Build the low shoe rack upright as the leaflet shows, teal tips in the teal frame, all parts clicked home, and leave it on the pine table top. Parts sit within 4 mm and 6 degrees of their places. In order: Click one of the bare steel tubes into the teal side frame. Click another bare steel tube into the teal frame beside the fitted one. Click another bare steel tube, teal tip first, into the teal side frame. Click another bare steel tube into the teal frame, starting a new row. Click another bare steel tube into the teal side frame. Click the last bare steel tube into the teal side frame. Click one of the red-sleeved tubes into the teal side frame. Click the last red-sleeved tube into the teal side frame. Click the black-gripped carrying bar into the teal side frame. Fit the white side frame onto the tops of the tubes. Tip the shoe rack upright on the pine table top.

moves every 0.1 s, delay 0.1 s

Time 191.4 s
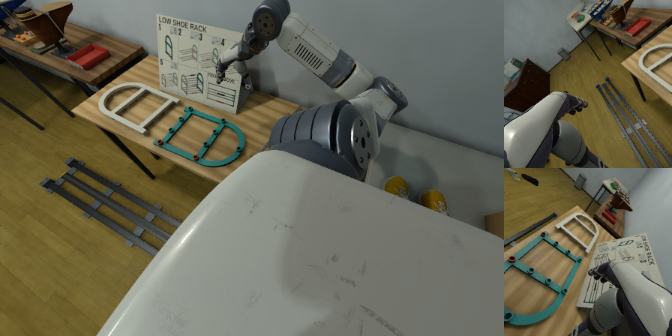C560 R487596382500600500411500545096t515488623i521606624m504606625r487607622l472604602e578579340 L380552301500600500589500455096t515512623i521394624m504394625r487393622l472396602e393532212 E437560

hold
R500498500 L500498500
R500494500e500494500 L500494500e500494500
R500488500e500487500 L500488500e500488500
R500482500e500481500 L500482500e500481500
R500477500e500479500 L500477500e500478500
R500472500e499476501 L500472500e501474501
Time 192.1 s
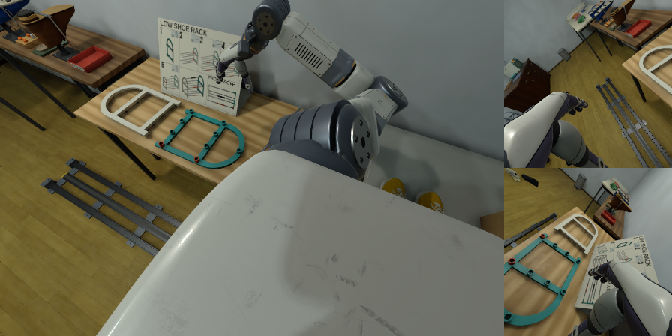C560 R487596382500600500411500545096t515488623i521606624m504606625r487607622l472604602e578579340 L380552301500600500589500455096t515512623i521394624m504394625r487393622l472396602e393532212 E437560

R500473500e499475501 L500473500e501475501
R500474500e500476501 L500474500e500475500
R500477500e500477500 L500477500e500477500
R500477500e500477500 L500477500e500477500
R500477500e500477500 L500477500e500477500
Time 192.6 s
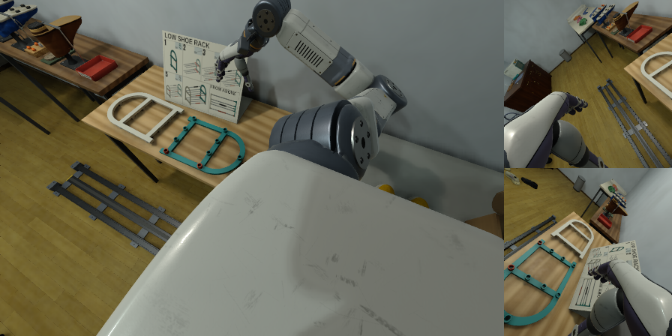C560 R487595382500600500411500545096t515488623i521606624m504606625r487607622l472604602e577579340 L379550301500600500589500455096t515512623i521394624m504394625r487393622l472396602e393531212 E437560

R500477500e500477500 L501477500e500477500
R500477500e500477500 L500477500e500477500
R500478500e500478500 L500478500e500478500
R500479500e500478500 L500478500e500478500
R500479500e500478500 L500479500e500479500
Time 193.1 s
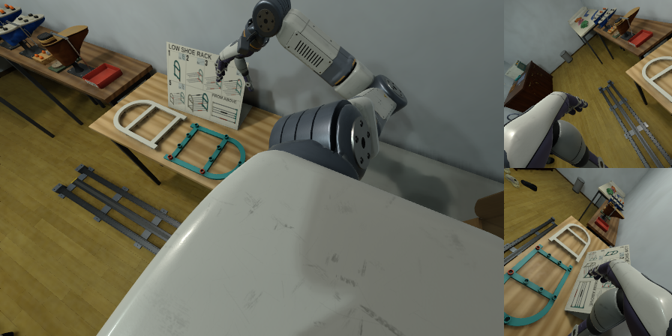C560 R487595382500600500411500545096t515488623i521606624m504606625r487607622l472604602e577579341 L379550301500600500589500455096t515512623i521394624m504394625r487393622l472396602e393531212 E437560

R500479500e500479500 L500479500e500479500
R500480500e500479500 L500480500e500480500
R500480500e500479500 L500480500e500479500
R500481500e500480499 L500481500e500480500
R500483500e501480498 L500483500e499481499
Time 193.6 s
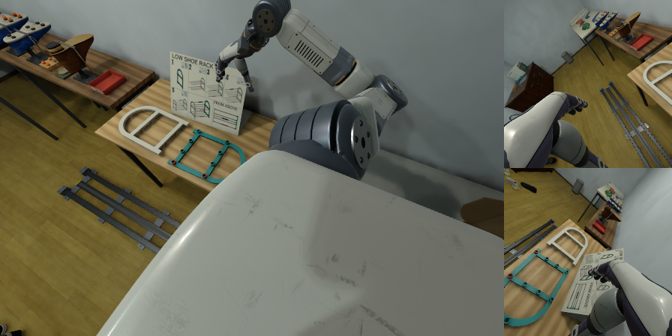C560 R487595382500600500411500545096t515488623i521606624m504606625r487607622l472604602e577579340 L380550301500600500589500455096t515512623i521394624m504394625r487393622l472396602e393531212 E437560

R500488500e501483498 L500488500e499485499
R500494500
hold
hold
hold
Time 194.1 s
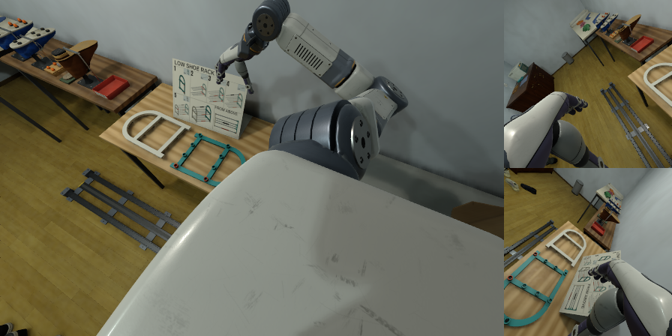C560 R487596382500600500411500545096t515488623i521606624m504606625r487607622l472604602e578579340 L380552302500600500589500455096t515512623i521394624m504394625r487393622l472396602e393532212 E437560

hold
hold
B501500499
L500499500 B503500493
B506500485
B509500477
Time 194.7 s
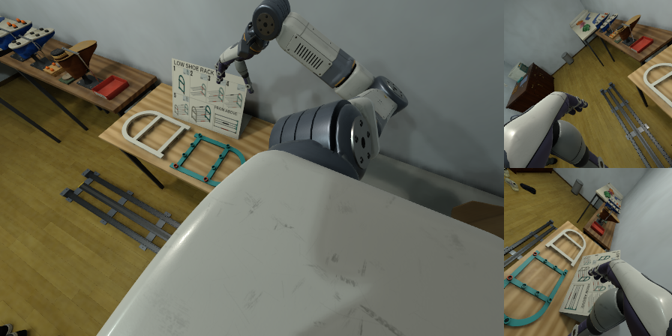C560 R487596382500600500411500545096t515488623i521606624m504606625r487607622l472604602e577579340 L379552302500600500589500455096t515512623i521394624m504394625r487393622l472396602e393532212 E437560

B513500468
B516501460
B520501453
B523502447
B526504440
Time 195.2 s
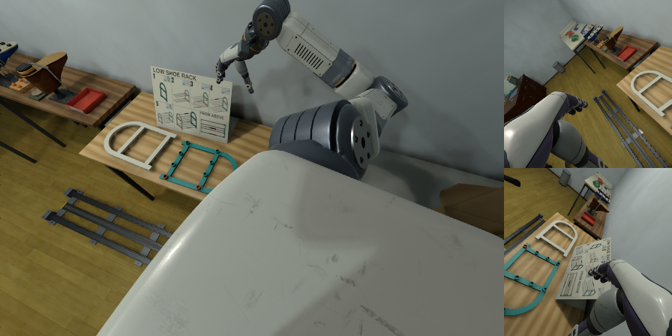C560 R487596382500600500411500545096t515488623i521606624m504606625r487607622l472604602e577579340 L379552302500600500589500455096t515512623i521394624m504394625r487393622l472396602e393532212 E437560

B529505434
B532506429
B534509425
B535512422
B536515418
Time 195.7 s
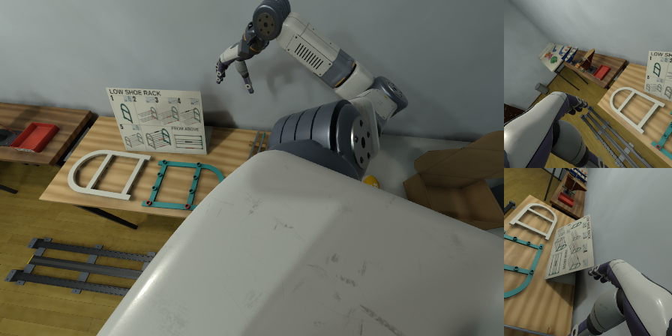C560 R487596382500600500411500545096t515488623i521606624m504606625r487607622l472604602e577579340 L379552301500600500589500455096t515512623i521394624m504394625r487393622l472396602e393532212 E437560

B536517417
B536519416
B535522416
B533524416
B531525418
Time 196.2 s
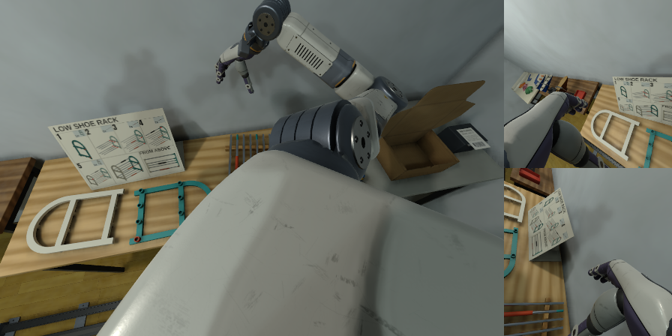C560 R487596382500600500411500545096t515488623i521606624m504606625r487607622l472604602e578579340 L380552301500600500589500455096t515512623i521394624m504394625r487393622l472396602e393532212 E437560

B528526420
B525526423
B521525429
B518525433
B516523439
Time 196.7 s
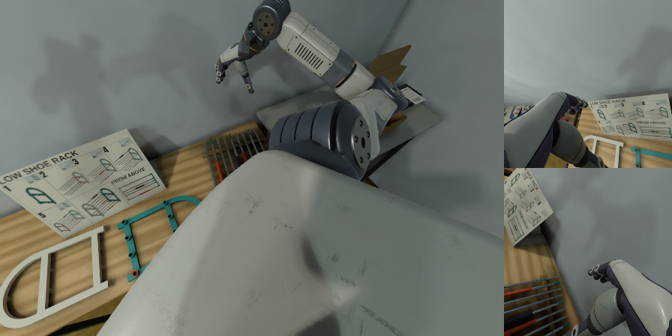C560 R487596382500600500411500545096t515488623i521606624m504606625r487607622l472604602e578579340 L380552301500600500589500455096t515512623i521394624m504394625r487393622l472396602e393532212 E437560

B513521445
B510519451
B508516458
B506513466
B504509474
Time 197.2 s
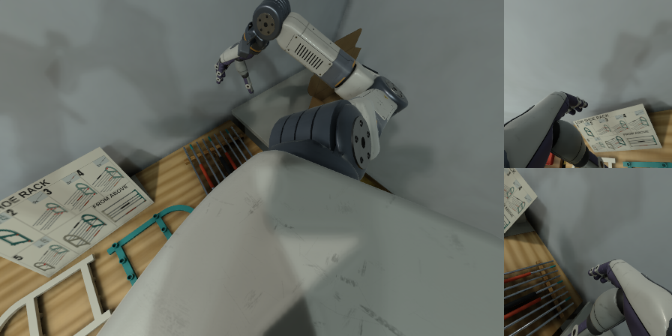C560 R487596382500600500411500545096t515488623i521606624m504606625r487607622l472604602e578579340 L380552302500600500589500455096t515512623i521394624m504394625r487393622l472396602e393532212 E437560

B502506483
B501503492
hold
hold
hold
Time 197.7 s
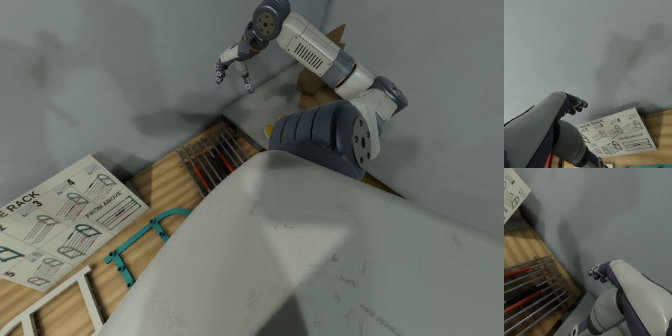C560 R487596382500600500411500545096t515488623i521606624m504606625r487607622l472604602e577579340 L380552301500600500589500455096t515512623i521394624m504394625r487393622l472396602e393532212 E437560

hold
hold
E510501
E534503
E568506
E600509
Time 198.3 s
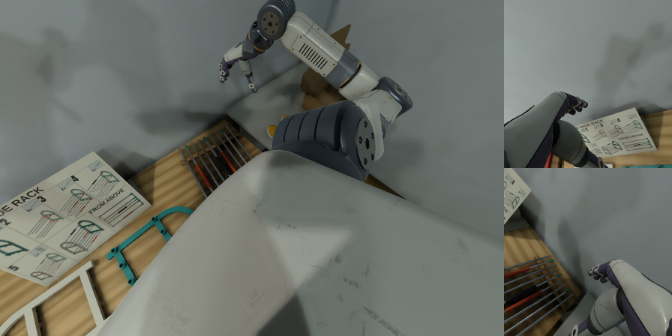C560 R493596383500600500413500549096t515488623i521606624m504606625r487607622l472604602e582579337 L383552307500600500587500451096t515512623i521394624m504394625r487393622l472396602e392532217 E439560

E621511
E625511
E611510
E581507
hold
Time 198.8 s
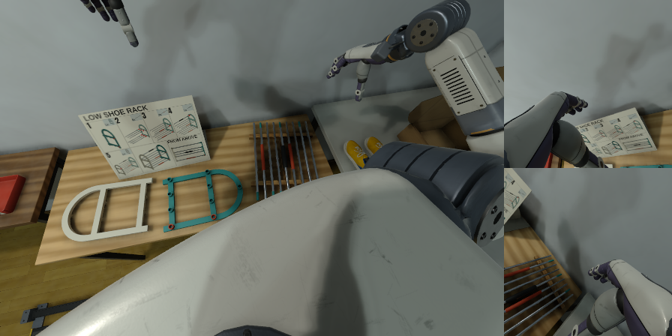C563 R578595363500600500454500589096t515488623i521606624m504606625r487607622l472604602e627578276 L444551360500600500546500411096t515512623i521394624m504394625r487393622l472396602e402531280 E473563

hold
hold
hold
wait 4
Ri501500500r500494501l500499500
Ri502500500m501500500r500467498l502482507
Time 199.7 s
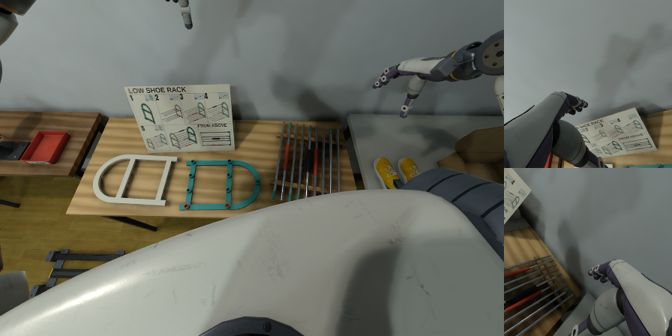C564 R598595349500600500469500595096t515488623i521606624m504606625r487607622l472604602e632578256 L465551368500600500531500405096t515512623i521394624m504394625r487393622l472396602e411531295 E482564

Rm502500500r502438474l505451500
Ri502500500m502500500r502444453l507437475
Rr503468451l505455455
Rl503483458
Rr500499490l500499479
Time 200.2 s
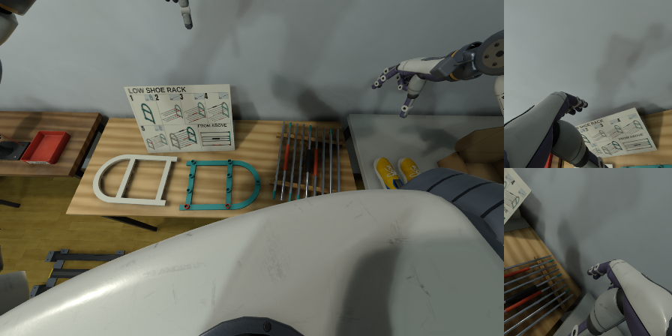C564 R598595349500600500469500595096t515488623i524605624m506606625r490541580l478539582e632578256 L465551368500600500531500405096t515512623i521394624m504394625r487393622l472396602e411531295 E482564

Rl501500496
Rr501500498l501500498 Lt503498501i500498499
Lt530479502i501490496m500493499r500498499
Rr500500498 Lt555449491i503474485m500482496r499488496l498497498
Rr500500498 Lt556421471i505467477m500468489r497480491l494491493
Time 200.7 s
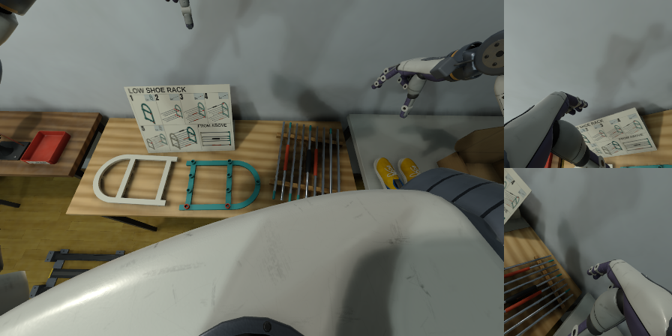C564 R598595349500600500469500595096t515488623i524605624m506606625r490539568l479538561e632578256 L465551368500600500531500405096t523508625i521393624m504392625r487393621l472396602e411531295 E482564

Rl500501499 Lt522411454i505472477m500463480r496468480l490485487
Rr500501499 Lt490431460i503482483m500476485r496475482l490482483
Rr500501499 Li501492491m500489491l493488488
Lt485485491m501494494r499494493
Lt491494497i500499499l499498497
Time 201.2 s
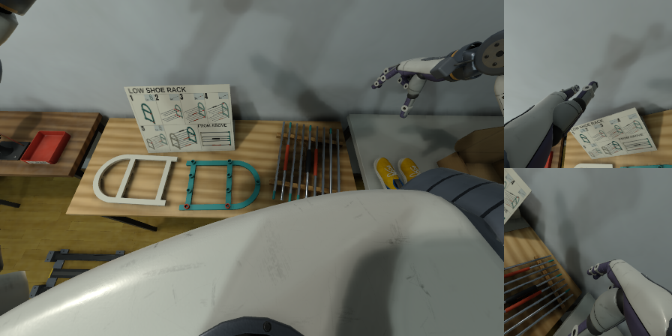C564 R598595349500600500469500595096t515488623i524605624m506606625r490540566l479539559e632578256 L465551368500600500531500405033t565403578i526358599m504352607r483358601l461379588e411531295 E482564

R498501505502501500500t500510501i500486501m500489500 L499499500502502503500i501497496
R495504517505503500500t500512501i500485501m500488500 L498497501506506510500t497498499i501497496
R490508532510504500500t500513501i500487500m500488500 L496494501510511517500i500499499
R484510547516505500500t500512500i500489500m500488500 L495491500513516524500
R480510555521505501500t500513500i500488500m500488500 L495490499514519528500
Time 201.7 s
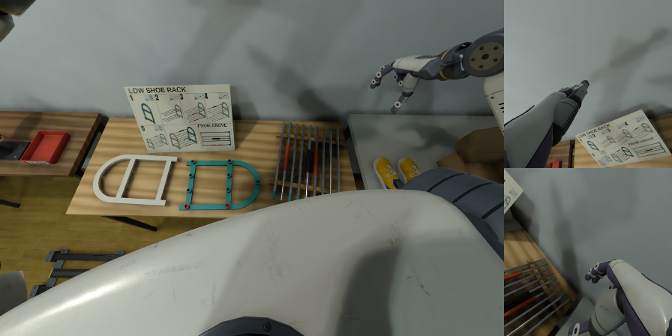C564 R596596356500600507472494596078t515499624i524591625m506595625r490540566l479539559e632577258 L463549369488599508523510403028t556396575i527359600m505347602r483355597l461379587e410529295 E482564

R477507556525503502500t500512500i500488500m500488500e499498520 L496490497513520531500i500499498
R475503550527499504500t500512500i500488500m500488500 L495492495511520532500
R472498541529495505500t500511500i500495500m500488500 L495495493508520532500e488485488
R469495531529490505500t500509500i500495500m500495500 L491499492504520533500i500499499
R465493521527486505500t500502500m500495500 L487504492499519534500i500499499
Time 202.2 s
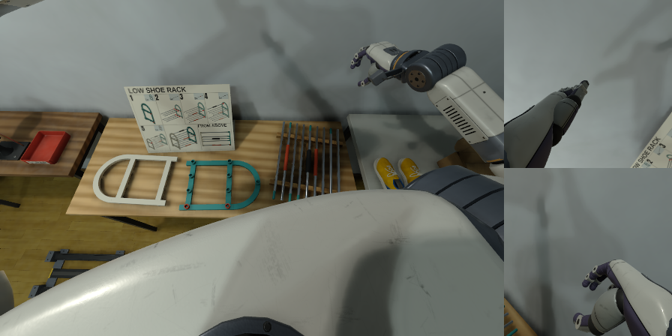C564 R585599383496589546475455586043t515517624i524574626m506576625r490540566l479539559e631578268 L459544368448576538477531408028t556396574i526360601m505347602r483355597l461379587e404523290 E482564

R463495510524482505500i500499500m500499500 L480512493492516533500
R461499501520479505500t500506499i499495499m500494499r500500499 L471521494484514531500i501498497e485491486
R461504492516477503500t500502500i500499500m500499500r499500500 L464528495478512526500i500499498e485493486
R461511485512476501500t501508499i500496499m500496499r500500499 L458535495471510520500
R461518480508476499500t500499500i500502500m500502500r500500501 L457540494467509513500i500497496
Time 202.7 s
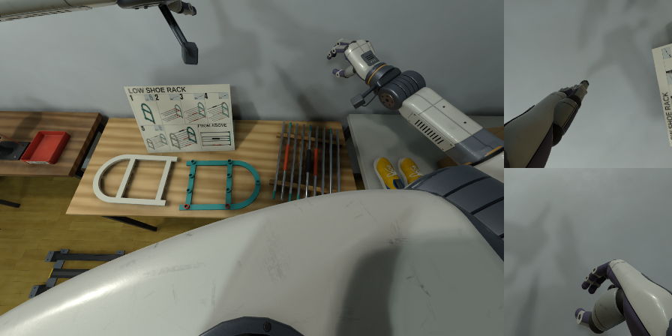C564 R565597388471565570458425551031t515524624i523569625m506570625r490540566l479539559e630580271 L447551365426549546443492418028t556396574i527359600m505347602r483355597l461379587e397518283 E482564

R463526477504475497500t500498500 L458543492464509506500
R466534475500475494500 L462543489463510499500
R470541474497477492500 L468541486464511492500
R472546474494479489500 L474537484467512486500
R475553474491480487500 L480532482470513480500
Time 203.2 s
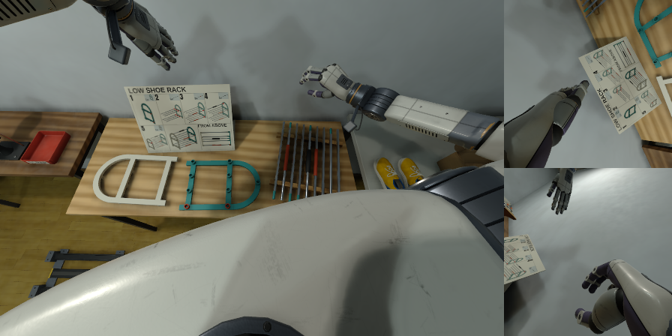C564 R546611376448564557437427525034t515523624i523571625m506572625r490540567l479539559e631566283 L427572359429565525433446450028t556396574i526359600m505347602r483355597l461379587e389524278 E482564

R479558476489482484500 L485527482473513475500
R483562479487486482500 L490521484478513471500
R487564482486489480500 L492515486482512467500e490528494
R490564486485491479500 L493508489487511465500
R492564488485494477500 L493501492493509463500
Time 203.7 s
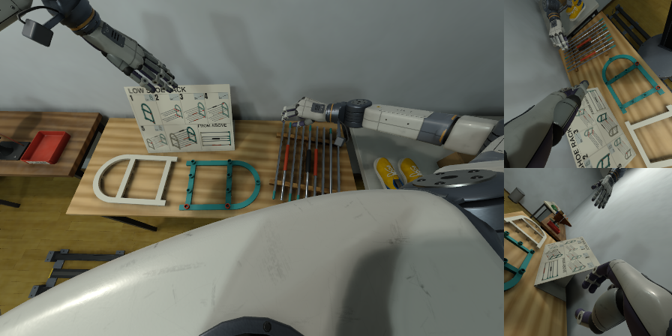C564 R537641364456585528414451516034t515522624i523571625m506572625r490540567l479539559e624572295 L422586350468595502406469489028t556396574i526359600m505347602r483355597l461379587e383539275 E482564

R493565490485497477500 L492498494497507462500
R494561492487499479500 L490496497500505466500
R495556493489500482500 L491497499502502473500
R496546494493500487500 L494498500502501482500
R497536494496500492500 L497499500501500492500
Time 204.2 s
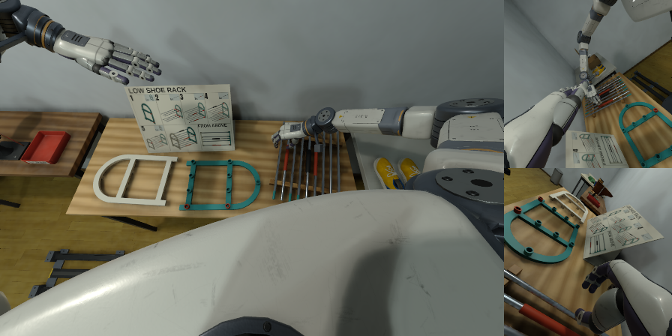C564 R534673359489599504402488518034t515522624i523571625m506572625r490540567l479539559e609576311 L420585347527596498404527502028t556396574i526359600m505347602r483355597l461379587e380553272 E482564

R499524496498500496500
R500513497 L502500499
L501500499500500500500
Le499497500
hold
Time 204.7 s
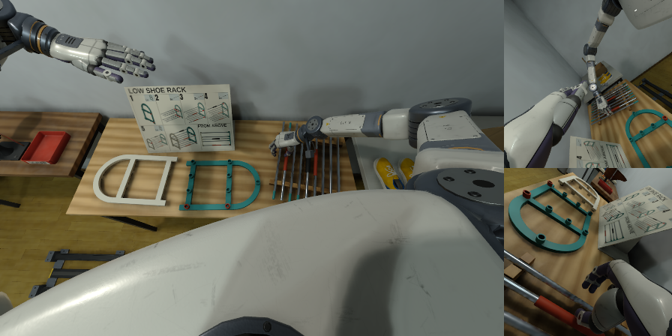C564 R534684357497600500402497518034t515522624i523571625m506572625r490540567l479539559e603581315 L419585347534594499406534502028t556396574i526359600m505347602r483355597l461379587e380555272 E482564

hold
R499507500t500504500i500497500m500496500
R499514500501500500500i500496500
R499517500t500504500m500496500
R500513500t500503500i500496500m500496500
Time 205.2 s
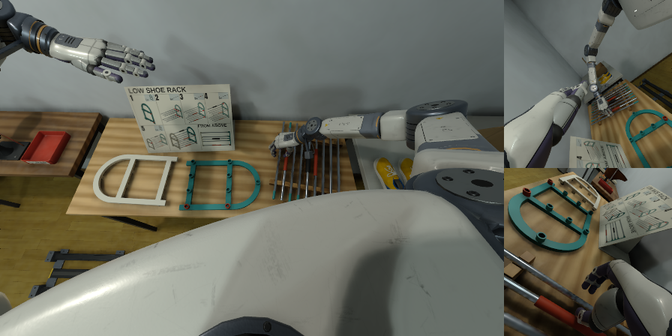C564 R533686357496600501402496518029t515525624i523569625m506569625r490540567l479539559e602583314 L419585347535594499406535502028t556396574i526359600m505347602r483355597l461379587e379555272 E482564

R500508500t500503500i500496500m500496500
Rm500496500
Rt500502500i500496500m500496500
Rt500503500i500496500m500496500
Rm500496500
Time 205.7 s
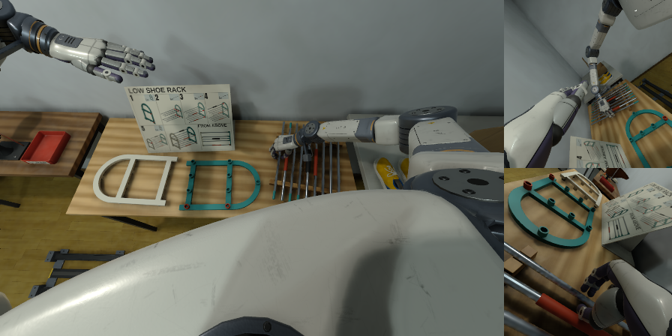C564 R533690357497600501402496518019t515530624i523564625m506563625r490540567l479539559e600586314 L419585347535594499406535502028t556396574i526359600m505347602r483355597l461379587e379555272 E482564

Rt500503500i500496500m500496500
Rt500503500i500496500m500496500
Ri500496500m500496500
Rt500503500i500496500m500495500
Rt500499500i500496500m501500500
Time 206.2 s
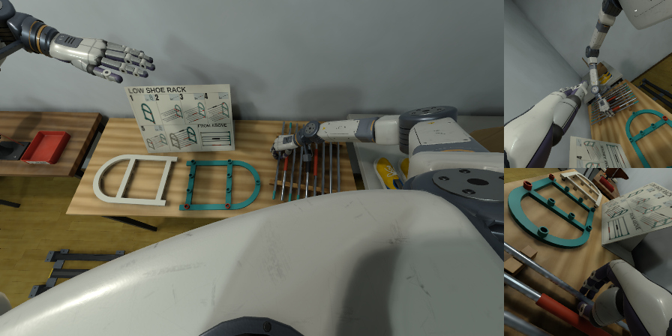C564 R533690357497600501402496518009t515533624i523558625m506558625r490540567l479539559e600586314 L419585347535594499406535502028t556396574i526359600m505347602r483355597l461379587e380555272 E482564

Rt500503499i500499499m500499499r500500499
Rt501511496i499497498m500496497r500500497l500500498
Rt501518494i499494497m499492496
Rl501499497
Rt501515495
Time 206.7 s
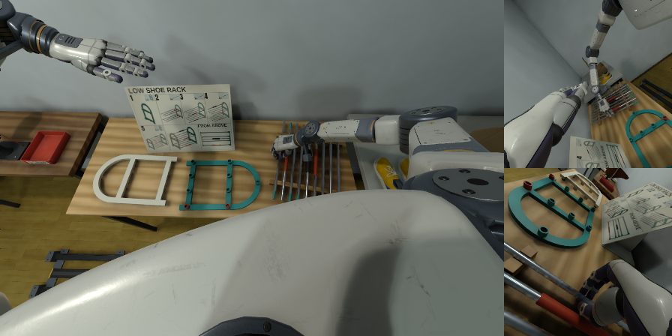C564 R533690357497600501402496518007t515535623i523557625m506556625r490540564l479539558e600586314 L419585347535594499406535502028t556396574i526359600m505347602r483355597l461379587e379555272 E482564

Ri498493497l501499498
Rl501499498
hold
Ri499493498
hold
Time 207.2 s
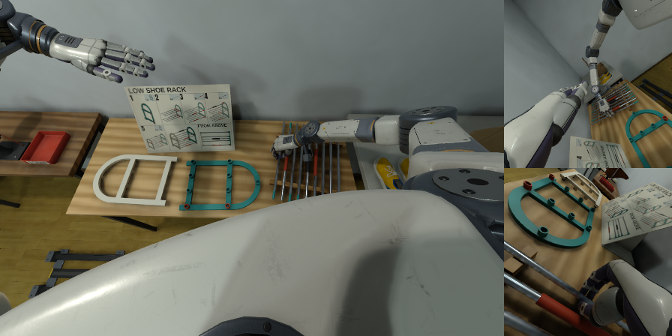C564 R533690357497600501402496518006t515535624i523556624m506556625r490540564l480538555e600586314 L419585347535594499406535502028t556396574i526359600m505347602r483355597l461379587e379555272 E482564

hold
hold
hold
R500486500
R500470500
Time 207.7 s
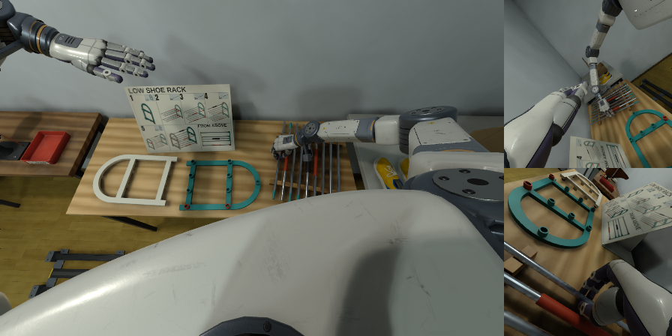C564 R533689357497600501402496518006t515535624i523556625m506556625r490540564l480538555e600586314 L419585347535594499406535502028t556396574i526359600m505347602r483355597l461379587e379555272 E482564

R497452500502499501500 L500500500
R492445498504496503500
R480441497511491507500
R469447495516487510500
R460456493521483513500
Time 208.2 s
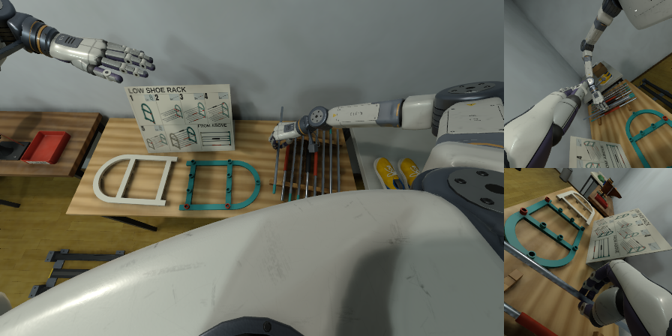C564 R527664356490599511401489509006t515535624i523556625m506556625r490540564l480538555e608571314 L419585347535594499406535502028t556396574i526359600m505347602r483355597l461379587e380555272 E482564

R455466494524481515500
R452475494525480516500
R451479494525480516500
R451480494526480516500
R452480495526480516500
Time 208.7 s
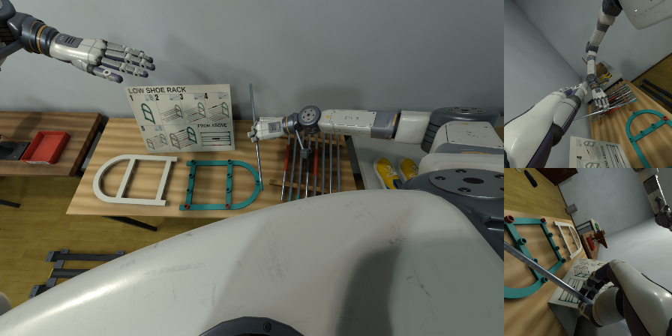C564 R503648354457581541411469468006t515535624i523556625m506556625r490540564l480538555e609580309 L419585347535594499406535502028t556396574i526359600m505347602r483355597l461379587e379555272 E482564

R452480496527480516500
R452480498527480516500
R451480498526480516500
R451480498526479516500
R450481498526479516500
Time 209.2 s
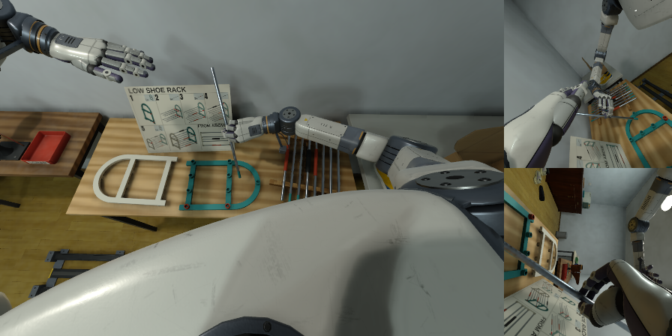C564 R477637353423543548438472427006t515535624i523556625m506556625r490540564l480538555e595601305 L419585347534594499406534502028t556396574i526359600m505347602r483355597l461379587e379555272 E482564

R449481498526480516500
R445485498525481515500
R441490498522483513500
R440501497515489509500
R444511496508494504500
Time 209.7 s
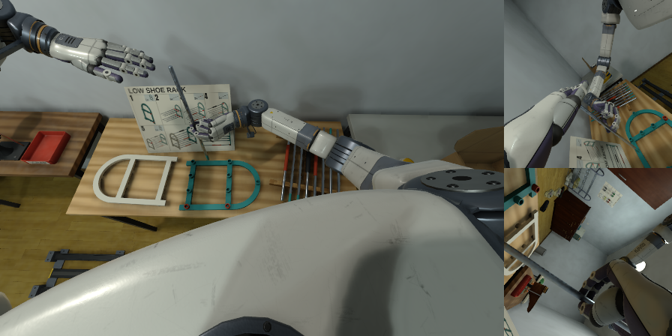C564 R449628351404504529471496404006t515535624i523556625m506556625r490540564l480538555e566610310 L419585347534594499406534502028t556396574i526359600m505347602r483355597l461379587e379555272 E482564

R459519496503498501500
R475519498
R490513499
R497505500
hold
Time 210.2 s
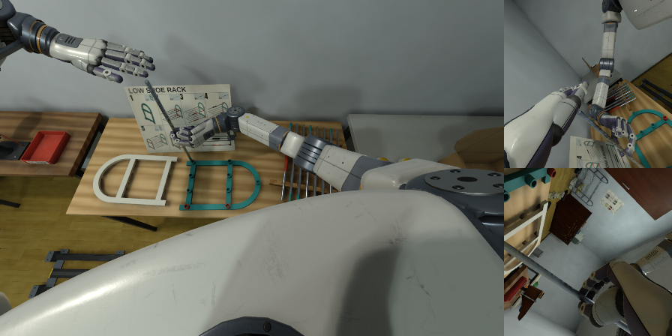C564 R434635350403500526474500403006t515535624i523556625m506556625r490540564l480538555e545610311 L419585347535594499406535502028t556396574i526359600m505347602r483355597l461379587e380555272 E482564

hold
hold
R500502500501500499500 L516508500
R500504501502500499500 L532516500
R500504501 L543524499
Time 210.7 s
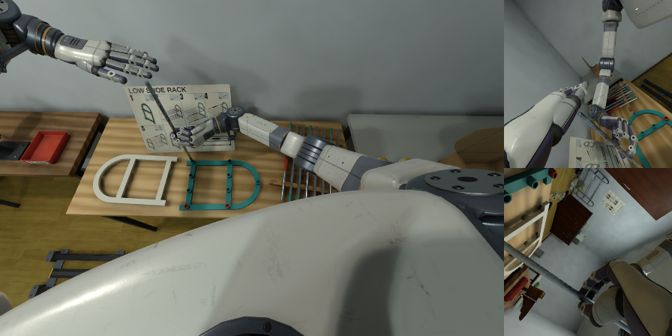C564 R434636350403501526474501403006t515535624i523556625m506556625r490540564l480538555e545610311 L423587347535594499406535502028t556396574i526359600m505347602r483355597l461379587e380555272 E482564

R500504500 L544527499e504512503
R500504499 L536531499
R500506499 L525533499
R500508500 L512532500
R499509500 L504528500
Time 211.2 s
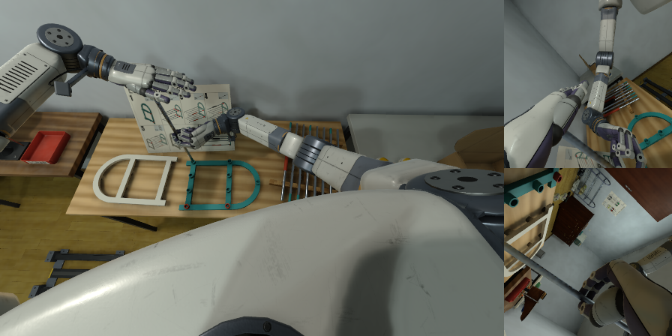C564 R434638350403501526474502403006t515535624i523556625m506556625r490540564l480538555e544610311 L440601347534594499406534502028t556396574i526359600m505347602r483355597l461379587e382562273 E482564

R499506500 L500525500
R500504501 L500524500
L500522500
L499523499499500501500e502506499
R499499501 L498523499
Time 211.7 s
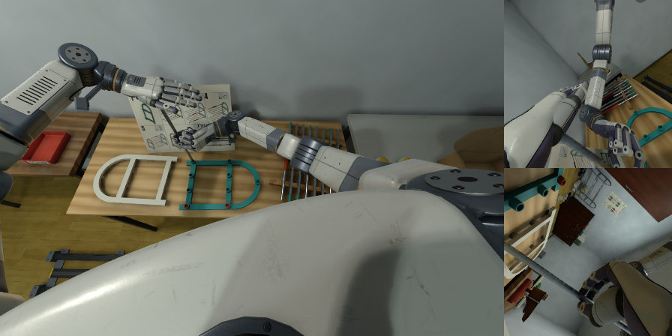C564 R434641351404501526474502404006t517535624i524556625m506556625r490540564l480538555e542610311 L441609348534594501406534502028t556396574i526359600m505347602r483355597l461379587e383568274 E482564

L498523499
hold
hold
Rt500508498i499497499m500497499 L499513499
Rt500501500i500501500m500500501 L499502499
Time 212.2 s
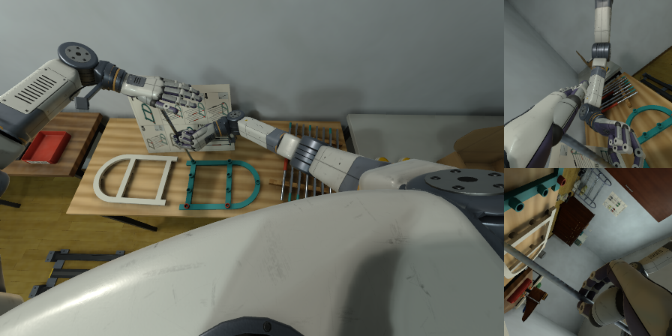C564 R434641351404501526474502404006t517535624i524556625m506556625r490540564l480538555e542610312 L440609348533594502406533503028t556396574i526359600m505347602r483355597l461379587e383566274 E482564

Rt500498500i500502500m500502500 L500491499
R502499501t500496500i500504500m500504500 L500480499
R512500497t499489500i500512500m500512499r500500501l500500501 L499467498e496485500
R525500494t499488500i500513500m500514500l500501503 L497461496e494482498
R542501497499501499500t499492500m500510500r500500502 L491462491e490482493
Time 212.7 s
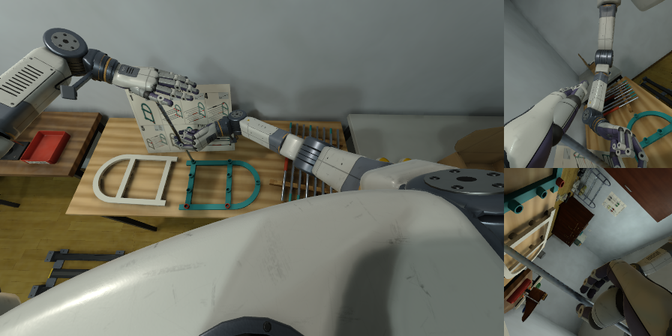C564 R437641349403501526474501403022t516527624i524564625m506564625r490540564l479538555e545611310 L440600346534594500406534502028t556396574i526359600m505347602r483355597l461379587e383564273 E482564

R555502502495503498500t499497500i500504500l500501503 L483469486e486486486
R562506503488508495500 L474478481e483490479
R564509501480513491500 L470485476e482493476
R564510499475516489500l500500501 L468490474e482494472
R563510500474517489500 L470492474
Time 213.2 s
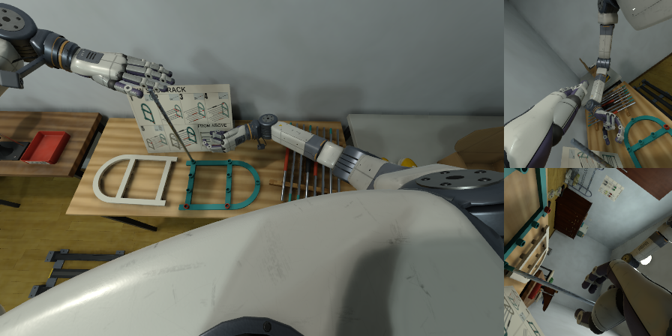C564 R465644350409517537460486409034t515522624i524571625m506571625r490540566l479539559e572613304 L429587338534594500406534502028t556396574i526359600m505347602r483355597l461379587e375557265 E482564

R563511501474517488500 L475493479
R564511502473517488500 L481496485
R564511502473517488500 L489498493
R564511502473517488500
R563511502474517488500
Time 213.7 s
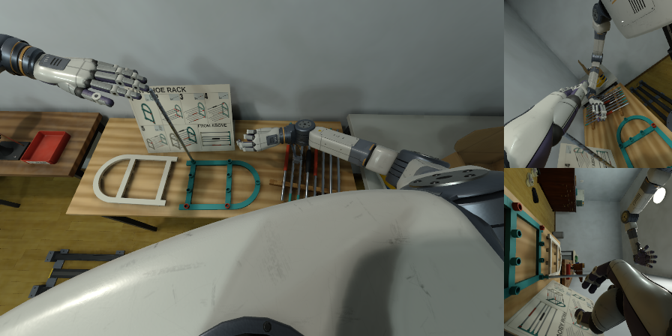C564 R502651351432558545429460443034t515522624i524571625m506571625r490540566l479539559e606600295 L419585330534594500406534502028t556396574i526359600m505347602r483355597l461379587e369556255 E482564

R562511503474517488500
R562512504473518488500
R562512504473518488500
R562513505474517488500
R561515505474516488500
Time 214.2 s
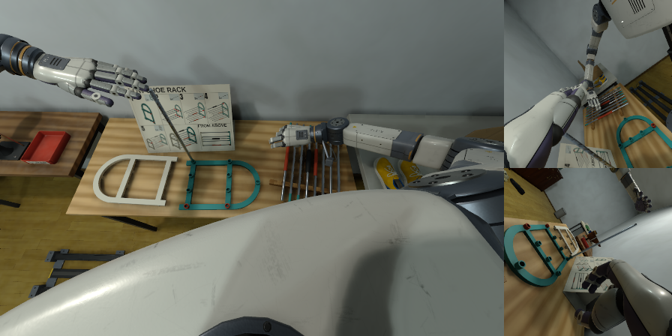C564 R531658352456584530410459483034t515522624i524571625m506571625r490540566l479539559e618585293 L419585330534594499406534502028t556396574i526359600m505347602r483355597l461379587e369556255 E482564

R554524505476515488500
R543533505479514490500
R525542504485510493500
R510545504491506496500
R499540502
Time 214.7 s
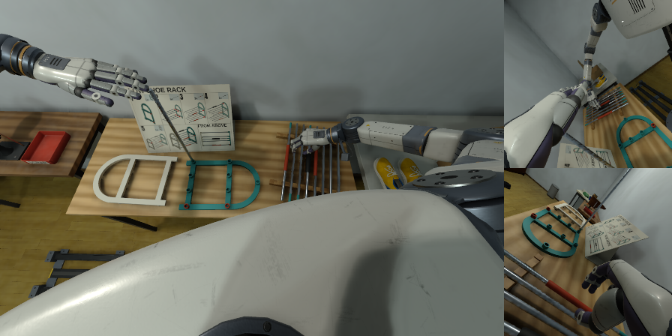C564 R553673353475597506405474516034t515522624i524571625m506571625r490540566l479539559e620580295 L419585330534594499406534502028t556396574i526359600m505347602r483355597l461379587e369556255 E482564

R496530501
R496516500500500499500 L500500499
hold
hold
hold
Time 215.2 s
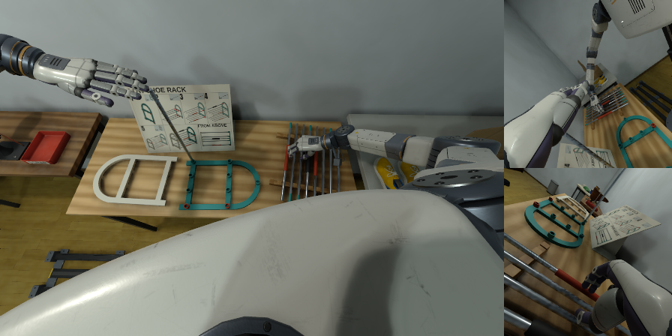C564 R552684354476597504405476518034t515522624i524571625m506571625r490540566l479539559e614589297 L420585330534594499406534502028t556396574i526359600m505347602r483355597l461379587e369556255 E482564

hold
R498507501t500504500i500496500m500496500
R496514501
R495516501t500504500i500496500m500496500
R497513500t500503500i500496500m500495500
R498507500t499502500i500496500
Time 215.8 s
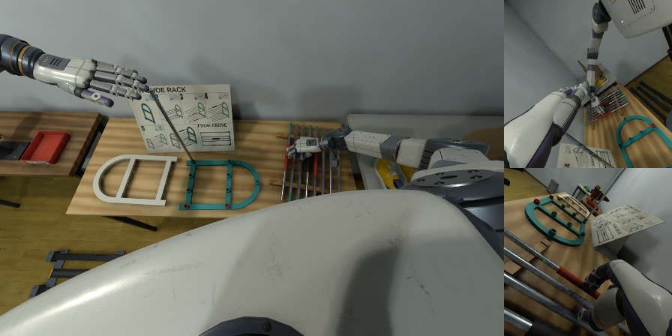C564 R551688354476597504405476518025t516527624i524567625m506567625r490540566l479539559e611592298 L420585330534594499406534502028t556396574i526359600m505347602r483355597l461379587e369556255 E482564

R500504500t499502500i500496500m500496500
Rt500502500i500496500m500496500
Ri500496500m500496500
Rt500502501i500496500m500496500
Rt500502501i500495500m500496500
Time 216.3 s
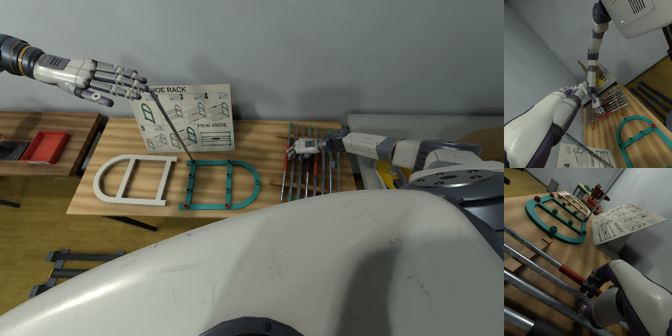C564 R550690354476597504405476518014t515532624i524561625m506560625r490540566l479539559e610593298 L420585330534594499406534502028t556396574i526359600m505347602r483355597l461379587e369556255 E482564

Rt500503500i500495500m500496500
Rt500505500i500495500m500496500
Rt499500500m500501500
Rt500507498i499497499m500498499
Rt501514495i498495497m500495497r500500497l500500498
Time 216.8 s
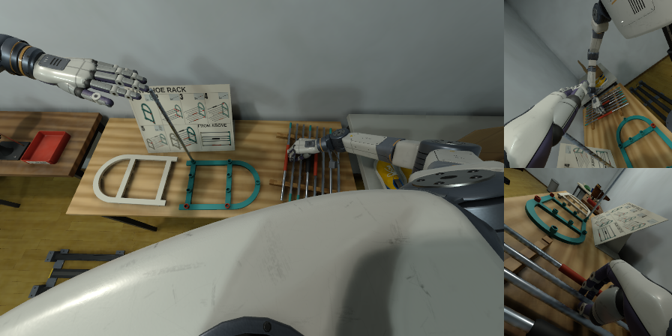C564 R550690354476597504405476518008t515533625i524556626m506557626r490540566l479539559e610593298 L420585330534594499406534502028t556396574i526359600m505347602r483355597l461379587e369556255 E482564

Rt502520493i498492496m500492496l501500497
hold
Rt502517494m499492496l501500497
Rl501499498
hold
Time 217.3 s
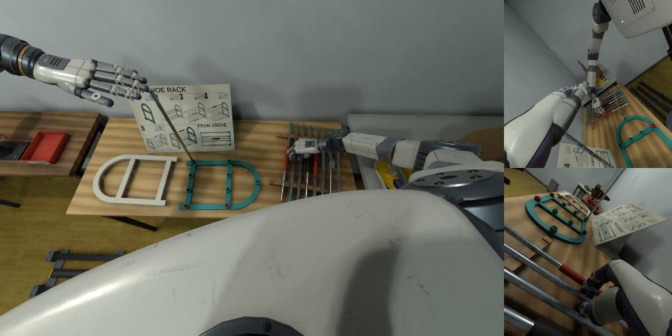C564 R550690354476597504405476518006t515536624i523556625m507556625r491540563l479539556e610593298 L420585330534594499406534502028t556396574i526359600m505347602r483355597l461379587e369556255 E482564

hold
hold
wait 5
R502486499
R503470499501499500500
R502453499503498501500
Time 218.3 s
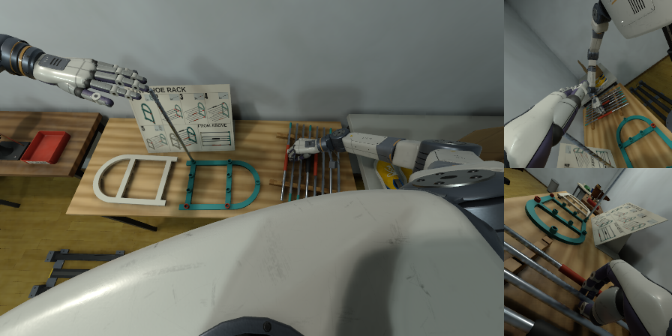C564 R550688354476597504405476518006t515536624i523556625m506556625r491540563l480538555e611592297 L420585330534594499406534502028t556396574i526359600m505347602r483355597l461379587e369556255 E482564

R496444496505496503500
R484442494510492507500
R471447492515487511500
R458458491521482514500
R452468491524480515500
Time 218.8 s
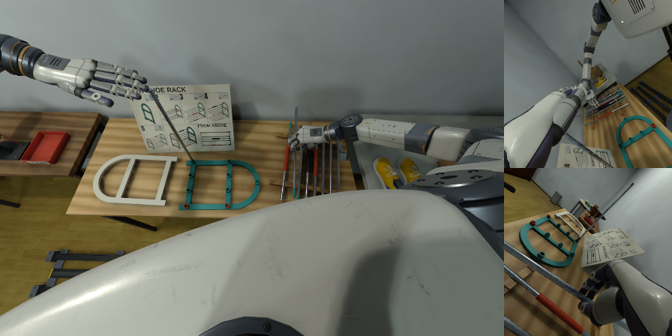C564 R544662352467593515406466503006t515536624i523556625m506556625r491540563l480538555e622578294 L420585330534594499406534502028t556396574i526359600m505347602r483355597l461379587e369556255 E482564

R447475491525480516500
R447478492525480517500
R447480492525479517500
R447480493525479517500
R447480493525480516500
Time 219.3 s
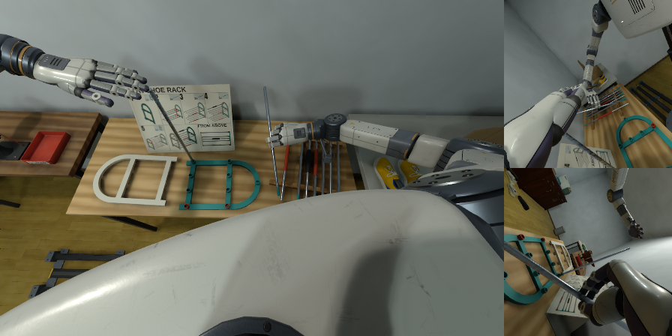C564 R518648348436569533425452454006t515536624i523556625m506556625r491540563l480538555e616589294 L420585330534594499406534502028t556396574i526359600m505347602r483355597l461379587e369556255 E482564

R446481494526480516500
R446481494526480516500
R446481494525479516500
R444480494525479516500
R443482494524480516500
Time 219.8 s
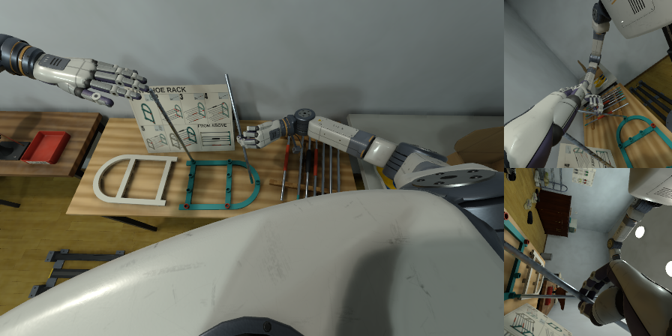C564 R490636345409532528462466414006t515536624i523556625m506556625r491540563l480538555e597603301 L420585330534594499406534502028t556396574i526359600m505347602r483355597l461379587e369556255 E482564

R439484492523481515500
R437488490521484512500
R437494487516488509500
R439501485510492506500
R442508483505496503500
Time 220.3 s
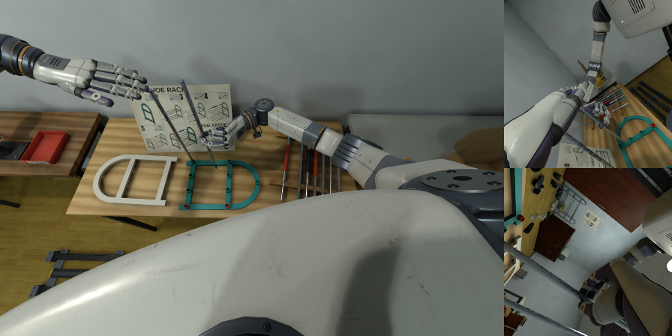C564 R459628339400503505495496400006t515536624i523556625m506556624r491540563l480538555e568608311 L420585330534594499406534502028t556396574i526359600m505347602r483355597l461379587e369556255 E482564

R446512482
R460516486
R475516491
R490511496
R497505498
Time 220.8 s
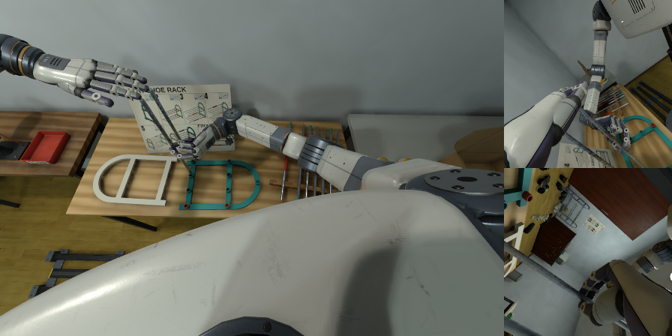C564 R436634332400500501499501400006t515536624i523556625m506556624r491540563l480538555e547610311 L420585330534594499406534502028t556396574i526359600m505347602r483355597l461379587e370556255 E482564

hold
hold
hold
R499501503 L510505500
R498502504 L521511500
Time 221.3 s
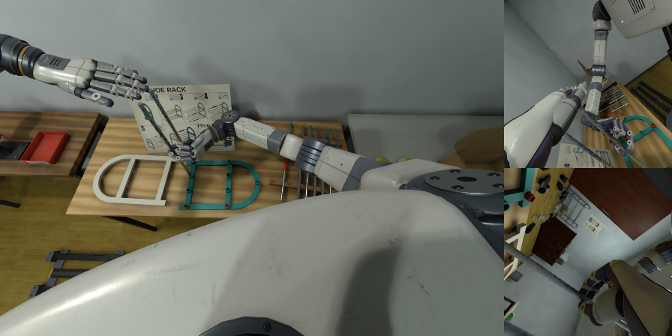C564 R435635332400500501499501400006t515536624i523556625m506556624r491540563l480538555e545610311 L420585330534594499406534502028t556396574i526359600m505347602r483355597l461379587e369556255 E482564

R497502504 L531516500
R498503502 L535518500e504508506
R499503501 L535520500e504508505
R500503501 L531523500e505509507
R500505500 L522525500e504510504
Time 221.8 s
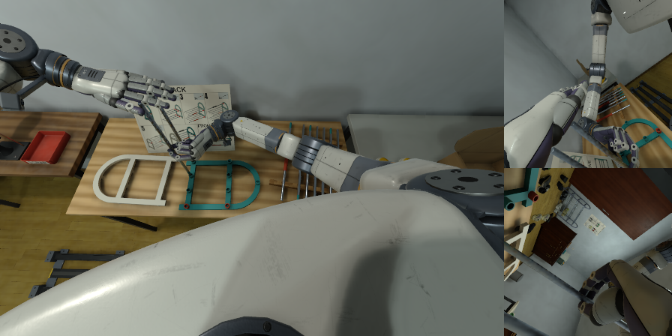C564 R434637333400500501499500400006t515536624i523556625m506556624r491540563l480538555e543610311 L434593330534594499406534502028t556396574i526359600m505347602r483355597l461379587e371559257 E482564

R500506500 L515527499500500499500
R500508500 L506526500
R500508500 L502526500
R500506499 L499523500
R500504500 L500522500
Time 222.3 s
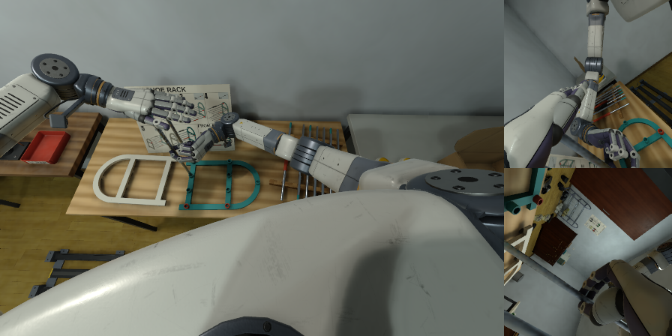C564 R434640333400500502498500400006t515536624i523556625m506556624r491540563l480538555e541610310 L441607330535594499406535502028t556396574i526359600m505347602r483355597l461379587e373566259 E482564

L500518500
L500520499
L499520499
R498500501
hold
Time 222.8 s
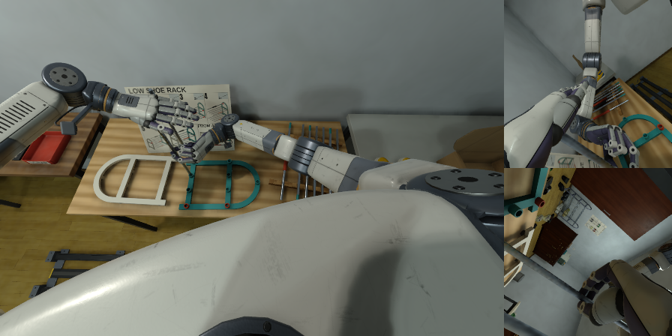C564 R433641334400500502498501400006t517535624i524556625m506556624r491540563l480538555e540610311 L440609331533594502406533503028t556396574i526359600m505347602r483355597l461379587e373567260 E482564

hold
hold
Rt500509497i499496498m500496498l500500499 L499510500
Rt500501500i500499500m500499500l500500499 L499501500e500498501
Rt500498500i500502500m500502500l500500501 L499491500e499494501
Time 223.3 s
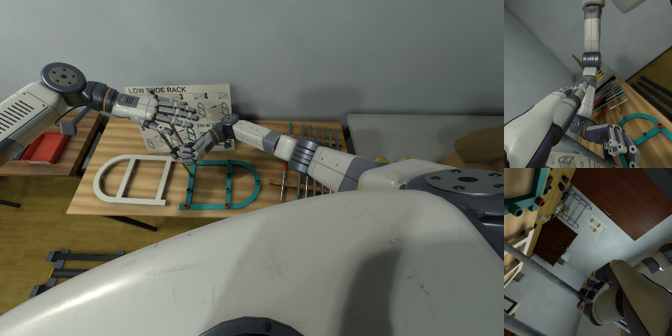C564 R433641334400500502498501400006t517535624i523556625m506556624r491540563l480538555e540610311 L440609331533594502406533502028t556396574i526359600m505347602r483355597l461379587e373567259 E482564

R502500501t500496500i500504500m500504500l500500501 L499480500e498491500
R512500500t500490500i500512500m500512500r500500501 L499467499e497486500
R526500501500500499500t499488500i500514500m500514500r500500502l500500501 L497461496
R543501507499502498500t499492500m500511501l500500502 L491462491
R555502514496504496500i500505501r500500502 L483469486
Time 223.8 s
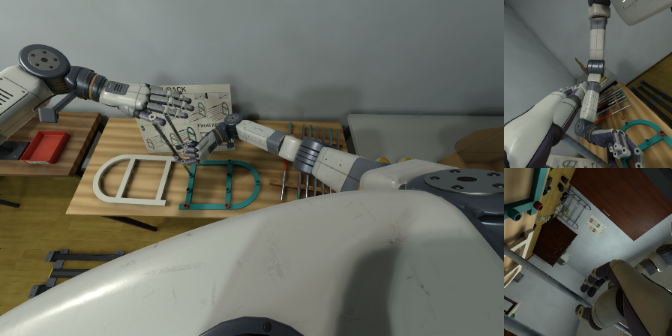C564 R439641333400501502498501400026t516526625i524567625m506567625r491540563l479538556e546611310 L440598329534594499406534502028t556396574i526359600m505347602r483355597l461379587e372561258 E482564

R560505514490511491500i500501500m500501500 L475478480
R558506510484517487500t499500500l500501501 L470486476
R557508505480520484500 L469491474
R557508505479521483500l500501501 L470492474e489491470
R556509506479522482500r499500501l500500501 L474494479
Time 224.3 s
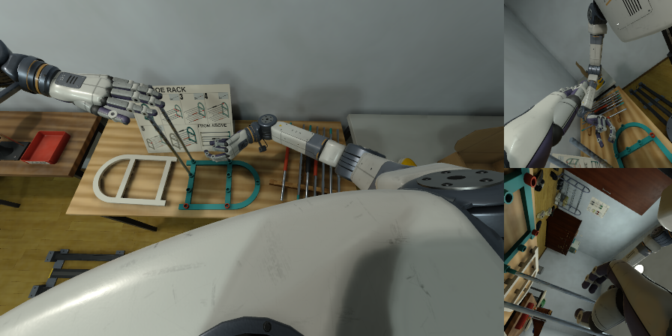C564 R467644339404520521476483404034t515522624i524571625m506571625r491540565l479538558e577611305 L428587319535594500406535502028t556396574i526359600m505347602r483355597l461379587e366557246 E482564

R555509507480522482500l500500501 L481495485
R555509508479521482500l500500501 L490498492
R555509508479521482500 L496500498
R555509508479522482500
R554509509480522482500 L500500501
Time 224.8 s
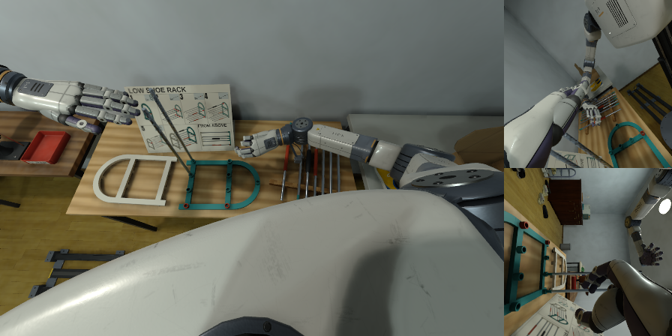C564 R496650344429559538436467431034t515522624i524571625m506571625r490540566l478539559e605598298 L419585312535594499406535502028t556396574i526359600m505347602r483355597l461379587e364555239 E482564

R554509510480521482500
R553509510479521482500
R554509510479522482500
R553510511479522482500
R555512511479522482500
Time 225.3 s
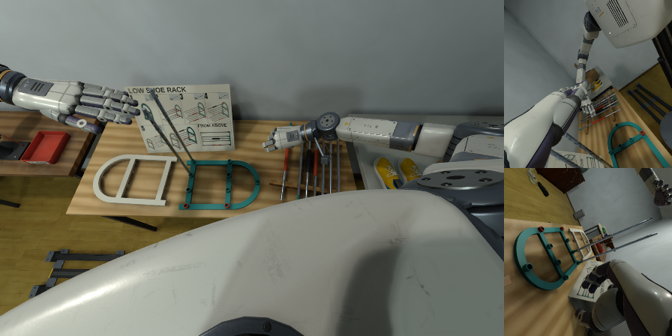C564 R525656348466589532407475472034t515522624i524571625m506571625r490540566l478539559e618578299 L419585313535594499406535502028t556396574i526359600m505347602r483355597l461379587e364555239 E482564

R553514511480521482500
R549523510481520484500
R544533509484517486500
R533542506488512490500
R520544503493507493500
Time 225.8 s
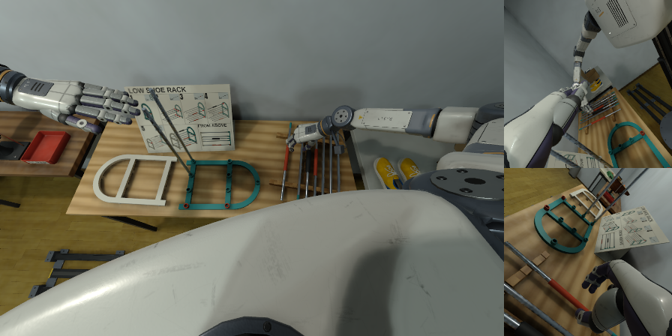C564 R552666352501600505401500512034t515522624i524571625m506571625r490540566l478539559e620570302 L419585313535594499406535502028t556396574i526359600m505347602r483355597l461379587e364555239 E482564

R510540500
R504530500
R502516500500501500500
R500506499
hold
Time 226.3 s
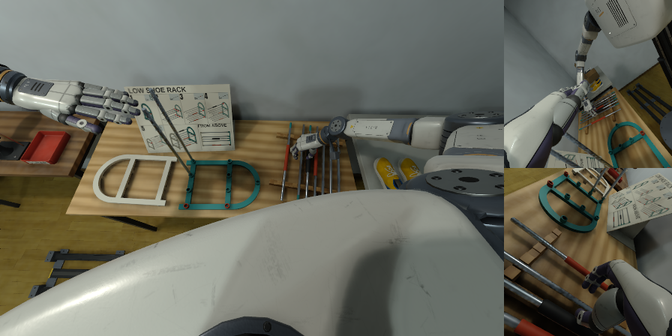C564 R558683352507600498402507518034t515522624i524571625m506571625r490540566l478539559e615578304 L419585313535594499406535502028t556396574i526359600m505347602r483355597l461379587e364555239 E482564

R499500500
hold
R500504500t500505500i500496500m500496500
R500512500501499500500
R500516499t500505500m500496500
R500516500t500504500i500496500m500496500
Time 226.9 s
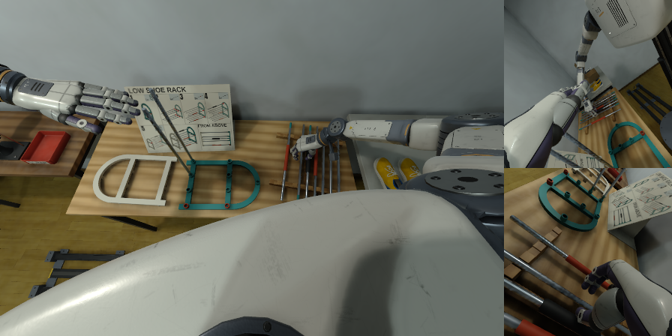C564 R558685353507600499402507518028t515526624i524568625m506569625r490540566l478539559e614580304 L419585313535594499406535502028t556396574i526359600m505347602r483355597l461379587e364555239 E482564

R501510500t500504500i500496500m500496500
Rt500504500i500496500m500496500
R501501500t500504500i500496500m500496500
Rt500504500i500496500m500496500
Rt500504500i500496500m500496500
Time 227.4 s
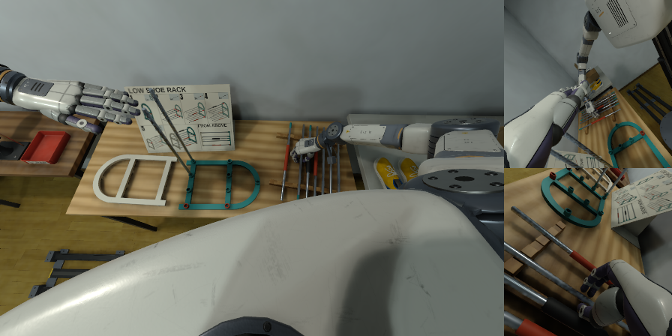C564 R558690352507600499402507518016t515532624i524563625m506563625r490540566l478539559e612583304 L419585313535594499406535502028t556396574i526359600m505347602r483355597l461379587e364555239 E482564

Rt500504500i500496500m500496500
Rt500504500i500496500m500496500
Rt499500500i500496500m500496500
Rt500504498i500499499m500499499
Rt501512496i499497498m500497498r500501498l501501498
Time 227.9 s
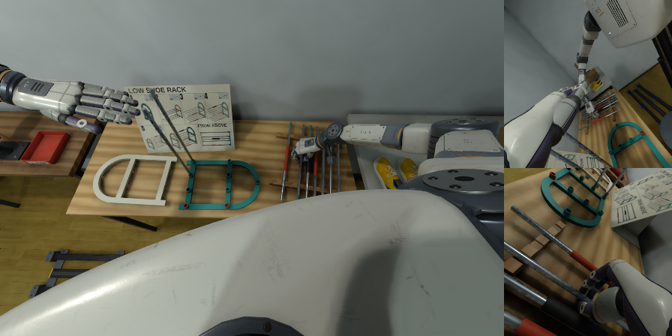C564 R558690352507600499402507518008t515535625i524558626m506558626r490540566l478539559e612583304 L419585313535594499406535502028t556396574i526359600m505347602r483355597l461379587e364555239 E482564

Rt502520493i498494498m500494497r500500497
Rt502519493i498492497m500492496l501501497
Rt502517494r500500497
Ri499491497m499491496l501499498
hold
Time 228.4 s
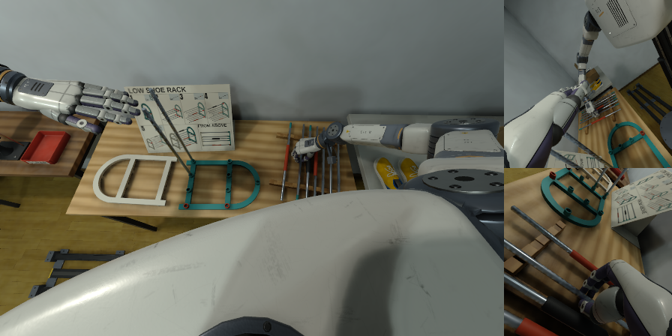C564 R558690352507600499402507518006t515538624i523558625m507558625r490540563l479540556e612583304 L419585313535594499406535502028t556396574i526359600m505347602r483355597l461379587e364555239 E482564

Rl501498498
Rl501499499
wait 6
R499486500
R498471500
R495455499502499501500
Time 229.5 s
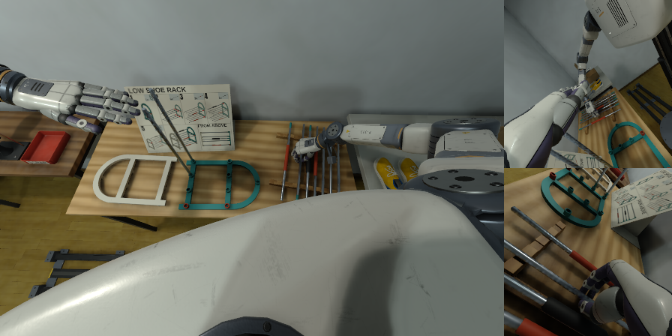C564 R558688352507600499402507518006t515537624i524558625m506558625r490540562l480538555e613582304 L419585313535594499406535502028t556396574i526359600m505347602r483355597l461379587e364555239 E482564

R490446497504496503500
R480444493508492507500
R469448489512487511500
R459458485516482515500
R453467483519479517500
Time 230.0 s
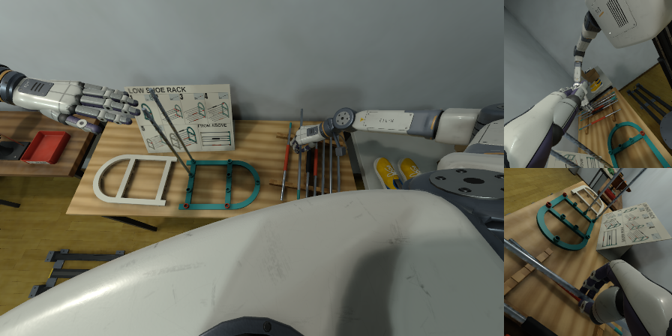C564 R550663350498599510400497508006t515537624i524558625m506558625r490540562l480538555e622568300 L419585313535594499406535502028t556396574i526359600m505347602r483355597l461379587e364555239 E482564

R451476482520478519500
R451480483520478519500
R451482484521478519500
R450482484522478519500
R451483484521478519500
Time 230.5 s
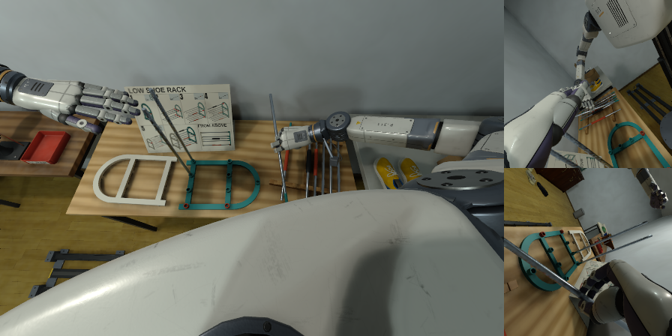C564 R524649343460585535411472465006t516537624i524558625m506558625r490540562l480538555e622574296 L419585313535594499406535502028t556396574i526359600m505347602r483355597l461379587e364555239 E482564

R451483485521477519500
R450483486521477519500
R450483486522478519500
R451484486521478518500
R450483486521478518500
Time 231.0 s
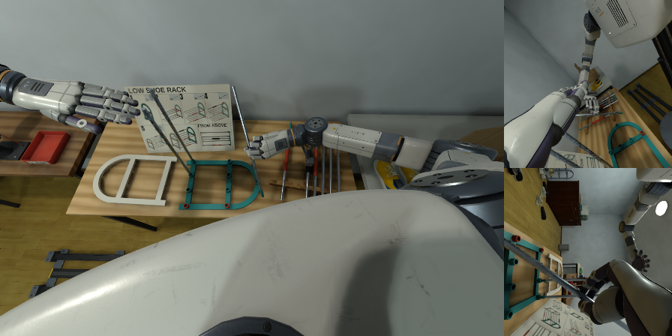C564 R498639335422551537443468424006t516537624i524558625m506558625r490540562l480538555e611593296 L419585313535594499406535502028t556396574i526359600m505347602r483355597l461379587e364555239 E482564

R447483487521478519500
R445485487520479518500
R442488485519480516500
R439491484517482514500
R440497483512487511500
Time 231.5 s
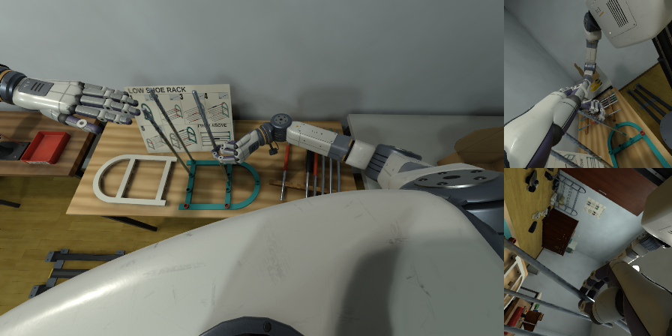C564 R470630327402513515484488402006t516537624i524558625m506558625r490540562l480538555e587607303 L419585313534594499406534502028t556396574i526359600m505347602r483355597l461379587e364555239 E482564

R441503482508492507500
R444509481504496503500
R449512483
R462515486
R476516492
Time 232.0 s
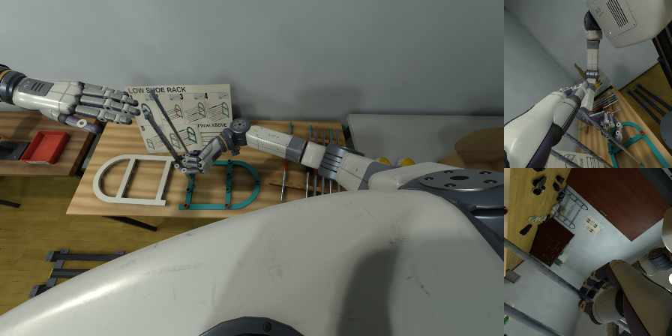C564 R441631318400500501499500400006t516537624i524558625m506558625r490540562l480538555e560614307 L419585313535594499406535502028t556396574i526359600m505347602r483355597l461379587e364555239 E482564

R490511496
R497505499
hold
hold
hold
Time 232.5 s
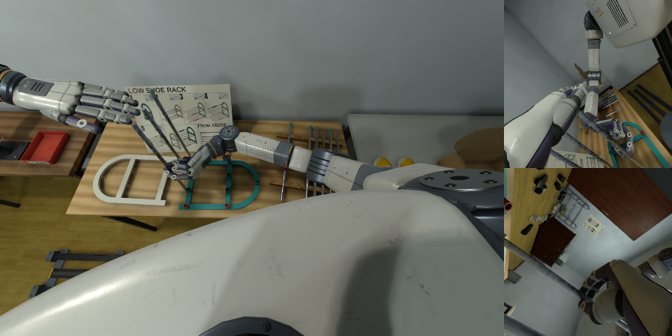C564 R434636316400500502498500400006t516537624i524558625m506558625r490540562l480538555e553615305 L419585313535594499406535502028t556396574i526359600m505347602r483355597l461379587e364555239 E482564

R500499501502500499500 L510505500
R499499502503500499500 L521511500
R500500502 L532516500
R500502501501500499500 L536518500
R500503500 L535521499
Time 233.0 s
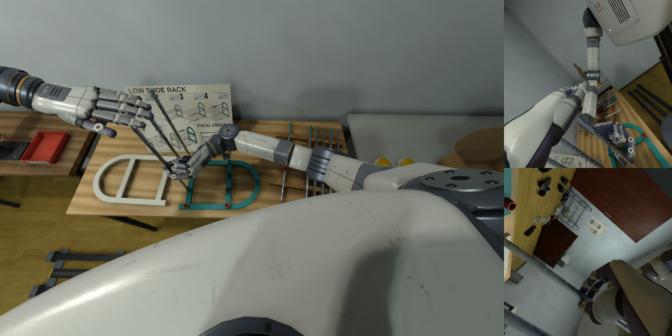C564 R434636316400501502498503400006t516537624i524558625m506558625r490540562l480538555e553614306 L427589313534594499406534502028t556396574i526359600m505347602r483355597l461379587e364557240 E482564

R500504500 L531523499
R500505500 L522525499e503507506
R500506500 L514526500
R500507500 L506526500
R500508500 L501525500
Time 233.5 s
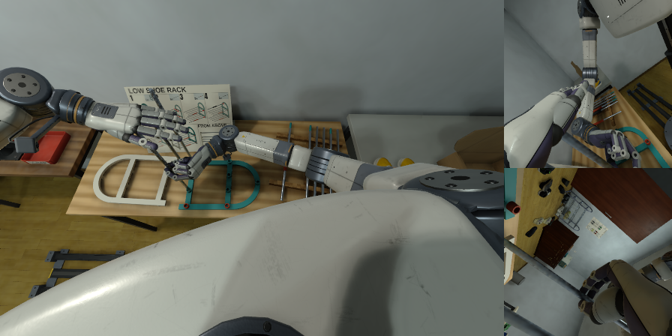C564 R434638316400502502498503400006t516537624i524558625m506558625r490540562l480538555e552615306 L440600312534594499406534502028t556396574i526359600m505347602r483355597l461379587e366562244 E482564

R499507500 L499523500
R499504500 L500522500
L500518500
L499519499
L498519500
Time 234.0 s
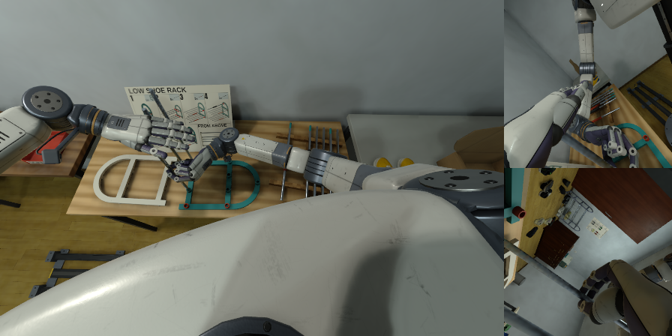C564 R434641317400502502498503400006t516537624i524558625m506558625r490540562l480538555e551615306 L441609313534594501406534502028t556396574i526359600m505347602r483355597l461379587e366565245 E482564

L498518500
hold
hold
Rt500513496i499494498m500494498l500499500 L499510500
Rt500505499i500498499m500498499l500499500 L499501500
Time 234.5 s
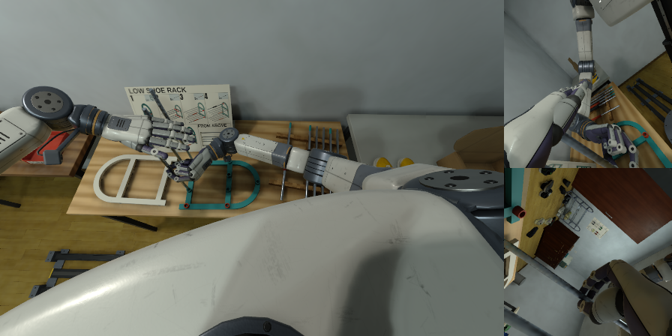C564 R434641317400502502498503400006t517537624i524558625m506557625r490540562l480538555e551615306 L440609313533594502406533502028t556396574i526359600m505347602r483355597l461379587e366565245 E482564

Rt500499500i500501500m500501500l500501500 L500490500e499495501
R502499501t500497500i500503500m500503500l500501500 L501477500e498490501
R513500500t500495500i500505500m500505500 L502464502e498486503
R527500501t499486500i500513500m500514500r500500502l500500502 L504459505e500487507
R544501509t499488500i500511500m500512500l500501503 L511463516e505487520
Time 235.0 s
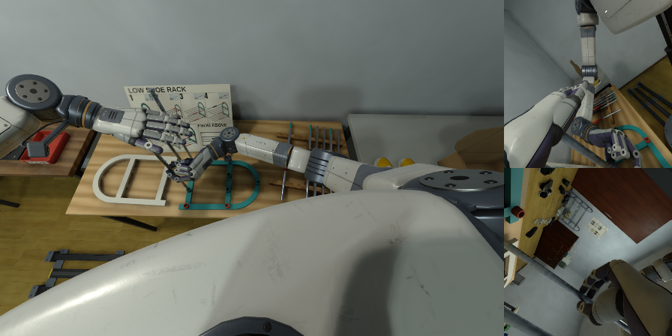C564 R436640316400502502498503400012t517534625i524561625m506561625r490540562l479538555e554615305 L441601313534594499406534502028t556396574i526359600m505347602r483355597l461379587e367561244 E482564

R556501518t498492500m500507500r500500502 L517472526e510491530
R563502524499501500500i499502500r500500502l500501503 L521483535
R565501525498502500500r500500502 L522490538500500500500
R567503523495504497500 L523493539
R567504520492507495500i500499500 L523494538
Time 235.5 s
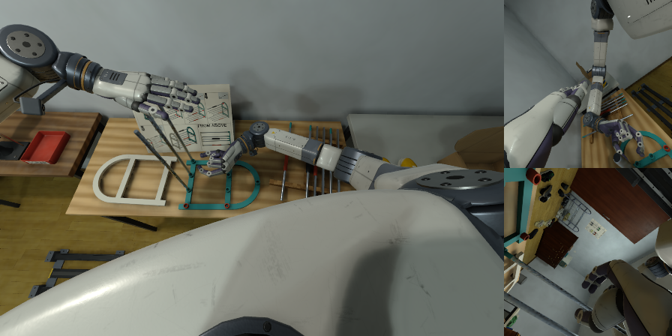C564 R466641326400503504496501400034t515522625i523572625m506571625r490540565l478539559e579611303 L450588328535594499406535502028t556396574i526359600m505347602r483355597l461379587e374558263 E482564

R567506515487511492500 L523494537
R568508513482514490500 L523494537e526494534
R568509510478517487500 L519495532
R567510508476519486500 L514497524
R566510507476520485500 L508499513
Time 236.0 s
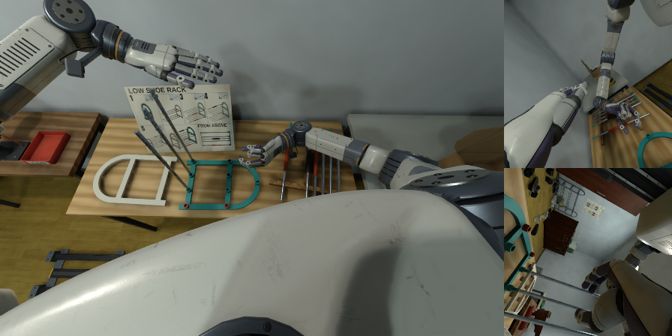C564 R497645333404521521475479405034t515522625i523571625m506571625r490540566l478539559e600604296 L460585344535594499406535502028t556396574i526359600m505347602r483355597l461379587e384557277 E482564

R565510507476520486500
R565510508475520485500
R566510509475520485500
R566511510475521485500
R565511510476520485500
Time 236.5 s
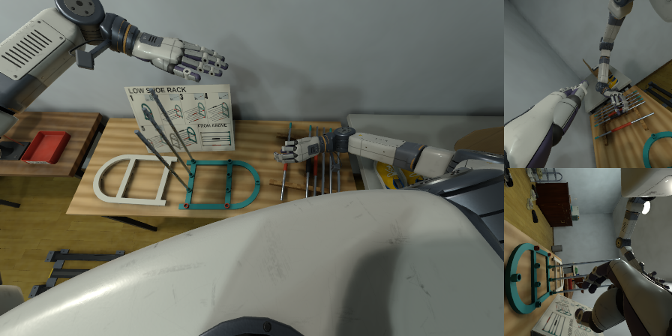C564 R532651338425556534437456436034t515522625i523571625m506571625r490540566l478539559e621586287 L462585348535594499406535502028t556396574i526359600m505347602r483355597l461379587e387557280 E482564

R565511510476520485500
R565511511475520485500
R565512511475521485500
R564514511476520485500
R558521511478519486500
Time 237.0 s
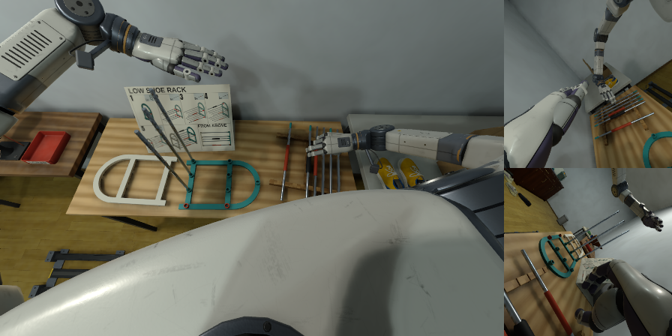C564 R566658343455586525411458483034t515522625i523571625m506571625r490540566l478539559e629570285 L462585348535594499406535502028t556396574i526359600m505347602r483355597l461379587e387557280 E482564

R547531511480516488500
R529541509485511491500
R512546507491507494500
R499542503
R495531501
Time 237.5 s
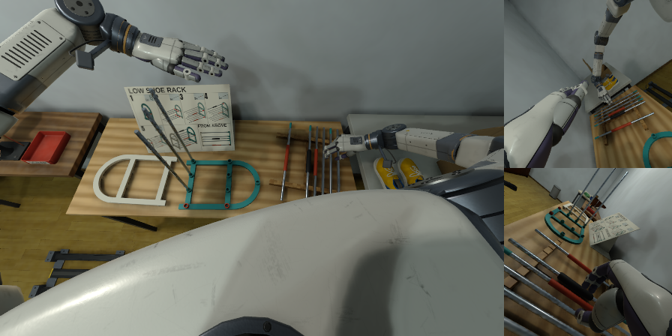C564 R587675347475597505405475517034t515522625i523571625m506571625r490540566l478539559e625577288 L462585348534594499406534502028t556396574i526359600m505347602r483355597l461379587e387557280 E482564

R495517501
R498506500
hold
hold
hold
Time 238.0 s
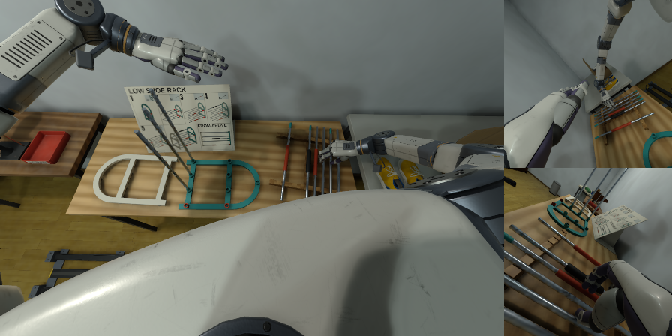C564 R586683347476597505405476517034t515522625i523571625m506571625r490540566l478539559e621584289 L462585348534594499406534502028t556396574i526359600m505347602r483355597l461379587e387557280 E482564

R497508501499500500500t500506500i500495500m500495500
R495515501
R494518501t500506500i500495500m500495500
R497514501t500505500i500495500m500495500
R498508501t500504500i500495500m500495500
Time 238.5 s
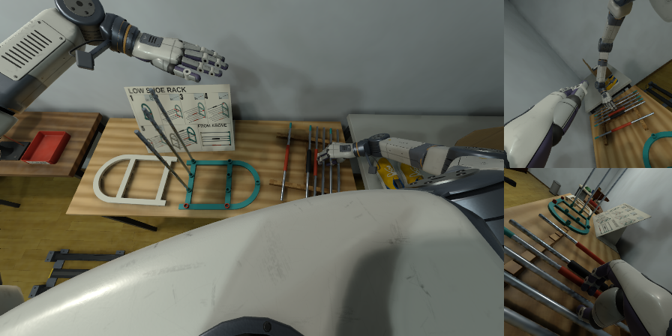C564 R584688347476597504405476518022t515529625i523566625m506566625r490540566l478539559e618588290 L462585348534594499406535502028t556396574i526359600m505347602r483355597l461379587e387557280 E482564

Rt500504500i500495500m500495500
Rt500504500i500495500m500495500
Rt500504500i500495500m500496500
Rt500505500i500495500m500495500
Rt499500500i500494500m500495500
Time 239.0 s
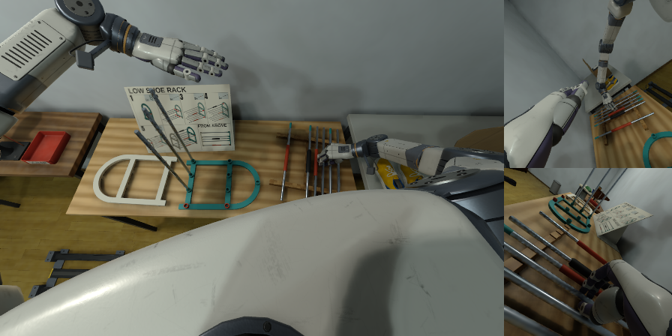C564 R584690348476597504405476518009t515535625i524559626m506559625r490540566l478539559e617590290 L462585348534594499406534502028t556396574i526359600m505347602r483355597l461379587e387557280 E482564

Rt500507498i499497499m500498499
Rt501514495i499494497m500496497r500500497l501500498
Rt502521492i498493496m500494496
Rm500493496r500500497l501501497
Ri498491497m499491496r500500497
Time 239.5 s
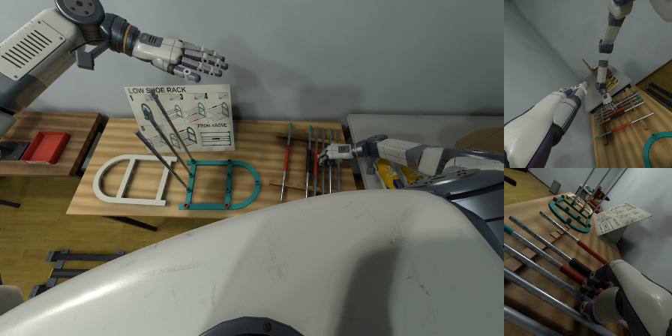C564 R584690348476597504405476518006t515537624i524557625m507558625r490540563l479539557e617590290 L462585348534594499406535502028t556396574i526359600m505347602r483355597l461379587e387557280 E482564

Ri498490497l501500498
Rr500500497l500500498
R500500500
Rr500501498l501498499
hold
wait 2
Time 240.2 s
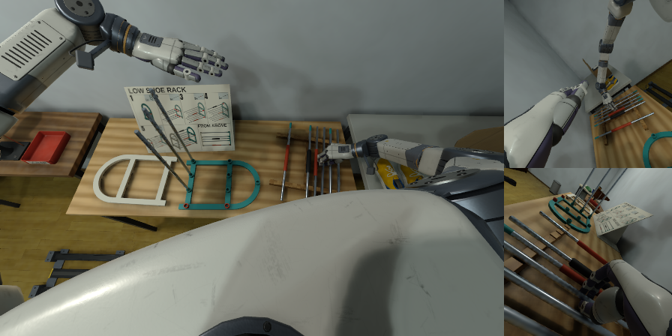C564 R584690348476597504405476518005t515537624i523557626m506558625r490541559l479538554e617590290 L462585348535594499406535502028t556396574i526359600m505347602r483355597l461379587e387557280 E482564

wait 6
R502486500
R503470499
R502452499503499500500
R496443497506497502500
R484440497513493505500
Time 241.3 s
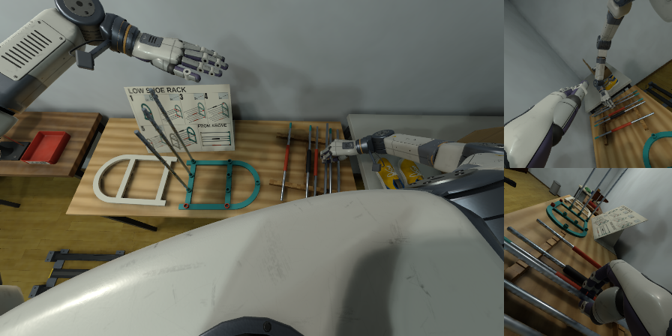C564 R584680347476597505404476517005t515537624i523557626m506557625r490541559l479538554e623581288 L462585348535594499406535502028t556396574i526359600m505347602r483355597l461379587e387557280 E482564

R470444496519490508500
R457455496525487510500
R450465497529485510500
R446473497531483511500
R446476497531483511500
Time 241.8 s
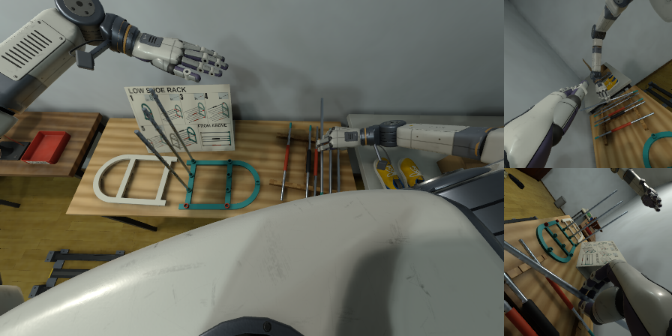C564 R565652347459584536409463484005t515537624i523557626m506557625r490541559l479538554e631564284 L462585348535594499406535502028t556396574i526359600m505347602r483355597l461379587e387557280 E482564

R445477497531483512500
R446477499531484512500
R446478499531484511500
R446478499531483511500e485533506
R445478500531483511500
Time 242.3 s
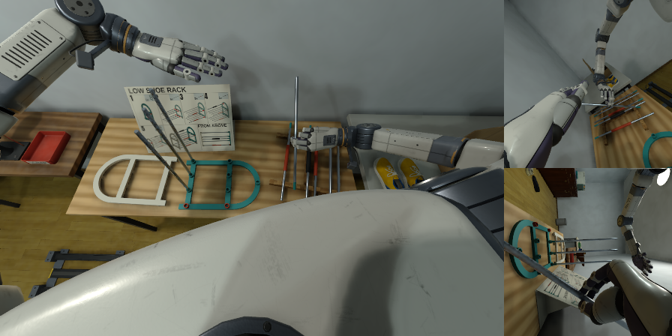C564 R539641346435552556425466444005t515537624i523557626m506557625r490541559l479538554e628575283 L462585348534594499406534502028t556396574i526359600m505347602r483355597l461379587e387557280 E482564

R443479501531484511500
R440483502528485510500
R437487504525486509500
R436494505519490507500
R436500506513494504500
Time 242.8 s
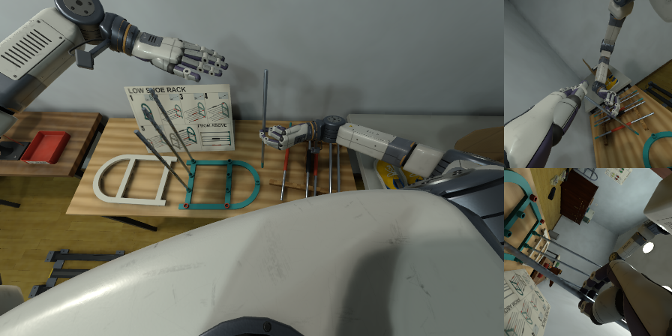C564 R509629347414510550449492414005t515537624i523557626m506557625r490541559l479538554e614594290 L462585348534594499406534502028t556396574i526359600m505347602r483355597l461379587e387556280 E482564

R438507506507497502500
R444511507
R457516505
R473517503
R489512501
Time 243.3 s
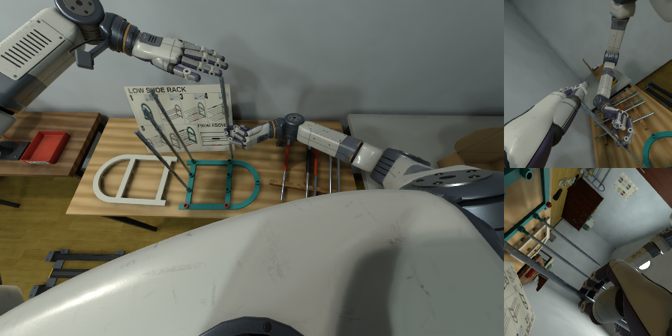C564 R480632350411500546454500411005t515537624i523557626m506557625r490541559l479538554e592607299 L462585348534594499406534502028t556396574i526359600m505347602r483355597l461379587e387556280 E482564

R497505500
hold
hold
hold
R499501501499500498500 L514508500
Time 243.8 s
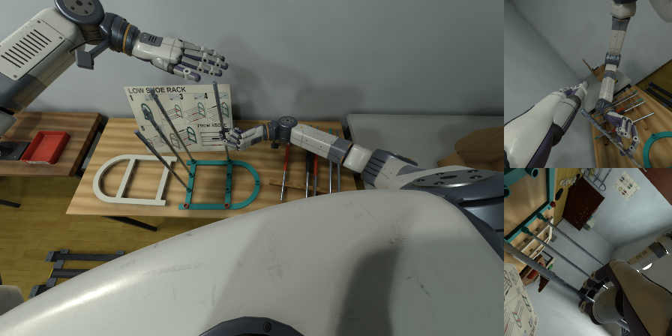C564 R477636350411500546454500411005t515537624i523557626m506557625r490541559l479538554e589609300 L462585348534594499406534502028t556396574i526359600m505347602r483355597l461379587e387556280 E482564

R499502502499500497500 L530516500
R499502503 L543524499e516509513
R500503502500500499500 L544527499e517509513
R500505500 L536531499
R500507499 L524533499
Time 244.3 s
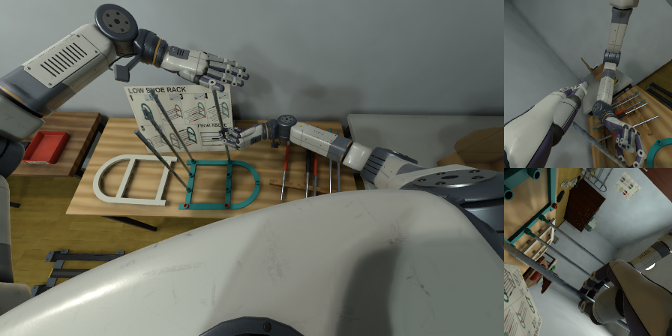C564 R476637351411503546454501411005t515537624i523557626m506557625r490541559l479538554e589608301 L476593348534594499406534502028t556396574i526359600m505347602r483355597l461379587e393560284 E482564

R500508499 L511531500
R500508500 L503527500
R500506500 L500523500
R500504500 L500520500
L500517500e502505500
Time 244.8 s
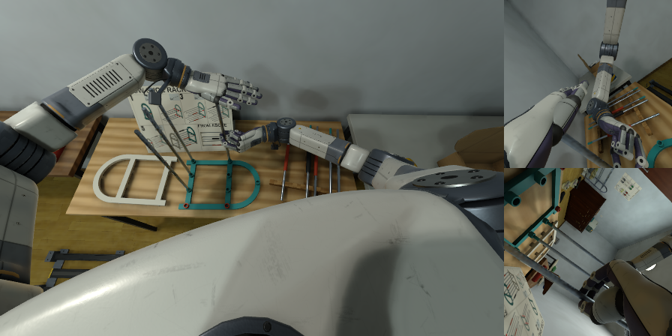C564 R477641351411503546454501411005t515537624i523557626m506557625r490541559l479538554e587610300 L483607347535594499406535502028t556396574i526359600m505347602r483355597l461379587e397568286 E482564

L499517499
L498517500
hold
hold
hold
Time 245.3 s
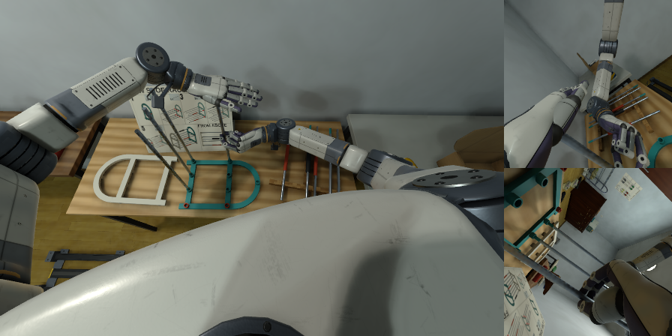C564 R476641351411503546454501411005t517537624i523557626m506557625r490541559l479538554e587610301 L483609348534594501406534503028t556396574i526359600m505347602r483355597l461379587e397568286 E482564

Rt500514495i499493497m500494497l500500501 L499509500
R499499501t500505498i500498499m500498499l500500501 L498502500
Rt500499500i500501500m500501500l500500499 L499492500
R502499500t500497500i500503500m500503500l500500499 L499480500
R511499495t500495500i499505500m500505500 L499467499
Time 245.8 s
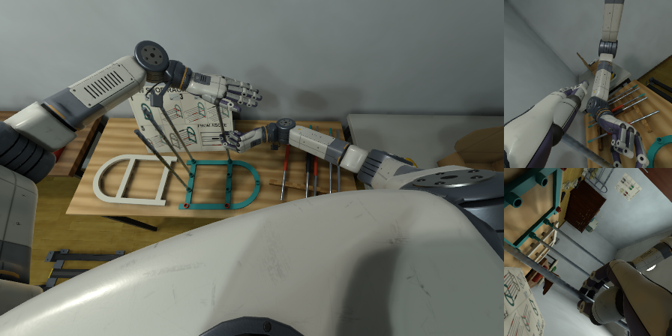C564 R476641351411503546454501411007t517535624i524558626m506558625r490541559l479538554e587610300 L483608348533594500406533502028t556396574i526359600m505347602r483355597l461379587e397567286 E482564

R523500490t499486500i500515500m500514500r500500502l500500503 L497461496e493479500
R541501489498501499500t499488500i500513500m500512500 L490462490
R553502491495503498500t499492500i500508500m500508500 L483468485
R560505494488508494500t499498500i500501500r500500502l501500502 L475478480
R561508496481513491500 L470486477
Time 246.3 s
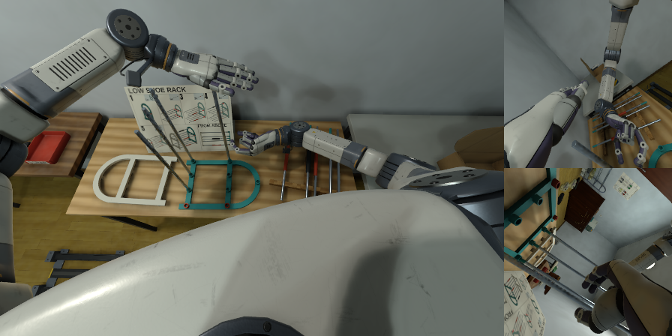C564 R491641347412506547452499412034t516523624i523572626m506572625r490541561l479538556e599606295 L479591344534594500406534502028t556396574i526359600m505347602r483355597l461379587e391559283 E482564

R562509498475516489500r500500502 L467490474e473493474
R560510498474517488500r500500502l500501501 L469492475
R560510500474518488500 L474493479
R560510500474518488500r500500502l500501501 L481496485
R559510500473517488500 L490498492
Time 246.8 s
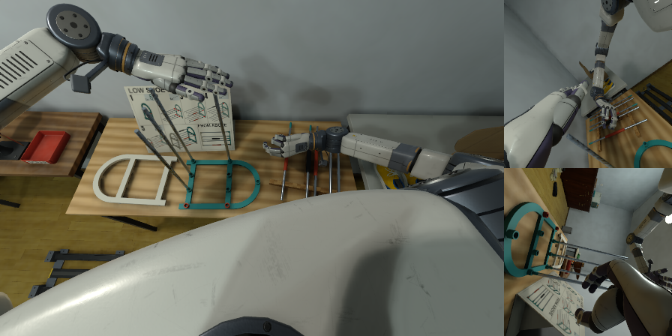C564 R522646347431542559429479433034t515522624i523572626m506572625r490541564l479538558e620588286 L464585333535594500406535502028t556396574i526359600m505347602r483355597l461379587e379557271 E482564

R560510501473517487500l500500501
R559511501474518487500r500499501l500500501
R559511502474518488500
R559511502474517488500
R560511503474517487500
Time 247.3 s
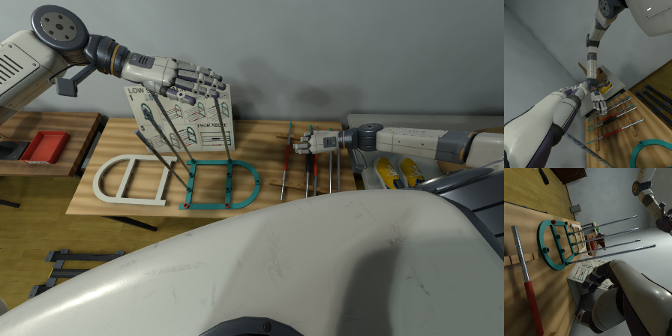C564 R553653346462580547408473470034t515522624i523572626m506572625r490541566l479539560e630567285 L462585330535594499406535502028t556396574i526359600m505347602r483355597l461379587e377557268 E482564

R559513503474518487500
R558516503474518488500
R551525502477515489500
R543534502480513491500
R529542502486509493500
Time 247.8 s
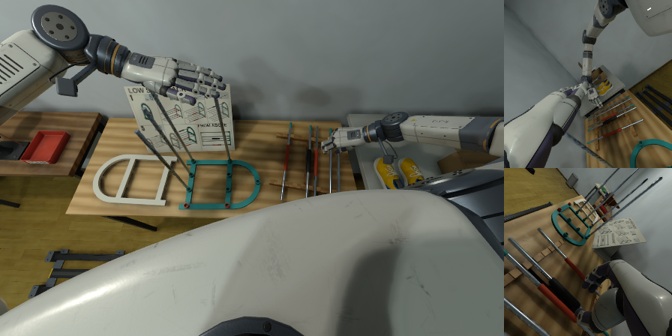C564 R584662347489598514401488507034t515522624i523572626m506572625r490540566l479539560e631560286 L462585331535594499406535502028t556396574i526359600m505347602r483355597l461379587e377557268 E482564

R516544501492505496500
R505539500496502498500 L499500500
R501530500
R499516500
R499506500
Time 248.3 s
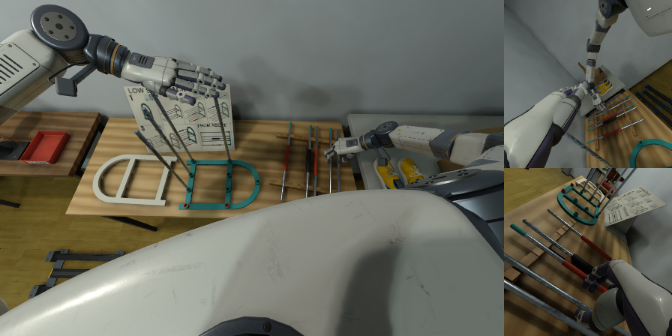C564 R592681346496600499402497518034t515522624i523572626m506572625r490540566l479539560e625576289 L462584330534594499406534502028t556396574i526359600m505347602r483355597l461379587e377556268 E482564

hold
hold
R498508500501501500500t500505500i500494500m500495500
R497515500
R497518499t500505500i500493499
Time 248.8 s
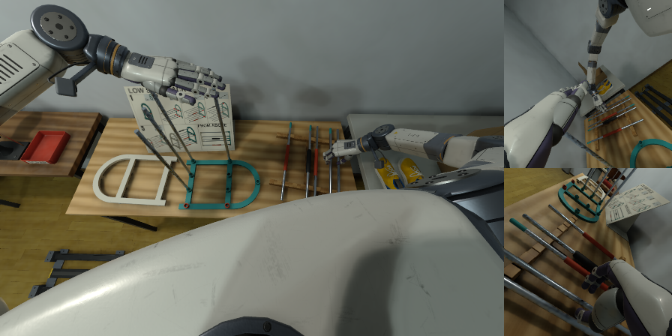C564 R592685346497600500402497518030t515525624i523569626m506570625r490540566l479539560e624578290 L462584331535594499406535502028t556396574i526359600m505347602r483355597l461379587e377557268 E482564

R499514500501500500500t500504500i500493499m500495500
R500508500t500504500i500494500
Rt500504500m500495500
Rt500504500i500496500m500495500
Rt499504500i500494500m500495500
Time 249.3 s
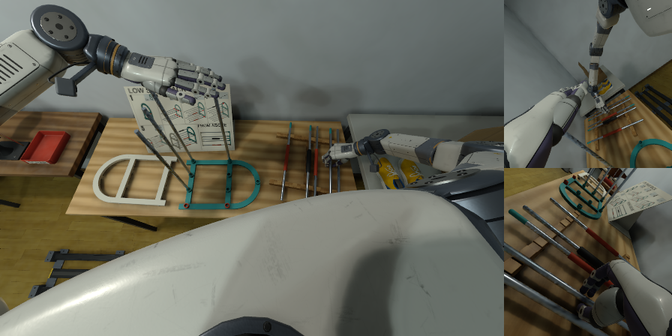C564 R591689346497600501402496519015t516531624i523560626m506563625r490540566l479539560e621583290 L462584330535594499406535502028t556396574i526359600m505347602r483355597l461379587e377557268 E482564

Rt499504500m500495500
Rt500505500i500494500m500495500
Rt500500499i500500499m500495500
Rt500500499m500497500
Rt501509497i499494498m500498498l500500499
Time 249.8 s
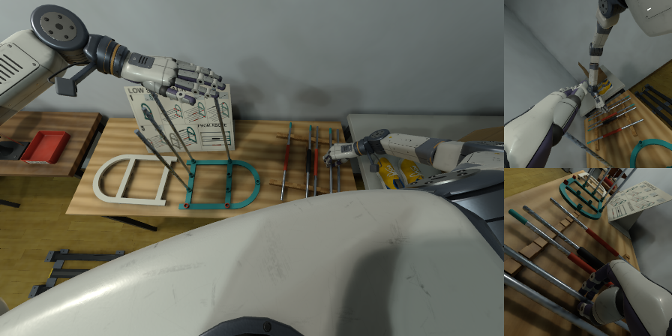C564 R591689346497600501402496518009t515532625i524556626m506556626r490540566l479539560e621583290 L462584330535594499406535502028t556396574i526359600m505347602r483355597l461379587e377557268 E482564

Rt502518495i498491498m500496497r500500497l501500497
Rt502522493i498489497m499493496
Ri498488496m499492496r500500497
Rt502518494m499491496r500500497l501500497
Ri497488495l501499498
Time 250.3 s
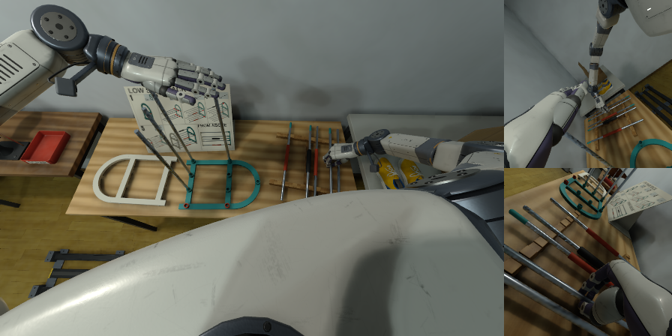C564 R591689346497600501402496519005t515535624i525555626m506557625r490540563l479539557e621583290 L462584330535594499406535502028t556396574i526359600m505347602r483355597l461379587e377557268 E482564

Ri497490496l501499498
Rt502519493
Ri498491497m500492496
hold
hold
hold
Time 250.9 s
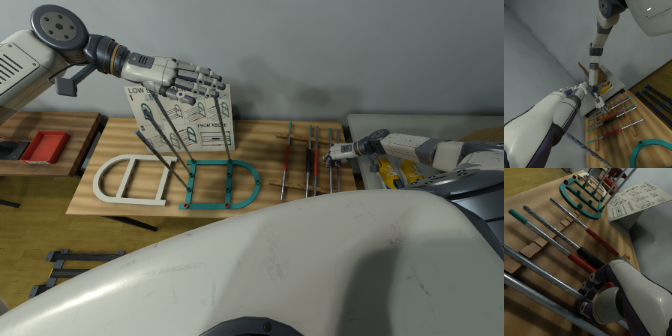C564 R591689346497600501402496519006t515535624i525555626m506556625r491540561l480538554e621583290 L462584330535594499406535502028t556396574i526359600m505347602r483355597l461379587e377557268 E482564

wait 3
R500486500
R500470500
R498452498499502502500
R493444495497504505500
R483442490493509511500
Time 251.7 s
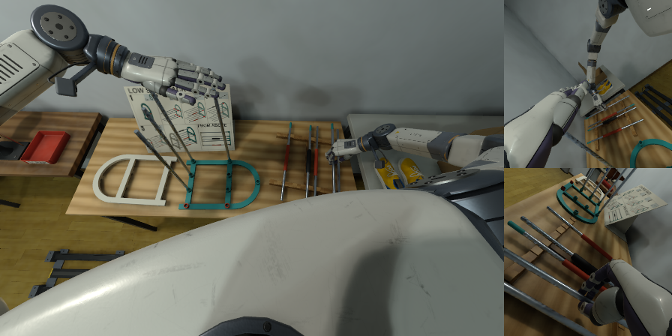C564 R591679346496600501402496519006t515535624i525555626m506556625r491540561l480538554e626574289 L462585330535594499406535502028t556396574i526359600m505347602r483355597l461379587e377557268 E482564

R472447485490514517500
R463458480487519522500
R460468479485521524500
R457476477484521526500
R457479477485522526500
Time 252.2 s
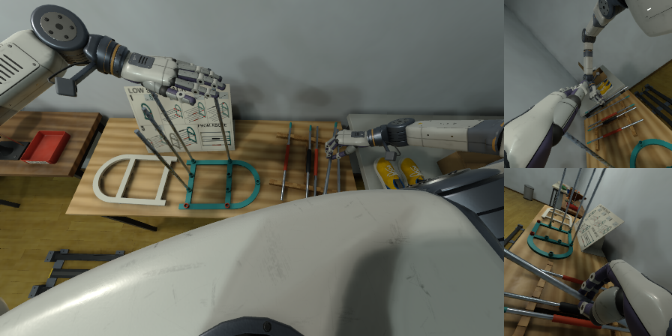C564 R576654338466593489415475546006t515535624i525555626m506556625r491540561l480538554e632556285 L462584331535594499406535502028t556396574i526359600m505347602r483355597l461379587e377557268 E482564

R456481475485522526500
R457481476485522525500
R456481475484522526500
R456482475485522526500
R455482475485522526500
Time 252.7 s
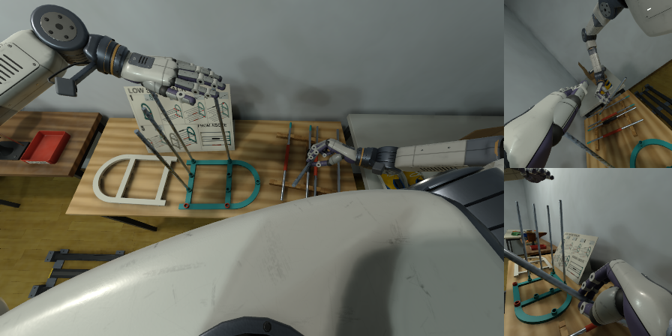C564 R552643325425565488454462580006t515535624i525555626m506556625r491540561l480538554e633556283 L462584330535594499406535502028t556396574i526359600m505347602r483355597l461379587e377557268 E482564

R454482475484523525500
R453482476484522525500e494539488
R450483478485522525500
R443484483485521525500
R439487490486520523500
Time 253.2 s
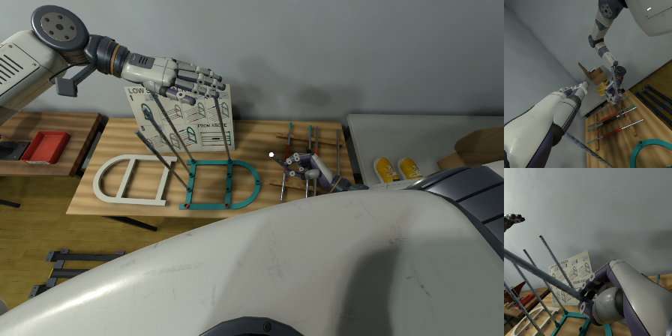C564 R527633314404525510504476597005t515535624i525555626m506556625r491540561l480538554e630574277 L462585331535594499406535502028t556396574i526359600m505347602r483355597l461379587e377557268 E482564

R437491502488517519500
R439496513492512514500
R443502525495507508500e450555497
R447506533498503504500
R452509537
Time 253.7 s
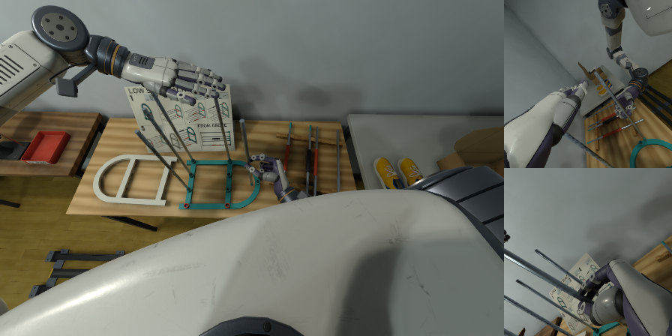C564 R497629317405500533533499595005t515535624i525555626m506556625r491540561l480538554e610609267 L462585331534594499406534502028t556396574i526359600m505347602r483355597l461379587e377557268 E482564

R456510536
R467512528
R479515518
R491511508
R498505503
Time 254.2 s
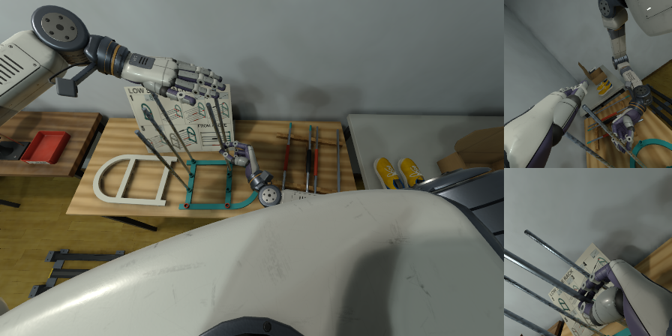C564 R478634332406499533533500594005t515535624i525555626m506556625r491540561l480538554e591621272 L462585330534594499406534502028t556396574i526359600m505347602r483355597l461379587e377557268 E482564

hold
hold
hold
R500501501498500501500 L510506500
R500502502497500502500 L522511500
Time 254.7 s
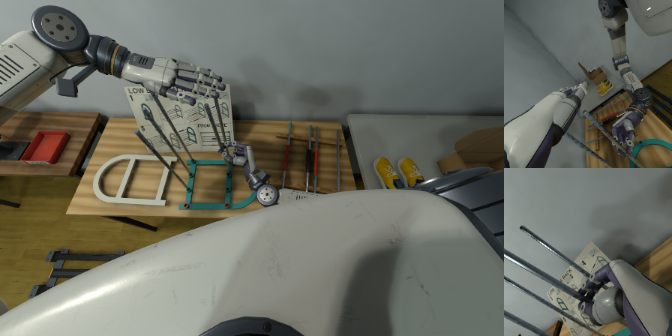C564 R477635333406500533533500594005t515535624i525555626m506556625r491540561l480538554e590621273 L462585330535594499406535502028t556396574i526359600m505347602r483355597l461379587e377557268 E482564

R500503502497500502500 L533516499
R500504502 L537518500e514506516
R500504501499500501500 L537522499e515508516
R500503500 L531523500e514508514
R500504500 L522526499500500500500
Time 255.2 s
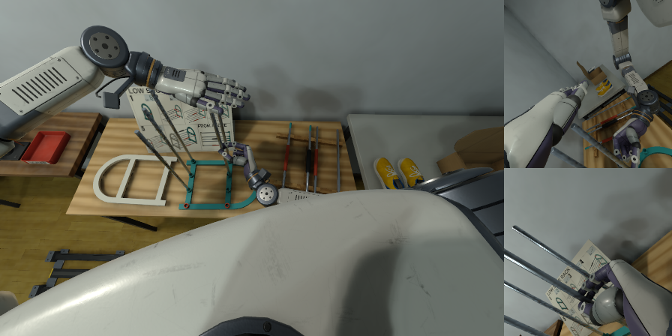C564 R477637334406498533533504594005t515535624i525555626m506556625r491540561l480538554e589622273 L476593330534594499406534502028t556396574i526359600m505347602r483355597l461379587e383560275 E482564

R499506500 L514526500
R499508500 L506527499
R500508500 L502525500
R500506500 L500523500
R500504500 L500521500
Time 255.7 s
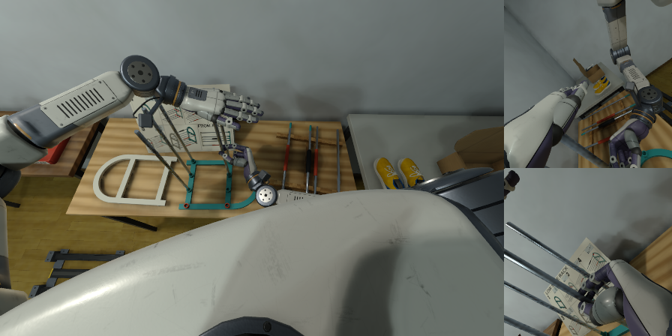C564 R477640334406498533533504594005t515535624i525555626m506556625r491540561l480538554e588622273 L483606330534594499406534502028t556396574i526359600m505347602r483355597l461379587e387567277 E482564

L500517500
R500501500 L499518499
R500501501500500500500 L498518500
R499500501
hold
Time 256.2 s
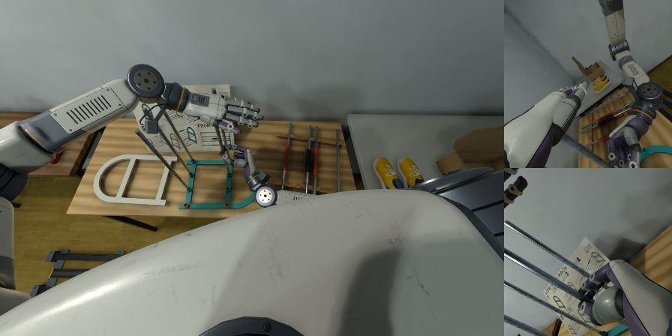C564 R477641334406498533533504594005t515536624i525556627m506557626r491540561l480538554e588622274 L483609331533594501406533502028t556396574i526359600m505347602r483355597l461379587e387569278 E482564

L499517499
Le501506499
hold
hold
hold
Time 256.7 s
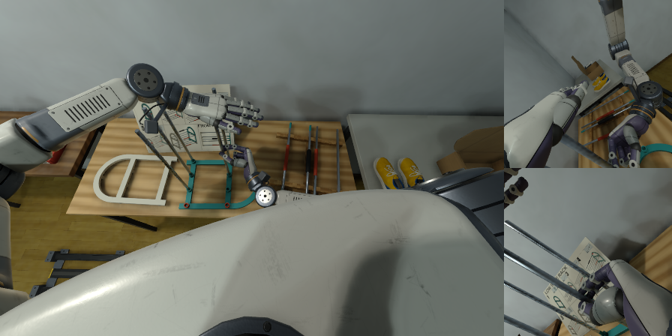C564 R476641334406498533533504594005t515536624i525556627m506557626r491540561l480538554e588622274 L483609331533594502406533503028t556396574i526359600m505347602r483355597l461379587e387567278 E482564

Rt501509497i499495498m500495498l499500500 L499510500
Rt501500500i500499500m500499500l500500501 L499502500
Rt500498500i500502500m500502500l501500500 L500492500
R502500500t500496500i500504500m500504500l501500500 L500480499
R511500496t500490500i499514499m500511499r500500501l500500501 L499467498
R524500490t500484500i499516499m500513500r500500502e522488499 L496461496e494480499
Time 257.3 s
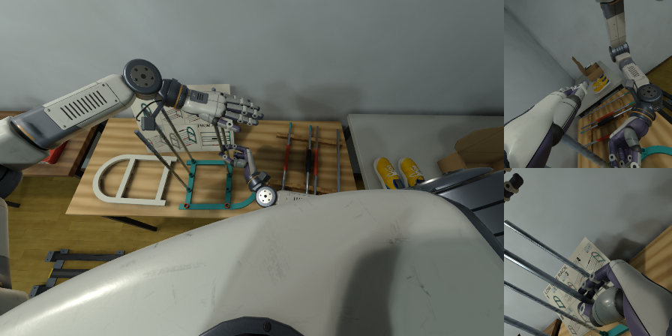C564 R477641333406498533533504594010t515533624i525558627m507559626r491540561l480538555e588622272 L483605330533594500406533502028t556396574i526359600m505347602r483355597l461379587e387566277 E482564

R538501481501498498500t500490500i499511499l500500502 L490463491e489478494
R548502478503496495500t500496500m500504500r500500502 L483469486e484483486
R556505487508489488500t500501500r500500502l500500502 L475478480e479490477
R560506501512483482500i500499500 L470485476e477495471
R561508511514480478500t500501500r499500502 L468491475e477497468
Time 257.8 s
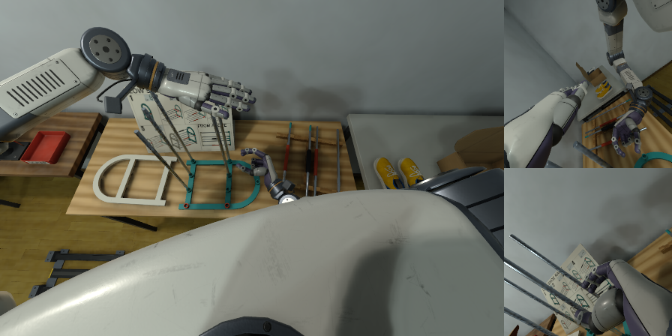C564 R496642326404504527527497596035t515521624i524572625m507571625r491540563l479538557e607610273 L477589325534594499406534502028t556396574i526359600m505347602r483355597l461379587e380558272 E482564

R560509514515479477500l500501501 L469492476e479496468
R559509514515479477500r500500502 L474494480e483497472
R559508514515479477500r500500501l500501501 L481495484e489497480
R559508513515479477500l500501501 L490498491
R558509513515479477500
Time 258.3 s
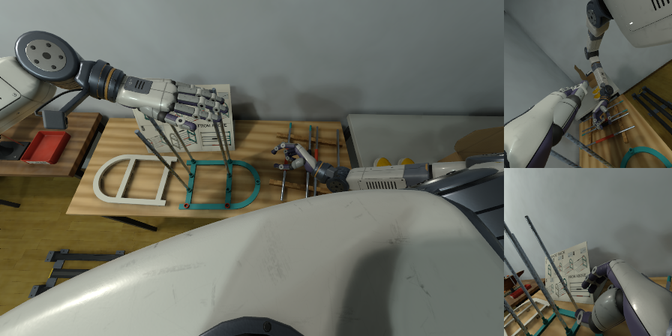C564 R527647331408539498485470594034t515522624i524571625m507571625r490540566l479539559e625580285 L463585314534594500406534502028t556396574i526359600m505347602r483355597l461379587e371556257 E482564

R557509512514480477500 L500500501
R557509512514479476500
R556509510515479476500
R556509510515479477500
R556510510515479477500
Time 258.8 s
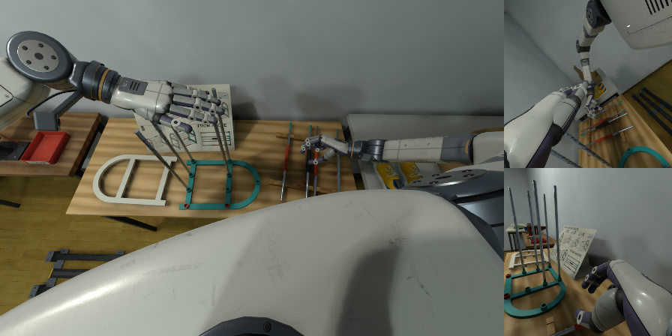C564 R557653337436575484441464572034t515522624i524571625m507571625r490540566l478539559e630563288 L462585313534594499406534502028t556396574i526359600m505347602r483355597l461379587e370556256 E482564

R556510510514479476500
R556512509514479476500
R555514509514480477500
R549523508513481479500
R541533507511484482500
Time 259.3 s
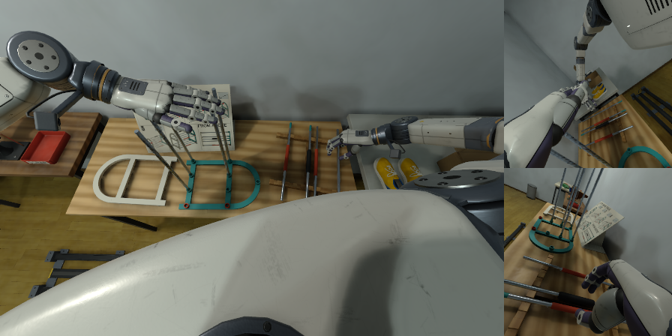C564 R587659342476597490409481537034t515522624i524571625m507571625r490540566l478539559e631558288 L462585313534594499406534502028t556396574i526359600m505347602r483355597l461379587e370556256 E482564

R528542505508488487500
R516545503505493492500
R506540501
R502530500
R500516500
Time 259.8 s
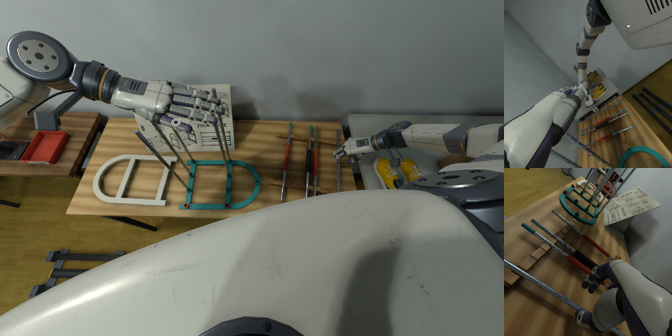C564 R601679344497600500402497518034t515522624i524571625m507571625r490540566l478539559e626570292 L462585313534594499406534502028t556396574i526359600m505347602r483355597l461379587e370556256 E482564

hold
hold
hold
R499508500t500505500i500495500m500495500
R499516501501500500500
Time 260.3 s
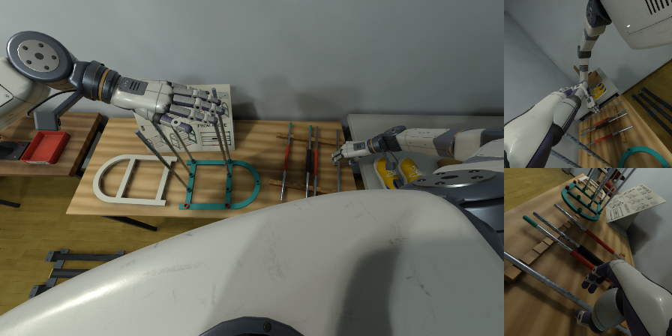C564 R601683344497600500402497518034t515522624i524571626m507571625r490540566l478539559e624573293 L462585313534594499406534502028t556396574i526359600m505347602r483355597l461379587e370556257 E482564

R498518500i500494500m500495500
R499514500t500504500i500494500m500495500
R499508500t500504500i500494500m500495500
R500503500t500504500i500494500m500495500
Rt500504500i500494500m500494500
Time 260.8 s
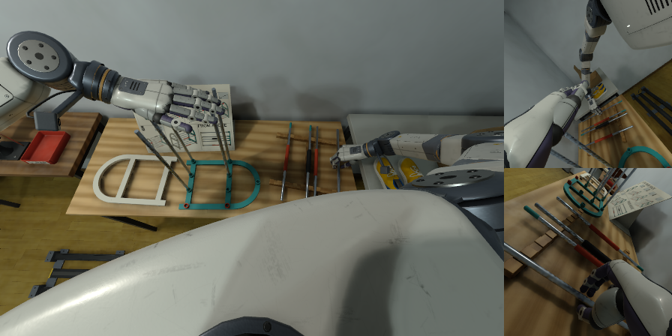C564 R600689345497600501402497518018t515529624i524562626m507563626r490540566l478539559e621579293 L462585313534594499406534502028t556396574i526359600m505347602r483355597l461379587e370556256 E482564

Rt500504500i500494500m500494500
Rt500504500i500494500m500494500
Rt500504500i500493500m500494500
Rt500501499i499497499m500499499
Rt501508497i498495497m499496497r500500499l501500499
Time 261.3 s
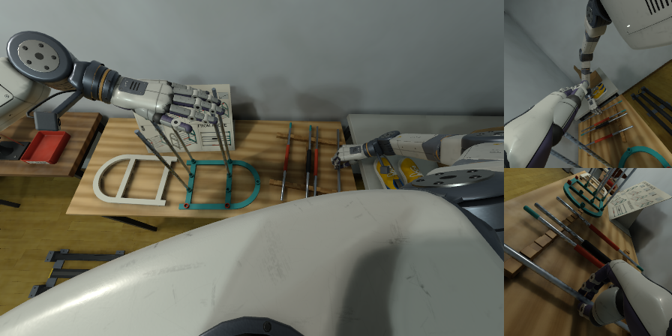C564 R600689345497600501402496518008t515533625i525555627m507556626r490540566l478539559e621579293 L462585313534594499406534502028t556396574i526359600m505347602r483355597l461379587e370556257 E482564

Rt501515495i497492496m499494496r500500497l501500497
Rt502520493i498491495m499492496
Rr500500497
Ri498491496r500500497l501500498
Rl501501498
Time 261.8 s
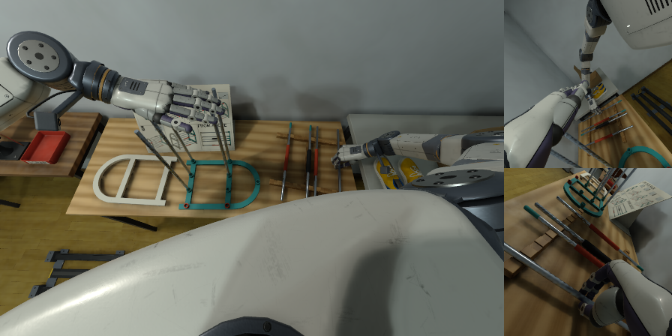C564 R600690345497600501402497518005t515535624i524554626m506555625r490540563l479539557e621579293 L462585313534594499406534502028t556396574i526359600m505347602r483355597l461379587e370556256 E482564

Rt502517494l501499498
Ri498490496
hold
hold
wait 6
R500486500
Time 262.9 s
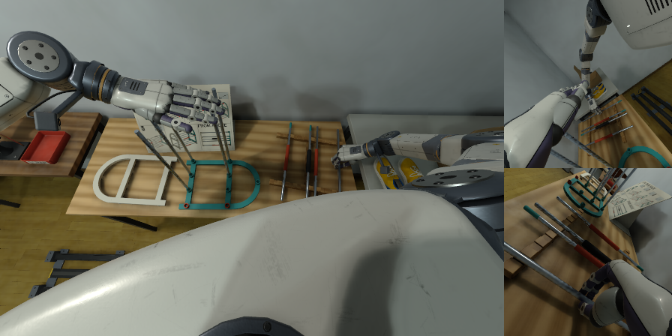C564 R600689345497600501402497518005t515535624i524554625m506555625r490540561l479539554e621579293 L462585313534594499406534502028t556396574i526359600m505347602r483355597l461379587e370556256 E482564

R500470500
R498452499502498501500
R491444496504496503500
R479441492510492506500
R467447488515488510500
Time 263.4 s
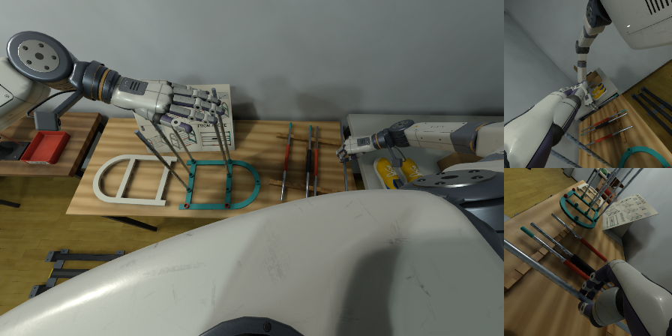C564 R598670344495600505401494515005t515535624i524554625m506555625r490540561l479539554e628565290 L462585313534594499406534502028t556396574i526359600m505347602r483355597l461379587e370556256 E482564

R455457483520484513500
R449468482523481515500
R445475481525480516500
R445478482526480517500
R444480481526479517500
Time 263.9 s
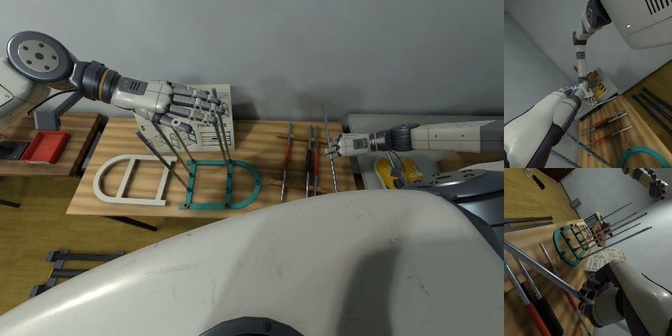C564 R573651337466587536406473478005t515535624i524554625m506555625r490540561l479539554e633550284 L462585313534594499406534502028t556396574i526359600m505347602r483355597l461379587e370556257 E482564

R444481482526479516500
R444480483526479516500
R444480483526479517500
R444481484526479517500e492525511
R444481484526480516500
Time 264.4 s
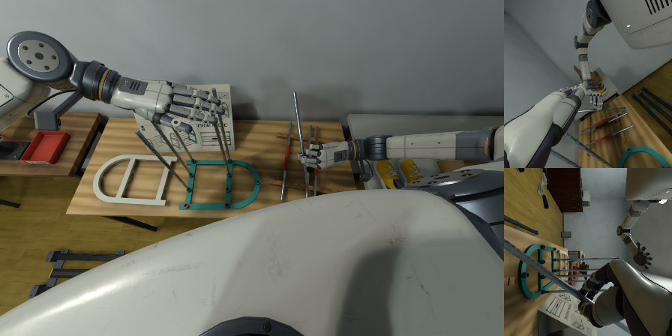C564 R543640328430552549431469434005t515535624i524554625m506555625r490540561l479539554e631557286 L462585313534594499406534502028t556396574i526359600m505347602r483355597l461379587e370556257 E482564

R442481485526480516500
R441483485525480515500
R438485487523481514500
R437489488520484512500
R437496490515488509500
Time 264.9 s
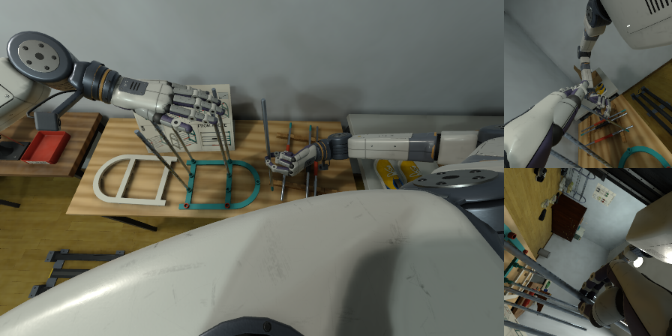C564 R512629320407512534465490407005t515535624i524554625m506555625r490540561l479539554e624574294 L462585313534594499406534502028t556396574i526359600m505347602r483355597l461379587e370556257 E482564

R438502491510492506500e464535523
R439508493505496503500
R444512495
R458516496
R474517497
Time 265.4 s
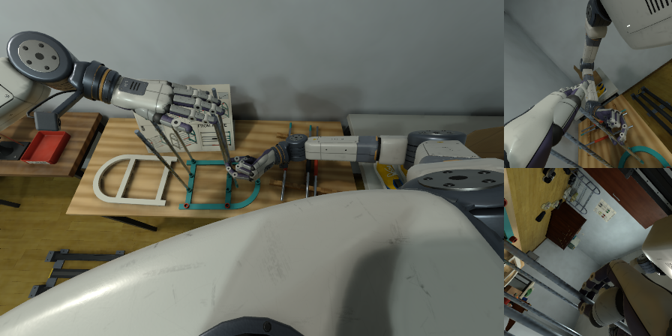C564 R482632316403500525475500403005t515535624i524554625m506555625r490540561l479539554e605592304 L462585313534594499406534502028t556396574i526359600m505347602r483355597l461379587e370556256 E482564

R488512498
hold
hold
hold
hold
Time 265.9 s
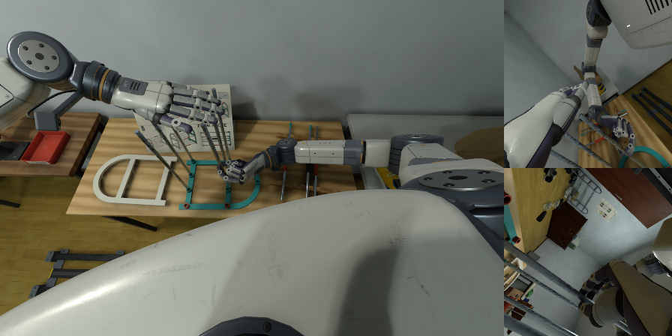C564 R477636315403500526474500403005t515535624i524554625m506555625r490540561l479539554e599597305 L462585313534594499406534502028t556396574i526359600m505347602r483355597l461379587e370556257 E482564

R500499501500500501500 L508504500
R499499501501500503500 L517508499
R499501501501500503500 L524512499
R499502501500500503500 L527514500
R499502500500500502500 L528516500
R499502500500500502500 L527517499e511506516
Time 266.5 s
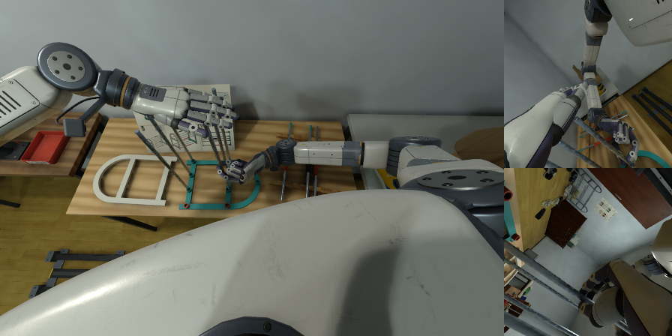C564 R477636316403497526474500403005t515535624i524554625m506555625r490540561l479539554e598599304 L470589313534594499406534502028t556396574i526359600m505347602r483355597l461379587e373558261 E482564

R499503500 L524518499e509505513
R500504500 L520519499e508505511
R500505500 L516521499
R500506500 L510522500
R499507500 L505522500
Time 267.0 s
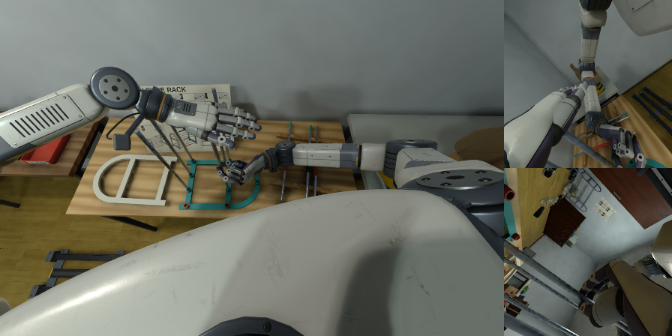C564 R476637316403495526474499403005t515535624i524554625m506555625r490540561l479539554e597600303 L482598313534594499406534502028t556396574i526359600m505347602r483355597l461379587e378561268 E482564

R499508500 L501523500
R500507500 L500523500
R500504500 L500521500
L500517500
L499517499
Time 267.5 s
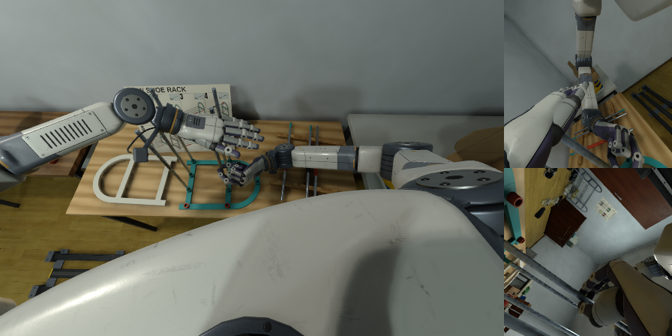C564 R476641316403495526474499403005t516535624i524554625m506555625r490540561l479539554e596602303 L484608313534594500406534502028t556396574i526359600m505347602r483355597l461379587e379567268 E482564

L499516500
L499516500
hold
hold
Rt500509497i499495498m500496498 L500509500
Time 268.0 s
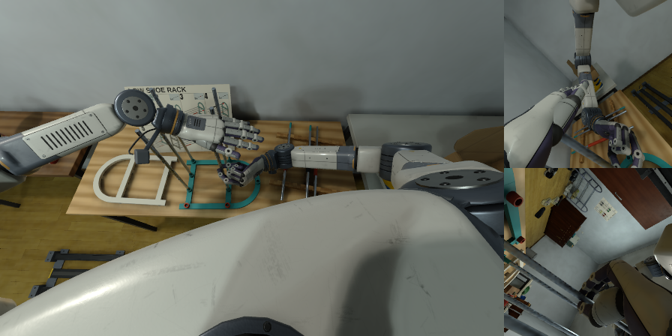C564 R476641316404495526474500403005t517534624i524554625m506555625r490540561l479539554e596602304 L483609314533594502406533503028t556396574i526359600m505347602r483355597l461379587e379567269 E482564

Rt500501500i500500501m500499500 L500501500e499500499
Rt500498500i500502500m500502500 L500488500
R502499500t500496500i500504500m500504500 L500475500
R512500497t499489500i500515500m500513500r500500501l500500501 L497461498
R526500495t499485500i500522498m500518499r500500502l500500503 L490457496e491479494
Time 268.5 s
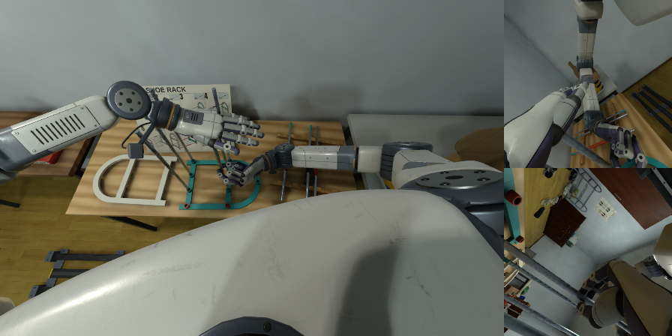C564 R477641316403495526474499403011t517531624i524557626m506558625r490540561l479538554e596602303 L483602313534594499406534502028t556396574i526359600m505347602r483355597l461379587e379564268 E482564

R541502499498502498500t499490500i500515499m500514500 L477464493e485482483
R550503507494505496500r500500502l500500503 L465476490e481487473
R547506514486510492500i500500501r500500502l500501503 L457487489
R537507518479515488500r500500502l500500502 L454494488
R530509521476518485500r500500502 L453496487
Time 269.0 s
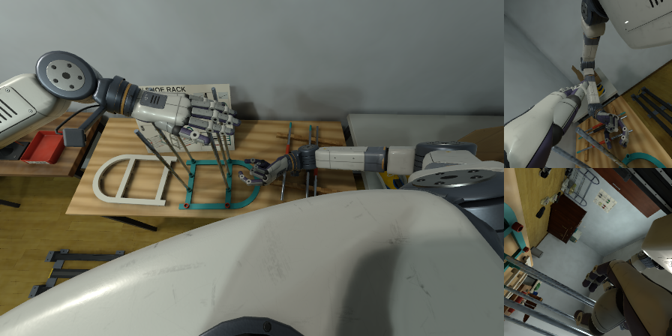C564 R497642319407507535465489407040t516519624i524575625m507574625r490540564l479539559e609594298 L468588309534594500406534502028t556396574i526359600m505347602r483355597l461379587e371557258 E482564

R528509521475519484500l500500501 L453497487
R528509522475519485500r500501501 L453496487e487495462
R527510522475518485500 L453496488e489491464
R526509523476518485500 L453496488
R526509523476518485500 L453497488
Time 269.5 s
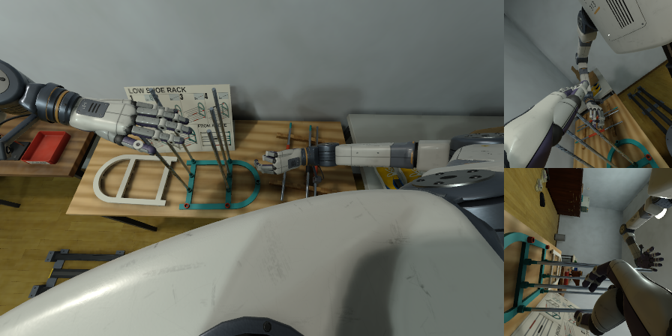C564 R512649331428549550432468434040t516519624i524574626m507574625r490540566l479539560e619583295 L444587302535594500406535502028t556396574i526359600m505347602r483355597l461379587e364556239 E482564

R526509524475519485500 L453497488
R526510525475519485500 L455497488
R525510525475518484500 L461497490
R525511525475518484500 L470497492
R526513526475519484500 L483499496
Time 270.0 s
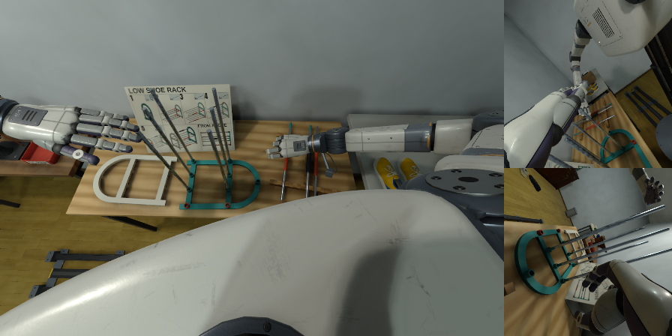C564 R527655342461584538408469474040t516519624i524574626m507574625r490540566l479539560e621571299 L422585296535594500406535502028t556396574i526359600m505347602r483355597l461379587e361554224 E482564

R526517526475519485500e485477528 L494500499
R525525526475518485500
R523534524477517486500
R517541519483513489500
R511545512489509493500
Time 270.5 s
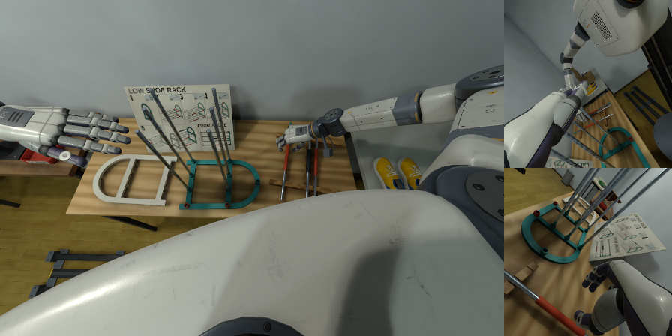C564 R540668354492599507401491512040t516519624i524574626m507574625r490540566l479539560e612562314 L419585296534594499406534502028t556396574i526359600m505347602r483355597l461379587e361553222 E482564

R504540505494504496500
R501530501
R499517499
hold
hold
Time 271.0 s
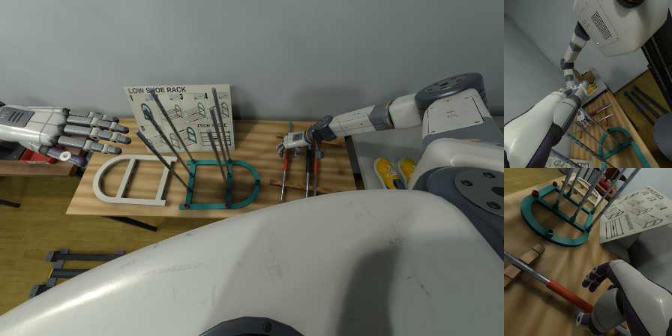C564 R542683355497600500402497518040t516519624i524574626m507574625r490540566l479539560e603571319 L419585296534594499406534502028t556396574i526359600m505347602r483355597l461379587e361553222 E482564

hold
hold
R500508500501501500500t499504500i500494499m500495500
R500515500
R500517499t500504500i500495500
R500512500t500503500i500496500m500495500
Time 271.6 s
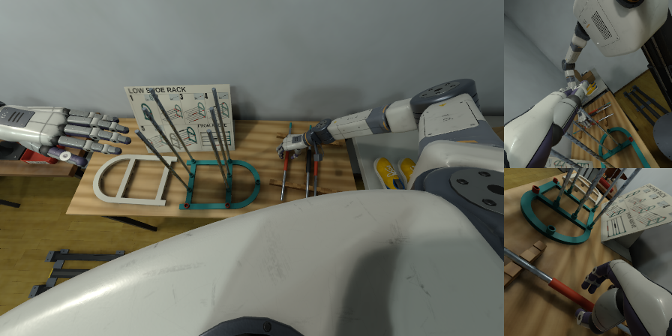C564 R542687355497600501402497519032t515523624i524569625m507570625r490540566l479539560e602574319 L419585296534594499406534502028t556396574i526359600m505347602r483355597l461379587e361553222 E482564

R500507500t500503500
R500503500500500501500t500503500i500495500m500496500
Rt500503500m500495500
Rt500503500i500496500
Rt500503500i500495500m500495500
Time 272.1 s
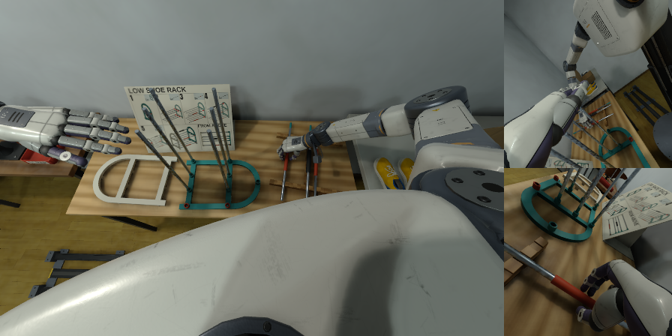C564 R542690355496600501402496519022t515527624i524564625m507563625r490540566l479539560e601577318 L419585296534594499406534502028t556396574i526359600m505347602r483355597l461379587e361553222 E482564

Rt500504500m500495500
Rt500504500i500496500m500495500
Rt500504500i500495500m499500500
Rt500504500i499500500m500501500
Rt500505499i499497499m500496499l500500499
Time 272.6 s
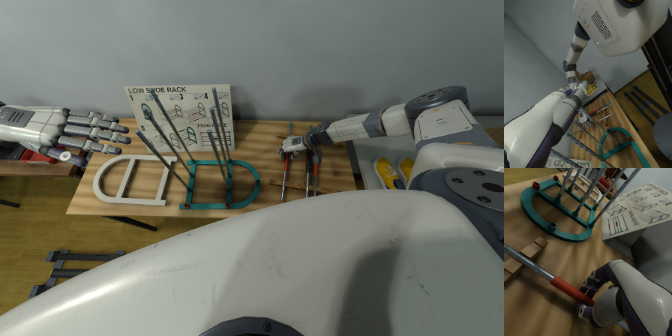C564 R542690355496600501402496519014t515531624i524559626m506560626r490540566l479539560e601577318 L420585296534594499406534502028t556396574i526359600m505347602r483355597l461379587e361553222 E482564

Rt501512496i498494497m500492497r500500497l501500497
Rt502517494i498490496m499489495
R500500500
Ri499491497m499491496l501499497
hold
hold
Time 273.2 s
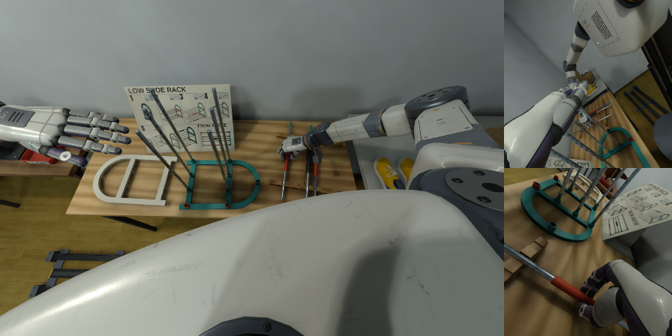C564 R542690355496600501402496519011t515533624i523558625m506558625r491540563l479538556e601577318 L419585296534594499406534502028t556396574i526359600m505347602r483355597l461379587e361553222 E482564

hold
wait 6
R500486500
R500471500
R498455498499501501500
R495447493497503503500 L500500499
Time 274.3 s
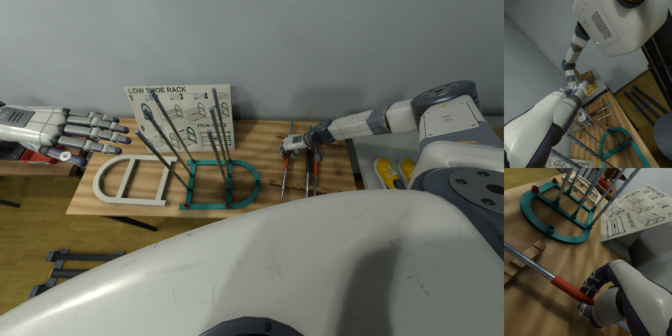C564 R542682355496600501402496519011t515532624i524558625m506558625r491540563l480538555e605569318 L419585296534594499406534502028t556396574i526359600m505347602r483355597l461379587e361553222 E482564

R488443486493506507500
R481447478488509512500
R473457469484513517500
R467466463481516520500
R464473460480517522500
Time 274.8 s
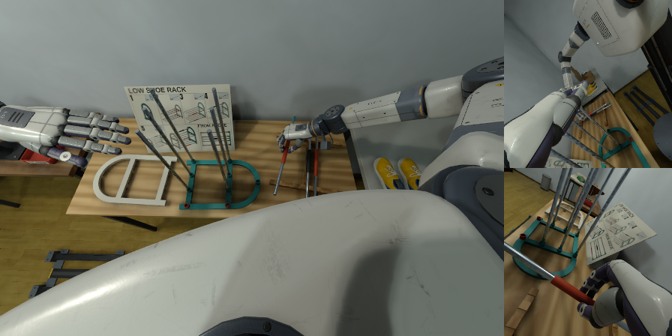C564 R534659346480597488407485532011t515532624i524558625m506558625r491540563l480538555e613558314 L420585295534594499406534502028t556396574i526359600m505347602r483355597l461379587e361553222 E482564

R463477459479517522500
R464480460480517522500
R465481461481517521500e509528477
R468483463482516519500e506528478
R470484466483515518500e503531477
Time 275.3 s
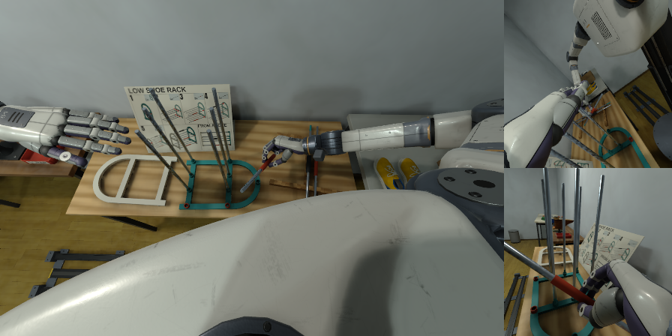C564 R514646325440574470430471565011t515532624i524558625m506558625r491540563l480538555e620569302 L419585295534594499406534502028t556396574i526359600m505347602r483355597l461379587e361553222 E482564

R470485466483514518500e502537471
R468484464483515519500e499543465
R467484462482516519500
R462484461481517520500
R456484461481517521500
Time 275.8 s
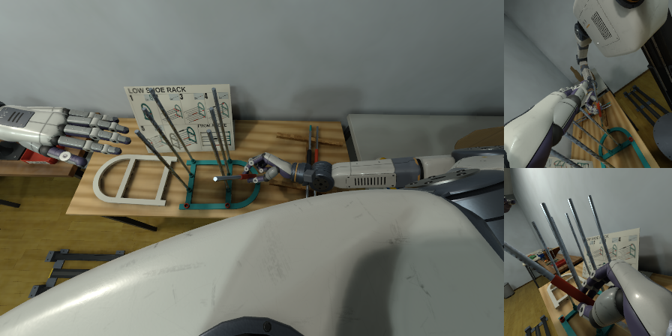C564 R497636307414541471459476588011t515532624i524558625m506558625r491540563l480538555e620588287 L419585295534594499406534502028t556396574i526359600m505347602r483355597l461379587e361553222 E482564

R449486464482516520500e463560453
R444489471484514517500e452557457
R440494482487510513500e444551465
R440499492491507509500e440543475
R441503503495504505500e440534488
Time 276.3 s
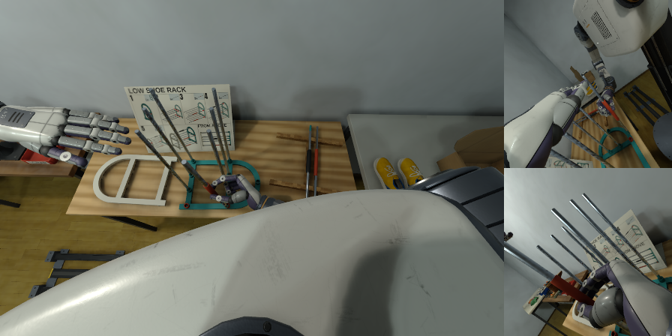C564 R471629292401505488488496599011t515532624i524558625m506558625r491540563l480538555e601617265 L419585295534594499406534502028t556396574i526359600m505347602r483355597l461379587e361553222 E482564

R442507510498502502500e441526499
R444509514e443520505
R447510514e446514508
R459512510e459508508
R474514507e474503513
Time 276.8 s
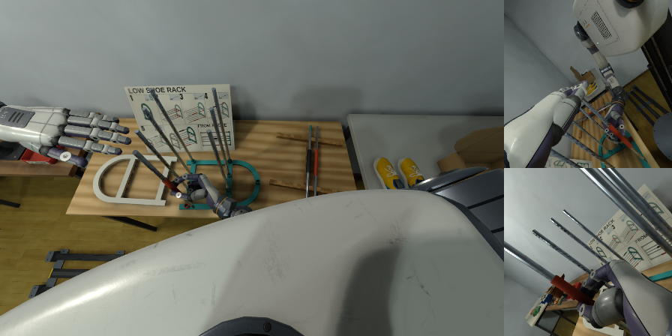C564 R442632297400500492492500600011t515532624i524558625m506558625r491540563l480538555e571629263 L420585295534594499406534502028t556396574i526359600m505347602r483355597l461379587e361553222 E482564

R489512503e488501511
hold
R500501500
hold
hold
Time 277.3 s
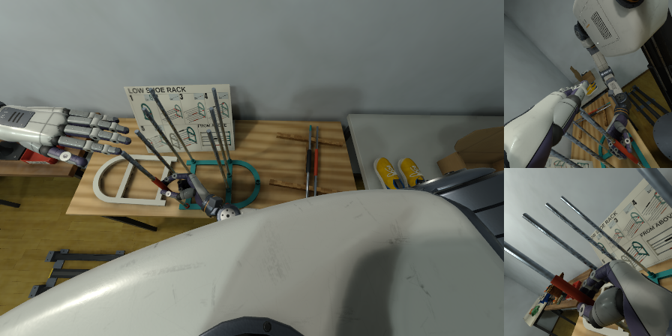C564 R434636298400500492492500600011t515532624i524558625m506558625r491540563l480538555e564630267 L419585295534594499406534502028t556396574i526359600m505347602r483355597l461379587e361553222 E482564

R500501501 L515508500
R500503502 L531516500e500501506
R500504502 L543523500e501505512
R500503501 L544526500
R500504501 L536531499
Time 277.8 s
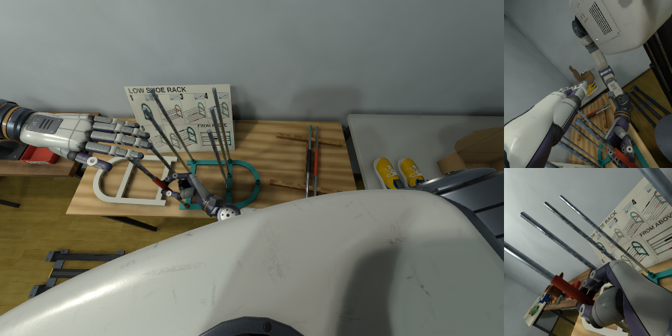C564 R434637299400500492492500600011t515532624i524558625m506558625r491540563l480538555e564630267 L430590295534594499406534502028t556396574i526359600m505347602r483355597l461379587e362554225 E482564

R500506500 L525533499
R499508500 L513532499
R500508500 L504527500
R500506500 L500523500
R500504499 L500520500
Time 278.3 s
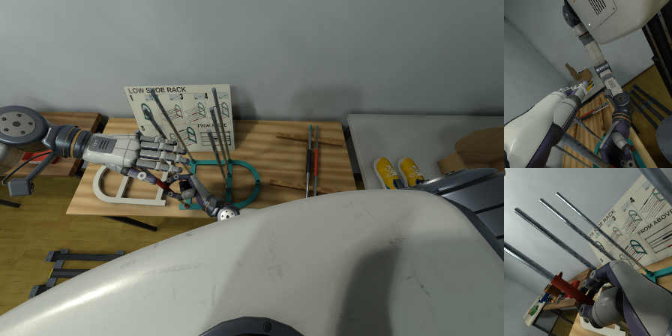C564 R434640299400500492492500600011t515532624i524558625m506558625r491540563l480538555e563630268 L441606295534594499406534502028t556396574i526359600m505347602r483355597l461379587e363560229 E482564

R500502500 L500516500
L499516500
hold
hold
L500515499498500498500
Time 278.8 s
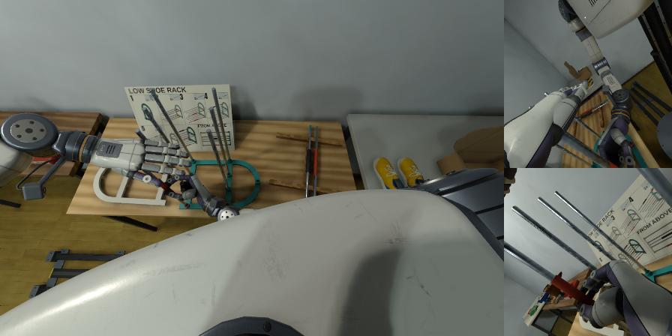C564 R434641300400500492492499600011t515533624i524558625m506558625r491540563l480538555e563630270 L441609296533594501406533503028t556396574i526359600m505347602r483355597l461379587e362562230 E482564

L500515499
hold
Rt501508498i499496499m500496498 L500512500
Rt499500500i500499500m500499500 L500505499e500498502
Rt500498500i500502500m500502500 L500496499e500496502
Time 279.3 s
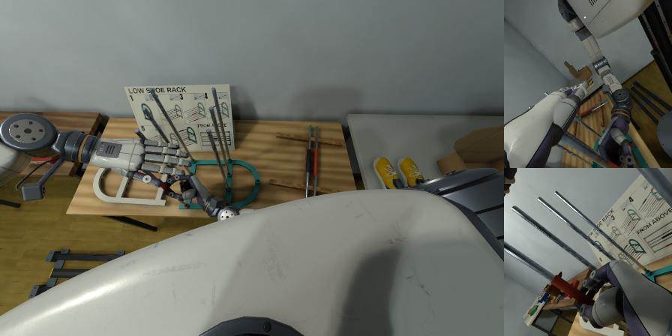C564 R434641300400500492492499600011t515532624i523559625m506559625r491540563l480538555e563630269 L441609296533594501406533502028t556396574i526359600m505347602r483355597l461379587e363562230 E482564

Rt500496500i500504500m500504500 L500484500
R507500500t500490500i500512500m500513500r500500501l500500501 L502471500
R520500500t500486500i500514500m500514500r500500502 L504461500
R537500496t500492500l500500502 L511460499
R552500490i500505500r500500502 L522464500
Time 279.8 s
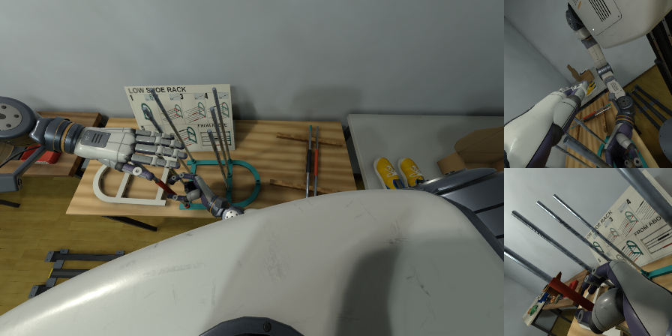C564 R440641299400501492492500600036t515520624i524571625m506572626r491540564l479538556e567630269 L442597295535594500406535502028t556396574i526359600m505347602r483355597l461379587e363558229 E482564

R563501484501500500500e559481501 L533473501
R568501481l500500501 L540481502
R570501486504498498500r499500501 L538488502e505495527
R572503495507496496500 L532491501
R571506507512493492500l500501501 L521495501
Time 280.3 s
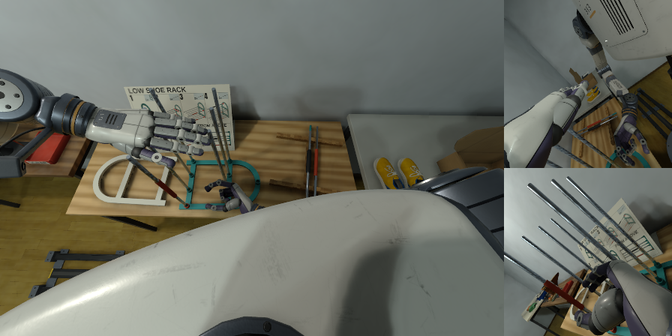C564 R475642292401505490490495599040t515519624i524574625m506574625r490540566l479538558e601615271 L460585296534594499406534502028t556396574i526359600m505347602r483355597l461379587e364555242 E482564

R568509518516491489500
R565510528519490487500l500501501
R564511533521489486500 L499500500
R562511535521489485500l500500501
R562511535521489485500
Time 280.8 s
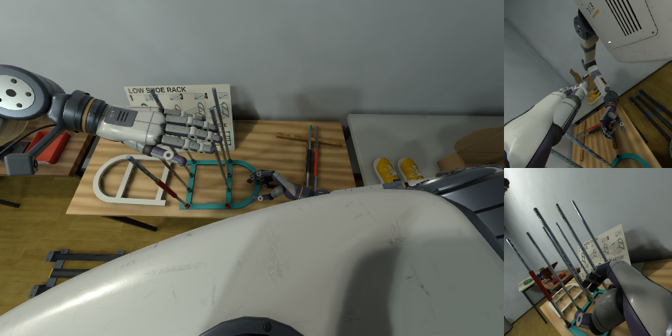C564 R509647305408532479469469590040t515519624i524574625m506574625r490540566l478539559e621589284 L462585296535594500406535502028t556396574i526359600m505347602r483355597l461379587e365555243 E482564

R562512535521488485500
R561512534522488485500
R561512533522489484500
R560511533521489485500
R560511533521489485500
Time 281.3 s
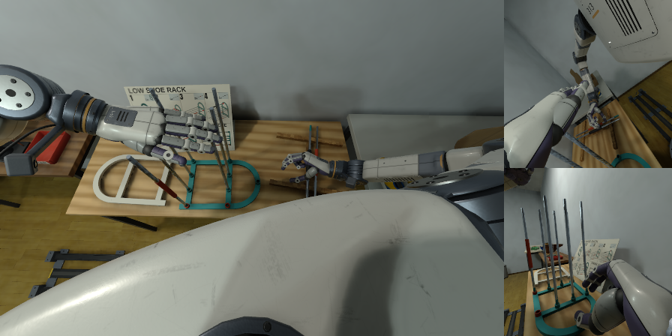C564 R538654320423560480445452568040t515519624i524574625m506574625r490540566l478539559e626574288 L462585296535594500406535502028t556396574i526359600m505347602r483355597l461379587e365555243 E482564

R561512533522489484500
R561513532522489484500
R560513532521489485500
R556517532520489485500e495502509
R549524531520490486500
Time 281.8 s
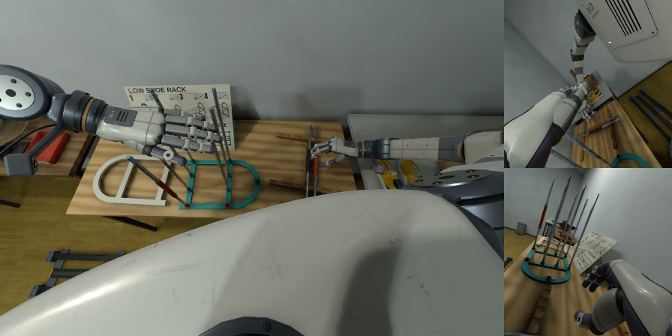C564 R569661337445583494421450536040t515519624i524574625m506574625r490540566l478539559e628568290 L462585296535594500406535502028t556396574i526359600m505347602r483355597l461379587e365555243 E482564

R534534526516491488500
R514544519511494491500
R497545512506497495500
R490537506
R491524502501500499500
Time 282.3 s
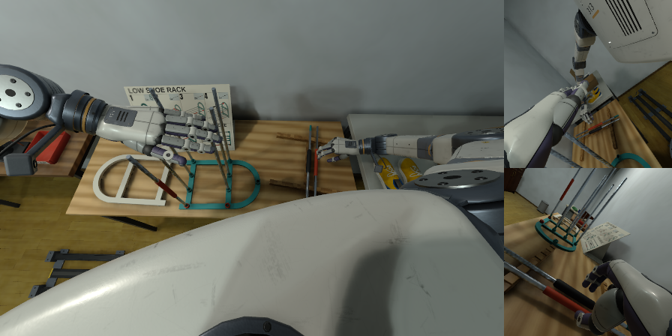C564 R580679348458591507411458517040t515519624i524574625m506574625r490540566l478539559e619581296 L462585296535594500406535502028t556396574i526359600m505347602r483355597l461379587e365555243 E482564

R495511500
hold
hold
hold
R497507501t500505500i500495500m500495500
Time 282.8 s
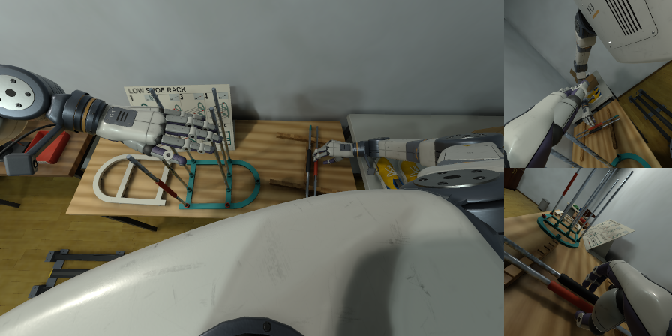C564 R578684348459591508411458517040t515519624i524574625m506574625r490540566l478539559e615586297 L462585296535594500406535502028t556396574i526359600m505347602r483355597l461379587e365555244 E482564

R494514502
R493516502i500495500m500495500
R495512502t500504500i500494500m500495500
R497506500i500495500m500495500
Rt500504500i500494500m500495500
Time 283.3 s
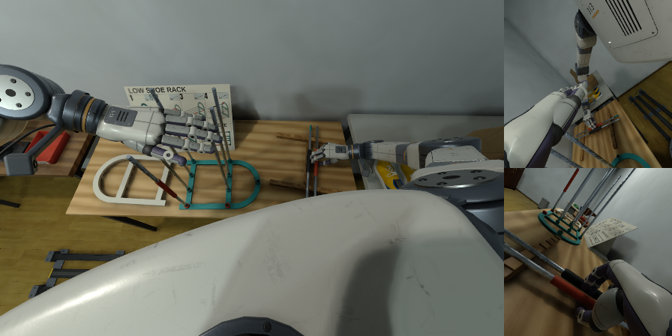C564 R576689349459591507411458517027t515525624i524567626m506567625r490540566l478539559e611591298 L462585296535594500406535502028t556396574i526359600m505347602r483355597l461379587e365555243 E482564

R500500500t500504500i500494500m500495500
Rt500504500i500494500m500495500
Rt500504500i500494500m500495500
Rt500504500i500494500m500495500
Rt500504500i500499499m500495499
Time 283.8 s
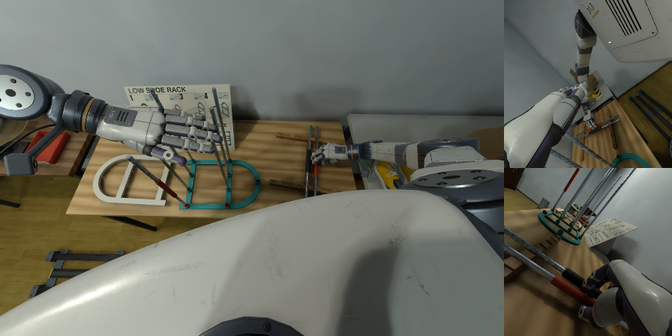C564 R576689349459591508411458517014t515530624i524559626m506560626r490540566l478539559e610592298 L462585296535594500406535502028t556396574i526359600m505347602r483355597l461379587e365555243 E482564

Rt500502499i499496499m500498499
Rt501509497i499493497m500496497r500500498l501501499
Rt501516495i498490497m500493496r500500497l501501497
Rt502518494i498490496m500492496
Rt502518494i498490496r500500497l501500497
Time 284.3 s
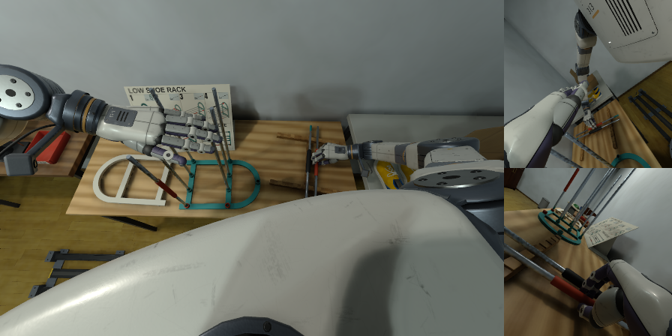C564 R576690349459591508411458517011t515532624i524557626m506558625r490540564l479540557e610592298 L462585296535594500406535502028t556396574i526359600m505347602r483355597l461379587e365555243 E482564

Rr500500497l501500498
Rl501499498
hold
hold
Rl501499500
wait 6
R503487499
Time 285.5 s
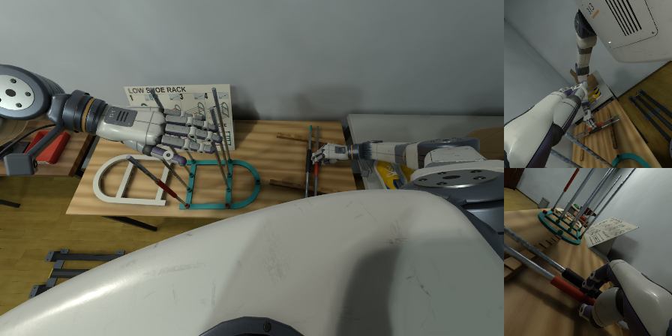C564 R576690349459591508411458517010t515532624i524557625m507558625r490540561l480538555e610592298 L462585296535594500406535502028t556396574i526359600m505347602r483355597l461379587e365555243 E482564

R506472499
R507456497502499501500
R503446493505497503500
R493443487511493506500
R481447481516488509500
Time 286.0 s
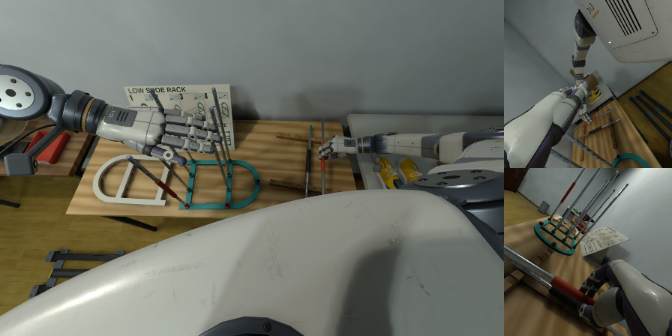C564 R578671347457590511411456512010t515532624i524557625m507558625r490540561l480538555e621578295 L462585296535594500406535502028t556396574i526359600m505347602r483355597l461379587e365555243 E482564

R467456476521484512500
R460466474525483513500
R456473474527482515500
R456477474526482515500
R455479474526481514500
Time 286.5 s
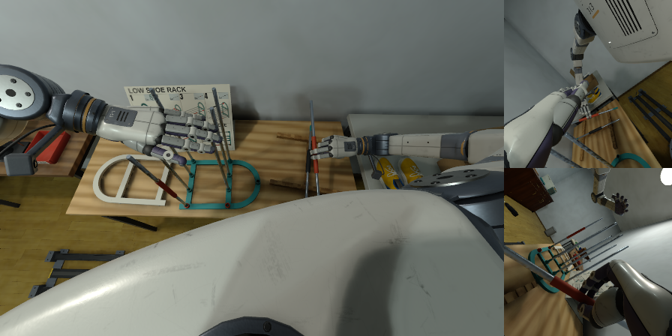C564 R557650335432567529427442463010t515532624i524557625m507558625r490540561l480538555e628567289 L462585296535594500406535502028t556396574i526359600m505347602r483355597l461379587e365555243 E482564

R454480475527482514500e495509505
R454480475527481514500e494510506
R454479476527481514500e493511507
R455479477526482514500
R453479477526482514500
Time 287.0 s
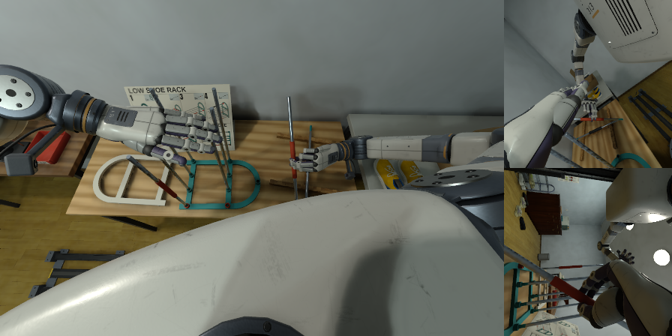C564 R535640323412537529456455423010t515532624i524557625m507558625r490540561l480538555e626571291 L462585296535594500406535502028t556396574i526359600m505347602r483355597l461379587e365555243 E482564

R452480476526482513500
R450481476526482513500
R446484476524483512500
R444488477521486511500
R443495477515490508500
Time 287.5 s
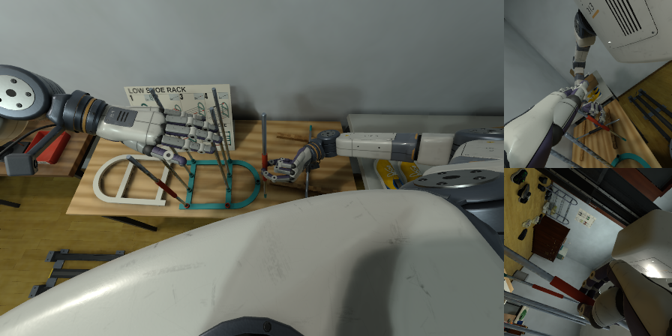C564 R509629310401507509490488401010t515532624i524557625m507558625r490540561l480538555e619581296 L462585296535594500406535502028t556396574i526359600m505347602r483355597l461379587e365555244 E482564

R445501478509494505500e469527516
R446507480504497502500
R449511482
R462516487
R476517492
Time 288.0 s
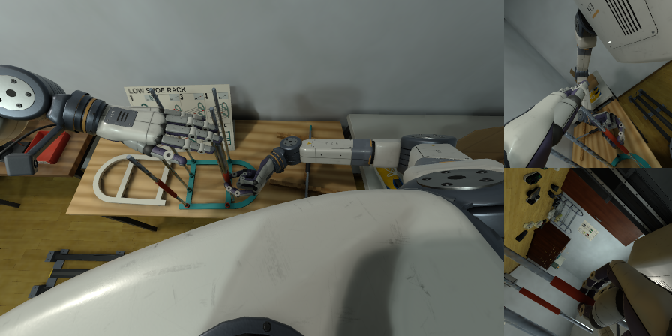C564 R482631300400499502498500400010t515532624i524557625m507558625r490540561l480538555e603595303 L462585296535594500406535502028t556396574i526359600m505347602r483355597l461379587e365555243 E482564

R490511497
hold
R501501500
hold
hold
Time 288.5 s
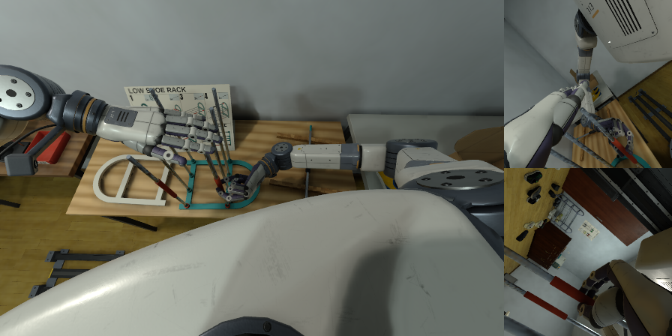C564 R477635299400499502498500400010t515532624i524557625m507558625r490540561l480538555e597600304 L462585296535594500406535502028t556396574i526359600m505347602r483355597l461379587e365555243 E482564

R498502500500500499500 L515508500
R497505500499500499500 L531516500
R498505500 L543524499
R500505501 L543527500e516508534
R500505500 L536531499500500500500e515511528
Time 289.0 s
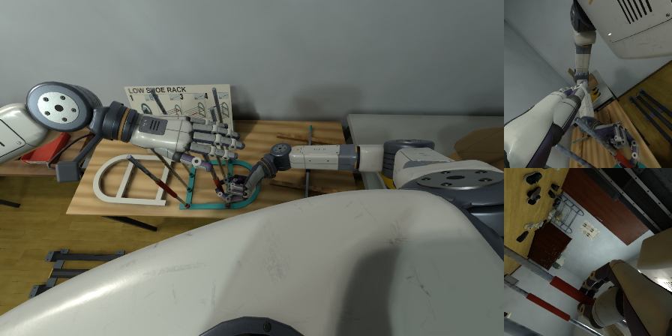C564 R477637298400500502498499400010t515532624i524557625m507558625r490540561l480538555e596601304 L475592296534594499406534502028t556396574i526359600m505347602r483355597l461379587e368558251 E482564

R500506500 L525533499e513513520
R499507499 L512532499500500500500
R499508500 L503527499
R500506500 L500522500
R501504500 L500520500
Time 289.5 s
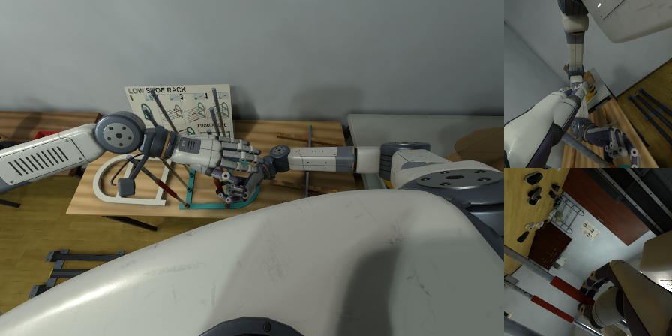C564 R477640299400500502498499400010t515532624i524557625m507558625r490540561l480538555e595602303 L483607296534594499406534502028t556396574i526359600m505347602r483355597l461379587e373564260 E482564

L500517500
L499517499
hold
L499516500
R500499501
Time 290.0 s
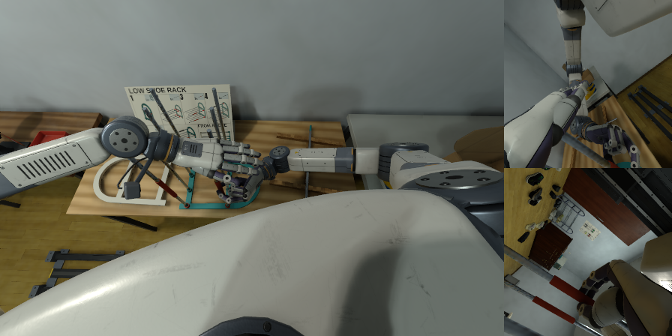C564 R477641299400501502498499400010t516532624i524557625m507558625r490540561l480538555e595603303 L483609296533594501406533502028t556396574i526359600m505347602r483355597l461379587e374566260 E482564

hold
hold
Rt500509497i499495498m500496498l499500500 L499509499
Rt500501500i500500501m500499500l500500501 L500502499
Rt500498500i500502500m500502500l501500500 L500491500
R502499501t500496500i500504500m500504500l501500500 L501479500
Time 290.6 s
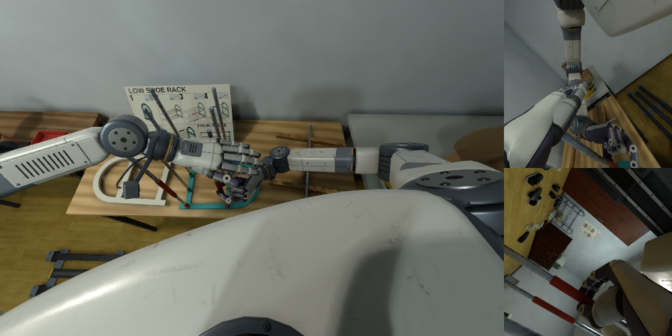C564 R477641299400500502498499400012t516531624i525558626m507558625r490540561l479538555e595603303 L483608296532595500405532502028t556396574i526359600m505347602r483355597l461379587e373565260 E482564

R513499500t499490500i500513499m500512500r500500501l500500501 L501466501e498482503
R528500502t499485500i500520499m499518500r500500502 L502460504
R546501510t499490500i499515499m499514500r500501503l500500502 L506463514
R558501519499500500500i499507500r500501503 L511470524
R565502526498501498500m500501500r500500502l501500502 L514479533
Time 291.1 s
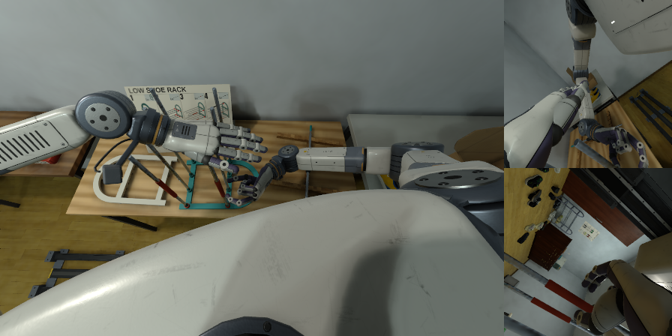C564 R487641300400501502498499400043t515518624i525576625m506575625r490540563l479538556e602599301 L484594298534594499406534502028t556396574i526359600m505347602r483355597l461379587e374558263 E482564

R566502529495504497500r500500502 L515487537
R564504531490509492500i500499500e529470491 L516491540
R560507530485515488500l500501501e527469490 L515493538e523496527
R551508528481519484500 L513494532
R543509525478521483500 L510495524
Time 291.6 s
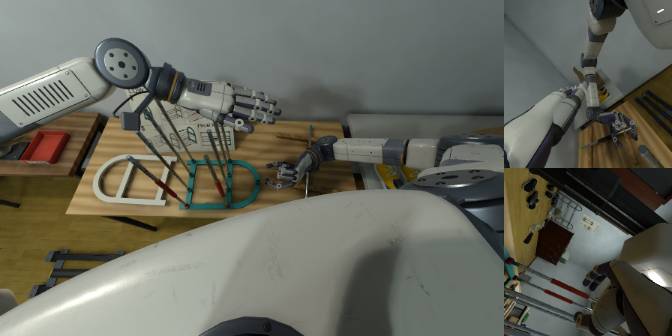C564 R519643315402512513486487402044t515517624i524577625m506576625r490541565l479538558e617584296 L492586316534594499406534502028t556396574i526359600m505347602r483355597l461379587e384556277 E482564

R535509523477522482500l500500501 L505497513
R530510521477522482500l500500501
R527510521478522481500 L499500500
R526509521478522481500
R526509522478522482500
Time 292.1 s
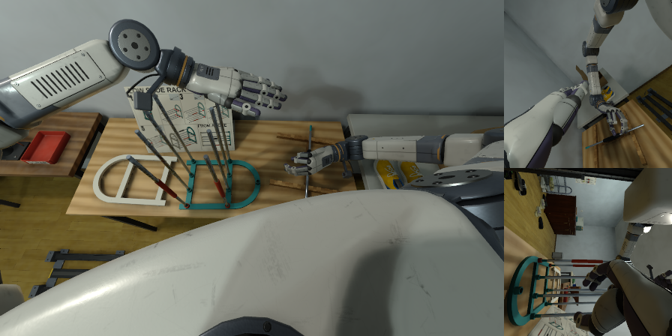C564 R539650329424554536440462429044t515517624i524576625m506576625r490541566l479539560e627570291 L494585323534594499406534502028t556396574i526359600m505347602r483355597l461379587e388556281 E482564

R525509523478522482500
R525510523477522482500
R525510523477522481500
R525512524477522481500
R526515525478523481500
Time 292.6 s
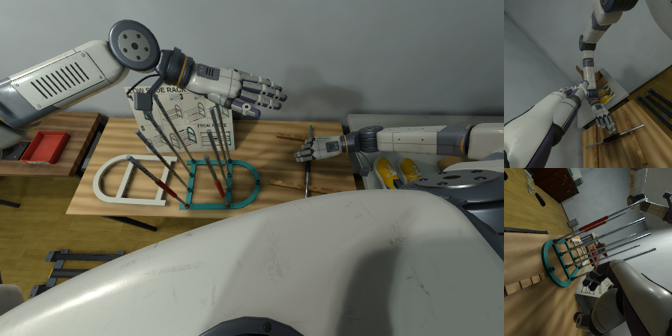C564 R552655339457584531411466469044t515517624i524576625m506576625r490541566l479539560e628563290 L494585323534594499406534502028t556396574i526359600m505347602r483355597l461379587e388556281 E482564

R525523525478523482500
R523531524479521483500
R518541520482517486500
R512546514488512490500
R505544506493506495500
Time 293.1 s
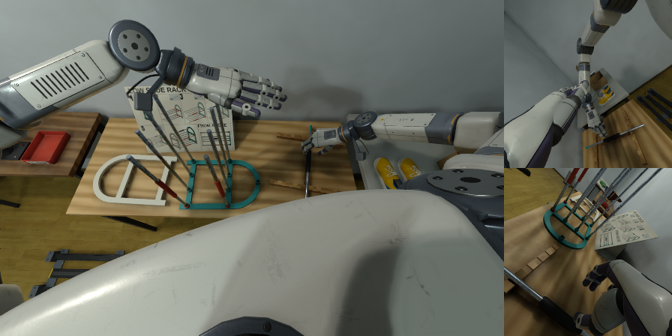C564 R566669350492599507401491512044t515517624i524576625m506576625r490541566l479539560e624567297 L494585323534594499406534502028t556396574i526359600m505347602r483355597l461379587e388556281 E482564

R501534501
R500518499500501499500
R500507499
hold
hold
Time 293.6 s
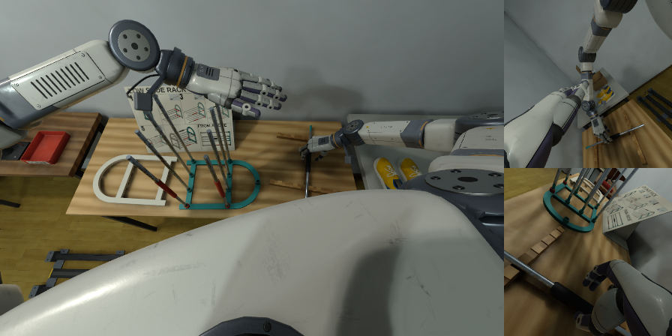C564 R567683351497600501402497518044t515517624i524576625m506576625r490541566l479539560e618575301 L494585323534594499406534502028t556396574i526359600m505347602r483355597l461379587e388556281 E482564

hold
R500508499t500505500i500495500m500495500
R499515499
R499517499i500495500
R499513500t500504500i500495500m500495500
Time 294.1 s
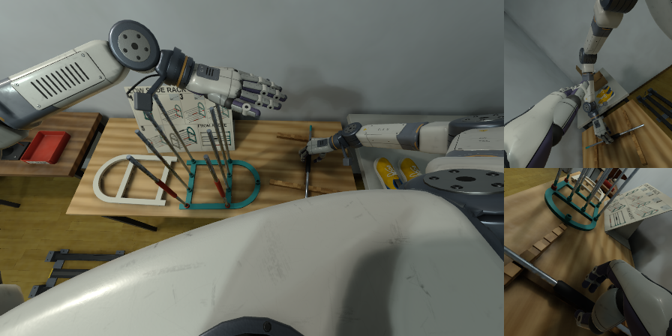C564 R567687351497600501402497518036t515521624i524572625m506572625r490541566l479539560e617578302 L494585323534594499406534502028t556396574i526359600m505347602r483355597l461379587e388556281 E482564

R500508500i500495500
Rt500503500i500495500m500495500
R500500500t500503500i500495500m500495500
Rt500504500i500495500m500495500
Ri500495500m500495500
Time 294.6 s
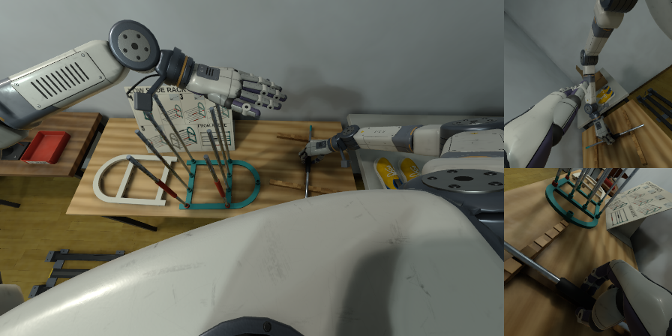C564 R567690351497600501402497518025t515525624i524565625m506565625r490541566l479539560e615580302 L494585323534594499406534502028t556396574i526359600m505347602r483355597l461379587e388556281 E482564

Rt500504500i500495500m500495500
Rt500504500i500495500m500495500
Rt499500500i499500500m500498500
Rt500507499i499497499m500498499l500500499
Rt501514496i499494498m500495497r500500497l501500498
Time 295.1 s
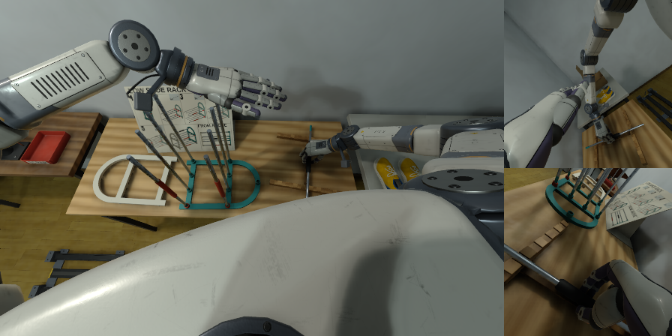C564 R567689351497600501402497518019t515527625i524561626m506561626r490541566l479539560e615580302 L494585323534594499406534502028t556396574i526359600m505347602r483355597l461379587e388556281 E482564

Rt502520494i499491497m500492496l501500497
Rt502518494r500500497
Rt501518494i498489496m499490496r500500497l501501497
Rl501499498
Rl501499498
Ri498490497
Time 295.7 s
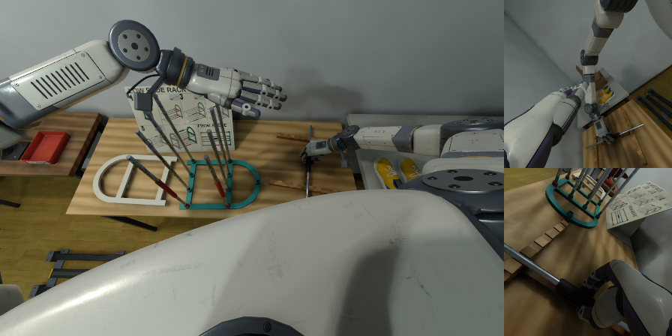C564 R567690351497600501402497518015t515529624i524560625m506560625r490540561l479539555e615580302 L494585323534594499406534502028t556396574i526359600m505347602r483355597l461379587e388556281 E482564

Rt502519494
Rm500491496
hold
hold
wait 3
R500486500
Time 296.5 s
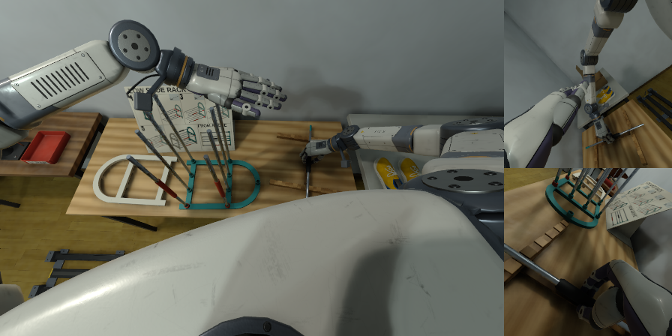C564 R567690351497600501402497518015t515529624i523560625m507560625r490540561l480538554e615580302 L494585323534594499406534502028t556396574i526359600m505347602r483355597l461379587e388556281 E482564

R500470500499501501500
R500453500497502502500
R497445499493503504500
R491441498485505508500
R486443496478507512500
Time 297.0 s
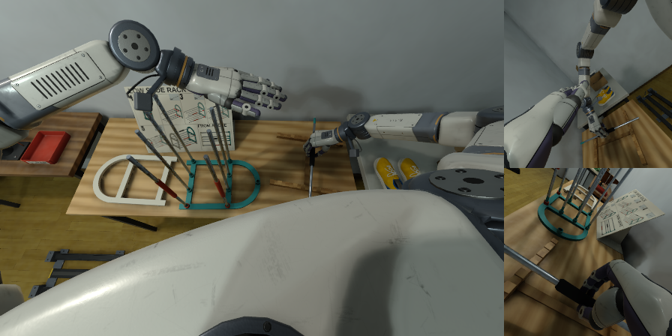C564 R566670350493600495403494522015t515529624i523560626m507560625r490540561l480538554e621569300 L494585323534594499406534502028t556396574i526359600m505347602r483355597l461379587e388556281 E482564

R482450495472509515500
R482459494471510516500
R481467494470511517500
R480472494470511517500e492505510
R479476493469511517500
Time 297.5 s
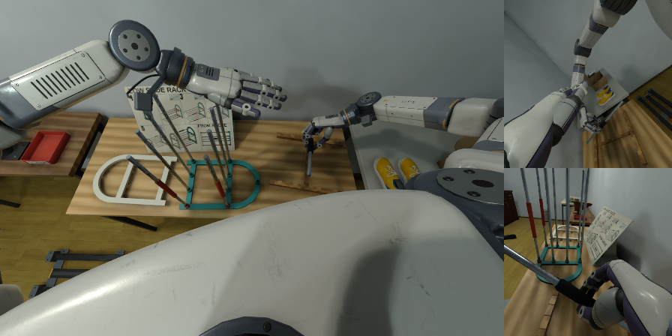C564 R556647346464581454411484543015t515529624i523560626m507560625r490540561l480538554e622565301 L494585323534594499406534502028t556396574i526359600m505347602r483355597l461379587e388556281 E482564

R479476493470511517500
R478478490470511517500
R475478489470511517500
R470480486470510517500
R463482484471510516500
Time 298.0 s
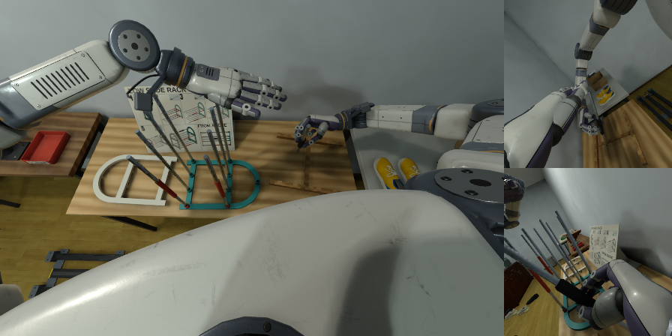C564 R541633340433529432427491568015t515529624i523560626m507560625r490540561l480538554e619570303 L494585323534594499406534502028t556396574i526359600m505347602r483355597l461379587e388556281 E482564

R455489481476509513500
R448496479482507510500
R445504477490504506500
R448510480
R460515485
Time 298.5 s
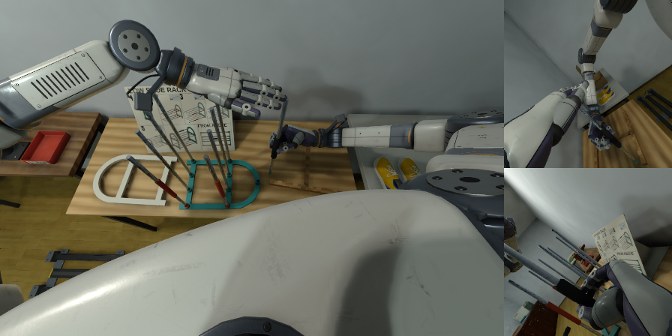C564 R518630331424500435435500576015t515529624i523560625m507560625r490540561l480538554e616577303 L494585323534594499406534502028t556396574i526359600m505347602r483355597l461379587e388556281 E482564

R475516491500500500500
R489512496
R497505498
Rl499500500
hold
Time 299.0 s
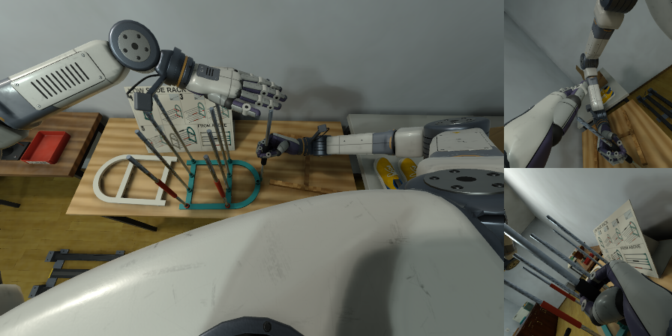C564 R509635327424499435435500576000t516543620i522553623m506552622r490540561l480538554e610584305 L494585323534594499406534502028t556396574i526359600m505347602r483355597l461379587e388556281 E482564

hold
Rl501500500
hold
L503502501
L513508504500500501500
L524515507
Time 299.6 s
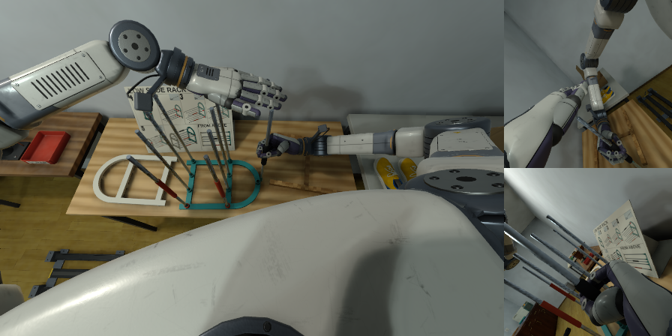C564 R509635327424499435435500576000t516543620i522553623m506552622r490541561l479538555e611584305 L495585323534594499406534502028t556396574i526359600m505347602r483355597l461379587e388556281 E482564

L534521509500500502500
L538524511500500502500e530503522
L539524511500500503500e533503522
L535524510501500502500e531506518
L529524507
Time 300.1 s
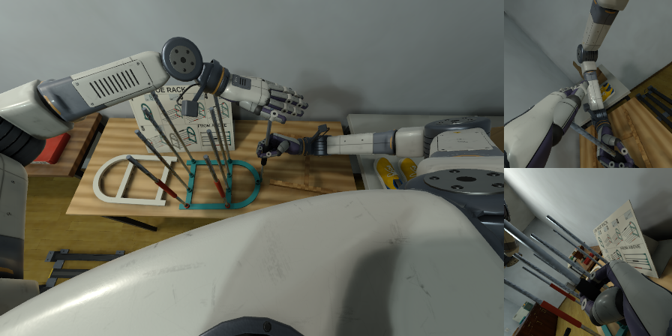C564 R509635327424499435435500576000t516544620i522553623m506552622r490541561l479538555e610584305 L510595327531595498405531502028t556396574i526359600m505347602r483355597l461379587e401558291 E482564

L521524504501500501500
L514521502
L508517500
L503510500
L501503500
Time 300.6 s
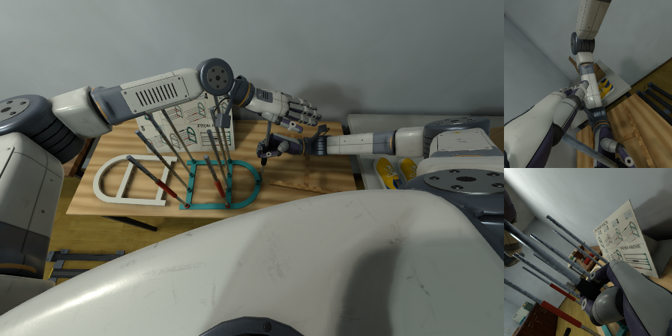C564 R509635327424499435435500576000t516544620i522553623m506552622r490541561l479538554e610584305 L520607329529596499404529502028t556396574i526359600m505347602r483355597l461379587e411564295 E482564

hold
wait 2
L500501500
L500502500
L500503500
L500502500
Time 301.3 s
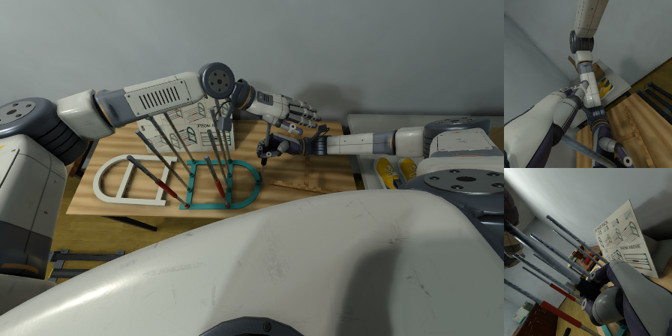C564 R509635327424499435435500576000t516544620i522553623m506552622r490541561l479538554e610584305 L521608329529596500404529502028t556396574i526359600m505347602r483355597l461379587e412564295 E482564

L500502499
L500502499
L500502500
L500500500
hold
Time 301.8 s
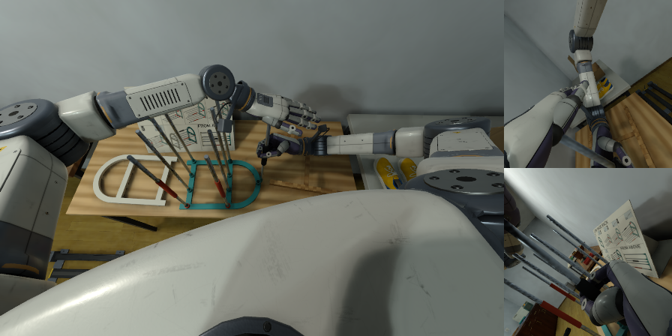C564 R509635327424499435435500576000t516544620i522553623m506552622r490541561l479538554e610584305 L521609329529596500404529502028t556396574i526359600m505347602r483355597l461379587e412565295 E482564

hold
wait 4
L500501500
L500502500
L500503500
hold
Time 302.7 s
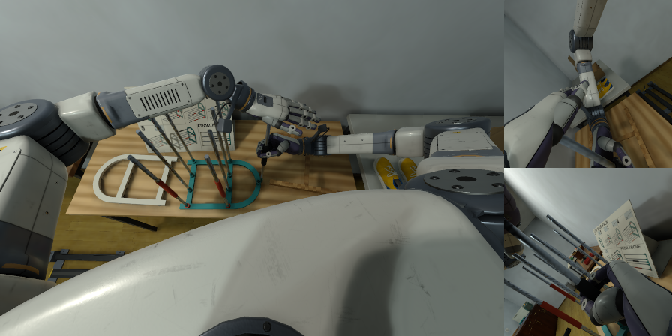C564 R509635327424499435435500576000t516544620i522553623m506552622r490541561l479538554e610584305 L521609329529596499404529502028t556396574i526359600m505347602r483355597l461379587e412565295 E482564

L500502500
hold
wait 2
Rt499480504i502519502m501518504r500500502l500501504
Rt499479505i502524502m501519504 L500502500
Rt499481504i501520502m500517503l500501504
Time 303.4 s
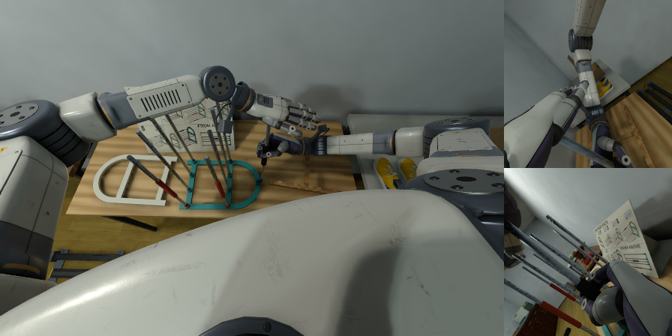C564 R509635327424499435435500576000t516542621i523556624m506555622r490541561l479538555e610584305 L521609329529596500404529502028t556396574i526359600m505347602r483355597l461379587e412565295 E482564

Ri500505500r500500502
Rm499502500r500500502
Ri500497500r500500502l500500501
Ri500498500r500500502
hold
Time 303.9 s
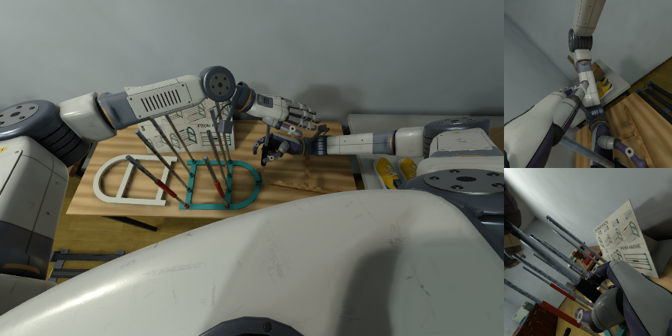C564 R509635327424499435435500576034t515523625i524572625m506572625r490541564l479539559e610584305 L521609329529596500404529502028t556396574i526359600m505347602r483355597l461379587e412565295 E482564

hold
hold
hold
hold
hold
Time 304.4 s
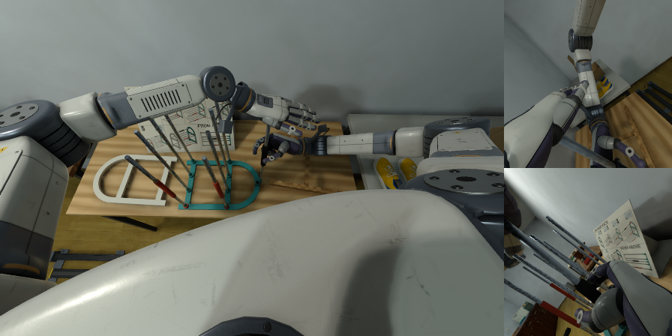C564 R509635327424499435435500576034t515523625i524571625m506572625r490541566l479539560e610584305 L521609329529596500404529502028t556396574i526359600m505347602r483355597l461379587e412565295 E482564

R501502501
R502504502499500500500
R504506503498500500500
R505508505498500501500 L500502500
R507510506497500501500
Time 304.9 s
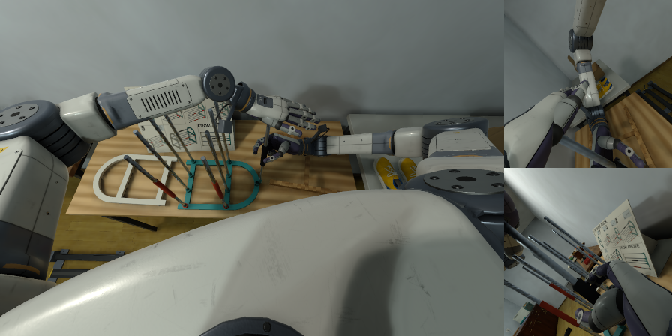C564 R510636328424499435435501576034t515523625i524571625m506572625r490541566l479539560e610585305 L521609329529596500404529502028t556396574i526359600m505347602r483355597l461379587e412565295 E482564

R507511507497500501500
R506510506497500501500
R505508505
R503506503499500500500
R502503501
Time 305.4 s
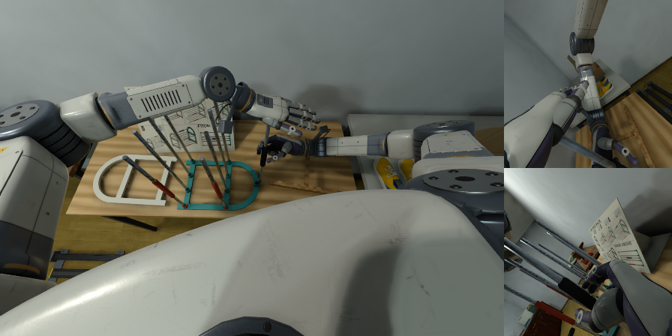C564 R513641331424494435435503576034t515523625i524571625m506572625r490541566l479539560e607588306 L521610329529596500404529502028t556396574i526359600m505347602r483355597l461379587e412565295 E482564

hold
hold
R500500501
hold
hold
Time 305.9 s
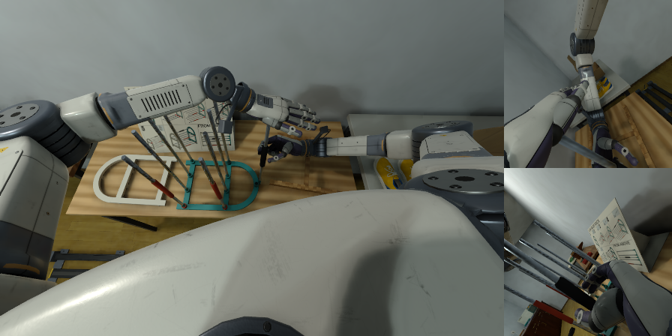C564 R514642331424494435435503576034t515523625i524571625m506572625r490541566l479539560e607588306 L521610329529596500404529503028t556396574i526359600m505347602r483355597l461379587e412565295 E482564

hold
L500502500
hold
hold
hold
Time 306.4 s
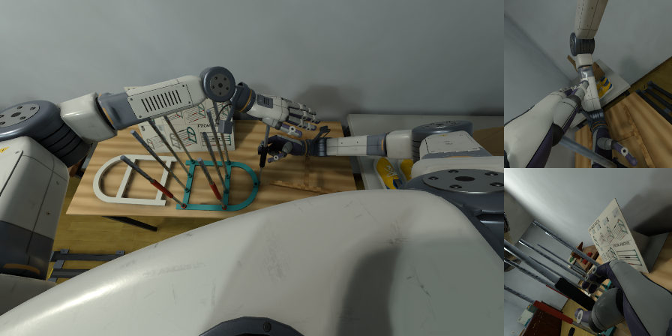C564 R514642331424494435435503576034t515523625i524571625m506572625r490541566l479539560e607588306 L521610329529596500404529502028t556396574i526359600m505347602r483355597l461379587e412565295 E482564

hold
hold
hold
hold
hold
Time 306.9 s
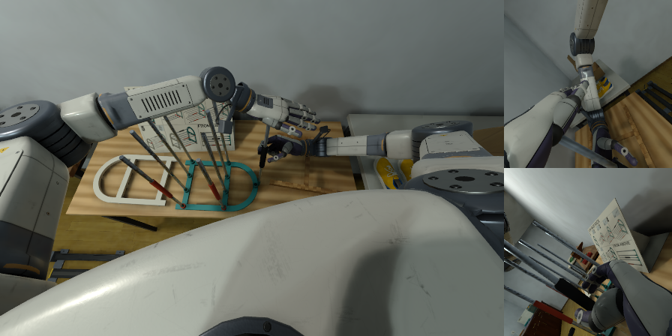C564 R514642331424494435435503576034t515523625i524571625m506572625r490541566l479539560e607588306 L521610329529596500404529503028t556396574i526359600m505347602r483355597l461379587e412565295 E482564

hold
hold
L500502500
hold
hold
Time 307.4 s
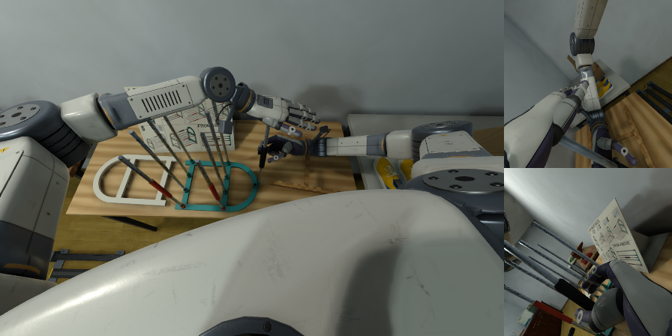C564 R514642331424494435435503576034t515523625i524571625m506572625r490541566l479539560e607588306 L521610329529596500404529502028t556396574i526359600m505347602r483355597l461379587e412565295 E482564

hold
hold
hold
hold
hold
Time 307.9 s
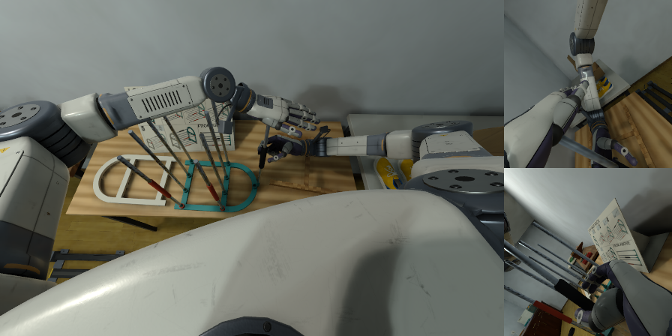C564 R514642331424494435435503576034t515523625i524571625m506572625r490541566l479539560e607588306 L521610329529596500404529503028t556396574i526359600m505347602r483355597l461379587e412566295 E482564

hold
hold
L500502499
hold
hold
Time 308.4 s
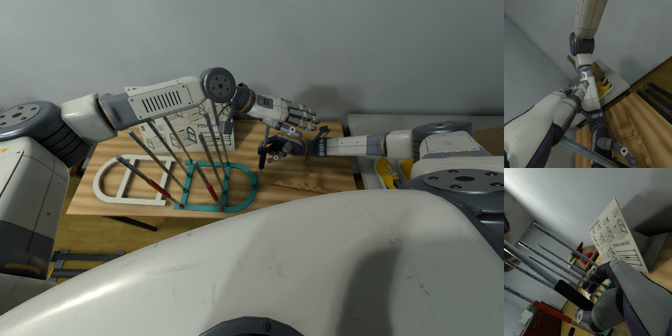C564 R514642331424494435435503576034t515523625i524571625m506572625r490541566l479539560e607588306 L521610329529596500404529502028t556396574i526359600m505347602r483355597l461379587e412566295 E482564

hold
hold
hold
hold
hold
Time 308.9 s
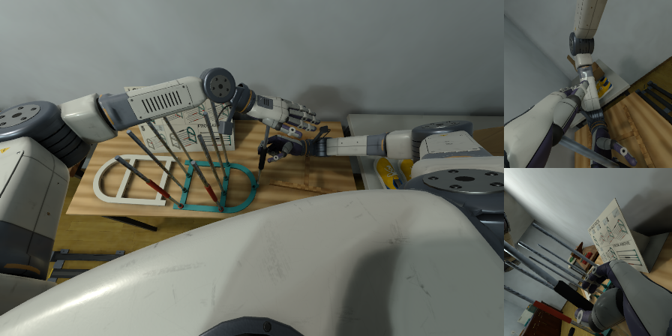C564 R514642331424494435435503576034t515523625i524571625m506572625r490541566l479539560e607588306 L521610329529596500404529502028t556396574i526359600m505347602r483355597l461379587e412566295 E482564

L499501501
hold
L500501500
hold
hold
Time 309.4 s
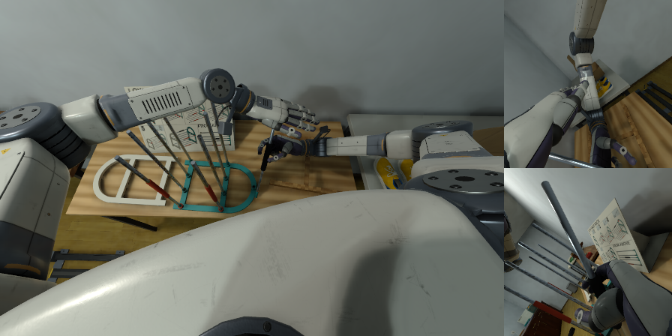C564 R514642331424494435435503576034t515523625i524571625m506572625r490541566l479539560e607588306 L521611329529596499404529502028t556396574i526359600m505347602r483355597l461379587e412566295 E482564

L500501500
hold
L500502500
hold
hold
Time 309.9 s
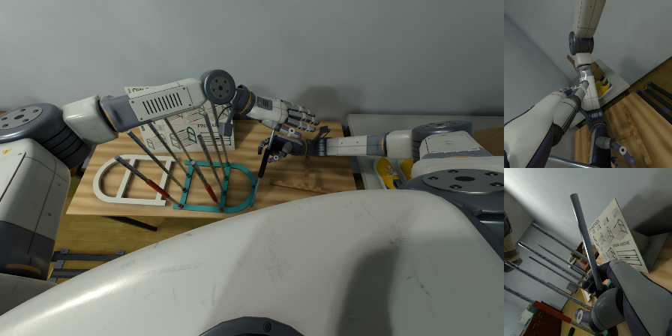C564 R514642331424494435435503576034t515523625i524571625m506572625r490541566l479539560e607588306 L521611329529596499404529502028t556396574i526359600m505347602r483355597l461379587e412566295 E482564

L500501500
hold
L500501500
L500501500
L500502500
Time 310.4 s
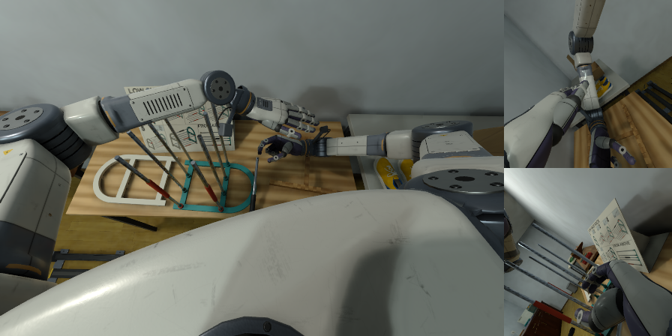C564 R514642331424494435435503576034t515523625i524571625m506572625r490541566l479539560e607588306 L521612329529596500404529502028t556396574i526359600m505347602r483355597l461379587e412567295 E482564

hold
hold
L500501499
hold
L500501500
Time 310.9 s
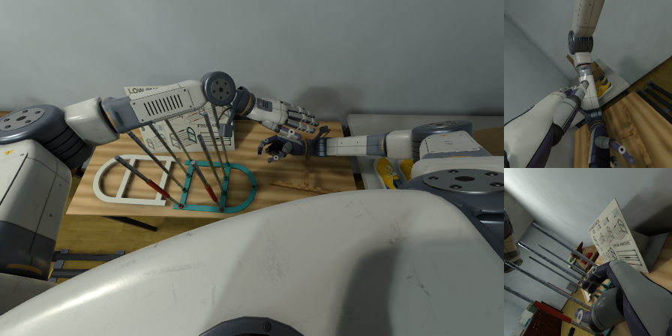C564 R514642331424494435435503576034t515523625i524571625m506572625r490541566l479539560e607588306 L521612329529596500404529502028t556396574i526359600m505347602r483355597l461379587e412567294 E482564

L500501500
L500501500
L500501500
L500501500
L500502500
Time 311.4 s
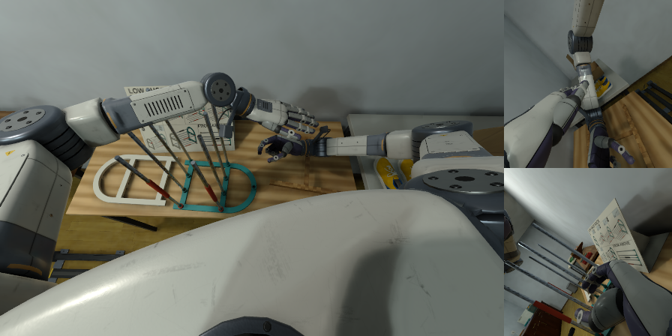C564 R514642331424494435435503576034t515523625i524571625m506572625r490541566l479539560e607588306 L521613329529596499404529502028t556396574i526359600m505347602r483355597l461379587e412567294 E482564

Lt501500500i501498497l500499499
Lt514511507i500504504m500503504r500503504
Lt522538524i499516514m501515513r501532521l501514510
Lt509568541i498523518m501532520r504582514l508552517
Lt471588544i498523515m501536518r507598475l516578492
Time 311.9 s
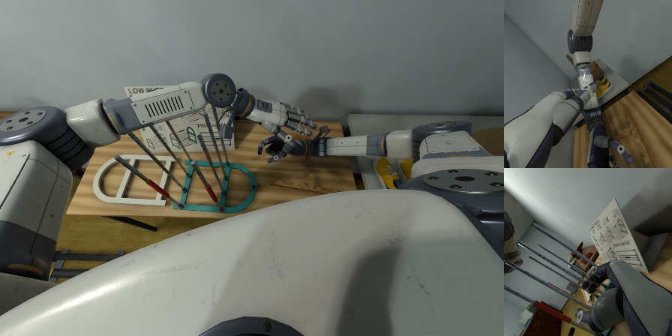C564 R514642331424494435435503576034t515523625i524571625m506572625r490541566l479539560e607588306 L521613329529596499404529502038t573417588i525371611m505356611r483373612l461386594e412568294 E482564

Lt442582527i499518509m501531510r506568451l516565464
Li499511505r504526458l515530458
Lt474526498l506504476
Lt493510497r500501493l501500493
Rt501500500i500502500 Lt494504499l501500497
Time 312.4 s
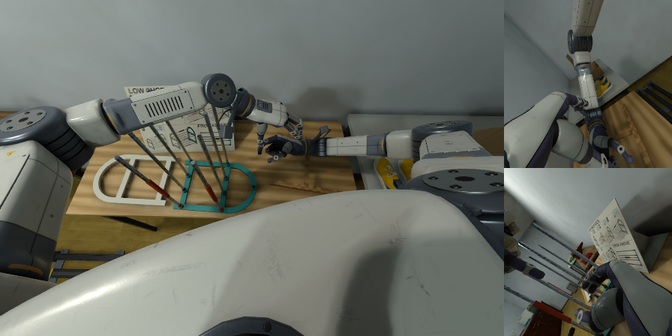C564 R514642331424494435435503576034t515523625i524571625m506572625r490541566l479539560e607588306 L521613329529596499404529502096t521510624i524393624m506393625r490461570l478461561e412568294 E482564

Rt521505500i501511501m500508502r500499503
Rt543529490i502543494m500526503r499500521l501498507 Ll500500499
Rt550549474i503560481m499560492r495532551l495513534
Rt531563459i501551477m498564483r492585542l485551543
Rt497559457i500528481m498546480r493602509l479577522
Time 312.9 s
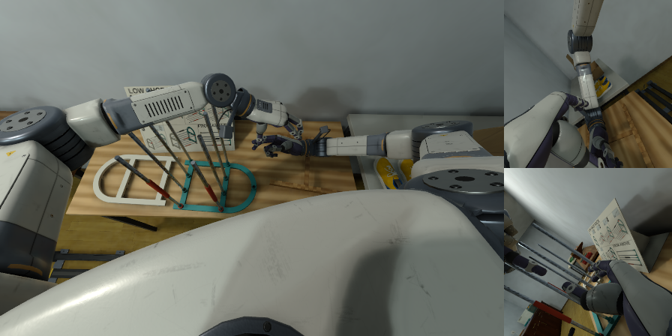C564 R514642331424494435435503576047t565556610i526622616m506614626r488551605l479542582e607588306 L521613329529596500404529502096t515512623i523394624m506393625r490460567l479461560e412568294 E482564

Rt487536473i500511490m499525482l483568495
Rt487517487i500506494m500512489l494538482
Rt494505496i501505494m500507493r500508492l500514489
Rm500503497l501506494 L499496499t500487501i500508501m500509500
Rt498501500 L498483495501499499500t500484501i500512501m500512500
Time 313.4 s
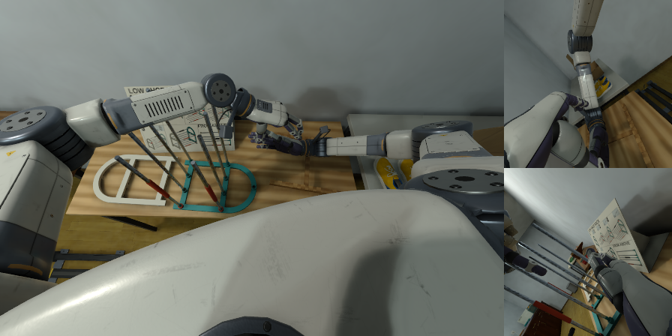C564 R514642331424494435435503576029t557603574i527642599m504652603r482644599l459621587e607588306 L521613329529596499404529502096t515512623i523394624m506393625r490460567l479461560e412568294 E482564

Ri500501499 L493467492502499498500t500485501i500514501m500512500e485478498
L482450492504498497500t500488500i500512500m500512500
L470439495506497496500t500493500i500512500m500512500
L458435500509495495500t500494500i500510500m500512500
L449439503511495496500t500495500i500504500m500505500e455475470
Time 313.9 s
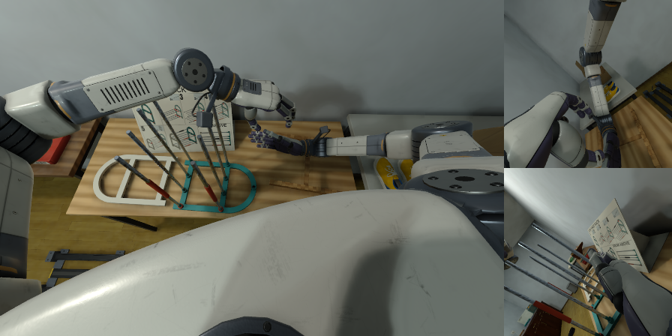C564 R513642331424494435435503576029t555604574i527643597m504653602r482645598l460623585e607588306 L512592326533594507406533501062t515491624i523415625m506414625r490460567l479461560e402558291 E482564

L442446506513495497500t500499500e455477464
R502498501501499500500 L436451506514494499500t501485499i500507500m500506499r500499498l500500498
R511493503505497501500 L431459505515493501500t500498500i500501500m500502500r500499500l501500500
R515484505512493502500 L429467503515493503500t501483498i500509499m500509499r500499498l500500498
R507470508521488503500e504492503 L425473501515492506500t499505500i500498499m500499500r500500501l500500501e465492445
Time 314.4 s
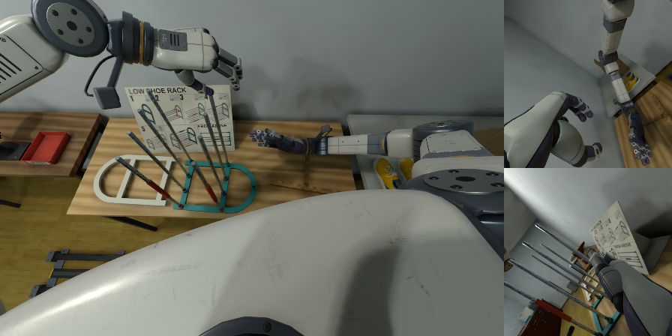C564 R516641331426497433433499574029t555604574i527643597m504653602r482645598l460623585e607587306 L481567330534588534407536499046t516482624i523421626m506421625r490460566l479461559e379548272 E482564

R495459509529483504500e499481516 L425479498515492508500i500498500e469491443
R488455508532481505500 L422485496514491511500t499510501e474493441
R487456506532481505500 L422493493512491513500e479497441
R488459502532481505500 L422498490510491515500e484498442
R491459501533481505500 L424504487509491517500e489499444
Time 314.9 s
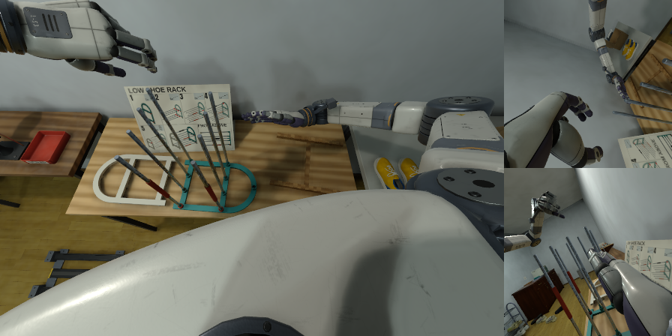C564 R514621334447530421417463542029t555604574i527643597m504653602r482645598l460623585e607577313 L441558329512581558402520492052t515487624i523420625m506420625r490460566l478461560e365545243 E482564

R495461499533481505500 L426510485506492519500e493499448
R498462498532481505500 L426517483504493521500
R501465497531481505500 L429525482500494521500
R504466496531480505500 L433535482497496521500
R507467494531479505500 L439545483493498520500
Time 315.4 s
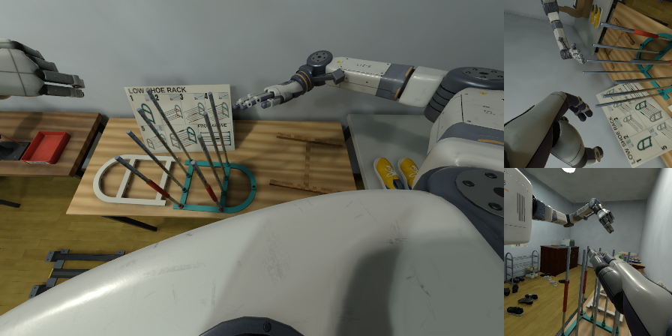C564 R513604334468569435416448486029t555604574i527643597m504653602r482645598l460623585e605566319 L403566321479574564403488481052t515487625i523420625m506420625r490460566l478461560e361545217 E482564

R510467493531479506500 L446554484491500518500
R511468491529479506500 L457562484489502514500
R510469490527479505500 L466569484487503510500
R502474491519484503500 L476574483487504507500
R495482493511490502500 L485575483487504505500
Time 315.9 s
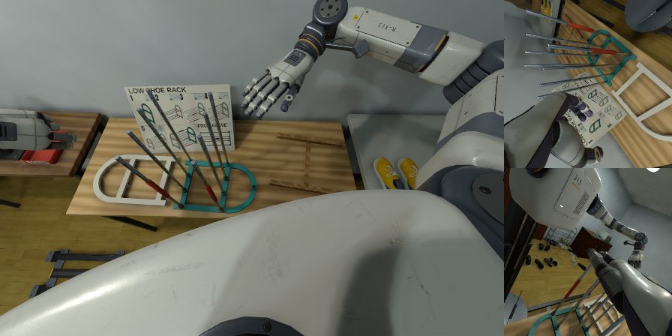C564 R518588331478592469436462434029t555604574i527643597m504653602r482645598l460623585e607556319 L378596312461576551409461488052t515487625i523420625m506420625r490460566l478461560e362548208 E482564

R494491497505495501500 L493577480488504502500
L499577478488504500500e499509509
R500500500 L505575475489504499500
L511574473489504499500
L516572469489504498500
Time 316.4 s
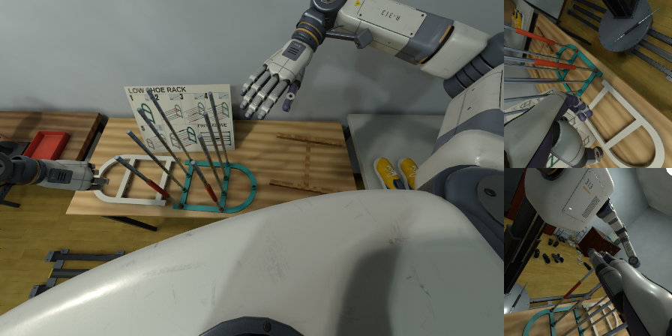C564 R516585330479594474440466427029t555604574i527643597m504653602r482645598l460623585e606554320 L377635300463585538409458504052t515487625i523420625m506420625r490460566l478461560e362553211 E482564

L519570468490504497500
L524568466490504496500
L528566464491504496500
L532562462491504495500e505524515
L536559460491504495500e506524516
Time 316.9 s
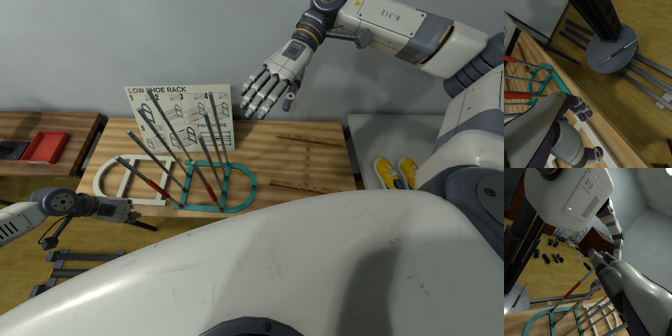C564 R516585330479594473440466427029t555604574i527643597m504653602r482645598l460623585e606554320 L389670283470592525408465517052t515487625i523420625m506420625r490460566l478461560e363564218 E482564

L539555459492504495500
L542553458492504495500
L545550457493504495500
L549546456493504494500
L551542456493504494500
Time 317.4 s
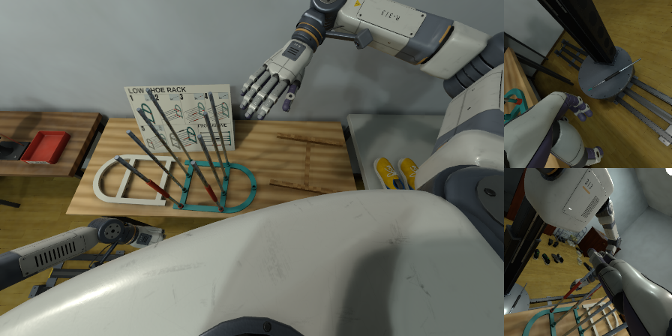C564 R516585330479594473440466427029t555604574i527643597m504653602r482645598l460623585e606554320 L410697261479597513407476528052t515487625i523420625m506420625r490460566l478461560e368579225 E482564

L554539456494504494500e520536510
L557536457495504494500e523536509
L559532457495504493500e526537507
L561528458495505493500
L562525461496505494500
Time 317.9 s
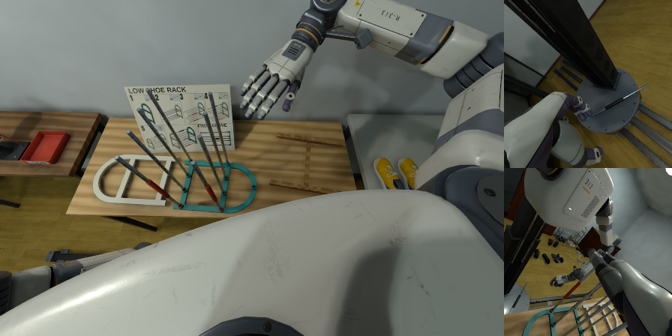C564 R516585330479594473440466427029t555604574i527643597m504653602r482645598l460623585e606554320 L439716239491600504407490536052t515487625i523420625m506420625r490460566l478461560e378597229 E482564

L561521464497504494500
L556517469497503494500
L549513476498503495500
L542511482499503496500
L533510488
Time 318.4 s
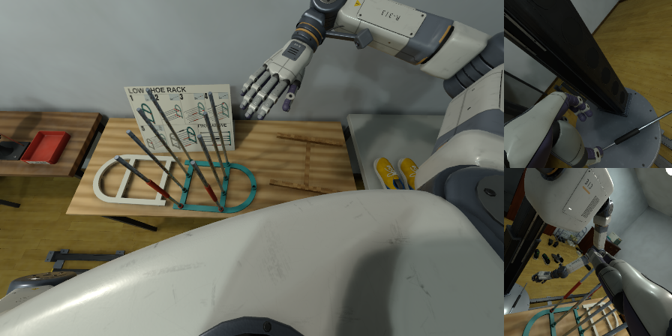C564 R516585330479594473440466427029t555604574i527643597m504653602r482645598l460623585e606554321 L469726222501600499410501543052t515487625i523420625m506420625r490460566l478461560e397615229 E482564

L524509492500502498500
L513505497500501499500
L504501499
hold
hold
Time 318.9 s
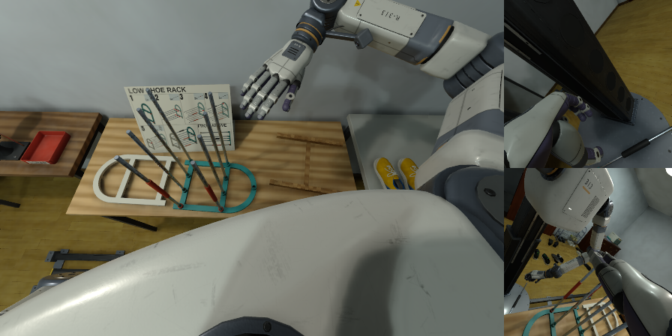C564 R516585330479594473440466427029t555604574i527643597m504653602r482645598l460623585e606554320 L476728220502600499410503544052t515487625i523420625m506420625r490460566l478461560e402619229 E482564

hold
R500501500 L500502500
R500505500e500503500 L500505500e501504503
R500510500e500508500 L500509500e500509503
R500514500e500514500 L499514501e499515502
R500518500e500518500 L499519500e499519500
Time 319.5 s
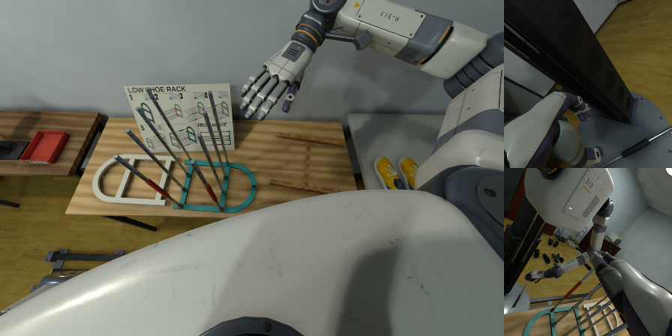C564 R516585330479594473440466427029t555604574i527643597m504653602r482645598l460623585e606554321 L476729220502600499410502544052t515487625i523420625m506420625r490460566l478461560e402619230 E482564

R500522500e500522500 L500523500e501522500
R500526500e500523500 L500526499e503524500
R500526500e500523500 L500527499e504524500
R500524500e500522500 L500524500e502523500
R500522500e500522500 L500521501e500522500
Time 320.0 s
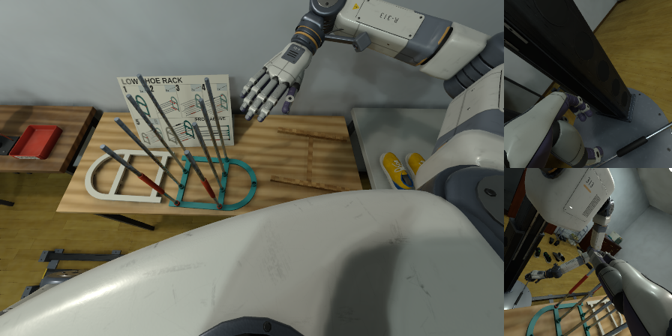C564 R516587330479594473440466427029t555604574i527643597m504653602r482645598l460623585e606554320 L475730220502600499410503544052t515487625i523420625m506420625r490460566l478461560e403619230 E482564

R500521500e500522500 L500521501e499522500
R500522500e500523500 L500523500e500523500
R500523500e500523500 L500523500e501523500
R500522500e500522500 L500521500e500522500
R500522500e500522500 L500522500e500522500
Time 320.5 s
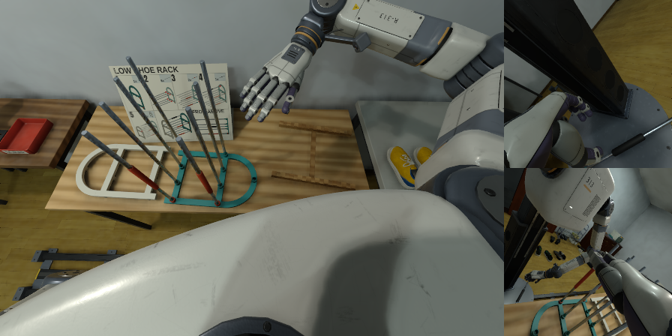C564 R516587330479594473440466427029t555604574i527643597m504653602r482645598l460623585e606554320 L476730220502600499410503544052t515487625i523420625m506420625r490460566l478461560e403619230 E482564

R500521500e500522500 L500522500e500522500
R500521500e500522500 L500522500e500522500
R500523500e500522500 L500522500e500522500
R500523500e500522500 L500522500e500522500
R500521500e500521500 L500521500e499522500
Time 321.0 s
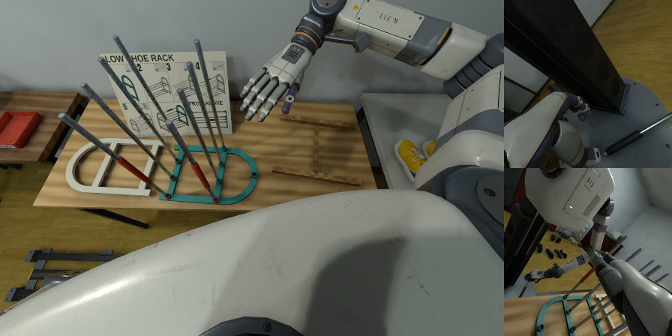C564 R516587330479594473440466427029t555604574i527643597m504653602r482645598l460623585e606554320 L476730220502600499410503544052t515487625i523420625m506420625r490460566l478461560e403619230 E482564

R500521500e500522500 L500521500e500522500
R500521500e500522500 L499521500e500522500
R500522500e500522500 L500522500e501522500
R500521500e500521500 L500521500e500521500
R500521500e500521500 L500521500e500522500
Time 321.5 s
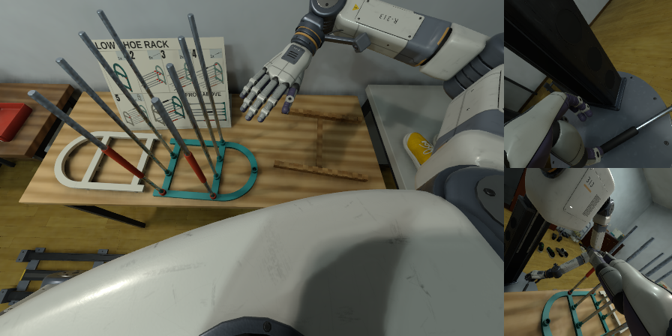C564 R516587330479594473440466427029t555604574i527643597m504653602r482645598l460623585e606554320 L475730220502600499410503544052t515487625i523420625m506420625r490460566l478461560e403619230 E482564

R500522500e500522500 L500522500e500522500
R500522500e500522500 L500522500e500522500
R500522500e500522500 L500522500e500522500
R500522500e500522500 L500522500e500522500
R500521500e500522500 L500522500e500522500
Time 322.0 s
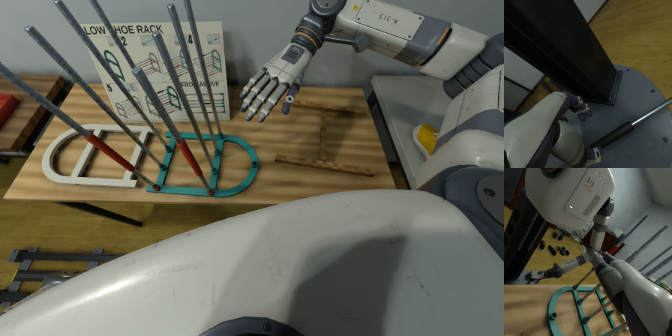C564 R516587330479594473440466427029t555604574i527643597m504653602r482645598l460623585e606554320 L476730220502600499410503544052t515487625i523420625m506420625r490460566l478461560e403619230 E482564

R500521500e500521500 L500521500e500522500
R500520500e500521500 L500520500e499521500
R500517500e500520500 L500516500e496519500
R500512500e500516500 L500512500e496515500
R500507500 L500507500e498509500
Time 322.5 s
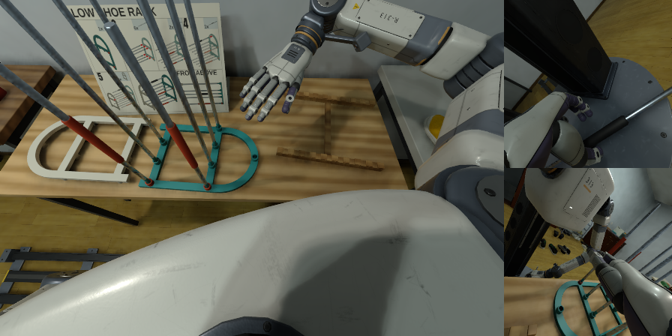C564 R516586330479594473440466427029t555604574i527643597m504653602r482645598l460623585e606554320 L476729220502600499410503544052t515487625i523420625m506420625r490460566l478461560e402619230 E482564

hold
hold
L502506498500500501500t500495500i500503500m500503501
L504512496t500493500i500511500m500510501
L504517496500500501500i500510500m500510500
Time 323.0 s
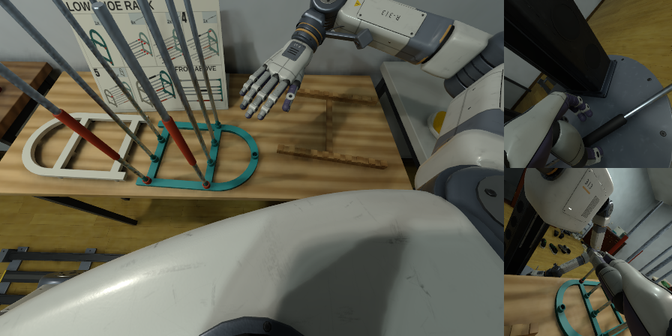C564 R516585330479594473440466427029t555604574i527643597m504653602r482645598l460623585e606554321 L476729220502600499410502544051t515486625i523420625m506420625r490460566l478461560e402619230 E482564

L502517499t500495500i500505500m500506500
L501515499t500496500i500502500m500502500
L500511500t500500499m500501500
L500506500t501495499i500504499m500504499r500500499l501500499
Lt500499500i500501500m500501500r500500499l501500500
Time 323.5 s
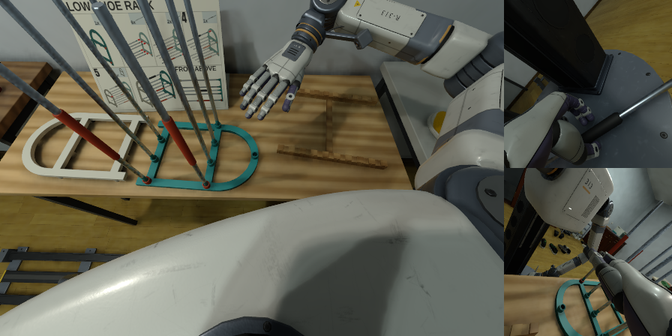C564 R516585330479594473440466427029t555604574i527643597m504653602r482645598l460623585e606554320 L477736219501600499410501544033t515478624i523430626m506430626r490460566l478461560e409623229 E482564

Lt501493499i500503499m500503499l501500499
L500500500t500500501i500498500m500498500r500500501l500500501
hold
L500501500
R500502500 L500502500t500501500
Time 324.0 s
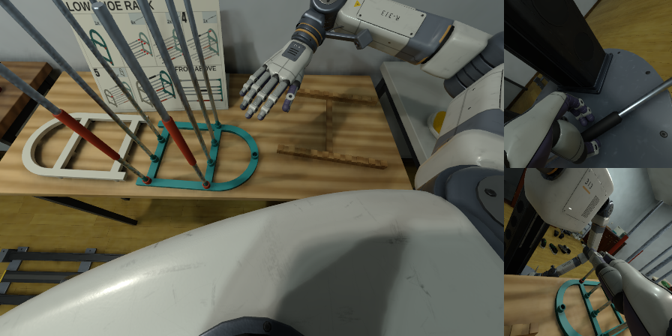C564 R516585330479594473440466427029t555604574i527643597m504653602r482645598l460623585e606554321 L477737219501600499410501544030t515476625i523430625m506430625r490460567l479461560e409623229 E482564

R500503500e500503500 L500503500r500500499e499503502
Ll500500499e499503502
hold
L500499500
hold
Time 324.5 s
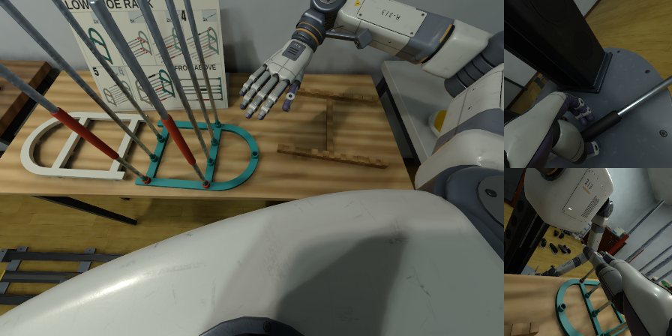C564 R516585330479594473440466427029t555604574i527643597m504653602r482645598l460623585e606553321 L477737219501600499410501544031t515476624i523430625m506430625r490460566l478461559e409623229 E482564

hold
Lt500496500i500502500m500503500
Lt500495500i500503500m500505500
Lt500495500i500504500
Lt500495500i500503500m500505500
Lt500496500i500504500m500505500
Lt500496500
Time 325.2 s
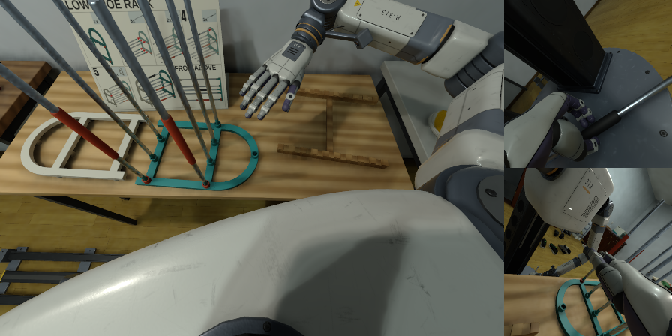C564 R516585330479594473440466427029t555604574i527643597m504653602r482645598l460623585e606553321 L477737219501600499410501544022t515471625i523434625m506435625r490460566l478461559e409623229 E482564

Lt500501500i500504501m500499500
Li500504501m500499500
Lt500497499i500500499m500502499
Lt501488497i500502498m500506498r500500499l501500499
Lt501481494i499505497m500508497r500500497l501500497
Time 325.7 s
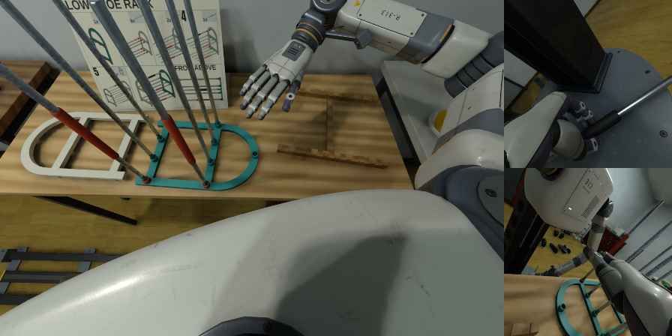C564 R516585330479594473440466427029t555604574i527643597m504653602r482645598l460623585e606553320 L477737219501600499410501544019t515471625i524438626m506436625r490460566l478461559e409623229 E482564

Lt502479494i499508498m499509497
Lt501481494r500500497
Lt501482494m499510496r500500497l501499498
Lt501483494i499509497l501499498
Lr500500497l500500498
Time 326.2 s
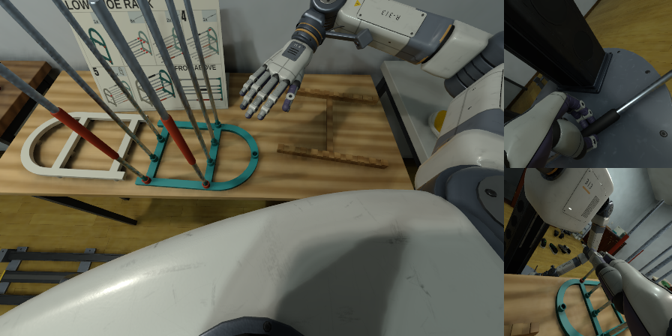C564 R516585330479594473440466427029t555604574i527643597m504653602r482645598l460623585e606553321 L477737219501600499410501544015t516467624i524436625m506437625r490460562l479461556e409623229 E482564

Lr500500497l500500498
hold
Lr500499498l500499498
hold
Ll501501501
Lr500500499
hold
Ll501501501
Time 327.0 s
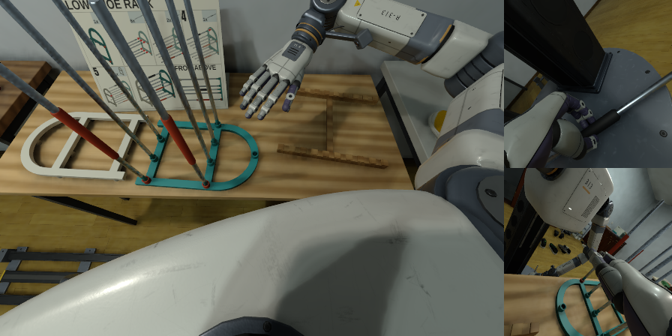C564 R516585330479594473440466427029t555604574i527643597m504653602r482645598l460623585e606553320 L477737219501600499410501544015t516468624i524437625m506437625r490459557l479461554e409623229 E482564

Ll501501501
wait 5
R500499500
R500497500e500497500 L500497500e500497500
R500492500e500492500 L500493500e500492500
R500488500e500487500 L500488500e500487500
R500484500e500483500 L500483500e501483500
R500480500e500479500 L500479500e500479500
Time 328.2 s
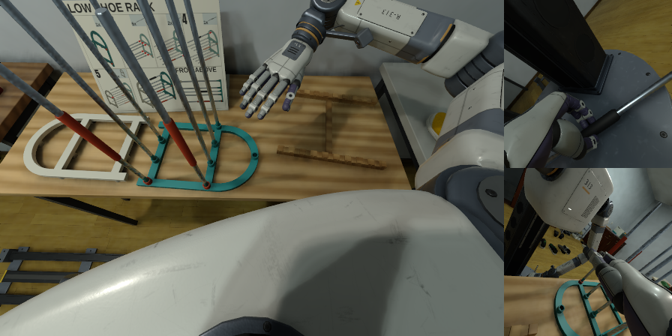C564 R516585330479594473440466427029t555604574i527643597m504653602r482645598l460623585e606553321 L477737219501600499410501544015t516468624i524437625m506437625r490459557l479462554e409623229 E482564

R500475500e500477500 L500475500e498476501
R500472500e500476500 L500472500e495475502
R500473500e500477500 L500472500e496476501
R500476500e500477500 L500476500e499477500
R500479500e500478500 L500478500e501478500
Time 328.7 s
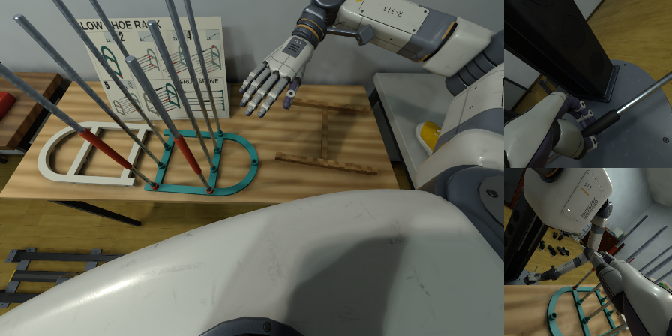C564 R516583330479594473440466427029t555604574i527643597m504653602r482645598l460623585e606553321 L477735219501600499410501544015t516468624i524437625m506437625r490459557l479462554e407622230 E482564

R500478500e500478500 L500478500e501478500
R500478500e500478500 L500477500e500477500
R500477500e500477500 L500477500e500477500
R500478500e500477500 L500478500e500478500
R500477500e500477500 L500477500e499478500
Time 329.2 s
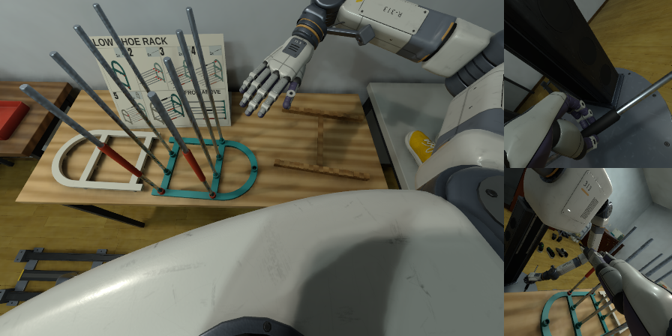C564 R516583330479594473440466427029t555604574i527643597m504653602r482645598l460623585e606553321 L477735219501600499410501544015t516468624i524437625m506437625r490459557l479462554e408622230 E482564

R500478500e500478500 L500478500e500478500
R500479500e500478500 L500479500e501478500
R500479500e500478500 L500478500e500478500
R500479500e500479500 L500478500e500478500
R500477500e500478500 L499477500e499477500
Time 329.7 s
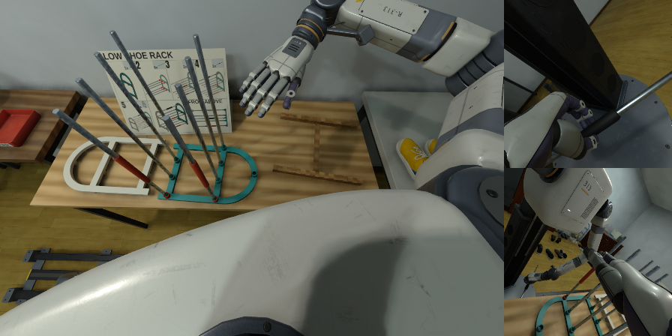C564 R516583330479594473440466427029t555604574i527643597m504653602r482645598l460623585e606553321 L477735219501600499410501544015t516468624i524437625m506437625r490459557l479462554e408622230 E482564

R500478500e500478500 L500479500e501478500
R500477500e500477500 L500478500e500478500
R500479500e500478500 L500479500e501479500
R500479500e500478500 L500478500e500478500
R500478500e500478500 L500478500e500478500
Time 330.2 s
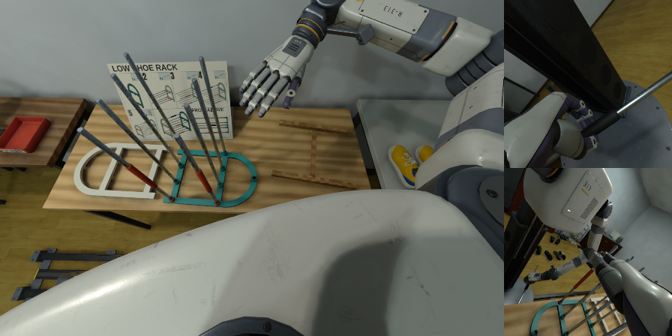C564 R516583330479594473440466427029t555604574i527643597m504653602r482645598l460623585e606553321 L477735219501600499410501544015t516468624i524437625m506437625r490459557l479462554e407622230 E482564

R500478500e500478500 L500478500e500478500
R500478500e500479500 L500478500e500478500
R500478500e500478500 L500477500e500478500
R500478500e500478500 L500478500e500478500
R500479500e500478500 L500479500e500478500
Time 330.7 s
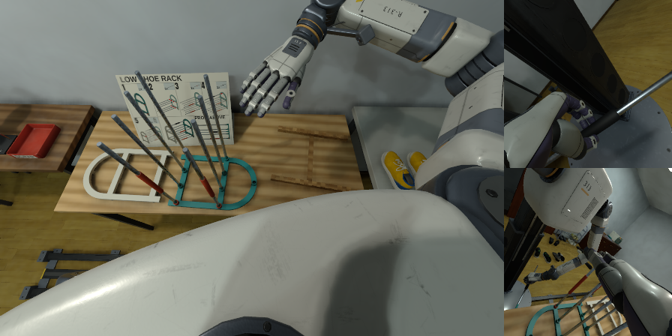C564 R516583330479594473440466427029t555604574i527643597m504653602r482645598l460623585e606552321 L477735219501600499410501544015t516468624i524437625m506437625r490459557l479462554e407621230 E482564

R500480500e500479500 L500480500e501479500
R500482500e501480499 L500482500e503480499
R501486500e501482499 L500486500e505483498
R501491500e501488499 L501491500e504489499
R500496500 Le501495500
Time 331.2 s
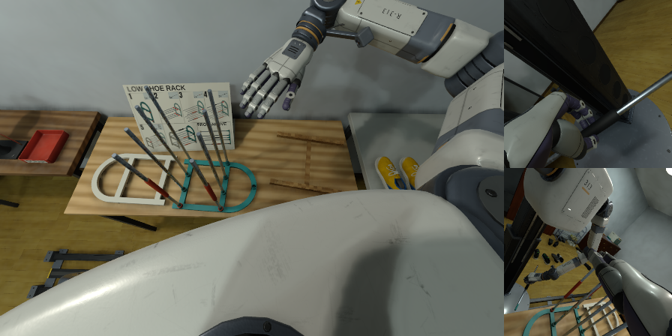C564 R517585330479594473440466427029t555604574i527643597m504653602r482645598l460623585e606553320 L477737219501600499410501544015t516468624i524437625m506437625r490459557l479462554e409622229 E482564

L500498500
hold
hold
hold
L498488505503503499500
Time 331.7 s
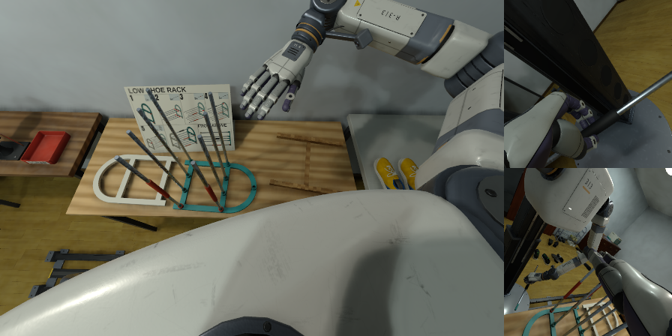C564 R516585330479594473440466427029t555604574i527643597m504653602r482645598l460623585e606553320 L477737219501600499410501544015t516468624i524437625m506437625r490459557l479462554e409623229 E482564

L497476510507506497500
L504467515513509494500
L516465516517510491500
L528463520519509489500
L533464523519506489500
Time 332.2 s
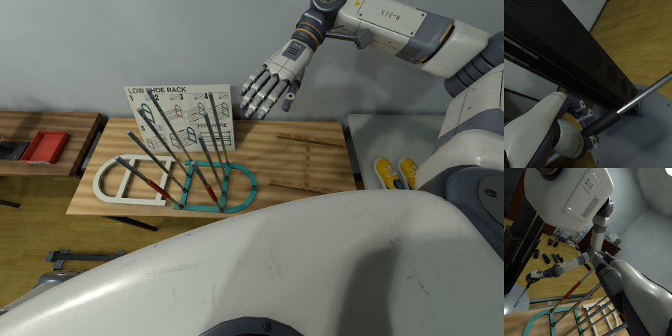C564 R516585330479594473440466427029t555604574i527643597m504653602r482645598l460623585e607553320 L481723226512598518417500555015t516468624i524437625m506437625r490459557l479462554e399617229 E482564

L535465523517503489500
L535465524516500489500
L534464527514497489500
L533464530512495489500
L532463531510494488500
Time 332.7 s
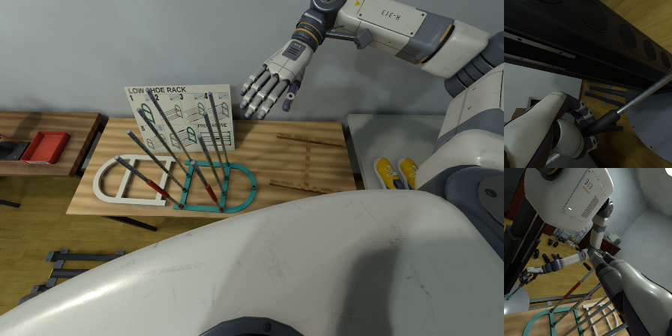C564 R516585330479594473440466427029t555604574i527643597m504653602r482645598l460623585e606553320 L497707238528587541418499557015t516468624i524437625m506437625r490459557l479462554e399617222 E482564

L532462531508492488500
L531461529506490487500
L530461527504489487500
L528460526502488486500
L527459526500486485500
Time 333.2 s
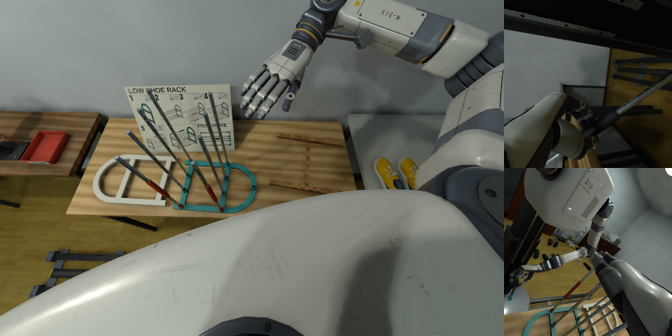C564 R516585330479594473440466427029t555604574i527643597m504653602r482645598l460623585e606553320 L513687254537574556411511545015t516468624i524437625m506437625r490459557l479462554e403620216 E482564

L525458527497485483500
L523457527495484482500
L520458525494484481500
L517462521492484481500
L514465520490485481500
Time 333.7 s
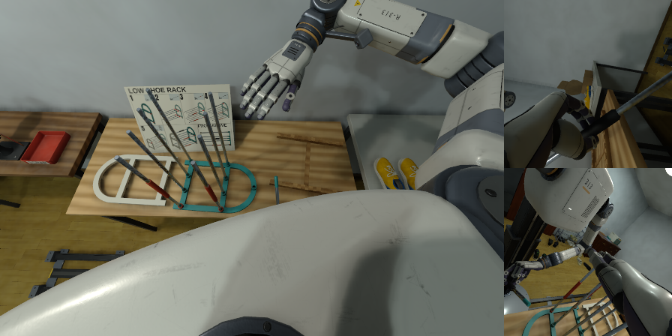C564 R516585330479594473440466427029t555604574i527643597m504653602r482645598l460623585e606553320 L525666267542566563410539519015t516468624i524437625m506437625r490459557l479462554e412624207 E482564

L512467519489485481500
L509470518488486481500
L506472517488487480500
L504475517488487480500
L502476516488488480500
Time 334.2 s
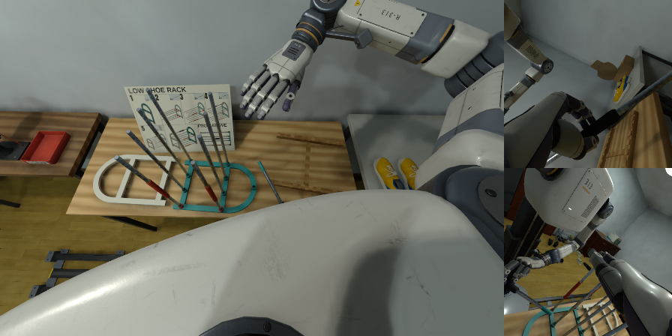C564 R516585330479594473440466427029t555604574i527643597m504653602r482645598l460623585e606553321 L531649277548563561427568488015t516468624i524437625m506437625r490459557l479462554e423626199 E482564

L500478516487489480500
L498480516487489480500
L497482516487489480500
L496484516487489480500e513501495
L494485516488490480500e510501499
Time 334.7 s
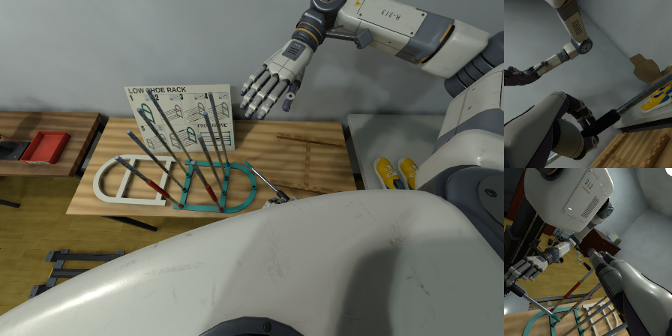C564 R516585330479594473440466427029t555604574i527643597m504653602r482645598l460623585e606553320 L531639285558558558460582458015t516468624i524437625m506437625r490459557l479462554e431627194 E482564

L492487516488490479500
L491488516488491479500
L490489516488491479500
L489491515488491479500
L488493515488491478500
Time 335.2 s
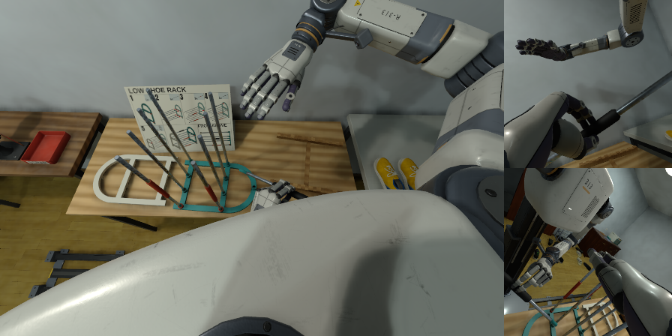C564 R516585330479594473440466427029t555604574i527643597m504653602r482645598l460623585e606553320 L528632293568547557498578437015t516468624i524437625m506437625r490459557l479462554e436627194 E482564

L487494516489491478500
L485495517489491478500
L484499517489491478500
L484503516490491478500
L483506515490491477500
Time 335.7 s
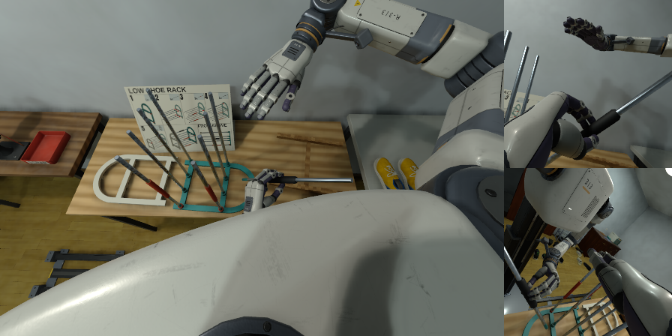C564 R516585330479594473440466427029t555604574i527643597m504653602r482645598l460623585e606553320 L521628301574531559536557426015t515468624i524437625m506437625r490459557l479462554e438628195 E482564

L482507515490491477500
L481508515491491477500
L480508515491491477500
L478509516492491478500
L478509517492491479500e503502506
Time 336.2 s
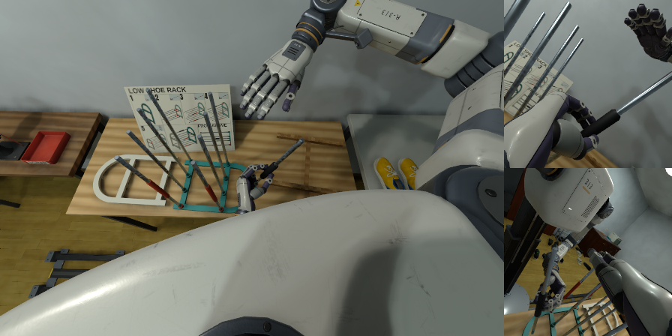C564 R516585330479594473440466427029t555604574i527643597m504653602r482645598l460623585e606553321 L512631309573511567564524427015t515468624i524437625m506437625r490459557l479462554e440629198 E482564

L480510516494493484500e500502508
L484508514497495490500e500502508
L490505509499498495500
hold
hold
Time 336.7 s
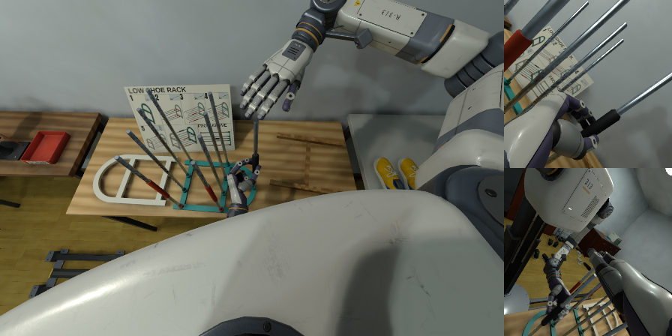C564 R516585330479594473440466427029t555604574i527643597m504653602r482645598l460623585e606553320 L503635317567500574574501433015t515468624i524437625m506437625r490459557l479462554e440630201 E482564

hold
hold
R493505491 L500502501500500501500
R485511481 L500504501
R477516471500500501500 L500504501501500502500
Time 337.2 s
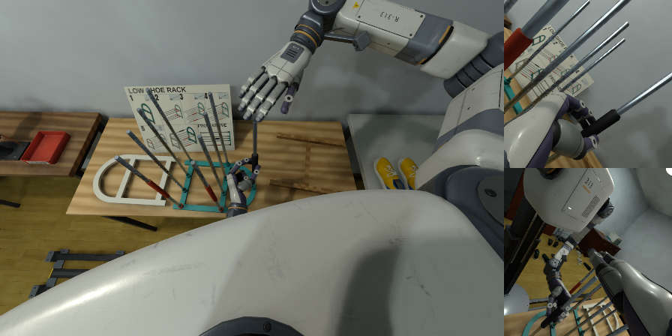C564 R515586328479594473440466427029t555604574i527643597m504653602r482645598l460623585e606554320 L502635317567500574574501433015t515468624i524437625m506437625r490459557l479462554e439630201 E482564

R474518467 L500504500
R474521467 L499503500
R477523471 L499503500
R484525479 L500505501
R490526487 L501507500
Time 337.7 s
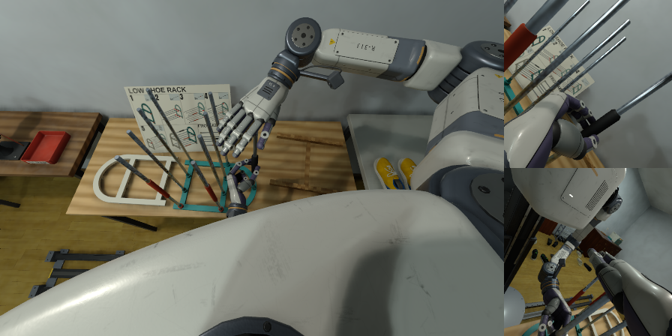C564 R503596313478594473441466427029t555604574i527643597m504653602r482645598l460623585e603558323 L502637317567501574574502433015t515468624i524437625m506437625r490459557l479462554e439630202 E482564

R496526495 L500508500
R499525499 L500508500
R500522500 L500506500
R500518500 L500504500
R499513500
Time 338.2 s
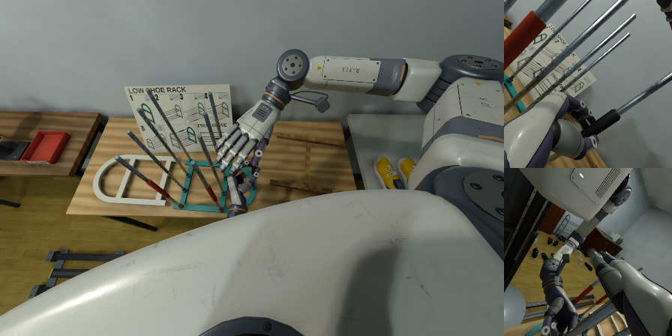C564 R501608310478594473441465427029t555604574i527643597m504653602r482645598l460623585e601563323 L502641317567501574574502433015t515468624i524437625m506437625r490459557l479462554e438630204 E482564

R501513500
R501513500
hold
R501512500
hold
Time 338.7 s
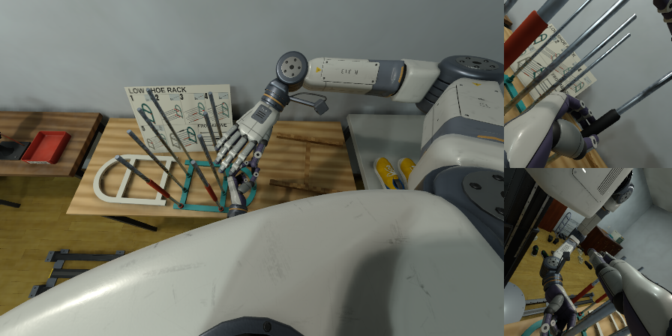C564 R501609311478594476441467427029t555604574i527643597m504653602r482645598l460623585e601564323 L502641318567501574574503433015t515468624i524437625m506437625r490459557l479462554e438630205 E482564

hold
R501507500 Lt501491498i499504499m500505498l500501500
R502501500 Lt500501500i500501500m500501500l500500501
R502490503496500500500 Lt500502500i500498500m500498500l500499500
R503477509494502501500 L500500500t500504500i500496500m500496500l500499500
R508463523489506502500 L499500497t500511500i500489500m500489500r500500502l500500501
R517456536484510503500 L496500493t500515500i500486500m500486500r500502503l500500503
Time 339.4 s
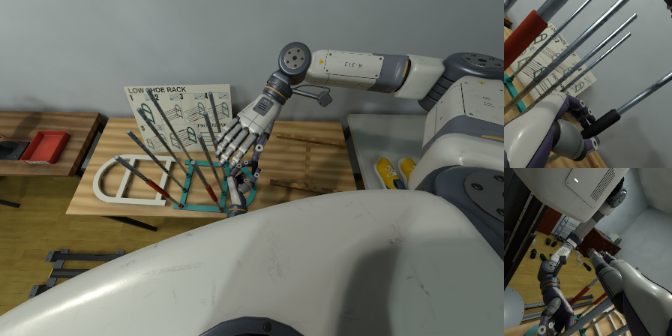C564 R502603313477593471439463430029t555604574i527643597m504653602r482645598l460623585e601563323 L502641317567501574574502433022t516471624i524434625m506434625r490459557l479461554e438630203 E482564

R524460549481513507500 L493500488t500511500i500491500m500490500r500501505
R528467555480515512500e514498489 L492501483l500499503
R530474559482516517500e513501489 L499501476502502503500r500500503l500499503
R530476560486518520500e510506490 L509502470505505507500r500500502l501500502
R530478560490520522500e508509491 L518500465511512514500r500500502
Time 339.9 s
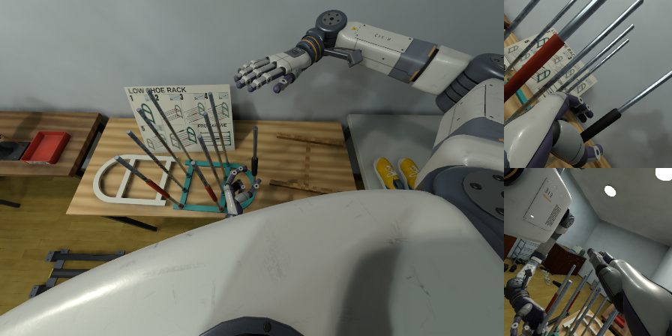C564 R513584338451573453437433461029t555604574i527643597m504653602r482645598l460623585e608561318 L501641308569502573573505431046t515484625i524423625m506422625r491461563l478461559e433628199 E482564

R530479559492521524500 L523496463517518521500
R529480559495522525500 L520497464521521524500r500500502
R528480558497524526500 L515499467523521524500r500499501
R528479557498525526500 L508503469524522524500r500499501
R527480554498526526500 L503506470524522524500
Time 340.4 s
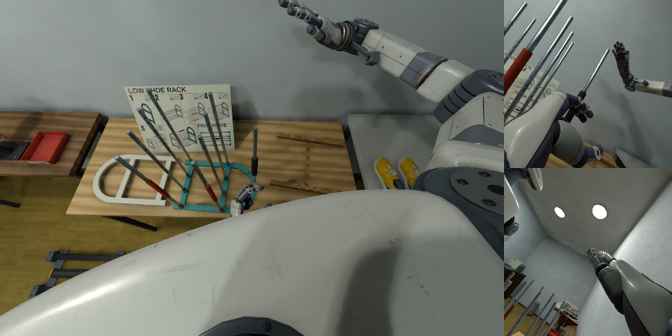C564 R527572368412539473463408489029t555604574i527643597m504653602r482645598l460623585e610566315 L510641290586511551539551423046t515484625i524423625m506422625r491460565l479461559e418625203 E482564

R523482548498524524500 L496509471525521524500
R518485542499522521500 L490511472526521524500
R512490534499518517500 L483512474526521523500
R507495526499513513500 L477513476526521522500
R503499515499507507500 L471514478526521522500e463469533
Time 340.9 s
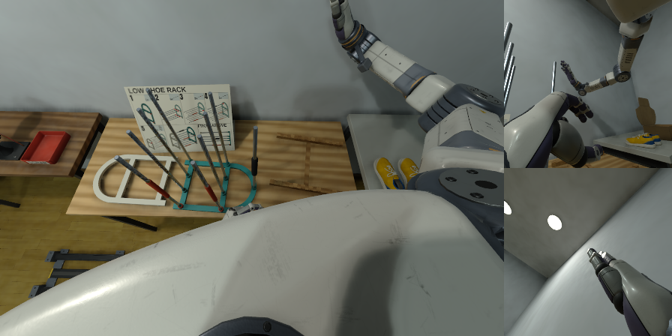C564 R536563391400504508496400500029t555604574i527643597m504653602r482645598l460623585e607573315 L506646274591531527486585449046t515484625i524423625m506422625r491460565l479461559e397616217 E482564

R501500506 L466514480526521521500
L460512482527522521500
L456510483527523520500
L451508486527524519500
L447505488527525518500
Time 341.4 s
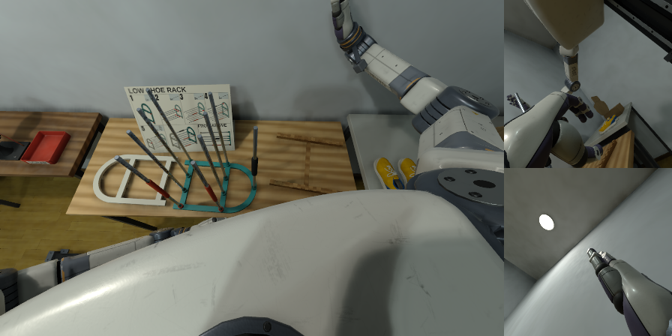C564 R537562394401500512500400500029t555604574i527643597m504653602r482645598l460623585e605575315 L487653264583554515445584503046t515484625i524423625m506422625r491460565l479461559e380599230 E482564

L445501491526526518500
L443497492525527517500
L442493493524528516500
L441488493523529516500
L443483494521530516500e486457498
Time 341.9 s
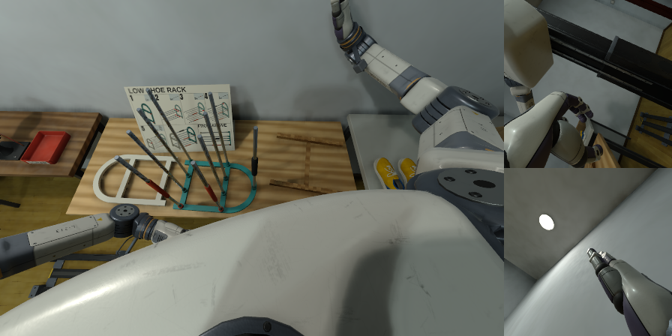C564 R537563394401500512500400500029t555604574i527643597m504653602r482645598l460623585e605575315 L458653258569572508440551562046t515484625i524423625m506422625r491460565l479461559e368578234 E482564

L444480496519532516500e488459496
L446476497518533516500e491463494
L448472498516534517500
L452467500514534518500
L455464501512534519500
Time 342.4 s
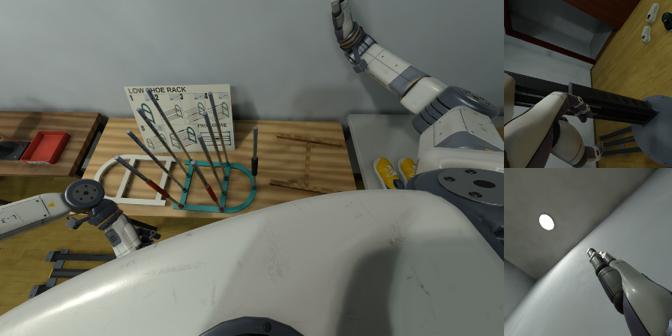C564 R537562394401500512500400500029t555604574i527643597m504653602r482645598l460623585e605575315 L430642256549587501477513596046t515484625i524423625m506422625r491460565l479461559e362558230 E482564

L457461502511534520500
L461458503510533521500
L466457504508531521500
L472459503506528521500
L479467503504523518500
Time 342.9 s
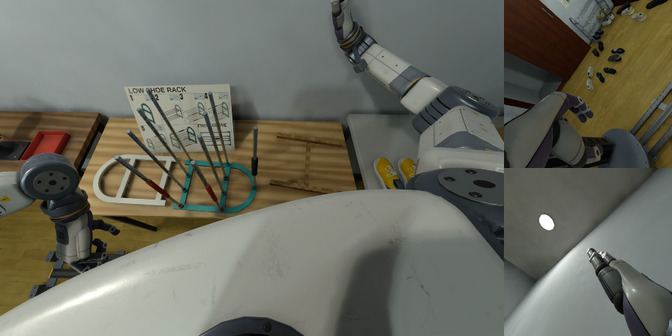C564 R537562394401500512500400500029t555604574i527643597m504653602r482645598l460623585e605575315 L409623257516599498530497595046t515484625i524423625m506422625r491460565l479461559e361548226 E482564

L486476503503517514500
L492487502501510508500
L497495501e501496505
Le500495503
hold
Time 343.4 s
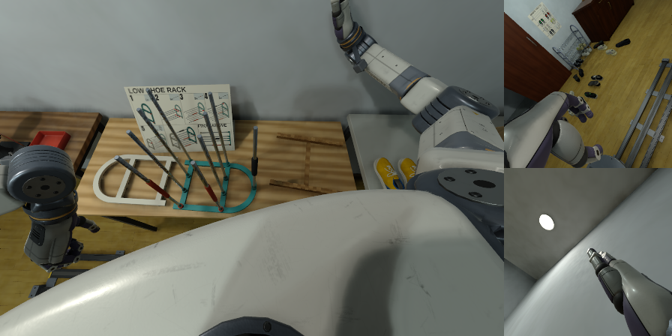C564 R537563394401500512500400500029t555604574i527643597m504653602r482645598l460623585e605575315 L403615257500600500550500587046t515484625i524423625m506422625r491460565l479461559e361544228 E482564

hold
hold
Rt503498501i500499502
Rt519481511i499491510m500493506r500491508l501499502
Rt522452530i498478520m501480516r502453523l502481514
Rt500424544i497468523m502463520r506410505l511438515
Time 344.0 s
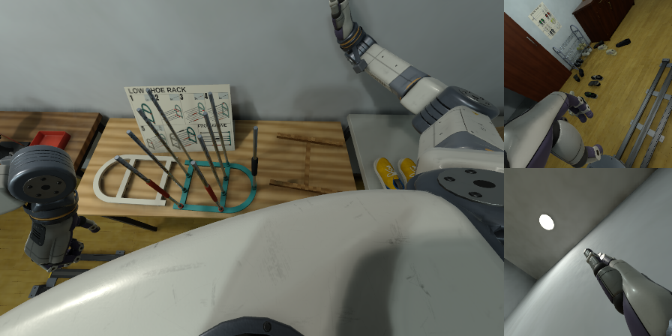C564 R537563394401500512500400500034t566595580i526639603m504649606r482639603l460622586e605575315 L403615257500600500550500587046t515484625i524423625m506422625r491460565l479461559e361543228 E482564

Rt457409540i498476515m502463516r507410466l518420485
Rt441426522i499482509m501473508r505443450l514440462
Rt457455504l511476460
Rt480480497
Rt491493498r500500494l502500494
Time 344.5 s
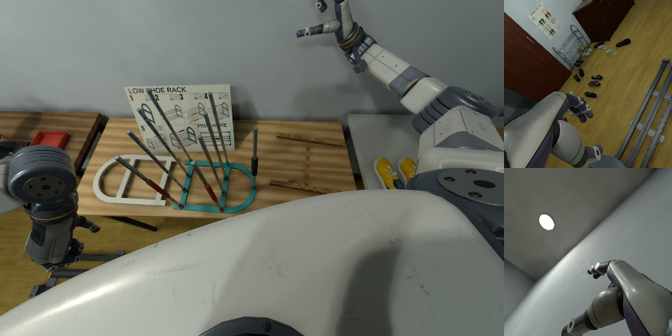C564 R537563394401500512500400500096t522491624i524607624m506607625r490540571l478539563e605575315 L403615257500600500550500587046t515484625i524423625m506422625r491460565l479461559e361543228 E482564

hold
Rl501501499
B501502497
B502507492
B504513485
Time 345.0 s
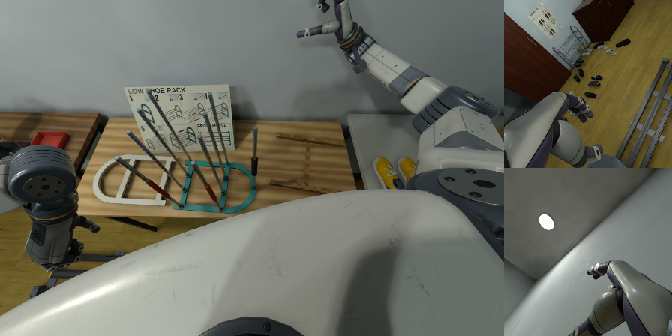C564 R536563394401500512500400500096t515488623i524606624m506607626r490540567l479539560e605575316 L403615257500600500550500587046t515484625i524423625m506422625r491460565l479461559e361543228 E482564

B507519479
B508524473
B509530467
B510536461
B511541455
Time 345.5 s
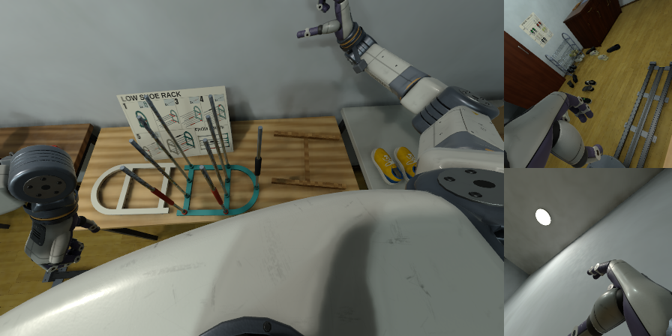C564 R536563394401500512500400500096t515488623i524606624m506607626r490540567l479539560e606575317 L403615257500600500550500587046t515484625i524423625m506422625r491460565l479461559e363543226 E482564

B511547450
B509552446
B508557443
R499499499 B507562439
B505566436
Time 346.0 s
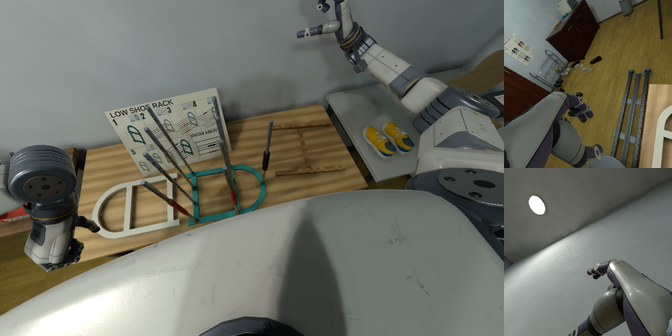C564 R537563394401500512500400500096t515488623i524606624m506607626r490540567l479539560e606575318 L403615257500600500550500587046t515484625i524423625m506422625r491460565l479461559e364543226 E482564

B501570433
B497572430
B494574429
B491573430
B486573430
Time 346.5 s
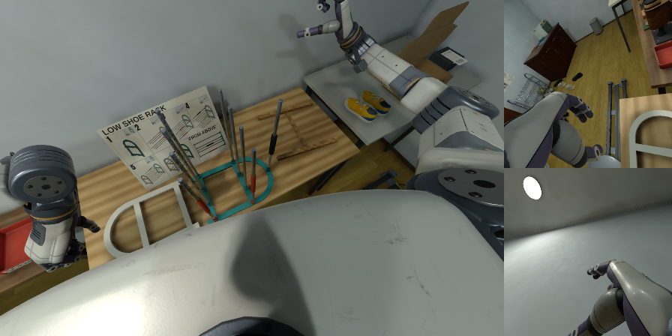C564 R537562394401500512500400500096t515488623i524606624m506607626r490540567l479539560e606575320 L403615257500600500550500587046t515484625i524423625m506422625r491460565l479461559e365543227 E482564

B482570431
B480569431
B477566433
B474561436
B473557437
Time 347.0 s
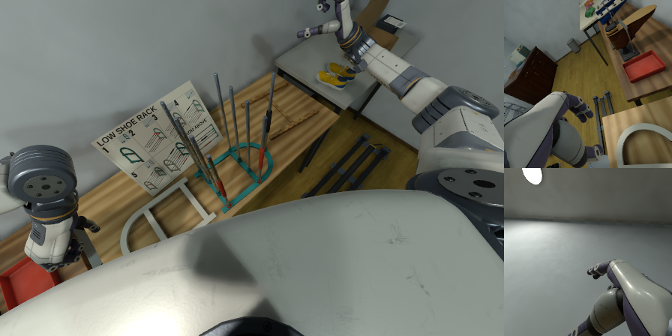C564 R537562394401500512500400500096t515488623i524606624m506607626r490540567l479539560e606575320 L404615257500600500550500587046t515484625i524423625m506422625r491460565l479461559e364543227 E482564

B473551441
B472545445
B473540450
B476535455
B478530460
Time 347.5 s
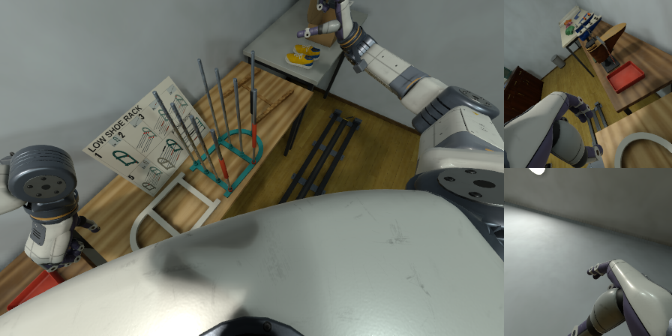C564 R537562394401500512500400500096t515488623i524606624m506607626r490540567l479539560e605575319 L403615257500600500550500587046t515484625i524423625m506422625r491460565l479461559e363543228 E482564

B479524465
B482519472
B487515478
B490511484
B494506490
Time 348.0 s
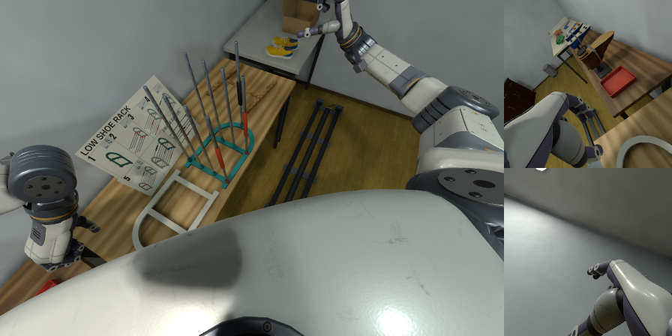C564 R536562394401500512500400500096t515488623i524606624m506607626r490540567l479539560e605576317 L403615258500600500550500587046t515484625i524423625m506422625r491460565l479461559e362543229 E482564

hold
hold
hold
hold
hold
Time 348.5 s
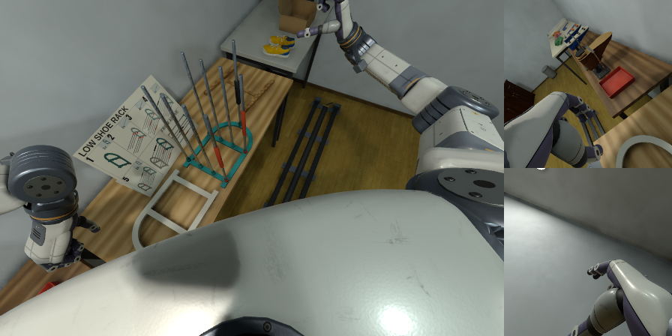C564 R536563394401500512500400500096t515488623i524606624m506607626r490540567l479539560e605575315 L403615257500600500550500587046t515484625i524423625m506422625r491460565l479461559e361543228 E482564

hold
hold
hold
R501504501e500504500 L500504500e500504500
R500511500e500511500 L500511500e500511500
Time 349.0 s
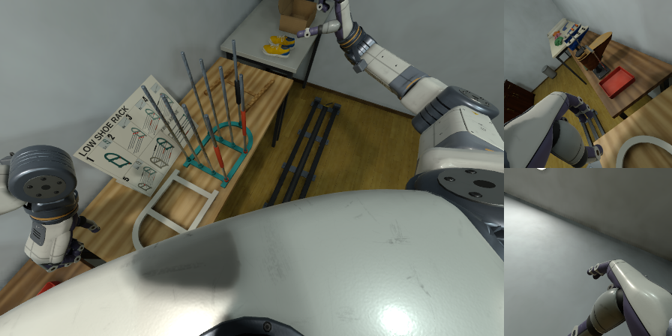C564 R537563394401500512500400500096t515488623i524606624m506607626r490540567l479539560e605575315 L403615257500600500550500587046t515484625i524423625m506422625r491460565l479461559e361543228 E482564

R500519500e500519500 L500519500e500519500
R499526500e499524500 L500525500e500524501
R500529501e498525500 L500528500e500525502
R500526500e499523500 L500526501e500523501
R500521500e500521500 L500522500e500521500
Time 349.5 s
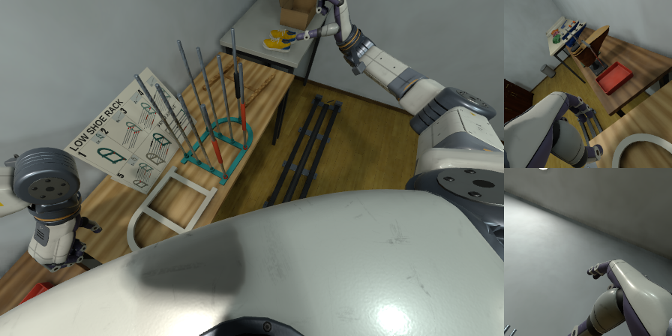C564 R537565394401500512500400500096t515488623i524606624m506607626r490540567l479539560e605575315 L404617257500600500550500587046t515484625i524423625m506422625r491460565l479461559e362543228 E482564

R500520499e500521500 L500521500e500521500
R500520500e500520500 L500519500e500520500
R500520500e500520500 L500519500e500520500
R500519501e501520500 L500519500e500520499
R500516500e502520500 L500517500e500520498
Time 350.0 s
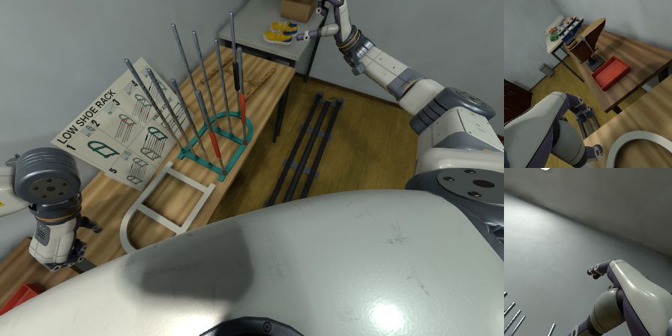C564 R537564394401500512500400500096t515488623i524606624m506607626r490540567l479539560e605575315 L404617257500600500550500587046t515484625i524423625m506422625r491460565l479461559e362543229 E482564

R500510500e502514500 L500510500e500514498
hold
hold
hold
hold
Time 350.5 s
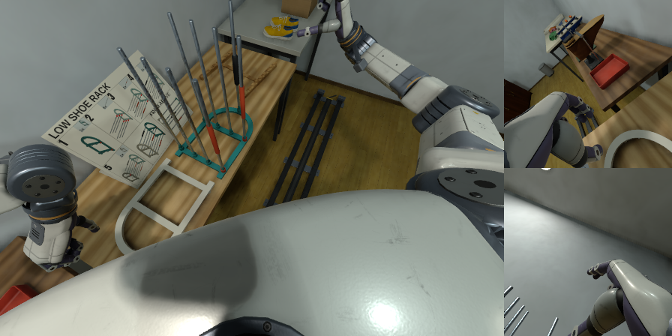C564 R537562394401500512500400500096t515488623i524606624m506607626r490540567l479539560e605575315 L403614257500600500550500587046t515484625i524423625m506422625r491460565l479461559e361543228 E482564

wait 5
E502499
E517490
E544472
E573454
E587445
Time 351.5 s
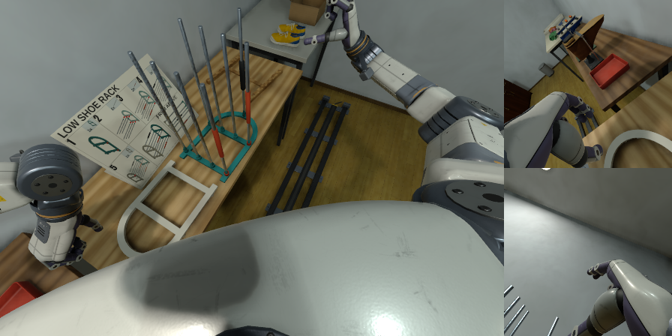C562 R547563390402500518500400500096t515488623i524606624m506607626r490540567l479539560e610576308 L405615263500600500555500584046t515484625i524423625m506422625r491460565l479461559e362544236 E485562

E579451
E551468
hold
hold
hold
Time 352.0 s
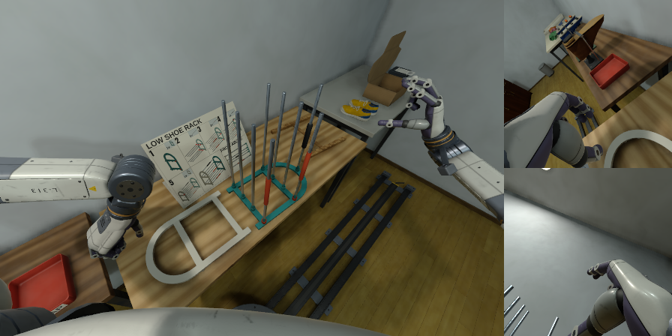C549 R599568361414500551500400500096t515488623i524606624m506607626r490540567l479539560e630581262 L422620291500600500581500559046t515484625i524423625m506422625r491460565l479461559e372548281 E506549

hold
hold
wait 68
Rt500513502i500489501m500491500 L506509504
Rt500516502i500485501m500488500 L512520509
Rt500515501i500487501m500489500 L518531516500499500500
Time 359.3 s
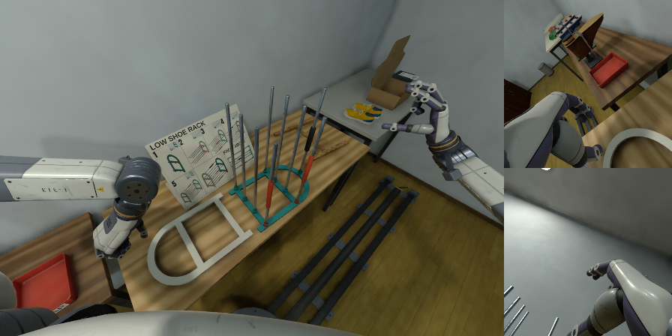C549 R600568361414500551500400500091t515494624i524599626m506602626r490540567l479539560e630581261 L424622292500600500581500559046t515484625i524423625m506422625r491460565l479461559e373549283 E506549

Rt500510500i500489500m500489500 L523537519
Rt500509500i500489500m500488500 L526541521
Rt500512500i500490500m500488500 L526542521500499500500
Ri500495500m500488500 L525542521
Rt500502500i500495500m500495500 L525541520501499499500e534520526
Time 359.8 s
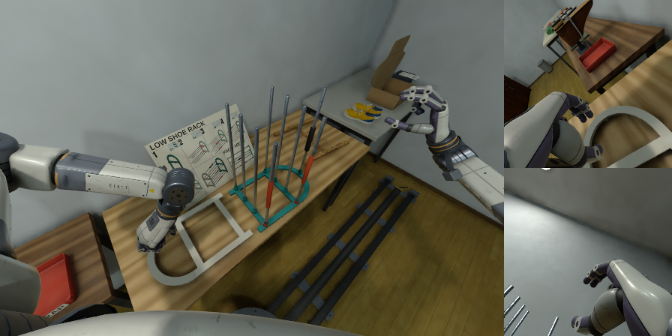C549 R600568361414500551500400500054t515513625i524581626m506583626r490540567l479539560e630581261 L436642302499600499580501560046t515484625i524423625m506422625r491460565l479461559e387557300 E506549

Rt500502500i500496500m500495500 L522541517501499499500
Rt500500499i500499499m500499499 L516538513
Rt500507499i500497499m500495499r500500498l500500499 L509533507
Rt500502500i500498500m500498500r500500499l500499500 L504525503
Rt500508499i499494500m500495499r500500498l500500499 L501514501
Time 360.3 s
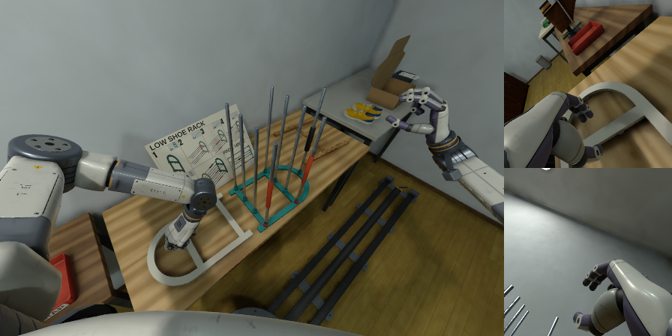C549 R600568361414500551500400500043t515518624i524576625m506576625r490540566l479539559e630581261 L444661308500600500579500561046t515484625i524423625m506422625r491460565l479461559e401568309 E506549

Rt499499500i500500501m500501500r500500501l500500501
Ri500502500
hold
hold
Rt500499500 L499508500t500495500i500505500m500505500
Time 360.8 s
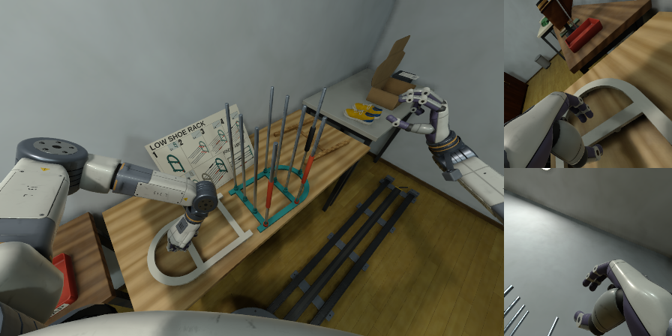C549 R600568361414500551500400500043t515518624i524576625m506576625r490540566l478539560e630581261 L444663309500600500579500561046t515484625i524423625m506422625r491460565l479461559e402570310 E506549

L499517500
L500520499t499495500i500505500m500505500
L500515499t499495500i500504500m500505500
L500508500t500496500i500504500m500505500
Lt500496500i500504500m500505500
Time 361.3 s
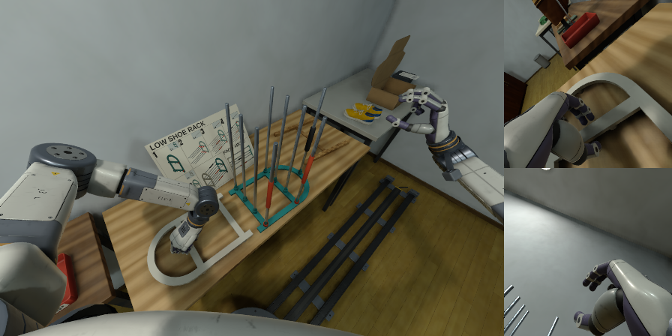C549 R600568361414500551500400500044t515518624i524577625m506576625r490540567l478539560e630581261 L444670308500600500579500561032t515477625i524430625m506430626r491460565l479461559e404574310 E506549

Lt500495500i500504500m500505500
Lt500495500i500504500m500505500
Lt500495500i500504500m500505500
L500500500t500495500i500504500m500503500
Lt500498499i500505500m500500499
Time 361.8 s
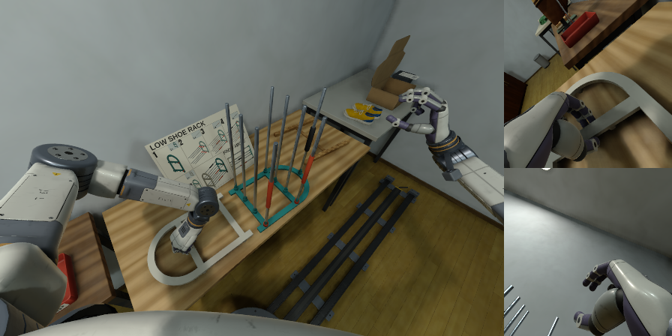C549 R600568361414500551500400500044t515518624i524577625m506576625r490540567l478539560e630581261 L444670308500600500579500561021t515471625i524435625m506436626r491460565l479461559e404574310 E506549

Lt500498499i500501500m500502499
Lt501487496i499505498m500508497r499500499l500500499
Lt502475491i498510496m499513495r499500497l500500498
Lt503468487i497514495m499516493l500500497
Li498514495r500500497
Lt504470488r500500497l501499497
hold
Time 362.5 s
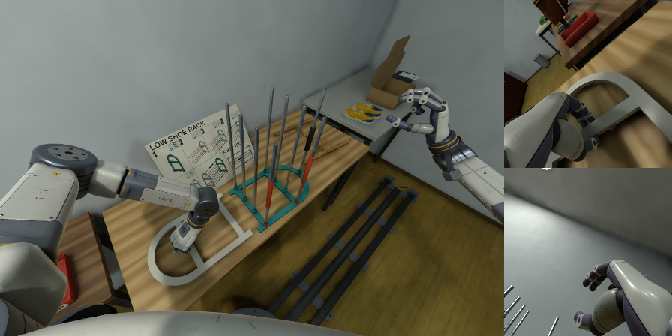C549 R600568361414500551500400500044t515518624i524577625m506576625r490540567l478539560e630581261 L444670309500600500579500561017t515469624i523437625m506437625r490460562l479461557e404574310 E506549

Lr500500497l501499498
Ll501502499
Ll501502500
hold
hold
Lr500499500
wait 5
L500486500500498500500
L500471500499496500500
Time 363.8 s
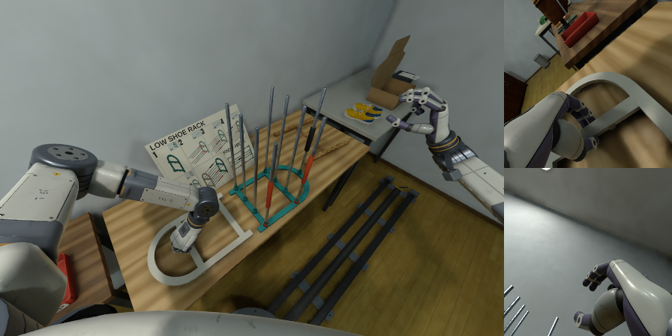C549 R600568361414500551500400500044t515518624i524577625m506576625r490540567l478539560e630581261 L444670308500600500579500561017t515469624i524437625m506437625r490460559l479462554e404574310 E506549

L500457501500494499500
L499451500500492499500
L498445499500490500500e482470493
L498443499500489500500
L497441498500488500500
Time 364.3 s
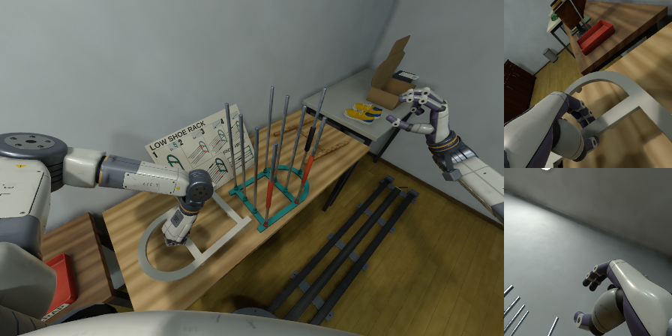C549 R600568361414500551500400500044t515518624i524577625m506576625r490540567l478539560e630581261 L444650308500600500572500570017t515470624i524437625m506438625r490460559l479462554e396563307 E506549

L496439498500486500500
L495436497499484500500
L495434496499482500500e480471481
L494433496500481500500e481472479
L494433496500481501500e484474480
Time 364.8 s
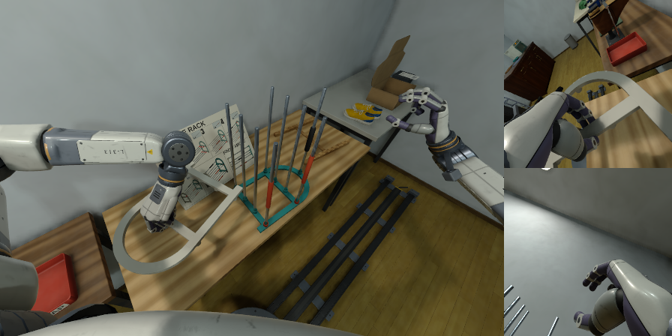C549 R600568361414500551500400500044t515518624i524577625m506576625r490540567l478539560e630581261 L442618307501600500552500586017t515470624i524437625m506438625r490460559l479462554e386549299 E506549

L494432496500481501500e484478479
L494432496500481500500e486478479
L493433496500481500500e489479480
L494432497499480500500e491480482
L499433499499478500500e496475485
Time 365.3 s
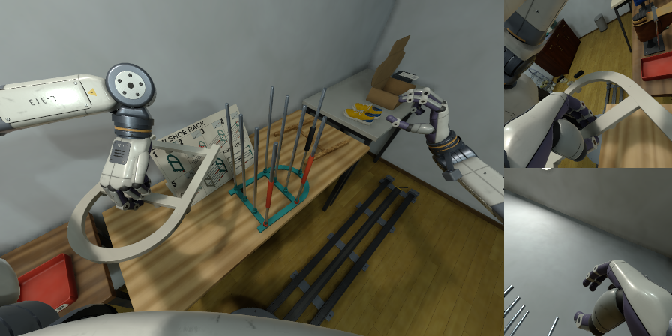C549 R600568361414500551500400500044t515518624i524577625m506576625r490540567l478539560e630581261 L438584305500600500521500598017t515470624i524437625m506438625r490460559l479462554e379537289 E506549

L504438503500477500500e501470488
L511447508500475501500e506471494
L517457513500475500500
L523467518500474500500
L528475521500475500500
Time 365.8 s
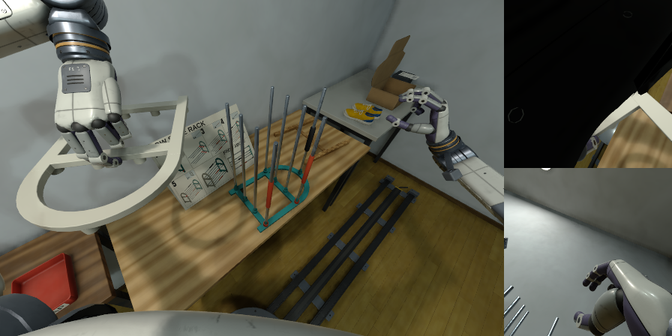C549 R600568361414500551500400500044t515518624i524577625m506576625r490540567l478539560e630581261 L441555307500600499480501598017t516470624i524437625m506438625r490460559l479462554e379524284 E506549

L532483524500474500500
L536488526500474500500
L539494528500475500500
L541498530501475500500e520486513
L542501531501474500500
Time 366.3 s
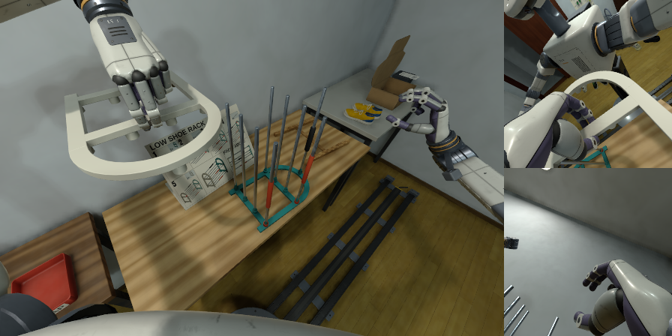C549 R600568361414500551500400500044t515518624i524577625m506576625r490540567l478539560e630581261 L458546319500600498439501579017t516470624i524437625m506438625r490460559l479462554e388517290 E506549

L543502531501474500500
L543503531501475500500
L543503532501475500500
L543503532501474500500
L543503532501474500500
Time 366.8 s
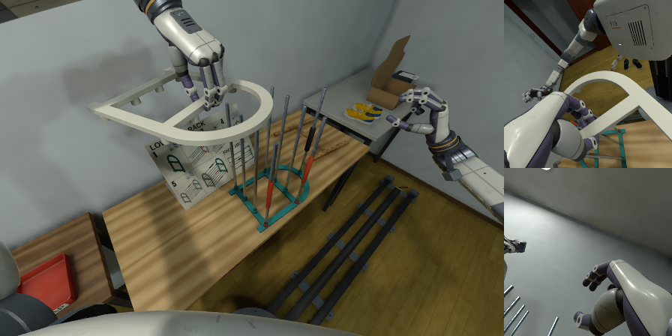C549 R600568361414500551500400500044t515518624i524577625m506576625r490540567l478539560e630581261 L479547335500600498411501545017t516470624i524437625m506438625r490460559l479462554e399511298 E506549

L543503531501475500500
L543503531501475500500e533484508
L543503531501474500500e535484507
L543502532502474500500e538485507
L543502532501474501500e542486506
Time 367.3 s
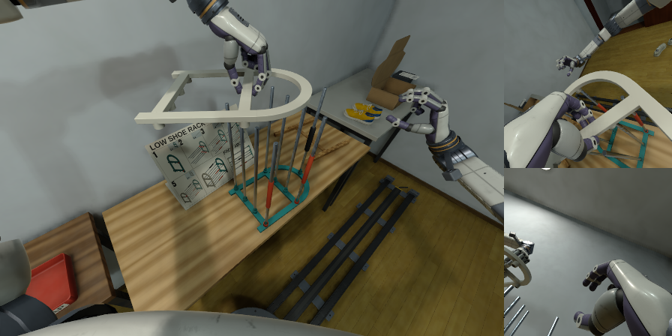C549 R600568361414500551500400500044t515518624i524577625m506576625r490540567l478539560e630581261 L501548351501600498400501502017t516470624i524437625m506438625r490460559l479462554e415505303 E506549

L543503532501475501500
L543503531501475500500
L543504531501475500500
L540508529501476500500
L535514525501479501500
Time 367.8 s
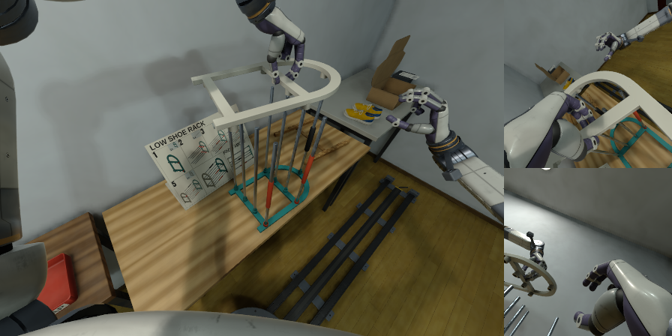C549 R600568361414500551500400500044t515518624i524577625m506576625r490540567l478539560e630581261 L522549367501600498409500459017t516470624i524437625m506438625r490460559l479462554e438499305 E506549

L522519517501486501500
L510521508
L501515503501498500500
hold
hold
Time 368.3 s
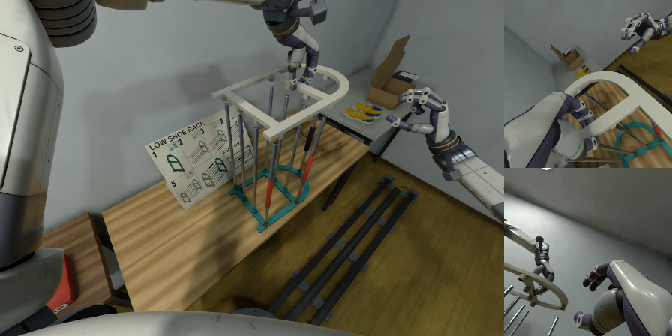C549 R600568361414500551500400500044t515518624i524577625m506576625r490540567l478539560e630581261 L533557374501600499420500440017t516470624i524437625m506438625r490460559l479462554e452501306 E506549

hold
hold
hold
L501503499499501502500
L502506498498503504500
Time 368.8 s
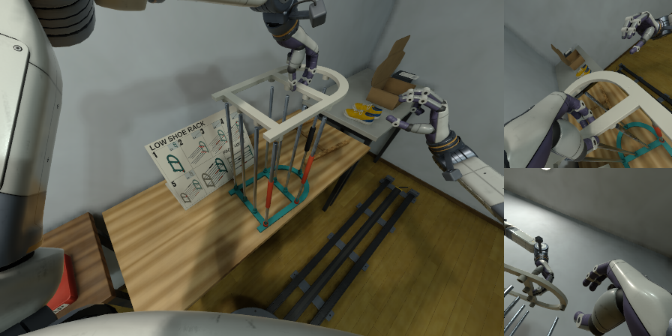C549 R600568361414500551500400500044t515518624i524577625m506576625r490540567l478539560e630581261 L532558374501600500420500440017t516470624i524437625m506438625r490460559l479462554e451501306 E506549

L503508498498503504500
L502507499498502503500
L501506499
L500505499
L500506499
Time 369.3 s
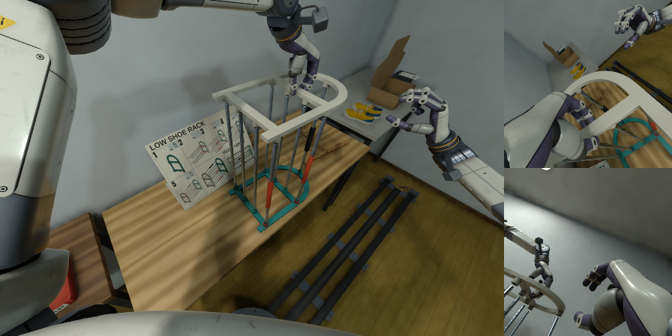C549 R600568361414500551500400500044t515518624i524577625m506576625r490540567l478539560e630581261 L533561374496600497418495443017t516470624i524437625m506438625r490460559l479462554e454503308 E506549

L500507500
L500508500
L500508500
hold
hold
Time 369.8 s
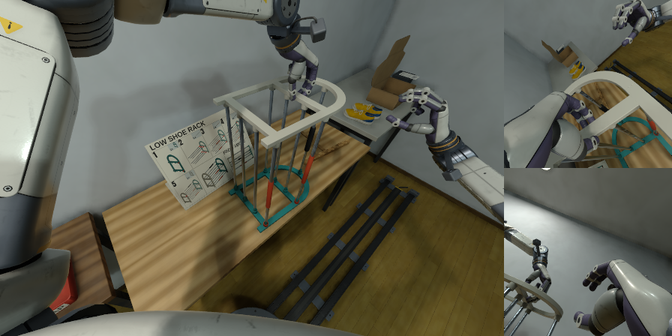C549 R600568361414500551500400500044t515518624i524577625m506576625r490540567l478539560e630581261 L533565374496600497418495443017t516470624i524437625m506438625r490460559l479462554e454504309 E506549

hold
L500501500t501485496i499503499m500504498r500500506l499499505
L500502500t503467486i498514495m499515493r500500504l499499503
L500505500t507450470i496524489m498524486r500499501l500498500
L500507500t509445462i495528486m498528483r500500497l501499497
L500512500m498528484r500500497
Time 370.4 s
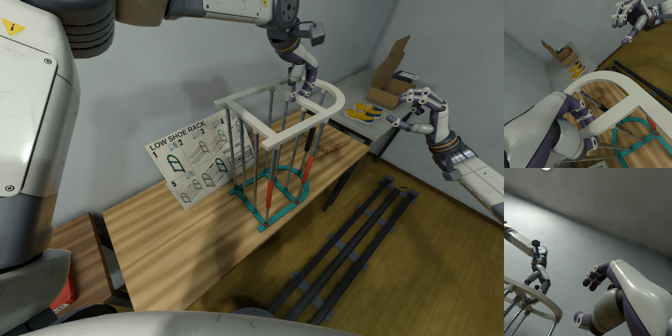C549 R600568361414500551500400500044t515518624i524577625m506576625r490540567l478539560e630581261 L533566374496600497418495443016t516469624i524437625m507438625r490459563l478461557e454504309 E506549

L500516500i496528487r500500497l501499498
L500518499t508446463r500500497l500499498
L500520500i494527487l500500498
Lr499499498l500500498
hold
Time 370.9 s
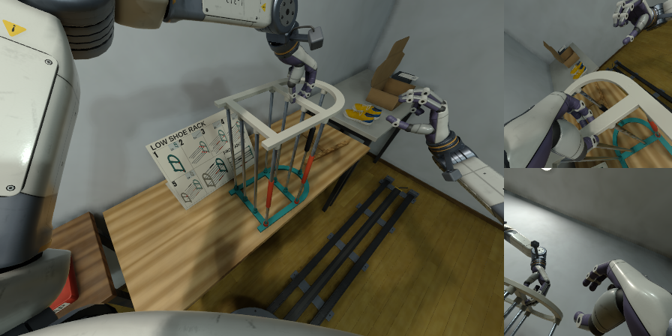C548 R600568361414500551500400500044t515518624i524577625m506576625r490540567l478539560e630581262 L534567375497600499418497443016t516468624i524438624m506438624r491459558l479460553e454505310 E506549

L500513501
L500508500r500499499l500499499
L501502500
L500498500
L500497500
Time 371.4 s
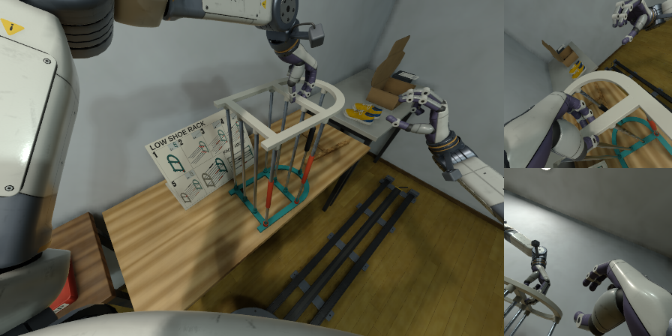C549 R600568361414500551500400500044t515518624i524577625m506576625r490540567l478539560e630581261 L533566374496600497418495443016t516469624i525438624m506438624r490458557l478459551e454504309 E506549

hold
hold
R491500508t500505500i500495500m500496500 L500498500t505455475i496521491m499521489r500499499
R481500518 Lt501483495i498507498m500508497r500499500
R472500526500499500500m500496500 Lt500501500i500499500m501499500r500501500
R469499530t500504500m500499500r500500499l501500499 Lt500503500i500497500m504497500r500501500
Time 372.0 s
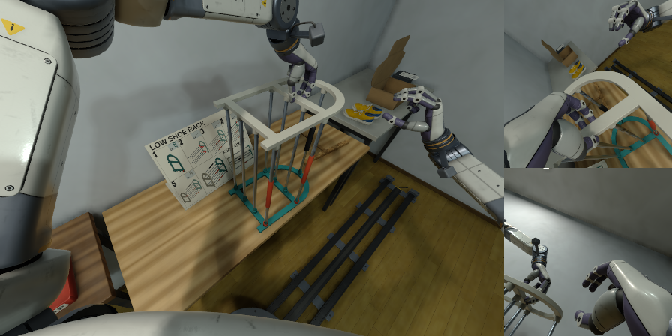C549 R596568364414500551500400500037t515521624i524573625m506574625r490540567l478539560e628581264 L533566374496600497418495443017t516470624i525438625m502438625r490457556l478459551e454504309 E506549

R467499531t500499500m500501500l501500500 L500499499t500504499i501495500m501495500
R467499531500499500500t501506499i500496500m500497500l501500499 L500497499t499517499i500482500m501483500r500501504l500500503
R467500532t500499500i500499500m500499500l500500501 L500487499i499483500l500501503
R469500531 L500474500t499511500i498491500m500490500r500501507l501502506
R473500527i500502500 L498460499t500502500
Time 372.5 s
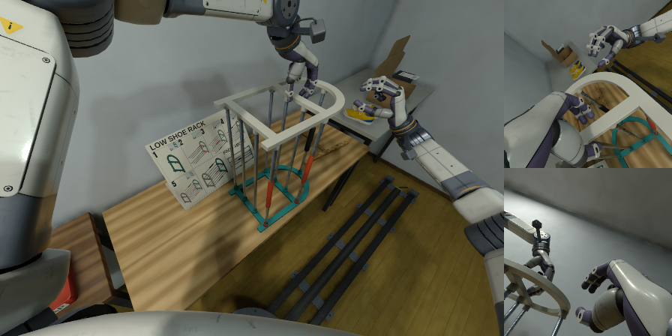C549 R580568380413500549500400500030t515525624i524569625m506571625r490540566l479539559e617583280 L533564374496600497418495443046t516484624i525422625m506423625r490459559l478459553e454504308 E506549

R479499520 L494452495500502500500r500500504l500500503
R488499510 L482453484500505500500t500499500r500500502l500500502
Rl500500499 L468460473500509500500r500500502l500500502
L455469463500512500500
L449475458500513500500
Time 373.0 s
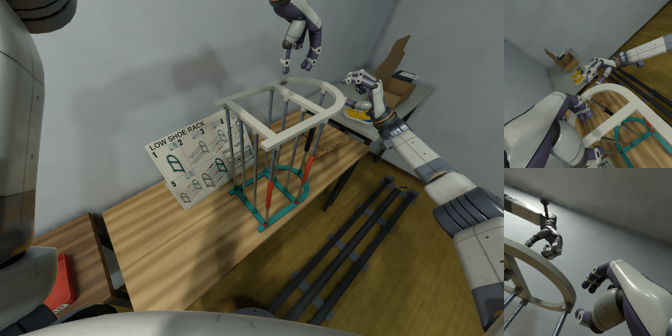C549 R571567388413500550500400500034t515522624i524571625m506571625r490540566l478539560e608583288 L526543368496600498414495449050t515486624i524421625m506421625r490460565l479461559e447496303 E506549

Rl501500500 L446479456499514500500
L446480456499514500500
L447480456499515500500
L447480456499515500500
L447480456499514500500
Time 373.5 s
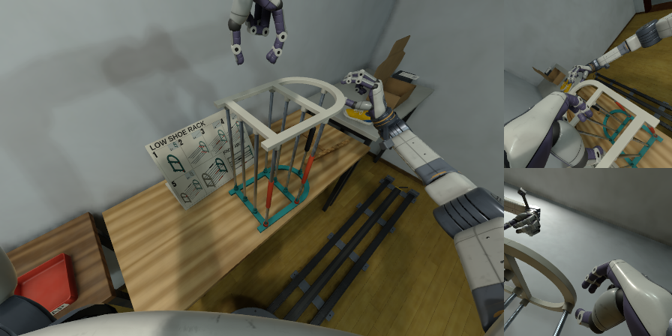C549 R571567388413500550500400500034t515522624i524571625m506571625r490540566l479539560e609583288 L498530345496600499404496473050t515486624i524421625m506421625r490460566l479461559e411492288 E506549

L447481456499514500500
L449481457499514501500
L452482460499513501500e465512474
L463486469499511501500
L474490479499508500500
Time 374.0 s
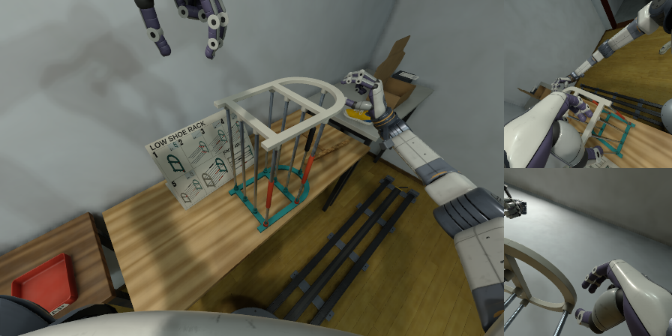C549 R571567388413500550500400500034t515522624i524571625m506571625r490540566l479539560e609583288 L475521325496600500400496493050t515486624i524421625m506421625r490460566l479461559e394497277 E506549

L487495490
L495499497
hold
hold
R500500500
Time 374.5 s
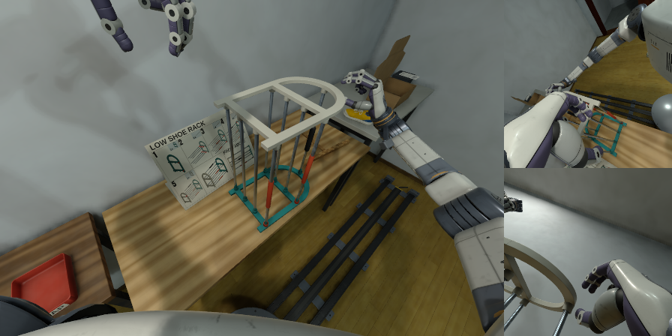C549 R571567388413500550500400500034t515522624i524571625m506571625r490540566l479539560e609583288 L468518319496600500400496501050t515486624i524421625m506421625r490460566l479461559e389499274 E506549

R494500498501499500500t500505500i500495500m500496500
R484500493
R479501493i500495500m500496500
R483500497500500499500t500504500i500495500m500496500
R490500502t500504500i500495500m500496500
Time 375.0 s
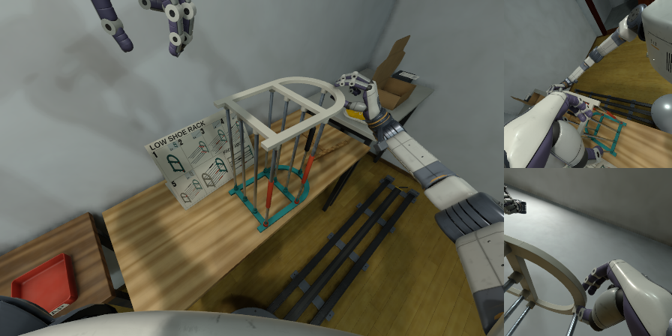C549 R565567386413500549500400500025t515527624i524566625m506567625r490540566l479539560e610584286 L468518319496600499400496500050t515486624i524421625m506421625r490460566l479461559e389499274 E506549

Ri500495500m500496500
Rt500504500i500495500m500496500
Rt500504500i500495500m500496500
Rt500504500i500495500m500496500
Rt500504500i500500499m500496500
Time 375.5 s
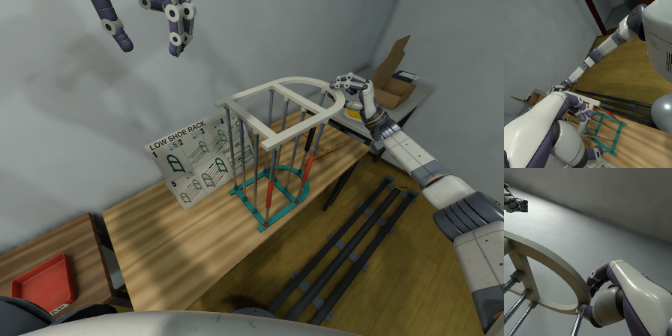C549 R564567387413500549499400499012t515533624i524560626m506561625r490540566l479539560e609584287 L468518319496600499400496500050t515486624i524421625m506421625r490460566l479461559e389499274 E506549

Rt500504500i500501499m500496500
Rt500499500i500499499m500501500
Rt501514495i498489497m500494497r500500499l500500499
Rt503528487i497482494m499486492r500500497l500500497
Rt505538479i496478491m499480489
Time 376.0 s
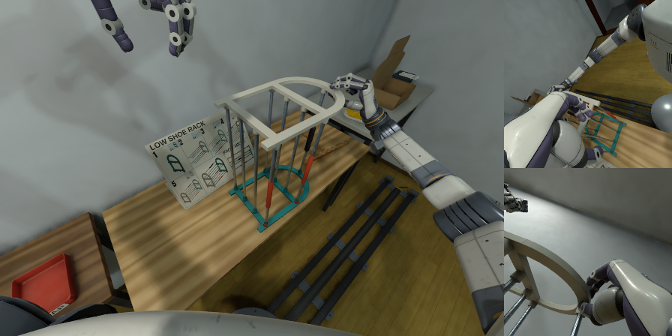C549 R564567387413500549499400499008t515536624i524559625m506559625r490540565l479539559e609584287 L468518319496600499400496500050t515486624i524421625m506421625r490460566l479461559e389499274 E506549

Rm499482490r500500497
Rr500500497l501501498
Rl501501498
Ri492479490r500500497l501501498
Rl501498499 L500500500
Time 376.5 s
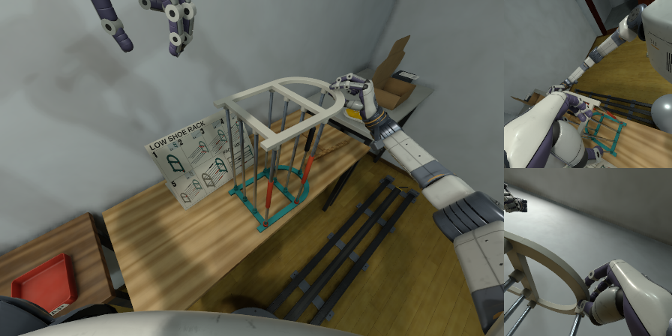C549 R564567387413500549500400500005t517537624i527558625m500556623r490540560l479540555e609585287 L468518319496600499400496500050t515486624i524421625m506421625r490460566l479461559e389499274 E506549

Ri493482492
Ri496481492
Rm505483491r500501499l501499500
Rt503536480
hold
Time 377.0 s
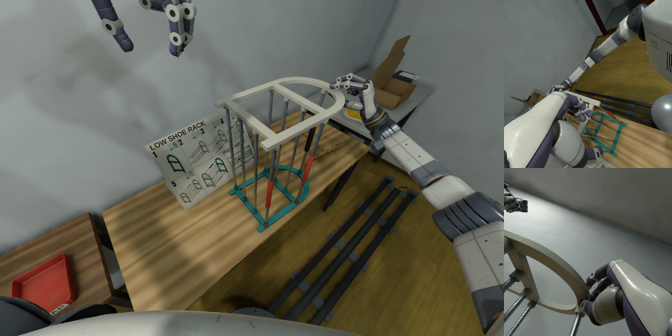C549 R564567387413500549500400499005t517538623i525558626m501557624r490540559l479538554e609585287 L468518320496600499400496500050t515486624i524421625m506421625r490460566l479461559e389499274 E506549

hold
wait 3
R490492493501499498500
R483483488504499495500
R483469495507497491500
R491459506510496488500
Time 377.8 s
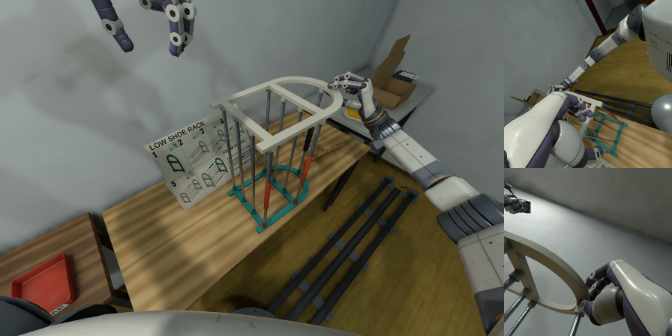C549 R560565384413502548497400498005t518537624i525558626m503557624r490540559l479538554e611584285 L468518319496600499400496500050t515486624i524421625m506421625r490460566l479461559e389499273 E506549

R496454511511496486500
R496458509512496485500
R496465504512498485500
R493470498512499486500
R484477486512501486500
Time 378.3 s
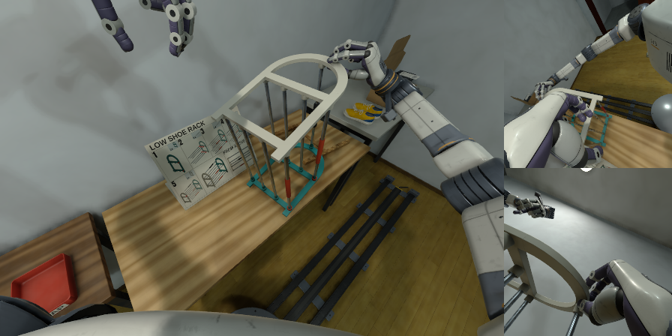C549 R557547387411514544475406478005t518537624i526558626m503556624r490540559l479538554e606568295 L468518319495600499400495500050t515486624i524421625m506421625r490460566l479461559e389499273 E506549

R471483475512501486500e523487484
R461490464511501487500
R454495459510501488500
R450500457509500489500
R448505457509500489500
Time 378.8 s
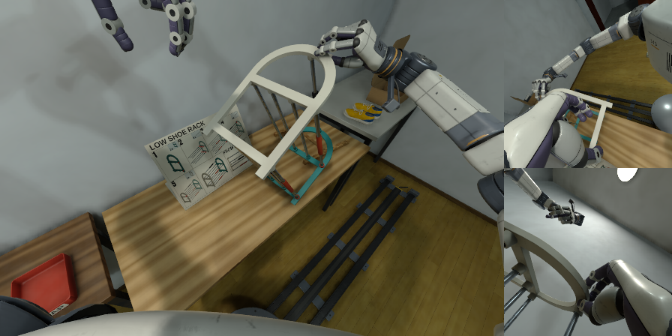C549 R542539375416524549454420461005t518537624i526558626m503556624r490540559l479538554e616562288 L468518320496600499400496500050t515486624i524421625m506421625r490460566l479461559e389499274 E506549

R448510459508500489500
R448515461508500488500
R449521463508500488500
R449526464508500488500l499500500
R450531466507501488500
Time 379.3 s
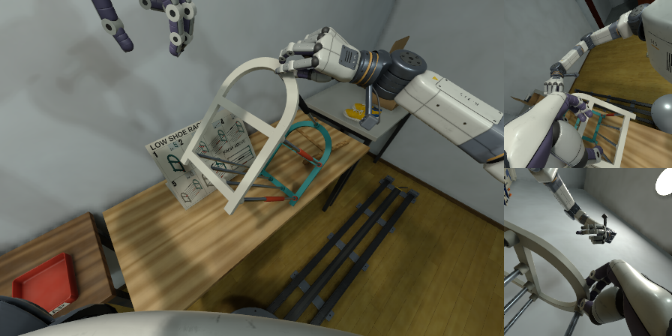C548 R517540353421530554441437449005t518539623i526560626m503558624r490540559l479538554e621560284 L468518320496600500400496500050t515486624i524421625m506421625r490460566l479461559e389499275 E506549

R451535468507501488500
R453540471507501488500i497485495l501500500
R455543472507500488500
R458539471507500489500m502486494
R457533464508500489500
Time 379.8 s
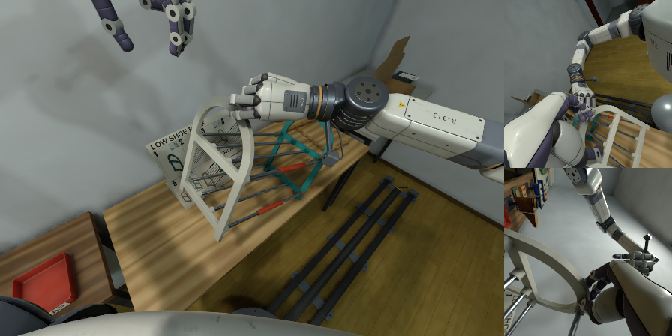C549 R493555334428536559431457442005t518539623i526560626m503559624r490541558l479538554e618553287 L468518320496600500400496500050t515486624i524421625m506421625r490460566l479461559e389499274 E506549

R457534461509501489500
R458537462509500489500
R460541466508500489500
R462544469508500488500
R466545472508501489500
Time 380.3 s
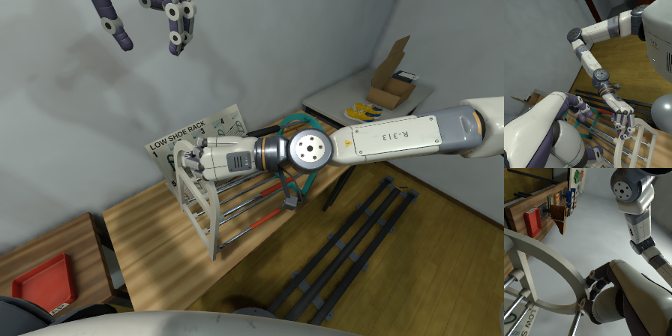C549 R472573316434539565425480437005t518540623i527561626m503559624r490541559l479538554e600534299 L468518319496600500400496500050t515486624i524421625m506421625r490460566l479461559e389499274 E506549

R470544474508501490500
R477536479506500492500
R484525485504500494500
R492514493
R498509496500500498500
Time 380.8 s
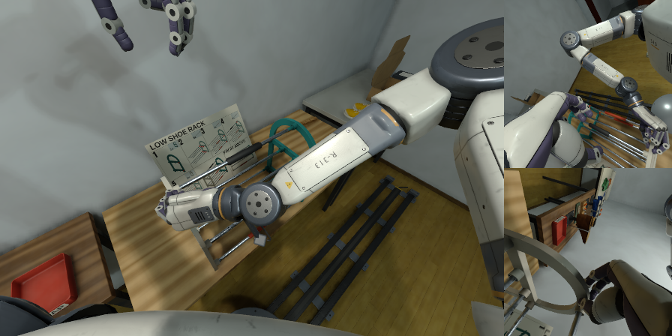C549 R458592305441540570423499436005t518540623i526560626m503559624r490541559l479538554e570525307 L468518320496600499400496500050t515486624i524421625m506421625r490460566l479461559e389499274 E506549

hold
L498501501500500500500
hold
hold
hold
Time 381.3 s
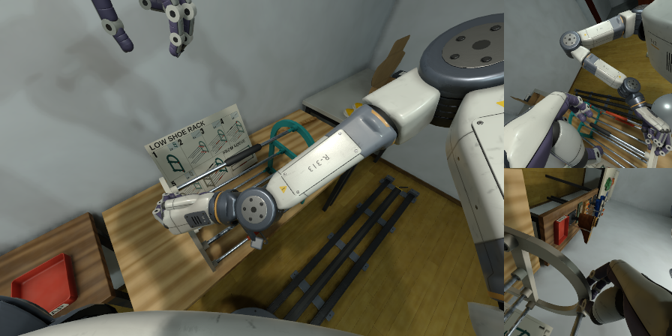C549 R457593305441539571423500436006t515540623i526561626m503560625r490541559l479538554e567525307 L468518319495600500400495500050t515486624i524421625m506421625r490460566l479461559e389499274 E506549

R499507498t502518492i498493498m501492497
Rt501500500i500499500m500499500
Rt500498500i500502500m500502500
Rt502497500i500504500m499504500
R499502500t502490500i500511499m500511500r500500502l500500501
Rt502479500i499516499m501517500r500500504l500500502
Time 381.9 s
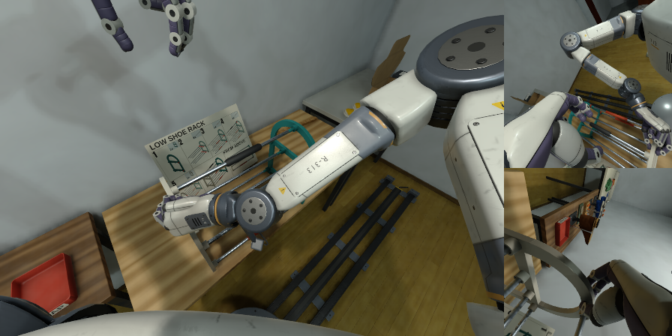C549 R457595304441540570423501436011t513535623i526562626m503562625r490541559l479538554e567525307 L468518319495600500400495500050t515486624i524421625m506421625r490460566l479461559e389499274 E506549

Rt501480500i499513499m503512500l500501504
Rt500489501i499507500m503506500r500500504
Ri499501500r500500504l500501503
Rm501500500r500500502
Rt500501500m501500500r500500502
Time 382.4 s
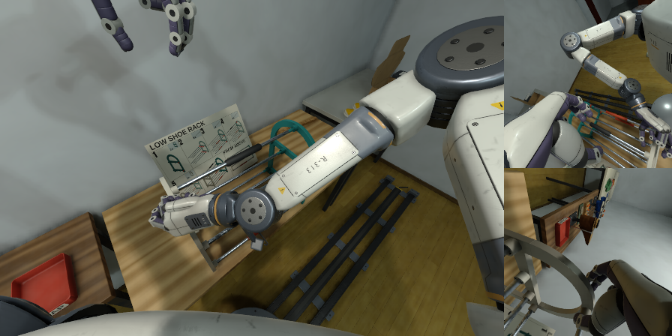C549 R457595304441541570423501436046t515516624i524577626m505577625r490540564l479539558e567525307 L468518319495600500400495500050t515486624i524421625m506421625r490460566l479461559e389499274 E506549

hold
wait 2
R501495499
R503487496
R506478493
R508471491
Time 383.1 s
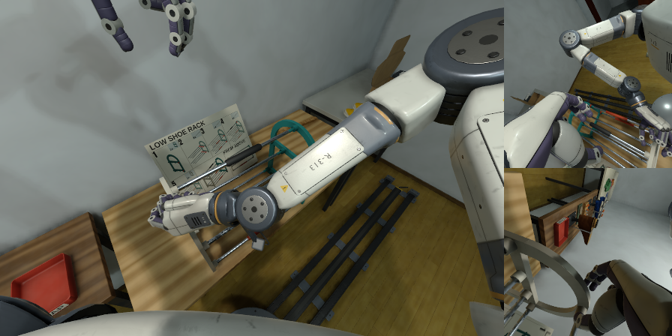C549 R458592303441541570423501436045t515517624i524577625m506577625r490540566l478539559e568523306 L468518319495600500400495500050t515486624i524421625m506421625r490460566l479461559e389499274 E506549

R510465489
R512459485e514458476
R512460485e514459474
R510468487e513469477
R506481492 L500500500
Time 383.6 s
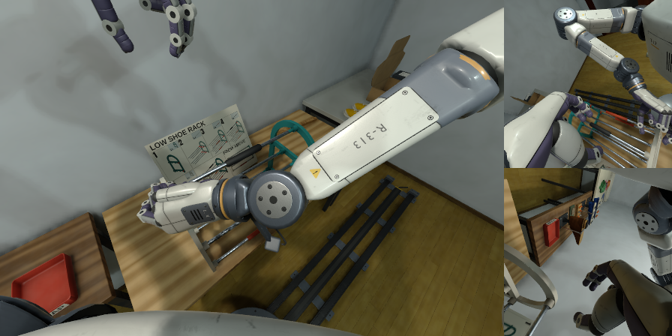C549 R463574297441541570424501436045t515517624i524577625m506577625r490540566l478539559e574506297 L468519319495600500400495500050t515486624i524421625m506421625r490460566l479461559e389499274 E506549

R502491497
hold
hold
hold
hold
hold
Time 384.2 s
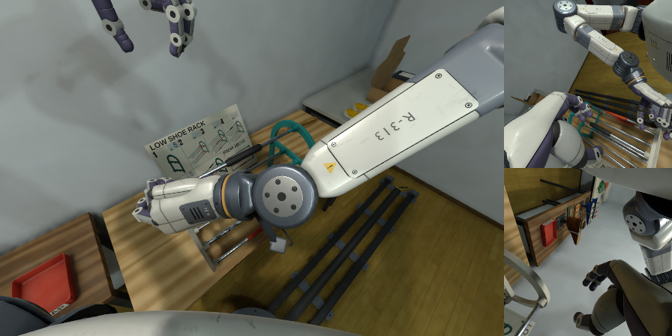C549 R464570295441541570424501436045t515517624i524577625m506577625r490540566l478539559e577501293 L468519320495600500400495500050t515486624i524421625m506421625r490460566l479461559e389499274 E506549

hold
hold
hold
hold
hold
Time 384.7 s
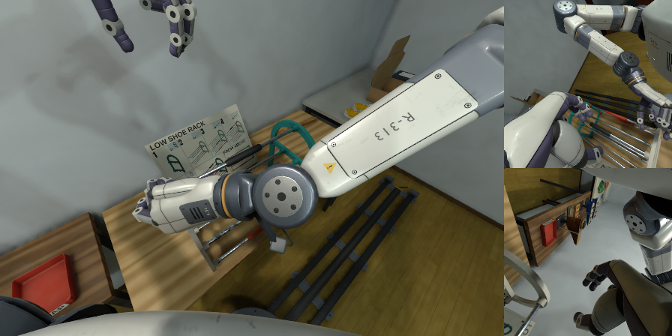C549 R464570295441541570424501436045t515517624i524577625m506577625r490540566l478539559e577502293 L468519320495600500400495500050t515486624i524421625m506421625r490460566l479461559e389499274 E506549

hold
hold
hold
hold
hold
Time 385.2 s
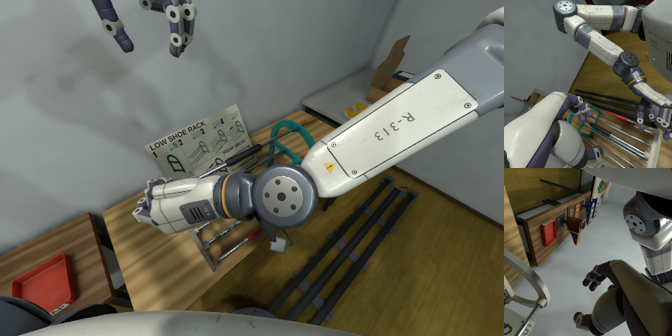C549 R464570295441541570424501436045t515517624i524577625m506577625r490540566l478539559e577502293 L468519320495600500400495500050t515486624i524421625m506421625r490460566l479461559e389499274 E506549

done
